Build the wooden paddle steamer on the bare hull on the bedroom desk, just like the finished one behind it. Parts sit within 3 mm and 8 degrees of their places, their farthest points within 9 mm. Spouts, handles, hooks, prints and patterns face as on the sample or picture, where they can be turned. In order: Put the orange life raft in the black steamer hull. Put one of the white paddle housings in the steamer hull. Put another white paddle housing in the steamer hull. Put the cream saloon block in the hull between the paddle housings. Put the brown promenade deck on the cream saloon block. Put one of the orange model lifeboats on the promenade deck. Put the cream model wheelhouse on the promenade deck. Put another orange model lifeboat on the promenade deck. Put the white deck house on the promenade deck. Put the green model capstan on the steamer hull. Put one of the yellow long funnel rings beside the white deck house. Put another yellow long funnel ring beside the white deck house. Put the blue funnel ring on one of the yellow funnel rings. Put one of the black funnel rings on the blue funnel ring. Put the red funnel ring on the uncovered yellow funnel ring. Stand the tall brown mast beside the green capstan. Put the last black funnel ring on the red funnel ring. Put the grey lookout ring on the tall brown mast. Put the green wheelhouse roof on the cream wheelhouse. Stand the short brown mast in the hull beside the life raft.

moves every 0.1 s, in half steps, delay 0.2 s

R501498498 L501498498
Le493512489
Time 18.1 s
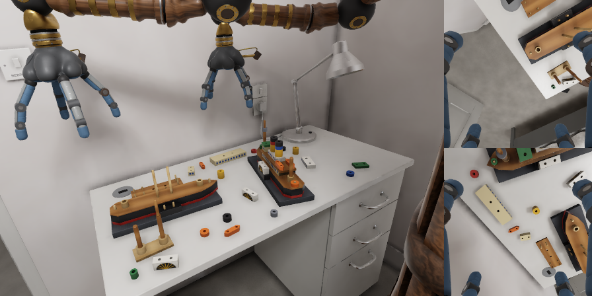C524 R503551486500600500422500437196t500390679i609500679m500609679r391500679e607487478 L402541411500600500578500563195t500610679i610500679m500390679r390500679e506477410

Le490532471
Le488544458
L500500496e485544454
Le483540455
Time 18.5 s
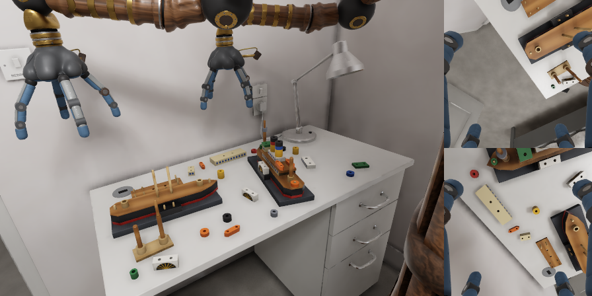C524 R503551487500600500422500437196t500390679i609500679m500609679r391500679e607487478 L402541411500600499578500563195t500610679i610500679m500390679r390500679e506481407

Le482536457
Le482534457
Le480530456
Le479526457
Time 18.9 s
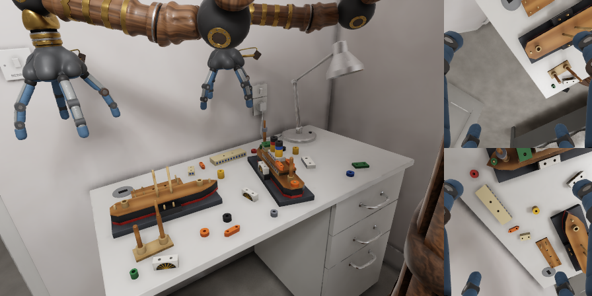C524 R503551486500600500422500437196t500390679i609500679m500609679r391500679e607487478 L402541411500600499578500563195t500610679i610500679m500390679r390500679e503490396

Le479524460
Le478522462
Le478518462
Le477516463
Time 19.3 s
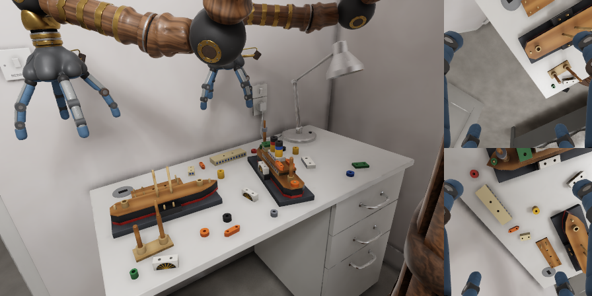C524 R503551486500600500422500437196t500390679i609500679m500609679r391500679e607487478 L402541411500600499578501563195t500610679i610500679m500390679r390500679e500497386

Le478514466
Le478512466
Le479510469
hold
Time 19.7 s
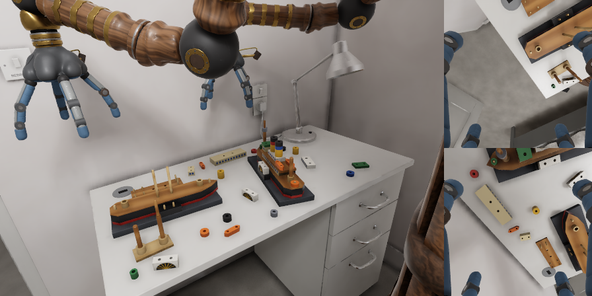C524 R503551486500600500422500437196t500390679i609500679m500609679r391500679e607487478 L402541411500600499578500563195t500610679i610500679m500390679r390500679e496502377

hold
L503498499
hold
hold
hold
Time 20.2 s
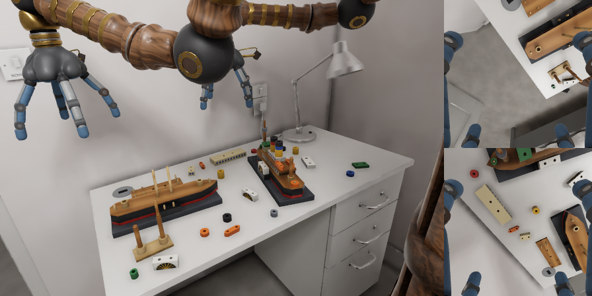C524 R503551486500600500422500437196t500390679i609500679m500609679r391500679e607487478 L402541411500600500578500563195t500610679i610500679m500390679r390500679e494503373

hold
L500496500
L497494501502500501500e489498496
L495490501e485498491
L492488502501500503500e483496493
L490486506502500504500e482496494
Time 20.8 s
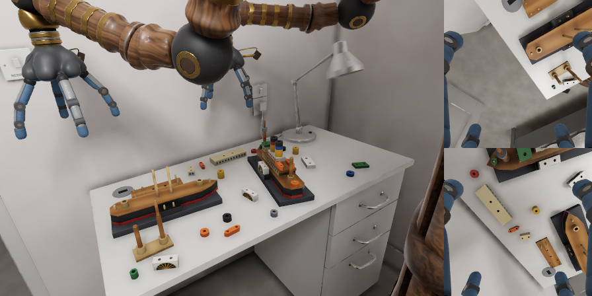C524 R503551487500600500422500437196t500390679i609500679m500609679r391500679e607487478 L401540412500600500578500563195t500610679i610500679m500390679r390500679e493503372

L490486506502500504500e480498491
L488486505502500504500e477498488
L488486505e476498486
L491486504503500502500e475498483
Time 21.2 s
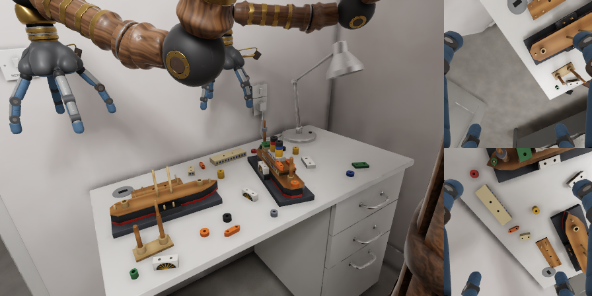C524 R503551486500600500422500437196t500390679i609500679m500609679r391500679e607487478 L399538413497600501578501563195t500610679i610500679m500390679r390500679e489503370

L492486502502500504500e477498480
L495488501502500504500e476498479
L496492502e474498478
Le475498476
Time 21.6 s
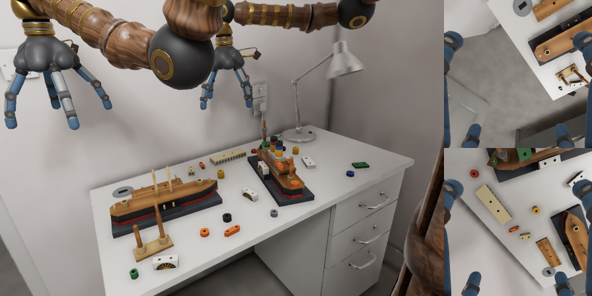C524 R503551486500600500422500437196t500390679i609500679m500609679r391500679e607487478 L396535414495600502577503563195t500610679i610500679m500390679r390500679e485503365

Le476498474
L504500498e478500475
L508504495501500498500e480500474
L510508494499500497500e480500474
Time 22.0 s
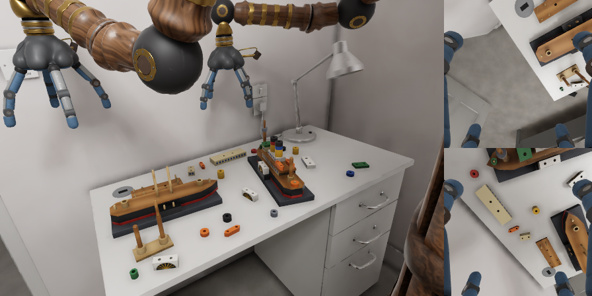C524 R503551486500600500422500437196t500390679i609500679m500609679r391500679e607487478 L395535415494600503577503563195t500610679i610500679m500390679r390500679e480504359

L511510493499500497500e482498475
L512512491499500497500e485500477
L514512492499500497500e486498480
L516512493498500496500e488498481
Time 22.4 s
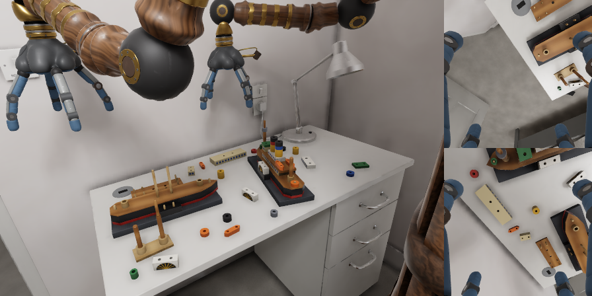C524 R503551486500600500422500437196t500390679i609500679m500609679r391500679e607487478 L397537413496600502577502563195t500610679i610500679m500390679r390500679e477504353

L513510494498500496500e486498485
L511510493e489498487
L511508493499500497500e492498490
L510504494e492498493
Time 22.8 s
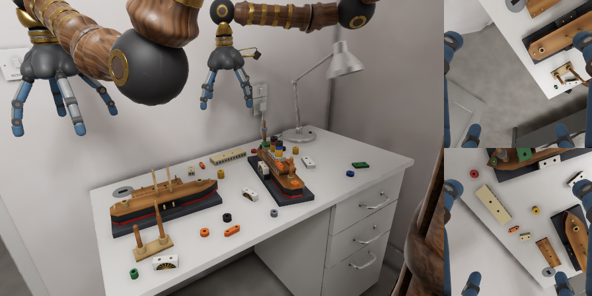C524 R503551486500600500422500437196t500390679i609500679m500609679r391500679e607487478 L400540412498600500578501563195t500610679i610500679m500390679r390500679e475505348

L506502497501500498500
L504500498501500498500
hold
L503498499
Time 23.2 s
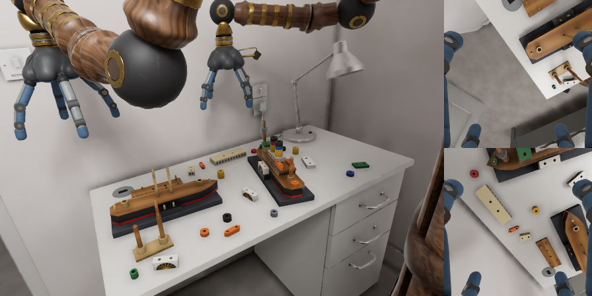C524 R503551486500600500422500437196t500390679i609500679m500609679r391500679e607487478 L401541411500600500578500563195t500610679i610500679m500390679r390500679e475505345

hold
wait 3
Le485494494
Le476490481
Le472488477
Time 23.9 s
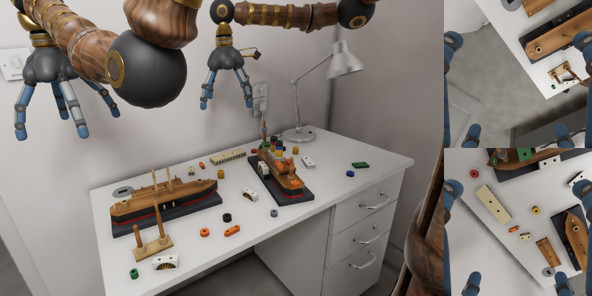C524 R503551486500600500422500437196t500390679i609500679m500609679r391500679e607487478 L402541411500600500578500563195t500610679i610500679m500390679r390500679e475505345

Le472488477
Le469488477
Le468486476
Le468484476
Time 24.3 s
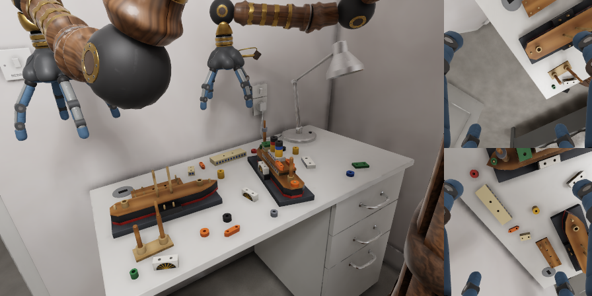C524 R503551486500600500422500437196t500390679i609500679m500609679r391500679e607487478 L402541411500600500578500563195t500610679i610500679m500390679r390500679e470504340

Le468482476
Le466480475
Le464478474
Le462474473
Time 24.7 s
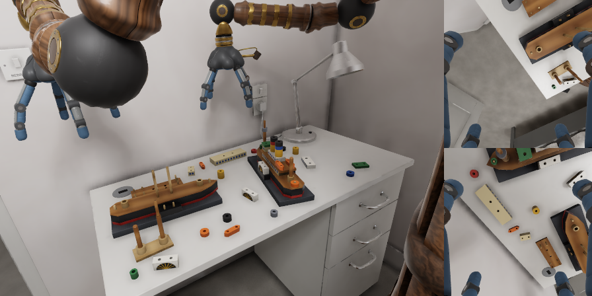C524 R503551486500600500422500437196t500390679i609500679m500609679r391500679e607487478 L402541411500600499578500563195t500610679i610500679m500390679r390500679e465501334

Le461472475
Le461472475
Le460468477
Le459464476
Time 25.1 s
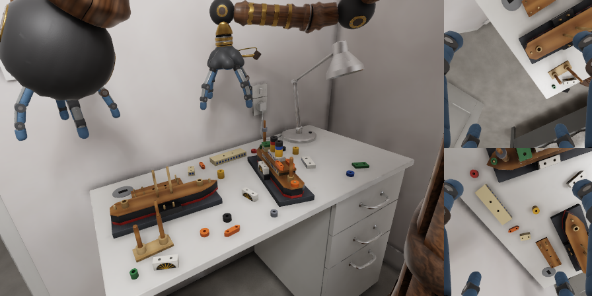C524 R503551486500600500422500437196t500390679i609500679m500609679r391500679e607487478 L402541411500600499577501563195t500610679i610500679m500390679r390500679e457497327

Le459464478
hold
hold
hold
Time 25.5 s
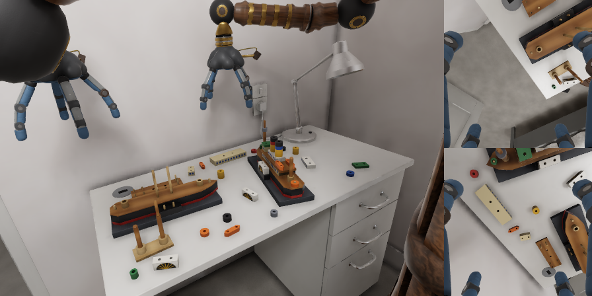C524 R503551486500600500422500437196t500390679i609500679m500609679r391500679e607487478 L401541411500600499578501563195t500610679i610500679m500390679r390500679e449490320

L517500487500502500500t500496500i495500500m500505500r505500500
L534504474500506500500t500490500i490500500m500510500r510500500e516514477
L554508455500510500500t500488500i488500500m500512500r512500500e532524461
L568510440500512500500t500491500i489500500m500511500r511500500e550534451
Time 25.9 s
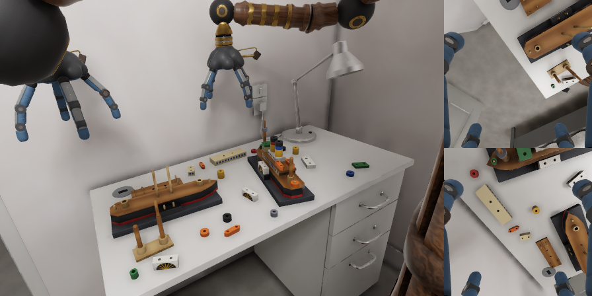C524 R503551486500600500422500437196t500390679i609500679m500609679r391500679e607487478 L404542409500600500578500562194t500607679i606500679m500394679r394500679e450490319

L575512433500514500500t500494500i496500500m500504500r504500500e559538447
L577514432498514499500t500495500i496500500m500504500r504500500e564538447
L576514434498514499500t500499501i489500501m500511501r511500501e565530450
L573512439498512499500t500504500i499500500m500501500r501500500e542508437
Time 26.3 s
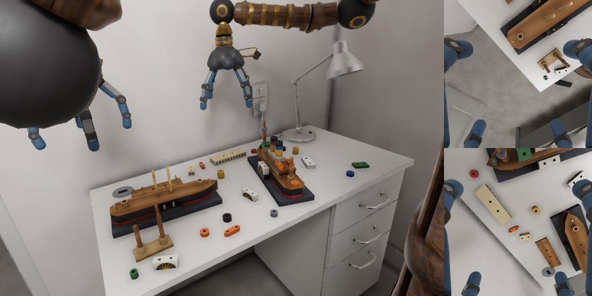C524 R503551486500600500422500437196t500390679i609500679m500609679r391500679e607487478 L418545396499600501584500554170t500595679i595500679m500405679r405500679e462498306

L573512439499512497500t500499499i501500499m500499499r499500499e508478416
L572514433498514496500t500488501i486500501m500514501r514500501e480452400
L562512442498512496500t500476501i467500500m500533500r533500500e470442413
L546508457499508497500t500501500i504500500m500496500r496500500e471450439
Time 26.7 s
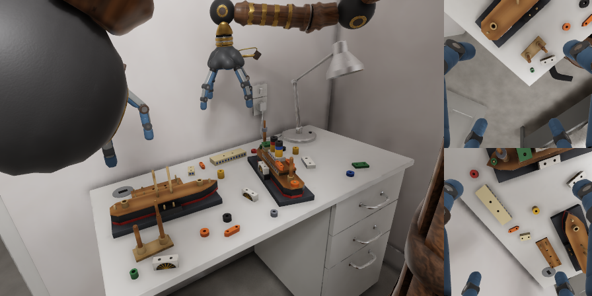C524 R503551486500600500422500437196t500390679i609500679m500609679r391500679e607487478 L434548383499600501589501546165t500594679i591500679m500409679r409500679e472500290

L526504476499504497500e477468468
L511500490e486486492
hold
hold
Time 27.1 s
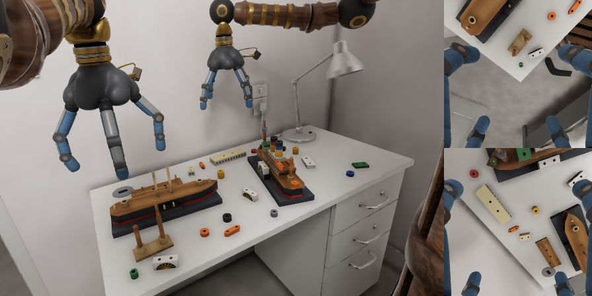C524 R503551486500600500422500437196t500390679i609500679m500609679r391500679e607487478 L443549375500600501591500541158t500590680i588500680m500412680r412500680e468490274

Lm500499499
hold
L504498498
L504496498
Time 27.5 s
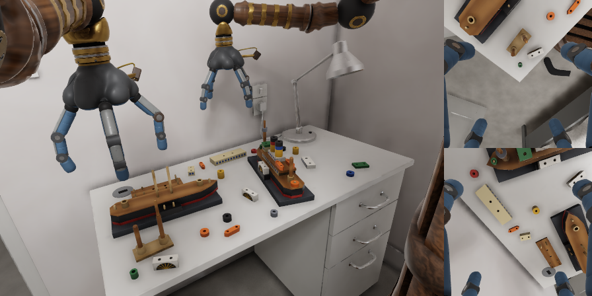C524 R503551486500600500422500437196t500390679i609500679m500609679r391500679e607487478 L443549375500600500591500541164t500592679i592500679m500408679r408500679e467490274

L504496498
hold
hold
hold
B499505496
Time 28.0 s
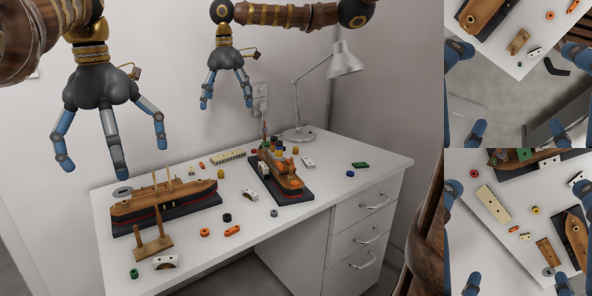C524 R503551486500600500422500437196t500390679i609500679m500609679r391500679e607487478 L443549375500600500591499541164t500592679i592500679m500408679r408500679e468490274

B495516485
B491529471
B489539463
B489540463
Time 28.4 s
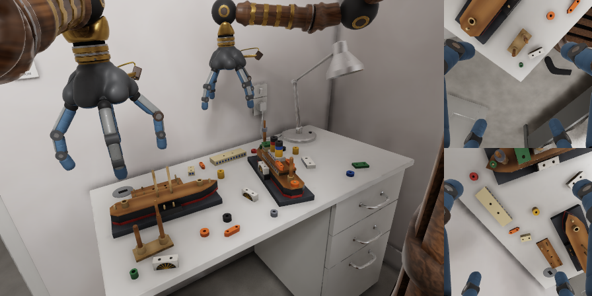C524 R506552486500600499420500440196t500390679i609500679m500609679r391500679e608487475 L442549376500600500593500538164t500592679i592500679m500408679r408500679e464490273

B491534469
B494521480
hold
hold
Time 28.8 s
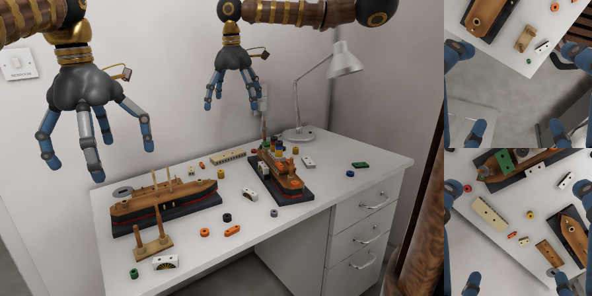C524 R509551478500600500414501448196t500390679i609500679m500609679r391500679e612487458 L434549375501600501596499528164t500592679i592500679m500408679r408500679e447490273

hold
hold
hold
hold
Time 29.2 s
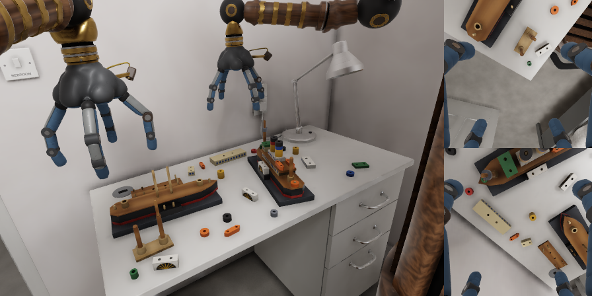C524 R512552481500600500414500449196t500390679i609500679m500609679r391500679e613487456 L436549379500600500596500527164t500592679i592500679m500408679r408500679e445490274

hold
hold
hold
hold
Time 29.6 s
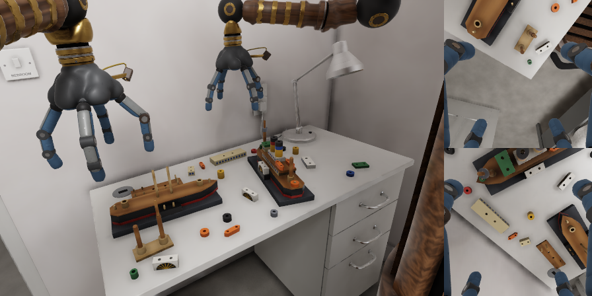C524 R510551479500600500414500449196t500390679i609500679m500609679r391500679e612487456 L434549376501600500596499527164t500592679i592500679m500408679r408500679e445490273

R504498500
L502498496
Re496506505 Le496508505
Re495510507 Le493516506
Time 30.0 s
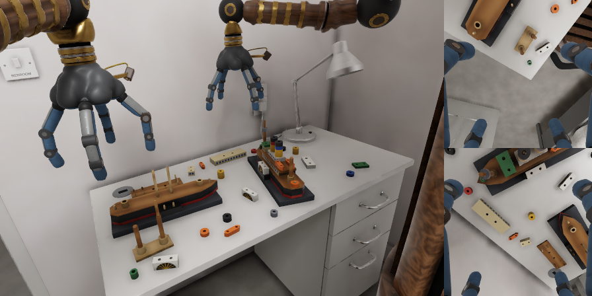C524 R510551479500600500414500449196t500390679i609500679m500609679r391500679e612487456 L435549377500600500596500527164t500592679i592500679m500408679r408500679e445490274

Re494514508 L502496501e492520508
R503496499e496516509 Le492522510
Re496518509 Le490526509
Re495522511 Le490528509
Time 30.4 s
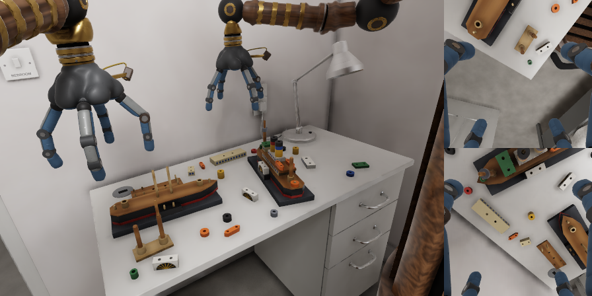C524 R510551479500600500414500449196t500390679i609500679m500609679r391500679e612489457 L435549377500600500596499527164t500592679i592500679m500408679r408500679e444492274

Re494524510 Le487532510
Re495526513 Le486534512
Re494526515 Le486534514
Re492526514 Le486534514
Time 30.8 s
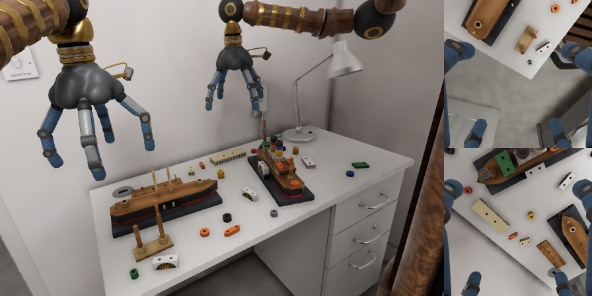C524 R510551479500600500414500449196t500390679i609500679m500609679r391500679e612495459 L435549377500600500596500527164t500592679i592500679m500408679r408500679e443498275

Re493526512 Le486534514
Re493524512 Le485534515
Re492524514 Le485532515
Re492524514 Le485532515
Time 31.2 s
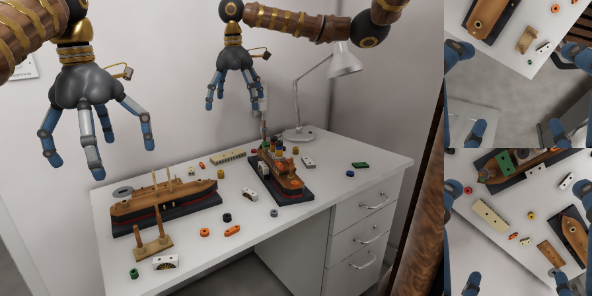C524 R510551479500600500414500449196t500390679i609500679m500609679r391500679e611501461 L435549377500600500596499527164t500592679i592500679m500408679r408500679e440506276

Re490524513 Le482532517
Re490524513 Le482532517
Re491520511 Le483526515
R504500500e492518510 Le478514511
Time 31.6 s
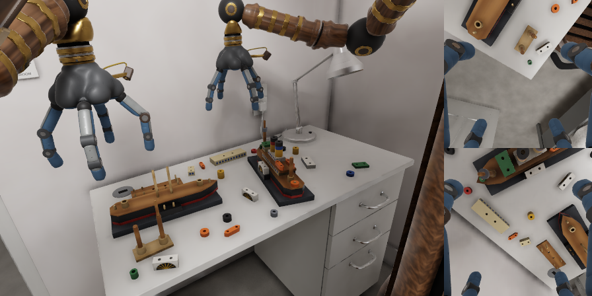C524 R510551479500600500414500449196t500390679i609500679m500609679r391500679e610507464 L435549377500600500596500527164t500592679i592500679m500408679r408500679e437514279

Re494514508 L503500499e478504506
R502500501e493510506 Le481502505
Re493508506 L504500500
hold
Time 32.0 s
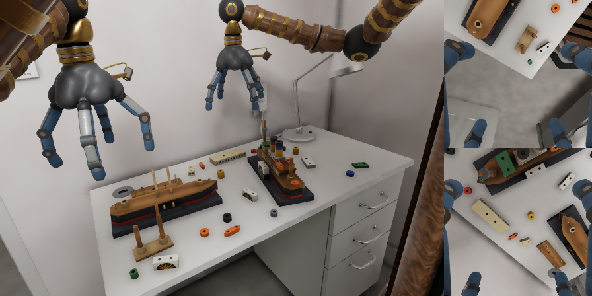C524 R510551479500600500414500449196t500390679i609500679m500609679r391500679e609511466 L435549377500600500596500527164t500592679i592500679m500408679r408500679e433517280

hold
hold
hold
L514508504t500498499i499500499m500503500r501500499e484482498
L527520507500502500500t500492499i494500499m500508500r506500499e472468495
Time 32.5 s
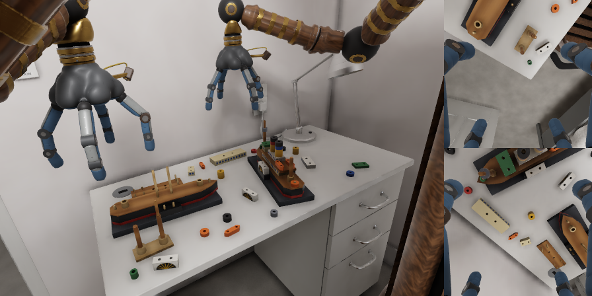C524 R510551479500600500414500449196t500390679i609500679m500609679r391500679e609512467 L435549377500600500596500527164t500592679i592500679m500408679r408500679e432518280

L542534513500504500500t500489500i489500500m500513501r511500500e467464501
L557546519500504500500t500491500i488500500m500513500r512500500e463460511
L567554521500506500500t500494500i487500500m500512500r513500500e456452523
L571558523500506500500t500496500i488500500m500512500r512500500e448446537
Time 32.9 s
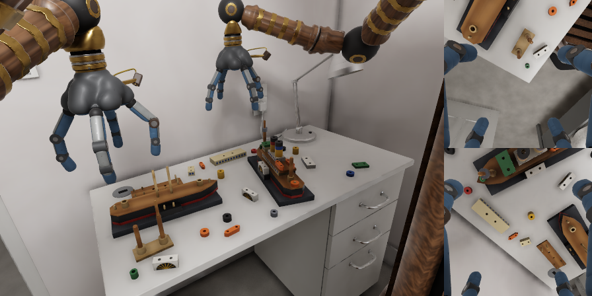C524 R510551479500600500414500449196t500390679i609500679m500609679r391500679e609512467 L440554379500600500597500526150t500584679i586500679m500415679r414500679e427513280

L573560524503506499500t500496500i488500500m500512500r512500500e463468547
L574560524503506499500t500494500i488500500m500512500r512500500e491508548
L575560522503506499500t500492500i488500500m500512500r512500500e511536548
L574558524501506498500t500490500i488500500m500512500r512500500e519546549
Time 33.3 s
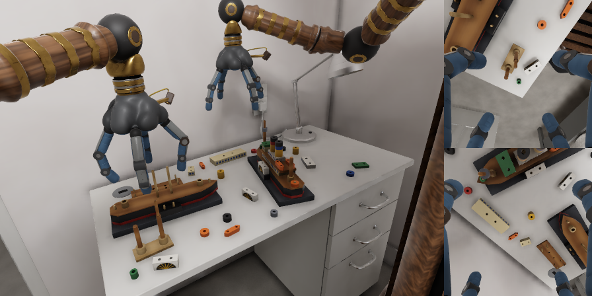C524 R510551479500600500414500449196t500390679i609500679m500609679r391500679e609512467 L455567384500600499598500522127t500577679i571500679m500430679r429500679e418503288

L573560524500504500500t500488500i488500500m500512500r512500500e522546550
L571560523502504501500t500488500i488500500m500512500r512500500
L557562519502504501500t500488500i488500500m500512500r512500500
L540560512500504500500t500488500i488500500m500512500r512500500
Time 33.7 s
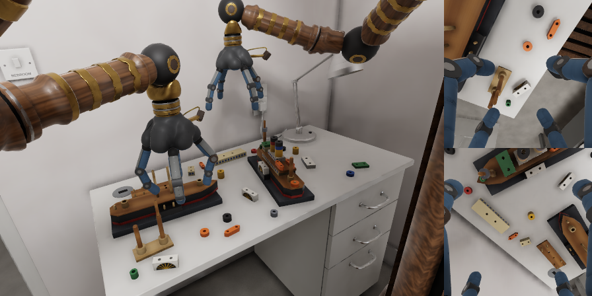C524 R510551479500600500414500449196t500390679i609500679m500609679r391500679e609512467 L471581390500600499598500518101t500565679i557500679m500445679r443500679e421512299

L522548505t500488500i488500500m500512500r512500500
L511534500t500488500i488500500m500513500r512500500
L503516499503500499500t500488500i489500500m500506500r511500500
L501504498t500488500i494500500m500506500r506500500
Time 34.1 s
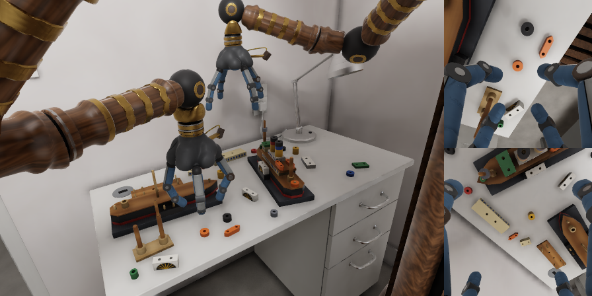C524 R510551479500600500414500449196t500390679i609500679m500609679r391500679e609512467 L480594393500600499599501516071t500550679i542500679m500459679r458500679e426519305

Li499500500m500502500r501500500
Lt500493497i487500495m500515495r513500495
Lt500498500i498500500m500502500r502500500
L500506500t500495498i494500497m500507497r506500497
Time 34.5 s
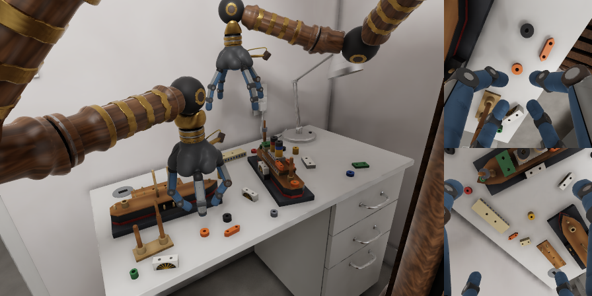C524 R510551479500600500414500449196t500390679i609500679m500609679r391500679e609512467 L480596393500600500599500516048t500535679i533500679m500467679r467500679e427520304

L499518502t500487495i485500492m500516492r515500492
L502538501t500500501i503500501m500496501r497500501e503506508
L502560501t500501501i500500501m500499501r500500501e508510508
L500572500t500506504i511500506m500487506r489500506e514516504
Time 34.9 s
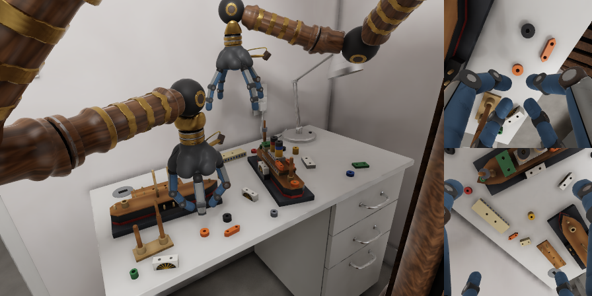C524 R510551479500600500414500449196t500390679i609500679m500609679r391500679e609512467 L480598393500600500599500516029t500527676i523500675m500478675r477500675e427520304

L503574499i505500503m500495503r495500503e518518503
L503562497t500497501i499500502m500501502r501500502e516516504
L501542498t500495500
L501522498t500495500i495500500m500506500r505500500
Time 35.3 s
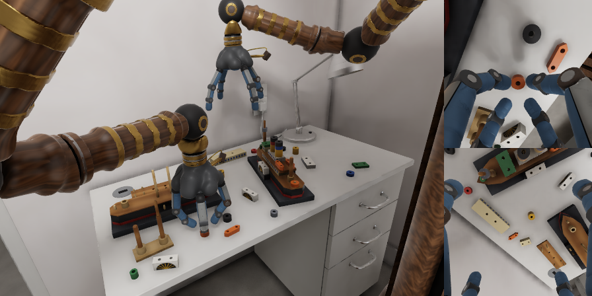C524 R510551479500600500414500449196t500390679i609500679m500609679r391500679e609512467 L480614393500600500599500516039t500530679i528500678m500472679r472500678e430523305

Lt500495500i495500500m500506500r505500500
L503504499t500495500i495500500m500505500r505500500
Lt500495500i495500500m500505500r505500500
Lt500495500i495500500m500505500r505500500
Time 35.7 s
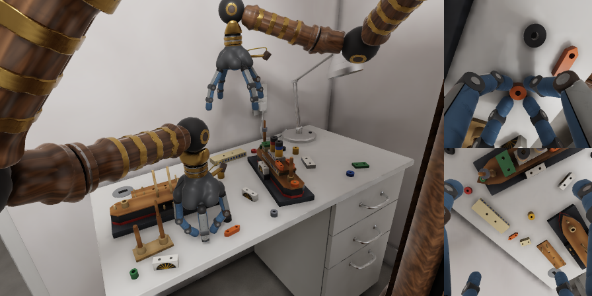C524 R510551479500600500414500449196t500390679i609500679m500609679r391500679e609512467 L480619393500600500599500516027t500524679i524500679m500477679r476500679e431524304

Lt500499500i499500500m500501500r501500500
Lt500497498i495500497m500506497r505500497
Lt500494496i490500494m500510494r510500494
Lt500492495i488500493m500513493r512500493
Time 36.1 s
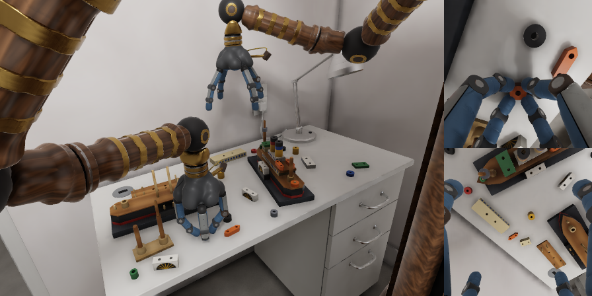C524 R510551479500600500414500449196t500390679i609500679m500609679r391500679e609512467 L480619393500600500599500516021t500521680i521500680m500480680r480500680e431524305

Lm500511494
L501502498
L501490498
L501474498
L502446501
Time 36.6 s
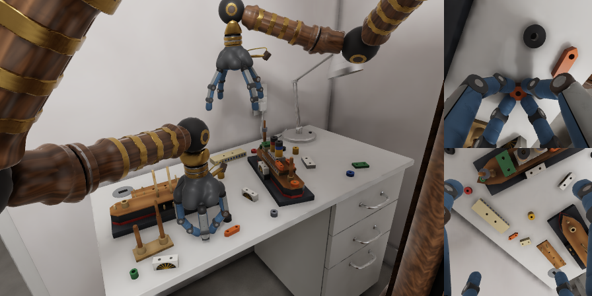C524 R510551479500600500414500449196t500390679i609500679m500609679r391500679e609512467 L480620393500600500599500516019t500520678i519500678m500482678r481500678e431525304

L503422499
L498408499e478476506
L494400500499502502500e474472511
L481408505498506499500e472470510
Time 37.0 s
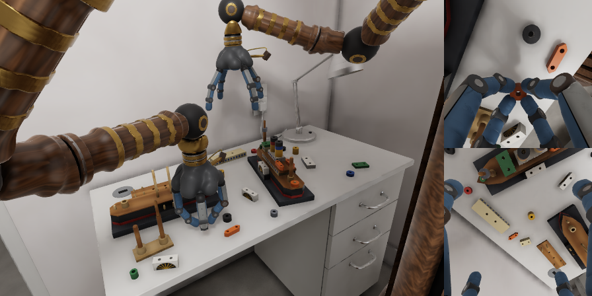C524 R510551479500600500414500449196t500390679i609500679m500609679r391500679e609512467 L480609393500600501599500516019t500520678i519500678m500481678r481500678e429522303

L459422509498510499500e468464509
L437446515500514500500e465456505
L419470518500518500500
L407490522500522500500
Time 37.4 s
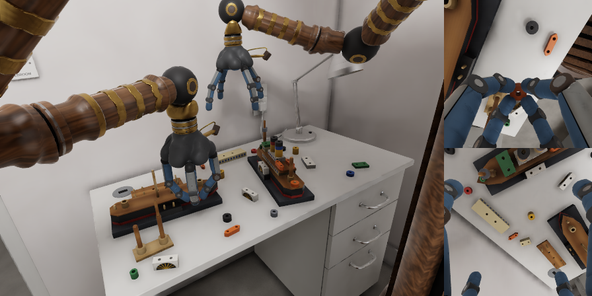C524 R510551479500600500414500449196t500390679i609500679m500609679r391500679e609512467 L475589394500600500599500511019t500520678i519500678m500481678r481500678e423515304

L404504523499522502500
L404510523499522502500
L404512523500522500500e475460509
L402512522502522501500e476460512
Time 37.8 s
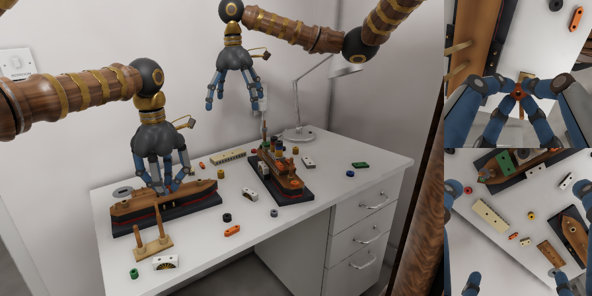C524 R510551479500600500414500449196t500390679i609500679m500609679r391500679e609512467 L455586399500600500600500496019t500520678i519500678m500481678r481500678e415505304

L404512523502524501500
L406510524502522501500
L409510521502520501500
L426520517501518503500
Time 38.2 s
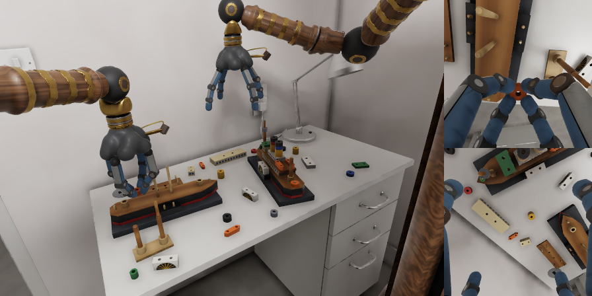C524 R510551479500600500414500449196t500390679i609500679m500609679r391500679e609512467 L433589405500600500597499478019t500520678i519500678m500481678r481500678e410497305

L446530515501514503500e496494526
L471534507500508500500
L487532501
L500522500501502503500
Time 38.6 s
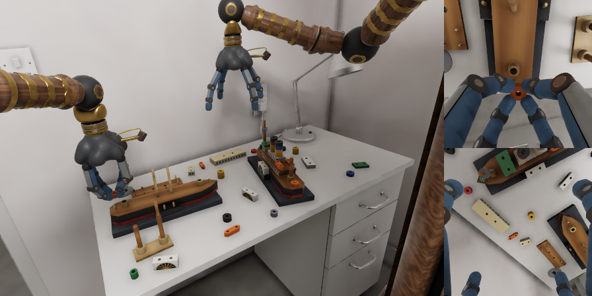C524 R510551479500600500414500449196t500390679i609500679m500609679r391500679e609512467 L415594409501600500593499464019t500520678i519500678m500481678r481500678e409494309

L503506499
hold
hold
L504504502
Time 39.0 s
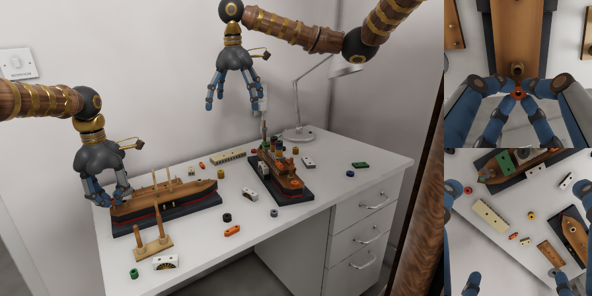C524 R510551479500600500414500449196t500390679i609500679m500609679r391500679e609512467 L413600409500600500593500463019t500520678i519500678m500481678r481500678e409495310

L506512502
L506516500
L504518500
L503518499
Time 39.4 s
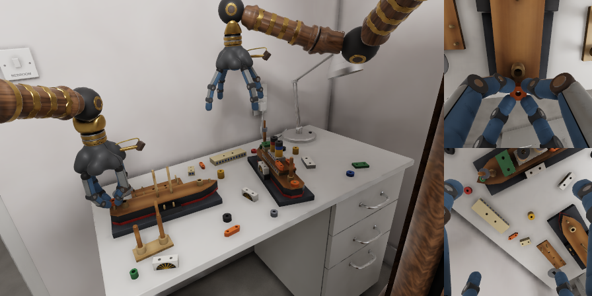C524 R510551479500600500414500449196t500390679i609500679m500609679r391500679e609512467 L414601410500600500593500463019t500520678i519500678m500481678r481500678e410496311

L503516499
L503508499
L503502499
hold
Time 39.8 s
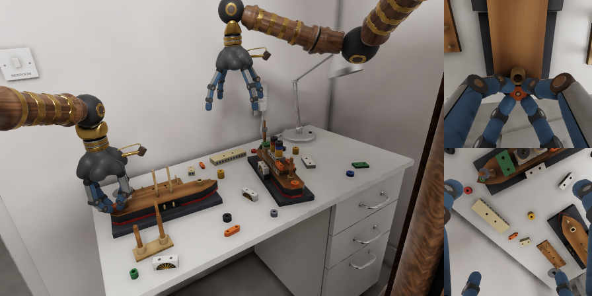C524 R510551479500600500414500449196t500390679i609500679m500609679r391500679e609512467 L414605410500600500593500463019t500520678i519500678m500481678r481500678e411499312

hold
R504510486500494500500t500505500i495500500m500495500r505500500e506490507 L503498499t500496498i494500497m500506497r505500497
R506522474500486500500t500511500i489500500m500489500r511500500e515478515 L503496499t500499500i499500500m500501500r501500500
R508532460500478500500t500511500i489500500m500489500r511500500e524472521 Lt500501500i501500500m500499500r499500500
R511542448500472500500t500509500i489500500m500489500r511500500e525466523 Lt500502500i502500500m500498500r499500500
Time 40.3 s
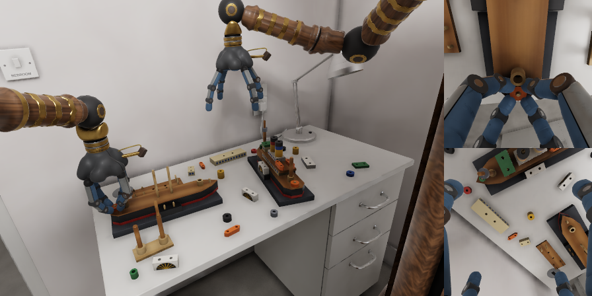C524 R510552478500600500415500447196t500392679i608500679m500608679r392500679e610512467 L414605410500600500593500463019t500520678i520500678m500481678r481500678e411499312

R512550440500468500500t500506500i489500500m500489500r511500500e519474517 Lt500502499i502500499m500498499r498500499
R513552438497468501500t500505500i489500500m500489500r511500500e514496504 L503496499t500503500i503500500m500497500r497500500
R511552437497466501500t500506500i489500500m500489500r511500500 L503480499t500506500i506500500m500493500r493500500
R511552437500466500500t500507500i489500500m500489500r511500500 L503460499e489478500
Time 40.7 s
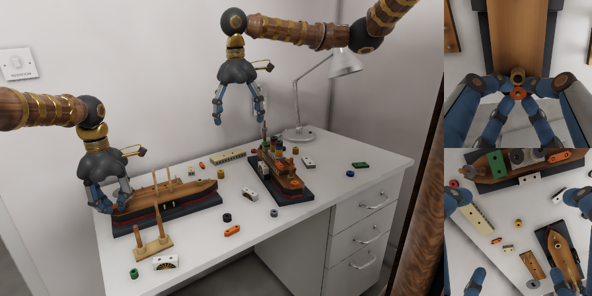C524 R512562467501600501428501431168t500405679i593500679m500593679r407500679e615506471 L414605410500600500593500463024t500522678i522500678m500479678r479500678e411499312

R511552437500468500500t500508500i489500500m500489500r511500500 L508442492500508500500i504500500m500495500e483464495
R510552439499468502500t500508500i489500500m500489500r511500500 L514430486500518500500t500502501i503500501m500496501r497500501e481460488
R510552439497468501500t500509500i489500500m500489500r511500500 L524436479500526500500e483460484
R510550439500468500500t500509500i489500500m500489500r511500500 L530452474500532500500t500501500i502500500
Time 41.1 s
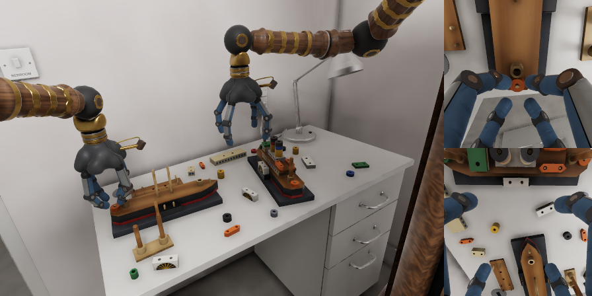C524 R513574453500600501448501415146t500414679i579500679m500579679r421500679e616509469 L414598409500600500592500460036t500528678i527500678m500473678r472500678e409494310

R510550439500468500500t500509500i488500500m500488500r512500500 L533468473498536499500r499500500
R510548444500470500500t500509500i488500500m500488500r512500500 L531478472498536499500
R509536456500476500500t500510500i488500500m500488500r512500500 L531486472498536499500
R507524468499484502500t500511500i487500500m500487500r513500500 L531490472498536499500
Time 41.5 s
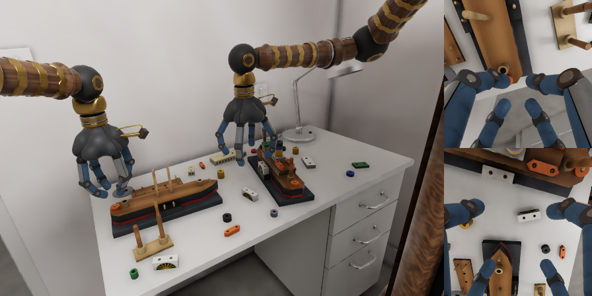C524 R515586440500600500471500404121t500425679i566500679m500566679r434500679e616512467 L420587404499600500580501440039t500529679i529500679m500470679r471500679e406486305

R504512484497492501500t500512500i487500500m500487500r513500500 L531492472501536498500e494478489
Rt500512500i487500500m500487500r513500500 L532492470501536498500e493476491
R503498499500500500500t500513500i487500500m500487500r513500500 L532494470498536499500
Rt500513499i487500499m500487499r513500499 L531494472498536499500
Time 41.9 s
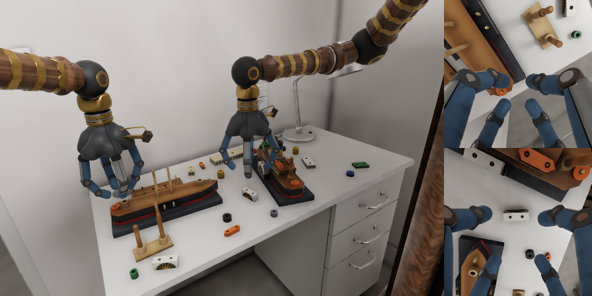C524 R516592433500600500485500401092t500439679i550500679m500550679r450500679e615514466 L427584398500600500560501420039t500529679i530500679m500470679r470500679e404481301

Rt500513499i493500499m500493499r507500499 L529492471500536500500
Rt500513500i494500500m500494500r506500500 L532494470500536500500
Rt500511500i497500500m500497500r503500500 L531494472500536500500
Rt500502499i493500498m500493498r507500498 L531494472498536499500e493474501
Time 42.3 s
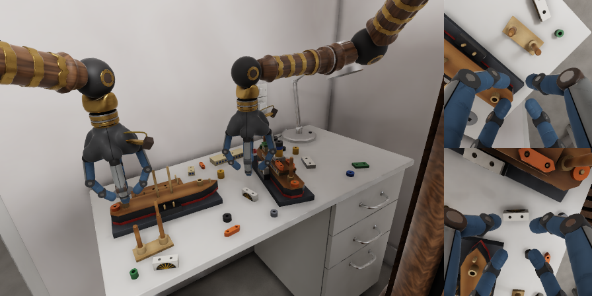C524 R516592433500600500485500401061t500455679i536500679m500536679r464500679e615514466 L433583391500600500535500406039t500529679i530500679m500470679r470500679e403476298

Rt500511495i479500491m500479491r521500491 L531494472498534499500e492472503
Rt500502499i498500499m500498499r502500499 L531494472500536500500
Rt500509497i491500496m500491496r509500496 L533494473500536500500
Rt500496503i511500505m500511505r489500505 L532492470498536499500
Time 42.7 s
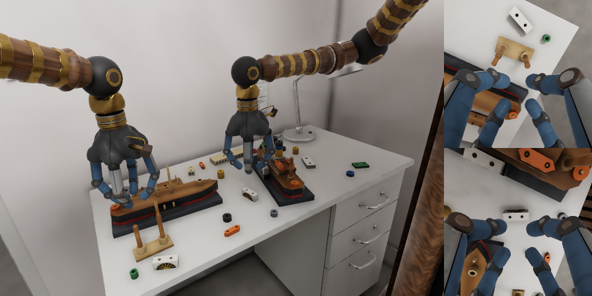C524 R516592433500600500485500401041t500466677i527500676m500527676r473500676e615513466 L440582385500600500507500400039t500529679i530500679m500470679r470500679e402471297

Rt500498502i503500502m500503502r497500502 L531492472500536500500
Rt500496503i510500504m500509504r491500504 L531494472500536500500
L532494470498534499500
L532496470498536499500
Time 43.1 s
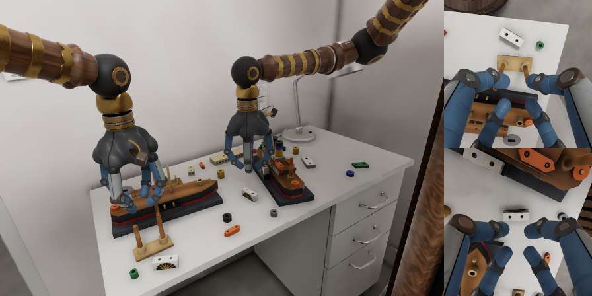C524 R516592433500600500485500401040t500468678i527500677m500528677r472500677e615514466 L446581379500600500479500402039t500529679i530500679m500470679r470500679e401466296

L531502472500536500500
Rm500501500r499500500 L531512472500534500500
L530528474500532500500
L524540478500528500500
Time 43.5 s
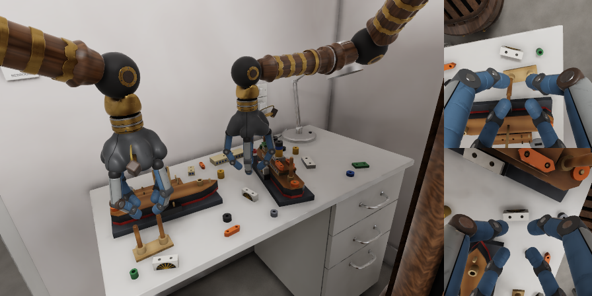C524 R516592433500600500485500401046t500467679i533500679m500532679r468500679e615514466 L453581372500600500453500412039t500529679i530500679m500470679r470500679e400462296

L516542487500516500500
L507536494500506500500
L503520497
hold
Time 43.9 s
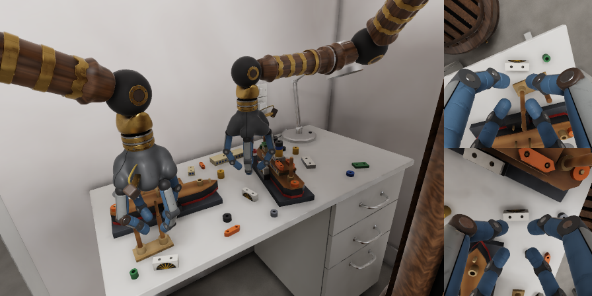C524 R516592433500600500485500401046t500467679i533500679m500532679r468500679e615514466 L457589368500600500436500423039t500529679i530500679m500470679r470500679e401466299

hold
hold
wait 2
R503498499
hold
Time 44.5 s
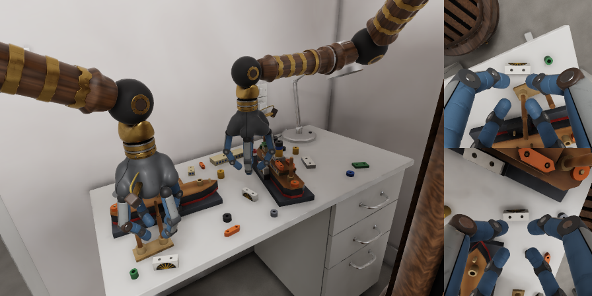C524 R516592433500600500485500401046t500467679i533500679m500532679r468500679e615514466 L458592367500600500435500424039t500529679i530500679m500470679r470500679e401468299

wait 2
R504512502500498500500
R503530503500494500500
R501552503500494500500
R501568503
R502572501
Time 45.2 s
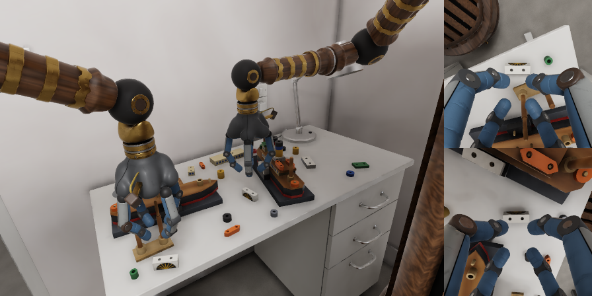C524 R516595433500600500487500401046t500467679i533500679m500532679r468500679e615514465 L458592367500600500436500424039t500529679i530500679m500470679r470500679e401467299

R504568500501498503500t500503500i497500500m500497500r503500500
R503552499t500506500i495500500m500495500r505500500
R503532499i495500500m500495500r505500500
R503514499t500506500i494500500m500495500r505500500
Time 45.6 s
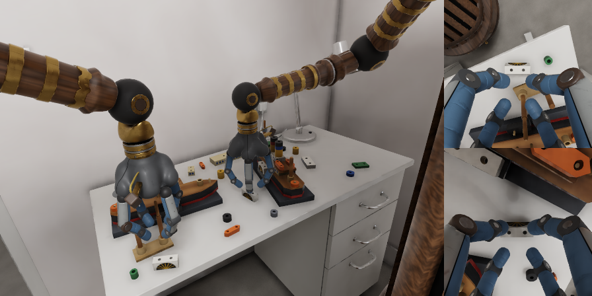C524 R516611433500600500489500401045t500467679i533500679m500532679r468500679e614519462 L458592367500600500436500424039t500529679i530500679m500470679r470500679e401467299

Rt500506500i494500500m500495500r505500500
Rt500506500i494500500m500495500r505500500
Rt500502499i498500499m500498499r502500499
R503500499t500504497i494500496m500493496r506499496
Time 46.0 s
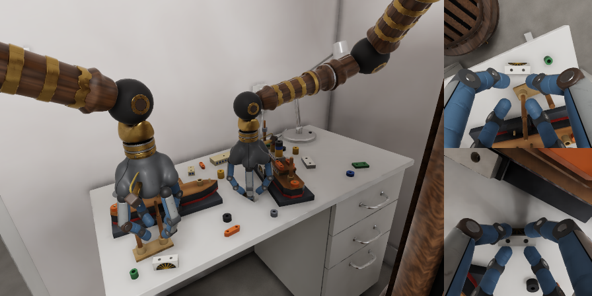C524 R516616433500600500489500401032t500475679i526500679m500526679r474500679e614520460 L458592367500600500436500424039t500529679i530500679m500470679r470500679e401467299

Rt500507495i490501494m501489494r511499494
Rt500508496i489501494m501489494r512498494
Ri492502496m502492496r509497496
Rt500502499i498503499m503498499r503496499
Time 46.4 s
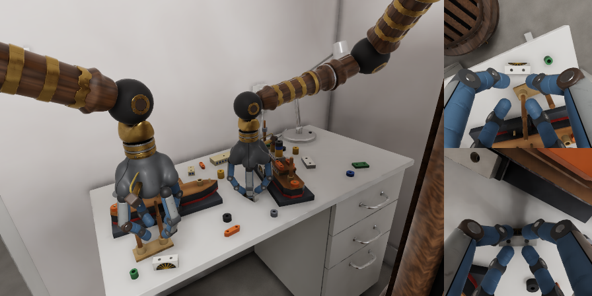C524 R516615433500600500489500401025t500478678i521499677m499522677r478502677e614520460 L458592367500600500436500424039t500529679i530500679m500470679r470500679e401468299

Rt500502499i496502498m502496498r504498498
R503498499i495502498m502495498r505498498
R503484499t500503498i493502497m502494497r507498497
R500464500500502500500t500504498m502493496r507498496
R487442499500510500500i493502496
R474430500500520500500m502493497
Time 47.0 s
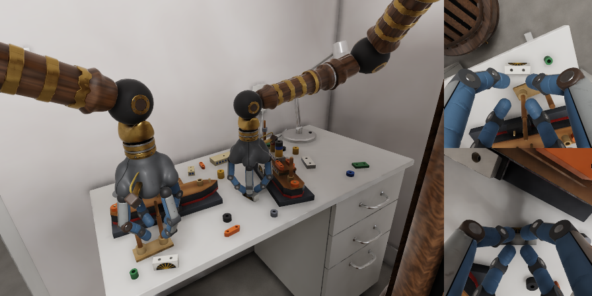C524 R516614433500600500489500401021t500480677i520498677m498520676r480502677e614520461 L458592367500600500436500424039t500529679i530500679m500470679r470500679e401468299

R463436500500528500500
R456450501500534500500
R452464500498536499500
R450472501500538500500
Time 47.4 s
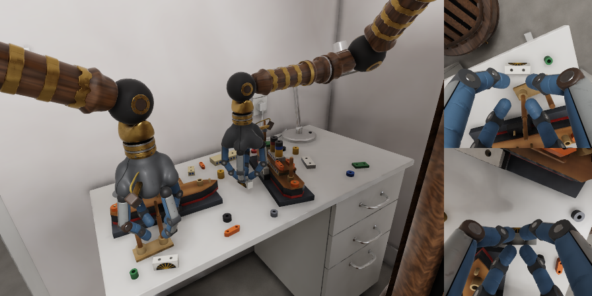C524 R511600434500600500475500403019t500480677i520497676m497519676r481503676e611518462 L458592367500600500436500424039t500529679i530500679m500470679r470500679e401467299

R452474502502538501500
R452474500500536500500
R452474500500536500500
R452474502502536501500e450498490
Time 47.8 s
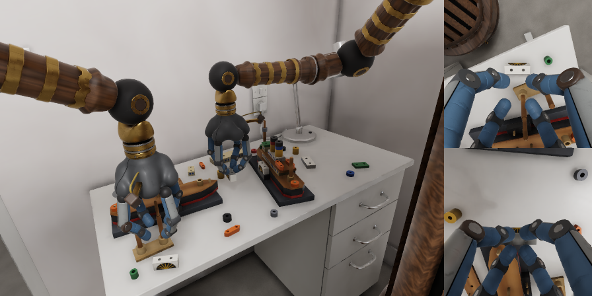C524 R499593434500600500448500415019t500480677i520497676m497519676r481503676e601521458 L458592367500600500436500424039t500529679i530500679m500470679r470500679e401468299

R452474500502536501500e452496491
R452474500501536503500e453496489
R454476501501536503500
R454474501500536500500
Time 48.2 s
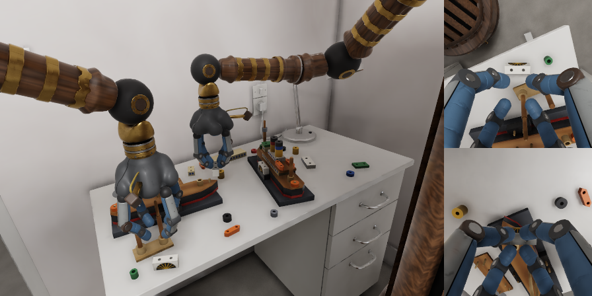C524 R488588434501600500426500433019t500480677i520497676m497519676r481503676e589521456 L458592367500600500436500424039t500529679i530500679m500470679r470500679e401468299

R452474500500536500500
R452474500501536503500
R452474500501536503500
R452474502502536501500
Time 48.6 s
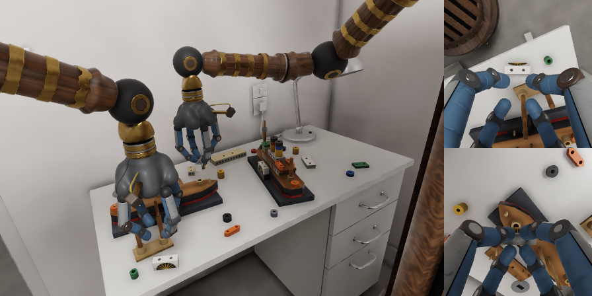C524 R477582434501600499410501456019t500480677i520497676m497519676r481503676e579520453 L458592367500600500436500424039t500529679i530500679m500470679r470500679e401468299

R452472500502536501500
R454472501501536503500
R454474501501536503500e452478491
R452474500499536502500
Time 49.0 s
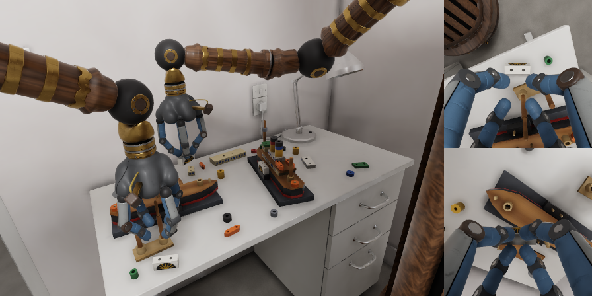C524 R465577434501600500401501483019t500480677i520497676m497519676r481503676e568518449 L458592367500600500436500424039t500529679i530500679m500470679r470500679e401468299

R452476502499536502500
R454484501502536501500
R455500499502536501500
R457518499501534503500
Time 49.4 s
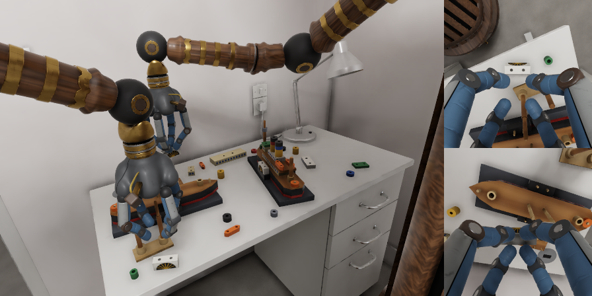C524 R454572435501600499401501512019t500480677i520497676m497519676r481503676e557513447 L458592367500600500436500424039t500529679i530500679m500470679r470500679e401468299

R470548500501524503500
R484574502501514503500
R497590501e492514477
R503592499
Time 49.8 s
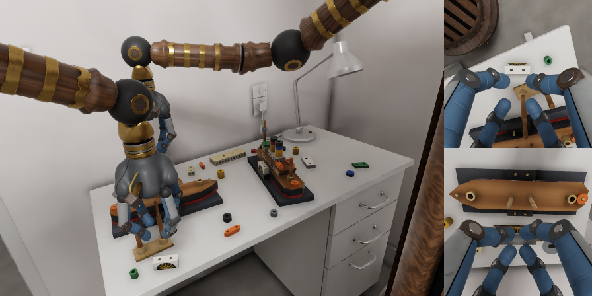C524 R444576435501600500407501536019t500480677i520497676m497519676r481503676e548511441 L458592367500600500436500424039t500529679i530500679m500470679r470500679e401468299

R504574500
R504550500
R504522500
hold
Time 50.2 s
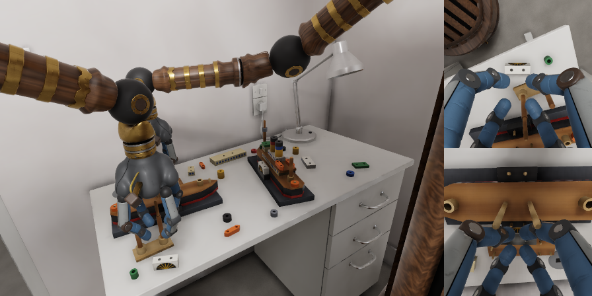C524 R443595435501600500408501538019t500480677i520497676m497519676r481503676e547514436 L458592367500600500436500424039t500529679i530500679m500470679r470500679e401468299

R504498500
hold
L502500501
R504504502 L504508502
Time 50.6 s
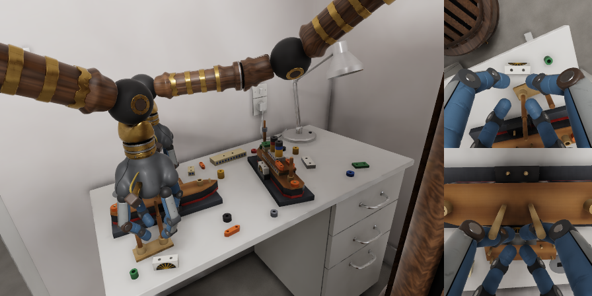C524 R443598435500600500407500538019t500480677i520497676m497519676r481503676e548515435 L458592367500600500436500424039t500529679i530500679m500470679r470500679e401468299

R503510503 L504520500e502512516
R501516503 L504544500e505528515
R502516501 L502564501500500500500
L503574499
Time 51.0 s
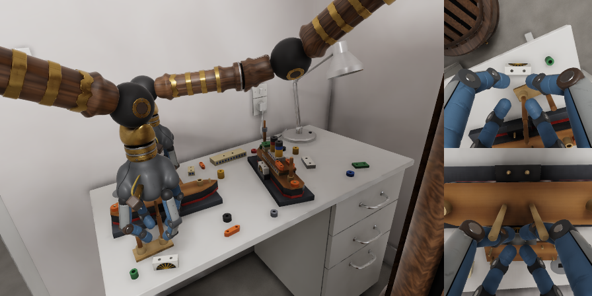C524 R444600435500600500407500538019t500480677i520497676m497519676r481503676e547515435 L458594367500600500436500424039t500529679i530500679m500470679r470500679e401469300

R503500497 L503572499t500498500i498500500m500504500r503500500
L503556497t500496500i496500500m500506500r505500500
L503536499t500496500i496500500r505500500
R504498500 L503516499t500496500i495500500m500506499r505500500
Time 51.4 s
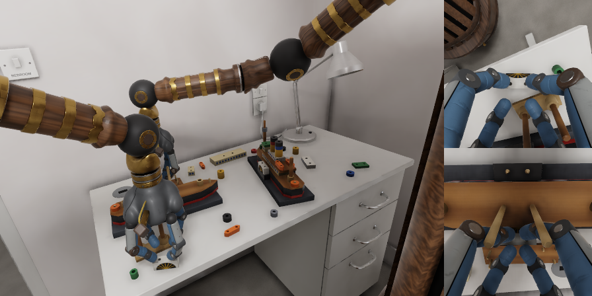C524 R443602436500600500407500538019t500480677i520497676m497519676r481503676e547516434 L458610368500600500436500424039t500529679i530500679m500471679r471500679e404480302

Lt500496500i495500500m500501499r505500500
Lt500499499i497500498m500504498r503500498
L502500501t500496498i493499496m501508496r507501496
Lt500494497i491499495m501511495r510501494
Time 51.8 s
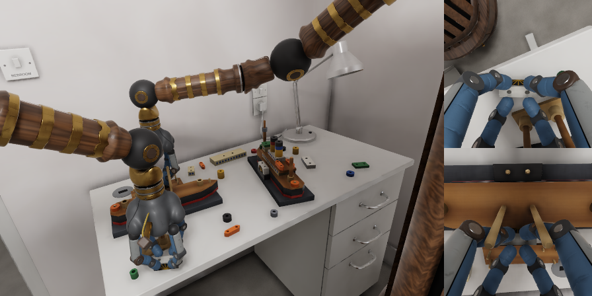C524 R443602436500600500407500538019t500480677i520497676m497519676r481503676e547516434 L458615367500600500436500424029t500524679i525500679m499476679r476499680e405483302

Lt500496498i496498498m501506497r505502497
Lm502503499r503502499
Lr502503499
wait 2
R503506499
R503514499
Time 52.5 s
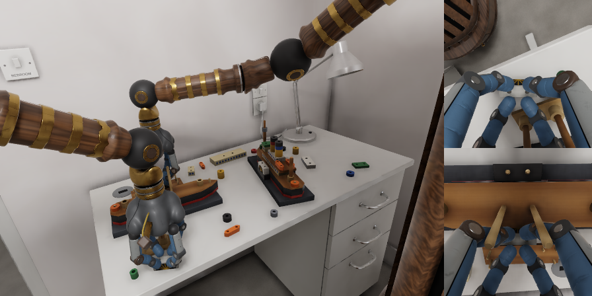C524 R443602436500600500407500538019t500480677i520497676m497519676r481503676e547516434 L458615368500600500436500423023t500523678i523501677m499480677r479499677e405484302

R503510499 Li497497498m503502499r502504499
hold
hold
Rm503495497
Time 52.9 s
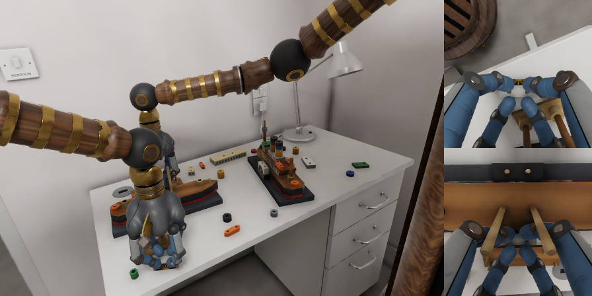C524 R443605436500600500407500538019t500480676i520497676m497519676r481503676e547516433 L458615368500600500436500424023t500523678i523501677m499480677r479499677e405484302

R504496500t500500499i498503499m503499499r502497499
Rt500494501i505503501m503506501r494497501
Rt500489503i510503503m503511503r489497503 L503498499
Ri511503502m502511503r488498503 L503484499
R503494499i507501502r493499502 L503464499i496499498m501505498r504501498
R503480499t500498500 L501434498t500498499i494499498m501506497r505499498
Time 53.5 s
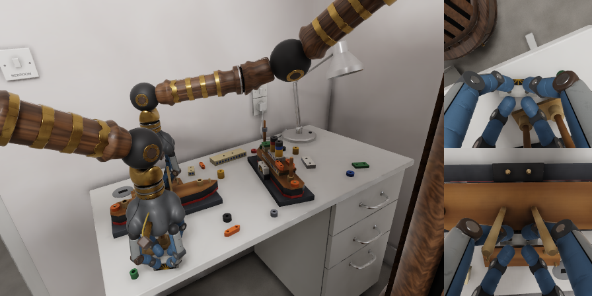C524 R444604436500600500407500538030t500475678i524499677m500524677r476501677e547516433 L458615368500600500436500424023t500523678i523501677m499480677r479499677e405483302

R503464499m500501500 L503412499t500497498i493499497m501507496r506499497
R503438499 L503400499t500496498i492499497m502507496r507500497
R504418502e498478525 L504396502m502507496
R511410511e502474531 L502398512498498499500r506502497
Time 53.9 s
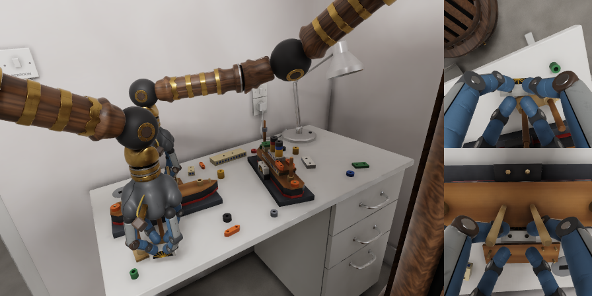C524 R443600435500600500407500538042t500469679i531500679m500531679r469500679e548516434 L458602368500600500436500424021t500522677i522502677m498481677r481499676e402475301

R521416524t500497500i503500499m500503500r497500500e509478532 L499406528498494499500i493497496
R533436540t500491500i508500499m500508500r492500500 L497428549500490500500m503506497
R544460555498498499500t500487500i513500500m500513500r487500500 L497454570500486500500
R554488568498496499500t500484500i517500500m500517500r483500500 L494482588500482500500
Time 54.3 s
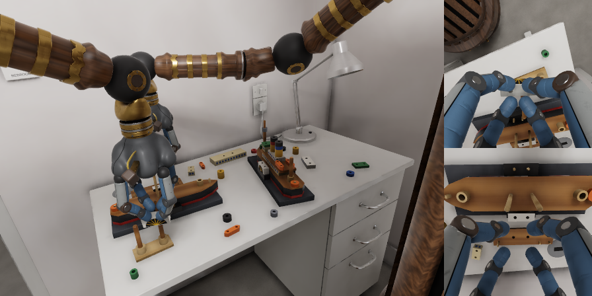C524 R445582438499600500407499538043t500469679i531500679m500531679r469500679e551512441 L457580370500600500437500422020t500522677i522503677m497483676r482498676e399459301

R562508575501496498500t500483500i518500500m500518500r482500500 L491504600500478500500e500526578
R564518576501496498500t500486500i516500500m500516500r484500500 L492516603500478500500
R563520578t500491500e549506527 L493522601502480501500
R564522576500496500500e548502526 L493538590502480501500
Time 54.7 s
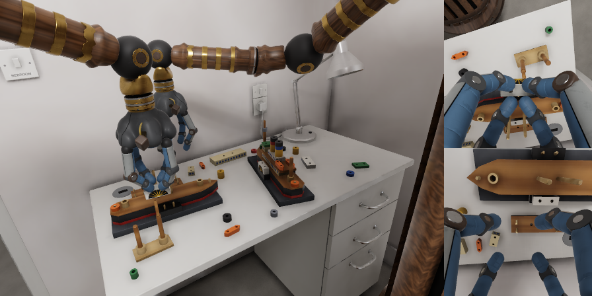C524 R457578453500600500407500536079t500450679i549500679m500549679r451500679e561515448 L455575389500600500449500414020t500522677i522503677m497483676r482498676e399460315

R564522576e547504522 L493556575502484501500
R564522576501496498500 L497570549502490501500
R564520576 L500574526502494501500
R564520576500498500500 L501562509
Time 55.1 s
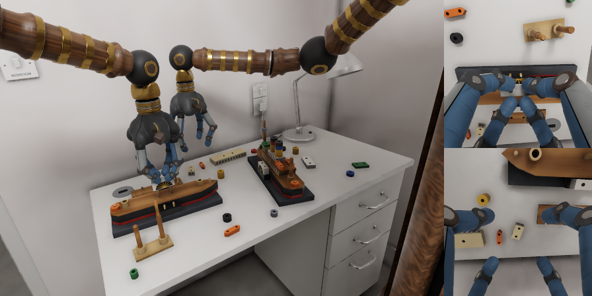C524 R470584470500600500406500533098t500441679i559500679m500559679r441500679e574517454 L453584410500600499462499408020t500522677i522503677m497483676r482498676e401470330

R563520578500496500500 L503542499
R563520578e535492519 L503520497
R564522576502498501500e533490520 L501506498
R561520573502496501500
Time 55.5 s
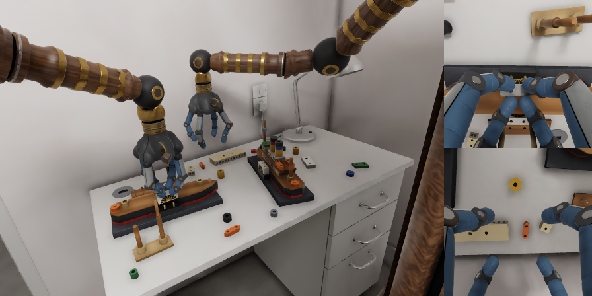C524 R484589488500600500405500530098t500441679i559500679m500559679r441500679e584518457 L453598413501600499464500407020t500522677i522503677m497483676r482498676e405480334

R555518566
R540514549500498500500
R527508533
R514502514
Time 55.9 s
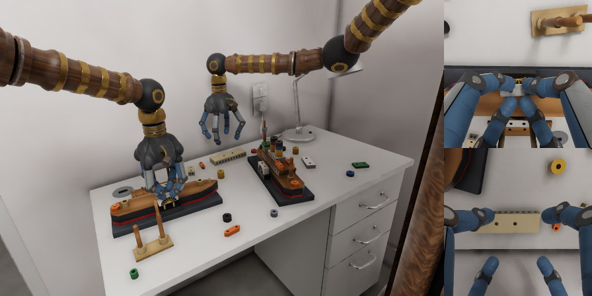C524 R497594504500600500404500528098t500441679i559500679m500559679r441500679e592517460 L453599413500600500464500407020t500522677i522503677m497483676r482498676e405481333

R506498502
hold
hold
R503510499 L503502503500504500500
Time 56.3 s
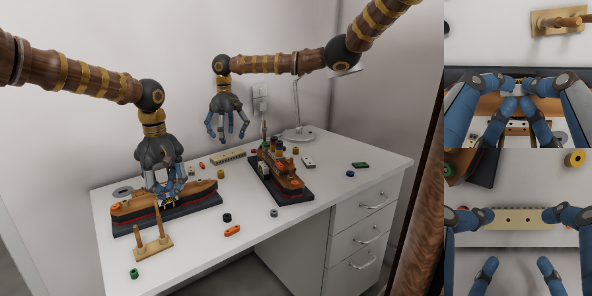C524 R500595509500600500404500527098t500441679i559500679m500559679r441500679e593516461 L453599413500600500464500407020t500522677i522503677m497483676r482498676e405481333

R500526500 L503508503500506500500
R500548500 L504514502500504500500e505506515
R503566499 L502518501e505506515
R503574497 L503520499
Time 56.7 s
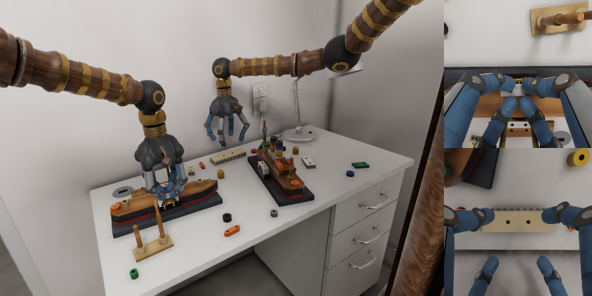C524 R500599509500600500404500527098t500441679i559500679m500559679r441500679e592517460 L453600414500600500462500408020t500522677i522503677m497483676r482498676e405481334

R503570499t500503500i498500500m500497500r502500500 L503518499
R503554499t500505500i495500500m500495500r505500500
R503534497t500505500m500495500
R503516497t500505500i495500500m500495500r505500500 L503500499
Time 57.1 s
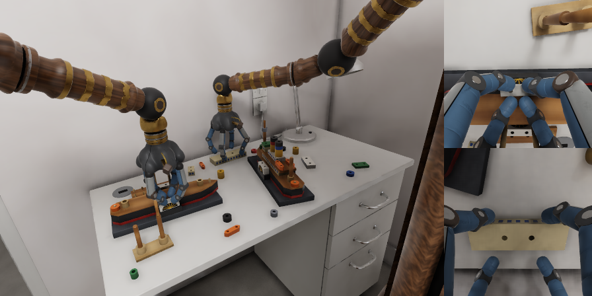C524 R500615509500600499404501527095t500443679i558500679m500558679r442500679e588519457 L453604414501600500461500408019t500521677i522503677m497482676r482497676e406483335

Rt500505500i496500500m500495500r504500500 L503500499
Rt500505500i496500500m500495500r504500500
Rt500505500i496500500m500495500r504500500
Rt500505500i496500500m500495500r504500500
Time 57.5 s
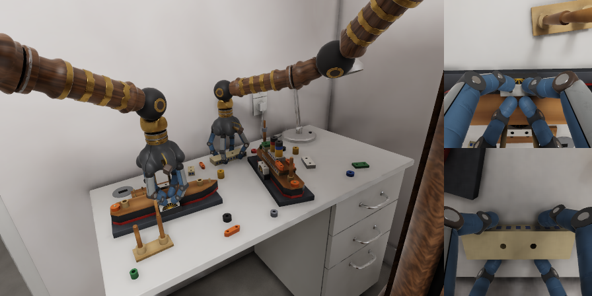C524 R500619509500600500404500527082t500449679i552500679m500551679r448500679e586520456 L453604414500600500461500408019t500521677i522503677m497482676r482497676e406483335

Rt500505500i496500500m500501500r504500500
Rt500500499i496500500m500502500r500500501
Rt500499500i496500500r499500500
Rt500504499i497500499m500494499r505499499
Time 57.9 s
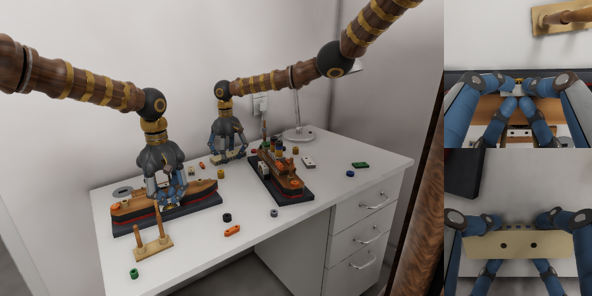C524 R500619509500600500404500527075t500454679i548500679m500549679r451500679e586520456 L453604414500600500461500408019t500521677i522502677m497482676r482497676e406483336

Rt500508498i493500497m500489497r510500497
Rt500510497i489500496m500486496r513500496
Rm501488497
Ri491502498m502491498r511497497
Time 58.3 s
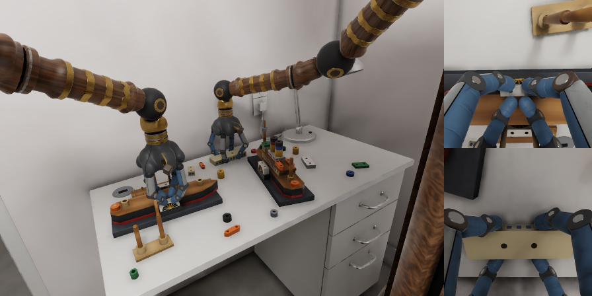C524 R500619509500600500404500527071t500456678i545499678m499546678r453502679e586520456 L453604414500600500461500408019t500521677i522502677m497482676r482497676e406483336

Rm503491498r510496497
R503496499i492503498r510495497
Ri492504497m504491497
R503496499
hold
Rr510494497
hold
Lt500498499i494498497m503505498r503503498
Ri492505498m505492498r510493497 L503498499t500502500i500498499m503498500r497503500
L503496499t500508501i507498501m503490502r490503502
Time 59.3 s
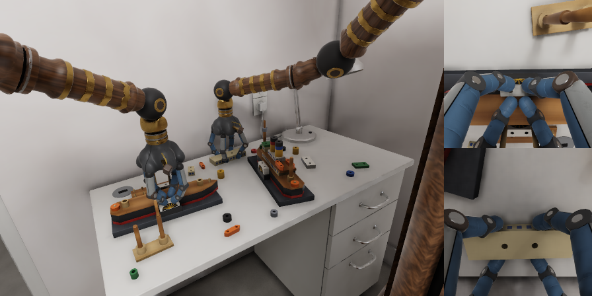C524 R500619509500600500404500527068t500457678i544498678m498545678r454502678e586520456 L453604414500600500461500408020t500521677i522502677m497482676r482497676e406483335

Lt500509502i509498502m503487503r487502503
Li508499503m502489503r490501503
Ri492505497m506491497r510492497 Li504499501
R501488498 L501488498m500498500
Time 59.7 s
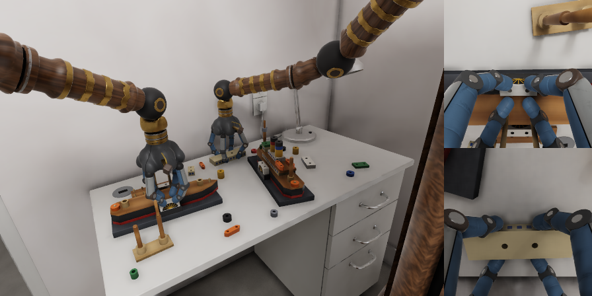C524 R500619509500600500404500527069t500457678i544499678m498545678r454502678e586520456 L453604414500600500461500408034t500528678i527501677m500475678r474500677e406483335

R502472496e502490512 L503472499
R495462485 L503446499
R483460467 L503420499
R471460445500502500500i492506497m507491497 L500404500e484444498
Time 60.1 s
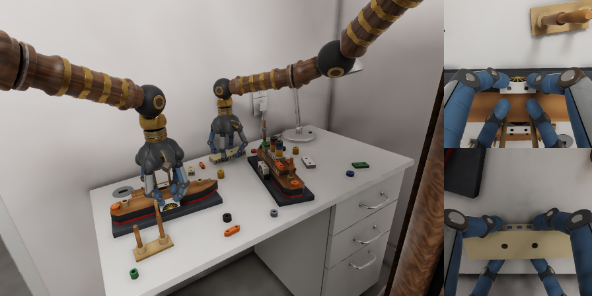C524 R500616509500600500404500527068t500457678i544499678m498545678r454501678e588520457 L453601414500600500461500408042t500531679i530500679m500469679r469500679e405481335

R461458427500504500500 L492398503e483434499
R454456418 L478408511t500506500i506500500m500494500r494500500
R451456415498502499500 L460430518t500512500i512500500m500489500r488500500
R450456412498504499500 L439460527t500516500i516500500m500484500r484500500
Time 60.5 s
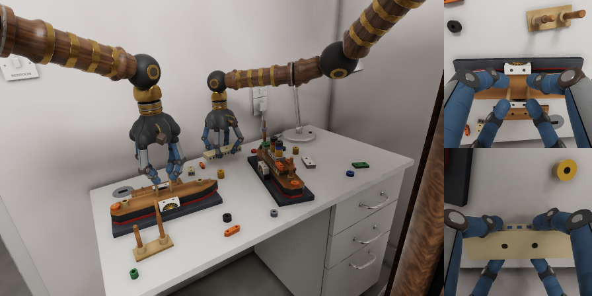C524 R493607498500600500404500529068t500457678i544499678m498545678r454501678e589521456 L452581414500600500461500408042t500531679i531500679m500469679r469500679e401469333

R451458415500504500500i491507497m508491497e465494490 L420490536500498500500t500517500i518500500m500482500r482500500
R450456417500504500500e462492493 L411510541t500517500i518500500m500481500r482500500
R452454417e459492489 L407522542499498502500t500512500i514500500r486500500
R453456414498502499500i492507498r509492497e456492486 L407526542i508500500r492500500
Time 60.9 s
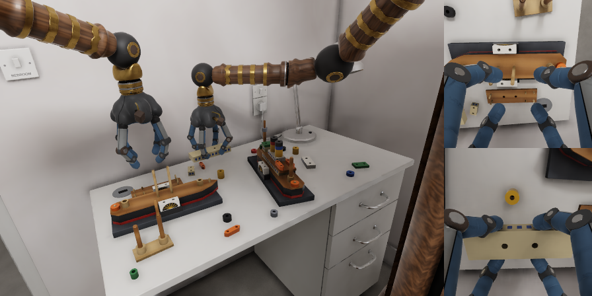C524 R482598478500600501405500531068t500457678i544499678m499545678r454501678e583523452 L439572420501600500462500408074t500548679i546500678m500454679r454500679e400462331

R453456415498504499500e452490486 L409526542502498501500m500497500
R453456416e448488485 L410528541
R453456415499502502500e449486483 L408528540501498503500
R453456416499504502500e445484482 L410528541
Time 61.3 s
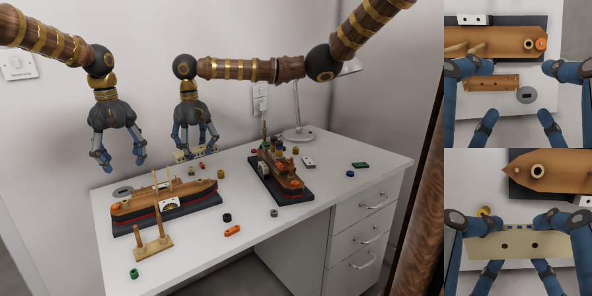C524 R470588460501600500406500534069t500457678i544499678m499545678r454501678e574521450 L418578430501600499463500407099t500559679i559500679m500441679r441500679e401465335

R453456415500504500500e441482480 L415528538501498503500
R452456417500504500500e440480477 L428522533
R457458421e443478476 L449514524503498503500
R465470433499502502500e451482477 L471506512
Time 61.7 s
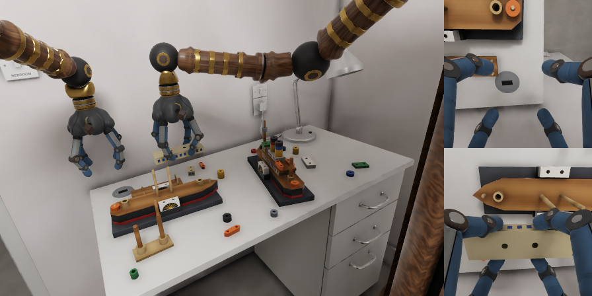C524 R459578441500600501407500537069t500457678i544499678m499545678r454501678e563519445 L397585438501600499464500407099t500560679i560500679m500441679r440500679e404470344

R474492448 L492500503
R485514468
R495524485 L504498500
R500522494
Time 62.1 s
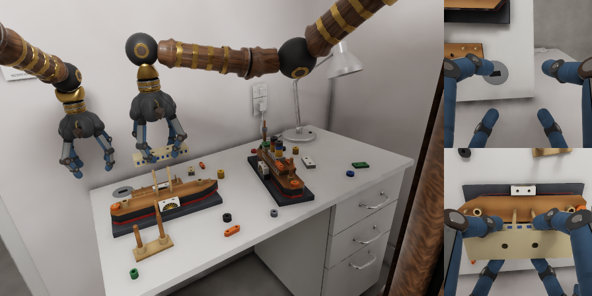C524 R450573426500600501408500538069t500457678i544499678m499545678r454501678e553516440 L389587442501600500465500406099t500560679i560500679m500441679r440500679e406473348

R503510499
hold
hold
hold
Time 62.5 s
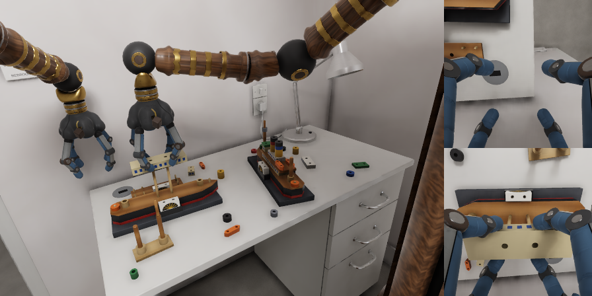C524 R449578424500600500408500538069t500457678i544499678m499545678r454501678e552517438 L389587442500600500465500406099t500560679i560500679m500441679r440500679e406473348

R501502503500502500500
R500510504
R501514503i491508497
R504518502
R504528500
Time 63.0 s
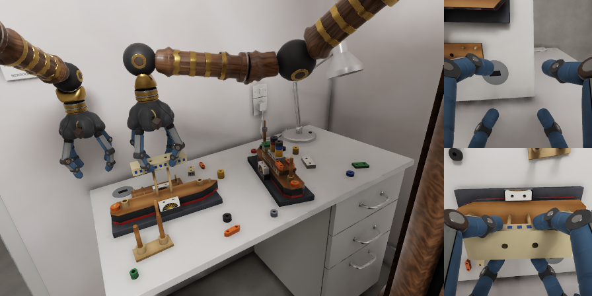C524 R449579424500600500408500539069t500457678i544499678m499545678r454502678e552517438 L389587442500600500465500406099t500560679i560500679m500441679r440500679e406473348

R504540500
R503554499
R503566499e495508485
R503568497e495506487
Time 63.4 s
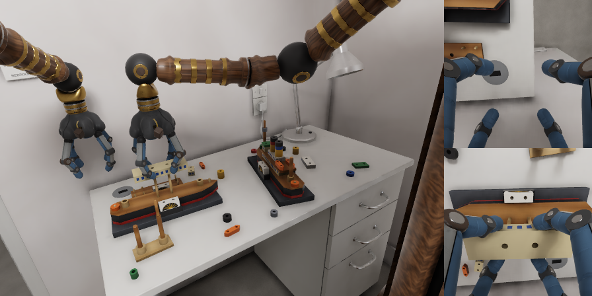C524 R449586425500600500408500539069t500457678i544499678m499545678r454502678e553519436 L389587442500600500465500406099t500560679i560500679m500441679r440500679e406473348

R503560499
R503544499
R504528500
R504512500
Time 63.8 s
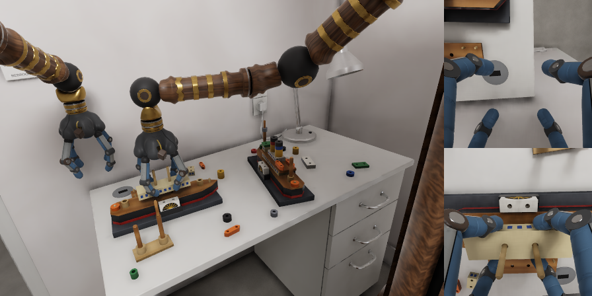C524 R449601425501600500408501539069t500457678i544499678m499545678r454502678e552521433 L389587442500600500465500406099t500560679i560500679m500441679r440500679e406473348

hold
hold
Rt500506498i494504498m504493498r507496498
R503498499t500502499i498502499m502498499r502498499
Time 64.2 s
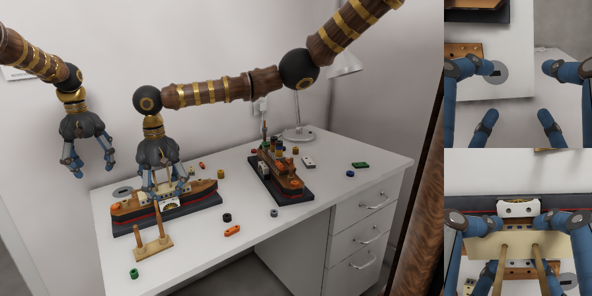C524 R449605425500600500408500539068t500457678i544499678m499545678r454502678e553522432 L389587442500600500465500406099t500560679i560500679m500441679r440500679e406473348

Rt500499500i501500500m500501500r499500500
Rt500499500i501500500m500501500r499499500
Rt500498500i502501500m500502500r498499500
R504496500t500497500i503501500m501503500r498499500
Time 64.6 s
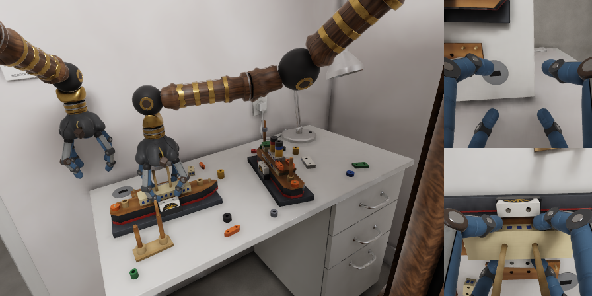C524 R449605425500600500408500539070t500456678i544498677m498545678r452503678e553522432 L389587442500600500465500406099t500560679i560500679m500441679r440500679e406473348

R504482500t500493500i507501501m501507501r494499500
R503462499t500489500i512502501m501511501r491498500
R503432499t500492501i509501501m501509501r493498501
R506410502m501504500r498499500
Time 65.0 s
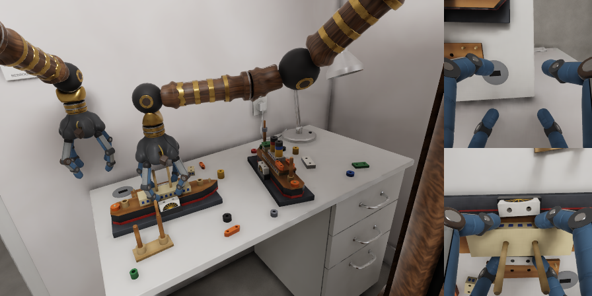C524 R449602425500600500408500539080t500450678i549499678m499550678r448502678e553522432 L389587442500600500465500406099t500560679i560500679m500441679r440500679e406473348

R511406515500490500500i501500500e499472534
R520414530498480499500t500503500i498500500m500497500r503500500
R529438545499472497500t500509499i492500500m500492500r508500500
R536464554501466498500t500513499i489500500m500488500r511500500
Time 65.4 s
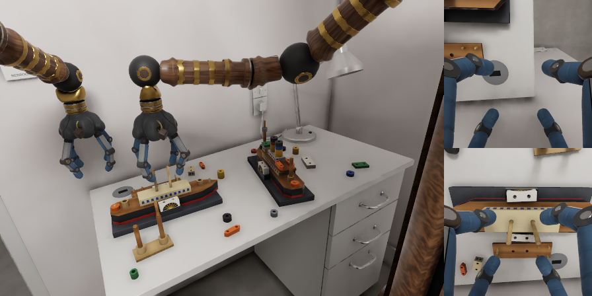C524 R450584427499600501406499534092t500444679i556500679m500556679r444500678e554519438 L389587442500600500465500406099t500560679i560500679m500441679r440500679e406473348

R538484559500464500500t500512500i489500500m500488500r512500500
R538498559498464499500t500506500m500493500r507500500
R537506557499464497500i495500499m500495499r505500499
R537510557501464498500t500502500i499500500m500498500r501500500e528486531 L504498500t500497500i498500500m500502500r503500500
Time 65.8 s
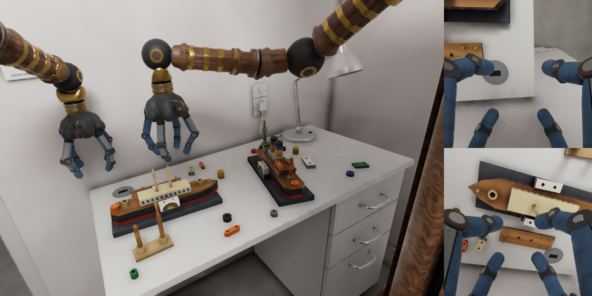C524 R457577439499600500400499509066t500458679i545500679m500544679r456500679e561516446 L389587442500600500465500406099t500560679i560500679m500441679r440500679e406473348

R538512559500464500500t500500501m500499500e532486533 L516500504i497500500m500504500r504500500
R538510559500464500500t500503499i496500499m500496499r504500499 L531502509t500494499i492500499m500509499r509500499
R539510557500464500500t500502500i499500500m500499500r501500500 L553506513t500499500i499500500m500501500r502500500
R539512557500464500500 L572510519r499500500e512510529
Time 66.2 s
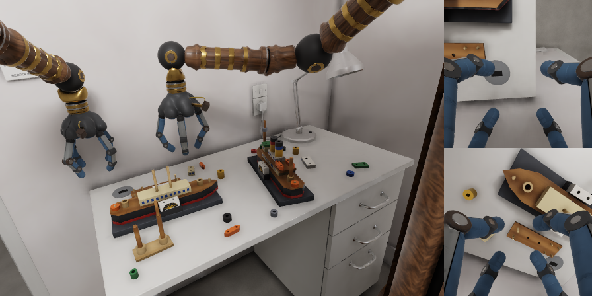C524 R465580452500600500402500480062t500459679i543500678m500541679r458500678e569515453 L391588443500600500465500406094t500557679i558500679m500443679r443500679e406473348

R537512557500464500500t500504499i496500499m500496499r504500499 L586514523i502500501e514506534
R537510557500464500500t500499500i501500500m500501500r499500500 L590514524
R537510557502464501500t500503499i497500499m500496499r503500499 L591514525
R537510557502464501500t500498501i500500501m500501501r500500501 L591514525
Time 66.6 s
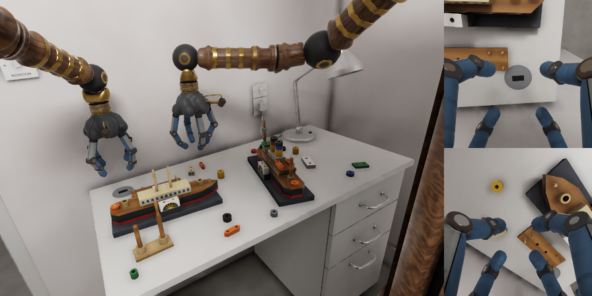C524 R473583465500600500412500453056t500463678i539500678m500538678r461500678e577513459 L407591447500600500465500406093t500556679i557500679m500444679r444500679e408474352

R539512557500464500500t500501500i499500500m500499500r501500500 L583512524e523514544
R537510557500466500500t500504499i495500499m500495499r505500499 L576512521e522510541
R530508547500472500500t500499501i500500501m500501501r500500501 L558508516
R524506536500478500500t500498501m500502501 L539504510
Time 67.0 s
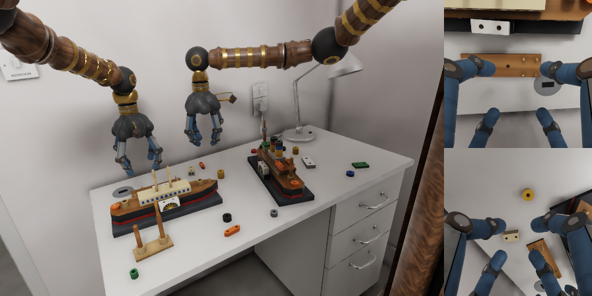C524 R481586478500600500428500430056t500463678i539500678m500538678r461500678e584511463 L426594453500600500465500406093t500556679i557500679m500444679r444500679e411477359

R514502519500488500500i502500501 L520500504
hold
Rt500499500
hold
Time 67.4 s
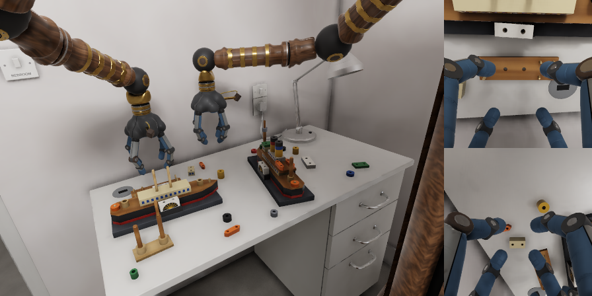C524 R485587485500600499438499421057t500462679i539500679m500538679r462500679e588509466 L433595455500600500465500406093t500556679i557500679m500444679r444500679e414478363

L503498499
hold
R503500499
hold
hold
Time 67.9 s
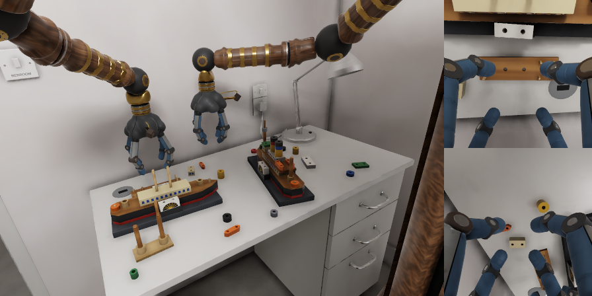C524 R485587485500600499438500421058t500461679i539500679m500538679r462500679e588509466 L433595455500600500465500406093t500556679i557500679m500444679r444500679e414478363

hold
L503508499t500504500i503500500m500497500r496500500
L502524501
L502548501
L503566499e528542522
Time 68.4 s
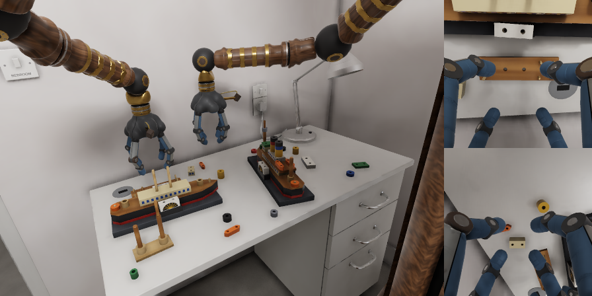C524 R485587485500600499438500421058t500461679i539500679m500538679r462500679e588509466 L433596455500600500465500406095t500557679i557500679m500443679r443500679e414479363

L503574499e532544522
L503570499e533546520
L503554497
L503534497
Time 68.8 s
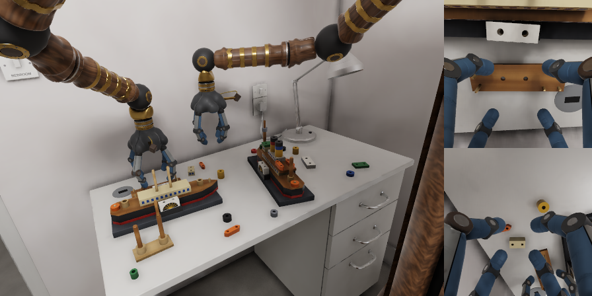C524 R485587485500600500438500421058t500461679i539500679m500538679r462500679e588509466 L433610455500600500465500406099t500560679i559500679m500441679r440500679e419487366

L503516499
hold
hold
hold
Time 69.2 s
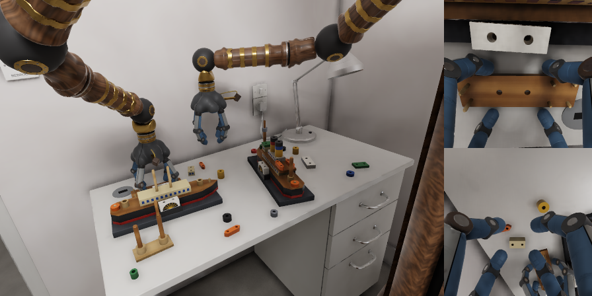C524 R485587485500600499438500421058t500461679i539500679m500538679r462500679e588509465 L433619455500600500465500406100t500560679i559500679m500441679r440500679e422492367

Lt500497500i497500500m500502500r503500500
Lt500495500i495500500m500505500r505500500
Li495500500
Lt500495500i495500500m500505500r505500500
Lt500495500i495500500m500505500r505500500
Lt500495500i495500500m500504500r505500500
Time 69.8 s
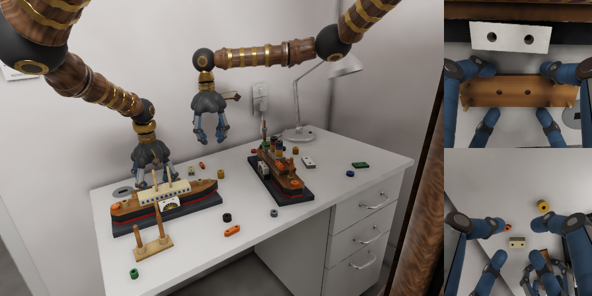C524 R485587485500600499438500421058t500461679i539500679m500538679r462500679e588509465 L433619455500600500465500406091t500555679i555500679m500445679r445500679e422492367

Lt500495500i499500500m500504500r505500500
Lt500499499i497500499m500502499r502500499
Lt500496498i492500497m500507498r506500498
Lr507501498
Lt500495499i493499499m501506499
Li496498500
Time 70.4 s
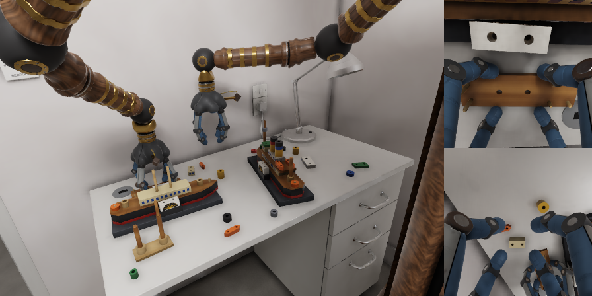C524 R485587485500600499438500421058t500461679i539500679m500538679r462500679e588509465 L433619455500600500465500406081t500550678i550500678m500450678r449500678e422492367

Lt500496500i494499499m501505499r506500499
Li493499498m501506498r507501498
Lt500496499i491499498m501507498r508501498
Lm501508498r508501498
L501498498t500496499
L501494498
L501490498
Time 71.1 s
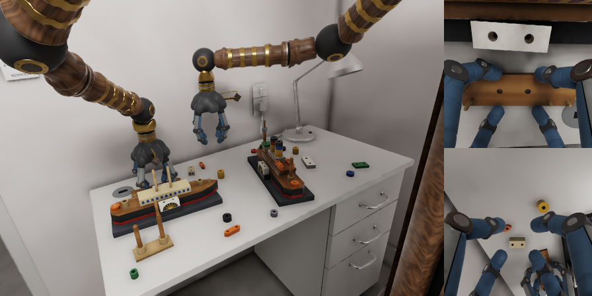C524 R485587485500600499438500421058t500461679i539500679m500538679r462500679e588509465 L433619455500600500465500406073t500546677i547502678m499453677r453499678e422492367

L503484499
L503474499
L501462498
L501440498e483466499
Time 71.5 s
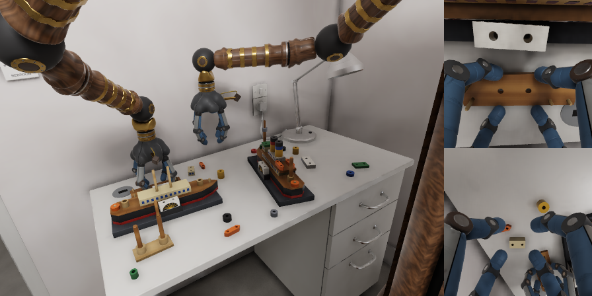C524 R485587485500600499438500421058t500461679i539500679m500538679r462500679e588509465 L433617455500600500465500406072t500546678i546503678m497455677r455498677e421491367

L503422497e477454497
L506408492e473450491
L509406482e472450484
Re494492504 L516410468e472452473
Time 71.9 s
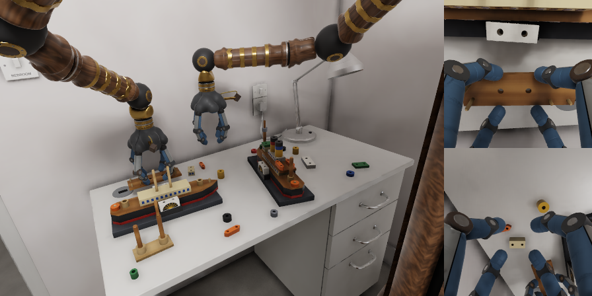C524 R485587485500600499438500421058t500461679i539500679m500538679r462500679e588509466 L433605455500600501465500406072t500546678i546503678m497455677r455498677e417483364

L524420452498502499500e471454464
L529436434e472462454
L535452421e474472448
L538462418e478476450
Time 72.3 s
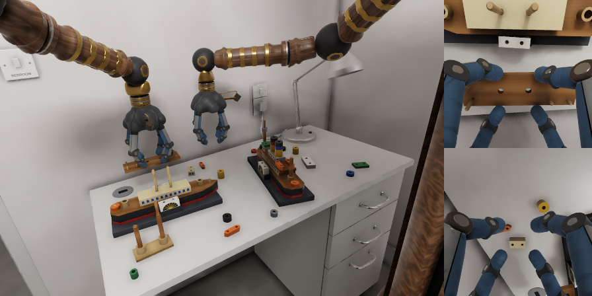C524 R485587485500600500438500421058t500461679i539500679m500538679r462500679e588508466 L436585448499600501464500407072t500546678i546503678m497455677r455498677e409471356

L537468422498502499500e482482454
L531480435e487490462
L522492453e493496475
L515506474e499508491
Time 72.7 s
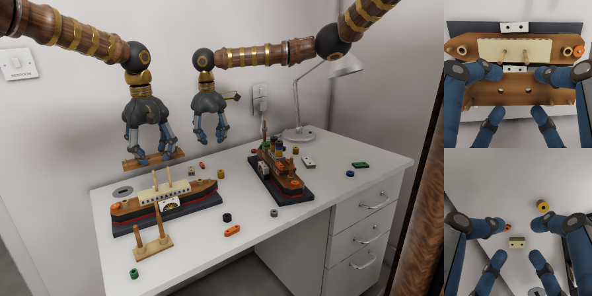C524 R485587485500600499438500421058t500461679i539500679m500538679r462500679e588508466 L443576431499600501464500407072t500546678i546503678m497455677r455498677e403465344

L510514487e502510501
L504512495
L503502499
hold
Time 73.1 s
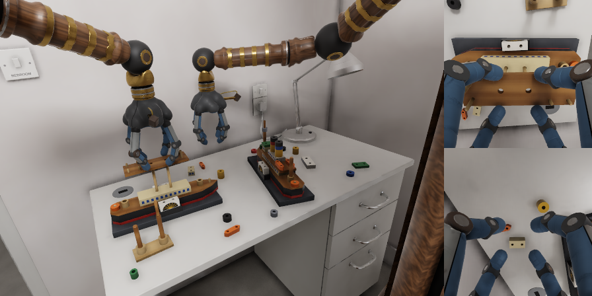C524 R485587485500600499438500421058t500461679i539500679m500538679r462500679e588508466 L446577424500600500463500407072t500546678i546503678m497455677r455498677e402465339

hold
L504508500500502500500
L504518500
L504520500500502500500
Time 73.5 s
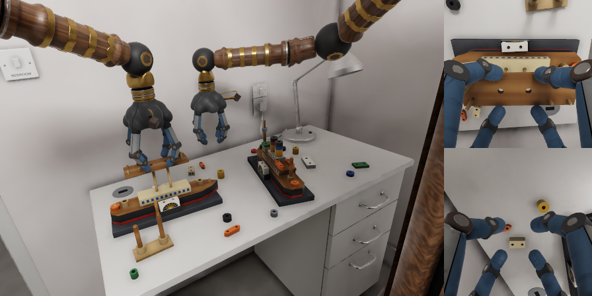C524 R485587485500600500438500421058t500461679i539500679m500538679r462500679e588508466 L446578424500600500463500407072t500546678i546503678m497455677r455498677e402465339

L504522500
L504538500
L503554499
L503560499e514538514
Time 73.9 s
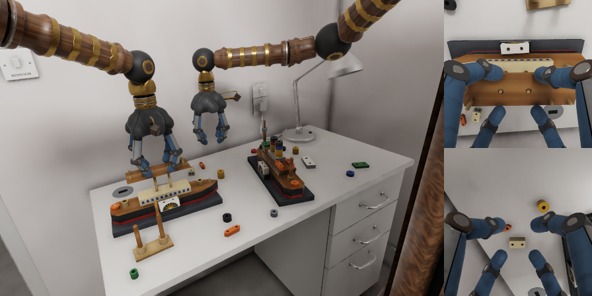C524 R485587485500600499438500421058t500461679i539500679m500538679r462500679e588508466 L447584424500600500462500408072t500546678i545503678m497455677r455498677e403468340

L503556499e514534514
L503542499e511528511
L503528497e508520508
L503512497
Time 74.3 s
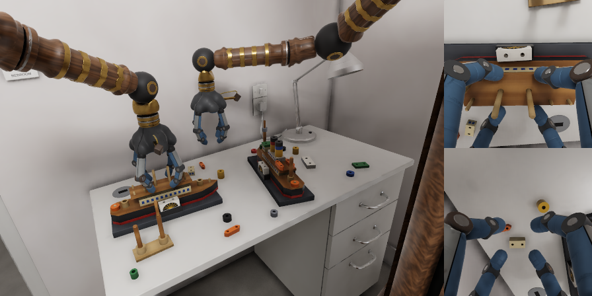C524 R485587485500600500438500421058t500461679i539500679m500538679r462500679e588508466 L447597424500600500462500408071t500546678i545503678m497455677r455498677e405476342

Li493497498
L503502499
hold
Lt500497499
Lt500501500i498497499m503502499r502503499
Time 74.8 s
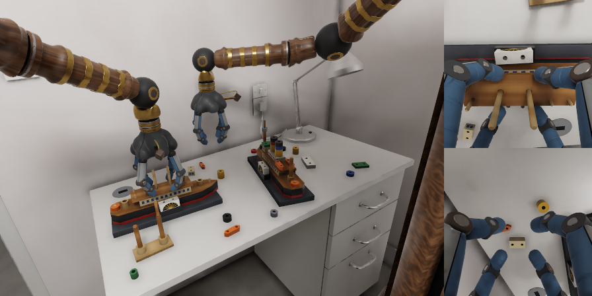C524 R485587485500600500438500421058t500461679i539500679m500538679r462500679e588508466 L447599424500600500462500408071t500545678i545503678m497455677r455497677e406478343

L503500499t500507501i506497501m503494501r494503501
Lt500511501i511497501m503489501r489503501
Lt500511502i512497502m503488502r488502502
Lt500507501i509498501
L503494499t500502500i504499500m500497500r497500500
L503478499i501500500
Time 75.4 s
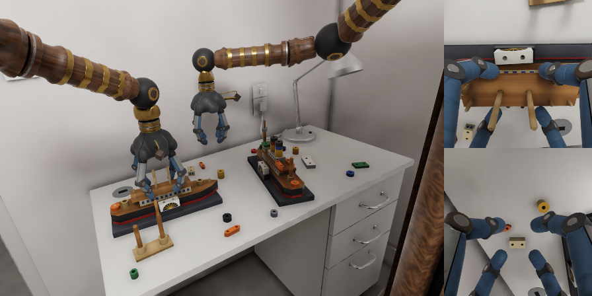C524 R485587485500600499438500421058t500461679i539500679m500538679r462500679e588508466 L447599424500600500462500408090t500555679i554500679m500446678r446500678e406478343

L503458499t500499500
L503432499
L508410497i499500500e486448496
L517412490500498500500e486444496
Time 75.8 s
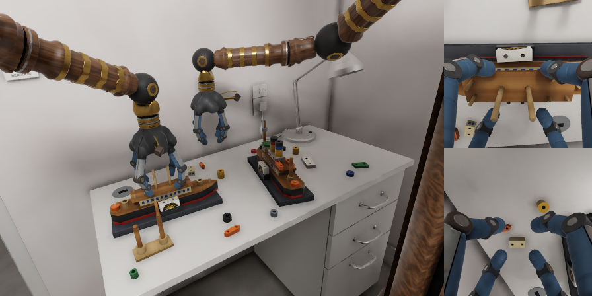C524 R485587485500600499438500421058t500461679i539500679m500538679r462500679e588508466 L447595424500600500462500407095t500557679i557500679m500443678r443500679e405476342

L531426483500496500500t500497500i497500500m500502501r502500501e491460496
L551454471498496499500t500491500i492500500m500508501r508500501
L565484462498494499500t500488500i488500500m500512500r512500500
L577514454500494500500t500488500i488500500m500513500r513500500
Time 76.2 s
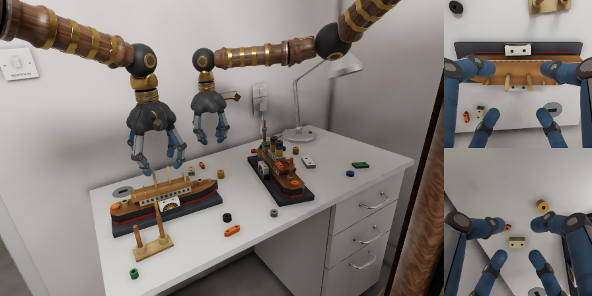C524 R485587485500600499438500421058t500461679i539500679m500538679r462500679e588508466 L450577422500600501463501407093t500556679i556500679m500443679r443500679e402465339

L586534449500492500500t500488500i487500500m500513500r513500500e512542512
L589542448498492499500t500488500i487500500m500513500r513500500
L589544448500492500500t500492500i491500500r509500500
L589546448500492500500t500496499i494500498m500506498r507500498
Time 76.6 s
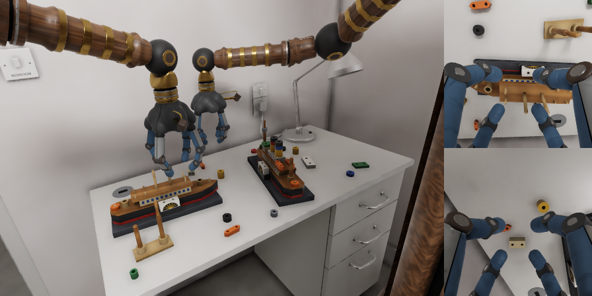C524 R485587485500600499438500421058t500461679i539500679m500538679r462500679e588508466 L466579412500600500468500405064t500541679i543500679m500457679r457500679e403470339

L588544450500494500500t500498500i497500500m500503500r503500500
L583542450498494499500t500498499i497500499m500502499r503500499e529562519
L577538454498494499500t500496499i494500498m500506498r506500498e528558516
L560530464500494500500t500499500i499500500m500501500r501500500e524546510
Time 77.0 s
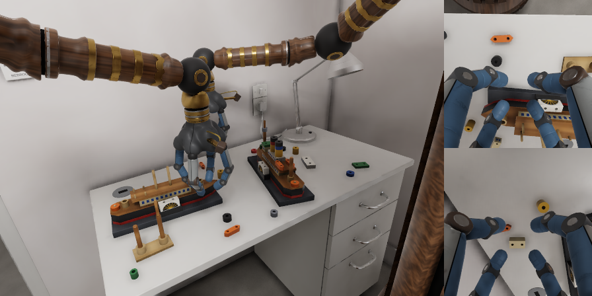C524 R485587485500600499438500421058t500461679i539500679m500538679r462500679e588508466 L486589401500600500474500403047t500533679i533500678m500467678r467500678e408484341

L540520476t500498499i497500499m500504499r504500499
L521508487t500501501i501500501m500499501r499500501
Lt500499500i499500500m500501500r501500500
Lt500496499i495500498m500505498r505500498
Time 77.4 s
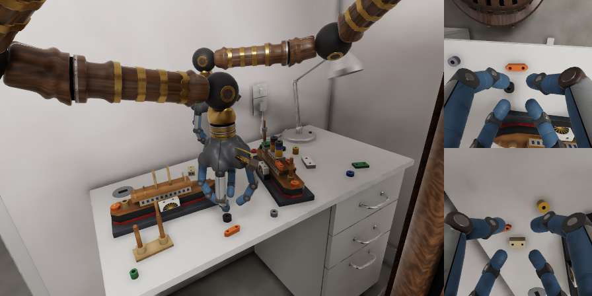C524 R485587485500600499438500421058t500461679i539500679m500538679r462500679e588508466 L499596393500600500478500403041t500530678i530500678m500470678r470500678e413495343

Lt500500501i501500501m500499501r498500501
Lt500502501
L503500499
hold
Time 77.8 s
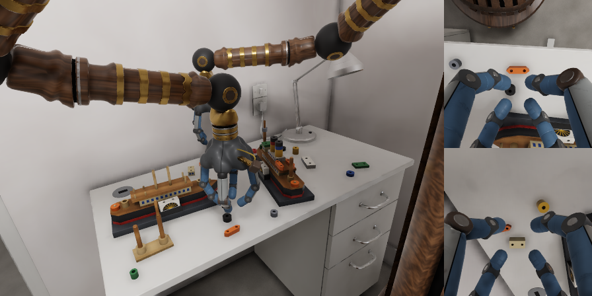C524 R485587485500600499438500421058t500461679i539500679m500538679r462500679e588508466 L499596393500600500478500403036t500528678i528500677m500472677r473500677e413495343

L503502499
hold
hold
hold
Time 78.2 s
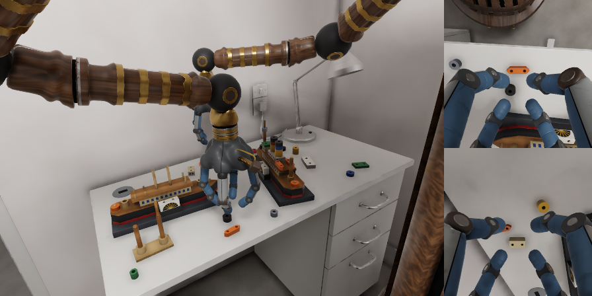C524 R485587485500600499438500421058t500461679i539500679m500538679r462500679e588508466 L499596393500600500478500403042t500531679i531500679m500470679r469500679e414495343

L501508498
L501524498
L503546499
L502566501
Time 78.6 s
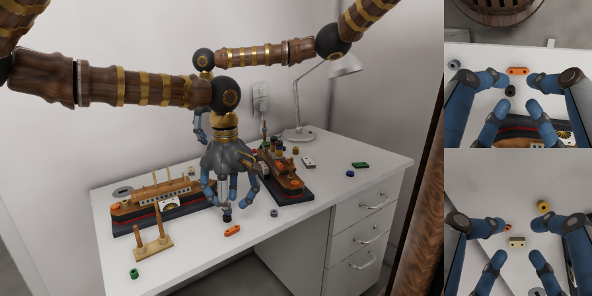C524 R485587485500600499438500421058t500461679i539500679m500538679r462500679e588508466 L499598393500600500478500403042t500531679i531500679m500470679r469500679e414496343

L502574501
L501572498t500497500i497500500m500503500r503500500
L501554498t500495500i495500500m500505500r505500500
L501536498t500495500i495500500m500505500r505500500
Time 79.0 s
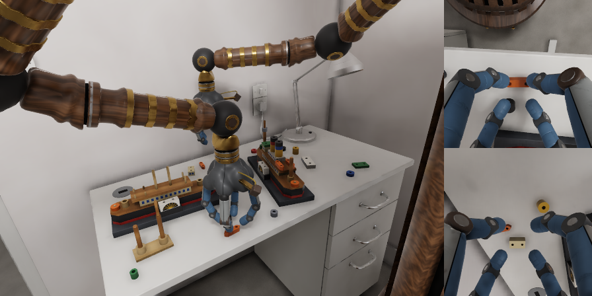C524 R485587485500600499438500421058t500461679i539500679m500538679r462500679e588508466 L499613393500600500478500403042t500531679i531500679m500470679r469500679e417502343

L503516499t500495500i495500500m500505500r505500500e504506506
L503504499t500495500i495500500m500505500r505500500e500498506
L501504498500498500500t500495500i495500500m500505500r505500500
Lt500495500i495500500m500505500r505500500
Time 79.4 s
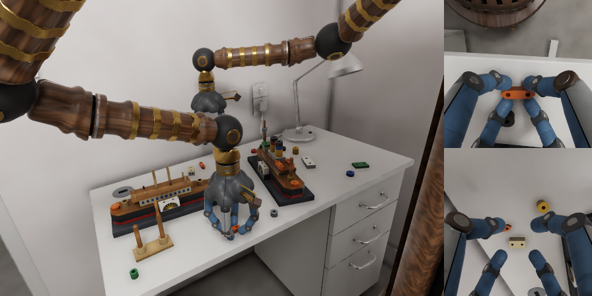C524 R485587485500600500438500421058t500461679i539500679m500538679r462500679e588508466 L499619393500600500478500403030t500524679i525500679m500475679r475500679e420506343

Lt500498499i497500499m500502499r503500499
Lt500496497i493500496m500507496r507500496
Lt500493496i489500494m500511494r511500494
R503498499 L503504499t500493496i490499494m501511494r511501494
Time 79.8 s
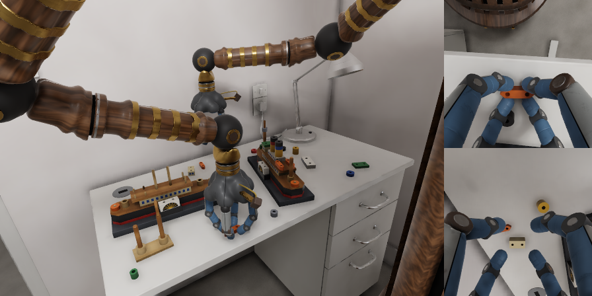C524 R485587485500600499438500421058t500461679i539500679m500538679r462500679e587508466 L499619393500600500478500402024t500522679i522500679m500478679r477500679e419506343

Li492497496m503508496r510503495
Li493495496
R501500498t500503500i498500500m500497500r503500500 L502498501i494494497m505507497r509505496
R490504498t500503499i497500499m500496499r504500499 L503484499
R474508496t500506498i492500497m500492497r509500497 L503462499i494494497r509506495
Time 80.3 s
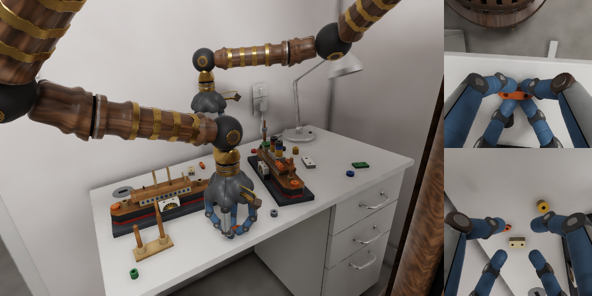C524 R485587485500600499438500421058t500461679i539500679m500538679r462500679e588508466 L499620393500600500478499402018t500519677i518503677m497481677r480498677e420506343

R453514493t500501500i499500500m500499500r501500500 L497434501
R437522491t500503499i497500499m500497499r504500499 L487416505500502500500i494493497m506508496r510507495
R431524489502500501500t500498501i502500502m500503502r497500502 L468410510e464436503
R431524489r497500501 L450412521500502500500
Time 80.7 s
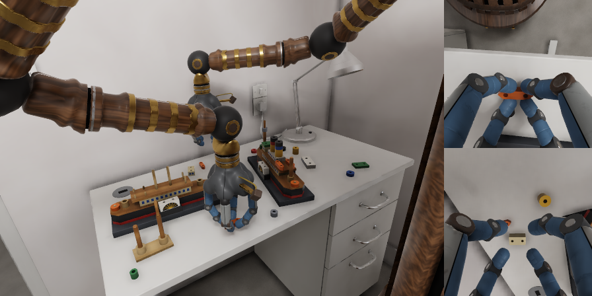C524 R479589484500600499438499421048t500466678i534500677m500533677r468500677e581507464 L499612393500600500479500402018t500519677i518502677m497481677r480498677e417503342

R447518491t500498501 L432426528500504500500i494492497r509508495
R467510495 L417444533500504500500
R486504498 L411458537500504500500
L406468539499506502500
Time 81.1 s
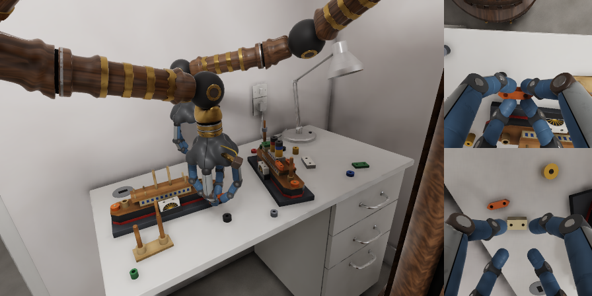C524 R464595482501600499438500421052t500464679i536500679m500535679r465500679e564504459 L488593397500600500476500403019t500519677i518502677m497481677r480498678e409488340

L406470539499506502500t499495498m507508496e479438487
L404470538500504500500e483440489
L404470538500504500500
L406470539502504501500
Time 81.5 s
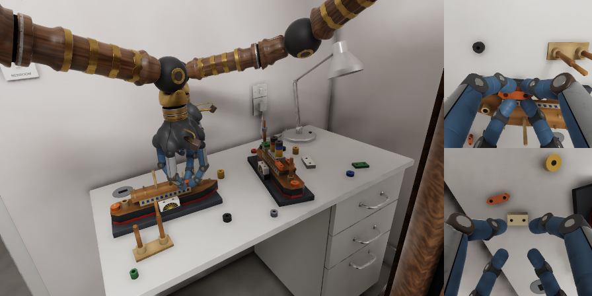C524 R462596482500600500438500421052t500464679i536500679m500535679r464500679e562504458 L467585406500600500472500404019t500519677i519502677m497481677r480498677e403473336

L407472537502504501500t499495497m508508495
L409476536499506502500
L422494532e499486508
L437516528501502503500e503502514
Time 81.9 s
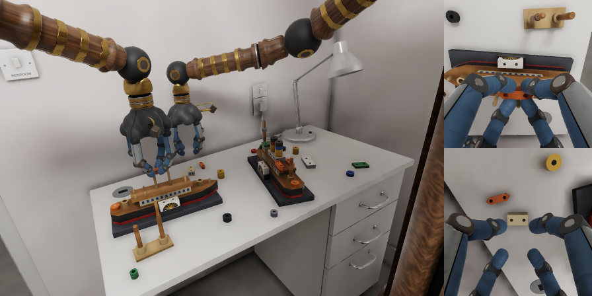C524 R462596482500600500438500421052t500464679i536500679m500535679r464500679e562504458 L445579415500600500469500405019t500519678i519502677m498481677r480498677e400463332

L458544517502502501500e506524516
L477560508500502500500
L490556502
L500542500
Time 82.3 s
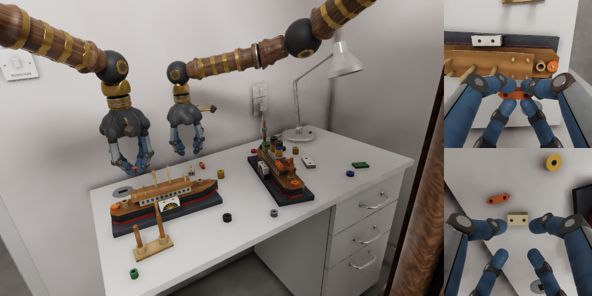C524 R462596482500600500438500421052t500464679i536500679m500535679r464500679e562504458 L430583421501600500467500406019t500519677i519502677m498481677r480498677e401463334

L505522498
hold
L503498499t499495497m509507496r509508495
Lt499495497
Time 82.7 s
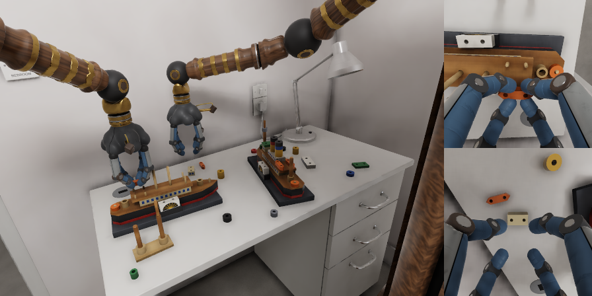C524 R462596482500600500438500421052t500464679i536500679m500535679r464500679e562504458 L429593421501600499466500406019t500519677i519502677m498481677r480498677e402470335

Lt499495497
Lt499495497
L503496499t499495497i493492496
L503494499t499495497
Lt499495497
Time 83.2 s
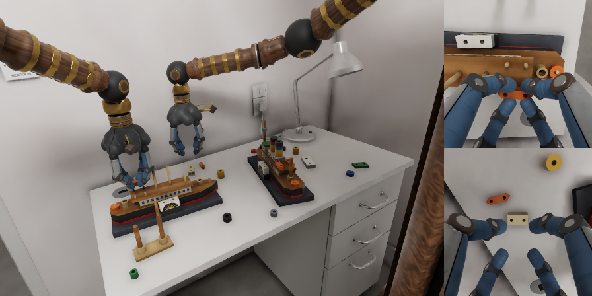C524 R462596482500600500438500421052t500464679i536500679m500535679r464500679e562504458 L429593421500600500466500406019t500519677i519502677m498481677r480498677e402470335

Lt499495498
Lt499495498
Lt499495498
R503504499 L502502501t498495497
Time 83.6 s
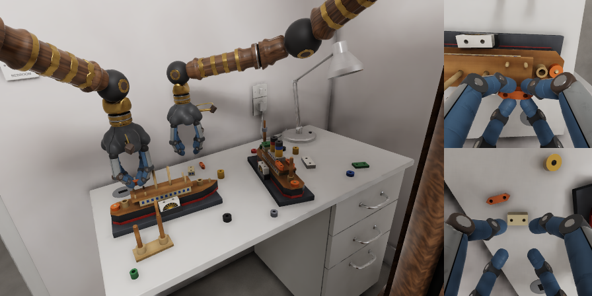C524 R462596482500600500438500421052t500464679i536500679m500535679r464500679e562504458 L429593421500600500466500406019t500520677i519502677m498481677r480498677e402470335

R502514496500498500500 L502510501500498500500t498495497
R500532496 L503514499t498495497
R501556498 L503516499t498495497
R503570499 L503516499t498495498
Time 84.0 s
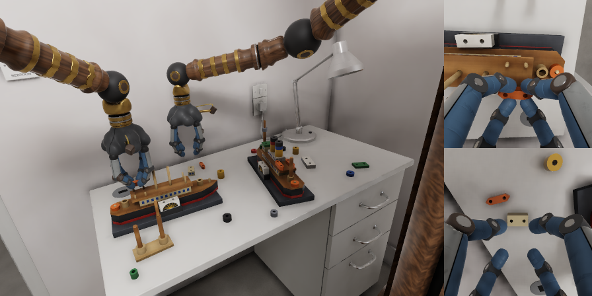C524 R462597482500600500439500421052t500464679i536500679m500535679r464500679e561504457 L429594421500600500467500406019t500519677i519502677m498481677r480498677e402471335

R505574498 L504516500t498495498
R505566498t500505500i495500500m500495500r505500500 L503512499502498501500t498495498
R504546500 L503504499t498495497
R503524499t500505500i494500500m500494500r505500500 Lt498495497
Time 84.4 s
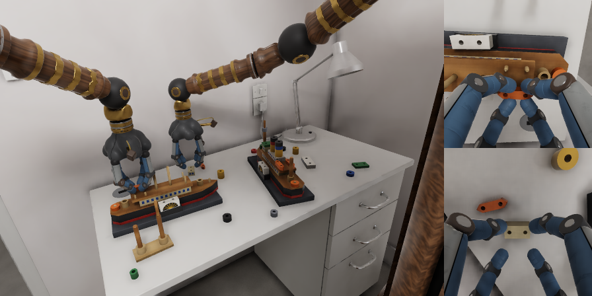C524 R462612482501600499439500421052t500464679i536500679m500536679r464500679e555507450 L429598421500600500467500406019t500520677i519502677m498481677r480498677e403473336

R503510497t500505500i494500500m500494500r506500500 Lt498495497
Rt500505500i494500500m500494500r506500500 Lt498495498
Rt500502499i496500498m500496498r504500498 Lt498495498
Rt500505496i492501495m500492495r508500495 Lt498495498
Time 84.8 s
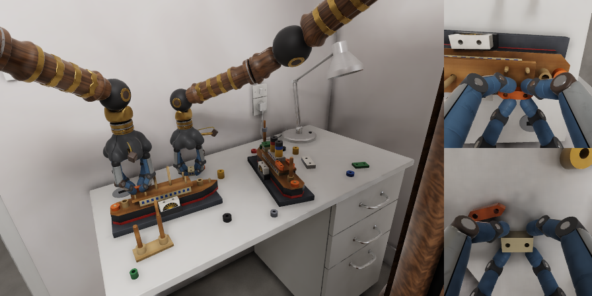C524 R461619482500600500439500421041t500470679i530500680m500530679r469500679e551508446 L429598421500600500468500405019t500519677i519502677m498481677r480498677e403474335

Rt500508495i488501493m501488493r512499493 Lt498495497
Rm502489495r510498495 Lt498495497
Ri491503496m504492496r509496496 Lt498495497
Rt500505498i492505496m505493497r509495496 Lt498495498
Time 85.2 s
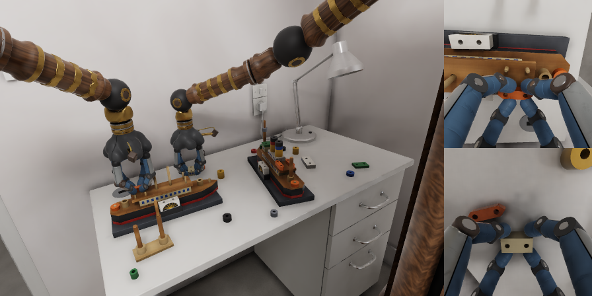C524 R462620482500600500439500421035t500472678i527498678m498527677r472503678e551508446 L429598422500600500468500405019t500519677i519502677m498481677r480498677e403474335

Rr509494496 Lt498495498
Lt498495498
Lt498495498
Lt498495497
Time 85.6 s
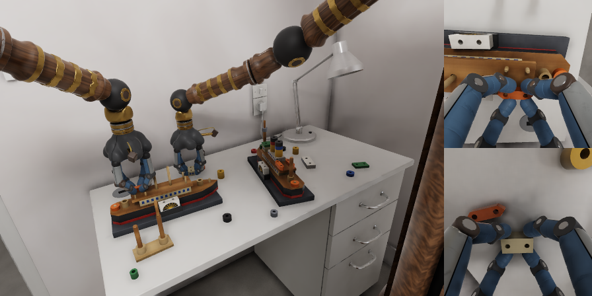C524 R462620482500600500439500421034t500472678i527498677m497526677r473502677e551508446 L429598422500600500468500405019t500519677i519502677m498481677r480498677e403474335

R505496498i491506496m506493497r509493496 Lt498495497
Lt498495497
Lt498495498
Rt500506497i491507496m507493497r509492496 Lt498495498
Lt498495498
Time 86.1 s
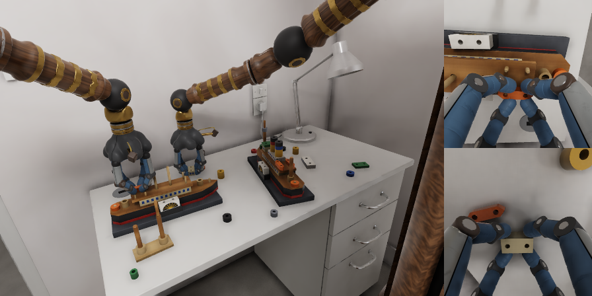C524 R462619482500600500439500421034t500472678i527498677m497526677r472502677e552509446 L429598422500600500468500405019t500519677i519502677m498481677r480498677e403474335

Lt499496498i495496497m504506497r507504497
L503500499t500499499i498498499m502502499r502502499
L503498499t500501500i501500500m500499500r499500500
Ri491507496m508493497 Lt500502500i501499500
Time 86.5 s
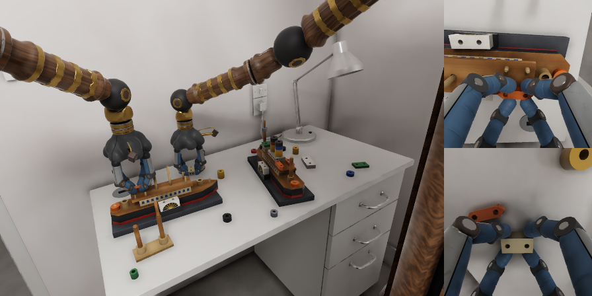C524 R462619482500600500439500421034t500472678i527498677m497526677r472502677e552509446 L429598422500600500468500405019t500519677i519502677m498481677r480498677e403474335

Lt500502500i502499500m501498500r498501500
Lt500503500i503499500m501497500r498501500
L503496499t500505500i505499500m501495500r496501500
L503480499r496501500e498486506
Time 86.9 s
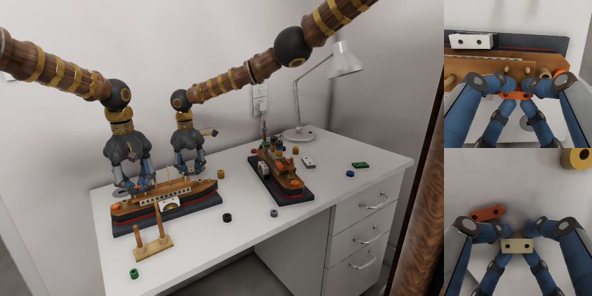C524 R462620482500600500439500421034t500472678i527498677m498526678r472502677e552509446 L429598422500600500468500405022t500521677i520503677m497479677r478497678e403474335

L503460499t500503501i504499501
L498436504500494500500t500502501i503499501m501497501r497502501
L492424508500488500500t500504501i505499501m501495501r496502501
Rt499506497i491508496m509492496 L484432513500478500500t500504501i504499501m501495501e494466504
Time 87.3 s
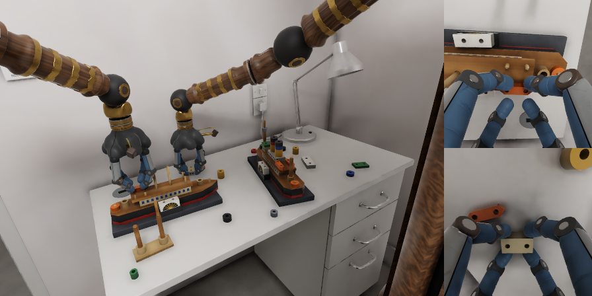C524 R462619482500600500439500421035t500472678i527498677m498526678r472502677e552508446 L429594422500600500468500405031t500526677i525502677m498475677r474498677e402470335

L479452519498468499500i503499501m501497501r497501501
L477470523498464499500i502499501
L477484523500462500500
L476492522500462500500
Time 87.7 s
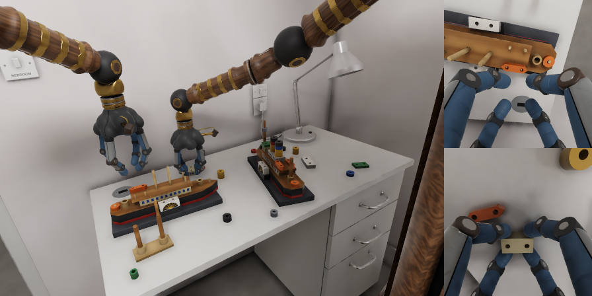C524 R462619482500600500439500421034t500472677i527498677m498526678r472502677e552508446 L425580424500600500484500401040t500530679i529501678m499470678r470500678e401463334

L476498522500464500500
L476502521501464503500e506512522
R504494500e489490500 L476504522501464503500e506510522
R505478498e497488507 L476506522500464500500e508516523
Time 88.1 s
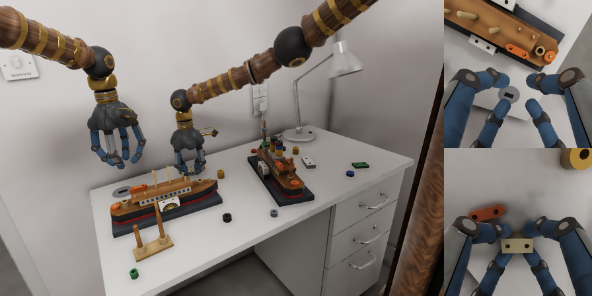C524 R462619482500600500439500421035t500473677i527498677m498527678r472502677e552509446 L419578430501600500513500401041t500530679i530500679m500470679r470500679e401465336

R503460497e509490515 L476510522500464500500
R503440488500498500500e521490524 L478510521501462503500
R505424478500496500500e529490529 L478508521501462503500
R506420455500492500500e530494527 L476508521502464501500
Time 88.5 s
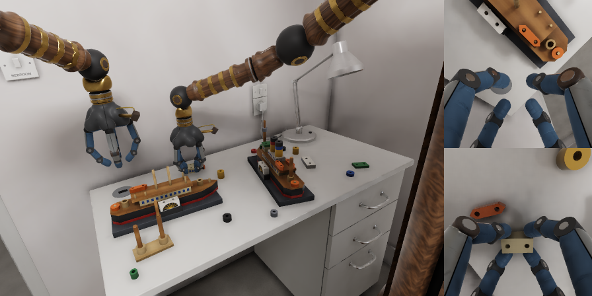C524 R462615482500600500439500421035t500473677i527498677m498527678r472502677e555508450 L413580435501600500541499409041t500530679i530500679m500470679r470500679e403468340

R507426431498490499500 L476510521500464500500
R507442414498488499500 L476510521500464500500
R506458403498484499500 L476510522501464503500
R506466396499484497500 L476510522501464503500
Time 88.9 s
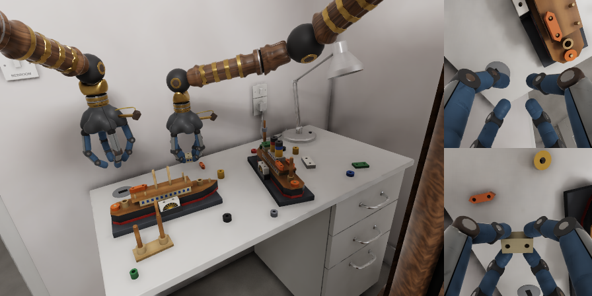C524 R462599473499600501443500418035t500473677i527498677m498527678r472502677e565508457 L407583440501600499566499425041t500530679i530500679m500470679r470500679e404472344

R506468396499484497500e496504494 L476510522502464501500e515514532
R508470397498484499500e492502492 L478508521502466501500
R507470404498486499500e489504491 L482506518501470503500
R506478418498488499500e485504489 L492502510501482503500
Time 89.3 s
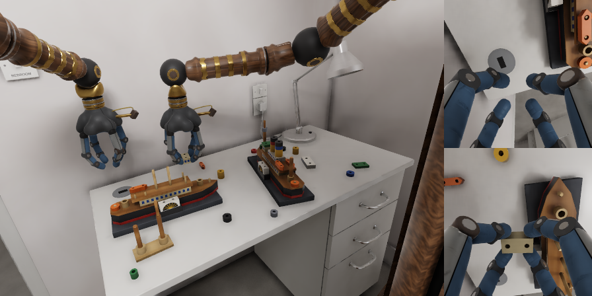C524 R463591451500600501453501412035t500473677i527498677m498527678r472502678e568510456 L401586445501600500584499446041t500530679i530500679m500470679r470500679e407475349

R504486437498490499500
R505502461
R505516483498498499500 L503498499
R504514495
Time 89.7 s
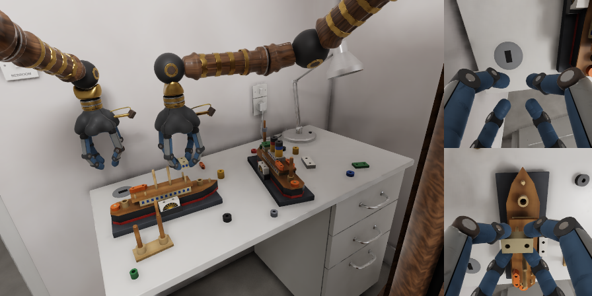C524 R464586433499600501461501408035t500473677i527498677m498527678r472502678e567511455 L398587448500600500591500459041t500530679i530500679m500470679r470500679e408476351

R503504499
hold
hold
hold
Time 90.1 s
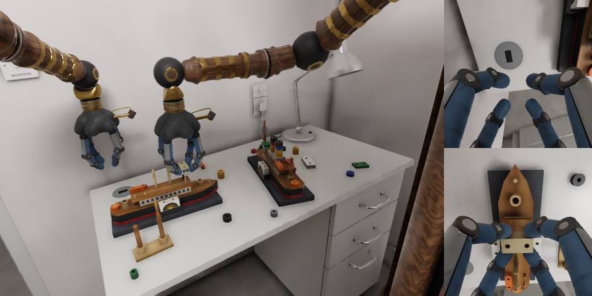C524 R464588431500600500462500407035t500473677i527498677m499527678r472502678e566513453 L398587448500600500591500459041t500530679i530500679m500470679r470500679e408476351

hold
R502504501
R501510503500502500500
R502514501
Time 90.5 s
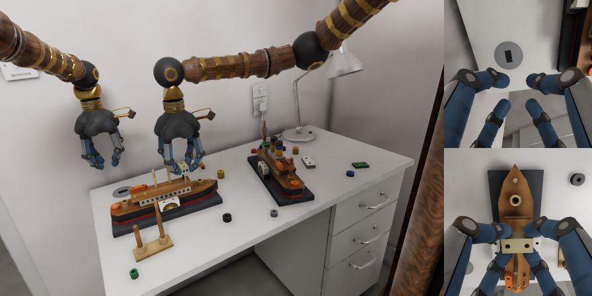C524 R464588431500600500462500407035t500473677i527498677m498527678r472502678e566513453 L398587448500600500591500459041t500530679i530500679m500470679r470500679e408476351

R503518499
R503524499
R502528501
R502526501
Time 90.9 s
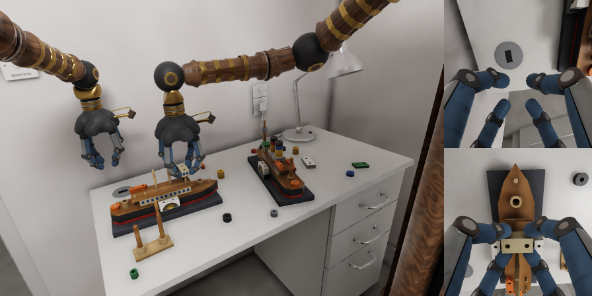C524 R464592431500600500461500408035t500473677i527498677m498527678r472502678e566514452 L398587448500600500591500459041t500530679i530500679m500470679r470500679e408476351

R503520499
R503510499
hold
hold
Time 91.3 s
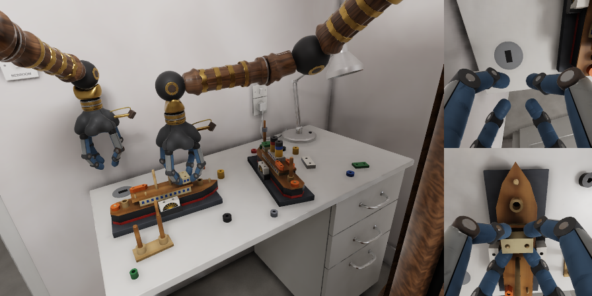C524 R464598431500600500461500408034t500473677i527498677m498526678r472502678e566516451 L398587448500600500591500459041t500530679i530500679m500470679r470500679e408476351

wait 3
R503500499
hold
hold
R503498499t499503499i496504498m504496498r505496498
Rt500500499i499500500m500499500r501500500 L504498500
Rt500499500i501500500m500501500r499500500 L516500509
Rt500498500i502501500m501502500r498499500 L534500518
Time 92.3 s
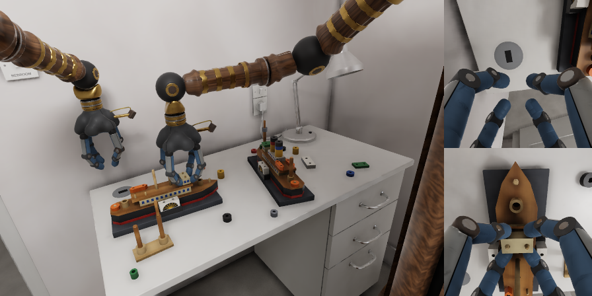C524 R464598431500600500461500408034t500473677i527498677m498526678r472502678e566516450 L398587448500600500591500459041t500530679i530500679m500470679r470500679e408476351

Rt500498500i503501500m501503500r498499500 L556504532
R502494501t500497500i503501500m501503500r497499500 L575506544e525510554
R504480502t500492500i509502500m501510500r491498500 L585508550e530510562
R506462500t500496501i504502501m501506501r495498501 L588506554500500500500e536514565
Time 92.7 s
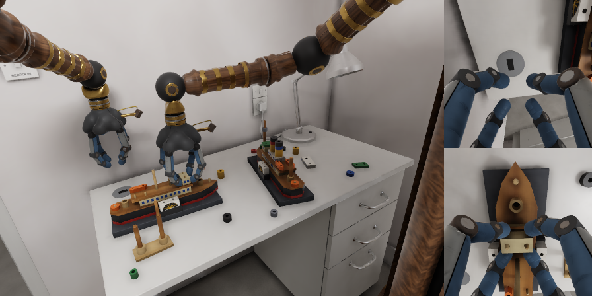C524 R464598431500600500461500408039t500470678i529497678m498528678r470503678e566516450 L405588452500600500591500459041t500530679i530500679m500470679r470500679e410477355

R516446504t500492501i508501501m501509501r492499501 L588508554e540516564
R530436512500502500500t500492501i508501501m501508501r492499501 L588508554e543516563
R555448523500506500500m501507500 L591508553e546514567
R578468532498506499500i505501500 L591508553
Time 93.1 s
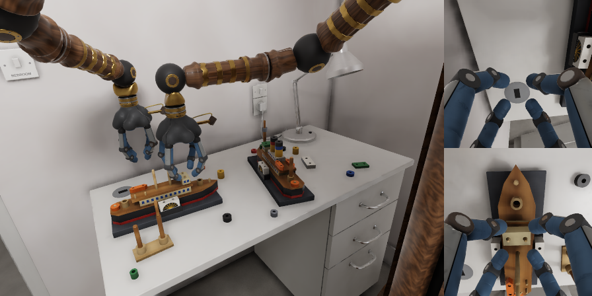C524 R465591432500600500461500408054t500463678i536499678m499536678r463501678e568514453 L424590464500600500591500459041t500530679i530500679m500470679r470500679e417479368

R592480540498506499500e582508527 L590508555
R598486545501508498500e589508526 L590508555
R601490544501508498500e594510519 L590508555
R601490544499508497500e596510514 L589510552
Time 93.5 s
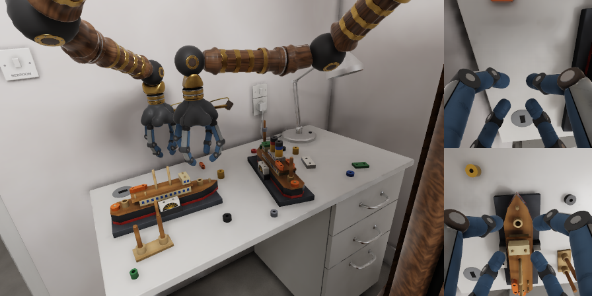C524 R480582439499600500457500410067t500457679i543500679m500543678r457500679e583515459 L443593476500600500591500459041t500530679i530500679m500470679r470500679e427482381

R603488545499508497500e596506509 L583508550
R601490544499508497500e595502505 L577506545
R602490542499508497500e595498500 L560504533
R602490542499508497500 L538502522
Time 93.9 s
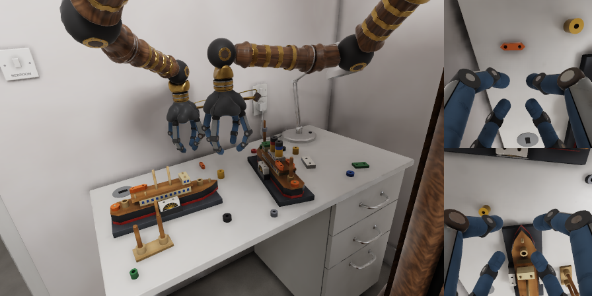C524 R502580449499600500452500412067t500456679i544500679m500543678r457500679e606517463 L463595489500600499591500459041t500530679i530500679m500470679r470500679e441484394

R599488543499508497500 L518500510
R599488543499508497500
R599490543501508498500
R596488544501508498500
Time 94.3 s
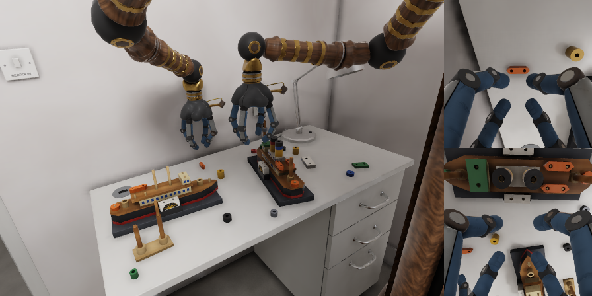C524 R525577459499600500446499416067t500456679i544500679m500543678r457500679e629517461 L472596495500600499591500459041t500530679i530500679m500470679r470500679e449485400

R599488543499510497500
R599488543499510497500
R597488542501508498500
R597488542501508498500
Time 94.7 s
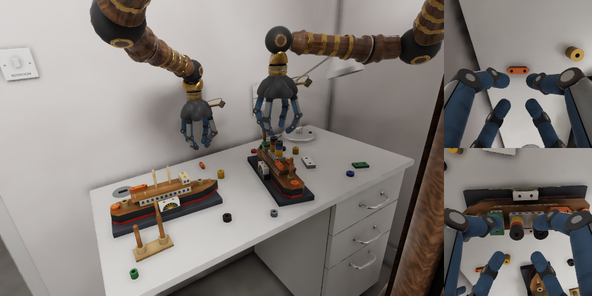C524 R547575469499600500441499419067t500456679i544500679m500543678r457500679e650514457 L472596494500600500591500459041t500530679i530500679m500470679r470500679e449485400

R593494541499508497500
R588506539499506497500
R570530529501506498500
R550554521
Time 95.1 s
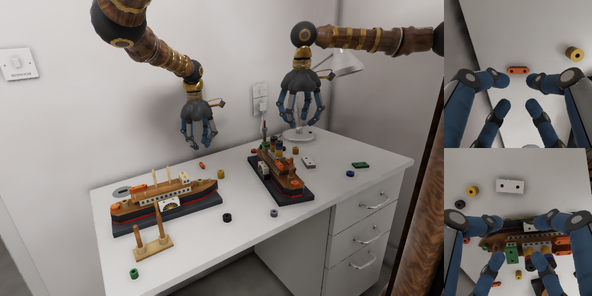C524 R569573479499600500436500423067t500456679i544500679m500543678r457500679e669510450 L472596494500600500591500459041t500530679i530500679m500470679r470500679e449485400

R528574511
R510584502500502500500
R501570498
R499546497
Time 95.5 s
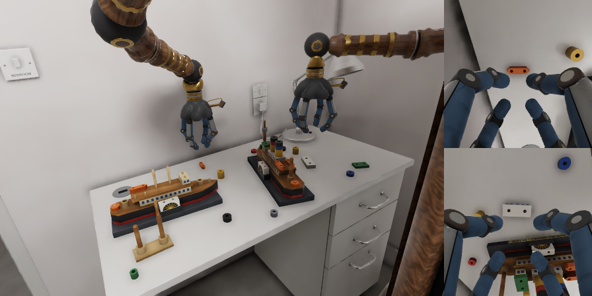C524 R581585485500600500434500425067t500456679i544500679m500543678r457500679e676510443 L472596494500600500591500459041t500530679i530500679m500470679r470500679e449485400

R499520497
hold
hold
hold
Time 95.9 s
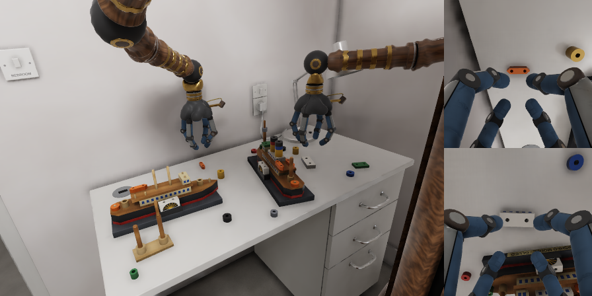C524 R581596485500600499433499426067t500456679i544500679m500543678r457500679e675514440 L472596495500600500591500459041t500530679i530500679m500470679r470500679e449485400

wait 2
R497498497 L498498495
hold
R497496497
hold
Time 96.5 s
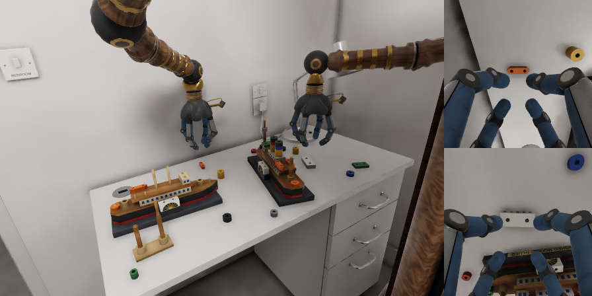C524 R581596485500600500433500426067t500456679i544500679m500543678r457500679e675514440 L472596494500600500591500459041t500530679i530500679m500470679r470500679e449485400

hold
L499498497
L499504497
L499516497500498500500
L500536496
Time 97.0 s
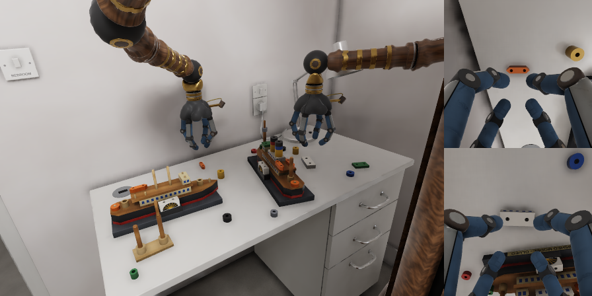C524 R580596485500600500433500426067t500456679i544500679m500543678r457500679e674514440 L472596494500600500591500459041t500530679i530500679m500470679r470500679e449485400

L500558496
L500572496e551540512
L499574497e558538516
L499562497t500495500i495500500m500505500r505500500
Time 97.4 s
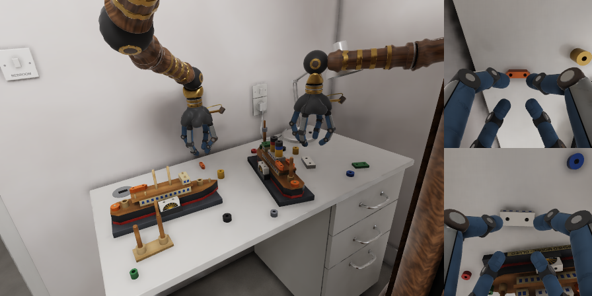C524 R580596485500600500433500426067t500456679i544500679m500543678r457500679e674514440 L472605494500600499591500460041t500530679i530500679m500470679r470500679e454490401

L499542497
L500524496t500495500i495500500m500505500r505500500
Lt500495500i495500500m500505500r506500500
Lt500495500i495500500m500505500r505500500
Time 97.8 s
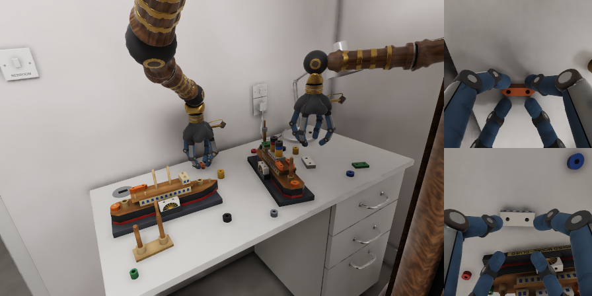C524 R580596485500600500433500426067t500456679i544500679m500543678r457500679e675514440 L471619494500600499591500460034t500527679i527500679m500473679r473500679e464498403

R499500497 Lt500495500i495500500m500505500r505500500
Lt500501500i498500500m500502500r500500499
Lt500497498i496500497m500505497r505500497
Lt500494496i492499495m501509495r510500495
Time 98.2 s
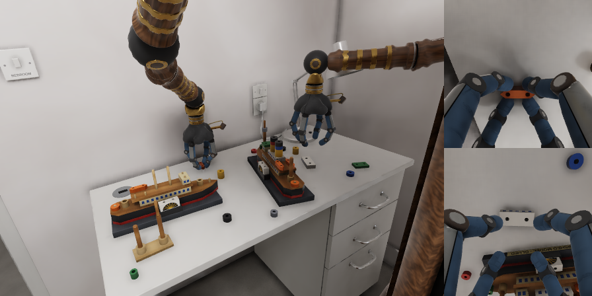C524 R580596484500600500433500426067t500456679i544500679m500543678r457500679e674514440 L471619494500600500591500460025t500522679i523500679m500477679r477500679e464498403

Lt500491496i489499494m501511494r513501494
Lm502509495r511502495
Lt500494497i491497496r509505496
Lm504507497
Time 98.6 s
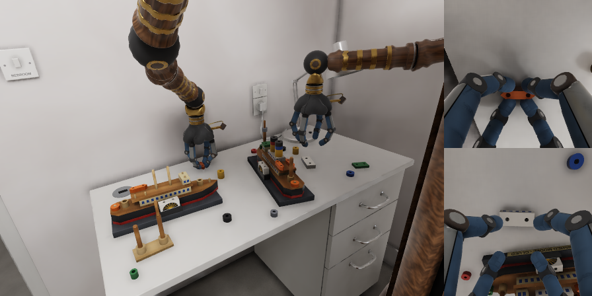C524 R581596484500600500433500426067t500456679i544500679m500543678r457500679e674514440 L471620494500600500591500459020t500520678i520502677m498481677r480497677e464498403

L500492496i493494497m505507497r509507496
L498476495
L493462486500506500500t500494497r509508495
L485458468500516500500
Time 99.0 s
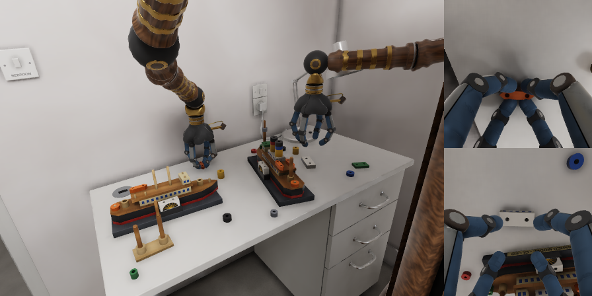C524 R581596485500600500433500426067t500456679i544500679m500543678r457500679e675514440 L471619494500600500591500460018t500519677i519503677m497482677r481497678e464498403

L478458450500526500500i493493496m506507496r509509495e424474464
L471458438501532498500e419472456
L469458433499534497500e423474451
L468460431498534499500e431474452
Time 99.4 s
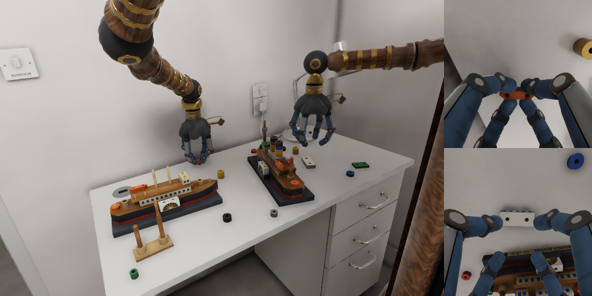C524 R580596485500600500433500426067t500456679i544500679m500543678r457500679e675514440 L468611488499600500586501449018t500520678i519502677m497482677r481497678e449493396

L468462431498534499500i493492496m507507496e437472452
L469462433498536499500
L469462433498536499500
L467460432498534499500
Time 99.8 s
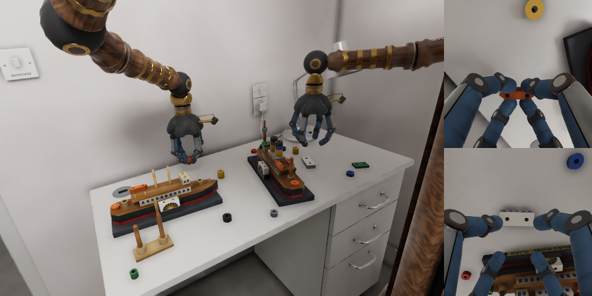C524 R580596484500600500433500426067t500456679i544500679m500543678r457500679e675514440 L462603473500600501570501429018t500520678i519502677m497482677r481497678e431486384

L467460432498534499500e453468450
L467460432498536499500t499494497m508507496e456462454
L467462432496536498500e460462451
L469462433498534499500e463466448
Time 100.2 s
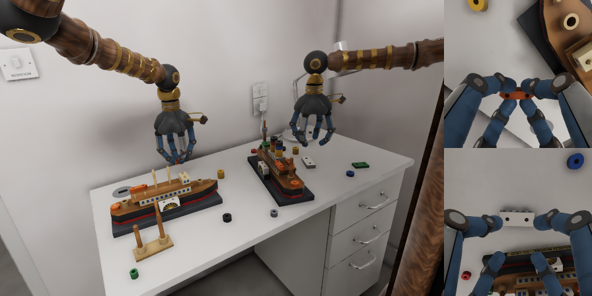C524 R580596484500600500433500426067t500456679i544500679m500543678r457500679e675514440 L455594459499600501548501412019t500520678i519502677m497481677r481497678e418479371

L469462433498534499500e465460449
L467462432498536499500
L467460434498536499500
L469460433498534499500
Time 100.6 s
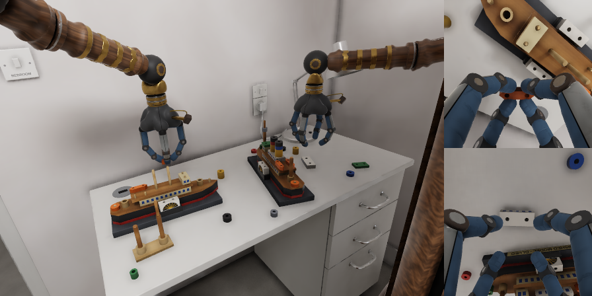C524 R580596484500600500433500426067t500456679i544500679m500543678r457500679e675514440 L448586444500600501523501403019t500520678i519502677m498481677r481497678e409470358

L469462433498534499500e476454447
L469462433498534499500
L470468436498534499500
L470482438498532499500
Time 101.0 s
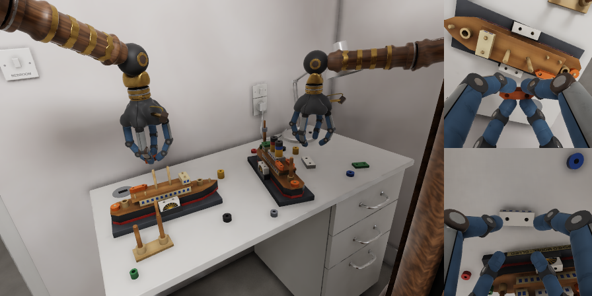C524 R580596484500600500433500426067t500456679i544500679m500543678r457500679e675514440 L441577429500600501495501400019t500520678i519502677m498481677r481497678e402460344

L475504446499528502500
L483530458500522500500e498504480
L489556474498514499500
L494574489
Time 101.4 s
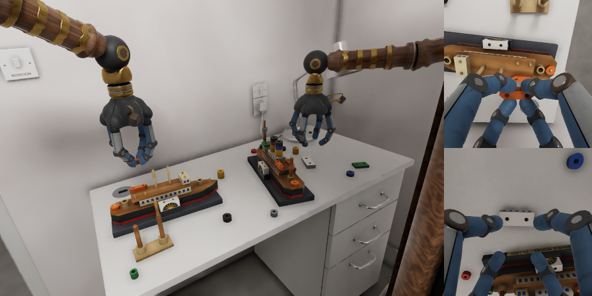C524 R580596484500600500433500426067t500456679i544500679m500543678r457500679e675514440 L434574416500600500471500404019t500520678i519502677m498481677r481497678e399453331

L500572496
L501554498e507536514
L502530496502500501500
L501510498t499493497i493492497m508507497
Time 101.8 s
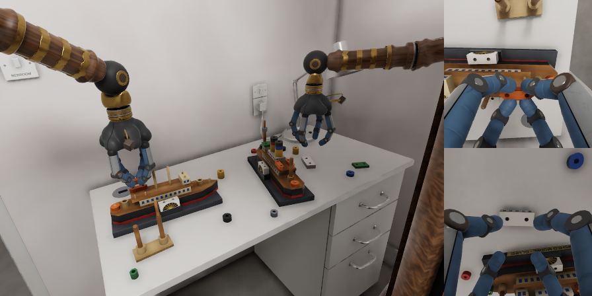C524 R580596484500600500433500426067t500456679i544500679m500543678r457500679e674514440 L433588413500600499465500406019t500520678i519502677m498481677r481497678e400462331

Lt499493497
Lt499493497
Lt499494496i493492496
Lt499494496m508507496
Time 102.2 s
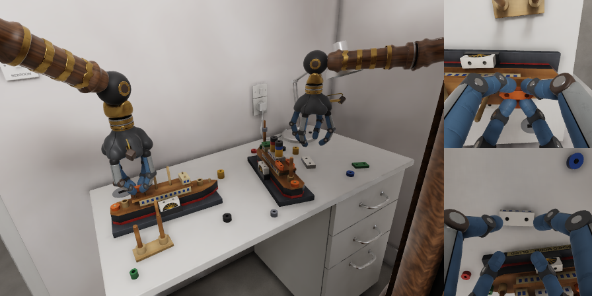C524 R580596484500600500433500426067t500456679i544500679m500543678r457500679e674514440 L433593413500600500465500406019t500519678i519502677m498481677r481497678e400464332

Lt499494496
L503498499t499494497
Lt499494497
Lt499494497
Lt499493497
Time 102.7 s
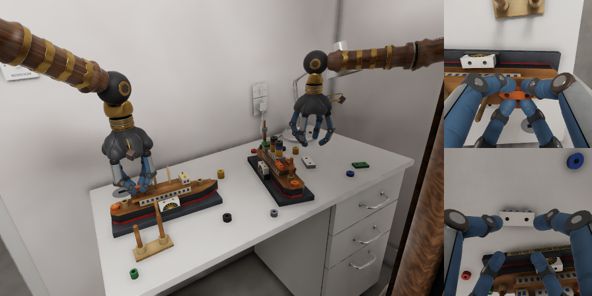C524 R580596484500600500433500426067t500456679i544500679m500543678r457500679e674514440 L433593413500600500465500406019t500519677i519502677m498481677r481497677e400464332

Lt499493497
R501500498 L501500498t499493496
R501512498500502500500 L501506498t499494496
R500528500500504500500 L503514499t499494496
R500550500500504500500 L503516499t499494497
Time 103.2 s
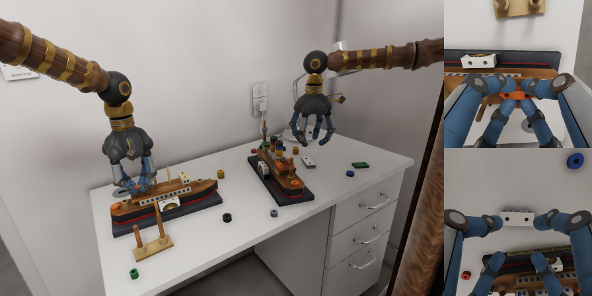C524 R580596484500600500433500426067t500456679i544500679m500543678r457500679e674514440 L433593413500600500465500406018t500519678i519502677m498481677r481497677e401465332

R500568500502504501500 L501516498t499494497
R501574498 L499516497t499494497
R501568498t500503500i498500500m500498500r503500500 L501514498t499493497
R501550498t500505500i495500500m500496500r505500500 L501508498t499493497
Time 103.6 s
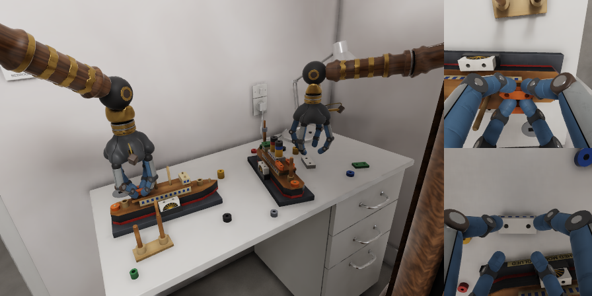C524 R580607485500600500431500428067t500456679i544500679m500543678r457500679e672518438 L433596413500600500465500406019t500520677i519502677m498481677r481497677e401467332

R501532498t500505500r505500500 Lt499494497
R503516499t500505500i495500500m500496500r505500500 Lt499494497
R501504498t500505500i495500500m500496500r505500500 Lt499494497r508509496
Rt500505500m500496500r505500500 Lt499494497
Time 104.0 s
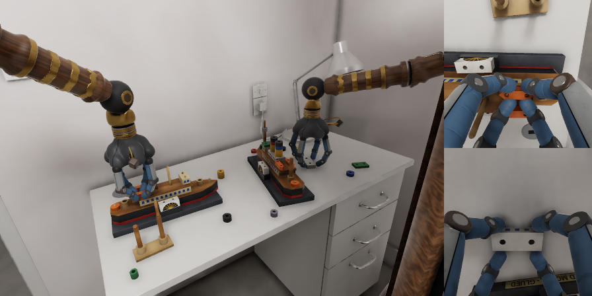C524 R580619485500600500431500428060t500461679i540500679m500540678r460500679e669522437 L433598413500600500465500406019t500519678i519502677m498481677r481497677e401469333

Rt500500501i495500500m500496500r505500500 Lt499494497
Rt500499500i495500500m500501500r500500499 Lt499493497
Rt500503499i497500499m500497499r504500498 Lt499493497
Rt500507497i493500497m501493497r509500496 Lt499493496
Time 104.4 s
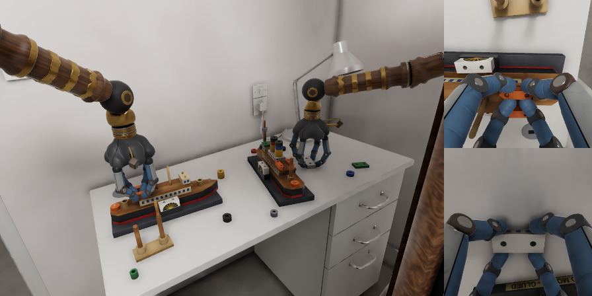C524 R580619485500600500431500428053t500465679i536500679m500537679r464500679e669522436 L433598413500600500465500406019t500519678i519502677m498481677r481497677e401469333

Rt500510496i490500495m501488495r514499495 Lt499494496
Lt499494496
Ri491502496m501491497r511497496 Lt499494497
R501496498i492504497r510495496 Lt499495498i494496497m504505497r506504497
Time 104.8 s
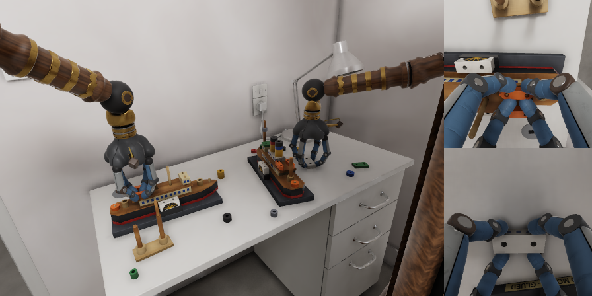C524 R580620485500600500431500428048t500467678i534499678m499535678r466502678e669522437 L433598413500600500465500406019t500519677i519502677m498481677r481497677e401469333

R501480498 L501500498t500498499i498498499m502502499r502502499
R501460498 L501498498t500501500i501500500m500499500r499500500
R501432498 Li502500500r499501500
R500408500i492504497m503492497r510494496 Lt500502500i502499500m501498500r498501500
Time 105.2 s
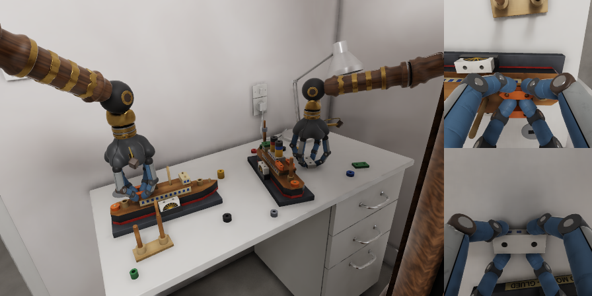C524 R580618485500600500431500428047t500467678i533499677m498534677r466502678e670521437 L433598413500600500465500406019t500520678i519502677m498481677r481497677e401469333

R500396500 Lt500503500i503499500m501497500r497501500
R499392497 L501496498t500505500i505499500m501494500r494502500
R487394490498504499500i492505497m504492497r510493496 L501482498t500506500i506498501m502493501r492503501
R469402485498508499500 L502466496t500503500i504498501m502496501r495502501
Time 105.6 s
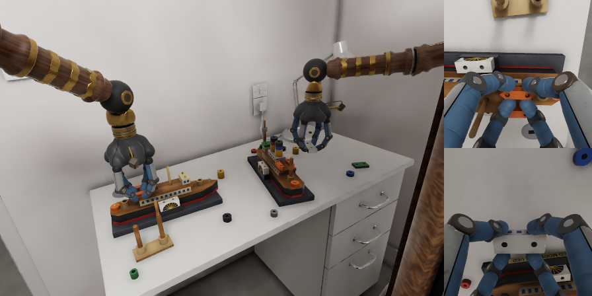C524 R580600485500600501431500428047t500467678i533499677m498534677r466502678e674516439 L433598413500600500465500406024t500522678i522502677m498479677r479497677e401469332

R445422475498514499500 L504450486t500501501m501498501e492464492
R426444465498520499500i492505497r511492496 L503444473500502500500t500500501i501499501m501499501r500501501e490454483
R410468456498524499500 L505458450500504500500e490466461
R401488451500524500500e418510546 L509478426498508499500e492476447
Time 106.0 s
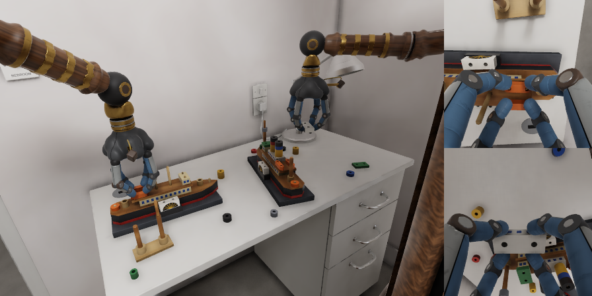C524 R573579482500600500426500432047t500467678i533499677m498534678r466502678e671512445 L433591412500600500465500406035t500527678i527500678m499473678r472499678e400464331

R400496450500524500500e414504546 L512494408498510499500e493480439
R403498453500526500500e411502543 L513504400500510500500e496486431
R403500453500526500500i492506497m505492497e410500541 L515508396500510500500e500488426
R403500453502526501500e404510527 L515508396500510500500e502486427
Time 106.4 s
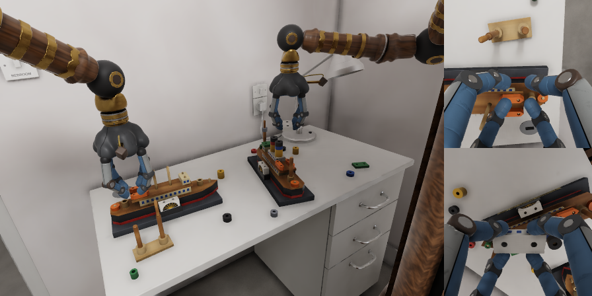C524 R552574472500600500415500447047t500467678i533499677m498534678r466501678e654516454 L435585397500600500460500408036t500527679i527500679m500472679r472500679e398457319

R403500451499526502500e403506525 L516508398498510499500e505492424
R403498453499524502500e404494527 L516508405498510499500e516518405
R404498456501524503500e401502513 L512518423500508500500e517530418
R404500454501526503500e401514498 L510530444500506500500e519542439
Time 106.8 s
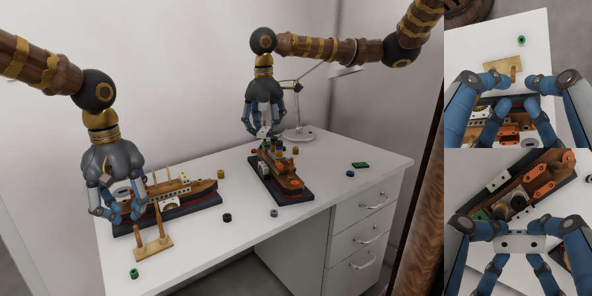C524 R530575461501600500406501466047t500467678i533499678m498534678r466502678e633517461 L438588374500600500453500412036t500527679i527500679m500472679r472500679e399454301

R404500454501526503500i492507497m506492497r511492495 L506534470e519554458
R405500457501526503500 L505530489e514546478
R405500457499526502500 L503518499
R406500455499524502500
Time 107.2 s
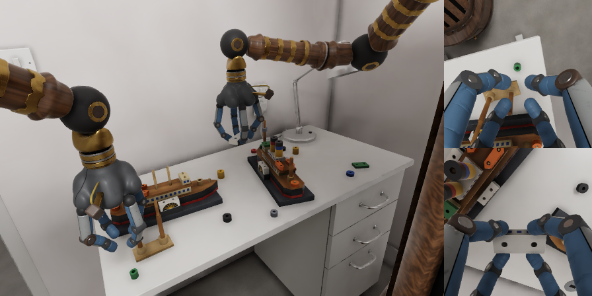C524 R508575451501600500401501485047t500467678i533499678m498534678r466502678e610518462 L440594361500600501448500414036t500527679i527500679m500472679r472500679e403463284

R404498454501524503500
R404498454503526503500e403490477
R406498455501526503500m507492496e404484475
R405498457501524503500e406482470
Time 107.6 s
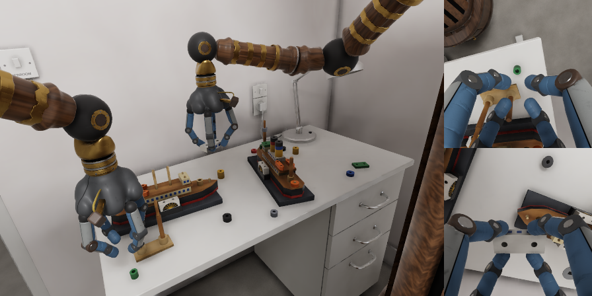C524 R486575441502600499400502505047t500467678i533500678m498534678r466502678e587519457 L440596361500600500449500414036t500527679i527500679m500472679r472500679e404466283

R405498457501524503500e406480465
R407498457500524504500e409476463
R419500464500522504500
R440502473503518503500
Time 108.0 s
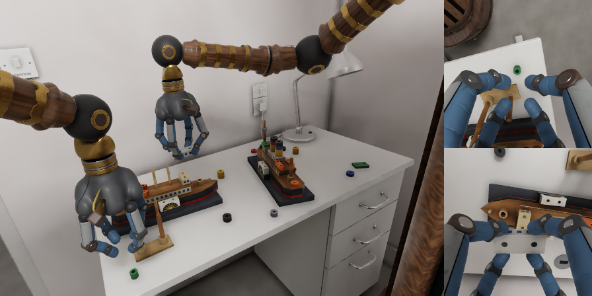C524 R464575431502600500403502525047t500467678i533500678m499534677r466502678e565515450 L440596361500600500449500414036t500527679i527500679m500472679r472500679e404466283

R465512485503510503500
R484518496500504504500
R498514499
hold
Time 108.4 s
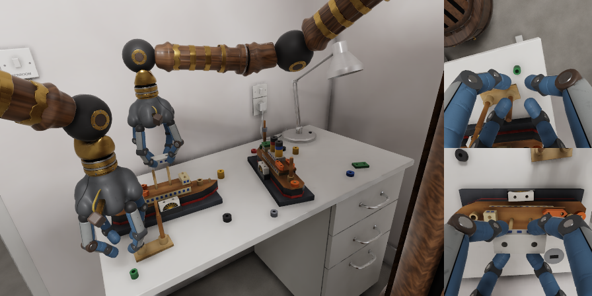C524 R449577424502600500407501538047t500467678i533500678m499534677r466502678e551511443 L439596361500600500449500414036t500527679i527500679m500472679r472500679e404466283

L503498499
hold
R502498501
hold
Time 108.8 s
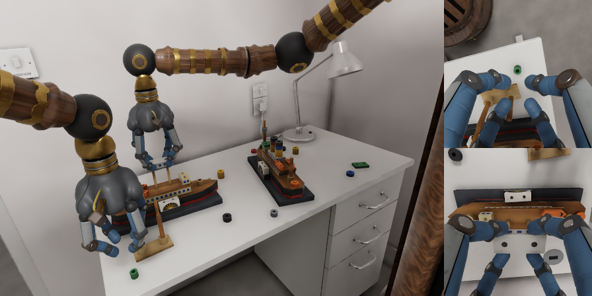C524 R449579424500600500408500538047t500467678i533500678m499534677r466502678e552512442 L440596361500600500449500414036t500527679i527500679m500472679r472500679e404466283

R504498502
R506498502
Rt499507497m508492497
hold
hold
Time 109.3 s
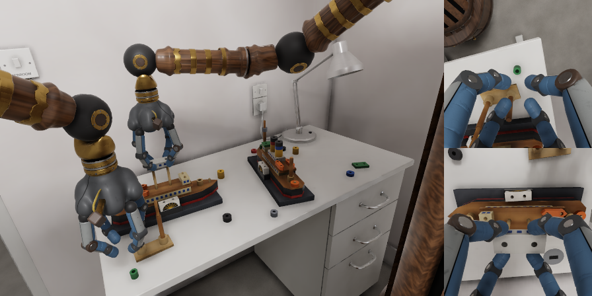C524 R449579424500600500408500538047t500467678i533500678m499534677r466502678e552512443 L440596361500600500449500414036t500527679i527500679m500472679r472500679e404466283

R503506499 L504508500
R502514501 L504520500
R502518501500498500500 L504544502
R502522501 L502564501
R504534500 L503574499e525578491
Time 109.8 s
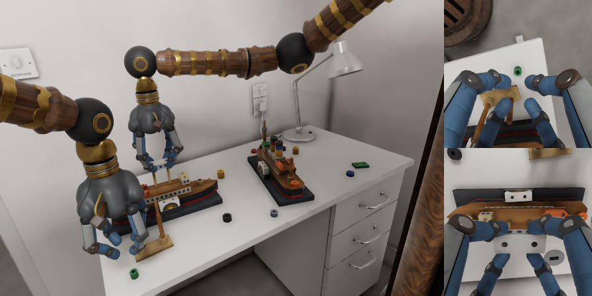C524 R449581424500600500408500538047t500467678i533499678m499534677r466502678e552513442 L440598361500600500449500414036t500527679i527500679m500472679r472500679e404468284

R505548498 L503572499t500497500i497500500m500503500r503500500e533584483
R503552497 L503556497t500495500i495500500m500505500r505500500e521556496
R503550499 L503536499t500495500i495500500m500505500r505500500e510530506
R503540499 L503518499t500495500i495500500m500505500r505500500
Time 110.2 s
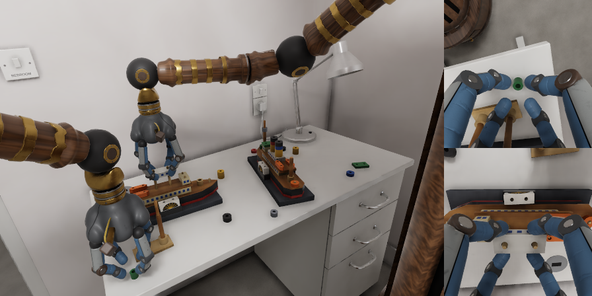C524 R449589425500600500407500537047t500467678i533500678m499534677r466502678e552515440 L440614361500600500449500414034t500527679i527500679m500473679r473500679e409483283

R503524497 Lt500495500i495500500m500505500r505500500
R503510497 L503500499t500495500i495500500m500505500r505500500
Lt500495500i495500500m500505500r505500500
Lt500495500i495500500m500506500r506500500
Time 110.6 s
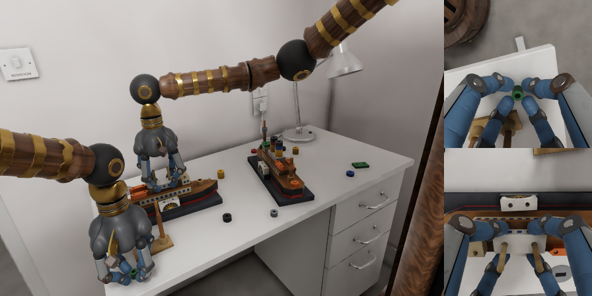C524 R449598425500600500407500537047t500467678i533500678m499534677r466502678e552517438 L440619361500600500448500414022t500520679i521500679m500479679r479500679e410487283

R503500499 Lt500500499i494500500m500501500r506500500
Lt500497498i496500497m500505497r504500497
Lt500494496i492500494m500509494r508500494
Lt500491495i488500492m500513492r512500492
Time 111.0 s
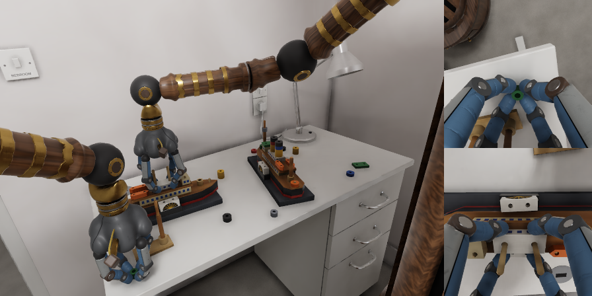C524 R449598425500600500407500538047t500467678i533500678m499534677r466502678e552517437 L440619362500600500448500414015t500517680i517500680m500482680r483500680e410487283

Lt500492496
Rt499505498i493504497m504494498r508496497 Li489499494m499511494
R503498497t500502499i498502499m502498499r503498499 Lr511501494
Rt500499500i501500500m500501500r499500500
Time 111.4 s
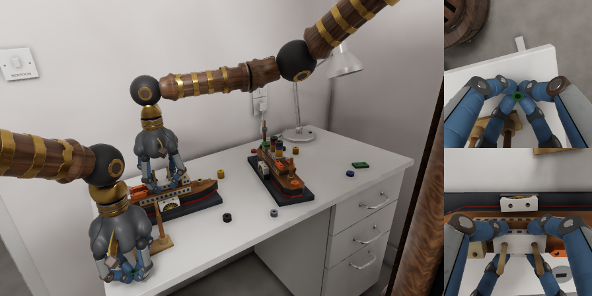C524 R449598425500600500407500538047t500467678i533500678m499534677r466502678e552517437 L440620361500600500449500414012t500515678i516501678m501483678r484499678e410487283

R503498499t500498500i502500500m501501500r499499500
Rt500498500i502500500m501502500r498499500 L503496499
Rt500498500i503501500m501502500r498499500 L503480499
R503494499t500494500i506501500m502506500r494498500 L503460499
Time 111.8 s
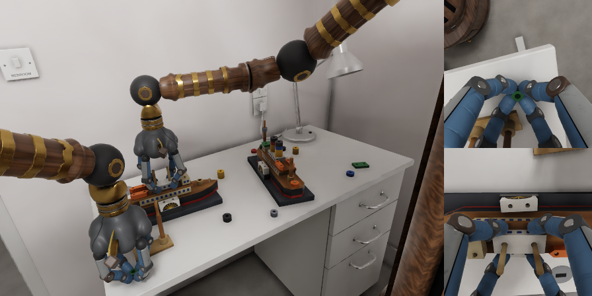C524 R449598425500600500407500537050t500466678i534499678m498536678r465503678e552517437 L440620361500600500449500414012t500515678i516501678m501483678r484499678e410487283

R504480500t500492500i506501500m502508500r492498500 L503434499
R506462500i505500501m501506501r493498501e496484514 L503412499
R511442505500502500500t500498501i503500501m500502501r497499501 L502398501i489498494m498511494r511502494
R520428510500506500500t500502501i499500501m500499501r502499501 L504396502
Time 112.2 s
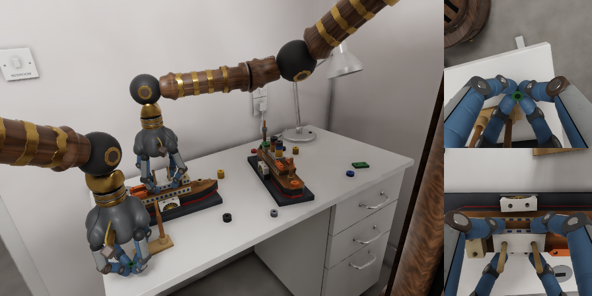C524 R449596425500600500407500537062t500460678i539500678m500541678r460501678e552517438 L440611361500600500449500414012t500515678i516501678m501483678r484499678e409481281

R541430521500512500500t500508500i492500500m500493500r508500500 L510398513
R562440532500516500500t500511500i489500500m500488500r512500500 L515406526498498499500
R581460544498520499500t500502499i497500499m500497499r503500499e564518533 L528430546
R592478549499522497500t500505498i493500497m500493497r508500497e575524529 L540456566500496500500
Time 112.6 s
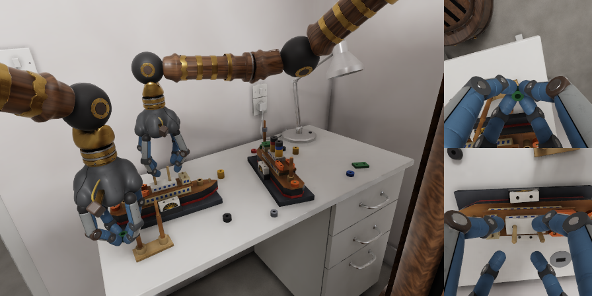C524 R453582427499600500409499542062t500460679i540500679m500542679r459500679e557516444 L440589362500600501449500414012t500515678i516501678m500483678r484500678e406467279

R594486550499522497500t500503500i497500500m500496500r504500500e579528518 L546484582500496500500
R594488550499524497500t500503501m500498501r503500501e579528509 L549504590500496500500
R594490550501524498500t500501501m500498501r501500501e579522509 L552514593500494500500
R595490548501524498500t500501499i498500499m500498499r503500499e581500529 L553518591500494500500
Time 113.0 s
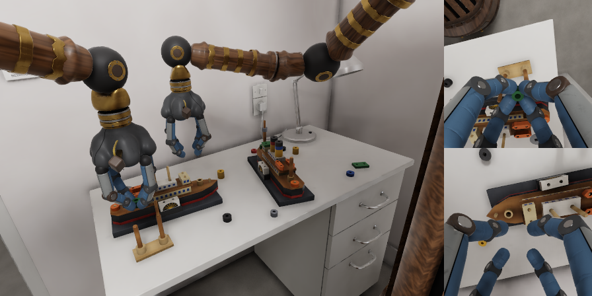C524 R472576437499600500417499556046t500468678i531500677m500533677r468500678e575522450 L448578376500600500451500413012t500515678i516500678m500483678r484500678e402467292

R595488548499524497500t500505498i493500497m500493497r508500497e584474552 L554520589500494500500
R596488551499524497500t500501500i499500500m501500500r501500500e586456564 L554518589502494501500
R596488551499524497500t500502500i497500499m500497499r503500499e589448561 L553518591502496501500i489497494r511503494
R596486551499524497500t500498502i504500502m500502502r496500502e590448550 L553518591502496501500
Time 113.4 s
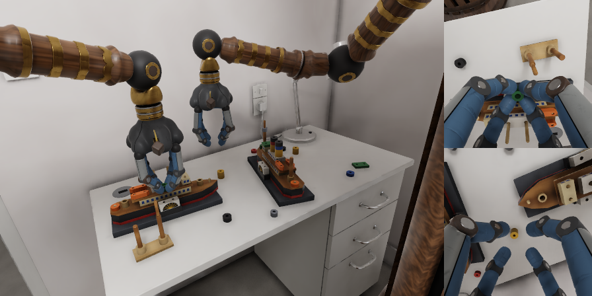C524 R492573448499600500429499570040t500470678i529500677m500530677r472500678e595523456 L459582397500600499455499411012t500515678i516500678m500483678r484500678e403479316

R596486551499524497500t500498501e590458533 L551518591502494501500
R596488551499524497500e590480511 L552518589502494501500i489500495m500510495r510500495
R596488551498524499500e589490500 L552518589502496501500
R594488550498524499500e588470508 L549518585502496501500i490502495r510498495e542524587
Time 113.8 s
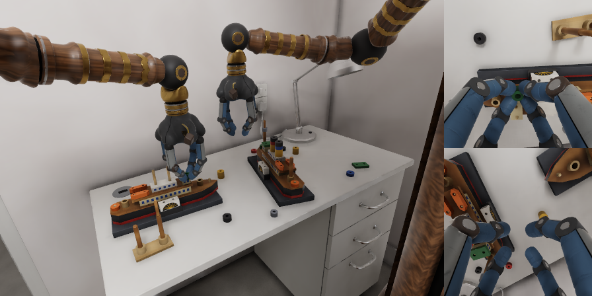C524 R513571460499600501443499582041t500470679i530500678m500530678r471500679e617513466 L470587417500600499459499409012t500515678i516498678m499484678r484503678e409489339

R589488547499524497500e581464508 L539526568503496499500e539522568
R582488543499520497500e570480494 L528536548503496499500
R561492530500516500500e550494488 L513538525i490502494m502511494r510498494
R540494519501510498500 L505532509
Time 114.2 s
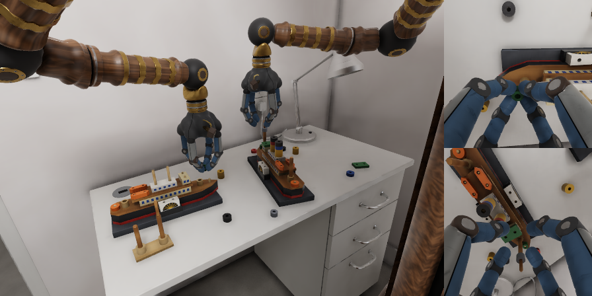C524 R534568471500600500459500591042t500469679i531500679m500531679r470500679e638508466 L481592436500600499462499407012t500515678i515499678m499483678r484502678e418494357

R518496508501504498500 L501520498
L497506497502500501500
R499498497 Lr509498495
hold
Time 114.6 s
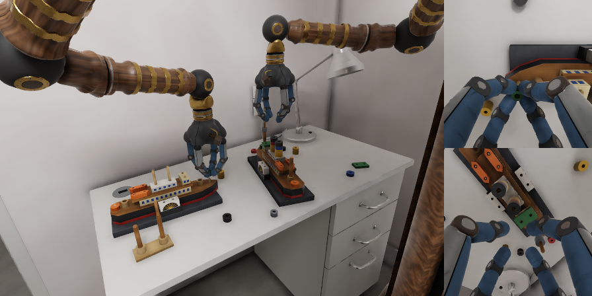C524 R544567476500600500467500594042t500469679i531500679m500531679r470500679e647507464 L483599440500600499463499407012t500515678i516500678m500483678r485501678e422498361

hold
hold
R500498496 Li488499493
R498498495
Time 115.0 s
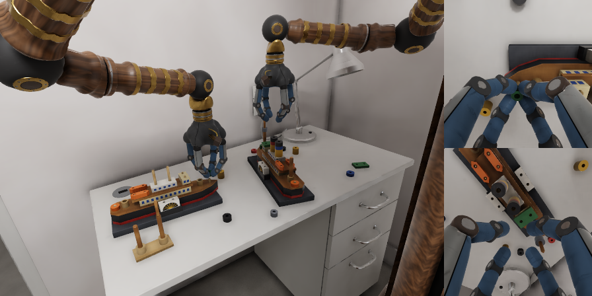C524 R544567476500600500467500594042t500469679i531500679m500531679r470500679e647507464 L483599440500600500463500407012t500515678i516501678m500483678r485500678e422498361

hold
hold
hold
L501506498
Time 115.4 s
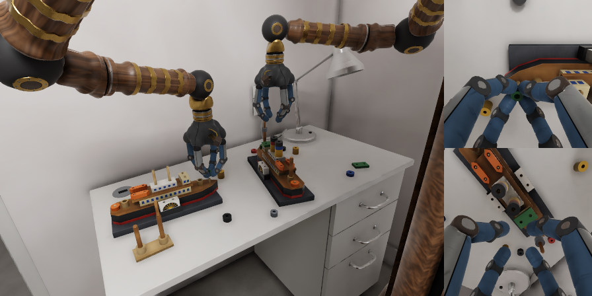C524 R543567476500600500467500594042t500469679i531500679m500531679r470500679e646508464 L483599440500600500463500407012t500514678i516501678m500483678r485500678e422498361

L501516498i488498494r509499496
L501520498
L501520498
L501520498
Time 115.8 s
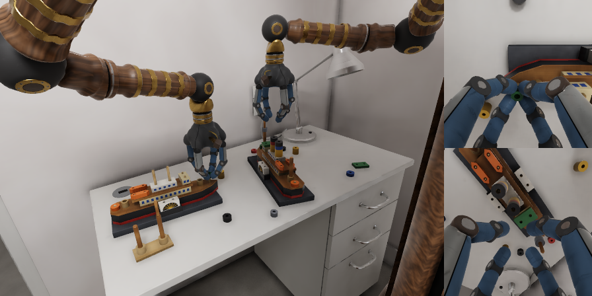C524 R543567476500600500467500594042t500469679i531500679m500531679r470500679e646508464 L483602440500600500463500407012t500514678i516501678m500483678r485500678e423499361

L501518498
L501510498
hold
Li488497493r509498495
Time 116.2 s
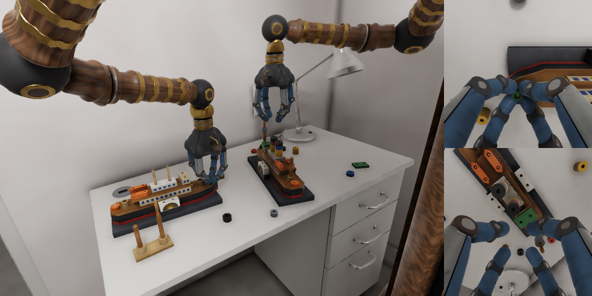C524 R543567476500600500467500594042t500469679i531500679m500531679r470500679e646508464 L483606440500600500463500407012t500515678i516501678m500483678r485500678e424502360

hold
R502500501 Lt500495497i491497495m500508496r507499496
R510502513501502498500 Lt500498499i497499499m500503499r502500499
R521506528502502496500 L499502497t500501500i501500500m500499500r499500500
R534512549504500495500 Lt500501500r499500500
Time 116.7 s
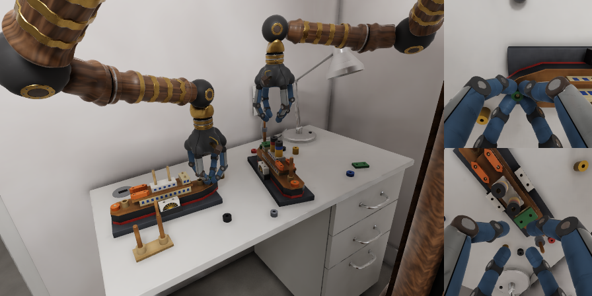C524 R544567476500600500467500594042t500469679i531500679m500531679r470500679e646508464 L483606440500600500463500407012t500515678i516501678m500483678r484500678e424502360

R546518567507500494500 Lt500502500i502500500m500498500r498500500
R552522578508500492500e520474508 Lt500503500i503500500m500497500r497500500
R555522577508500492500 L502498496t500507500i507500500m500493500r493500500
R545528564506500492500 L502484496t500509501i509499501m500491501r492499501
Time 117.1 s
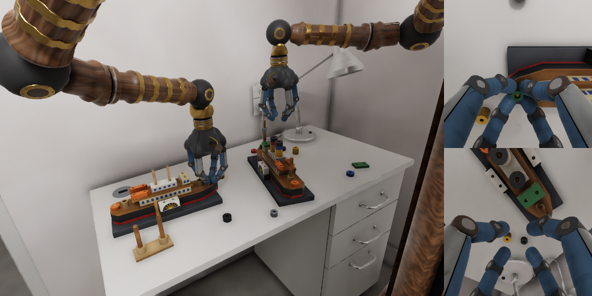C524 R552571489504600503467498595042t500469679i531500679m500531679r470500679e650505464 L483606440500600500463500407015t500516678i517501678m500482678r483501678e424502360

R532538543505500493500 L499464497i506499501m500495501
R517538522 L496440494t500503501i502499501r497500501e482470501
R506532507 L490422487t500503500i503500500m500498500r497500500e474458496
R500518500 L477418473t500505500i505500500m500495500r494500500e465456479
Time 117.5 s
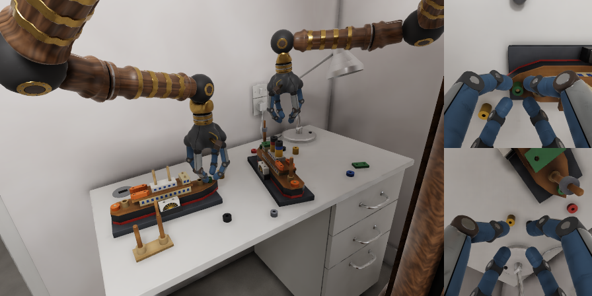C524 R561579502510599507467497595042t500469679i531500679m500531679r470500679e653502465 L483600440500600500463500407031t500525679i525500679m500474679r475500679e423500360

L464426457t500505500i505500500e460460460
R500498496 L449446440e457466437
L437466426e459470420
L432484420e463474411
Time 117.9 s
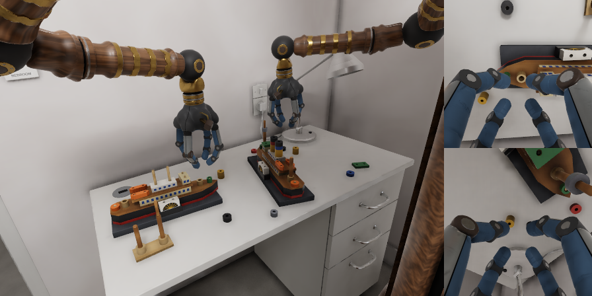C524 R562582503509599507467496594042t500469679i531500679m500531679r470500679e653504464 L477583433500600500463500407040t500530679i530500679m500470679r470500679e415491354

L432494420e468476409
L433498420e474478407
L432498420e478474407
L432498420498498499500e483470406
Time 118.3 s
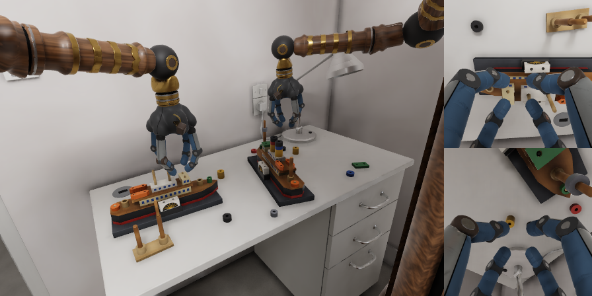C524 R561582503509599507467496594042t500469679i531500679m500531679r470500679e653504463 L462580416500600501463500407042t500531679i530500679m500470679r469500679e406485334

L431496422e488468408
R501498498 L433498420e494468411
L431498422e497466412
L434498423e502468416
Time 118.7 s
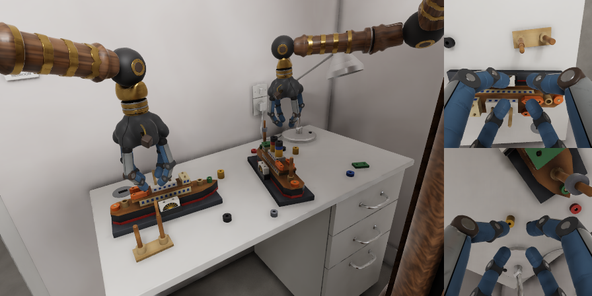C524 R561582503509599507467496594042t500469679i531500679m500531679r470500679e653504464 L446580398500600500464500407042t500531679i530500679m500469679r469500679e402478311

L438500429e505470424
L452512443e507482447
L467524460499498502500
L483530478
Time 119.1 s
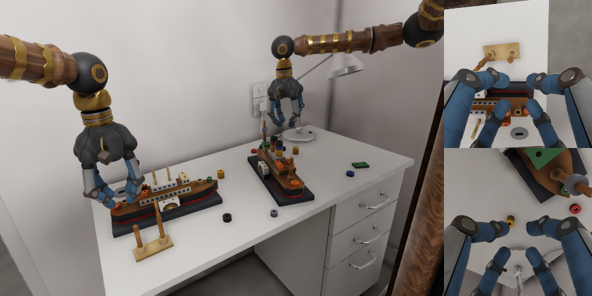C524 R561582503510599507467496594042t500469679i531500679m500531679r470500679e653504464 L432580382500600500464500407042t500531679i530500679m500470679r469500679e403471291

L495530491
L499518497
hold
hold
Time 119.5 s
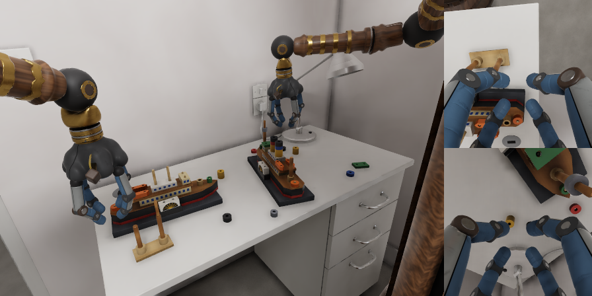C524 R561582503510599507467496594042t500469679i531500679m500531679r470500679e653504464 L428587378500600500464500407042t500531679i530500679m500470679r469500679e405472286

hold
L503498499
hold
hold
R503500499
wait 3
R502498501e495508496
Re491532481
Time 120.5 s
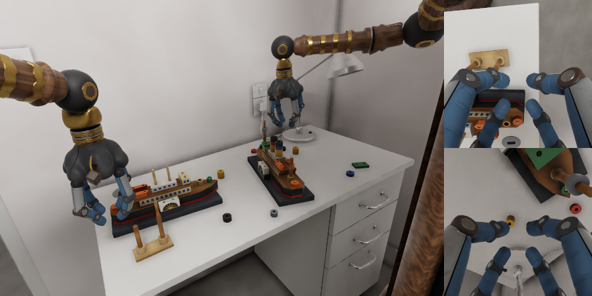C524 R561582503510599507467496594042t500469679i531500679m500531679r470500679e653504464 L428587378500600500464500407042t500531679i530500679m500470679r469500679e405473286

Re486550470
Re483554467
Re480552466
Re476550464
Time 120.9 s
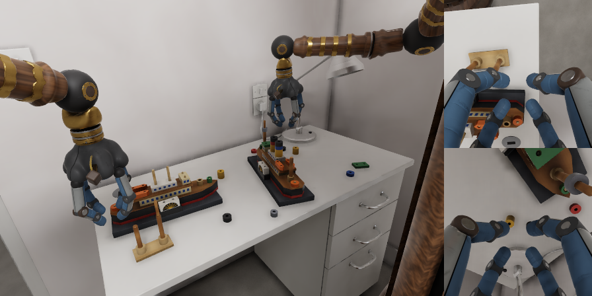C524 R561582503509599507467496594042t500469679i531500679m500531679r470500679e652510460 L428587378500600500464500407042t500531679i530500679m500470679r469500679e405473286

R501500498e475548466
Re473546467
Re471542466
Re469540465
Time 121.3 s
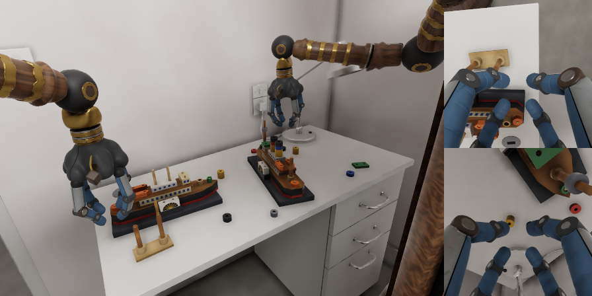C524 R561582503509599507467496594042t500469679i531500679m500531679r470500679e648522451 L428587378500600500464500407042t500531679i530500679m500470679r469500679e405473286

Re468538467
Re467536469
Re467534469
Re465530470
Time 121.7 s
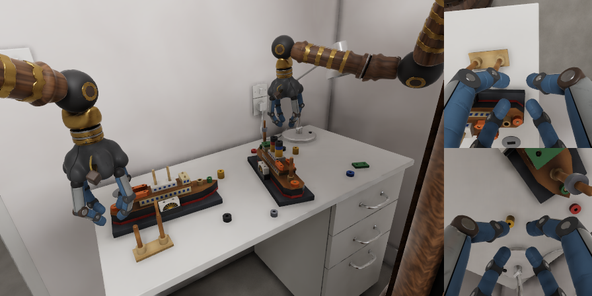C524 R561582503509599507467496594042t500469679i531500679m500531679r470500679e642531443 L428587378500600500464500407042t500531679i530500679m500470679r469500679e405473286

Re467526471
hold
hold
hold
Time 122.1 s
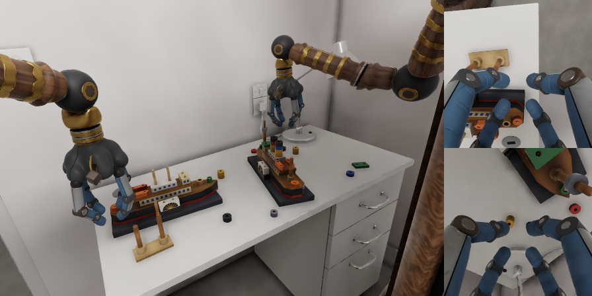C524 R561582503509599507467496594042t500469679i531500679m500531679r470500679e635538436 L428587378500600500464500407042t500531679i530500679m500470679r469500679e405473286

R515510506
R528524516
R544538525
R553546533502498501500
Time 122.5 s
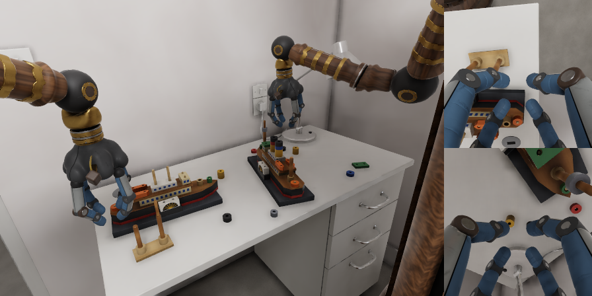C524 R562583504510599507467496594042t500469679i531500679m500531679r470500679e635539435 L428587378500600500464500407042t500531679i530500679m500470679r469500679e405473286

R549540529
R534528518
R517514507
hold
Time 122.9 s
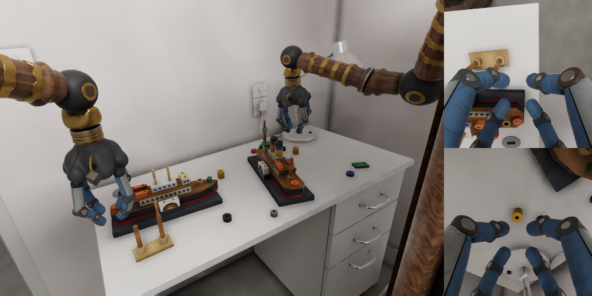C524 R572592510509599508467496594042t500469679i531500679m500531679r470500679e639539432 L428587378500600500464500407042t500531679i530500679m500470679r469500679e405473286

R503498499
hold
R503500499
R500512500
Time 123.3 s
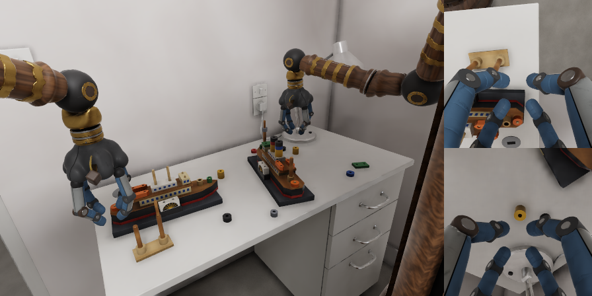C524 R574594511510599508467496594042t500469679i531500679m500531679r470500679e639540431 L428587378500600500464500407042t500531679i530500679m500470679r469500679e405473286

R500528500
R501550498
R503568499
R503572499
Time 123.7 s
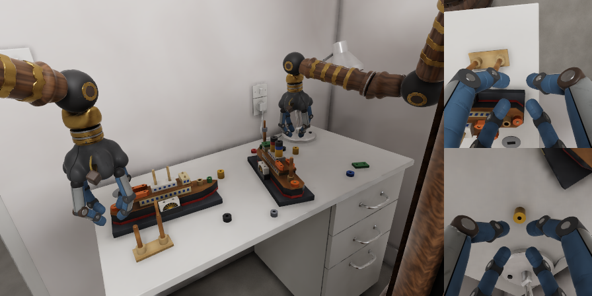C524 R574599511510599508467496594042t500469679i531500679m500531679r470500679e639540430 L428587378500600500464500407042t500531679i530500679m500470679r469500679e405473286

R503568499t500503500i497500500m500497500r503500500e492506492
R503554499t500505500i495500500m500495500r505500500e496504498
R503534499t500505500i495500500m500495500r506500500e496502498
R501514498t500505500i495500500m500495500r506500500
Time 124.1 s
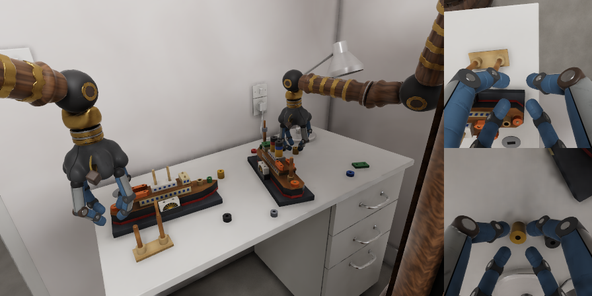C524 R574615511510599508467496594039t500471679i530500679m500529679r471500679e636542428 L428587378500600500464500407042t500531679i530500679m500470679r469500679e405473286

Rt500505500i495500500m500495500r506500500
R503500499t500505500i494500500m500495500r506500500
Rt500505500i494500500m500495500r506500500
Rt500505500i494500500m500494500r506500500
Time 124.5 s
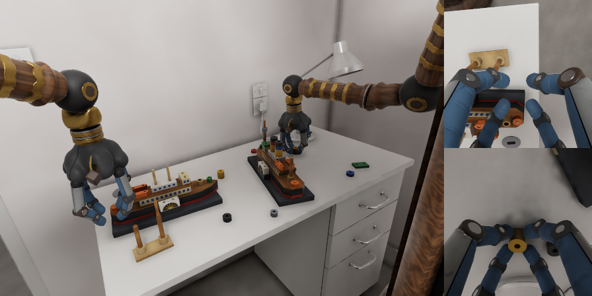C524 R574618511510599508467496594027t500477679i523500679m500523679r478500679e636543427 L428587378500600500464500407042t500531679i530500679m500470679r469500679e405473286

R503498499t500502499i496500498m500497499r505500498
Rt500505497i492500495m500492495r509500494
Rt500508495i487500492m500488492r513500491
Rt500508495r513500492
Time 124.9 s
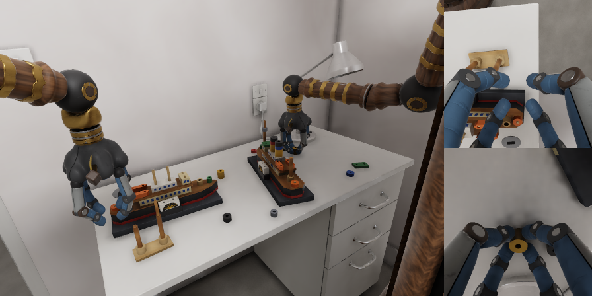C524 R574618511509599508467495594022t500480680i521500680m500521680r480500681e636543427 L428587378500600500464500407042t500531679i530500679m500470679r469500679e405473286

hold
R503496499m499489495r512500494
R503480499
R503460499
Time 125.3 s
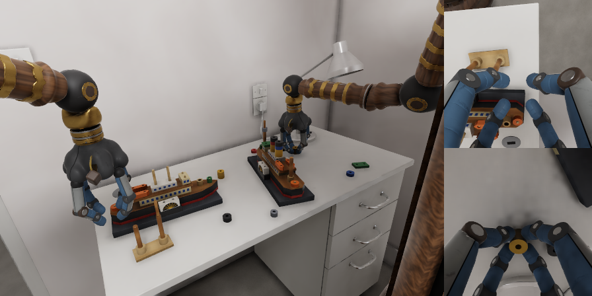C524 R574618511510599508467496594020t500480678i521500679m500520678r481500679e636543427 L428587378500600500464500407042t500531679i530500679m500470679r469500679e405473286

R500434500
R501410498e511486522
R501396498e514480530
R501392498e510478534
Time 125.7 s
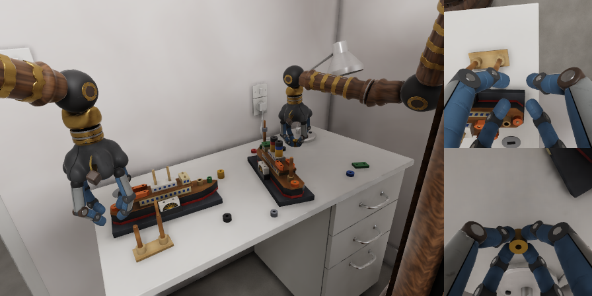C524 R574606511509599508467495594020t500481678i521500679m500520679r481500679e637542427 L428587378500600500464500407042t500531679i530500679m500470679r469500679e405473286

R499390497e505476539
R492394492e502474542
R477402482498496499500e497474544
R457418467498490499500e498466551
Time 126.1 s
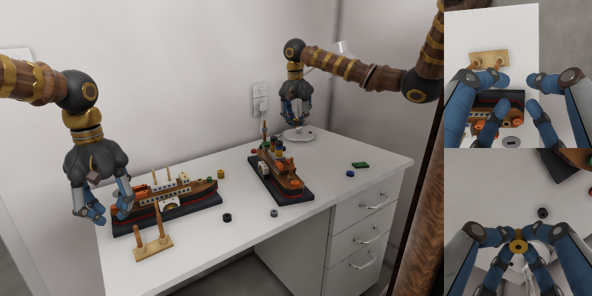C524 R574582511509599509467495594020t500481678i521500679m500520679r481500679e640538433 L428587378500600500464500407042t500531679i530500679m500470679r469500679e405473286

R437442454498486499500e499460554
R423466444500484500500e497454559
R415486439499482502500e496448563
R412498435497482501500e487442568
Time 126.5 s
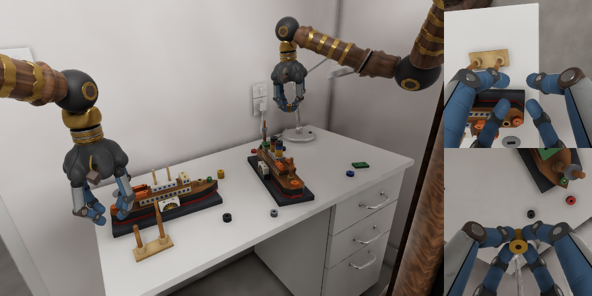C524 R562567503509599509459495591020t500481678i521500679m500520679r481500679e640532443 L428587378500600500464500407042t500531679i530500679m500470679r469500679e405473286

R410504435497482501500e475436572
R412504435497480501500i487501493m499489494r512499494e464432572
R412504435497480503500e453428571
R413504434497482503500e441424569
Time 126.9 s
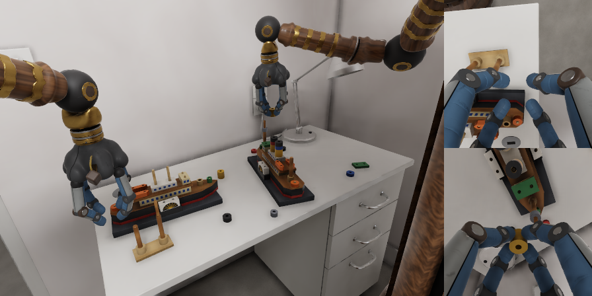C524 R543566489508599511447495585020t500481678i521500679m500520679r481500679e638519457 L428587378500600500464500407042t500531679i530500679m500470679r469500679e405473286

R413502434497482503500e427440552
R412502435497482503500e416472526
R412504435497480501500e412494509
R412502435499480502500e409500501
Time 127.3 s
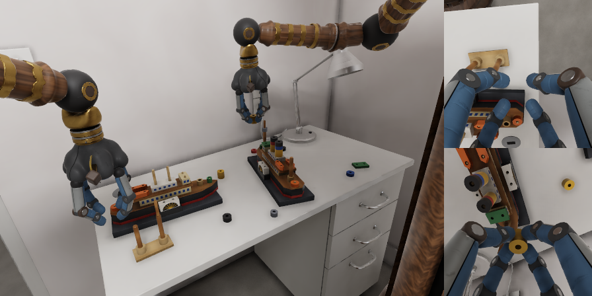C524 R523567475507599511435496576020t500480678i520500679m500520678r481500679e625504472 L428587378500600500464500407042t500531679i530500679m500470679r469500679e405473286

R412502435498482504500e410500497
R414502436498482504500e410498493
R416502437499482502500e408496488
R414502436499482502500e405494483
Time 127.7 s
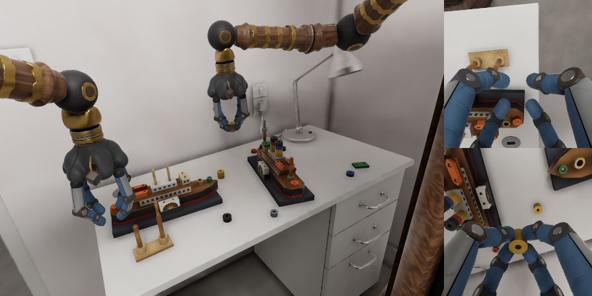C524 R502568461505599511425497566020t500480678i520500679m500520678r481500679e604503473 L428587378500600500464500407042t500531679i530500679m500470679r469500679e405473286

R414504436499480502500e407492479
R414502436499480502500e409490475
R416502437499482502500e408488471
R415502439501482503500e410488467
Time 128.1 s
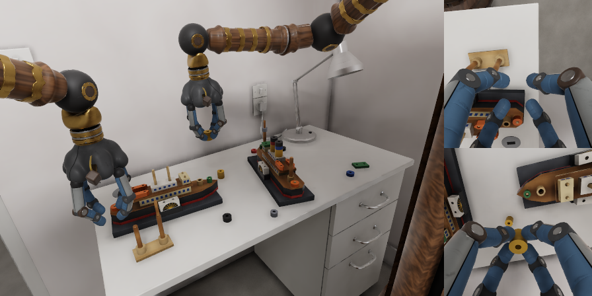C524 R482569447504599510416497554020t500480678i520500679m500520678r481500679e583502469 L428587378500600500464500407042t500531679i530500679m500470679r469500679e405473286

R415500439500482504500e413486464
R420502441498484504500e419486460
R437514452499486502500e435490462
R455526466501490503500
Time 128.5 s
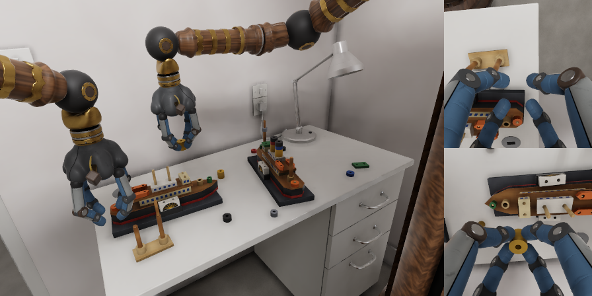C524 R463570433502599511410497542020t500480678i521500679m500520678r481500679e562499462 L428587378500600500464500407042t500531679i530500679m500470679r469500679e405473286

R476532484500494504500
R493530495
R503518499
hold
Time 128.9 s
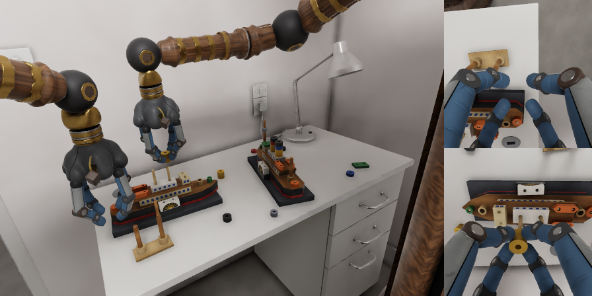C524 R453576427501599511407497536020t500480678i520500679m500520678r481500679e552498454 L428587378500600500464500407042t500531679i530500679m500470679r469500679e405473286

R502498501500500500500
hold
hold
R504498500
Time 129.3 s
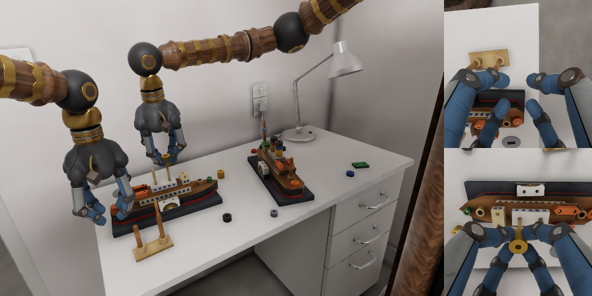C524 R453578426500599510407497536020t500480678i520500679m500520678r481500679e552499454 L428587378500600500464500407042t500531679i530500679m500470679r469500679e405473286

hold
R504502500
R502510501
R500520500
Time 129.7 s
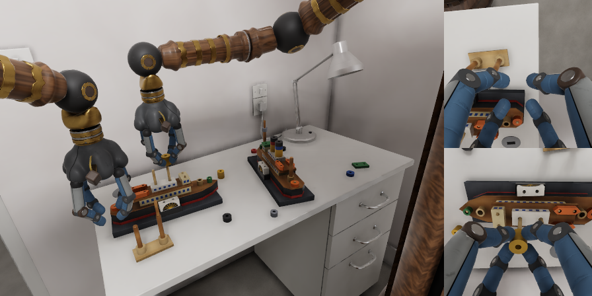C524 R453578427500599510407496536020t500480678i520500679m500520678r481500679e552499454 L428587378500600500464500407042t500531679i530500679m500470679r469500679e405473286

R502526501
R503534499
R503546499e495514485
R504548500e495512487
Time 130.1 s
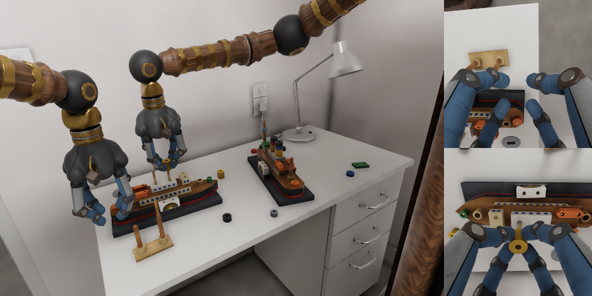C524 R453583427500599510407497536020t500480678i520500679m500520678r481500679e552501452 L428587378500600500464500407042t500531679i530500679m500470679r469500679e405473286

R504536500
R503518499
hold
R504500500
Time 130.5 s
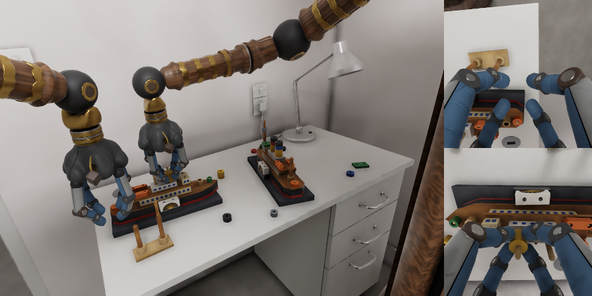C524 R453592427501599510407497536020t500481678i520500679m500520678r481500679e552504450 L428587378500600500464500407042t500531679i530500679m500470679r469500679e405473286

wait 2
R503498499t500503498i493500496m500494497r506500497
R503496499t500500501i499500500m500499500r501500500
Rt500499500i501500500m500501500r499500500
Rt500499500i501500500m500502500r499500500
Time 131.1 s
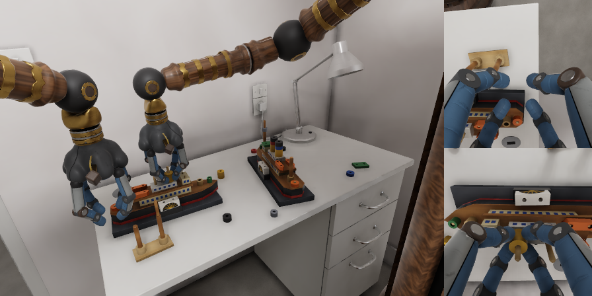C524 R453593427500599510407497536021t500480678i521500679m500521678r480500679e552505450 L428587378500600500464500407042t500531679i530500679m500470679r469500679e405473286

Rt500498499i502500499m500502499r498500499
R503496499t500497499i503500499m500502499r497500499
R503482499t500494500i506500500m500506500r492500500
R504464500t500497500i503500500m500503500r496500500 L503496499
R514448502t500494501i506500501m500506501r493500501 L504482502
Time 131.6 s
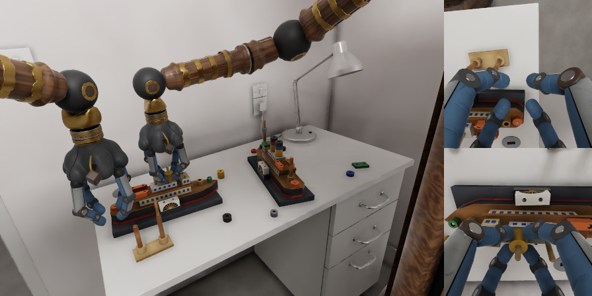C524 R453592427500599510407497536026t500477678i523500678m500523678r478500679e552505450 L428587378500600500464500407042t500531679i530500679m500470679r469500679e405473286

R528442505i504500500r496500500 L506466502
R550454510e536488534 L512450512
R572472515498500499500 L522444526
R590486518 L535458547
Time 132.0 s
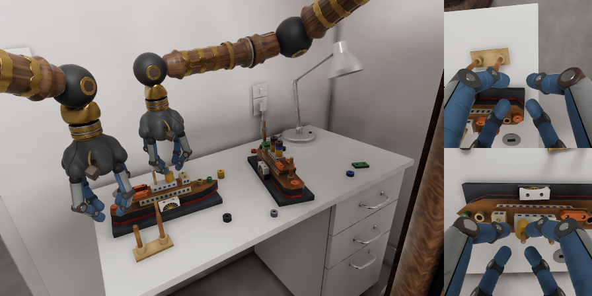C524 R456582427500599510407496536039t500471679i529500679m500529679r471500679e555502454 L428584378500600500464500407042t500531679i530500679m500470679r469500679e404471286

R603496519496500498500e587518536 L549478566e486510576
R604500521e590514533 L556494579e489522595
R604500521e593512527 L560502585e497532602
R605500519497500497500e595512522 L562506586e503536603
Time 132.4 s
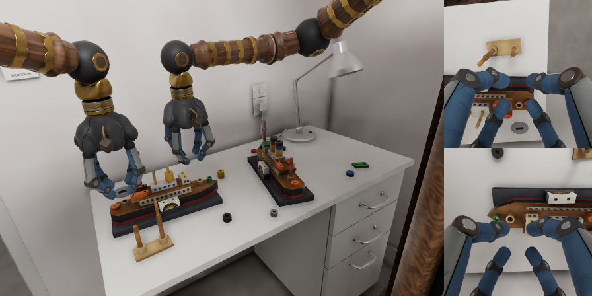C524 R475578431499600509407496536041t500470679i530500679m500530679r470500679e572505463 L435575388500600500464500407042t500531679i530500679m500470679r469500679e402469296

R605500518e596508520 L563506584e509534603
R605500518e597504516 L564506585e513532605
R605498519498500499500e600500513 L562506584e520528603
R604500521496500498500e602496510 L564506587e525528601
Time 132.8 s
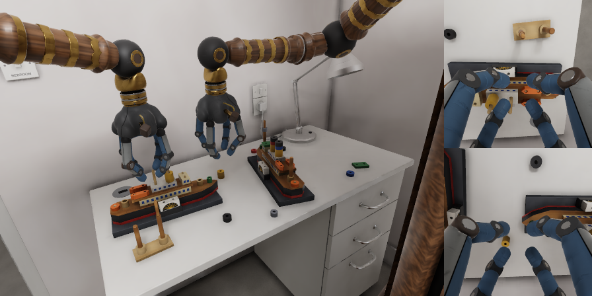C524 R497578436499600508407497536041t500470679i530500679m500530679r469500679e595507468 L448576407500600499464499407042t500531679i530500679m500469679r469500679e402476319

R606500522 L562506586e530524601
R606500520 L562506584e535522599
R605500519497500497500 L562506584e540520597
R605500519 L562506586e545518595
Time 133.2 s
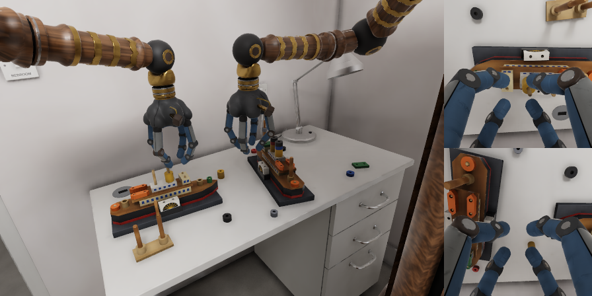C524 R520578440499600507407497536041t500470679i530500679m500530679r469500679e619507471 L462578427500600499464499407042t500531679i530500679m500469679r469500679e407482342

R605500519 L560506585e549514592
R605498519498500499500 L561506584e552512589
R603498519496500498500 L561506584e557512586
R600498520 L558512580e560512579
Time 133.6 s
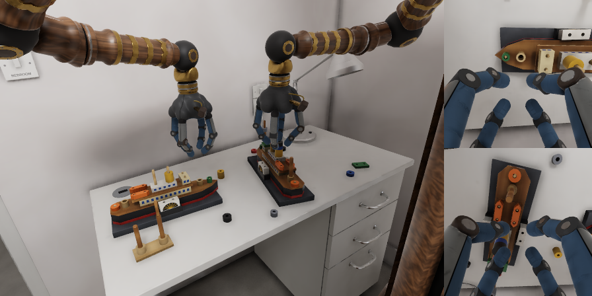C524 R543578445500600506407498536041t500470679i530500679m500531679r469500679e644502469 L475580446500600499464499407042t500531679i530500679m500469679r469500679e417485364

R600498520 L550520573e560510570
R601498518498500499500 L536536554
R601498518496500498500 L523552533
R601498518 L509550515
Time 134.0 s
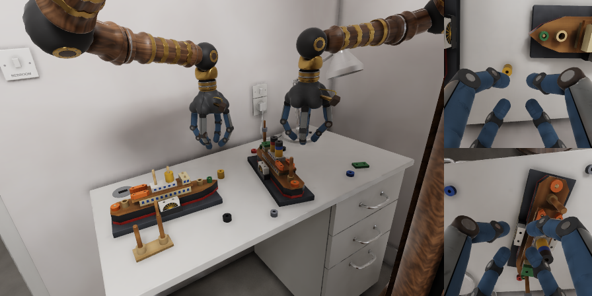C524 R566578450500600504407498536041t500470679i530500679m500531679r469500679e668493462 L488583465500600499464499407042t500531679i530500679m500469679r469500679e431488382

R599498517498498499500 L501538503
R598500519 L499520497
R596504518498500499500
R586520516
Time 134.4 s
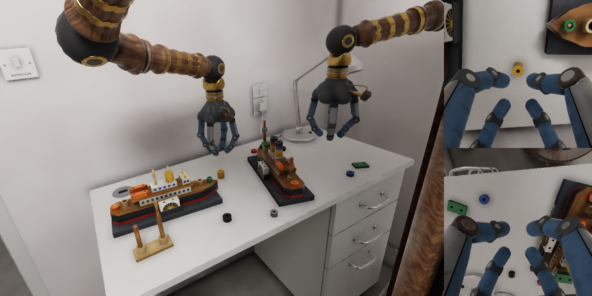C524 R589578454500600502406499535041t500470679i530500679m500531679r469500679e690482450 L492593470500600499464499407042t500531679i530500679m500469679r469500679e438493386

R571540512
R546558508
R524566504499500497500
R508558501
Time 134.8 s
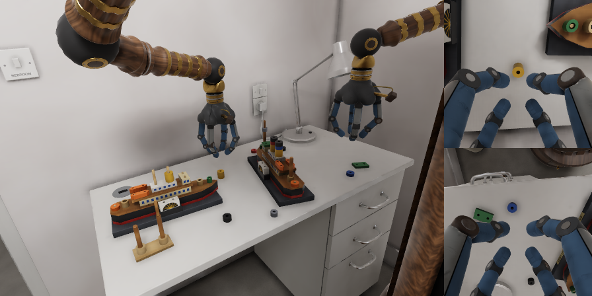C524 R608583458499600501406499535041t500470679i530500679m500531679r469500679e703474438 L492594470500600500464500407042t500531679i530500679m500469679r469500679e438494386

R501540498500500500500
R499518497
hold
R500498496
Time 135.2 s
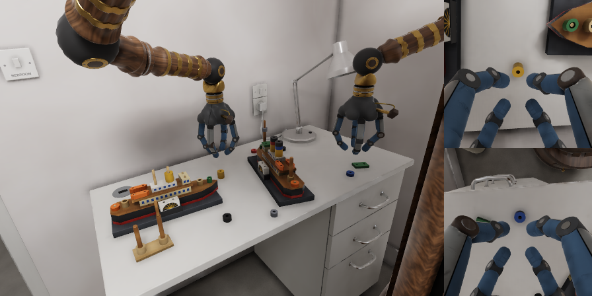C524 R611596459500600500406500535041t500470679i530500679m500531679r469500679e702480436 L492594470500600500464500407042t500531679i530500679m500469679r469500679e438494386

hold
hold
hold
R497498497
L497498497
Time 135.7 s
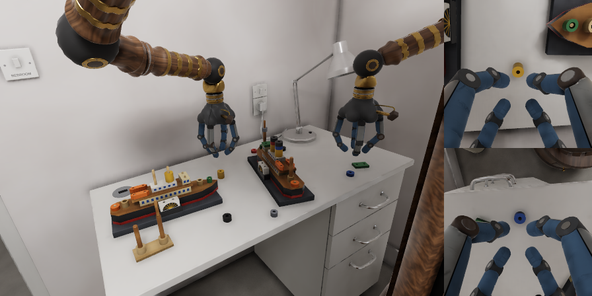C524 R611596459500600500406500535041t500470679i530500679m500531679r469500679e702480436 L492594470500600500464500407042t500531679i530500679m500469679r469500679e438494386

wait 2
R499498497
hold
L501506498
L501516498
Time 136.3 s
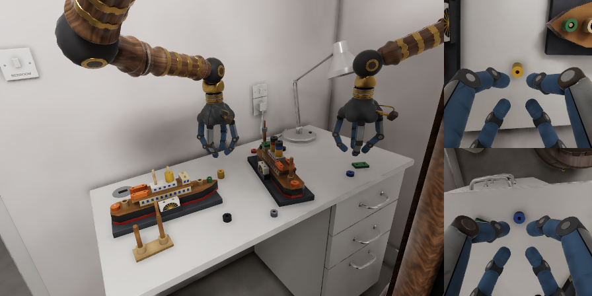C524 R611596459500600500406500535041t500470679i530500679m500531679r469500679e702480436 L491594470500600500464500407042t500531679i530500679m500469679r469500679e437494386

L499534497e515512506
L499558497e522522505
L499572497e529534503
L499574497e532536502
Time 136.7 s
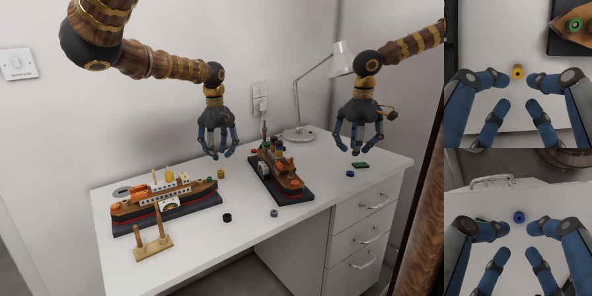C524 R611596459500600500406500535041t500470679i530500679m500531679r469500679e702480436 L492598470500600499464499407042t500531679i530500679m500469679r469500679e439495386

L501564498t500495500i495500500m500505500r505500500e529530503
L499546497
L499524497t500495500i495500500m500505500r505500500
L499508497t500495500i494500500m500505500r505500500
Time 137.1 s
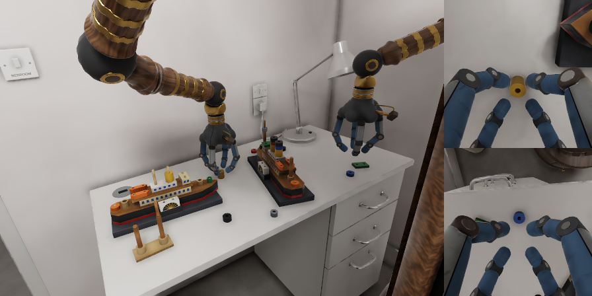C524 R611596459500600500406500535041t500470679i530500679m500531679r469500679e702480436 L492615470500600499464499407040t500530679i530500679m500470679r470500679e445502387

Lt500495500i495500500m500505500r505500500
Lt500495500i494500500m500505500r505500500
Lt500495500i494500500m500506500r506500500
Lt500497500i494500500m500503500r506500500
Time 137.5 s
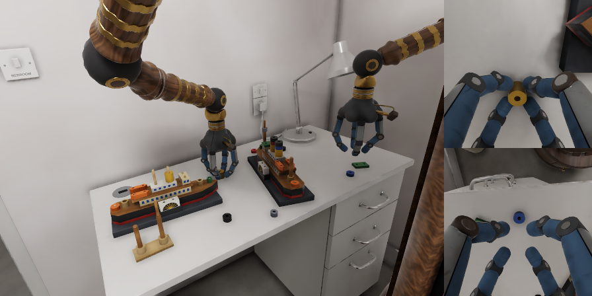C524 R611596459500600500406500535041t500470679i530500679m500531679r469500679e702480436 L491618470500600500464499407026t500523679i523500679m500477679r476500679e446504386

Lt500498499i496500498m500504498r503500498
Lt500495497i492500495m500508495r507500495
Lt500492495i487500492m500513493r512500493
L501498498t500491495r512500493
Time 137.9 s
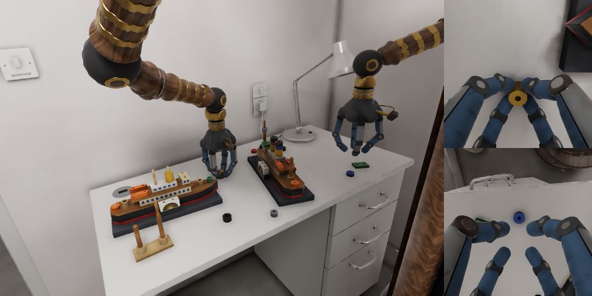C524 R611596459500600500406500535041t500470679i530500679m500531679r469500679e702480436 L491618470500600500464500407022t500520680i520500681m500479680r479500680e446504386

hold
Lt500492496
L499494497r511500494
L499482497
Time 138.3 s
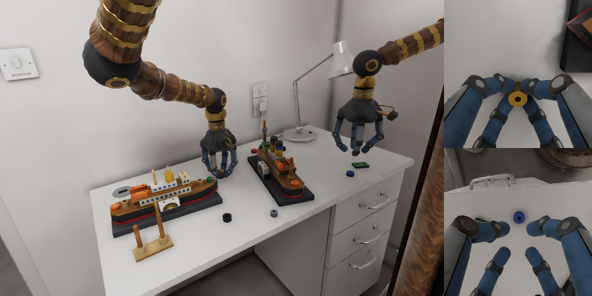C524 R611596459500600500406500535041t500470679i530500679m500531679r469500679e702480436 L492618470500600500464500407020t500519679i519500679m500480679r480500678e446504386

L499464497
L496438494
L489418489e464462494
L479412478e453454487
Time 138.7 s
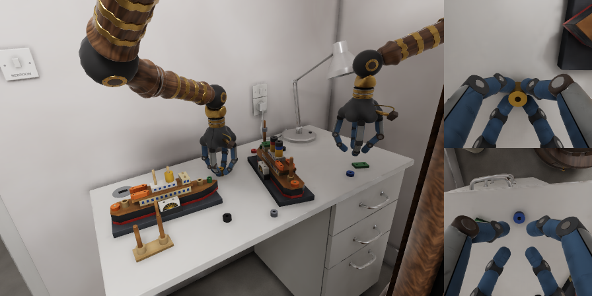C524 R611596459500600500406500535041t500470679i530500679m500531679r469500679e702480436 L492614470500600500464500407020t500519679i519500679m500480679r480500678e445503386

L464414466e446458473
L450426449e439464455
L439442438e438470442
L432458433498502499500e441476434
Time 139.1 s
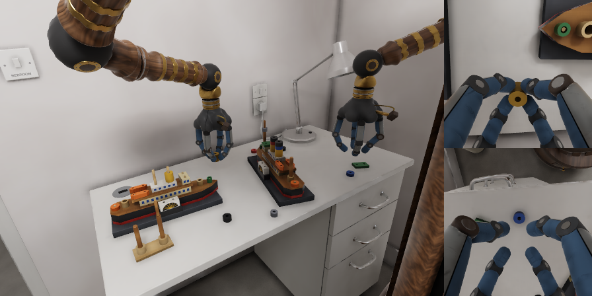C524 R611596459500600500406500535041t500470679i530500679m500531679r469500679e702480436 L487596466499600501464500407020t500519679i519500679m500480679r480500678e433494381

L428466429e443476429
L427470426e447478424
L428472427e452478422
L428472427e457476421
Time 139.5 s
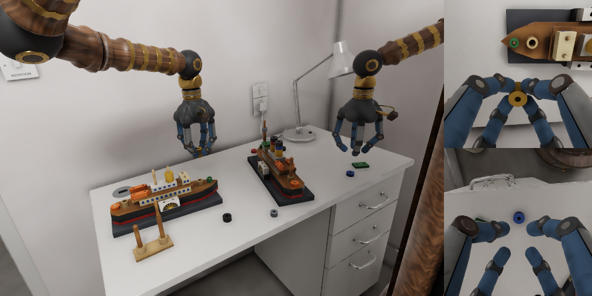C524 R611596459500600500406500535041t500470679i530500679m500531679r469500679e702480436 L473585452500600501464500407020t500519679i519500679m500480679r480500678e419488366

L428472427e459472420
L428472429e464470420
L432474433e470472425
L443480444
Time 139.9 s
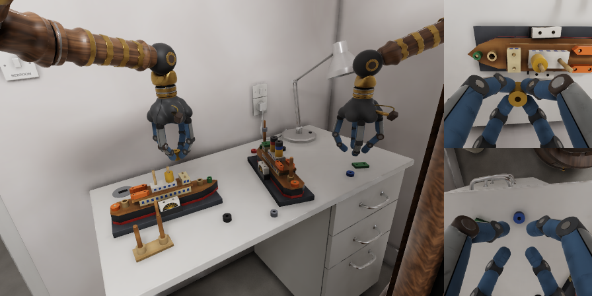C524 R611596459500600500406500535041t500470679i530500679m500531679r469500679e702480436 L457579436500600501464500407020t500519679i519500679m500480679r480500678e409482347

L459490457
L476504475
L488516486
L496512494
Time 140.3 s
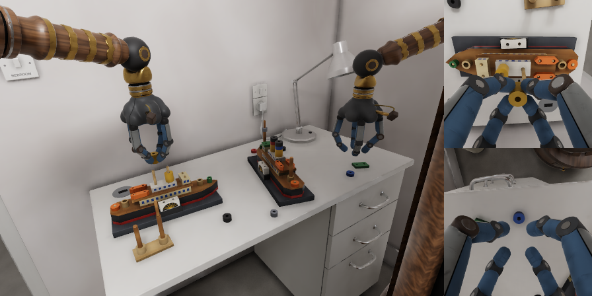C524 R611596459500600500406500535041t500470679i530500679m500531679r469500679e702480436 L444575424500600500463500407020t500519679i519500679m500480679r480500678e403477331

L499504497500502500500
hold
L501498498
Li487499493m500512493r511501495
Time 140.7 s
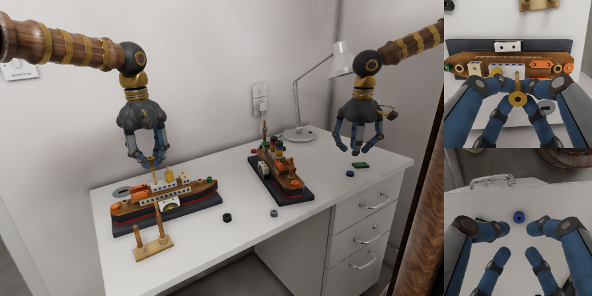C524 R611596459500600500406500535041t500470679i530500679m500531679r469500679e702480436 L443577422500600500463500407020t500519679i519500679m500480679r480500678e403478330

hold
R499504497 L501504498
R496514498 L501512498
R496534498 L501516498
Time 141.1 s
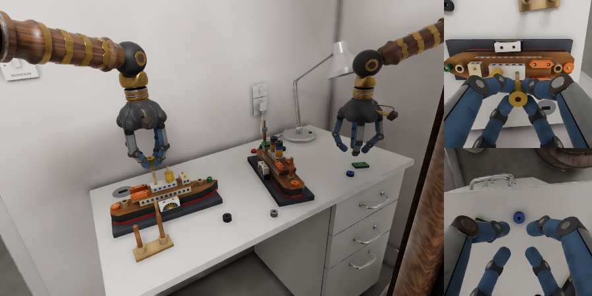C524 R611596459500600500406500535041t500470679i530500679m500531679r469500679e702480436 L443577422500600500463500407020t500519679i519500679m500480679r480500679e403478330

R501556498 L501516498
R501570498 L501522498
R499576497 L501530498e506514507
R498564499t500505500i496500500m500495500r505500500 L501538498e507516509
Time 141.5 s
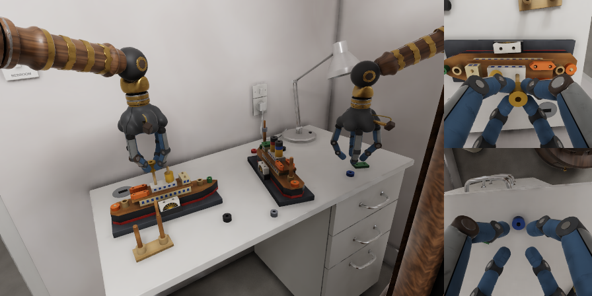C524 R611606459500600500406500535041t500470679i530500679m500531679r469500679e700485436 L443581422500600500463500407020t500519679i519500679m500480678r480500679e404480330

R501546498 L501542498
R501526498t500506500i495500500m500494500r505500500 L499538497
Rt500506500i495500500m500494500r506500500 L501526498
Rt500505500i495500500m500495500r505500500 L499516497
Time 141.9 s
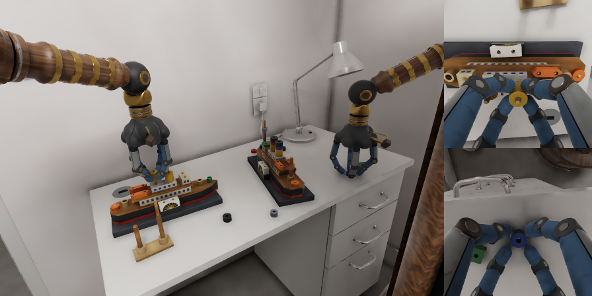C524 R611619459500600500406500535033t500474679i527500679m500527679r473500679e696494435 L443590422500600500463500407020t500519679i519500679m500480678r480500679e406484331

R501504498t500505500i495500500m500494500r506500500
Rt500501500i495500500m500499500r506500500
Rt500501499i499500499m500498499r501500499
Rt500505498i495500497m500494497r505500497
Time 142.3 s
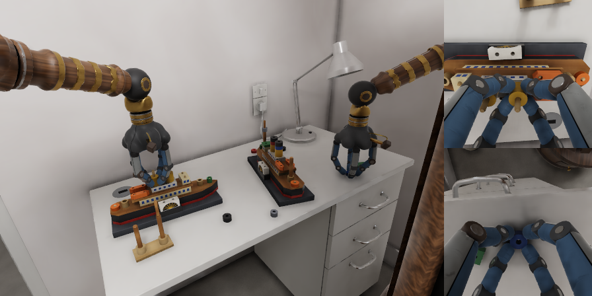C524 R610619459500600500406500535024t500479680i523500679m500522680r479500680e696494435 L443593422500600500463500407020t500519679i519500679m500480678r480500679e407486331

Rt500508496i490500495m500489495r509500495
Rt500509496i487500494m500487494r512500494
Ri488500494
Rt500508496
R501494498 Lt500496498i494500497m500506497r506500497
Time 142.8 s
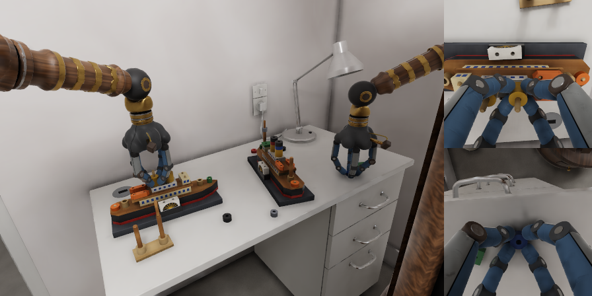C524 R610619459500600500406500535022t500480679i522500679m500521679r480500679e696494435 L443593422500600500463500407020t500519679i519500679m500480678r480500679e407487331

R501476498 L501498498t500500499i499500500m500501500r501500500
R501448498 Lt500501500i501500500m500499500r499500500
R499422497 Lt500501500i501500500m500498500r498500500
R497404497e517442516 Lt500502500i502500499m500498499r498500499
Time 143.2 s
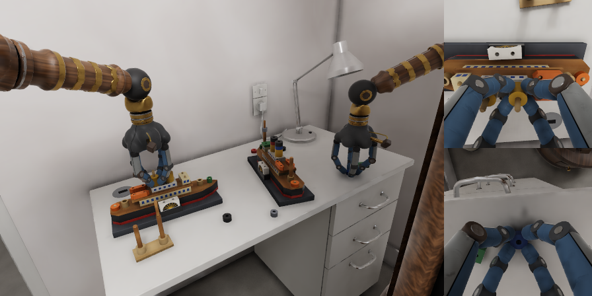C524 R611617459500600500406500535022t500480679i522500679m500521679r480500679e697493435 L443593422500600500463500407021t500520679i520500679m500479679r479500679e407486331

R492396494 Lt500503500i503500500m500497500r497500500
R477400493 L501490498t500507500i508500500m500493500r493500500
R453412487 L501476498i507500500m500495500r495500500
R430432482 L498458495
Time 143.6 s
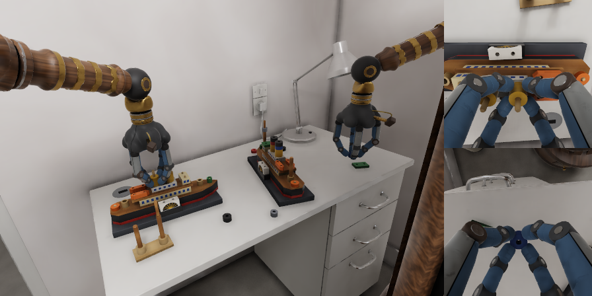C524 R610598459500600501406500535022t500480679i522500679m500521679r480500679e701481437 L443593422500600500463500407026t500523679i522500679m500477678r477500679e407486331

R411456478 L498442488e487466490
R399476478 L500438474t500503500i503500500m500497500r497500500e485464479
R395488476 L502446453i502500500e486468462
R396494474 L502464434t500502500e487476443
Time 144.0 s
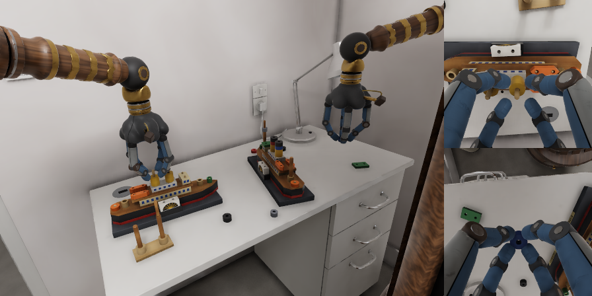C524 R595583455500600501406500535022t500480679i522500679m500521679r480500679e694481445 L443584421500600500463500407037t500528679i529500679m500472678r472500679e405482330

R397494472 L500484416e491484427
R397494472i488502494m499488494r511499494 L500502405500498500500e497492419
R396494474 L502508401e502494416
R397496477 L502510401e505492415
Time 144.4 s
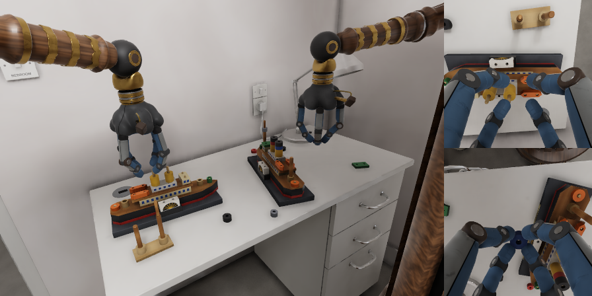C524 R572581450500600500406500535022t500480679i522500679m500521679r480500679e674493458 L443576408500600500463500407042t500531679i531500679m500469678r469500679e402476316

R397496477 L502512401
R398496475 L502512401
R400496476502502501500 L502510401
R400494476e388522514 L503510404
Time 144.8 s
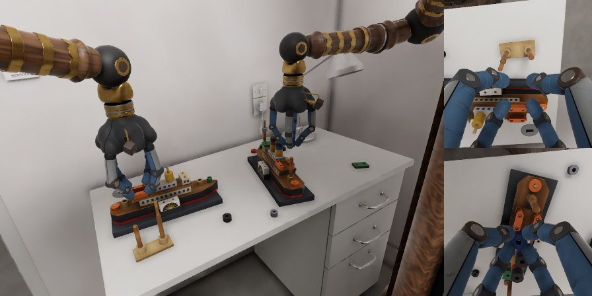C524 R549580445501600500406501535022t500480679i522500679m500521679r480500678e650503466 L443578386499600501464500407042t500531679i531500679m500469678r469500679e403474296

R400494476e390514511 L504510411498498499500
R399496478e392512505 L505508426
R399496478e394510499 L502504447
R401494478e396504496 L503502471
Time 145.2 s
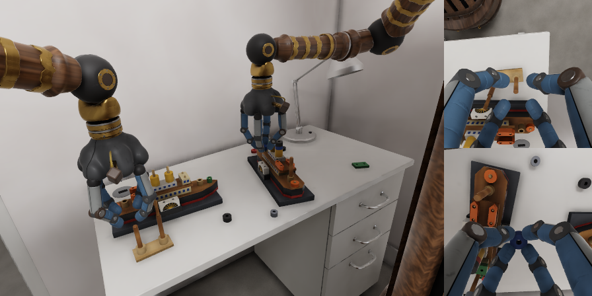C524 R525579440501600501407501536022t500480679i522500679m500521679r480500678e624508469 L443581365500600501464500407042t500531679i531500679m500469678r469500679e408470275

R401494478e397500492 L502500490
R400496480e399496488
R400496480e400492485
R399494478e400488480
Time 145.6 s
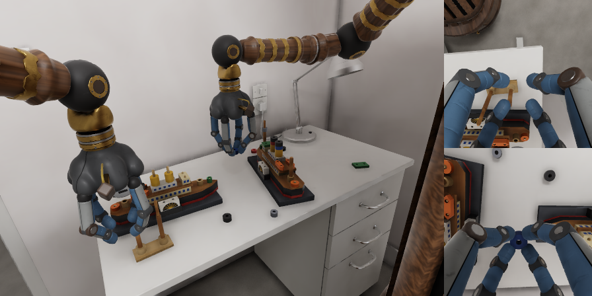C524 R502578435502600500407501536022t500480679i522500679m500521679r480500678e600509468 L443582357500600500464500407042t500531679i531500679m500469678r469500679e410468268

R399492478e401484477
R401492478e404480471
R400494480e405476467
R400494480e405474463
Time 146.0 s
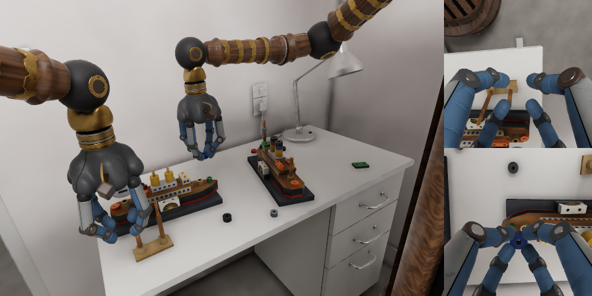C524 R479577430502600500407502536022t500480679i522500679m500521679r480500678e576506464 L443582357500600500464500407042t500531679i531500679m500469678r469500679e410468269

R400494480e407472457
R410494482e418474457
R426496485e434476462
R449504492
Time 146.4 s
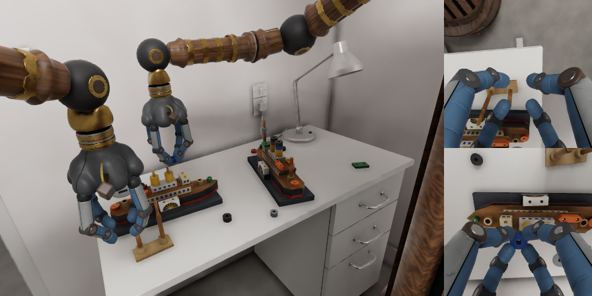C524 R456576424502600500407502536022t500480679i522500679m500521679r480500678e555501455 L443582357500600500464500407042t500531679i531500679m500469678r469500679e410468269

R474516500500502504500i488500494m500487494r510499495
R492518503
hold
hold
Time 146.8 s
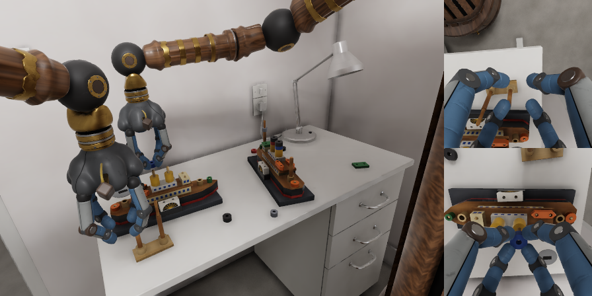C524 R443578422501600500407501537022t500480679i522500679m500521679r480500678e544498448 L443582357500600500464500407042t500531679i531500679m500469678r469500679e410468269

hold
hold
hold
hold
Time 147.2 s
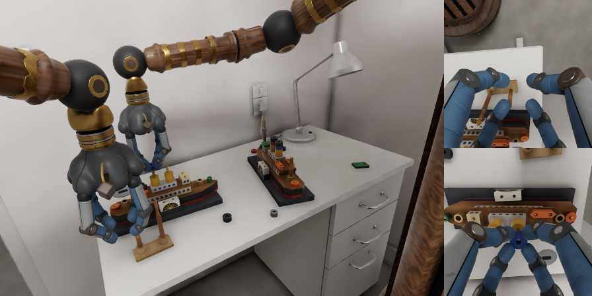C524 R443579422500600500407500537021t500480679i522500679m500521679r480500678e544498447 L443582357500600500464500407042t500531679i531500679m500469678r469500679e410469269

R506498500 L506498500
hold
R506498500
hold
hold
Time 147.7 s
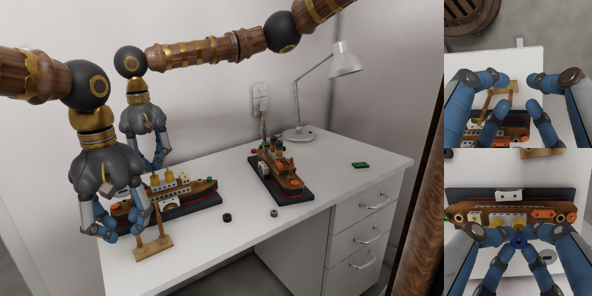C524 R443579422500600500407500537021t500480679i522500679m500521679r480500678e545499448 L444582358500600500464500407042t500531679i531500679m500469678r469500679e410469269

R500502500
R499508502
R500512500 L503498499
R503514499
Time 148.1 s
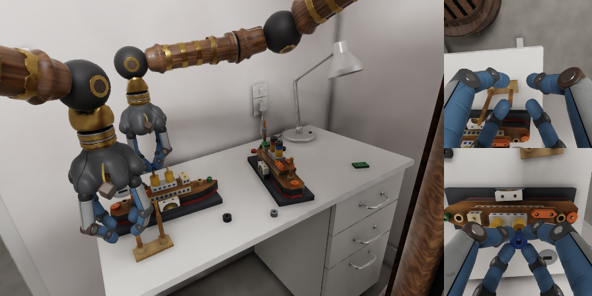C524 R443580422500600500407500537021t500480679i522500679m500521679r480500678e544499448 L444582358500600500464500407042t500531679i531500679m500469678r469500679e410469269

R503516499
R503518499
R503518499
R503516499
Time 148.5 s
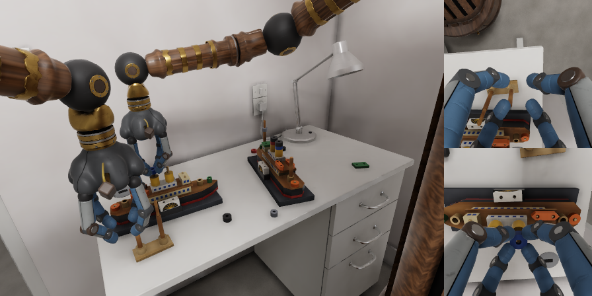C524 R443584423500600500407500537021t500480679i522500679m500521679r480500678e544500446 L444582358500600500464500407042t500531679i531500679m500469678r469500679e410469269

R504510500
Rt501508496i488502494m500487493r509499495
hold
hold
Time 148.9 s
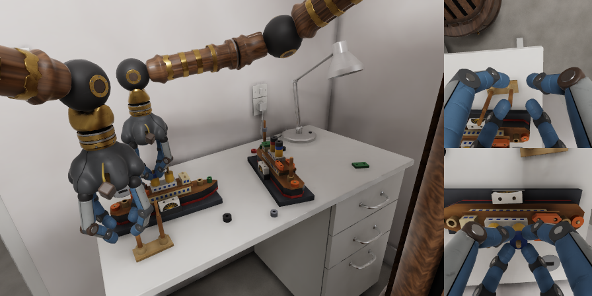C524 R443587423500600500407500537021t500480679i521500679m500521679r480500678e544501445 L444582357500600500464500407042t500531679i531500679m500469678r469500679e410469269

R503498499t500504498i494501497m500494497r505499498
R503496499t500500501i500499500m500500501r500500501
Rt500499500i501500500m500501500r499500500
Rt500498500i502500500m500501500r499500500
Rt500498499i502500499m500502499r498500499
R503494499t500497499i503500499m500502499r497500499
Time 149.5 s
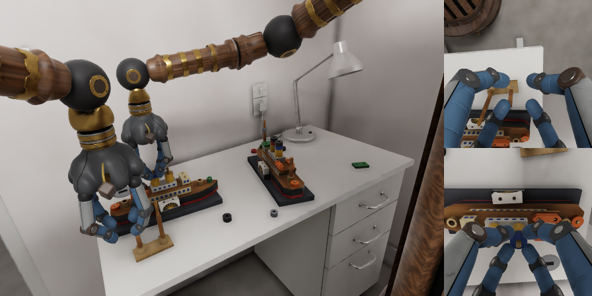C524 R443587423500600500407500537024t500479680i523500679m500522680r479500679e544501445 L444582357500600500464500407042t500531679i531500679m500469678r469500679e410469269

R503480499t500494500i506500500m500506500r494500500
R504462502t500497500i502500501m500503500r497500500e494480510 L504498502
R513448510t500495500i505500501m500506500r494500501 L515498511
R523446523500502500500t500496500r495500500 L528500522
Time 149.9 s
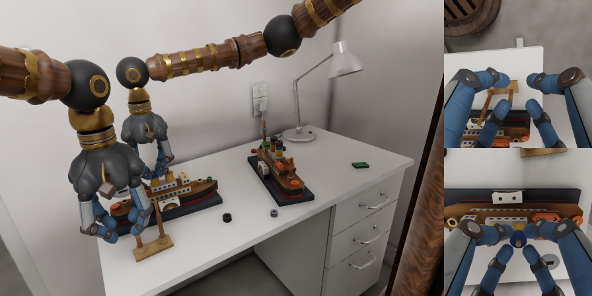C524 R443585422500600500407500537031t500475679i526500678m500525679r476500678e544501446 L444582357500600500464500407042t500531679i531500679m500469678r469500679e410469269

R538464539500506500500 L546500541
R552486556500510500500i501500500 L561500556
R565504572498512499500e559508540 L571500564
R571512579498512499500 L574500567
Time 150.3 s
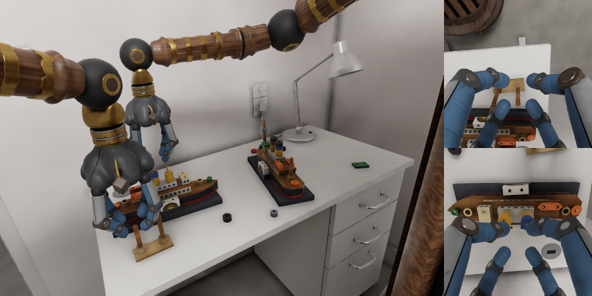C524 R448575428500600501408499539041t500470679i531500679m500530679r470500679e550498453 L449582363500600500464500407042t500531679i531500679m500469678r469500679e409474275

R572512582501512498500 L576502568
R574514578501512498500 L576502568
R574514578500512500500e570510529 L576502568
R573514580500512500500e568504528 L576502568
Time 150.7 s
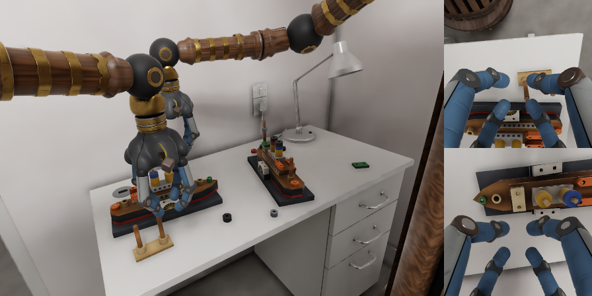C524 R462577445500600501412500547042t500469679i531500679m500531679r469500679e566502461 L465583378500600500464500407042t500531679i531500679m500469678r469500679e407487295

R572514582501512498500e564504522 L576500568
R573514580501512498500e563508515 L575502566
R573514580500512500500e564506513 L570510561
R573514580500512500500e562504513 L561520556
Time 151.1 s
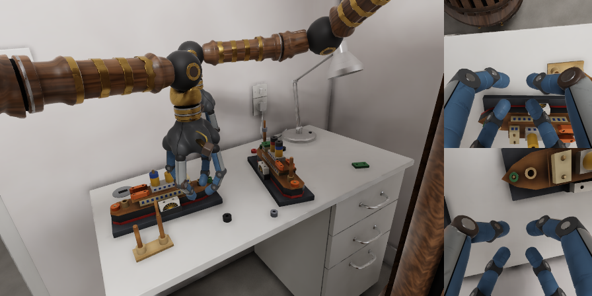C524 R478581463500600501417500555042t500469679i531500679m500531679r469500679e583504468 L481583393500600499464499407042t500531679i531500679m500469678r469500679e411499318

R573514580501512498500e556504510 L544536540
R573514580501512498500e553502507 L529548523
R571514579500512500500e552500506 L515544511
R571514579500512500500e548498505 L506534502
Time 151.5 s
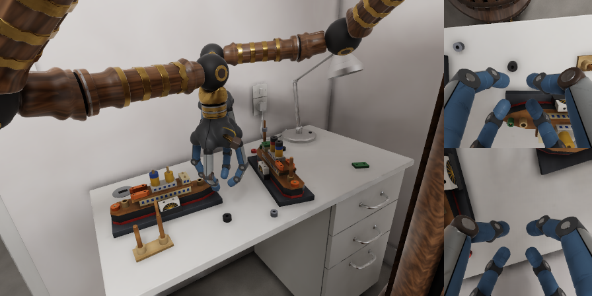C524 R494584482500600500422500563042t500469679i531500679m500531679r469500679e598505470 L494588405500600499465499406042t500531679i531500679m500469678r469500679e419508335

R573514580500512500500e543498505 L501518498
R571512579502512501500e540496503 L501504498
R571514579503512499500e533496503
R569514578501512498500e527494503
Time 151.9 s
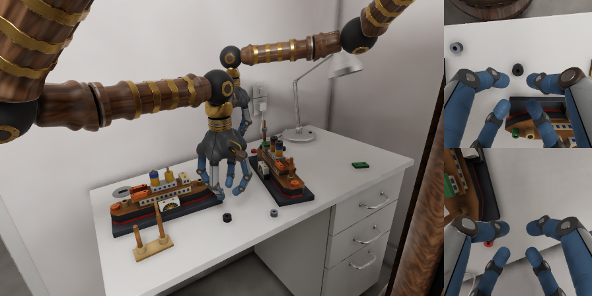C524 R510588500500600500428500570042t500469679i531500679m500531679r469500679e611505471 L496596407500600500464500407042t500531679i531500679m500469678r469500679e422512336

R560514568500510500500e521496502
R550512553502508501500e514496502
R531520530
R515524515501502498500
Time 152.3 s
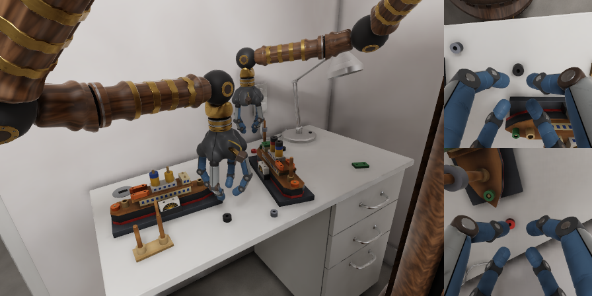C524 R525592517500600500435500576042t500469679i531500679m500531679r469500679e618505472 L496596407500600500464500407042t500531679i531500679m500469678r469500679e422512336

R505516504501502498500
hold
hold
hold
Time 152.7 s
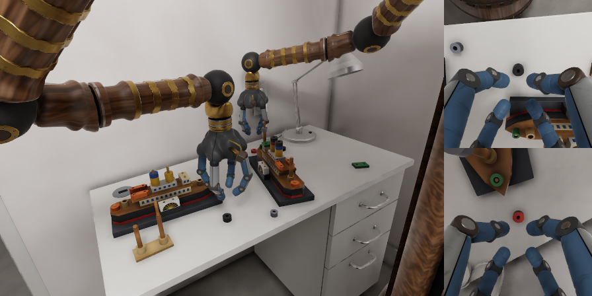C524 R530596522500600500437500577042t500469679i531500679m500531679r469500679e619505471 L496596407500600500464500407042t500531679i531500679m500469678r469500679e422512336

hold
hold
R500498496 L499500497
R498498495
hold
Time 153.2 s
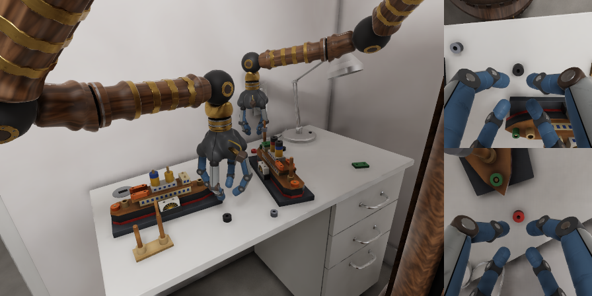C524 R530596522501600500437500578042t500469679i531500679m500531679r469500679e619505471 L496596407500600500464500407042t500531679i531500679m500469678r469500679e422512336

hold
hold
L501508498
L501522498
L501546498
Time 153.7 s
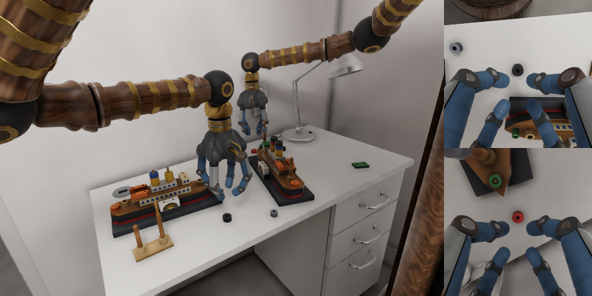C524 R529596522501600500437500578042t500469679i531500679m500531679r469500679e619505471 L496596407500600500464500407042t500531679i531500679m500469678r469500679e422511336

L500566500e512516503
L500574500
L501572498t500497500i497500500m500502500r502500500
L502556496t500495500i495500500m500504500r505500500
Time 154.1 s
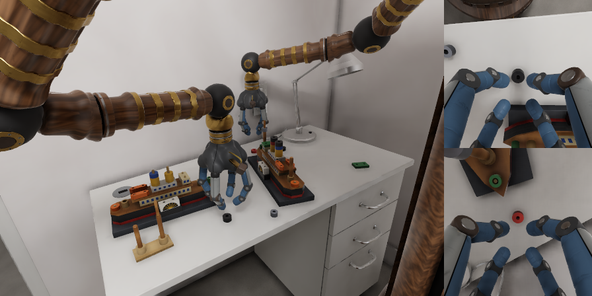C524 R529596522501600500437500577042t500469679i531500679m500531679r469500679e619506471 L496606407500600500464500407042t500531679i531500679m500469678r469500679e424514336

L499536497t500495500i495500500
L499516497t500495500i495500500m500504500r505500500
L501504498t500495500i495500500m500504500r505500500
Lt500495500i495500500m500504500r505500500
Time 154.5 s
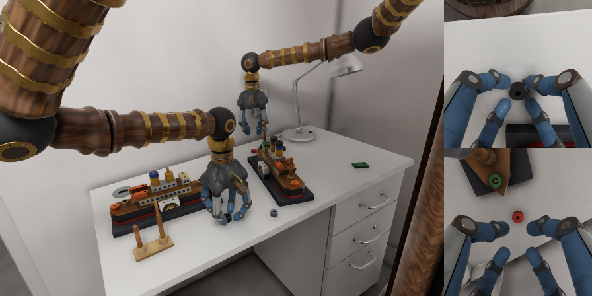C524 R529596522501600500437500578042t500469679i531500679m500531679r469500679e619506471 L496619407500600500464500407035t500526679i527500679m500472679r473500679e427518335

Lt500495500i495500500m500505500r505500500
Lt500495500i495500500m500505500r505500500
Lt500497500i499500500m500505500r501500500
Lt500498498i496500498m500503498r504500498
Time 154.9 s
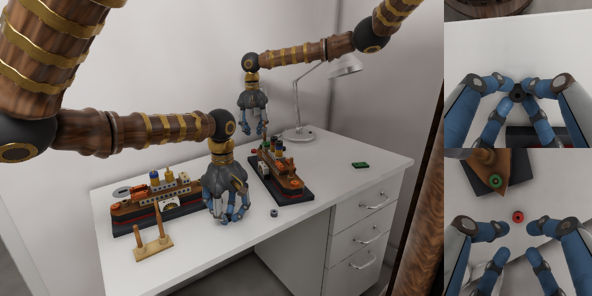C524 R529596522501600500437500578042t500469679i531500679m500531679r469500679e619506471 L496619407500600500464500407024t500520679i522500679m500476679r478500679e427518335

Lt500495496i491500495m500508495r508500495
Lt500492495i487500493m500511493r513500493
Lr512500494
L501498498i489500494m500510495
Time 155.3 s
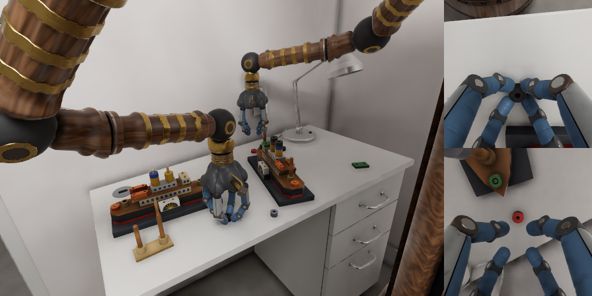C524 R529596522501600500437500578042t500469679i531500679m500531679r469500679e619506471 L496619407500600500464500407022t500519679i520500679m500478679r479500679e427518335

L501484498
L498466499
L491444501
L483426504
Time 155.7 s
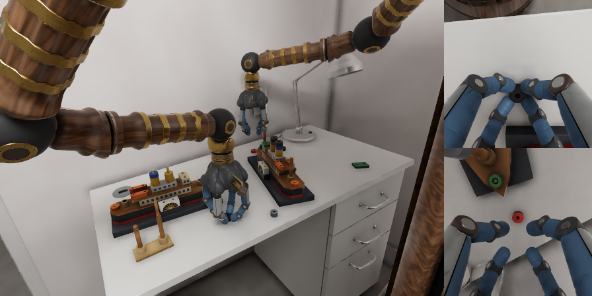C524 R529596522501600500437500578042t500469679i531500679m500531679r469500679e619506471 L496618407500600500464500407020t500519678i520500678m500479678r480500678e427518335

L466418508
L447422513
L430434518
L419444523500502500500e463446491
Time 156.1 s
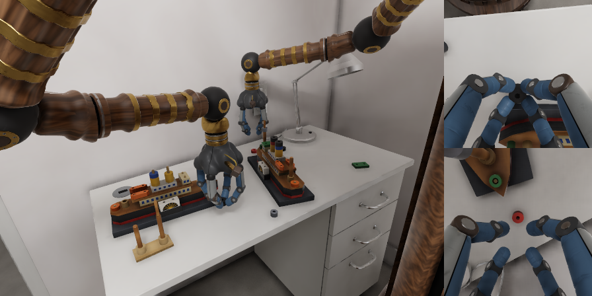C524 R529596522501600500437500578042t500469679i531500679m500531679r469500679e619506471 L492603408500600500464500407020t500519678i520500678m500479678r480500678e422512334

L412452524e465446490
L412456524e470452488
R501498498 L413456522e474454489
L413456522
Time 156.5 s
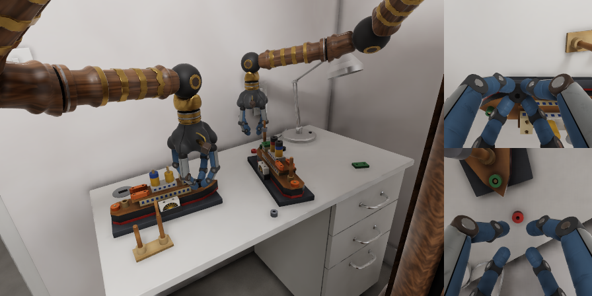C524 R529596522501600500437500578042t500469679i531500679m500531679r469500679e619506471 L474590413500600500463500407020t500519678i520500678m500479678r480500678e413500331

L415458523
L419460523
L435470516
L454482511
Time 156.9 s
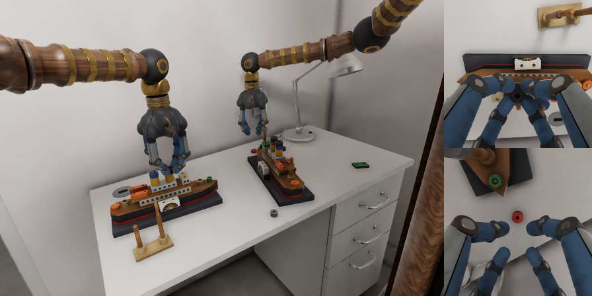C524 R529596522501600501437500578042t500469679i531500679m500531679r469500679e619506471 L455581419500600500463500407020t500519678i520500678m500479678r480500678e408491327

L474500506
L488514502i489499494m499510495r511501494
L497512501
hold
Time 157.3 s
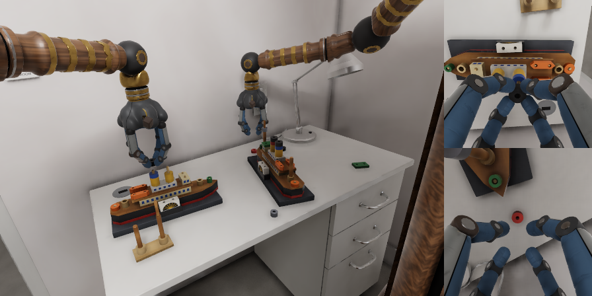C524 R529596522501600501437500578042t500469679i531500679m500531679r469500679e619506471 L443577422500600500464500407020t500519678i520500678m500479678r480500678e406487326

hold
hold
L501498498500502500500
L501500498
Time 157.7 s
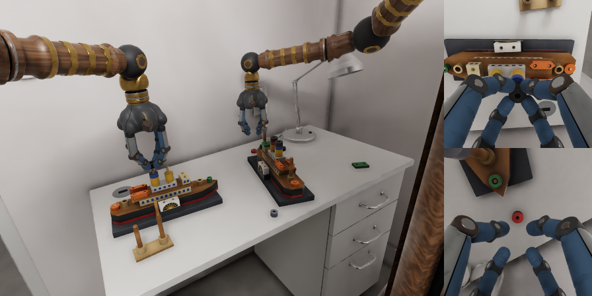C524 R529596522501600500437500578042t500469679i531500679m500531679r469500679e619506471 L443579422500600500464500407020t500519678i520500678m500479678r480500678e406488326

R503508499 L503506499
R505524498 L504512500
R503546497 L503514499
R503566499 L503516499
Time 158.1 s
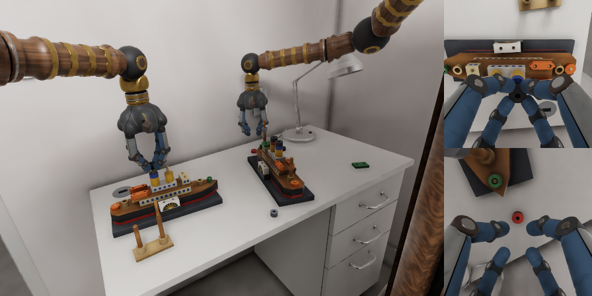C524 R529598522501600500437500577042t500469679i531500679m500531679r469500679e619506471 L443580422500600500463500407020t500519678i520500678m500479678r480500678e407488326

R501574498e469520487 L503516499e503504508
R501572498t500503500i497500500m500497500r502500500e467518486 L501514498
R503554499t500505500i495500500m500495500r505500500e472516489 L501508498
R502536496t500505500i495500500m500495500e480510492
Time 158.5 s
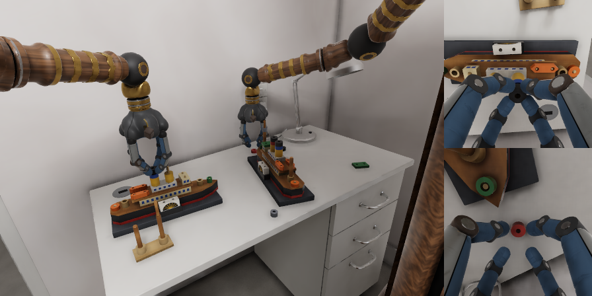C524 R530612522501600500437500578042t500469679i531500679m500531679r469500679e614510468 L443584422500600500463500407020t500519678i520500678m500479678r480500678e407489327

R502516501t500505500i494500500m500495500r505500500
Rt500505500i494500500m500495500r505500500
Rt500505500i495500500m500495500r505500500
Rt500505500i495500500m500495500r505500500
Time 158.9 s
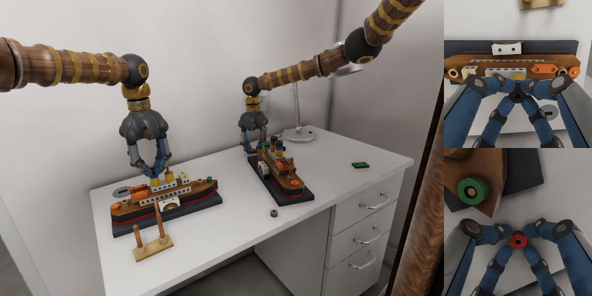C524 R530619522501600500437500578030t500476679i524500679m500525679r474500679e611513466 L443584422500600500463500407020t500519678i520500678m500479678r480500678e407490327

Rt500505500i495500500m500495500r505500500
Rt500501499i499500499m500499499r501500499
Rt500504498i495500497m500494497r505500497
Rt500507496i490500494m500490494r510500494
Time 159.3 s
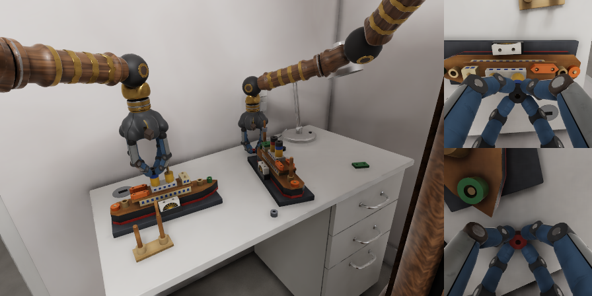C524 R529619522500600500437500578022t500480680i520500680m500522680r478500680e611513466 L443584422500600500463500407020t500519678i520500678m500479678r480500678e407490327

Rt500508496i488500494m500487494r512500494
Rm500488494
R501498498 Lt500495497i492500496m499507496r508501496
R502484496 L503500499t500498499i497500499m500503499r503500499
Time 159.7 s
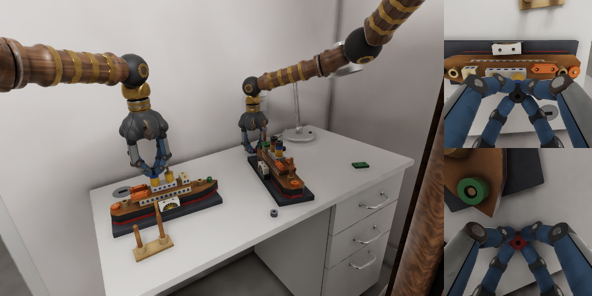C524 R530619522501600500437500578020t500481679i519500678m500521679r479500678e611513466 L443584422500600500463500407020t500519678i520500678m500479678r480500678e407490327

R500464496 L503498497t500501500i501500500m500499500r499500500
R492444488499498502500 Lt500501500i501500500m500499500r499500500
R483432473499496502500 Lt500502500i502500500m500498500r498500500
R465440453500492500500e498484510 Lt500502500i502500500m500498500r498500500
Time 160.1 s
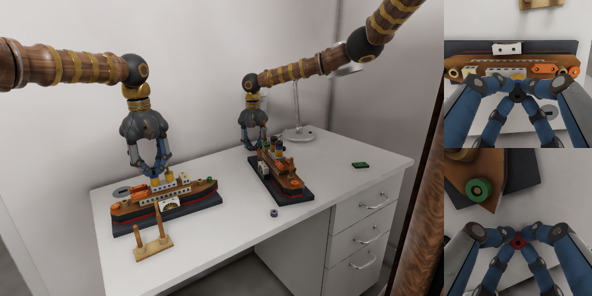C524 R529614521500600501437500577020t500481679i519500678m500520679r480500678e613512467 L443584422500600500463500407023t500520678i521500679m500477678r478500679e407489327

R451456434500490500500e484488508 L501496498t500507500i506500500m500494500r494500500
R441468424500490500500 L500484500t500507500i506500500r494500500
R436474419498488499500 L499472497t500502500i502500500m500500501r499500500
R435476417498486499500 L497468486
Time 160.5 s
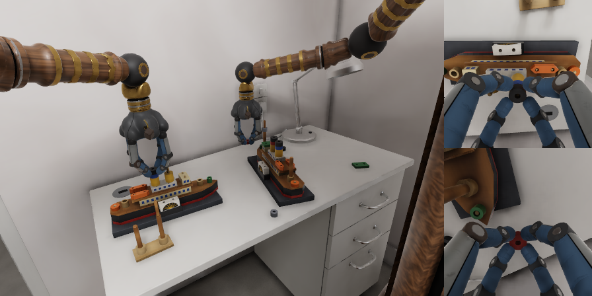C524 R520603510500600501432499573020t500481679i519500678m500520679r480499678e615510469 L443584422500600500463500407032t500525678i525500678m500474678r475500678e407489327

R437476418500488500500e454498501 L493470471
R438476416500488500500e452494502 L484478450
R437476418500488500500e447496498 L477488430500498500500
R437476418498488499500e442498493 L474492416
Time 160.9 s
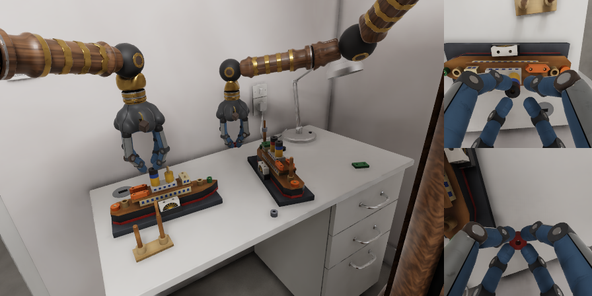C524 R505597492500600501425499566020t500481679i519500678m500520679r480499678e608510468 L441577418500600500463500407031t500525678i526500678m500474679r475500678e406486323

R439476418498486499500e440496493 L472490411
R439476418499486502500e438494492 L470490410
R436476419499488502500e437494489 L471490408
R438476420500488500500e432492487 L473490413
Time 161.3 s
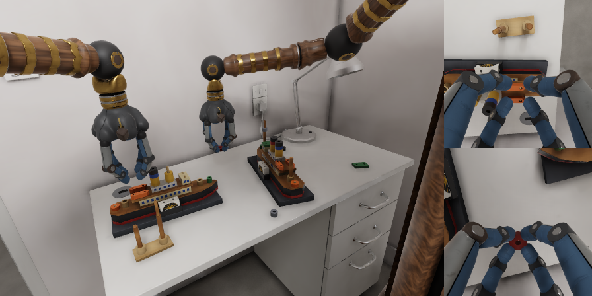C524 R491592473501600501419500558020t500481679i519500678m500520679r480500678e596510467 L435575399500600501464501407031t500525678i526500678m500475679r475500678e404483304

R439478418500488500500e431490484 L478492424
R439478418499488502500e430490482 L482492443
R439476418499488502500e429488479 L490494461498498499500
R438476420499488502500 L497496481m500499500
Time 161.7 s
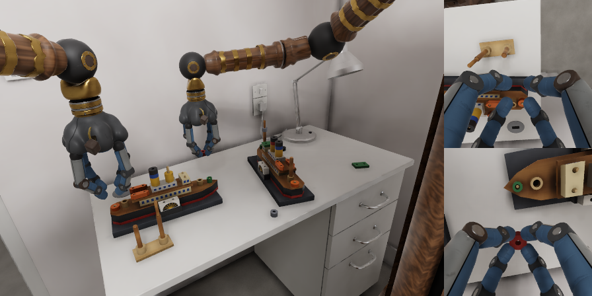C524 R476587455501600501414500551020t500481679i519500678m500520679r480500678e582508465 L429574381500600501464501407031t500525678i526500678m500475679r475500678e407477284

R440476421500486500500 L500498496
R441478422500488500500
R447480428499490502500e432482470
R460482445499492502500t500508496m501488494r511501495
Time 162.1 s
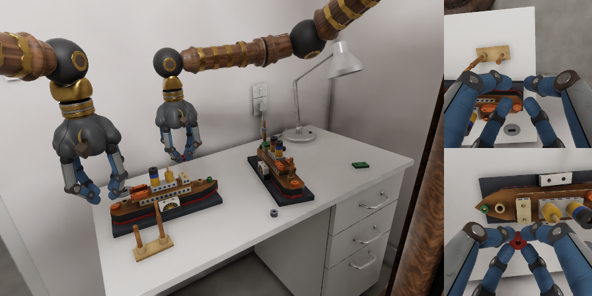C524 R462582437501600501409500542020t500481679i519500678m500520679r480500678e566505459 L427573378500600500464500407032t500525678i526500678m500474679r475500678e408475279

R476486464499494502500
R490492483
R500498496
hold
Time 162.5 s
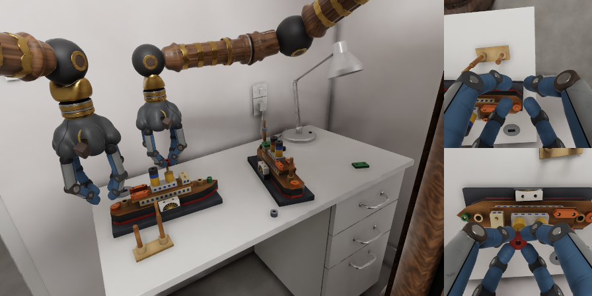C524 R453579426500600501407500537020t500481679i519500678m500520679r480500678e554502454 L427573377500600500464500407032t500525678i526500678m500474679r475500678e408475279

hold
R503498499
hold
R504498500
hold
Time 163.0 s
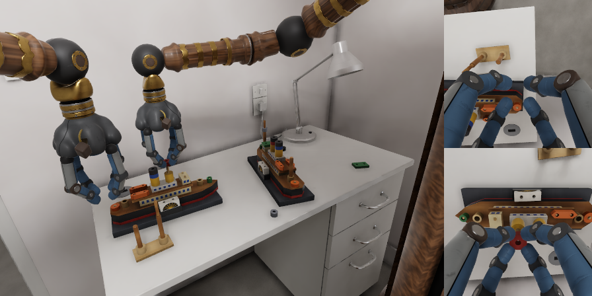C524 R453579426500600501407500537020t500481679i519500678m500520679r480500678e554502453 L427573378500600500464500407032t500525678i526500678m500474679r475500678e408475279

hold
hold
R502502501
R501506503
R501512503
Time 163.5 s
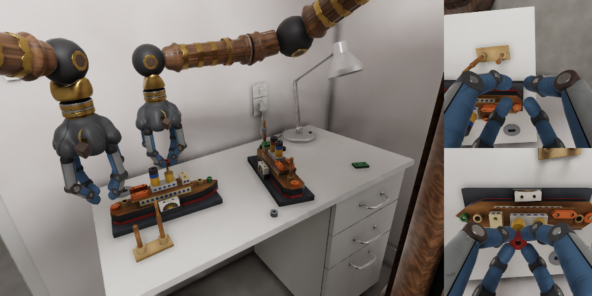C524 R454579426500600501407500537020t500481679i519500678m500520679r480500678e554502454 L427573378500600500464500407032t500525678i526500678m500474679r475500678e408475279

R502516501
R503518499
R504518500
R504518500
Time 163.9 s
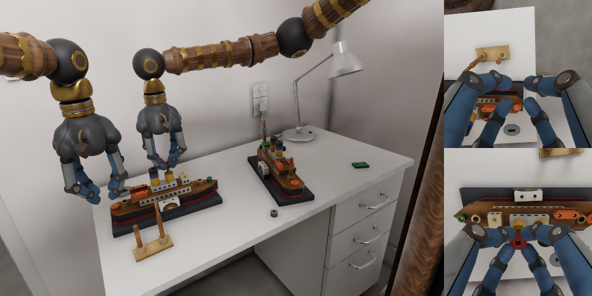C524 R453582427500600500407500537020t500481679i519500678m500521679r480500678e554503453 L427573378500600500464500407032t500525678i526500678m500474679r475500678e408475279

R503518499
R503510499
hold
hold
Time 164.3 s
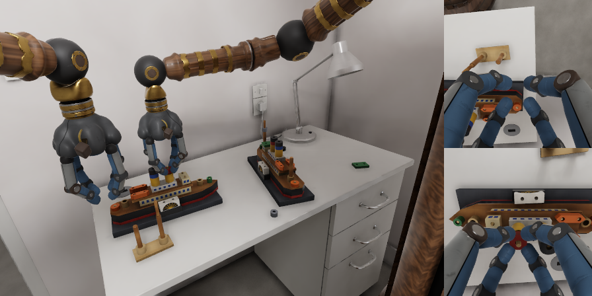C524 R453587427500600500407500537020t500481679i519500678m500521679r480500678e554505451 L427573378500600500464500407032t500525678i526500678m500474679r475500678e408475279

Rt500506497i492500496m500491496r508500496
R503498499t500502499i497500499m500497499r503500499
Rt500499500i501500500m500501500r499500500
Rt500499500i501500500m500501500r499500500
Rt500498500i502500500m500502500r498500500
R503496499t500498500i502500500m500502500r498500500
R503480499t500494500i506500500m500506500r494500500
R504460500t500493500i507500500e493480512 L504498500
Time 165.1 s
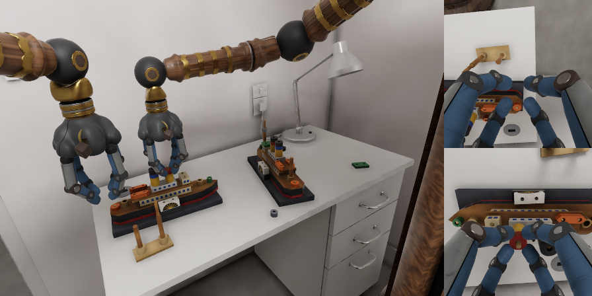C524 R453587427500600501407500537025t500479679i522500679m500523679r477500679e554505451 L427573378500600500464500407032t500525678i526500678m500474679r475500678e408475279

R507436503500502500500e496470520 L518500503
R513420510500504500500t500498500i502500500m500501500 L533504509
R529420523500512500500t500497500i503500500m500503500r497500500 L556510517
R547430537500520500500 L573516522
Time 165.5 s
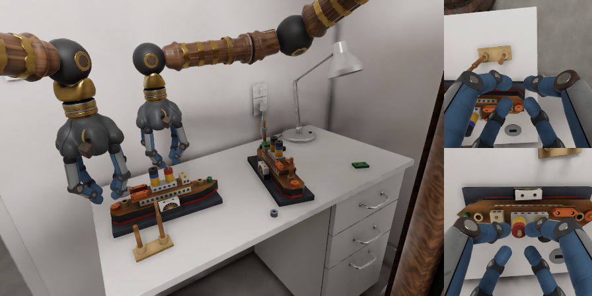C524 R454576427500600501407499538037t500472679i528500679m500528679r472500679e555502454 L430574378500600500464500407032t500525678i526500678m500474679r475500678e408476280

R565452553502528501500e554496537 L581516525
R577476564503534499500e568506535 L579514524
R582494569503536499500e575518527 L561512519
R582502569503536499500e580522520 L541508511
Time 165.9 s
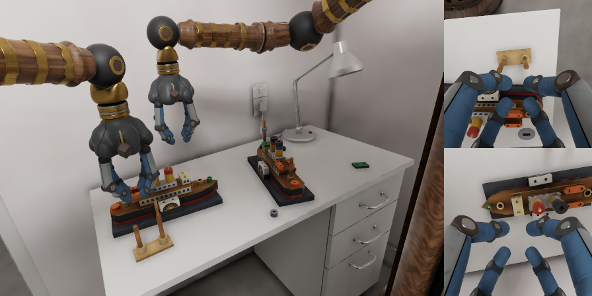C524 R465564437499600502415498553042t500469679i530500679m500531679r470500679e564499462 L445577383500600500464500407032t500525678i526500678m500474679r475500678e408483288

R583506567503536499500e580522516 L520502504
R582506569503536499500e581520514
R583506567502536501500e579520509
R582506569504536502500e578520504 L503498499
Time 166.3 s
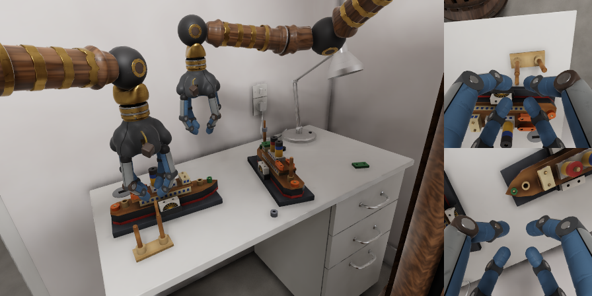C524 R483564453499600504434496575042t500469679i530500679m500531679r470500679e583504467 L452579386500600500464500407032t500525678i526500678m500474679r475500678e408488294

R584506569504536500500e575518501
R582506569503536499500e571516497
R582504569503536499500e570512494
R582504569503536499500e568512493
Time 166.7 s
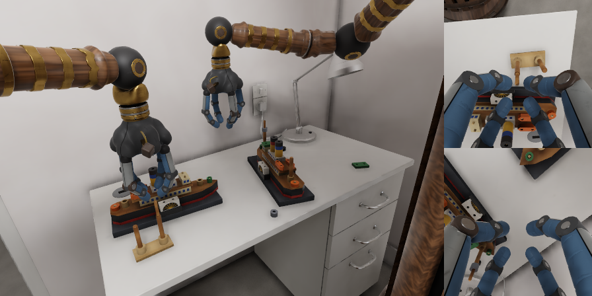C524 R501566468500600507457494590042t500469679i531500679m500531679r470500679e603509468 L452579386500600500464500407032t500525678i526500678m500474679r475500678e408488293

R580506568504536502500e565512490
R580506568504536502500e561510488
R582504569504536500500e557508487
R583506567503536499500e554508485
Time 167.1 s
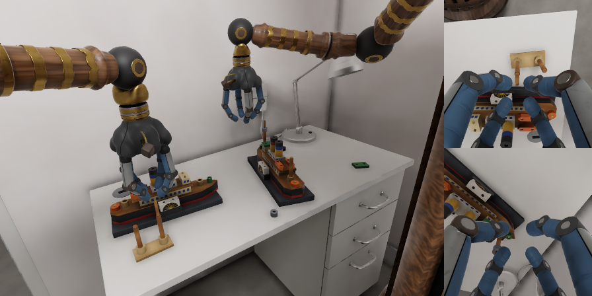C524 R519567484501600508484492598042t500469679i531500679m500531679r470500679e619513466 L452579386500600500464500407032t500525678i526500678m500474679r475500678e408488293

R582506569502536501500e549506486
R582504569504536502500e547504487
R581504566504536500500e542504487
R581506566504536500500e536504487
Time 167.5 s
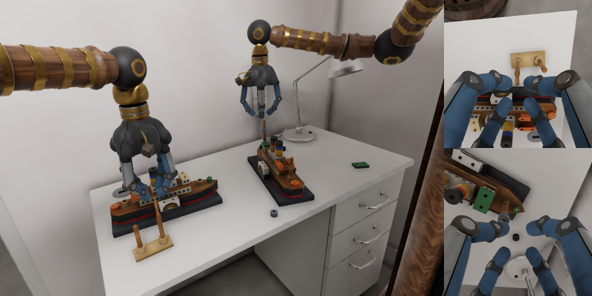C524 R537569500502600509512490599042t500469679i531500679m500531679r470500679e633515463 L452579386500600500464500407032t500525678i526500678m500474679r475500678e408488293

R580512568504536500500e531504487
R575522564504534502500e525504487
R561544551502528501500e516510483
R544564535503520499500e505518483
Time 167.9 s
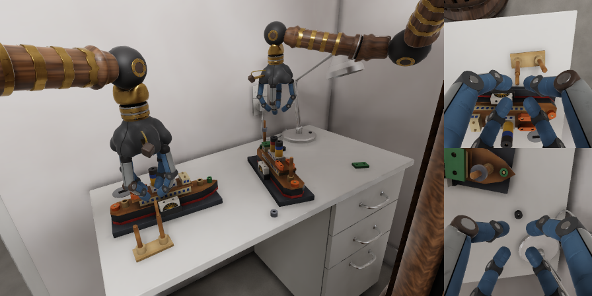C524 R555571515505599511539488591042t500469679i531500679m500531679r470500679e642516459 L452579386500600500464500407032t500525678i526500678m500474679r475500678e408488293

R525582519503510499500e497524481
R510586506502504501500e491524481
R503570499
R499546497
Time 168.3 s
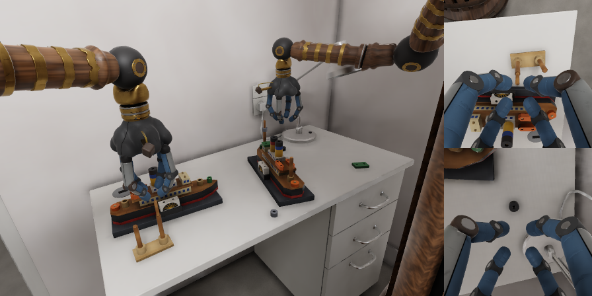C524 R563587522506599510551488585042t500469679i531500679m500531679r470500679e644520455 L452579386500600500464500407032t500525678i526500678m500474679r475500678e408488293

R500522496
hold
hold
hold
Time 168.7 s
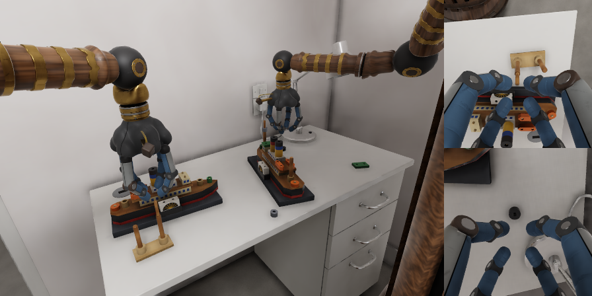C524 R563596522506599511551488585042t500469679i531500679m500531679r470500679e643523452 L452579386500600500464500407032t500525678i526500678m500474679r475500678e408488293

hold
hold
R498500499
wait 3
L503512499
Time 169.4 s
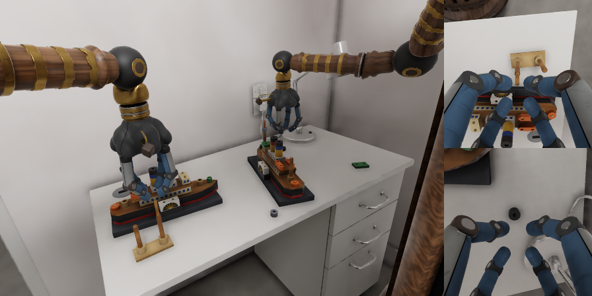C524 R563596522506599511551488585042t500469679i531500679m500531679r470500679e643523452 L452579386500600500464500407032t500525678i526500678m500474679r475500678e408488293

L502530501
L502552501
L502568501
L501572498
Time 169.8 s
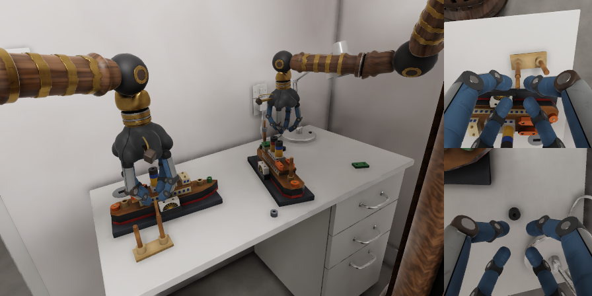C524 R563596522506599511551488585042t500469679i531500679m500531679r470500679e643523452 L452584386500600500464500407032t500525678i526500678m500474679r475500678e409490294

L501568498t500498501i498500501m500503500r502500501
L501552498t500496501i496500501m500506500r504500501e509520510
L501532498t500495500i495500500r505500500
L503514497t500494500i494500500m500506500r506500500
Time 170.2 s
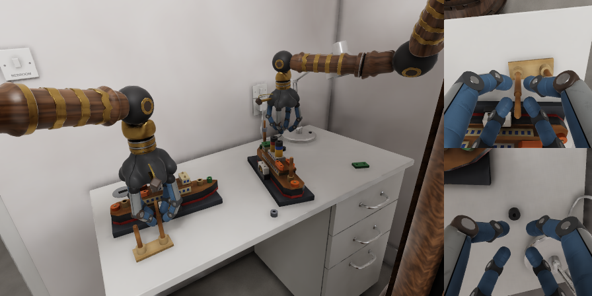C524 R563596522506599511551488585042t500469679i531500679m500531679r470500679e643523452 L453600386501600500464500407030t500524679i525500679m500475679r475500679e412497295

L503504499t500494500i494500500m500506500r506500500
Lt500495500i494500500m500506500r506500500
Lt500494499i494500499m500506499r507500499
Lt500494499i494500499m500507499r507500499
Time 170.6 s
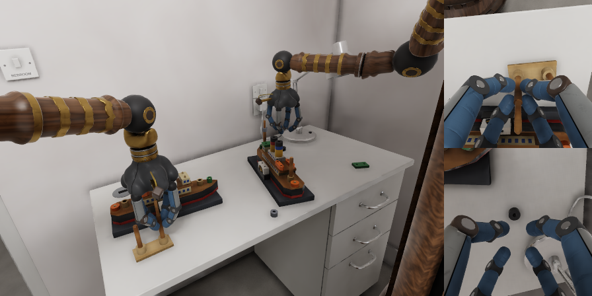C524 R563596522506599511551488585042t500469679i531500679m500531679r470500679e643523452 L453603386500600500464500407015t500517679i518500680m500482680r482500680e413499296

Lt500499500i494500500m500504500r506500500
L501498498t500497498i495500497m500506497r505500497
Lt500492494i488500491m500514491r513500491
Lt500486491i481499486m500520486r520499486
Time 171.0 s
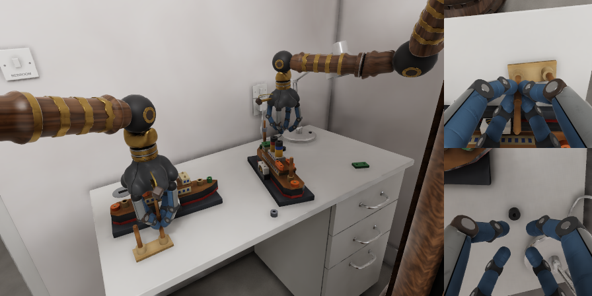C524 R563596522506599511551488585042t500469679i531500679m500531679r470500679e643523452 L453603386500600500464500407009t500514680i514500680m500486681r486500681e413499296

Li480499487m500520486r521499486
L501496498m500520487r520500487
L501482498
L502464501r519500488
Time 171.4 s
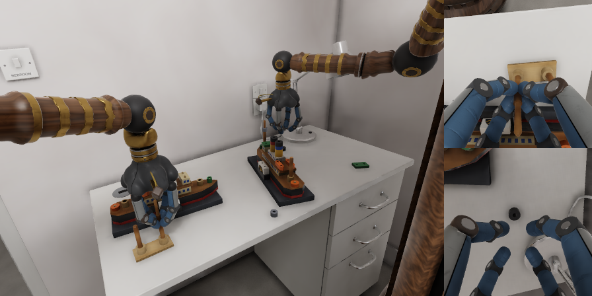C524 R563596522506599511551488585042t500469679i531500679m500531679r470500679e643523452 L453603386500600500464500407006t500513678i513500678m500487678r488500678e413499296

L505440504
L509424510
L516426530
L525436554
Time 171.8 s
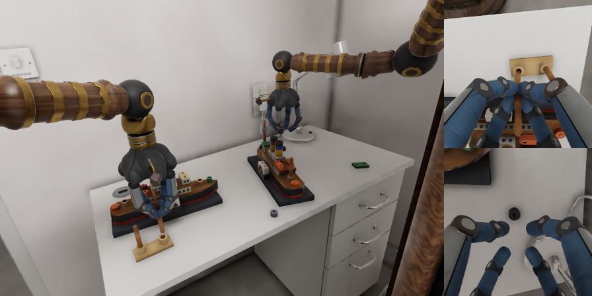C524 R563596522506599511551488585042t500469679i531500679m500531679r470500679e643523452 L453593387500600500464500407006t500513678i513500678m500487678r488500678e411495295

L535452573
L540468586500502500500
L542474591
L543474589e508506612
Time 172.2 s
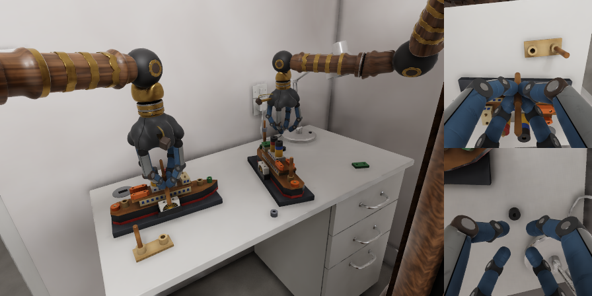C524 R563596522506599511551488585042t500469679i531500679m500531679r470500679e643523452 L459580400500600500464500407006t500513678i513500678m500487678r488500678e409494307

L543476589
L541476589
L539486579
L533500568502502501500
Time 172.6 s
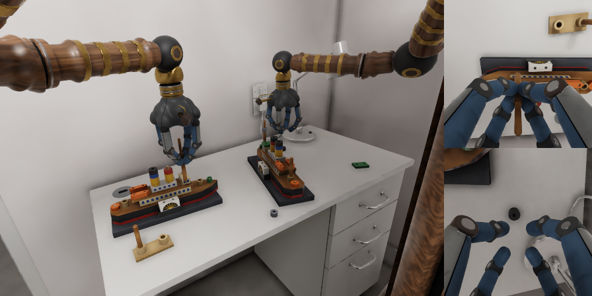C524 R563596522506599511551488585042t500469679i531500679m500531679r470500679e643524452 L468575421500600499464499407006t500513678i513500678m500487678r488500678e411496331

L522520550
L515536532
L507542514e515514515
L501536503
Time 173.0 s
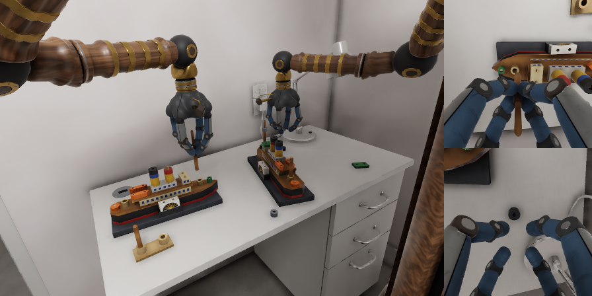C524 R563596522506599511551488585042t500469679i531500679m500531679r470500679e643524452 L474577435500600499463499407006t500513678i513500678m500487678r488500678e416498348

L499518497
hold
hold
L501506498
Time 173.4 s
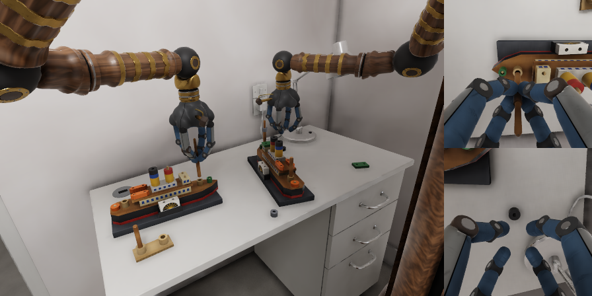C524 R563596522506599511551488585042t500469679i531500679m500531679r470500679e643523452 L475583436500600500463500407006t500513678i513500678m500487678r488500678e418500350

L501514498i481500489m499520488r520501488
L500514500
L497510501
L497510501
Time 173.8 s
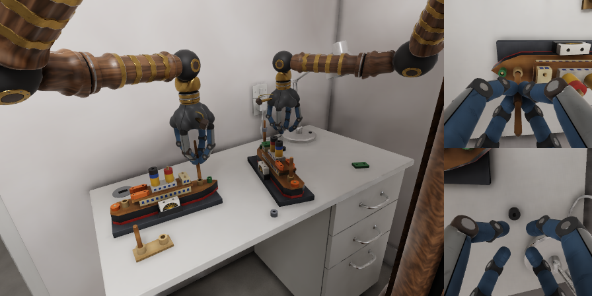C524 R563596522506599511551488585042t500469679i531500679m500531679r470500679e643523452 L475585436500600500463500407006t500513678i513500678m500487678r488501678e419501349

L500510500
L503512499
L502516494
L502520494
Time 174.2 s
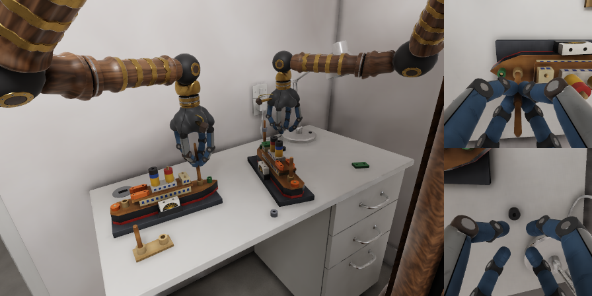C524 R563596522506599511551488585042t500469679i531500679m500531679r470500679e643523452 L475588437500600500463500407006t500513678i513500678m500487678r487501679e420502350

L502522496
L501516498
hold
hold
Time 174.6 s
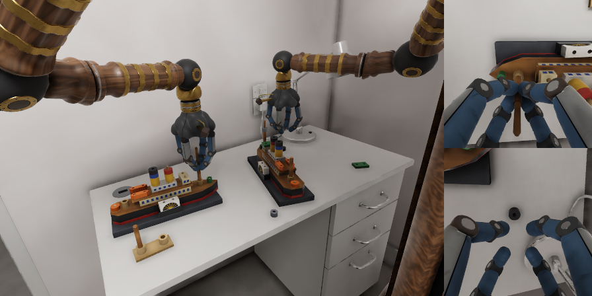C524 R563596522506599511551488585042t500469679i531500679m500531679r470500679e643523452 L475591437500600500463500407006t500513678i513500678m500487678r488501678e420504349

R498508499 L500504496
R498524499 L500502496t500490495i486500492m499515492r515500491
R498548499 L500502496t500497498i495500497m500505497r505500497
R501566498e483512495 Lt500501500i501500500m500499500r499500500
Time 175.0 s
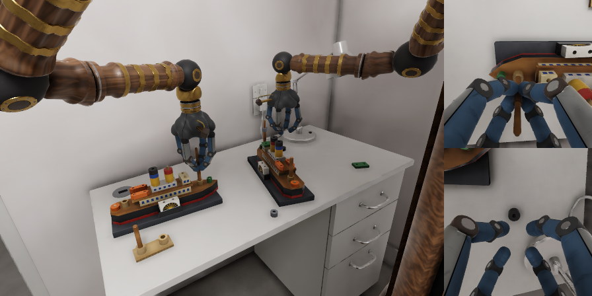C524 R563598522506599511551488585042t500469679i531500679m500531679r470500679e642523452 L475591437500600500463500407006t500513678i513501678m500487678r487501679e421504349

R501572498e483512495 Lt500501500i501500500r499500500
R503568499t500503500i497500500m500497500r503500500e481512494 Lt500502500i502500500m500498500r498500500
R502554496t500505500i495500500m500494500r505500500 Lt500502500i502500500
R499534497t500505500r505500500 Lt500506500i506500500m500494500r493500500
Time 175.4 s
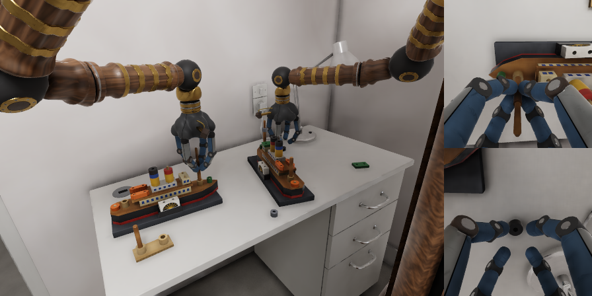C524 R563613523506599511551488585042t500469679i530500679m500531679r470500679e639526450 L475592436500600500463500407010t500515678i515501679m500485679r485501679e420504349

R499514497t500505500i495500500m500494500r505500500 Lt500507500i508500500m500492500r491500500
R503504499t500504501i495500500m500494500r505500500 L501496498t500506500r493500500
Rt500503501i495500500m500494500r505500500 L501484498
Rt500504501i495500500m500494500r506500500 L500464500e491482507
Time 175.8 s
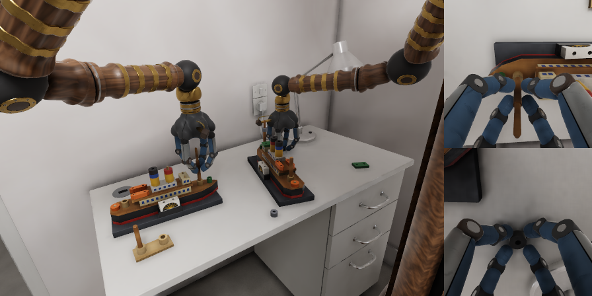C524 R562619522505599511551488585028t500477678i525500679m500524679r475500679e637528448 L475592436500600500463500407022t500521678i521501678m500479679r479501679e421504349

Rt500499501i495500500m500498499r506500500 L500440500e485470509
Rt500498500i494500500r501500499 L503420497e483466510
Rt500503498i495500497m500492496r506500496 L513414490500498500500e485470509
Rt500506497i492500494m500488494r510500494 L522418483500496500500t500504500i503499500m500497500r496499500e490476509
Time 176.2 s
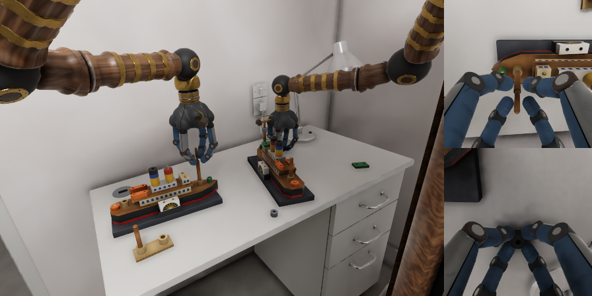C524 R562619522505599510551488585023t500479679i521500680m500522680r479500680e637528449 L475582436500600500463500407027t500523678i524501678m500476679r477501679e418500349

Rt500509496i488500492m500485493r514500493 L538438470498492499500t500506500i505499500m500495500r495499500e497490507
L554464459498490499500r495500500e506506507
L568492450500488500500e516522504
L576512443500486500500
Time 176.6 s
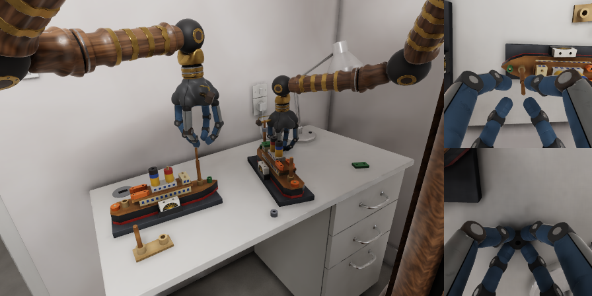C524 R562619522505599510551488585020t500480678i520500678m500520679r480499679e637528448 L481566431500600500467500406035t500528678i527500678m500473679r473500679e416495350

L581522440498484499500
L579526440498486499500
L578528442500486500500
L578528442500486500500e535544504
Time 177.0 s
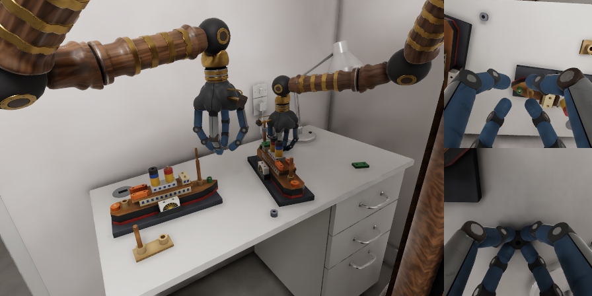C524 R562619522505599511551488585020t500480678i520500678m500520679r480499679e637528448 L498569419500600500478500402038t500529678i528500678m500472679r471500679e420503350

L581528440498486499500e536544506
L578528442498486499500
L575526444500486500500
L566524450500488500500
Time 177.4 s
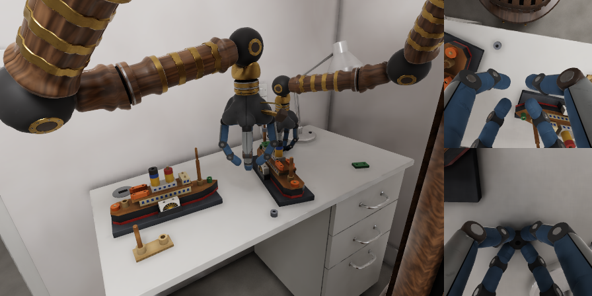C524 R562619522505599511551488585020t500481678i520500678m500520679r480499679e637528448 L516576406500600500489500401038t500529678i529500678m500472679r471500679e428513350

L551518460500490500500
L533512473500494500500
L514506486
L504502495
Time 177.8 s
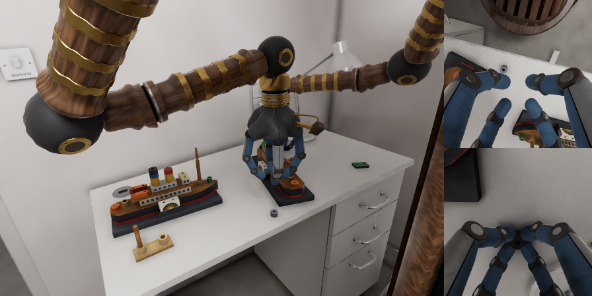C524 R562619522505599511551488585020t500481678i520500678m500520679r480499679e637528449 L529580396499600500498500400038t500529678i529500678m500472679r471500679e437523350

hold
hold
R503486499
R503466499
R501436498e514484512 L499498497
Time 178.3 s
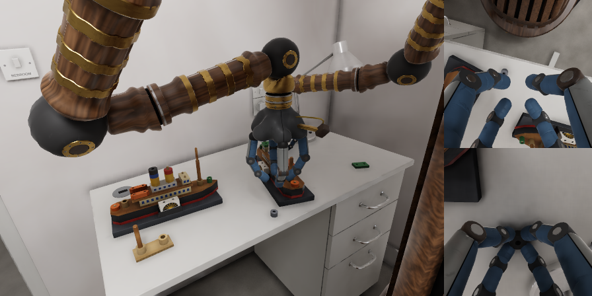C524 R562619522505599511551488585020t500481678i520500678m500520679r480499679e637528449 L530581396500600500498500400038t500529678i529500678m500472679r471500679e438524350

R499412497e518476518
R499398497e517474522
R500394496e513472525
R499394497e511470526
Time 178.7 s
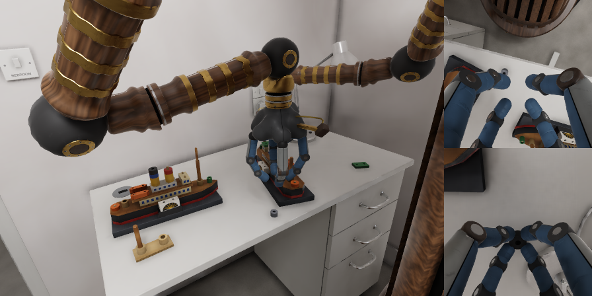C524 R563607523505599511551487585020t500480678i520499678m500520679r480499679e641526450 L530581396500600500498500400038t500529678i529500678m500472679r471500679e438524350

R494396493498498499500e506468528
R483400482499492497500e499468530
R469408470501486498500e492472529
R450428453498478499500e482478527
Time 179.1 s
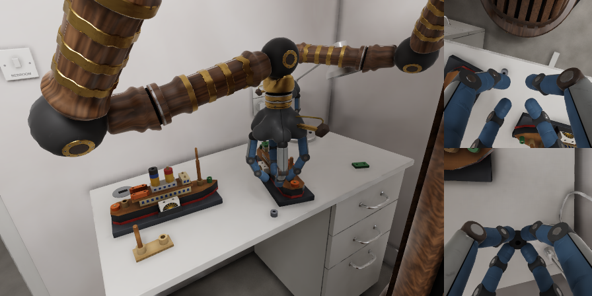C524 R562584522505599512550487585020t500480678i520499678m500520679r480499679e645520455 L530581396500600500498500400038t500529678i529500678m500472679r471500679e438524350

R434452440498470499500e471486523
R425474434498466499500e465492518
R422490431498466499500e461496516
R421498428500466500500e457498515
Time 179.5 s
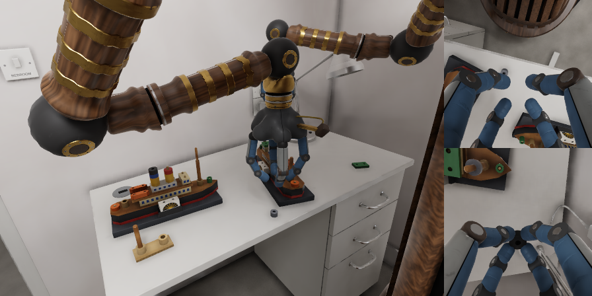C524 R552568513504599512536487593020t500480678i520500678m500520679r480499679e642515459 L530581396500600500498500400038t500529678i529500678m500472679r471500679e438524350

R421498428500464500500i489499494m500487494r513501493e455498514
R423498429500464500500e451496514
R425498430499464502500e449494514
R425498430497464501500e446494515
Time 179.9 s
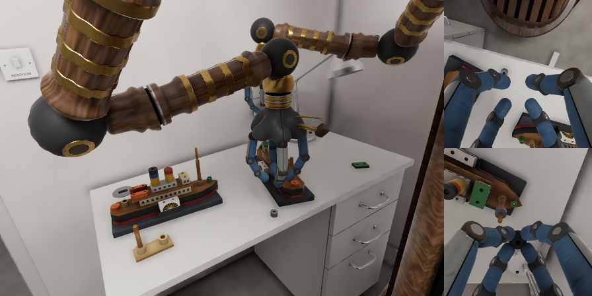C524 R535567498501599513509487599020t500480678i520499678m500520679r480499679e633515462 L530581396500600500498500400038t500529678i529500678m500472679r471500679e438524350

R425498430498466499500e440492514
R422498431500466500500e437492511
R422498431499464502500e435490510
R425500430499464502500e433490509
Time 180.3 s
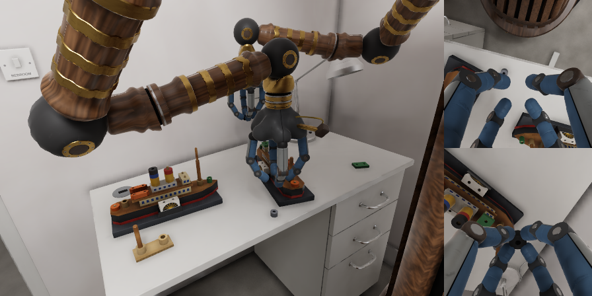C524 R518567482498599512482488598020t500480678i520499678m500520679r480500679e621513466 L530581396500600500498500400038t500529678i529500678m500472679r471500679e438524350

R425498430499466502500e430488506
R424498432499466502500e428486502
R424498432499464502500e426486500
R425498430500464500500e423486498
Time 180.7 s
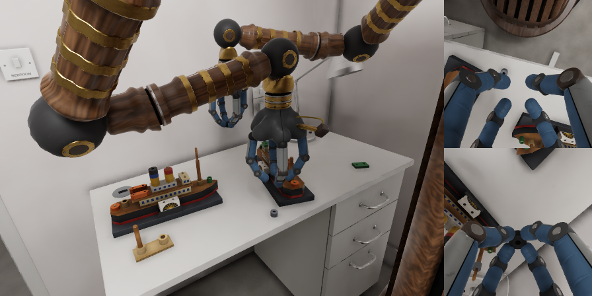C524 R500567467495599511456488589020t500480678i520499678m500520679r480500679e606511468 L530581396500600500498500400038t500529678i529500678m500472679r471500679e438524350

R424496432500464500500e422484496
R424498432499466502500e423482492
R425498430499466502500e423482488
R426498433499464502500e423480483
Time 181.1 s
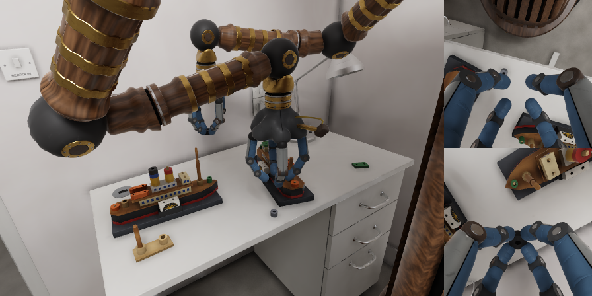C524 R482567452493599509433488574020t500480678i520499678m500520679r480500679e589507467 L530581396500600500498500400038t500529678i529500678m500472679r471500679e438524350

R426500433499464502500e424480479
R431506437499468502500e428484475
R439516442499472502500e438490472
R455532457499478502500
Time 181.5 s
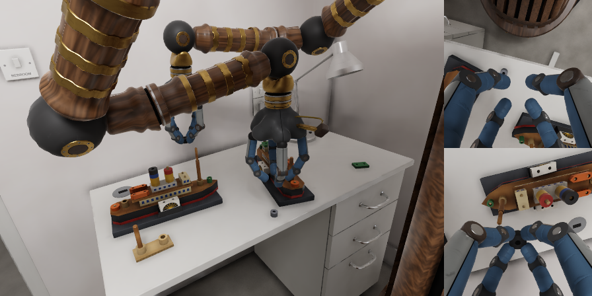C524 R465567437491599506416489553020t500480678i520499678m500520679r480500679e571502464 L530581395500600500498500400038t500529678i529500678m500472679r471500679e438524350

R472546473499486502500
R490548487499492502500
R500538496
R504518502
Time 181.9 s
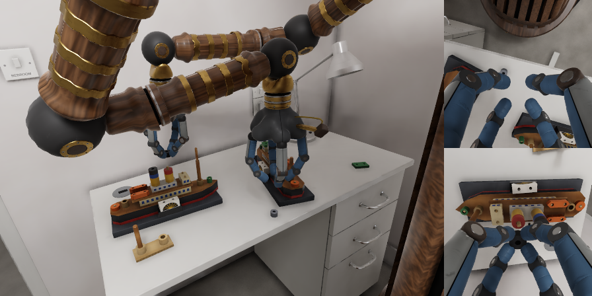C524 R454574427490599504408489538020t500480678i520499678m500520679r480500679e560502457 L530581395500600500498500400038t500529678i529500678m500472679r471500679e438524350

R504504500
hold
hold
hold
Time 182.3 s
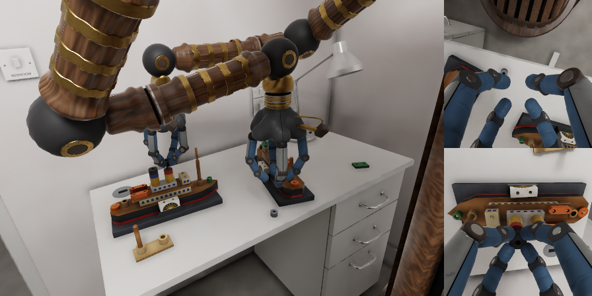C524 R453579426490599504407489536020t500480678i520499678m500520679r480500679e560504456 L530581395500600500498500400038t500529678i529500678m500472679r471500679e438524350

hold
hold
R504498500
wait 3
R502506501
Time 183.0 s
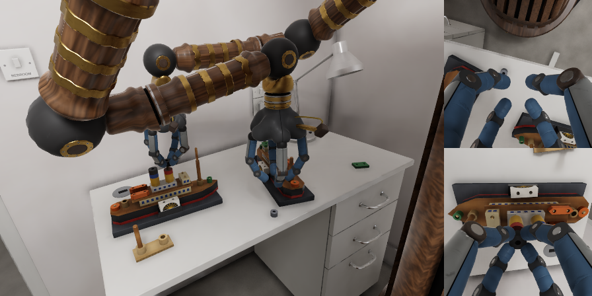C524 R454579427489599504408489536020t500480678i520499678m500520679r480500679e560505456 L530581395500600500498500400038t500529678i529500678m500472679r471500679e438524350

R501514503
R502518501
R503518499
R503512499
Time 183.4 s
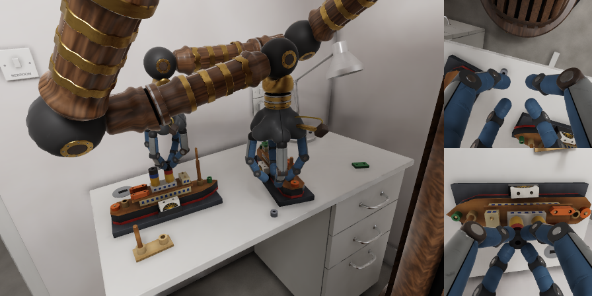C524 R453582427489599504407489536020t500480678i520499678m500520679r480500679e560505455 L530581395500600500498500400038t500529678i529500678m500472679r471500679e438524350

Re498496504
hold
Rm499487494r513499494
Rt500506497i491500495m499490495r510499495 L502500501
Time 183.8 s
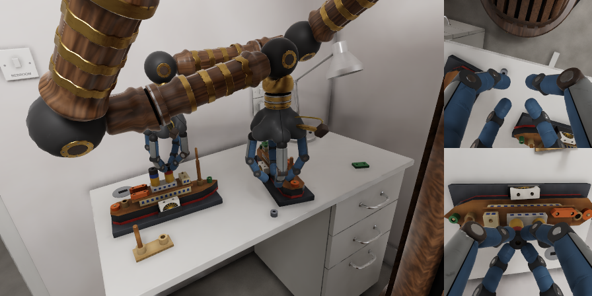C524 R453584427489599504408489536020t500480678i520499678m500520680r480500679e560506455 L530581395500600500498500400038t500529678i529500678m500472679r471500679e438524350

R503498499t500502499i497500498m500497498r503500498 L504508506
Rt500499500i501500500m500501500r500501500 L505518515
Rt500499500i501500500m500501500r499500500 L506530528
Rt500498500i502500500m500501500r498500500 L506542537
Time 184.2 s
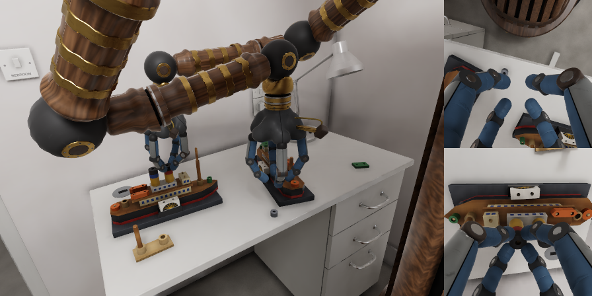C524 R453584427489599504407489536021t500480678i520499679m500521680r479500679e560506455 L530582397500600500498500400038t500529678i529500678m500472679r471500679e438524350

Rt500498500i502500500m500502500r498500500 L507546540
R503494499t500494500i505500500m500507500r494500500 L506544537
R503482499t500494500i506500500m500507499r494500500 L505534530
R506468502t500498500i502500500m500502499r498500500 L505522519
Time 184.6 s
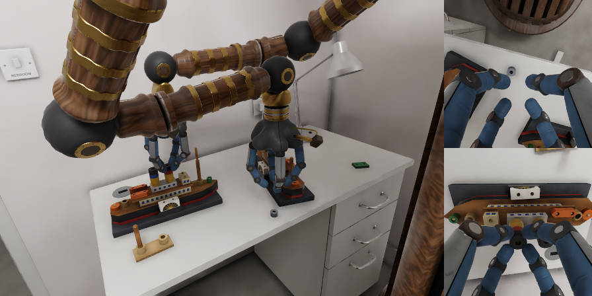C524 R453584427490599504408489536026t500477678i523499679m500523680r477500679e560506455 L531592405500600499498499400038t500529678i529500678m500472679r471500679e442526353

R512458512500506500500t500495500i506501500m500505499r495500499 L503510508
R524454525499514497500t500490500i510501500m500510500r490500500
R538454544497522492500t500486500i515500500m500514500r486500500e522484524
R548454557496528490500e529482529
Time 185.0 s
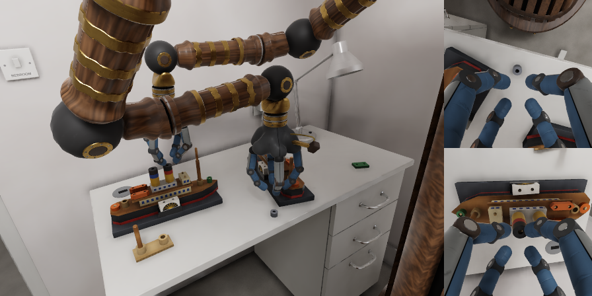C524 R455576429490599504409489539039t500471678i529500679m500529679r472500678e561504457 L531596409500600500498500400038t500529678i529500678m500472679r471500679e444527354

R551454560495530491500e532486526
R549456555495528491500r497500500e529488523
R537466541495522491500
R526478526496514494500
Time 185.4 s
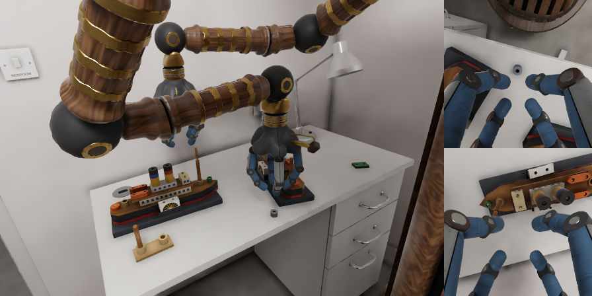C524 R465566441496600502419496558063t500459678i541500679m500541679r459500679e568501463 L531596409500600500498500400038t500529678i529500678m500472679r471500679e444527354

R512490512500506496500
hold
R501498498
hold
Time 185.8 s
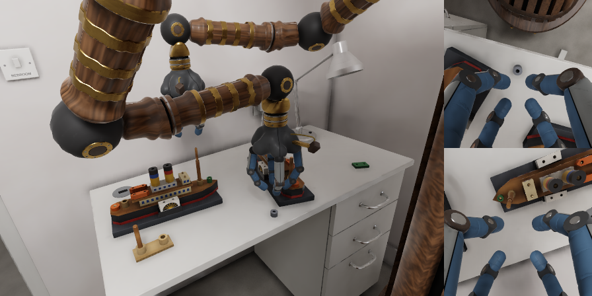C524 R470563446500600500424500565064t500458678i542500679m500542679r458500679e572500466 L531596409500600500498500400038t500529678i529500678m500472679r471500679e443527354

L502500501
L500510500
L500524500e498498499
L500546500e502502496
L500566500e508510492
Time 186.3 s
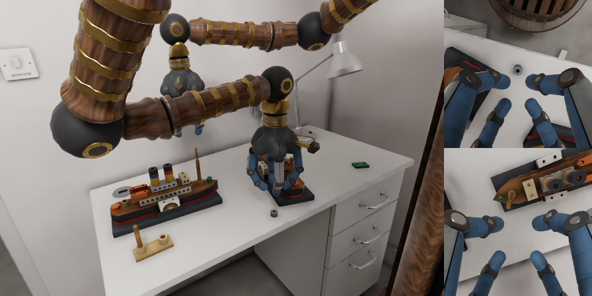C524 R470562446500600500424500565064t500458678i542500679m500542679r458500679e572500466 L531597409500600500498500400038t500529678i529500678m500472679r471500679e444527354

L501574498e511514489
L501572498t500498500i498500500m500503500r502500500e513514490
L500556500t500496500i496500500m500505500r505500500e509510493
L501536498m500505500e506506496
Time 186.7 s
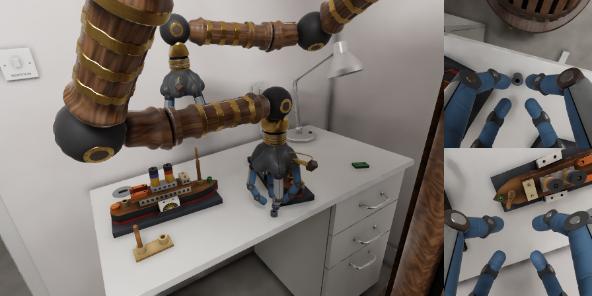C524 R470563446500600500424500565064t500458678i542500679m500542679r458500679e572500466 L531611409500600500498500400038t500529678i529500678m500472679r471500679e445529352

L503516499t500496501i496500500m500505500r505500500
Lt500496501i496500500m500505500r505500500
L501502498t500496500i496500500m500505500r505500500
Lt500495500i495500500m500505500r505500500
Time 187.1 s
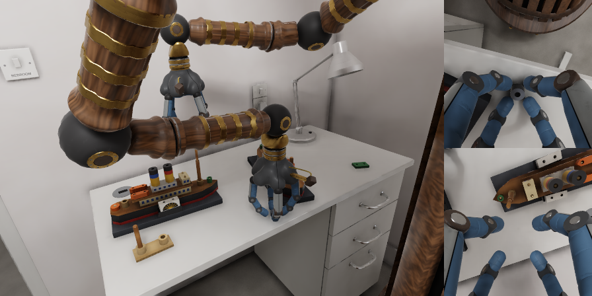C524 R470562446500600500424500565064t500458678i542500679m500542679r458500679e572500466 L531619409500600500498500400028t500525679i525500679m500477679r476500679e447531351

Lt500495500i495500500m500505500r505500500
Lt500499500i495500500m500502500r505500500
Lt500498499i498500499m500502499r502500499
Lt500495497i494500496m500507496r506500496
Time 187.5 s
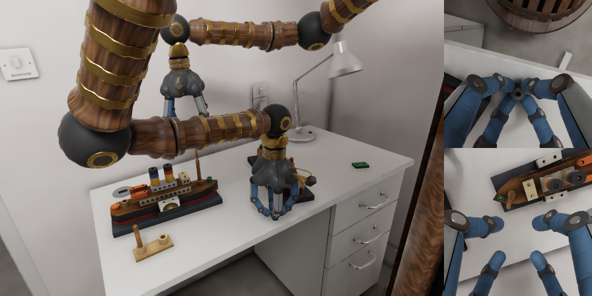C524 R470563446500600500424500565064t500458678i542500679m500542679r458500679e572500466 L531619409500600500498500400019t500520679i520500679m500481679r481500679e447531351

Lt500492496i490500494m500511494r510500494
Lt500491495i488500493m500512493r512500493
R504498500 Lt500492496i489501494m501512494r511499494
R518498508
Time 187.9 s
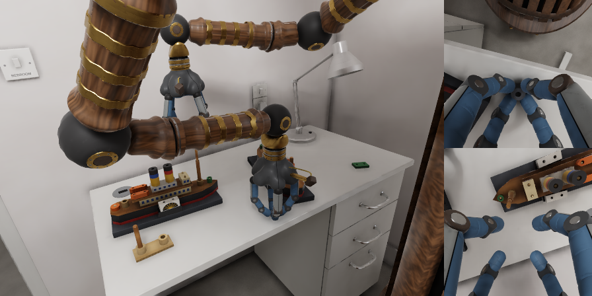C524 R470563446500600500424500565064t500458678i542500679m500542679r458500679e572500466 L531619409500600500498500400017t500519679i519499678m499483679r482501679e447531351

R535500519
R558500533
R579502546e577508523
R591502553e588506523
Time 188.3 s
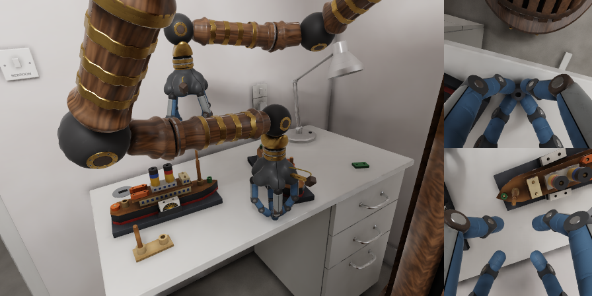C524 R473563448500600501424500565064t500458678i542500679m500542679r458500679e576501467 L531619409500600500498500400016t500519678i518499678m499483678r483501678e447531351

R594502556e592508519 L502500501
R594504556e592508512 L500486500
R592502555e589504509 L497466501
R593502553e588500506 L484446506500502500500
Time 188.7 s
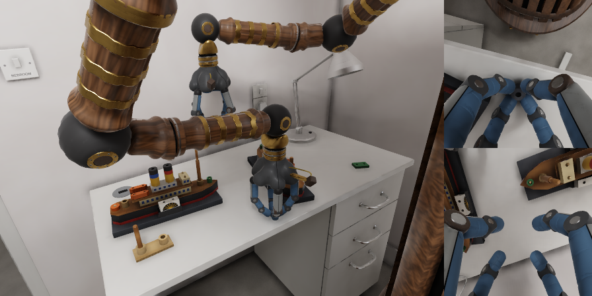C524 R492563460500600501424499565064t500458678i542500679m500542679r458500679e595503471 L531619409500600500498500400016t500519678i518499678m499483678r483501678e447531351

R593502553e588498502 L469434513500506500500
R589502552e582496500 L449432524500510500500
R580502548e572494498 L434436533498512499500i490502495m502511494r511498494
R563502537e554494496 L427438535498514499500
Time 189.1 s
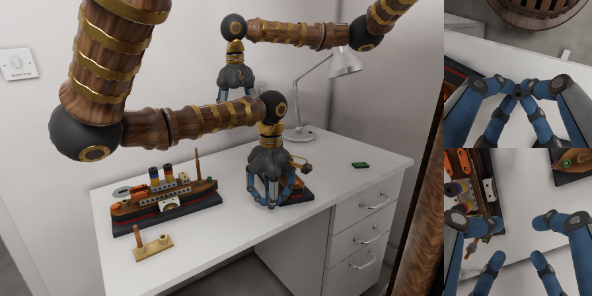C524 R513564472500600501424499565064t500458678i542500679m500542679r458500679e617504472 L527609411500600500496500400016t500519678i518499678m499483678r483501678e442527352

R540498523 L425436534500514500500
R520498510 L425436534500514500500
L425438534500512500500
L425438534499512502500
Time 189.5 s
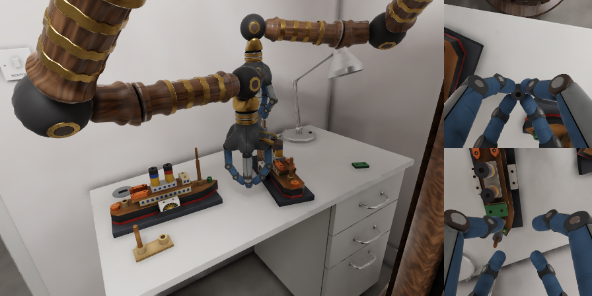C524 R527565481500600500424500565064t500458678i542500679m500542679r458500679e631503471 L512595419500600500485500401016t500519679i519500678m500483678r483500678e431515353

L425438534499514502500e460440507
L427438535500514500500
L427438535500514500500
L430440534500512500500
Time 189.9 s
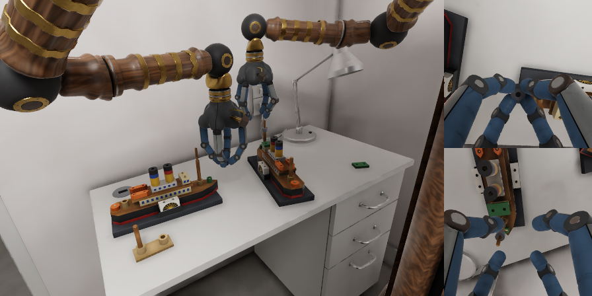C524 R528565482500600500424500565064t500458678i542500679m500542679r458500679e631503471 L495581427500600500475500403016t500519679i519500678m500483678r483500678e422503353

L438444530500510500500
L452456521500508500500
L468472515500506500500
L484488506
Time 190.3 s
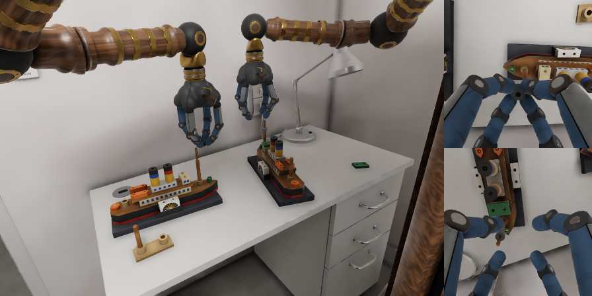C524 R528565482500600500424500565064t500458678i542500679m500542679r458500679e631503471 L480567435500600500466500406016t500519679i519500678m500483678r483500678e415492353

L497496501501502503500
Le500494506
hold
L501498498
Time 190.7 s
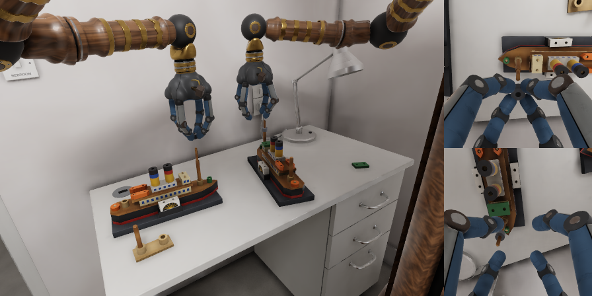C524 R528565482500600500424500565064t500458678i542500679m500542679r458500679e631503471 L475564437500600500463500407016t500519679i519500678m500483678r483500678e414489353

hold
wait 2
R499498497
hold
hold
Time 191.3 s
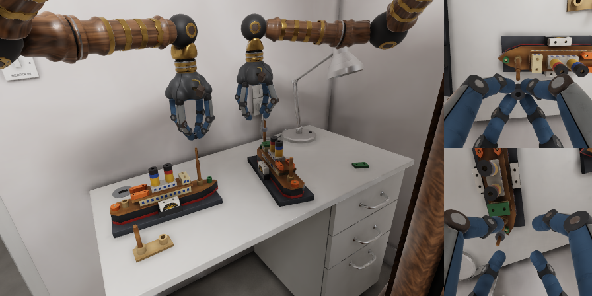C524 R528565482500600500424500565064t500458678i542500679m500542679r458500679e631503471 L475564437500600500463500407016t500519679i519500678m500483678r483500678e414488353

hold
L502510496
L502522496
L502526496
L502526496
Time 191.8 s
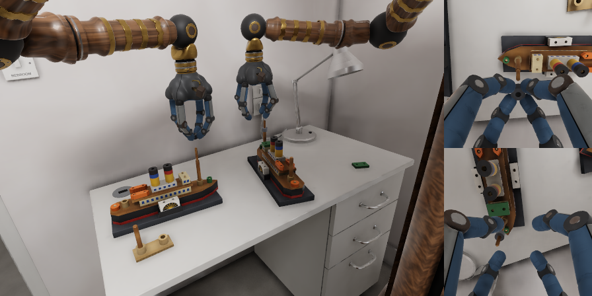C524 R527565482500600500424500565064t500458678i542500679m500542679r458500679e631503471 L475565437500600500463500407016t500519679i519500678m500483678r483500678e414489353

L501522498
L501518498
L501516498
L501514498
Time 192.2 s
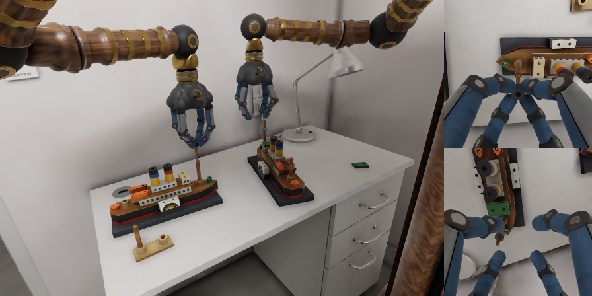C524 R527565482500600500424500565064t500458678i542500679m500542679r458500679e631503471 L475571437500600500463500407016t500519679i519500678m500483678r483500678e415492352

hold
hold
L501498498
hold
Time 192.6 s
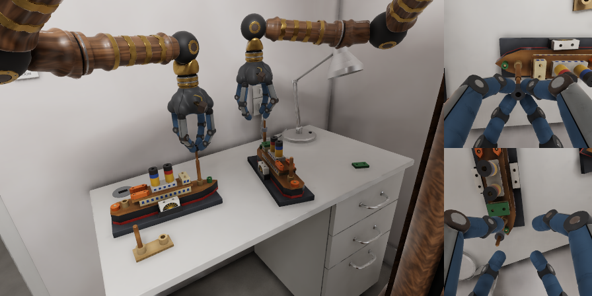C524 R527565482500600500424500565064t500458678i542500679m500542679r458500679e631503471 L475574437500600500463500407016t500519679i519500678m500483678r483500678e415494352

L501500498
L501510498e500500504
L501522498e503504503
L501532498
L502536496
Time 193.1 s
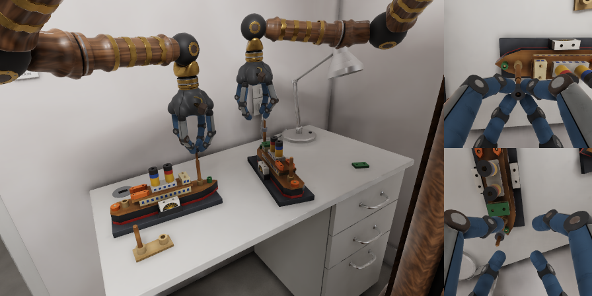C524 R527565481500600500424500565064t500458678i542500679m500542679r458500679e631503471 L475575437500600500463500407016t500519679i519500678m500483678r483500678e415494352

R502500496 L502530496
L501518498
L501508498
L501502498
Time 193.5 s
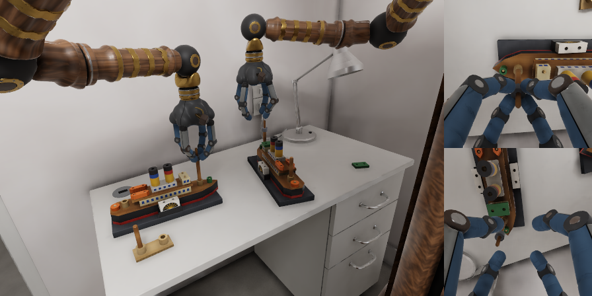C524 R528565481500600500424500565064t500458678i542500679m500542679r458500679e631503471 L475583437500600500463500407016t500519679i519500678m500483678r483500678e417497351

Lt500491496i490502495r510499495
hold
R503500499 Lt500494496i492502496m501509495r508499496
R517504496 Lt500498499i497501499m500503499r503500499
R537510494 L501498498t500501500i501500500m500499500r499500500
R565518494 Lt500501500i501500500r499500500
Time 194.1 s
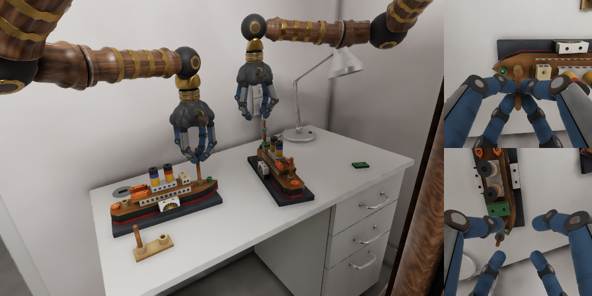C524 R528565481500600500424500565064t500458678i542500679m500542679r458500679e631503471 L475583437500600500463500407016t500519679i519500678m500483678r483500678e417497351

R587524493e579510470 Lt500502500i502500500m500498500r498500500
R600528489e591508462 Lt500502500i502500500m500498500r498500500
R604532489e592506456 L501496498t500506500i506500500m500493500r494500500
R605532492e592504451 L501482498i505500500m500493500r493499500
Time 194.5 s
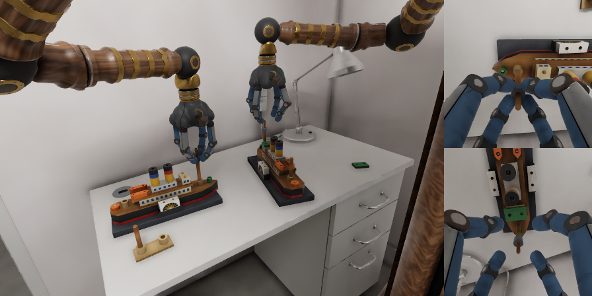C524 R541569480500600501424500565064t500458678i542500679m500542679r458500679e644506466 L475583437500600500463500407020t500521679i521500679m500481679r481501679e417497351

R603530491e588500450 L500464496
R603530491e585494446 L495448491
R603532491e582490443 L490438483t500499500r499500500
R604532489e578486442 L480446464
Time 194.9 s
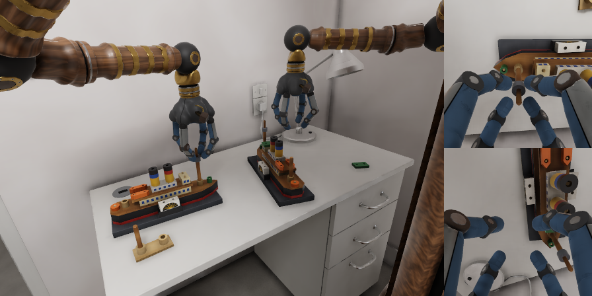C524 R564576479500600501424499565064t500458678i542500679m500542679r458500679e666507454 L475579436500600500463500407032t500526679i526500679m500475679r475500678e416496351

R602530488e575484440 L468464448
R602528490e568480440 L459490431
R602530490e565478438 L451510419498498499500
R602530490e560476438 L446522415
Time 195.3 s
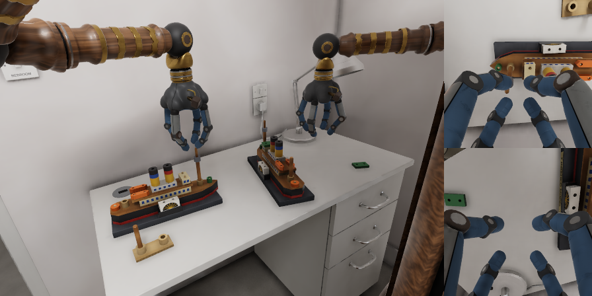C524 R588584477500600501424499565064t500458678i542500679m500542679r458500679e685504440 L471568429499600500463500407032t500526679i526500679m500474679r474500679e411490344

R603530491e556474439 L445526412
R599530491e553454457 L447526413
R592528493e547422491 L447524413
R571520495e535420510 L447524413
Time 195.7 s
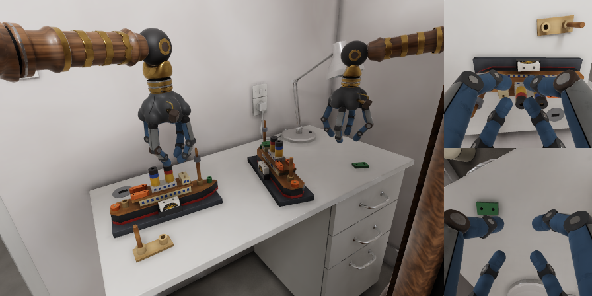C524 R611591475500600501424500565064t500458678i542500679m500542679r458500679e700498424 L460572411500600500463500407032t500525679i526500679m500474679r474500679e407489322

R547512496e520454504 L447526413
R521504496e510484498 L449524418500498500500
R506500496e500500500 L455520425
Re498500504 L465516442
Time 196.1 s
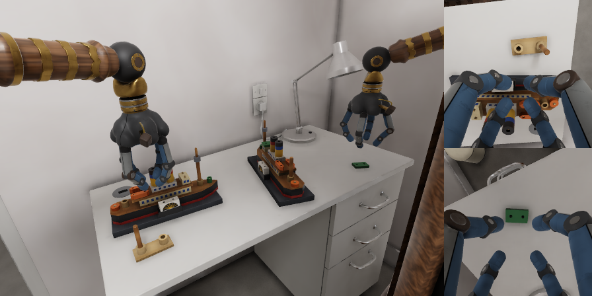C524 R627596474500600501424500565064t500458678i542500679m500542679r458500679e708484423 L448578392500600500463500407032t500525679i526500679m500474679r474500679e406486299

L477512462
L489504480
hold
hold
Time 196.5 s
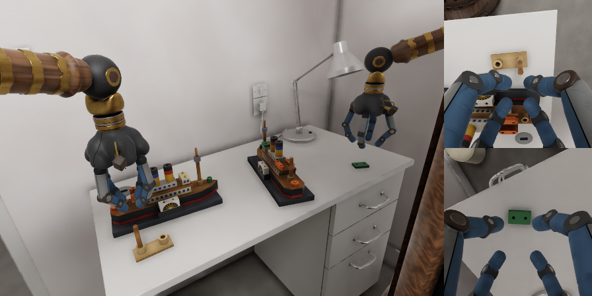C524 R628596473500600500424500565064t500458678i542500679m500542679r458500679e708484422 L440582379500600500464500407032t500525679i526500679m500474679r474500679e409483284

hold
R499512497500504500500
R496530498500506500500
R496552498502506501500
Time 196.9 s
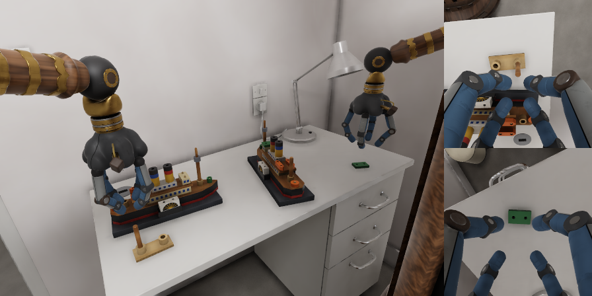C524 R628596474500600500424500565064t500458678i542500679m500542679r458500679e708484423 L440582379500600500464500407032t500525679i526500679m500474679r474500679e409483283

R498568499502504501500
R499572497500502500500
R501566498t500502500i498500500m500497500r503500500
R501550498t500504500i495500500m500495500r505500500
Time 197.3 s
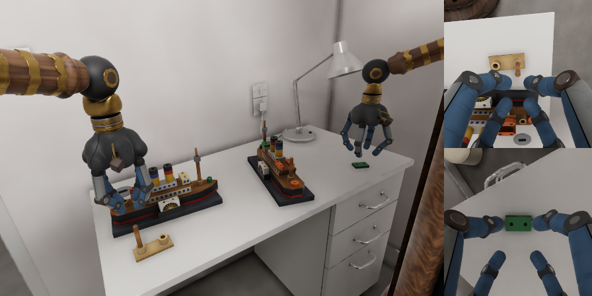C524 R627608474500600500427500568064t500458678i542500679m500542679r458500679e705491422 L440582379500600500464500407032t500525679i526500679m500474679r474500679e409483283

R501532498
R501516498t500504500i495500500m500495500r505500500
R501504498t500504500i495500500m500495500r505500500
Rt500504500
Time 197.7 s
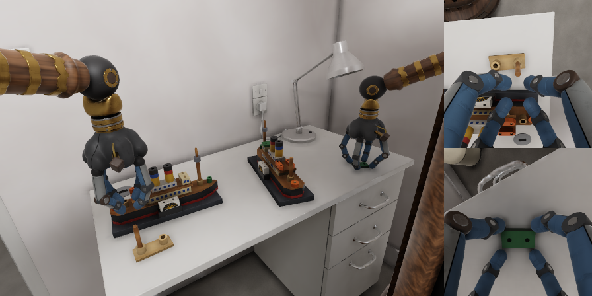C524 R627619474500600500427500568056t500462678i538500679m500538679r462500679e701498422 L440582379500600500464500407032t500525679i526500679m500474679r474500679e409483283

Rt500504500i496501500m500495500r505500500
Rt500500499i499501500m500499500r502500500
Rt500503499i495501498m500494498r506500498
Rt500506498i490501496m500490496r510500496
Rt500508497i488501495m500489495r512500495
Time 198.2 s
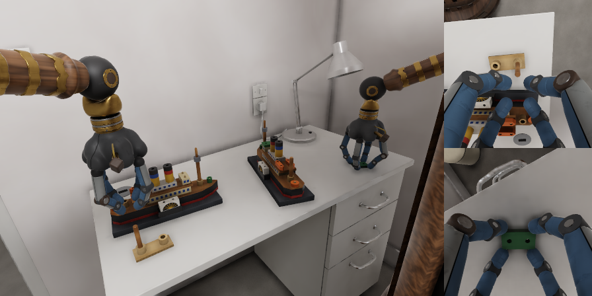C524 R627619474500600501427500568049t500465678i535499679m500534679r466500679e701498422 L440582378500600500464500407032t500525679i526500679m500474679r474500679e409483283

Ri490501496
Rm502491496r509498496
R501500498r509497496
R501484498m503492497
R501464498
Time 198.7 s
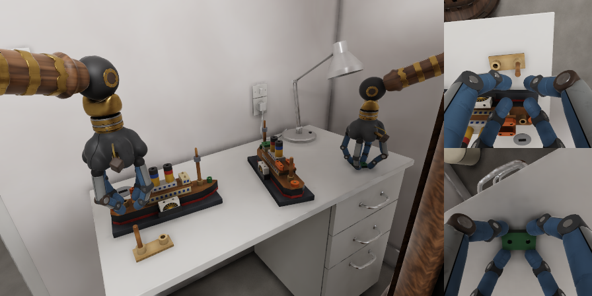C524 R627620474501600500427500568044t500467678i532498677m498531677r468502678e701498422 L440582379500600500464500407032t500525679i526500679m500474679r474500679e409483283

R501436498i495503498m503495498r508495496
R497414497
R485404494500494500500i495504498r508493496e517448516
R470404490500488500500e510448528
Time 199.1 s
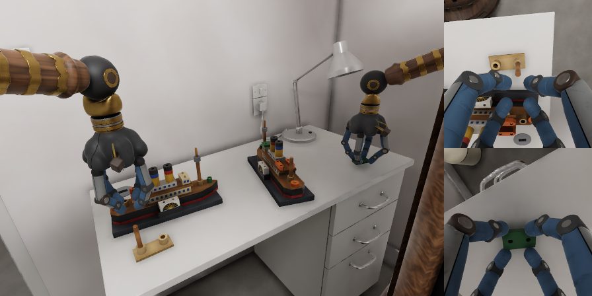C524 R627612474500600501427500569041t500468678i530498677m499528677r469502677e704494421 L440582379500600500464500407032t500525679i526500679m500474679r474500679e409483283

R444416483500482500500i495505498m504496498r508492497
R424434479498476499500
R410456476498470499500
R403472473500466500500
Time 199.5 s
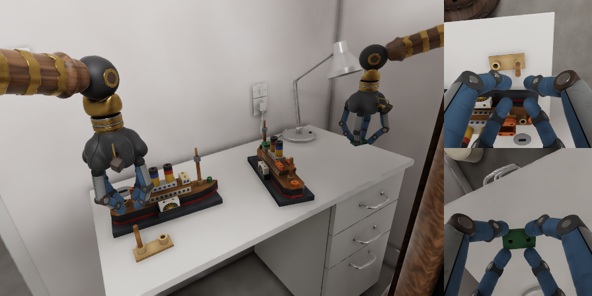C524 R620592472500600501422499562041t500468678i530498677m499528677r469502677e706484426 L440582378500600500464500407032t500525679i526500679m500474679r474500679e409483283

R399480471499464502500 L501500498
R399482471499464502500
R399484471500466500500
R399484471500466500500
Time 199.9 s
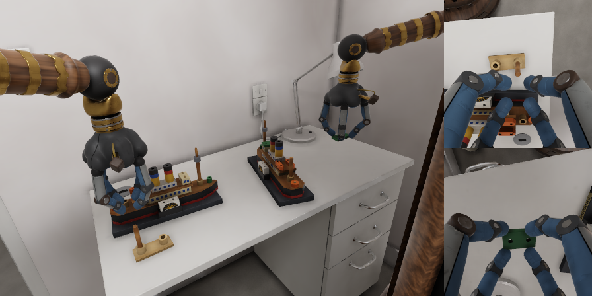C524 R599584466500600501409500541041t500468678i530498677m498528677r469502677e696485441 L440582379500600500464500407032t500525679i526500679m500474679r474500679e409483283

R401484472500466500500e410508575
R401482472499466502500t500506497i496506498m505496498r508492496
R401484472499466502500
R401484472500466500500
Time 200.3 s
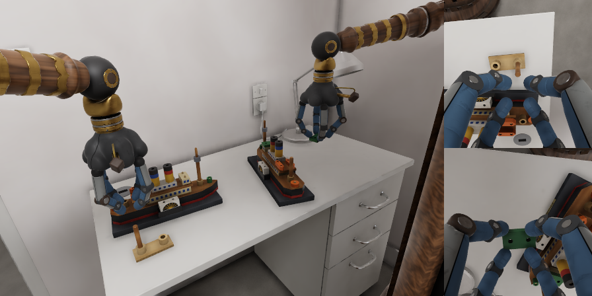C524 R576581461501600501401500515041t500468678i530498677m498528677r469502677e677488458 L440582379500600500464500407032t500525679i526500679m500474679r474500679e409483283

R401484472500466500500
R401482472499466502500
R403482473499466502500
R403484473499466502500i496507499m506496499r508492497e386492535
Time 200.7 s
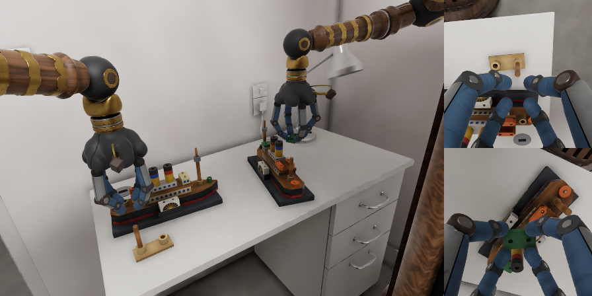C524 R554577455501600501401501488041t500468677i530498677m499529677r469502677e654489471 L440582379500600500464500407032t500525679i526500679m500474679r474500679e409483283

R401484472501466503500
R400482474501466503500
R403482473500466500500
R405484474500466500500i494504497m505494497
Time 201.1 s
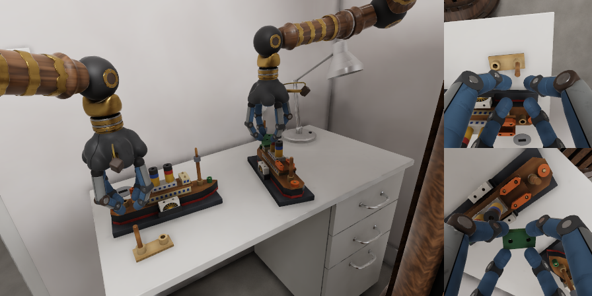C524 R531574449500600500407501462042t500468677i531500677m499530678r469502678e629488479 L439582378500600500464500407032t500525679i526500679m500474679r474500679e409483283

R403484473499466502500e391482502
R402482475501466503500
R403482473501466503500
R405484474499466502500
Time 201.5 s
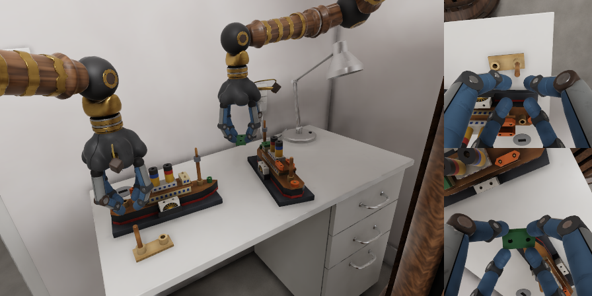C524 R508571443501600500421501439043t500468677i531500678m499530678r469501678e603485481 L439582378500600500464500407032t500525679i526500679m500474679r474500679e409483283

R404482475499466502500e400480480
R405484474501466503500e402480475
R409492473501468503500e409486469
R417506476499470502500e417492466
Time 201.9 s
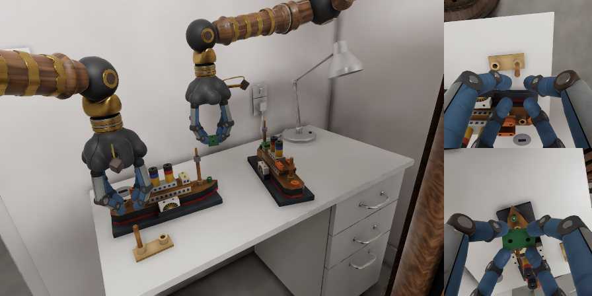C524 R486567437501600500440501420043t500468677i531500677m499530678r469501678e580481478 L439582378500600500464500407032t500525679i526500679m500474679r474500679e409483283

R435530484501476503500
R457554489501484503500
R481576494501492503500
R496584498e490540476
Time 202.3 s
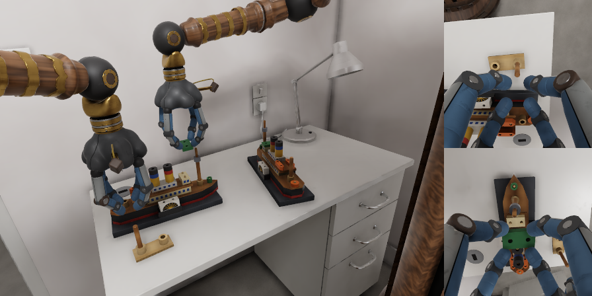C524 R467569432501600500460501409043t500468677i531500677m499530678r469501678e561480470 L439582378500600500464500407032t500525679i526500679m500474679r474500679e409483283

R504568502501500503500t499506497i494503497m506494497
R506546502
R504522500
R504506500
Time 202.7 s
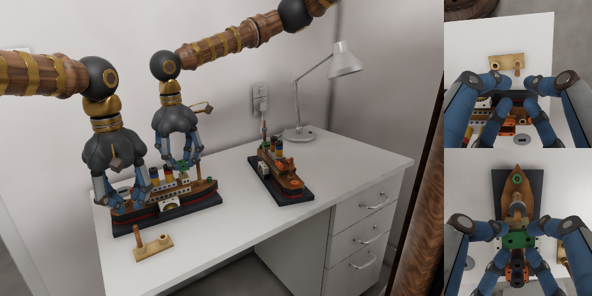C524 R463585431501600501463501407043t500468677i531500677m499530678r469501678e558487465 L439582379500600500464500407032t500525679i526500679m500474679r474500679e409483283

hold
hold
hold
hold
R504498500
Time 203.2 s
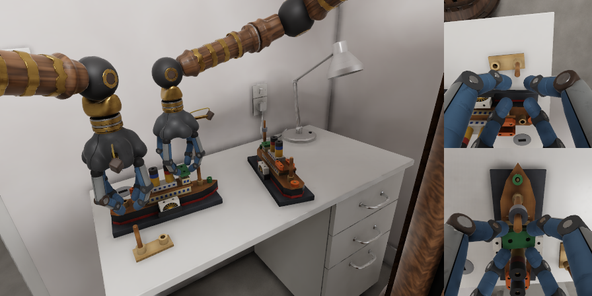C524 R463588431500600501463501407043t500468677i531500677m500530678r469501678e558489464 L439582378500600500464500407032t500525679i526500679m500474679r474500679e409483283

R506498500
hold
hold
hold
R502504501500504500500
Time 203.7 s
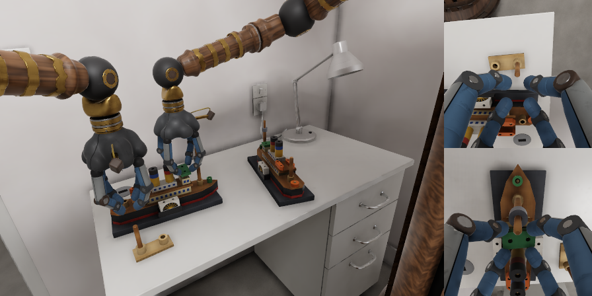C524 R464588432500600501463501407043t500468677i531500677m500530678r469501678e559489465 L439582378500600500464500407032t500525679i526500679m500474679r474500679e409483283

R500510500500508500500
R500516500500506500500
R502516501
R503510499
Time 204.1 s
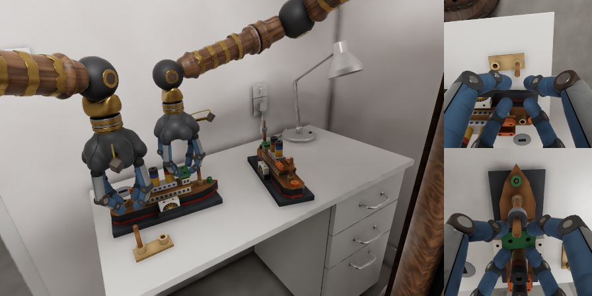C524 R464590432501600501460501408043t500468677i531500677m500530678r469501678e558490464 L439582378500600500464500407032t500525679i526500679m500474679r474500679e409483283

Rt500505499i492501497m500493497r508499497
Rr507501497
hold
R504502500t500501499i493501497 L502500501
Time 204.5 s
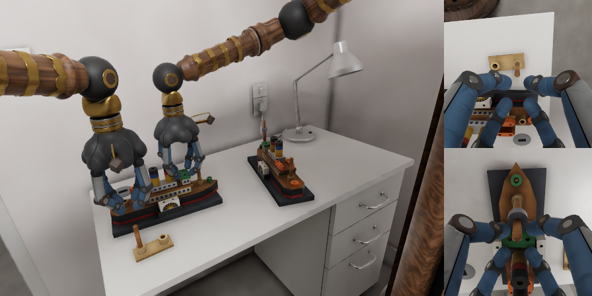C524 R463592432500600501460501409039t500471676i531499677m499529677r471500677e558491463 L439582378500600500464500407032t500525679i526500679m500474679r474500679e409483283

R504500500t500497500i498502499m502499499r500498499 L502512501
Rt500491502i507502501m502508501r491498501 L504528500
Rt500487503i513502502m502514502r486498502 L504550500
Rt500489502i514501502m502515502r486499502 L503566499
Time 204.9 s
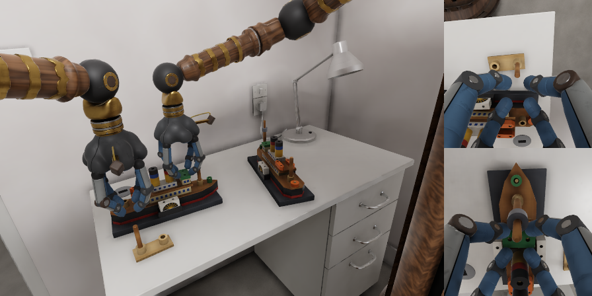C524 R463592432500600501460501409039t500470676i529498677m498528677r472502676e558491463 L439584379500600500464500407032t500525679i526500679m500474679r474500679e409483284

Rt500494501i508500501m501509501r492500502 L503572499
R503494499 L503566499t500497500i498500500m500503500r502500500
R503482499 L503550499t500495500i495500500m500505500r504500500e507522514
R504466500 L503534499t500495500r504500500
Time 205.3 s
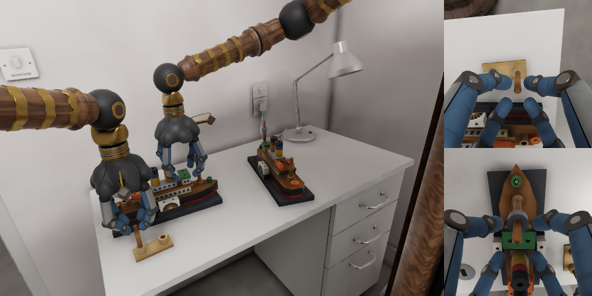C524 R464592432501600501460501409066t500457679i543500679m500543679r458500679e558491463 L439599379500600500464500407032t500525679i526500679m500474679r474500679e412491285

R516450504e512478518 L503514499t500495500i495500500m500505500r505500500
R531440509m500499500e525468530 Lt500495500i495500500m500505500r505500500
R546436510e536468534 Lt500495500i495500500m500505500r505500500
R551440512e543472533 L503498499t500495500i495500500m500506500r505500500
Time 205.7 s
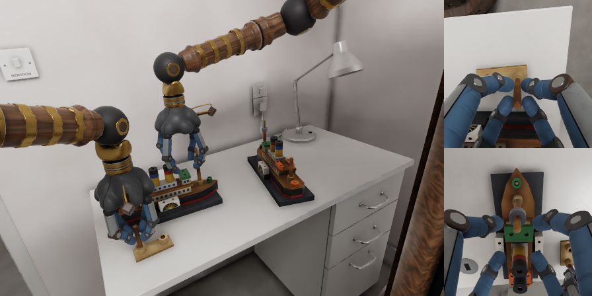C524 R466584433500600501460501409067t500457679i543500679m500543679r457500679e560488466 L439606379500600500464500407020t500519679i521500679m500479679r479500679e413494287

R541452511e533480525 Lt500495500i495500500m500506500r505500500
R527468507e520486515 Lt500495500i495500500m500506500r505500500
R514484502 Lt500500499i494500500m500501499r505500500
Lt500500499i499500499r506500499
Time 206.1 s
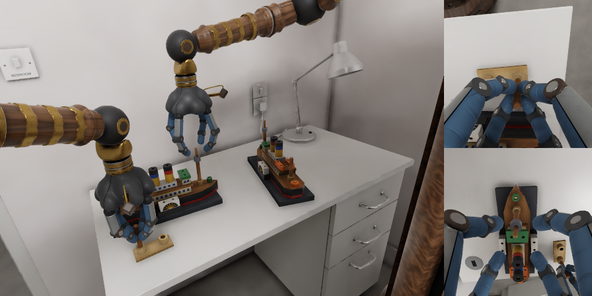C524 R475572435500600501460501409066t500457679i543500679m500542679r457500679e569482473 L440606379500600500464500407009t500513680i515500679m500485680r484500679e413494286

R503500499 Lt500494497i494500496m500508496r505500497
Lt500489495i487500492m500516492r512500492
Lt500485492i480500488m500522488r517500488
Lt500488494i483500491m500518491r514500492
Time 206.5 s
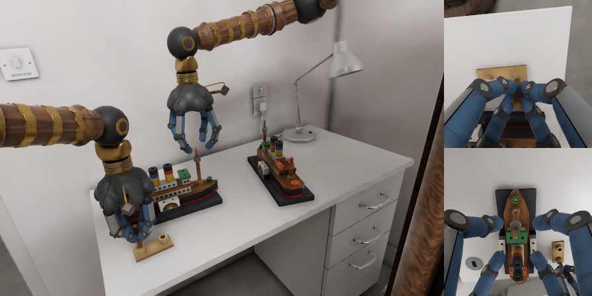C524 R476571435500600501460501409066t500457679i543500679m500542679r457500679e570481474 L439606379500600500464500407008t500513679i514500679m500485680r487500679e413494286

L504498500t500489494i484500491
R503498499
L504498502m501517490r514500492
hold
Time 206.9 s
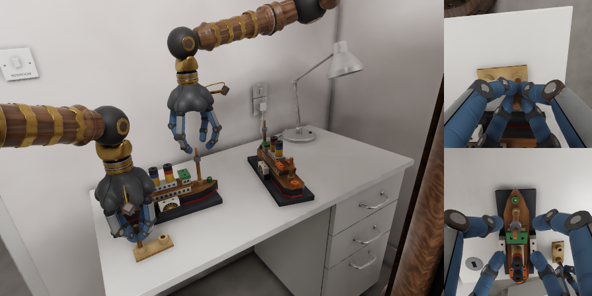C524 R476571435501600501460501409066t500457679i543500679m500542679r457500679e570481474 L440606379500600500464500407006t500512679i513500679m499486680r487500679e413494286

hold
hold
L503480499
L503462499
L498444504
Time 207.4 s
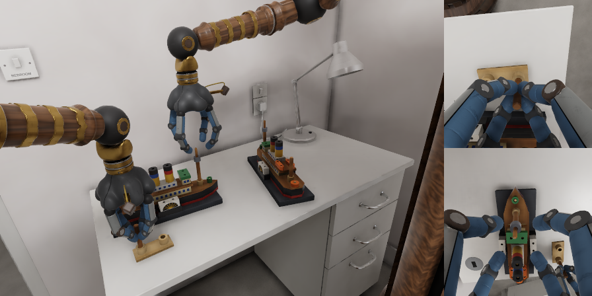C524 R476571435501600501460501409066t500457679i543500679m500542679r457500679e570481474 L440606379500600500464500407006t500512679i513500679m499486680r487500679e413495287

L494436515
L484444534t500488494i483500490m501518490r515500491
L471458555t500487492i481500488m501520488r517500489
L461470573t500486492i480500488m501521488r518500489
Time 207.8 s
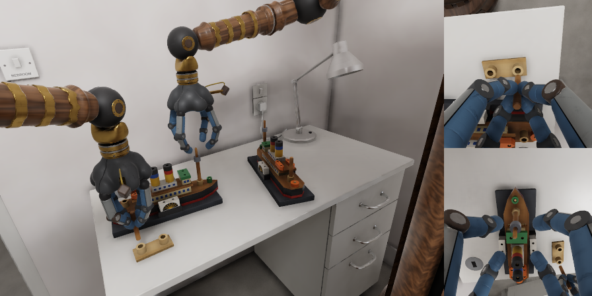C524 R476571435501600501460501409066t500457679i543500679m500542679r457500679e570481474 L439595380500600500464500407006t500512679i513500679m499486680r487500679e411489286

L456474586500502500500m501521487
L455474587e482486579
L456474581
L464480567t500486492i479500487m501522487r519500488
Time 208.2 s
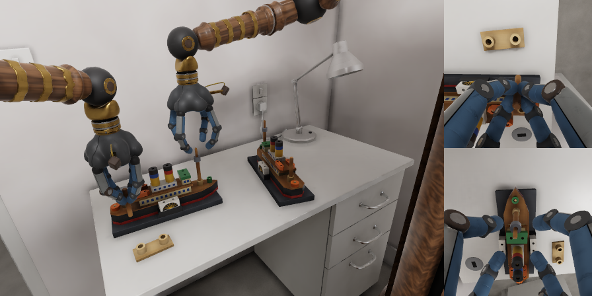C524 R476571435501600501460501409066t500457679i543500679m500542679r457500679e570481474 L430587396500600500464500407006t500512679i513500679m500486680r487500678e407486299

L473490549
L486506529t500485491i478500486m501523486
L495516513
L499512502
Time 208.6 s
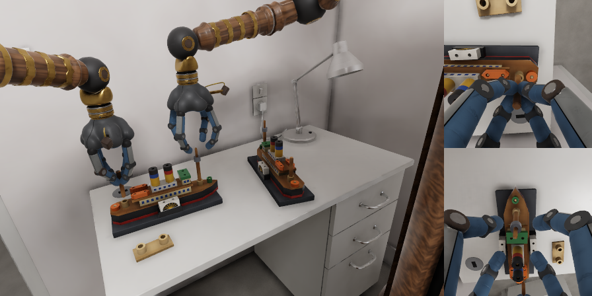C524 R476571435501600501460501409066t500457679i543500679m500542679r457500679e570481474 L422584411500600499463500407006t500512679i513500679m500486680r487500678e405484312

hold
L503498499
hold
hold
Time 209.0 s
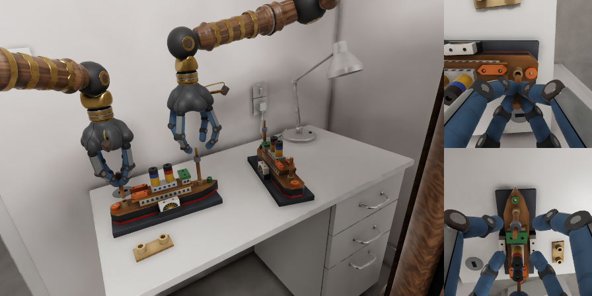C524 R476571435501600501460501409066t500457679i543500679m500542679r457500679e570481474 L420586413500600500463500407006t500512679i513500679m500486680r487500678e405486314

L505504498
L505512498
L503512499
L501510503
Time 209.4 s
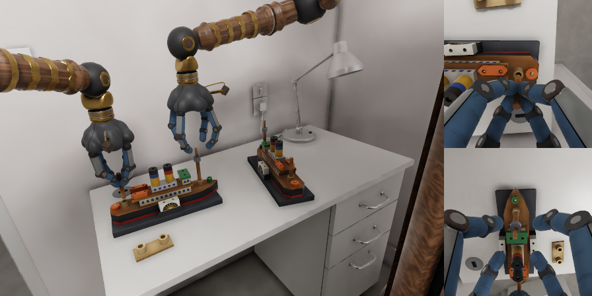C524 R476571435501600501460501409066t500457679i543500679m500542679r457500679e570481474 L421587413500600500463500407006t500512679i513500679m500486680r487500678e405486314

L500510504
L501510503
L503512499
L502516494e501504507
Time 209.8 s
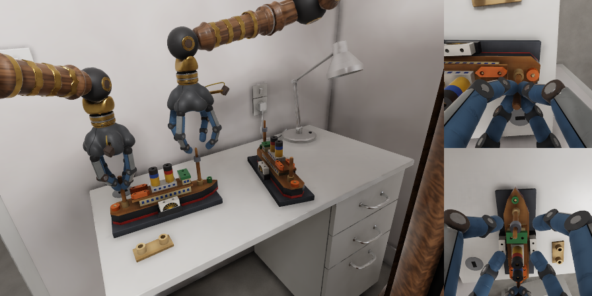C524 R476571435501600501460501409066t500457679i543500679m500542679r457500679e570481474 L421590414500600500463500407006t500512679i513500679m500486680r487500678e406488315

L502520494
L503522497
hold
L503506499
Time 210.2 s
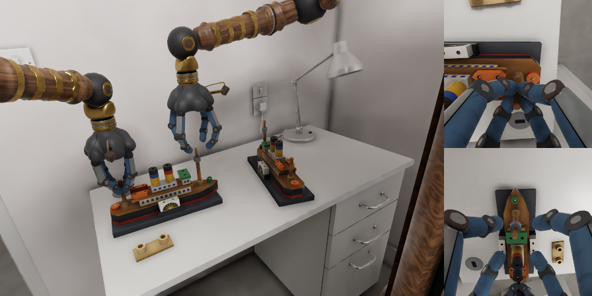C524 R476571435501600501460501409066t500457679i543500679m500542679r457500679e570481474 L421593413500600500463500407006t500512679i513500679m500486680r487500678e406489315

hold
hold
R513494495t500494500i505500500m500506500r494500500 L503504497
R528488485t500489500i511500500m500512500r489500500 L502502496t500489494i484500490m501518490r515501491
R547480476t500485500i516500500m500516500r484500500 Lt500496498i494500497m501506497r505500497
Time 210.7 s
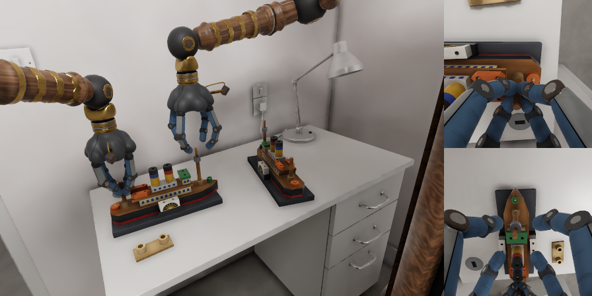C524 R476571435501600501460501409066t500457679i543500679m500543679r457500679e570481474 L420594413500600500463500407005t500512679i513500679m500486680r488500678e406489315

R562474470t500484500i517500500m500517500r483500500 Lt500501500i501500500m500499500r499500500
R573472465e543492518 Lt500501500i501500500m500499500r499500500
R578470463e544488518 L503502499t500502500i502500500m500499500r498500500
R581468460e543492516 Lt500502499i502500499m500498499
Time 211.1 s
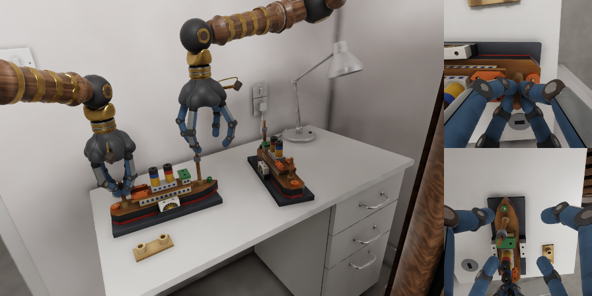C524 R487567429500600501459501409102t500439679i560500679m500560679r439500679e577481477 L420594413500600500463500407009t500513679i515500679m500485680r486500679e406489315

R580468459e541492515 Lt500506499i505500499m500495499r494500499
R574472462e538492513 Lt500510500i509500500m500490499r490500500
R568474466 L503494499t500508500i507500500m500493499r493500500
R552480474 L503482499m500496500r496500501
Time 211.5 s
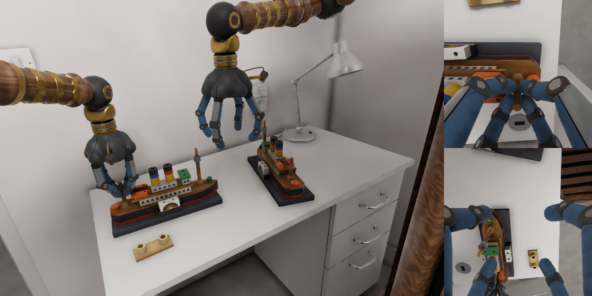C524 R504560421499600501460501409109t500436679i564500679m500564679r436500679e587478481 L420595413500600500463500407017t500518679i518500678m500482679r483500678e407489315

R535488484 L503466499t500502500i503500500m500498500r498500500
R518494492 L501454492t500507500i507500500m500493500r492500500
L500448478t500512500i512500500m500488500r487500500
L501450455t500516500i516500500m500484500r483500500
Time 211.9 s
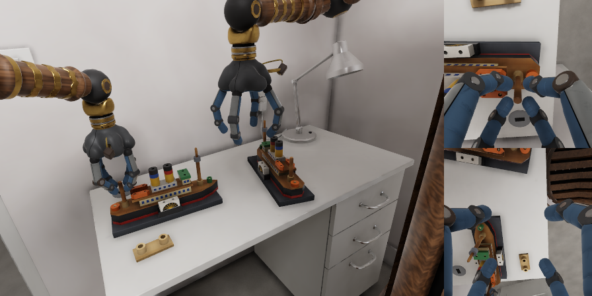C524 R514556416500600501459501409109t500436679i564500679m500564679r436500679e593478482 L420589413500600500463500407030t500525679i524500678m500475679r476500678e406488314

L502454434t500517500i518500500m500482500r482500500e492466440
L503454419t500517500i519500500m500482500r482500500
L504452413t500517500i519500500m500481500r481500500
L502452412t500517500i519500500m500481500r481500500
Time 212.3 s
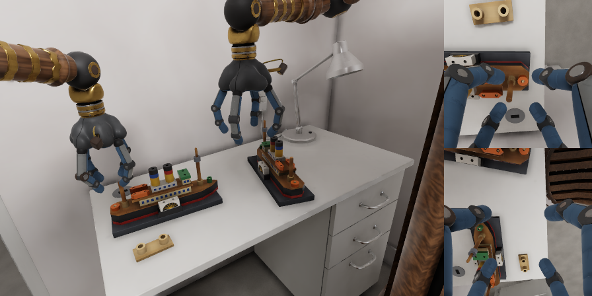C524 R514556416500600501460501409109t500436679i564500679m500564679r436500679e593478482 L420579401499600501463500407067t500544679i543500678m500457678r457500678e404481304

L501452414t500512500
L502454416i508500500r492500500
L502458423e513456432
L502468442e511466453
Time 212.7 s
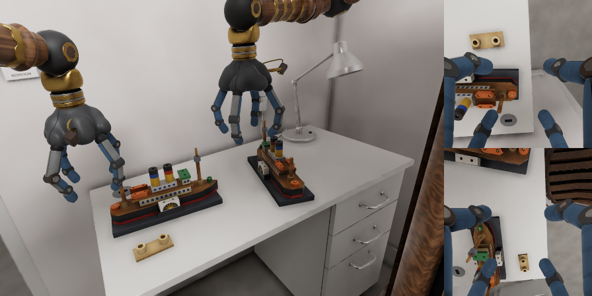C524 R514556416501600501460501409109t500436679i564500679m500564679r436500679e593478482 L420568382499600501463501407107t500563679i563500678m500437679r437500678e406473283

L502478464
L502488484
hold
hold
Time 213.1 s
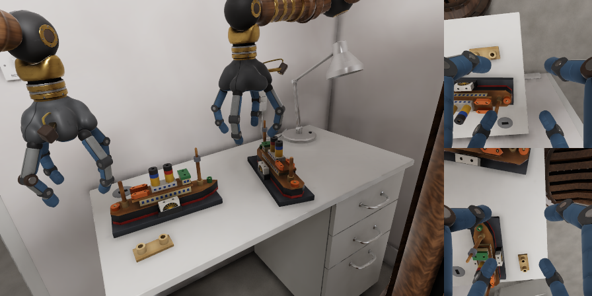C524 R514556416501600501460501409109t500436679i564500679m500564679r436500679e593477482 L420562370500600501463500407109t500564679i565500678m500436678r435500678e409466270

hold
hold
hold
hold
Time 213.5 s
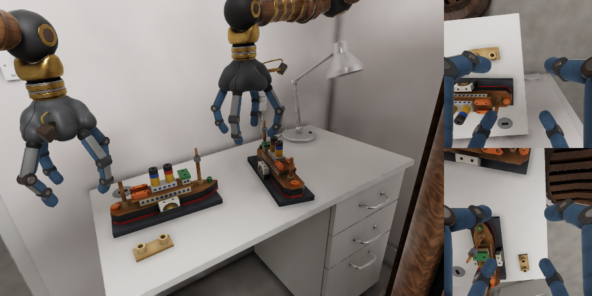C524 R514556416501600501460501409109t500436679i564500679m500564679r436500679e593477482 L420562371500600500463500407109t500564679i565500678m500436678r435500678e409466270

L503498499
hold
hold
hold
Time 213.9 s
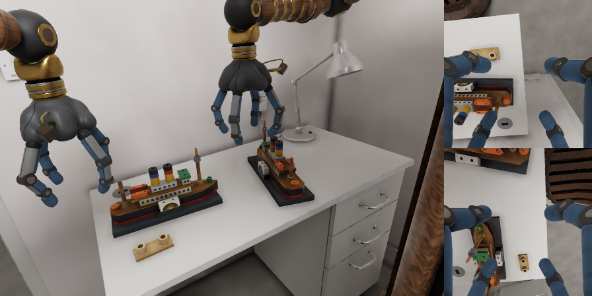C524 R514556416501600501460501409109t500436679i564500679m500564679r436500679e593477482 L420562370500600500463500407109t500564679i565500678m500436678r435500678e409466270

hold
hold
hold
hold
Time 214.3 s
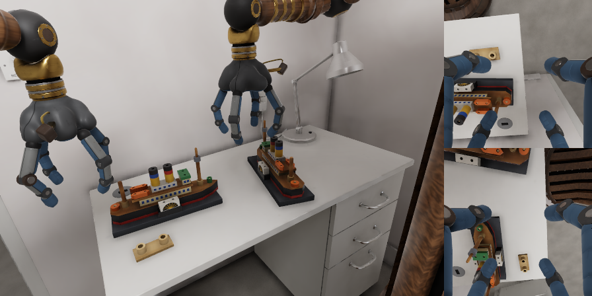C524 R514556416501600501460501409109t500436679i564500679m500564679r436500679e593477482 L420562370500600500463500407109t500564679i565500678m500436678r435500678e409466270

done
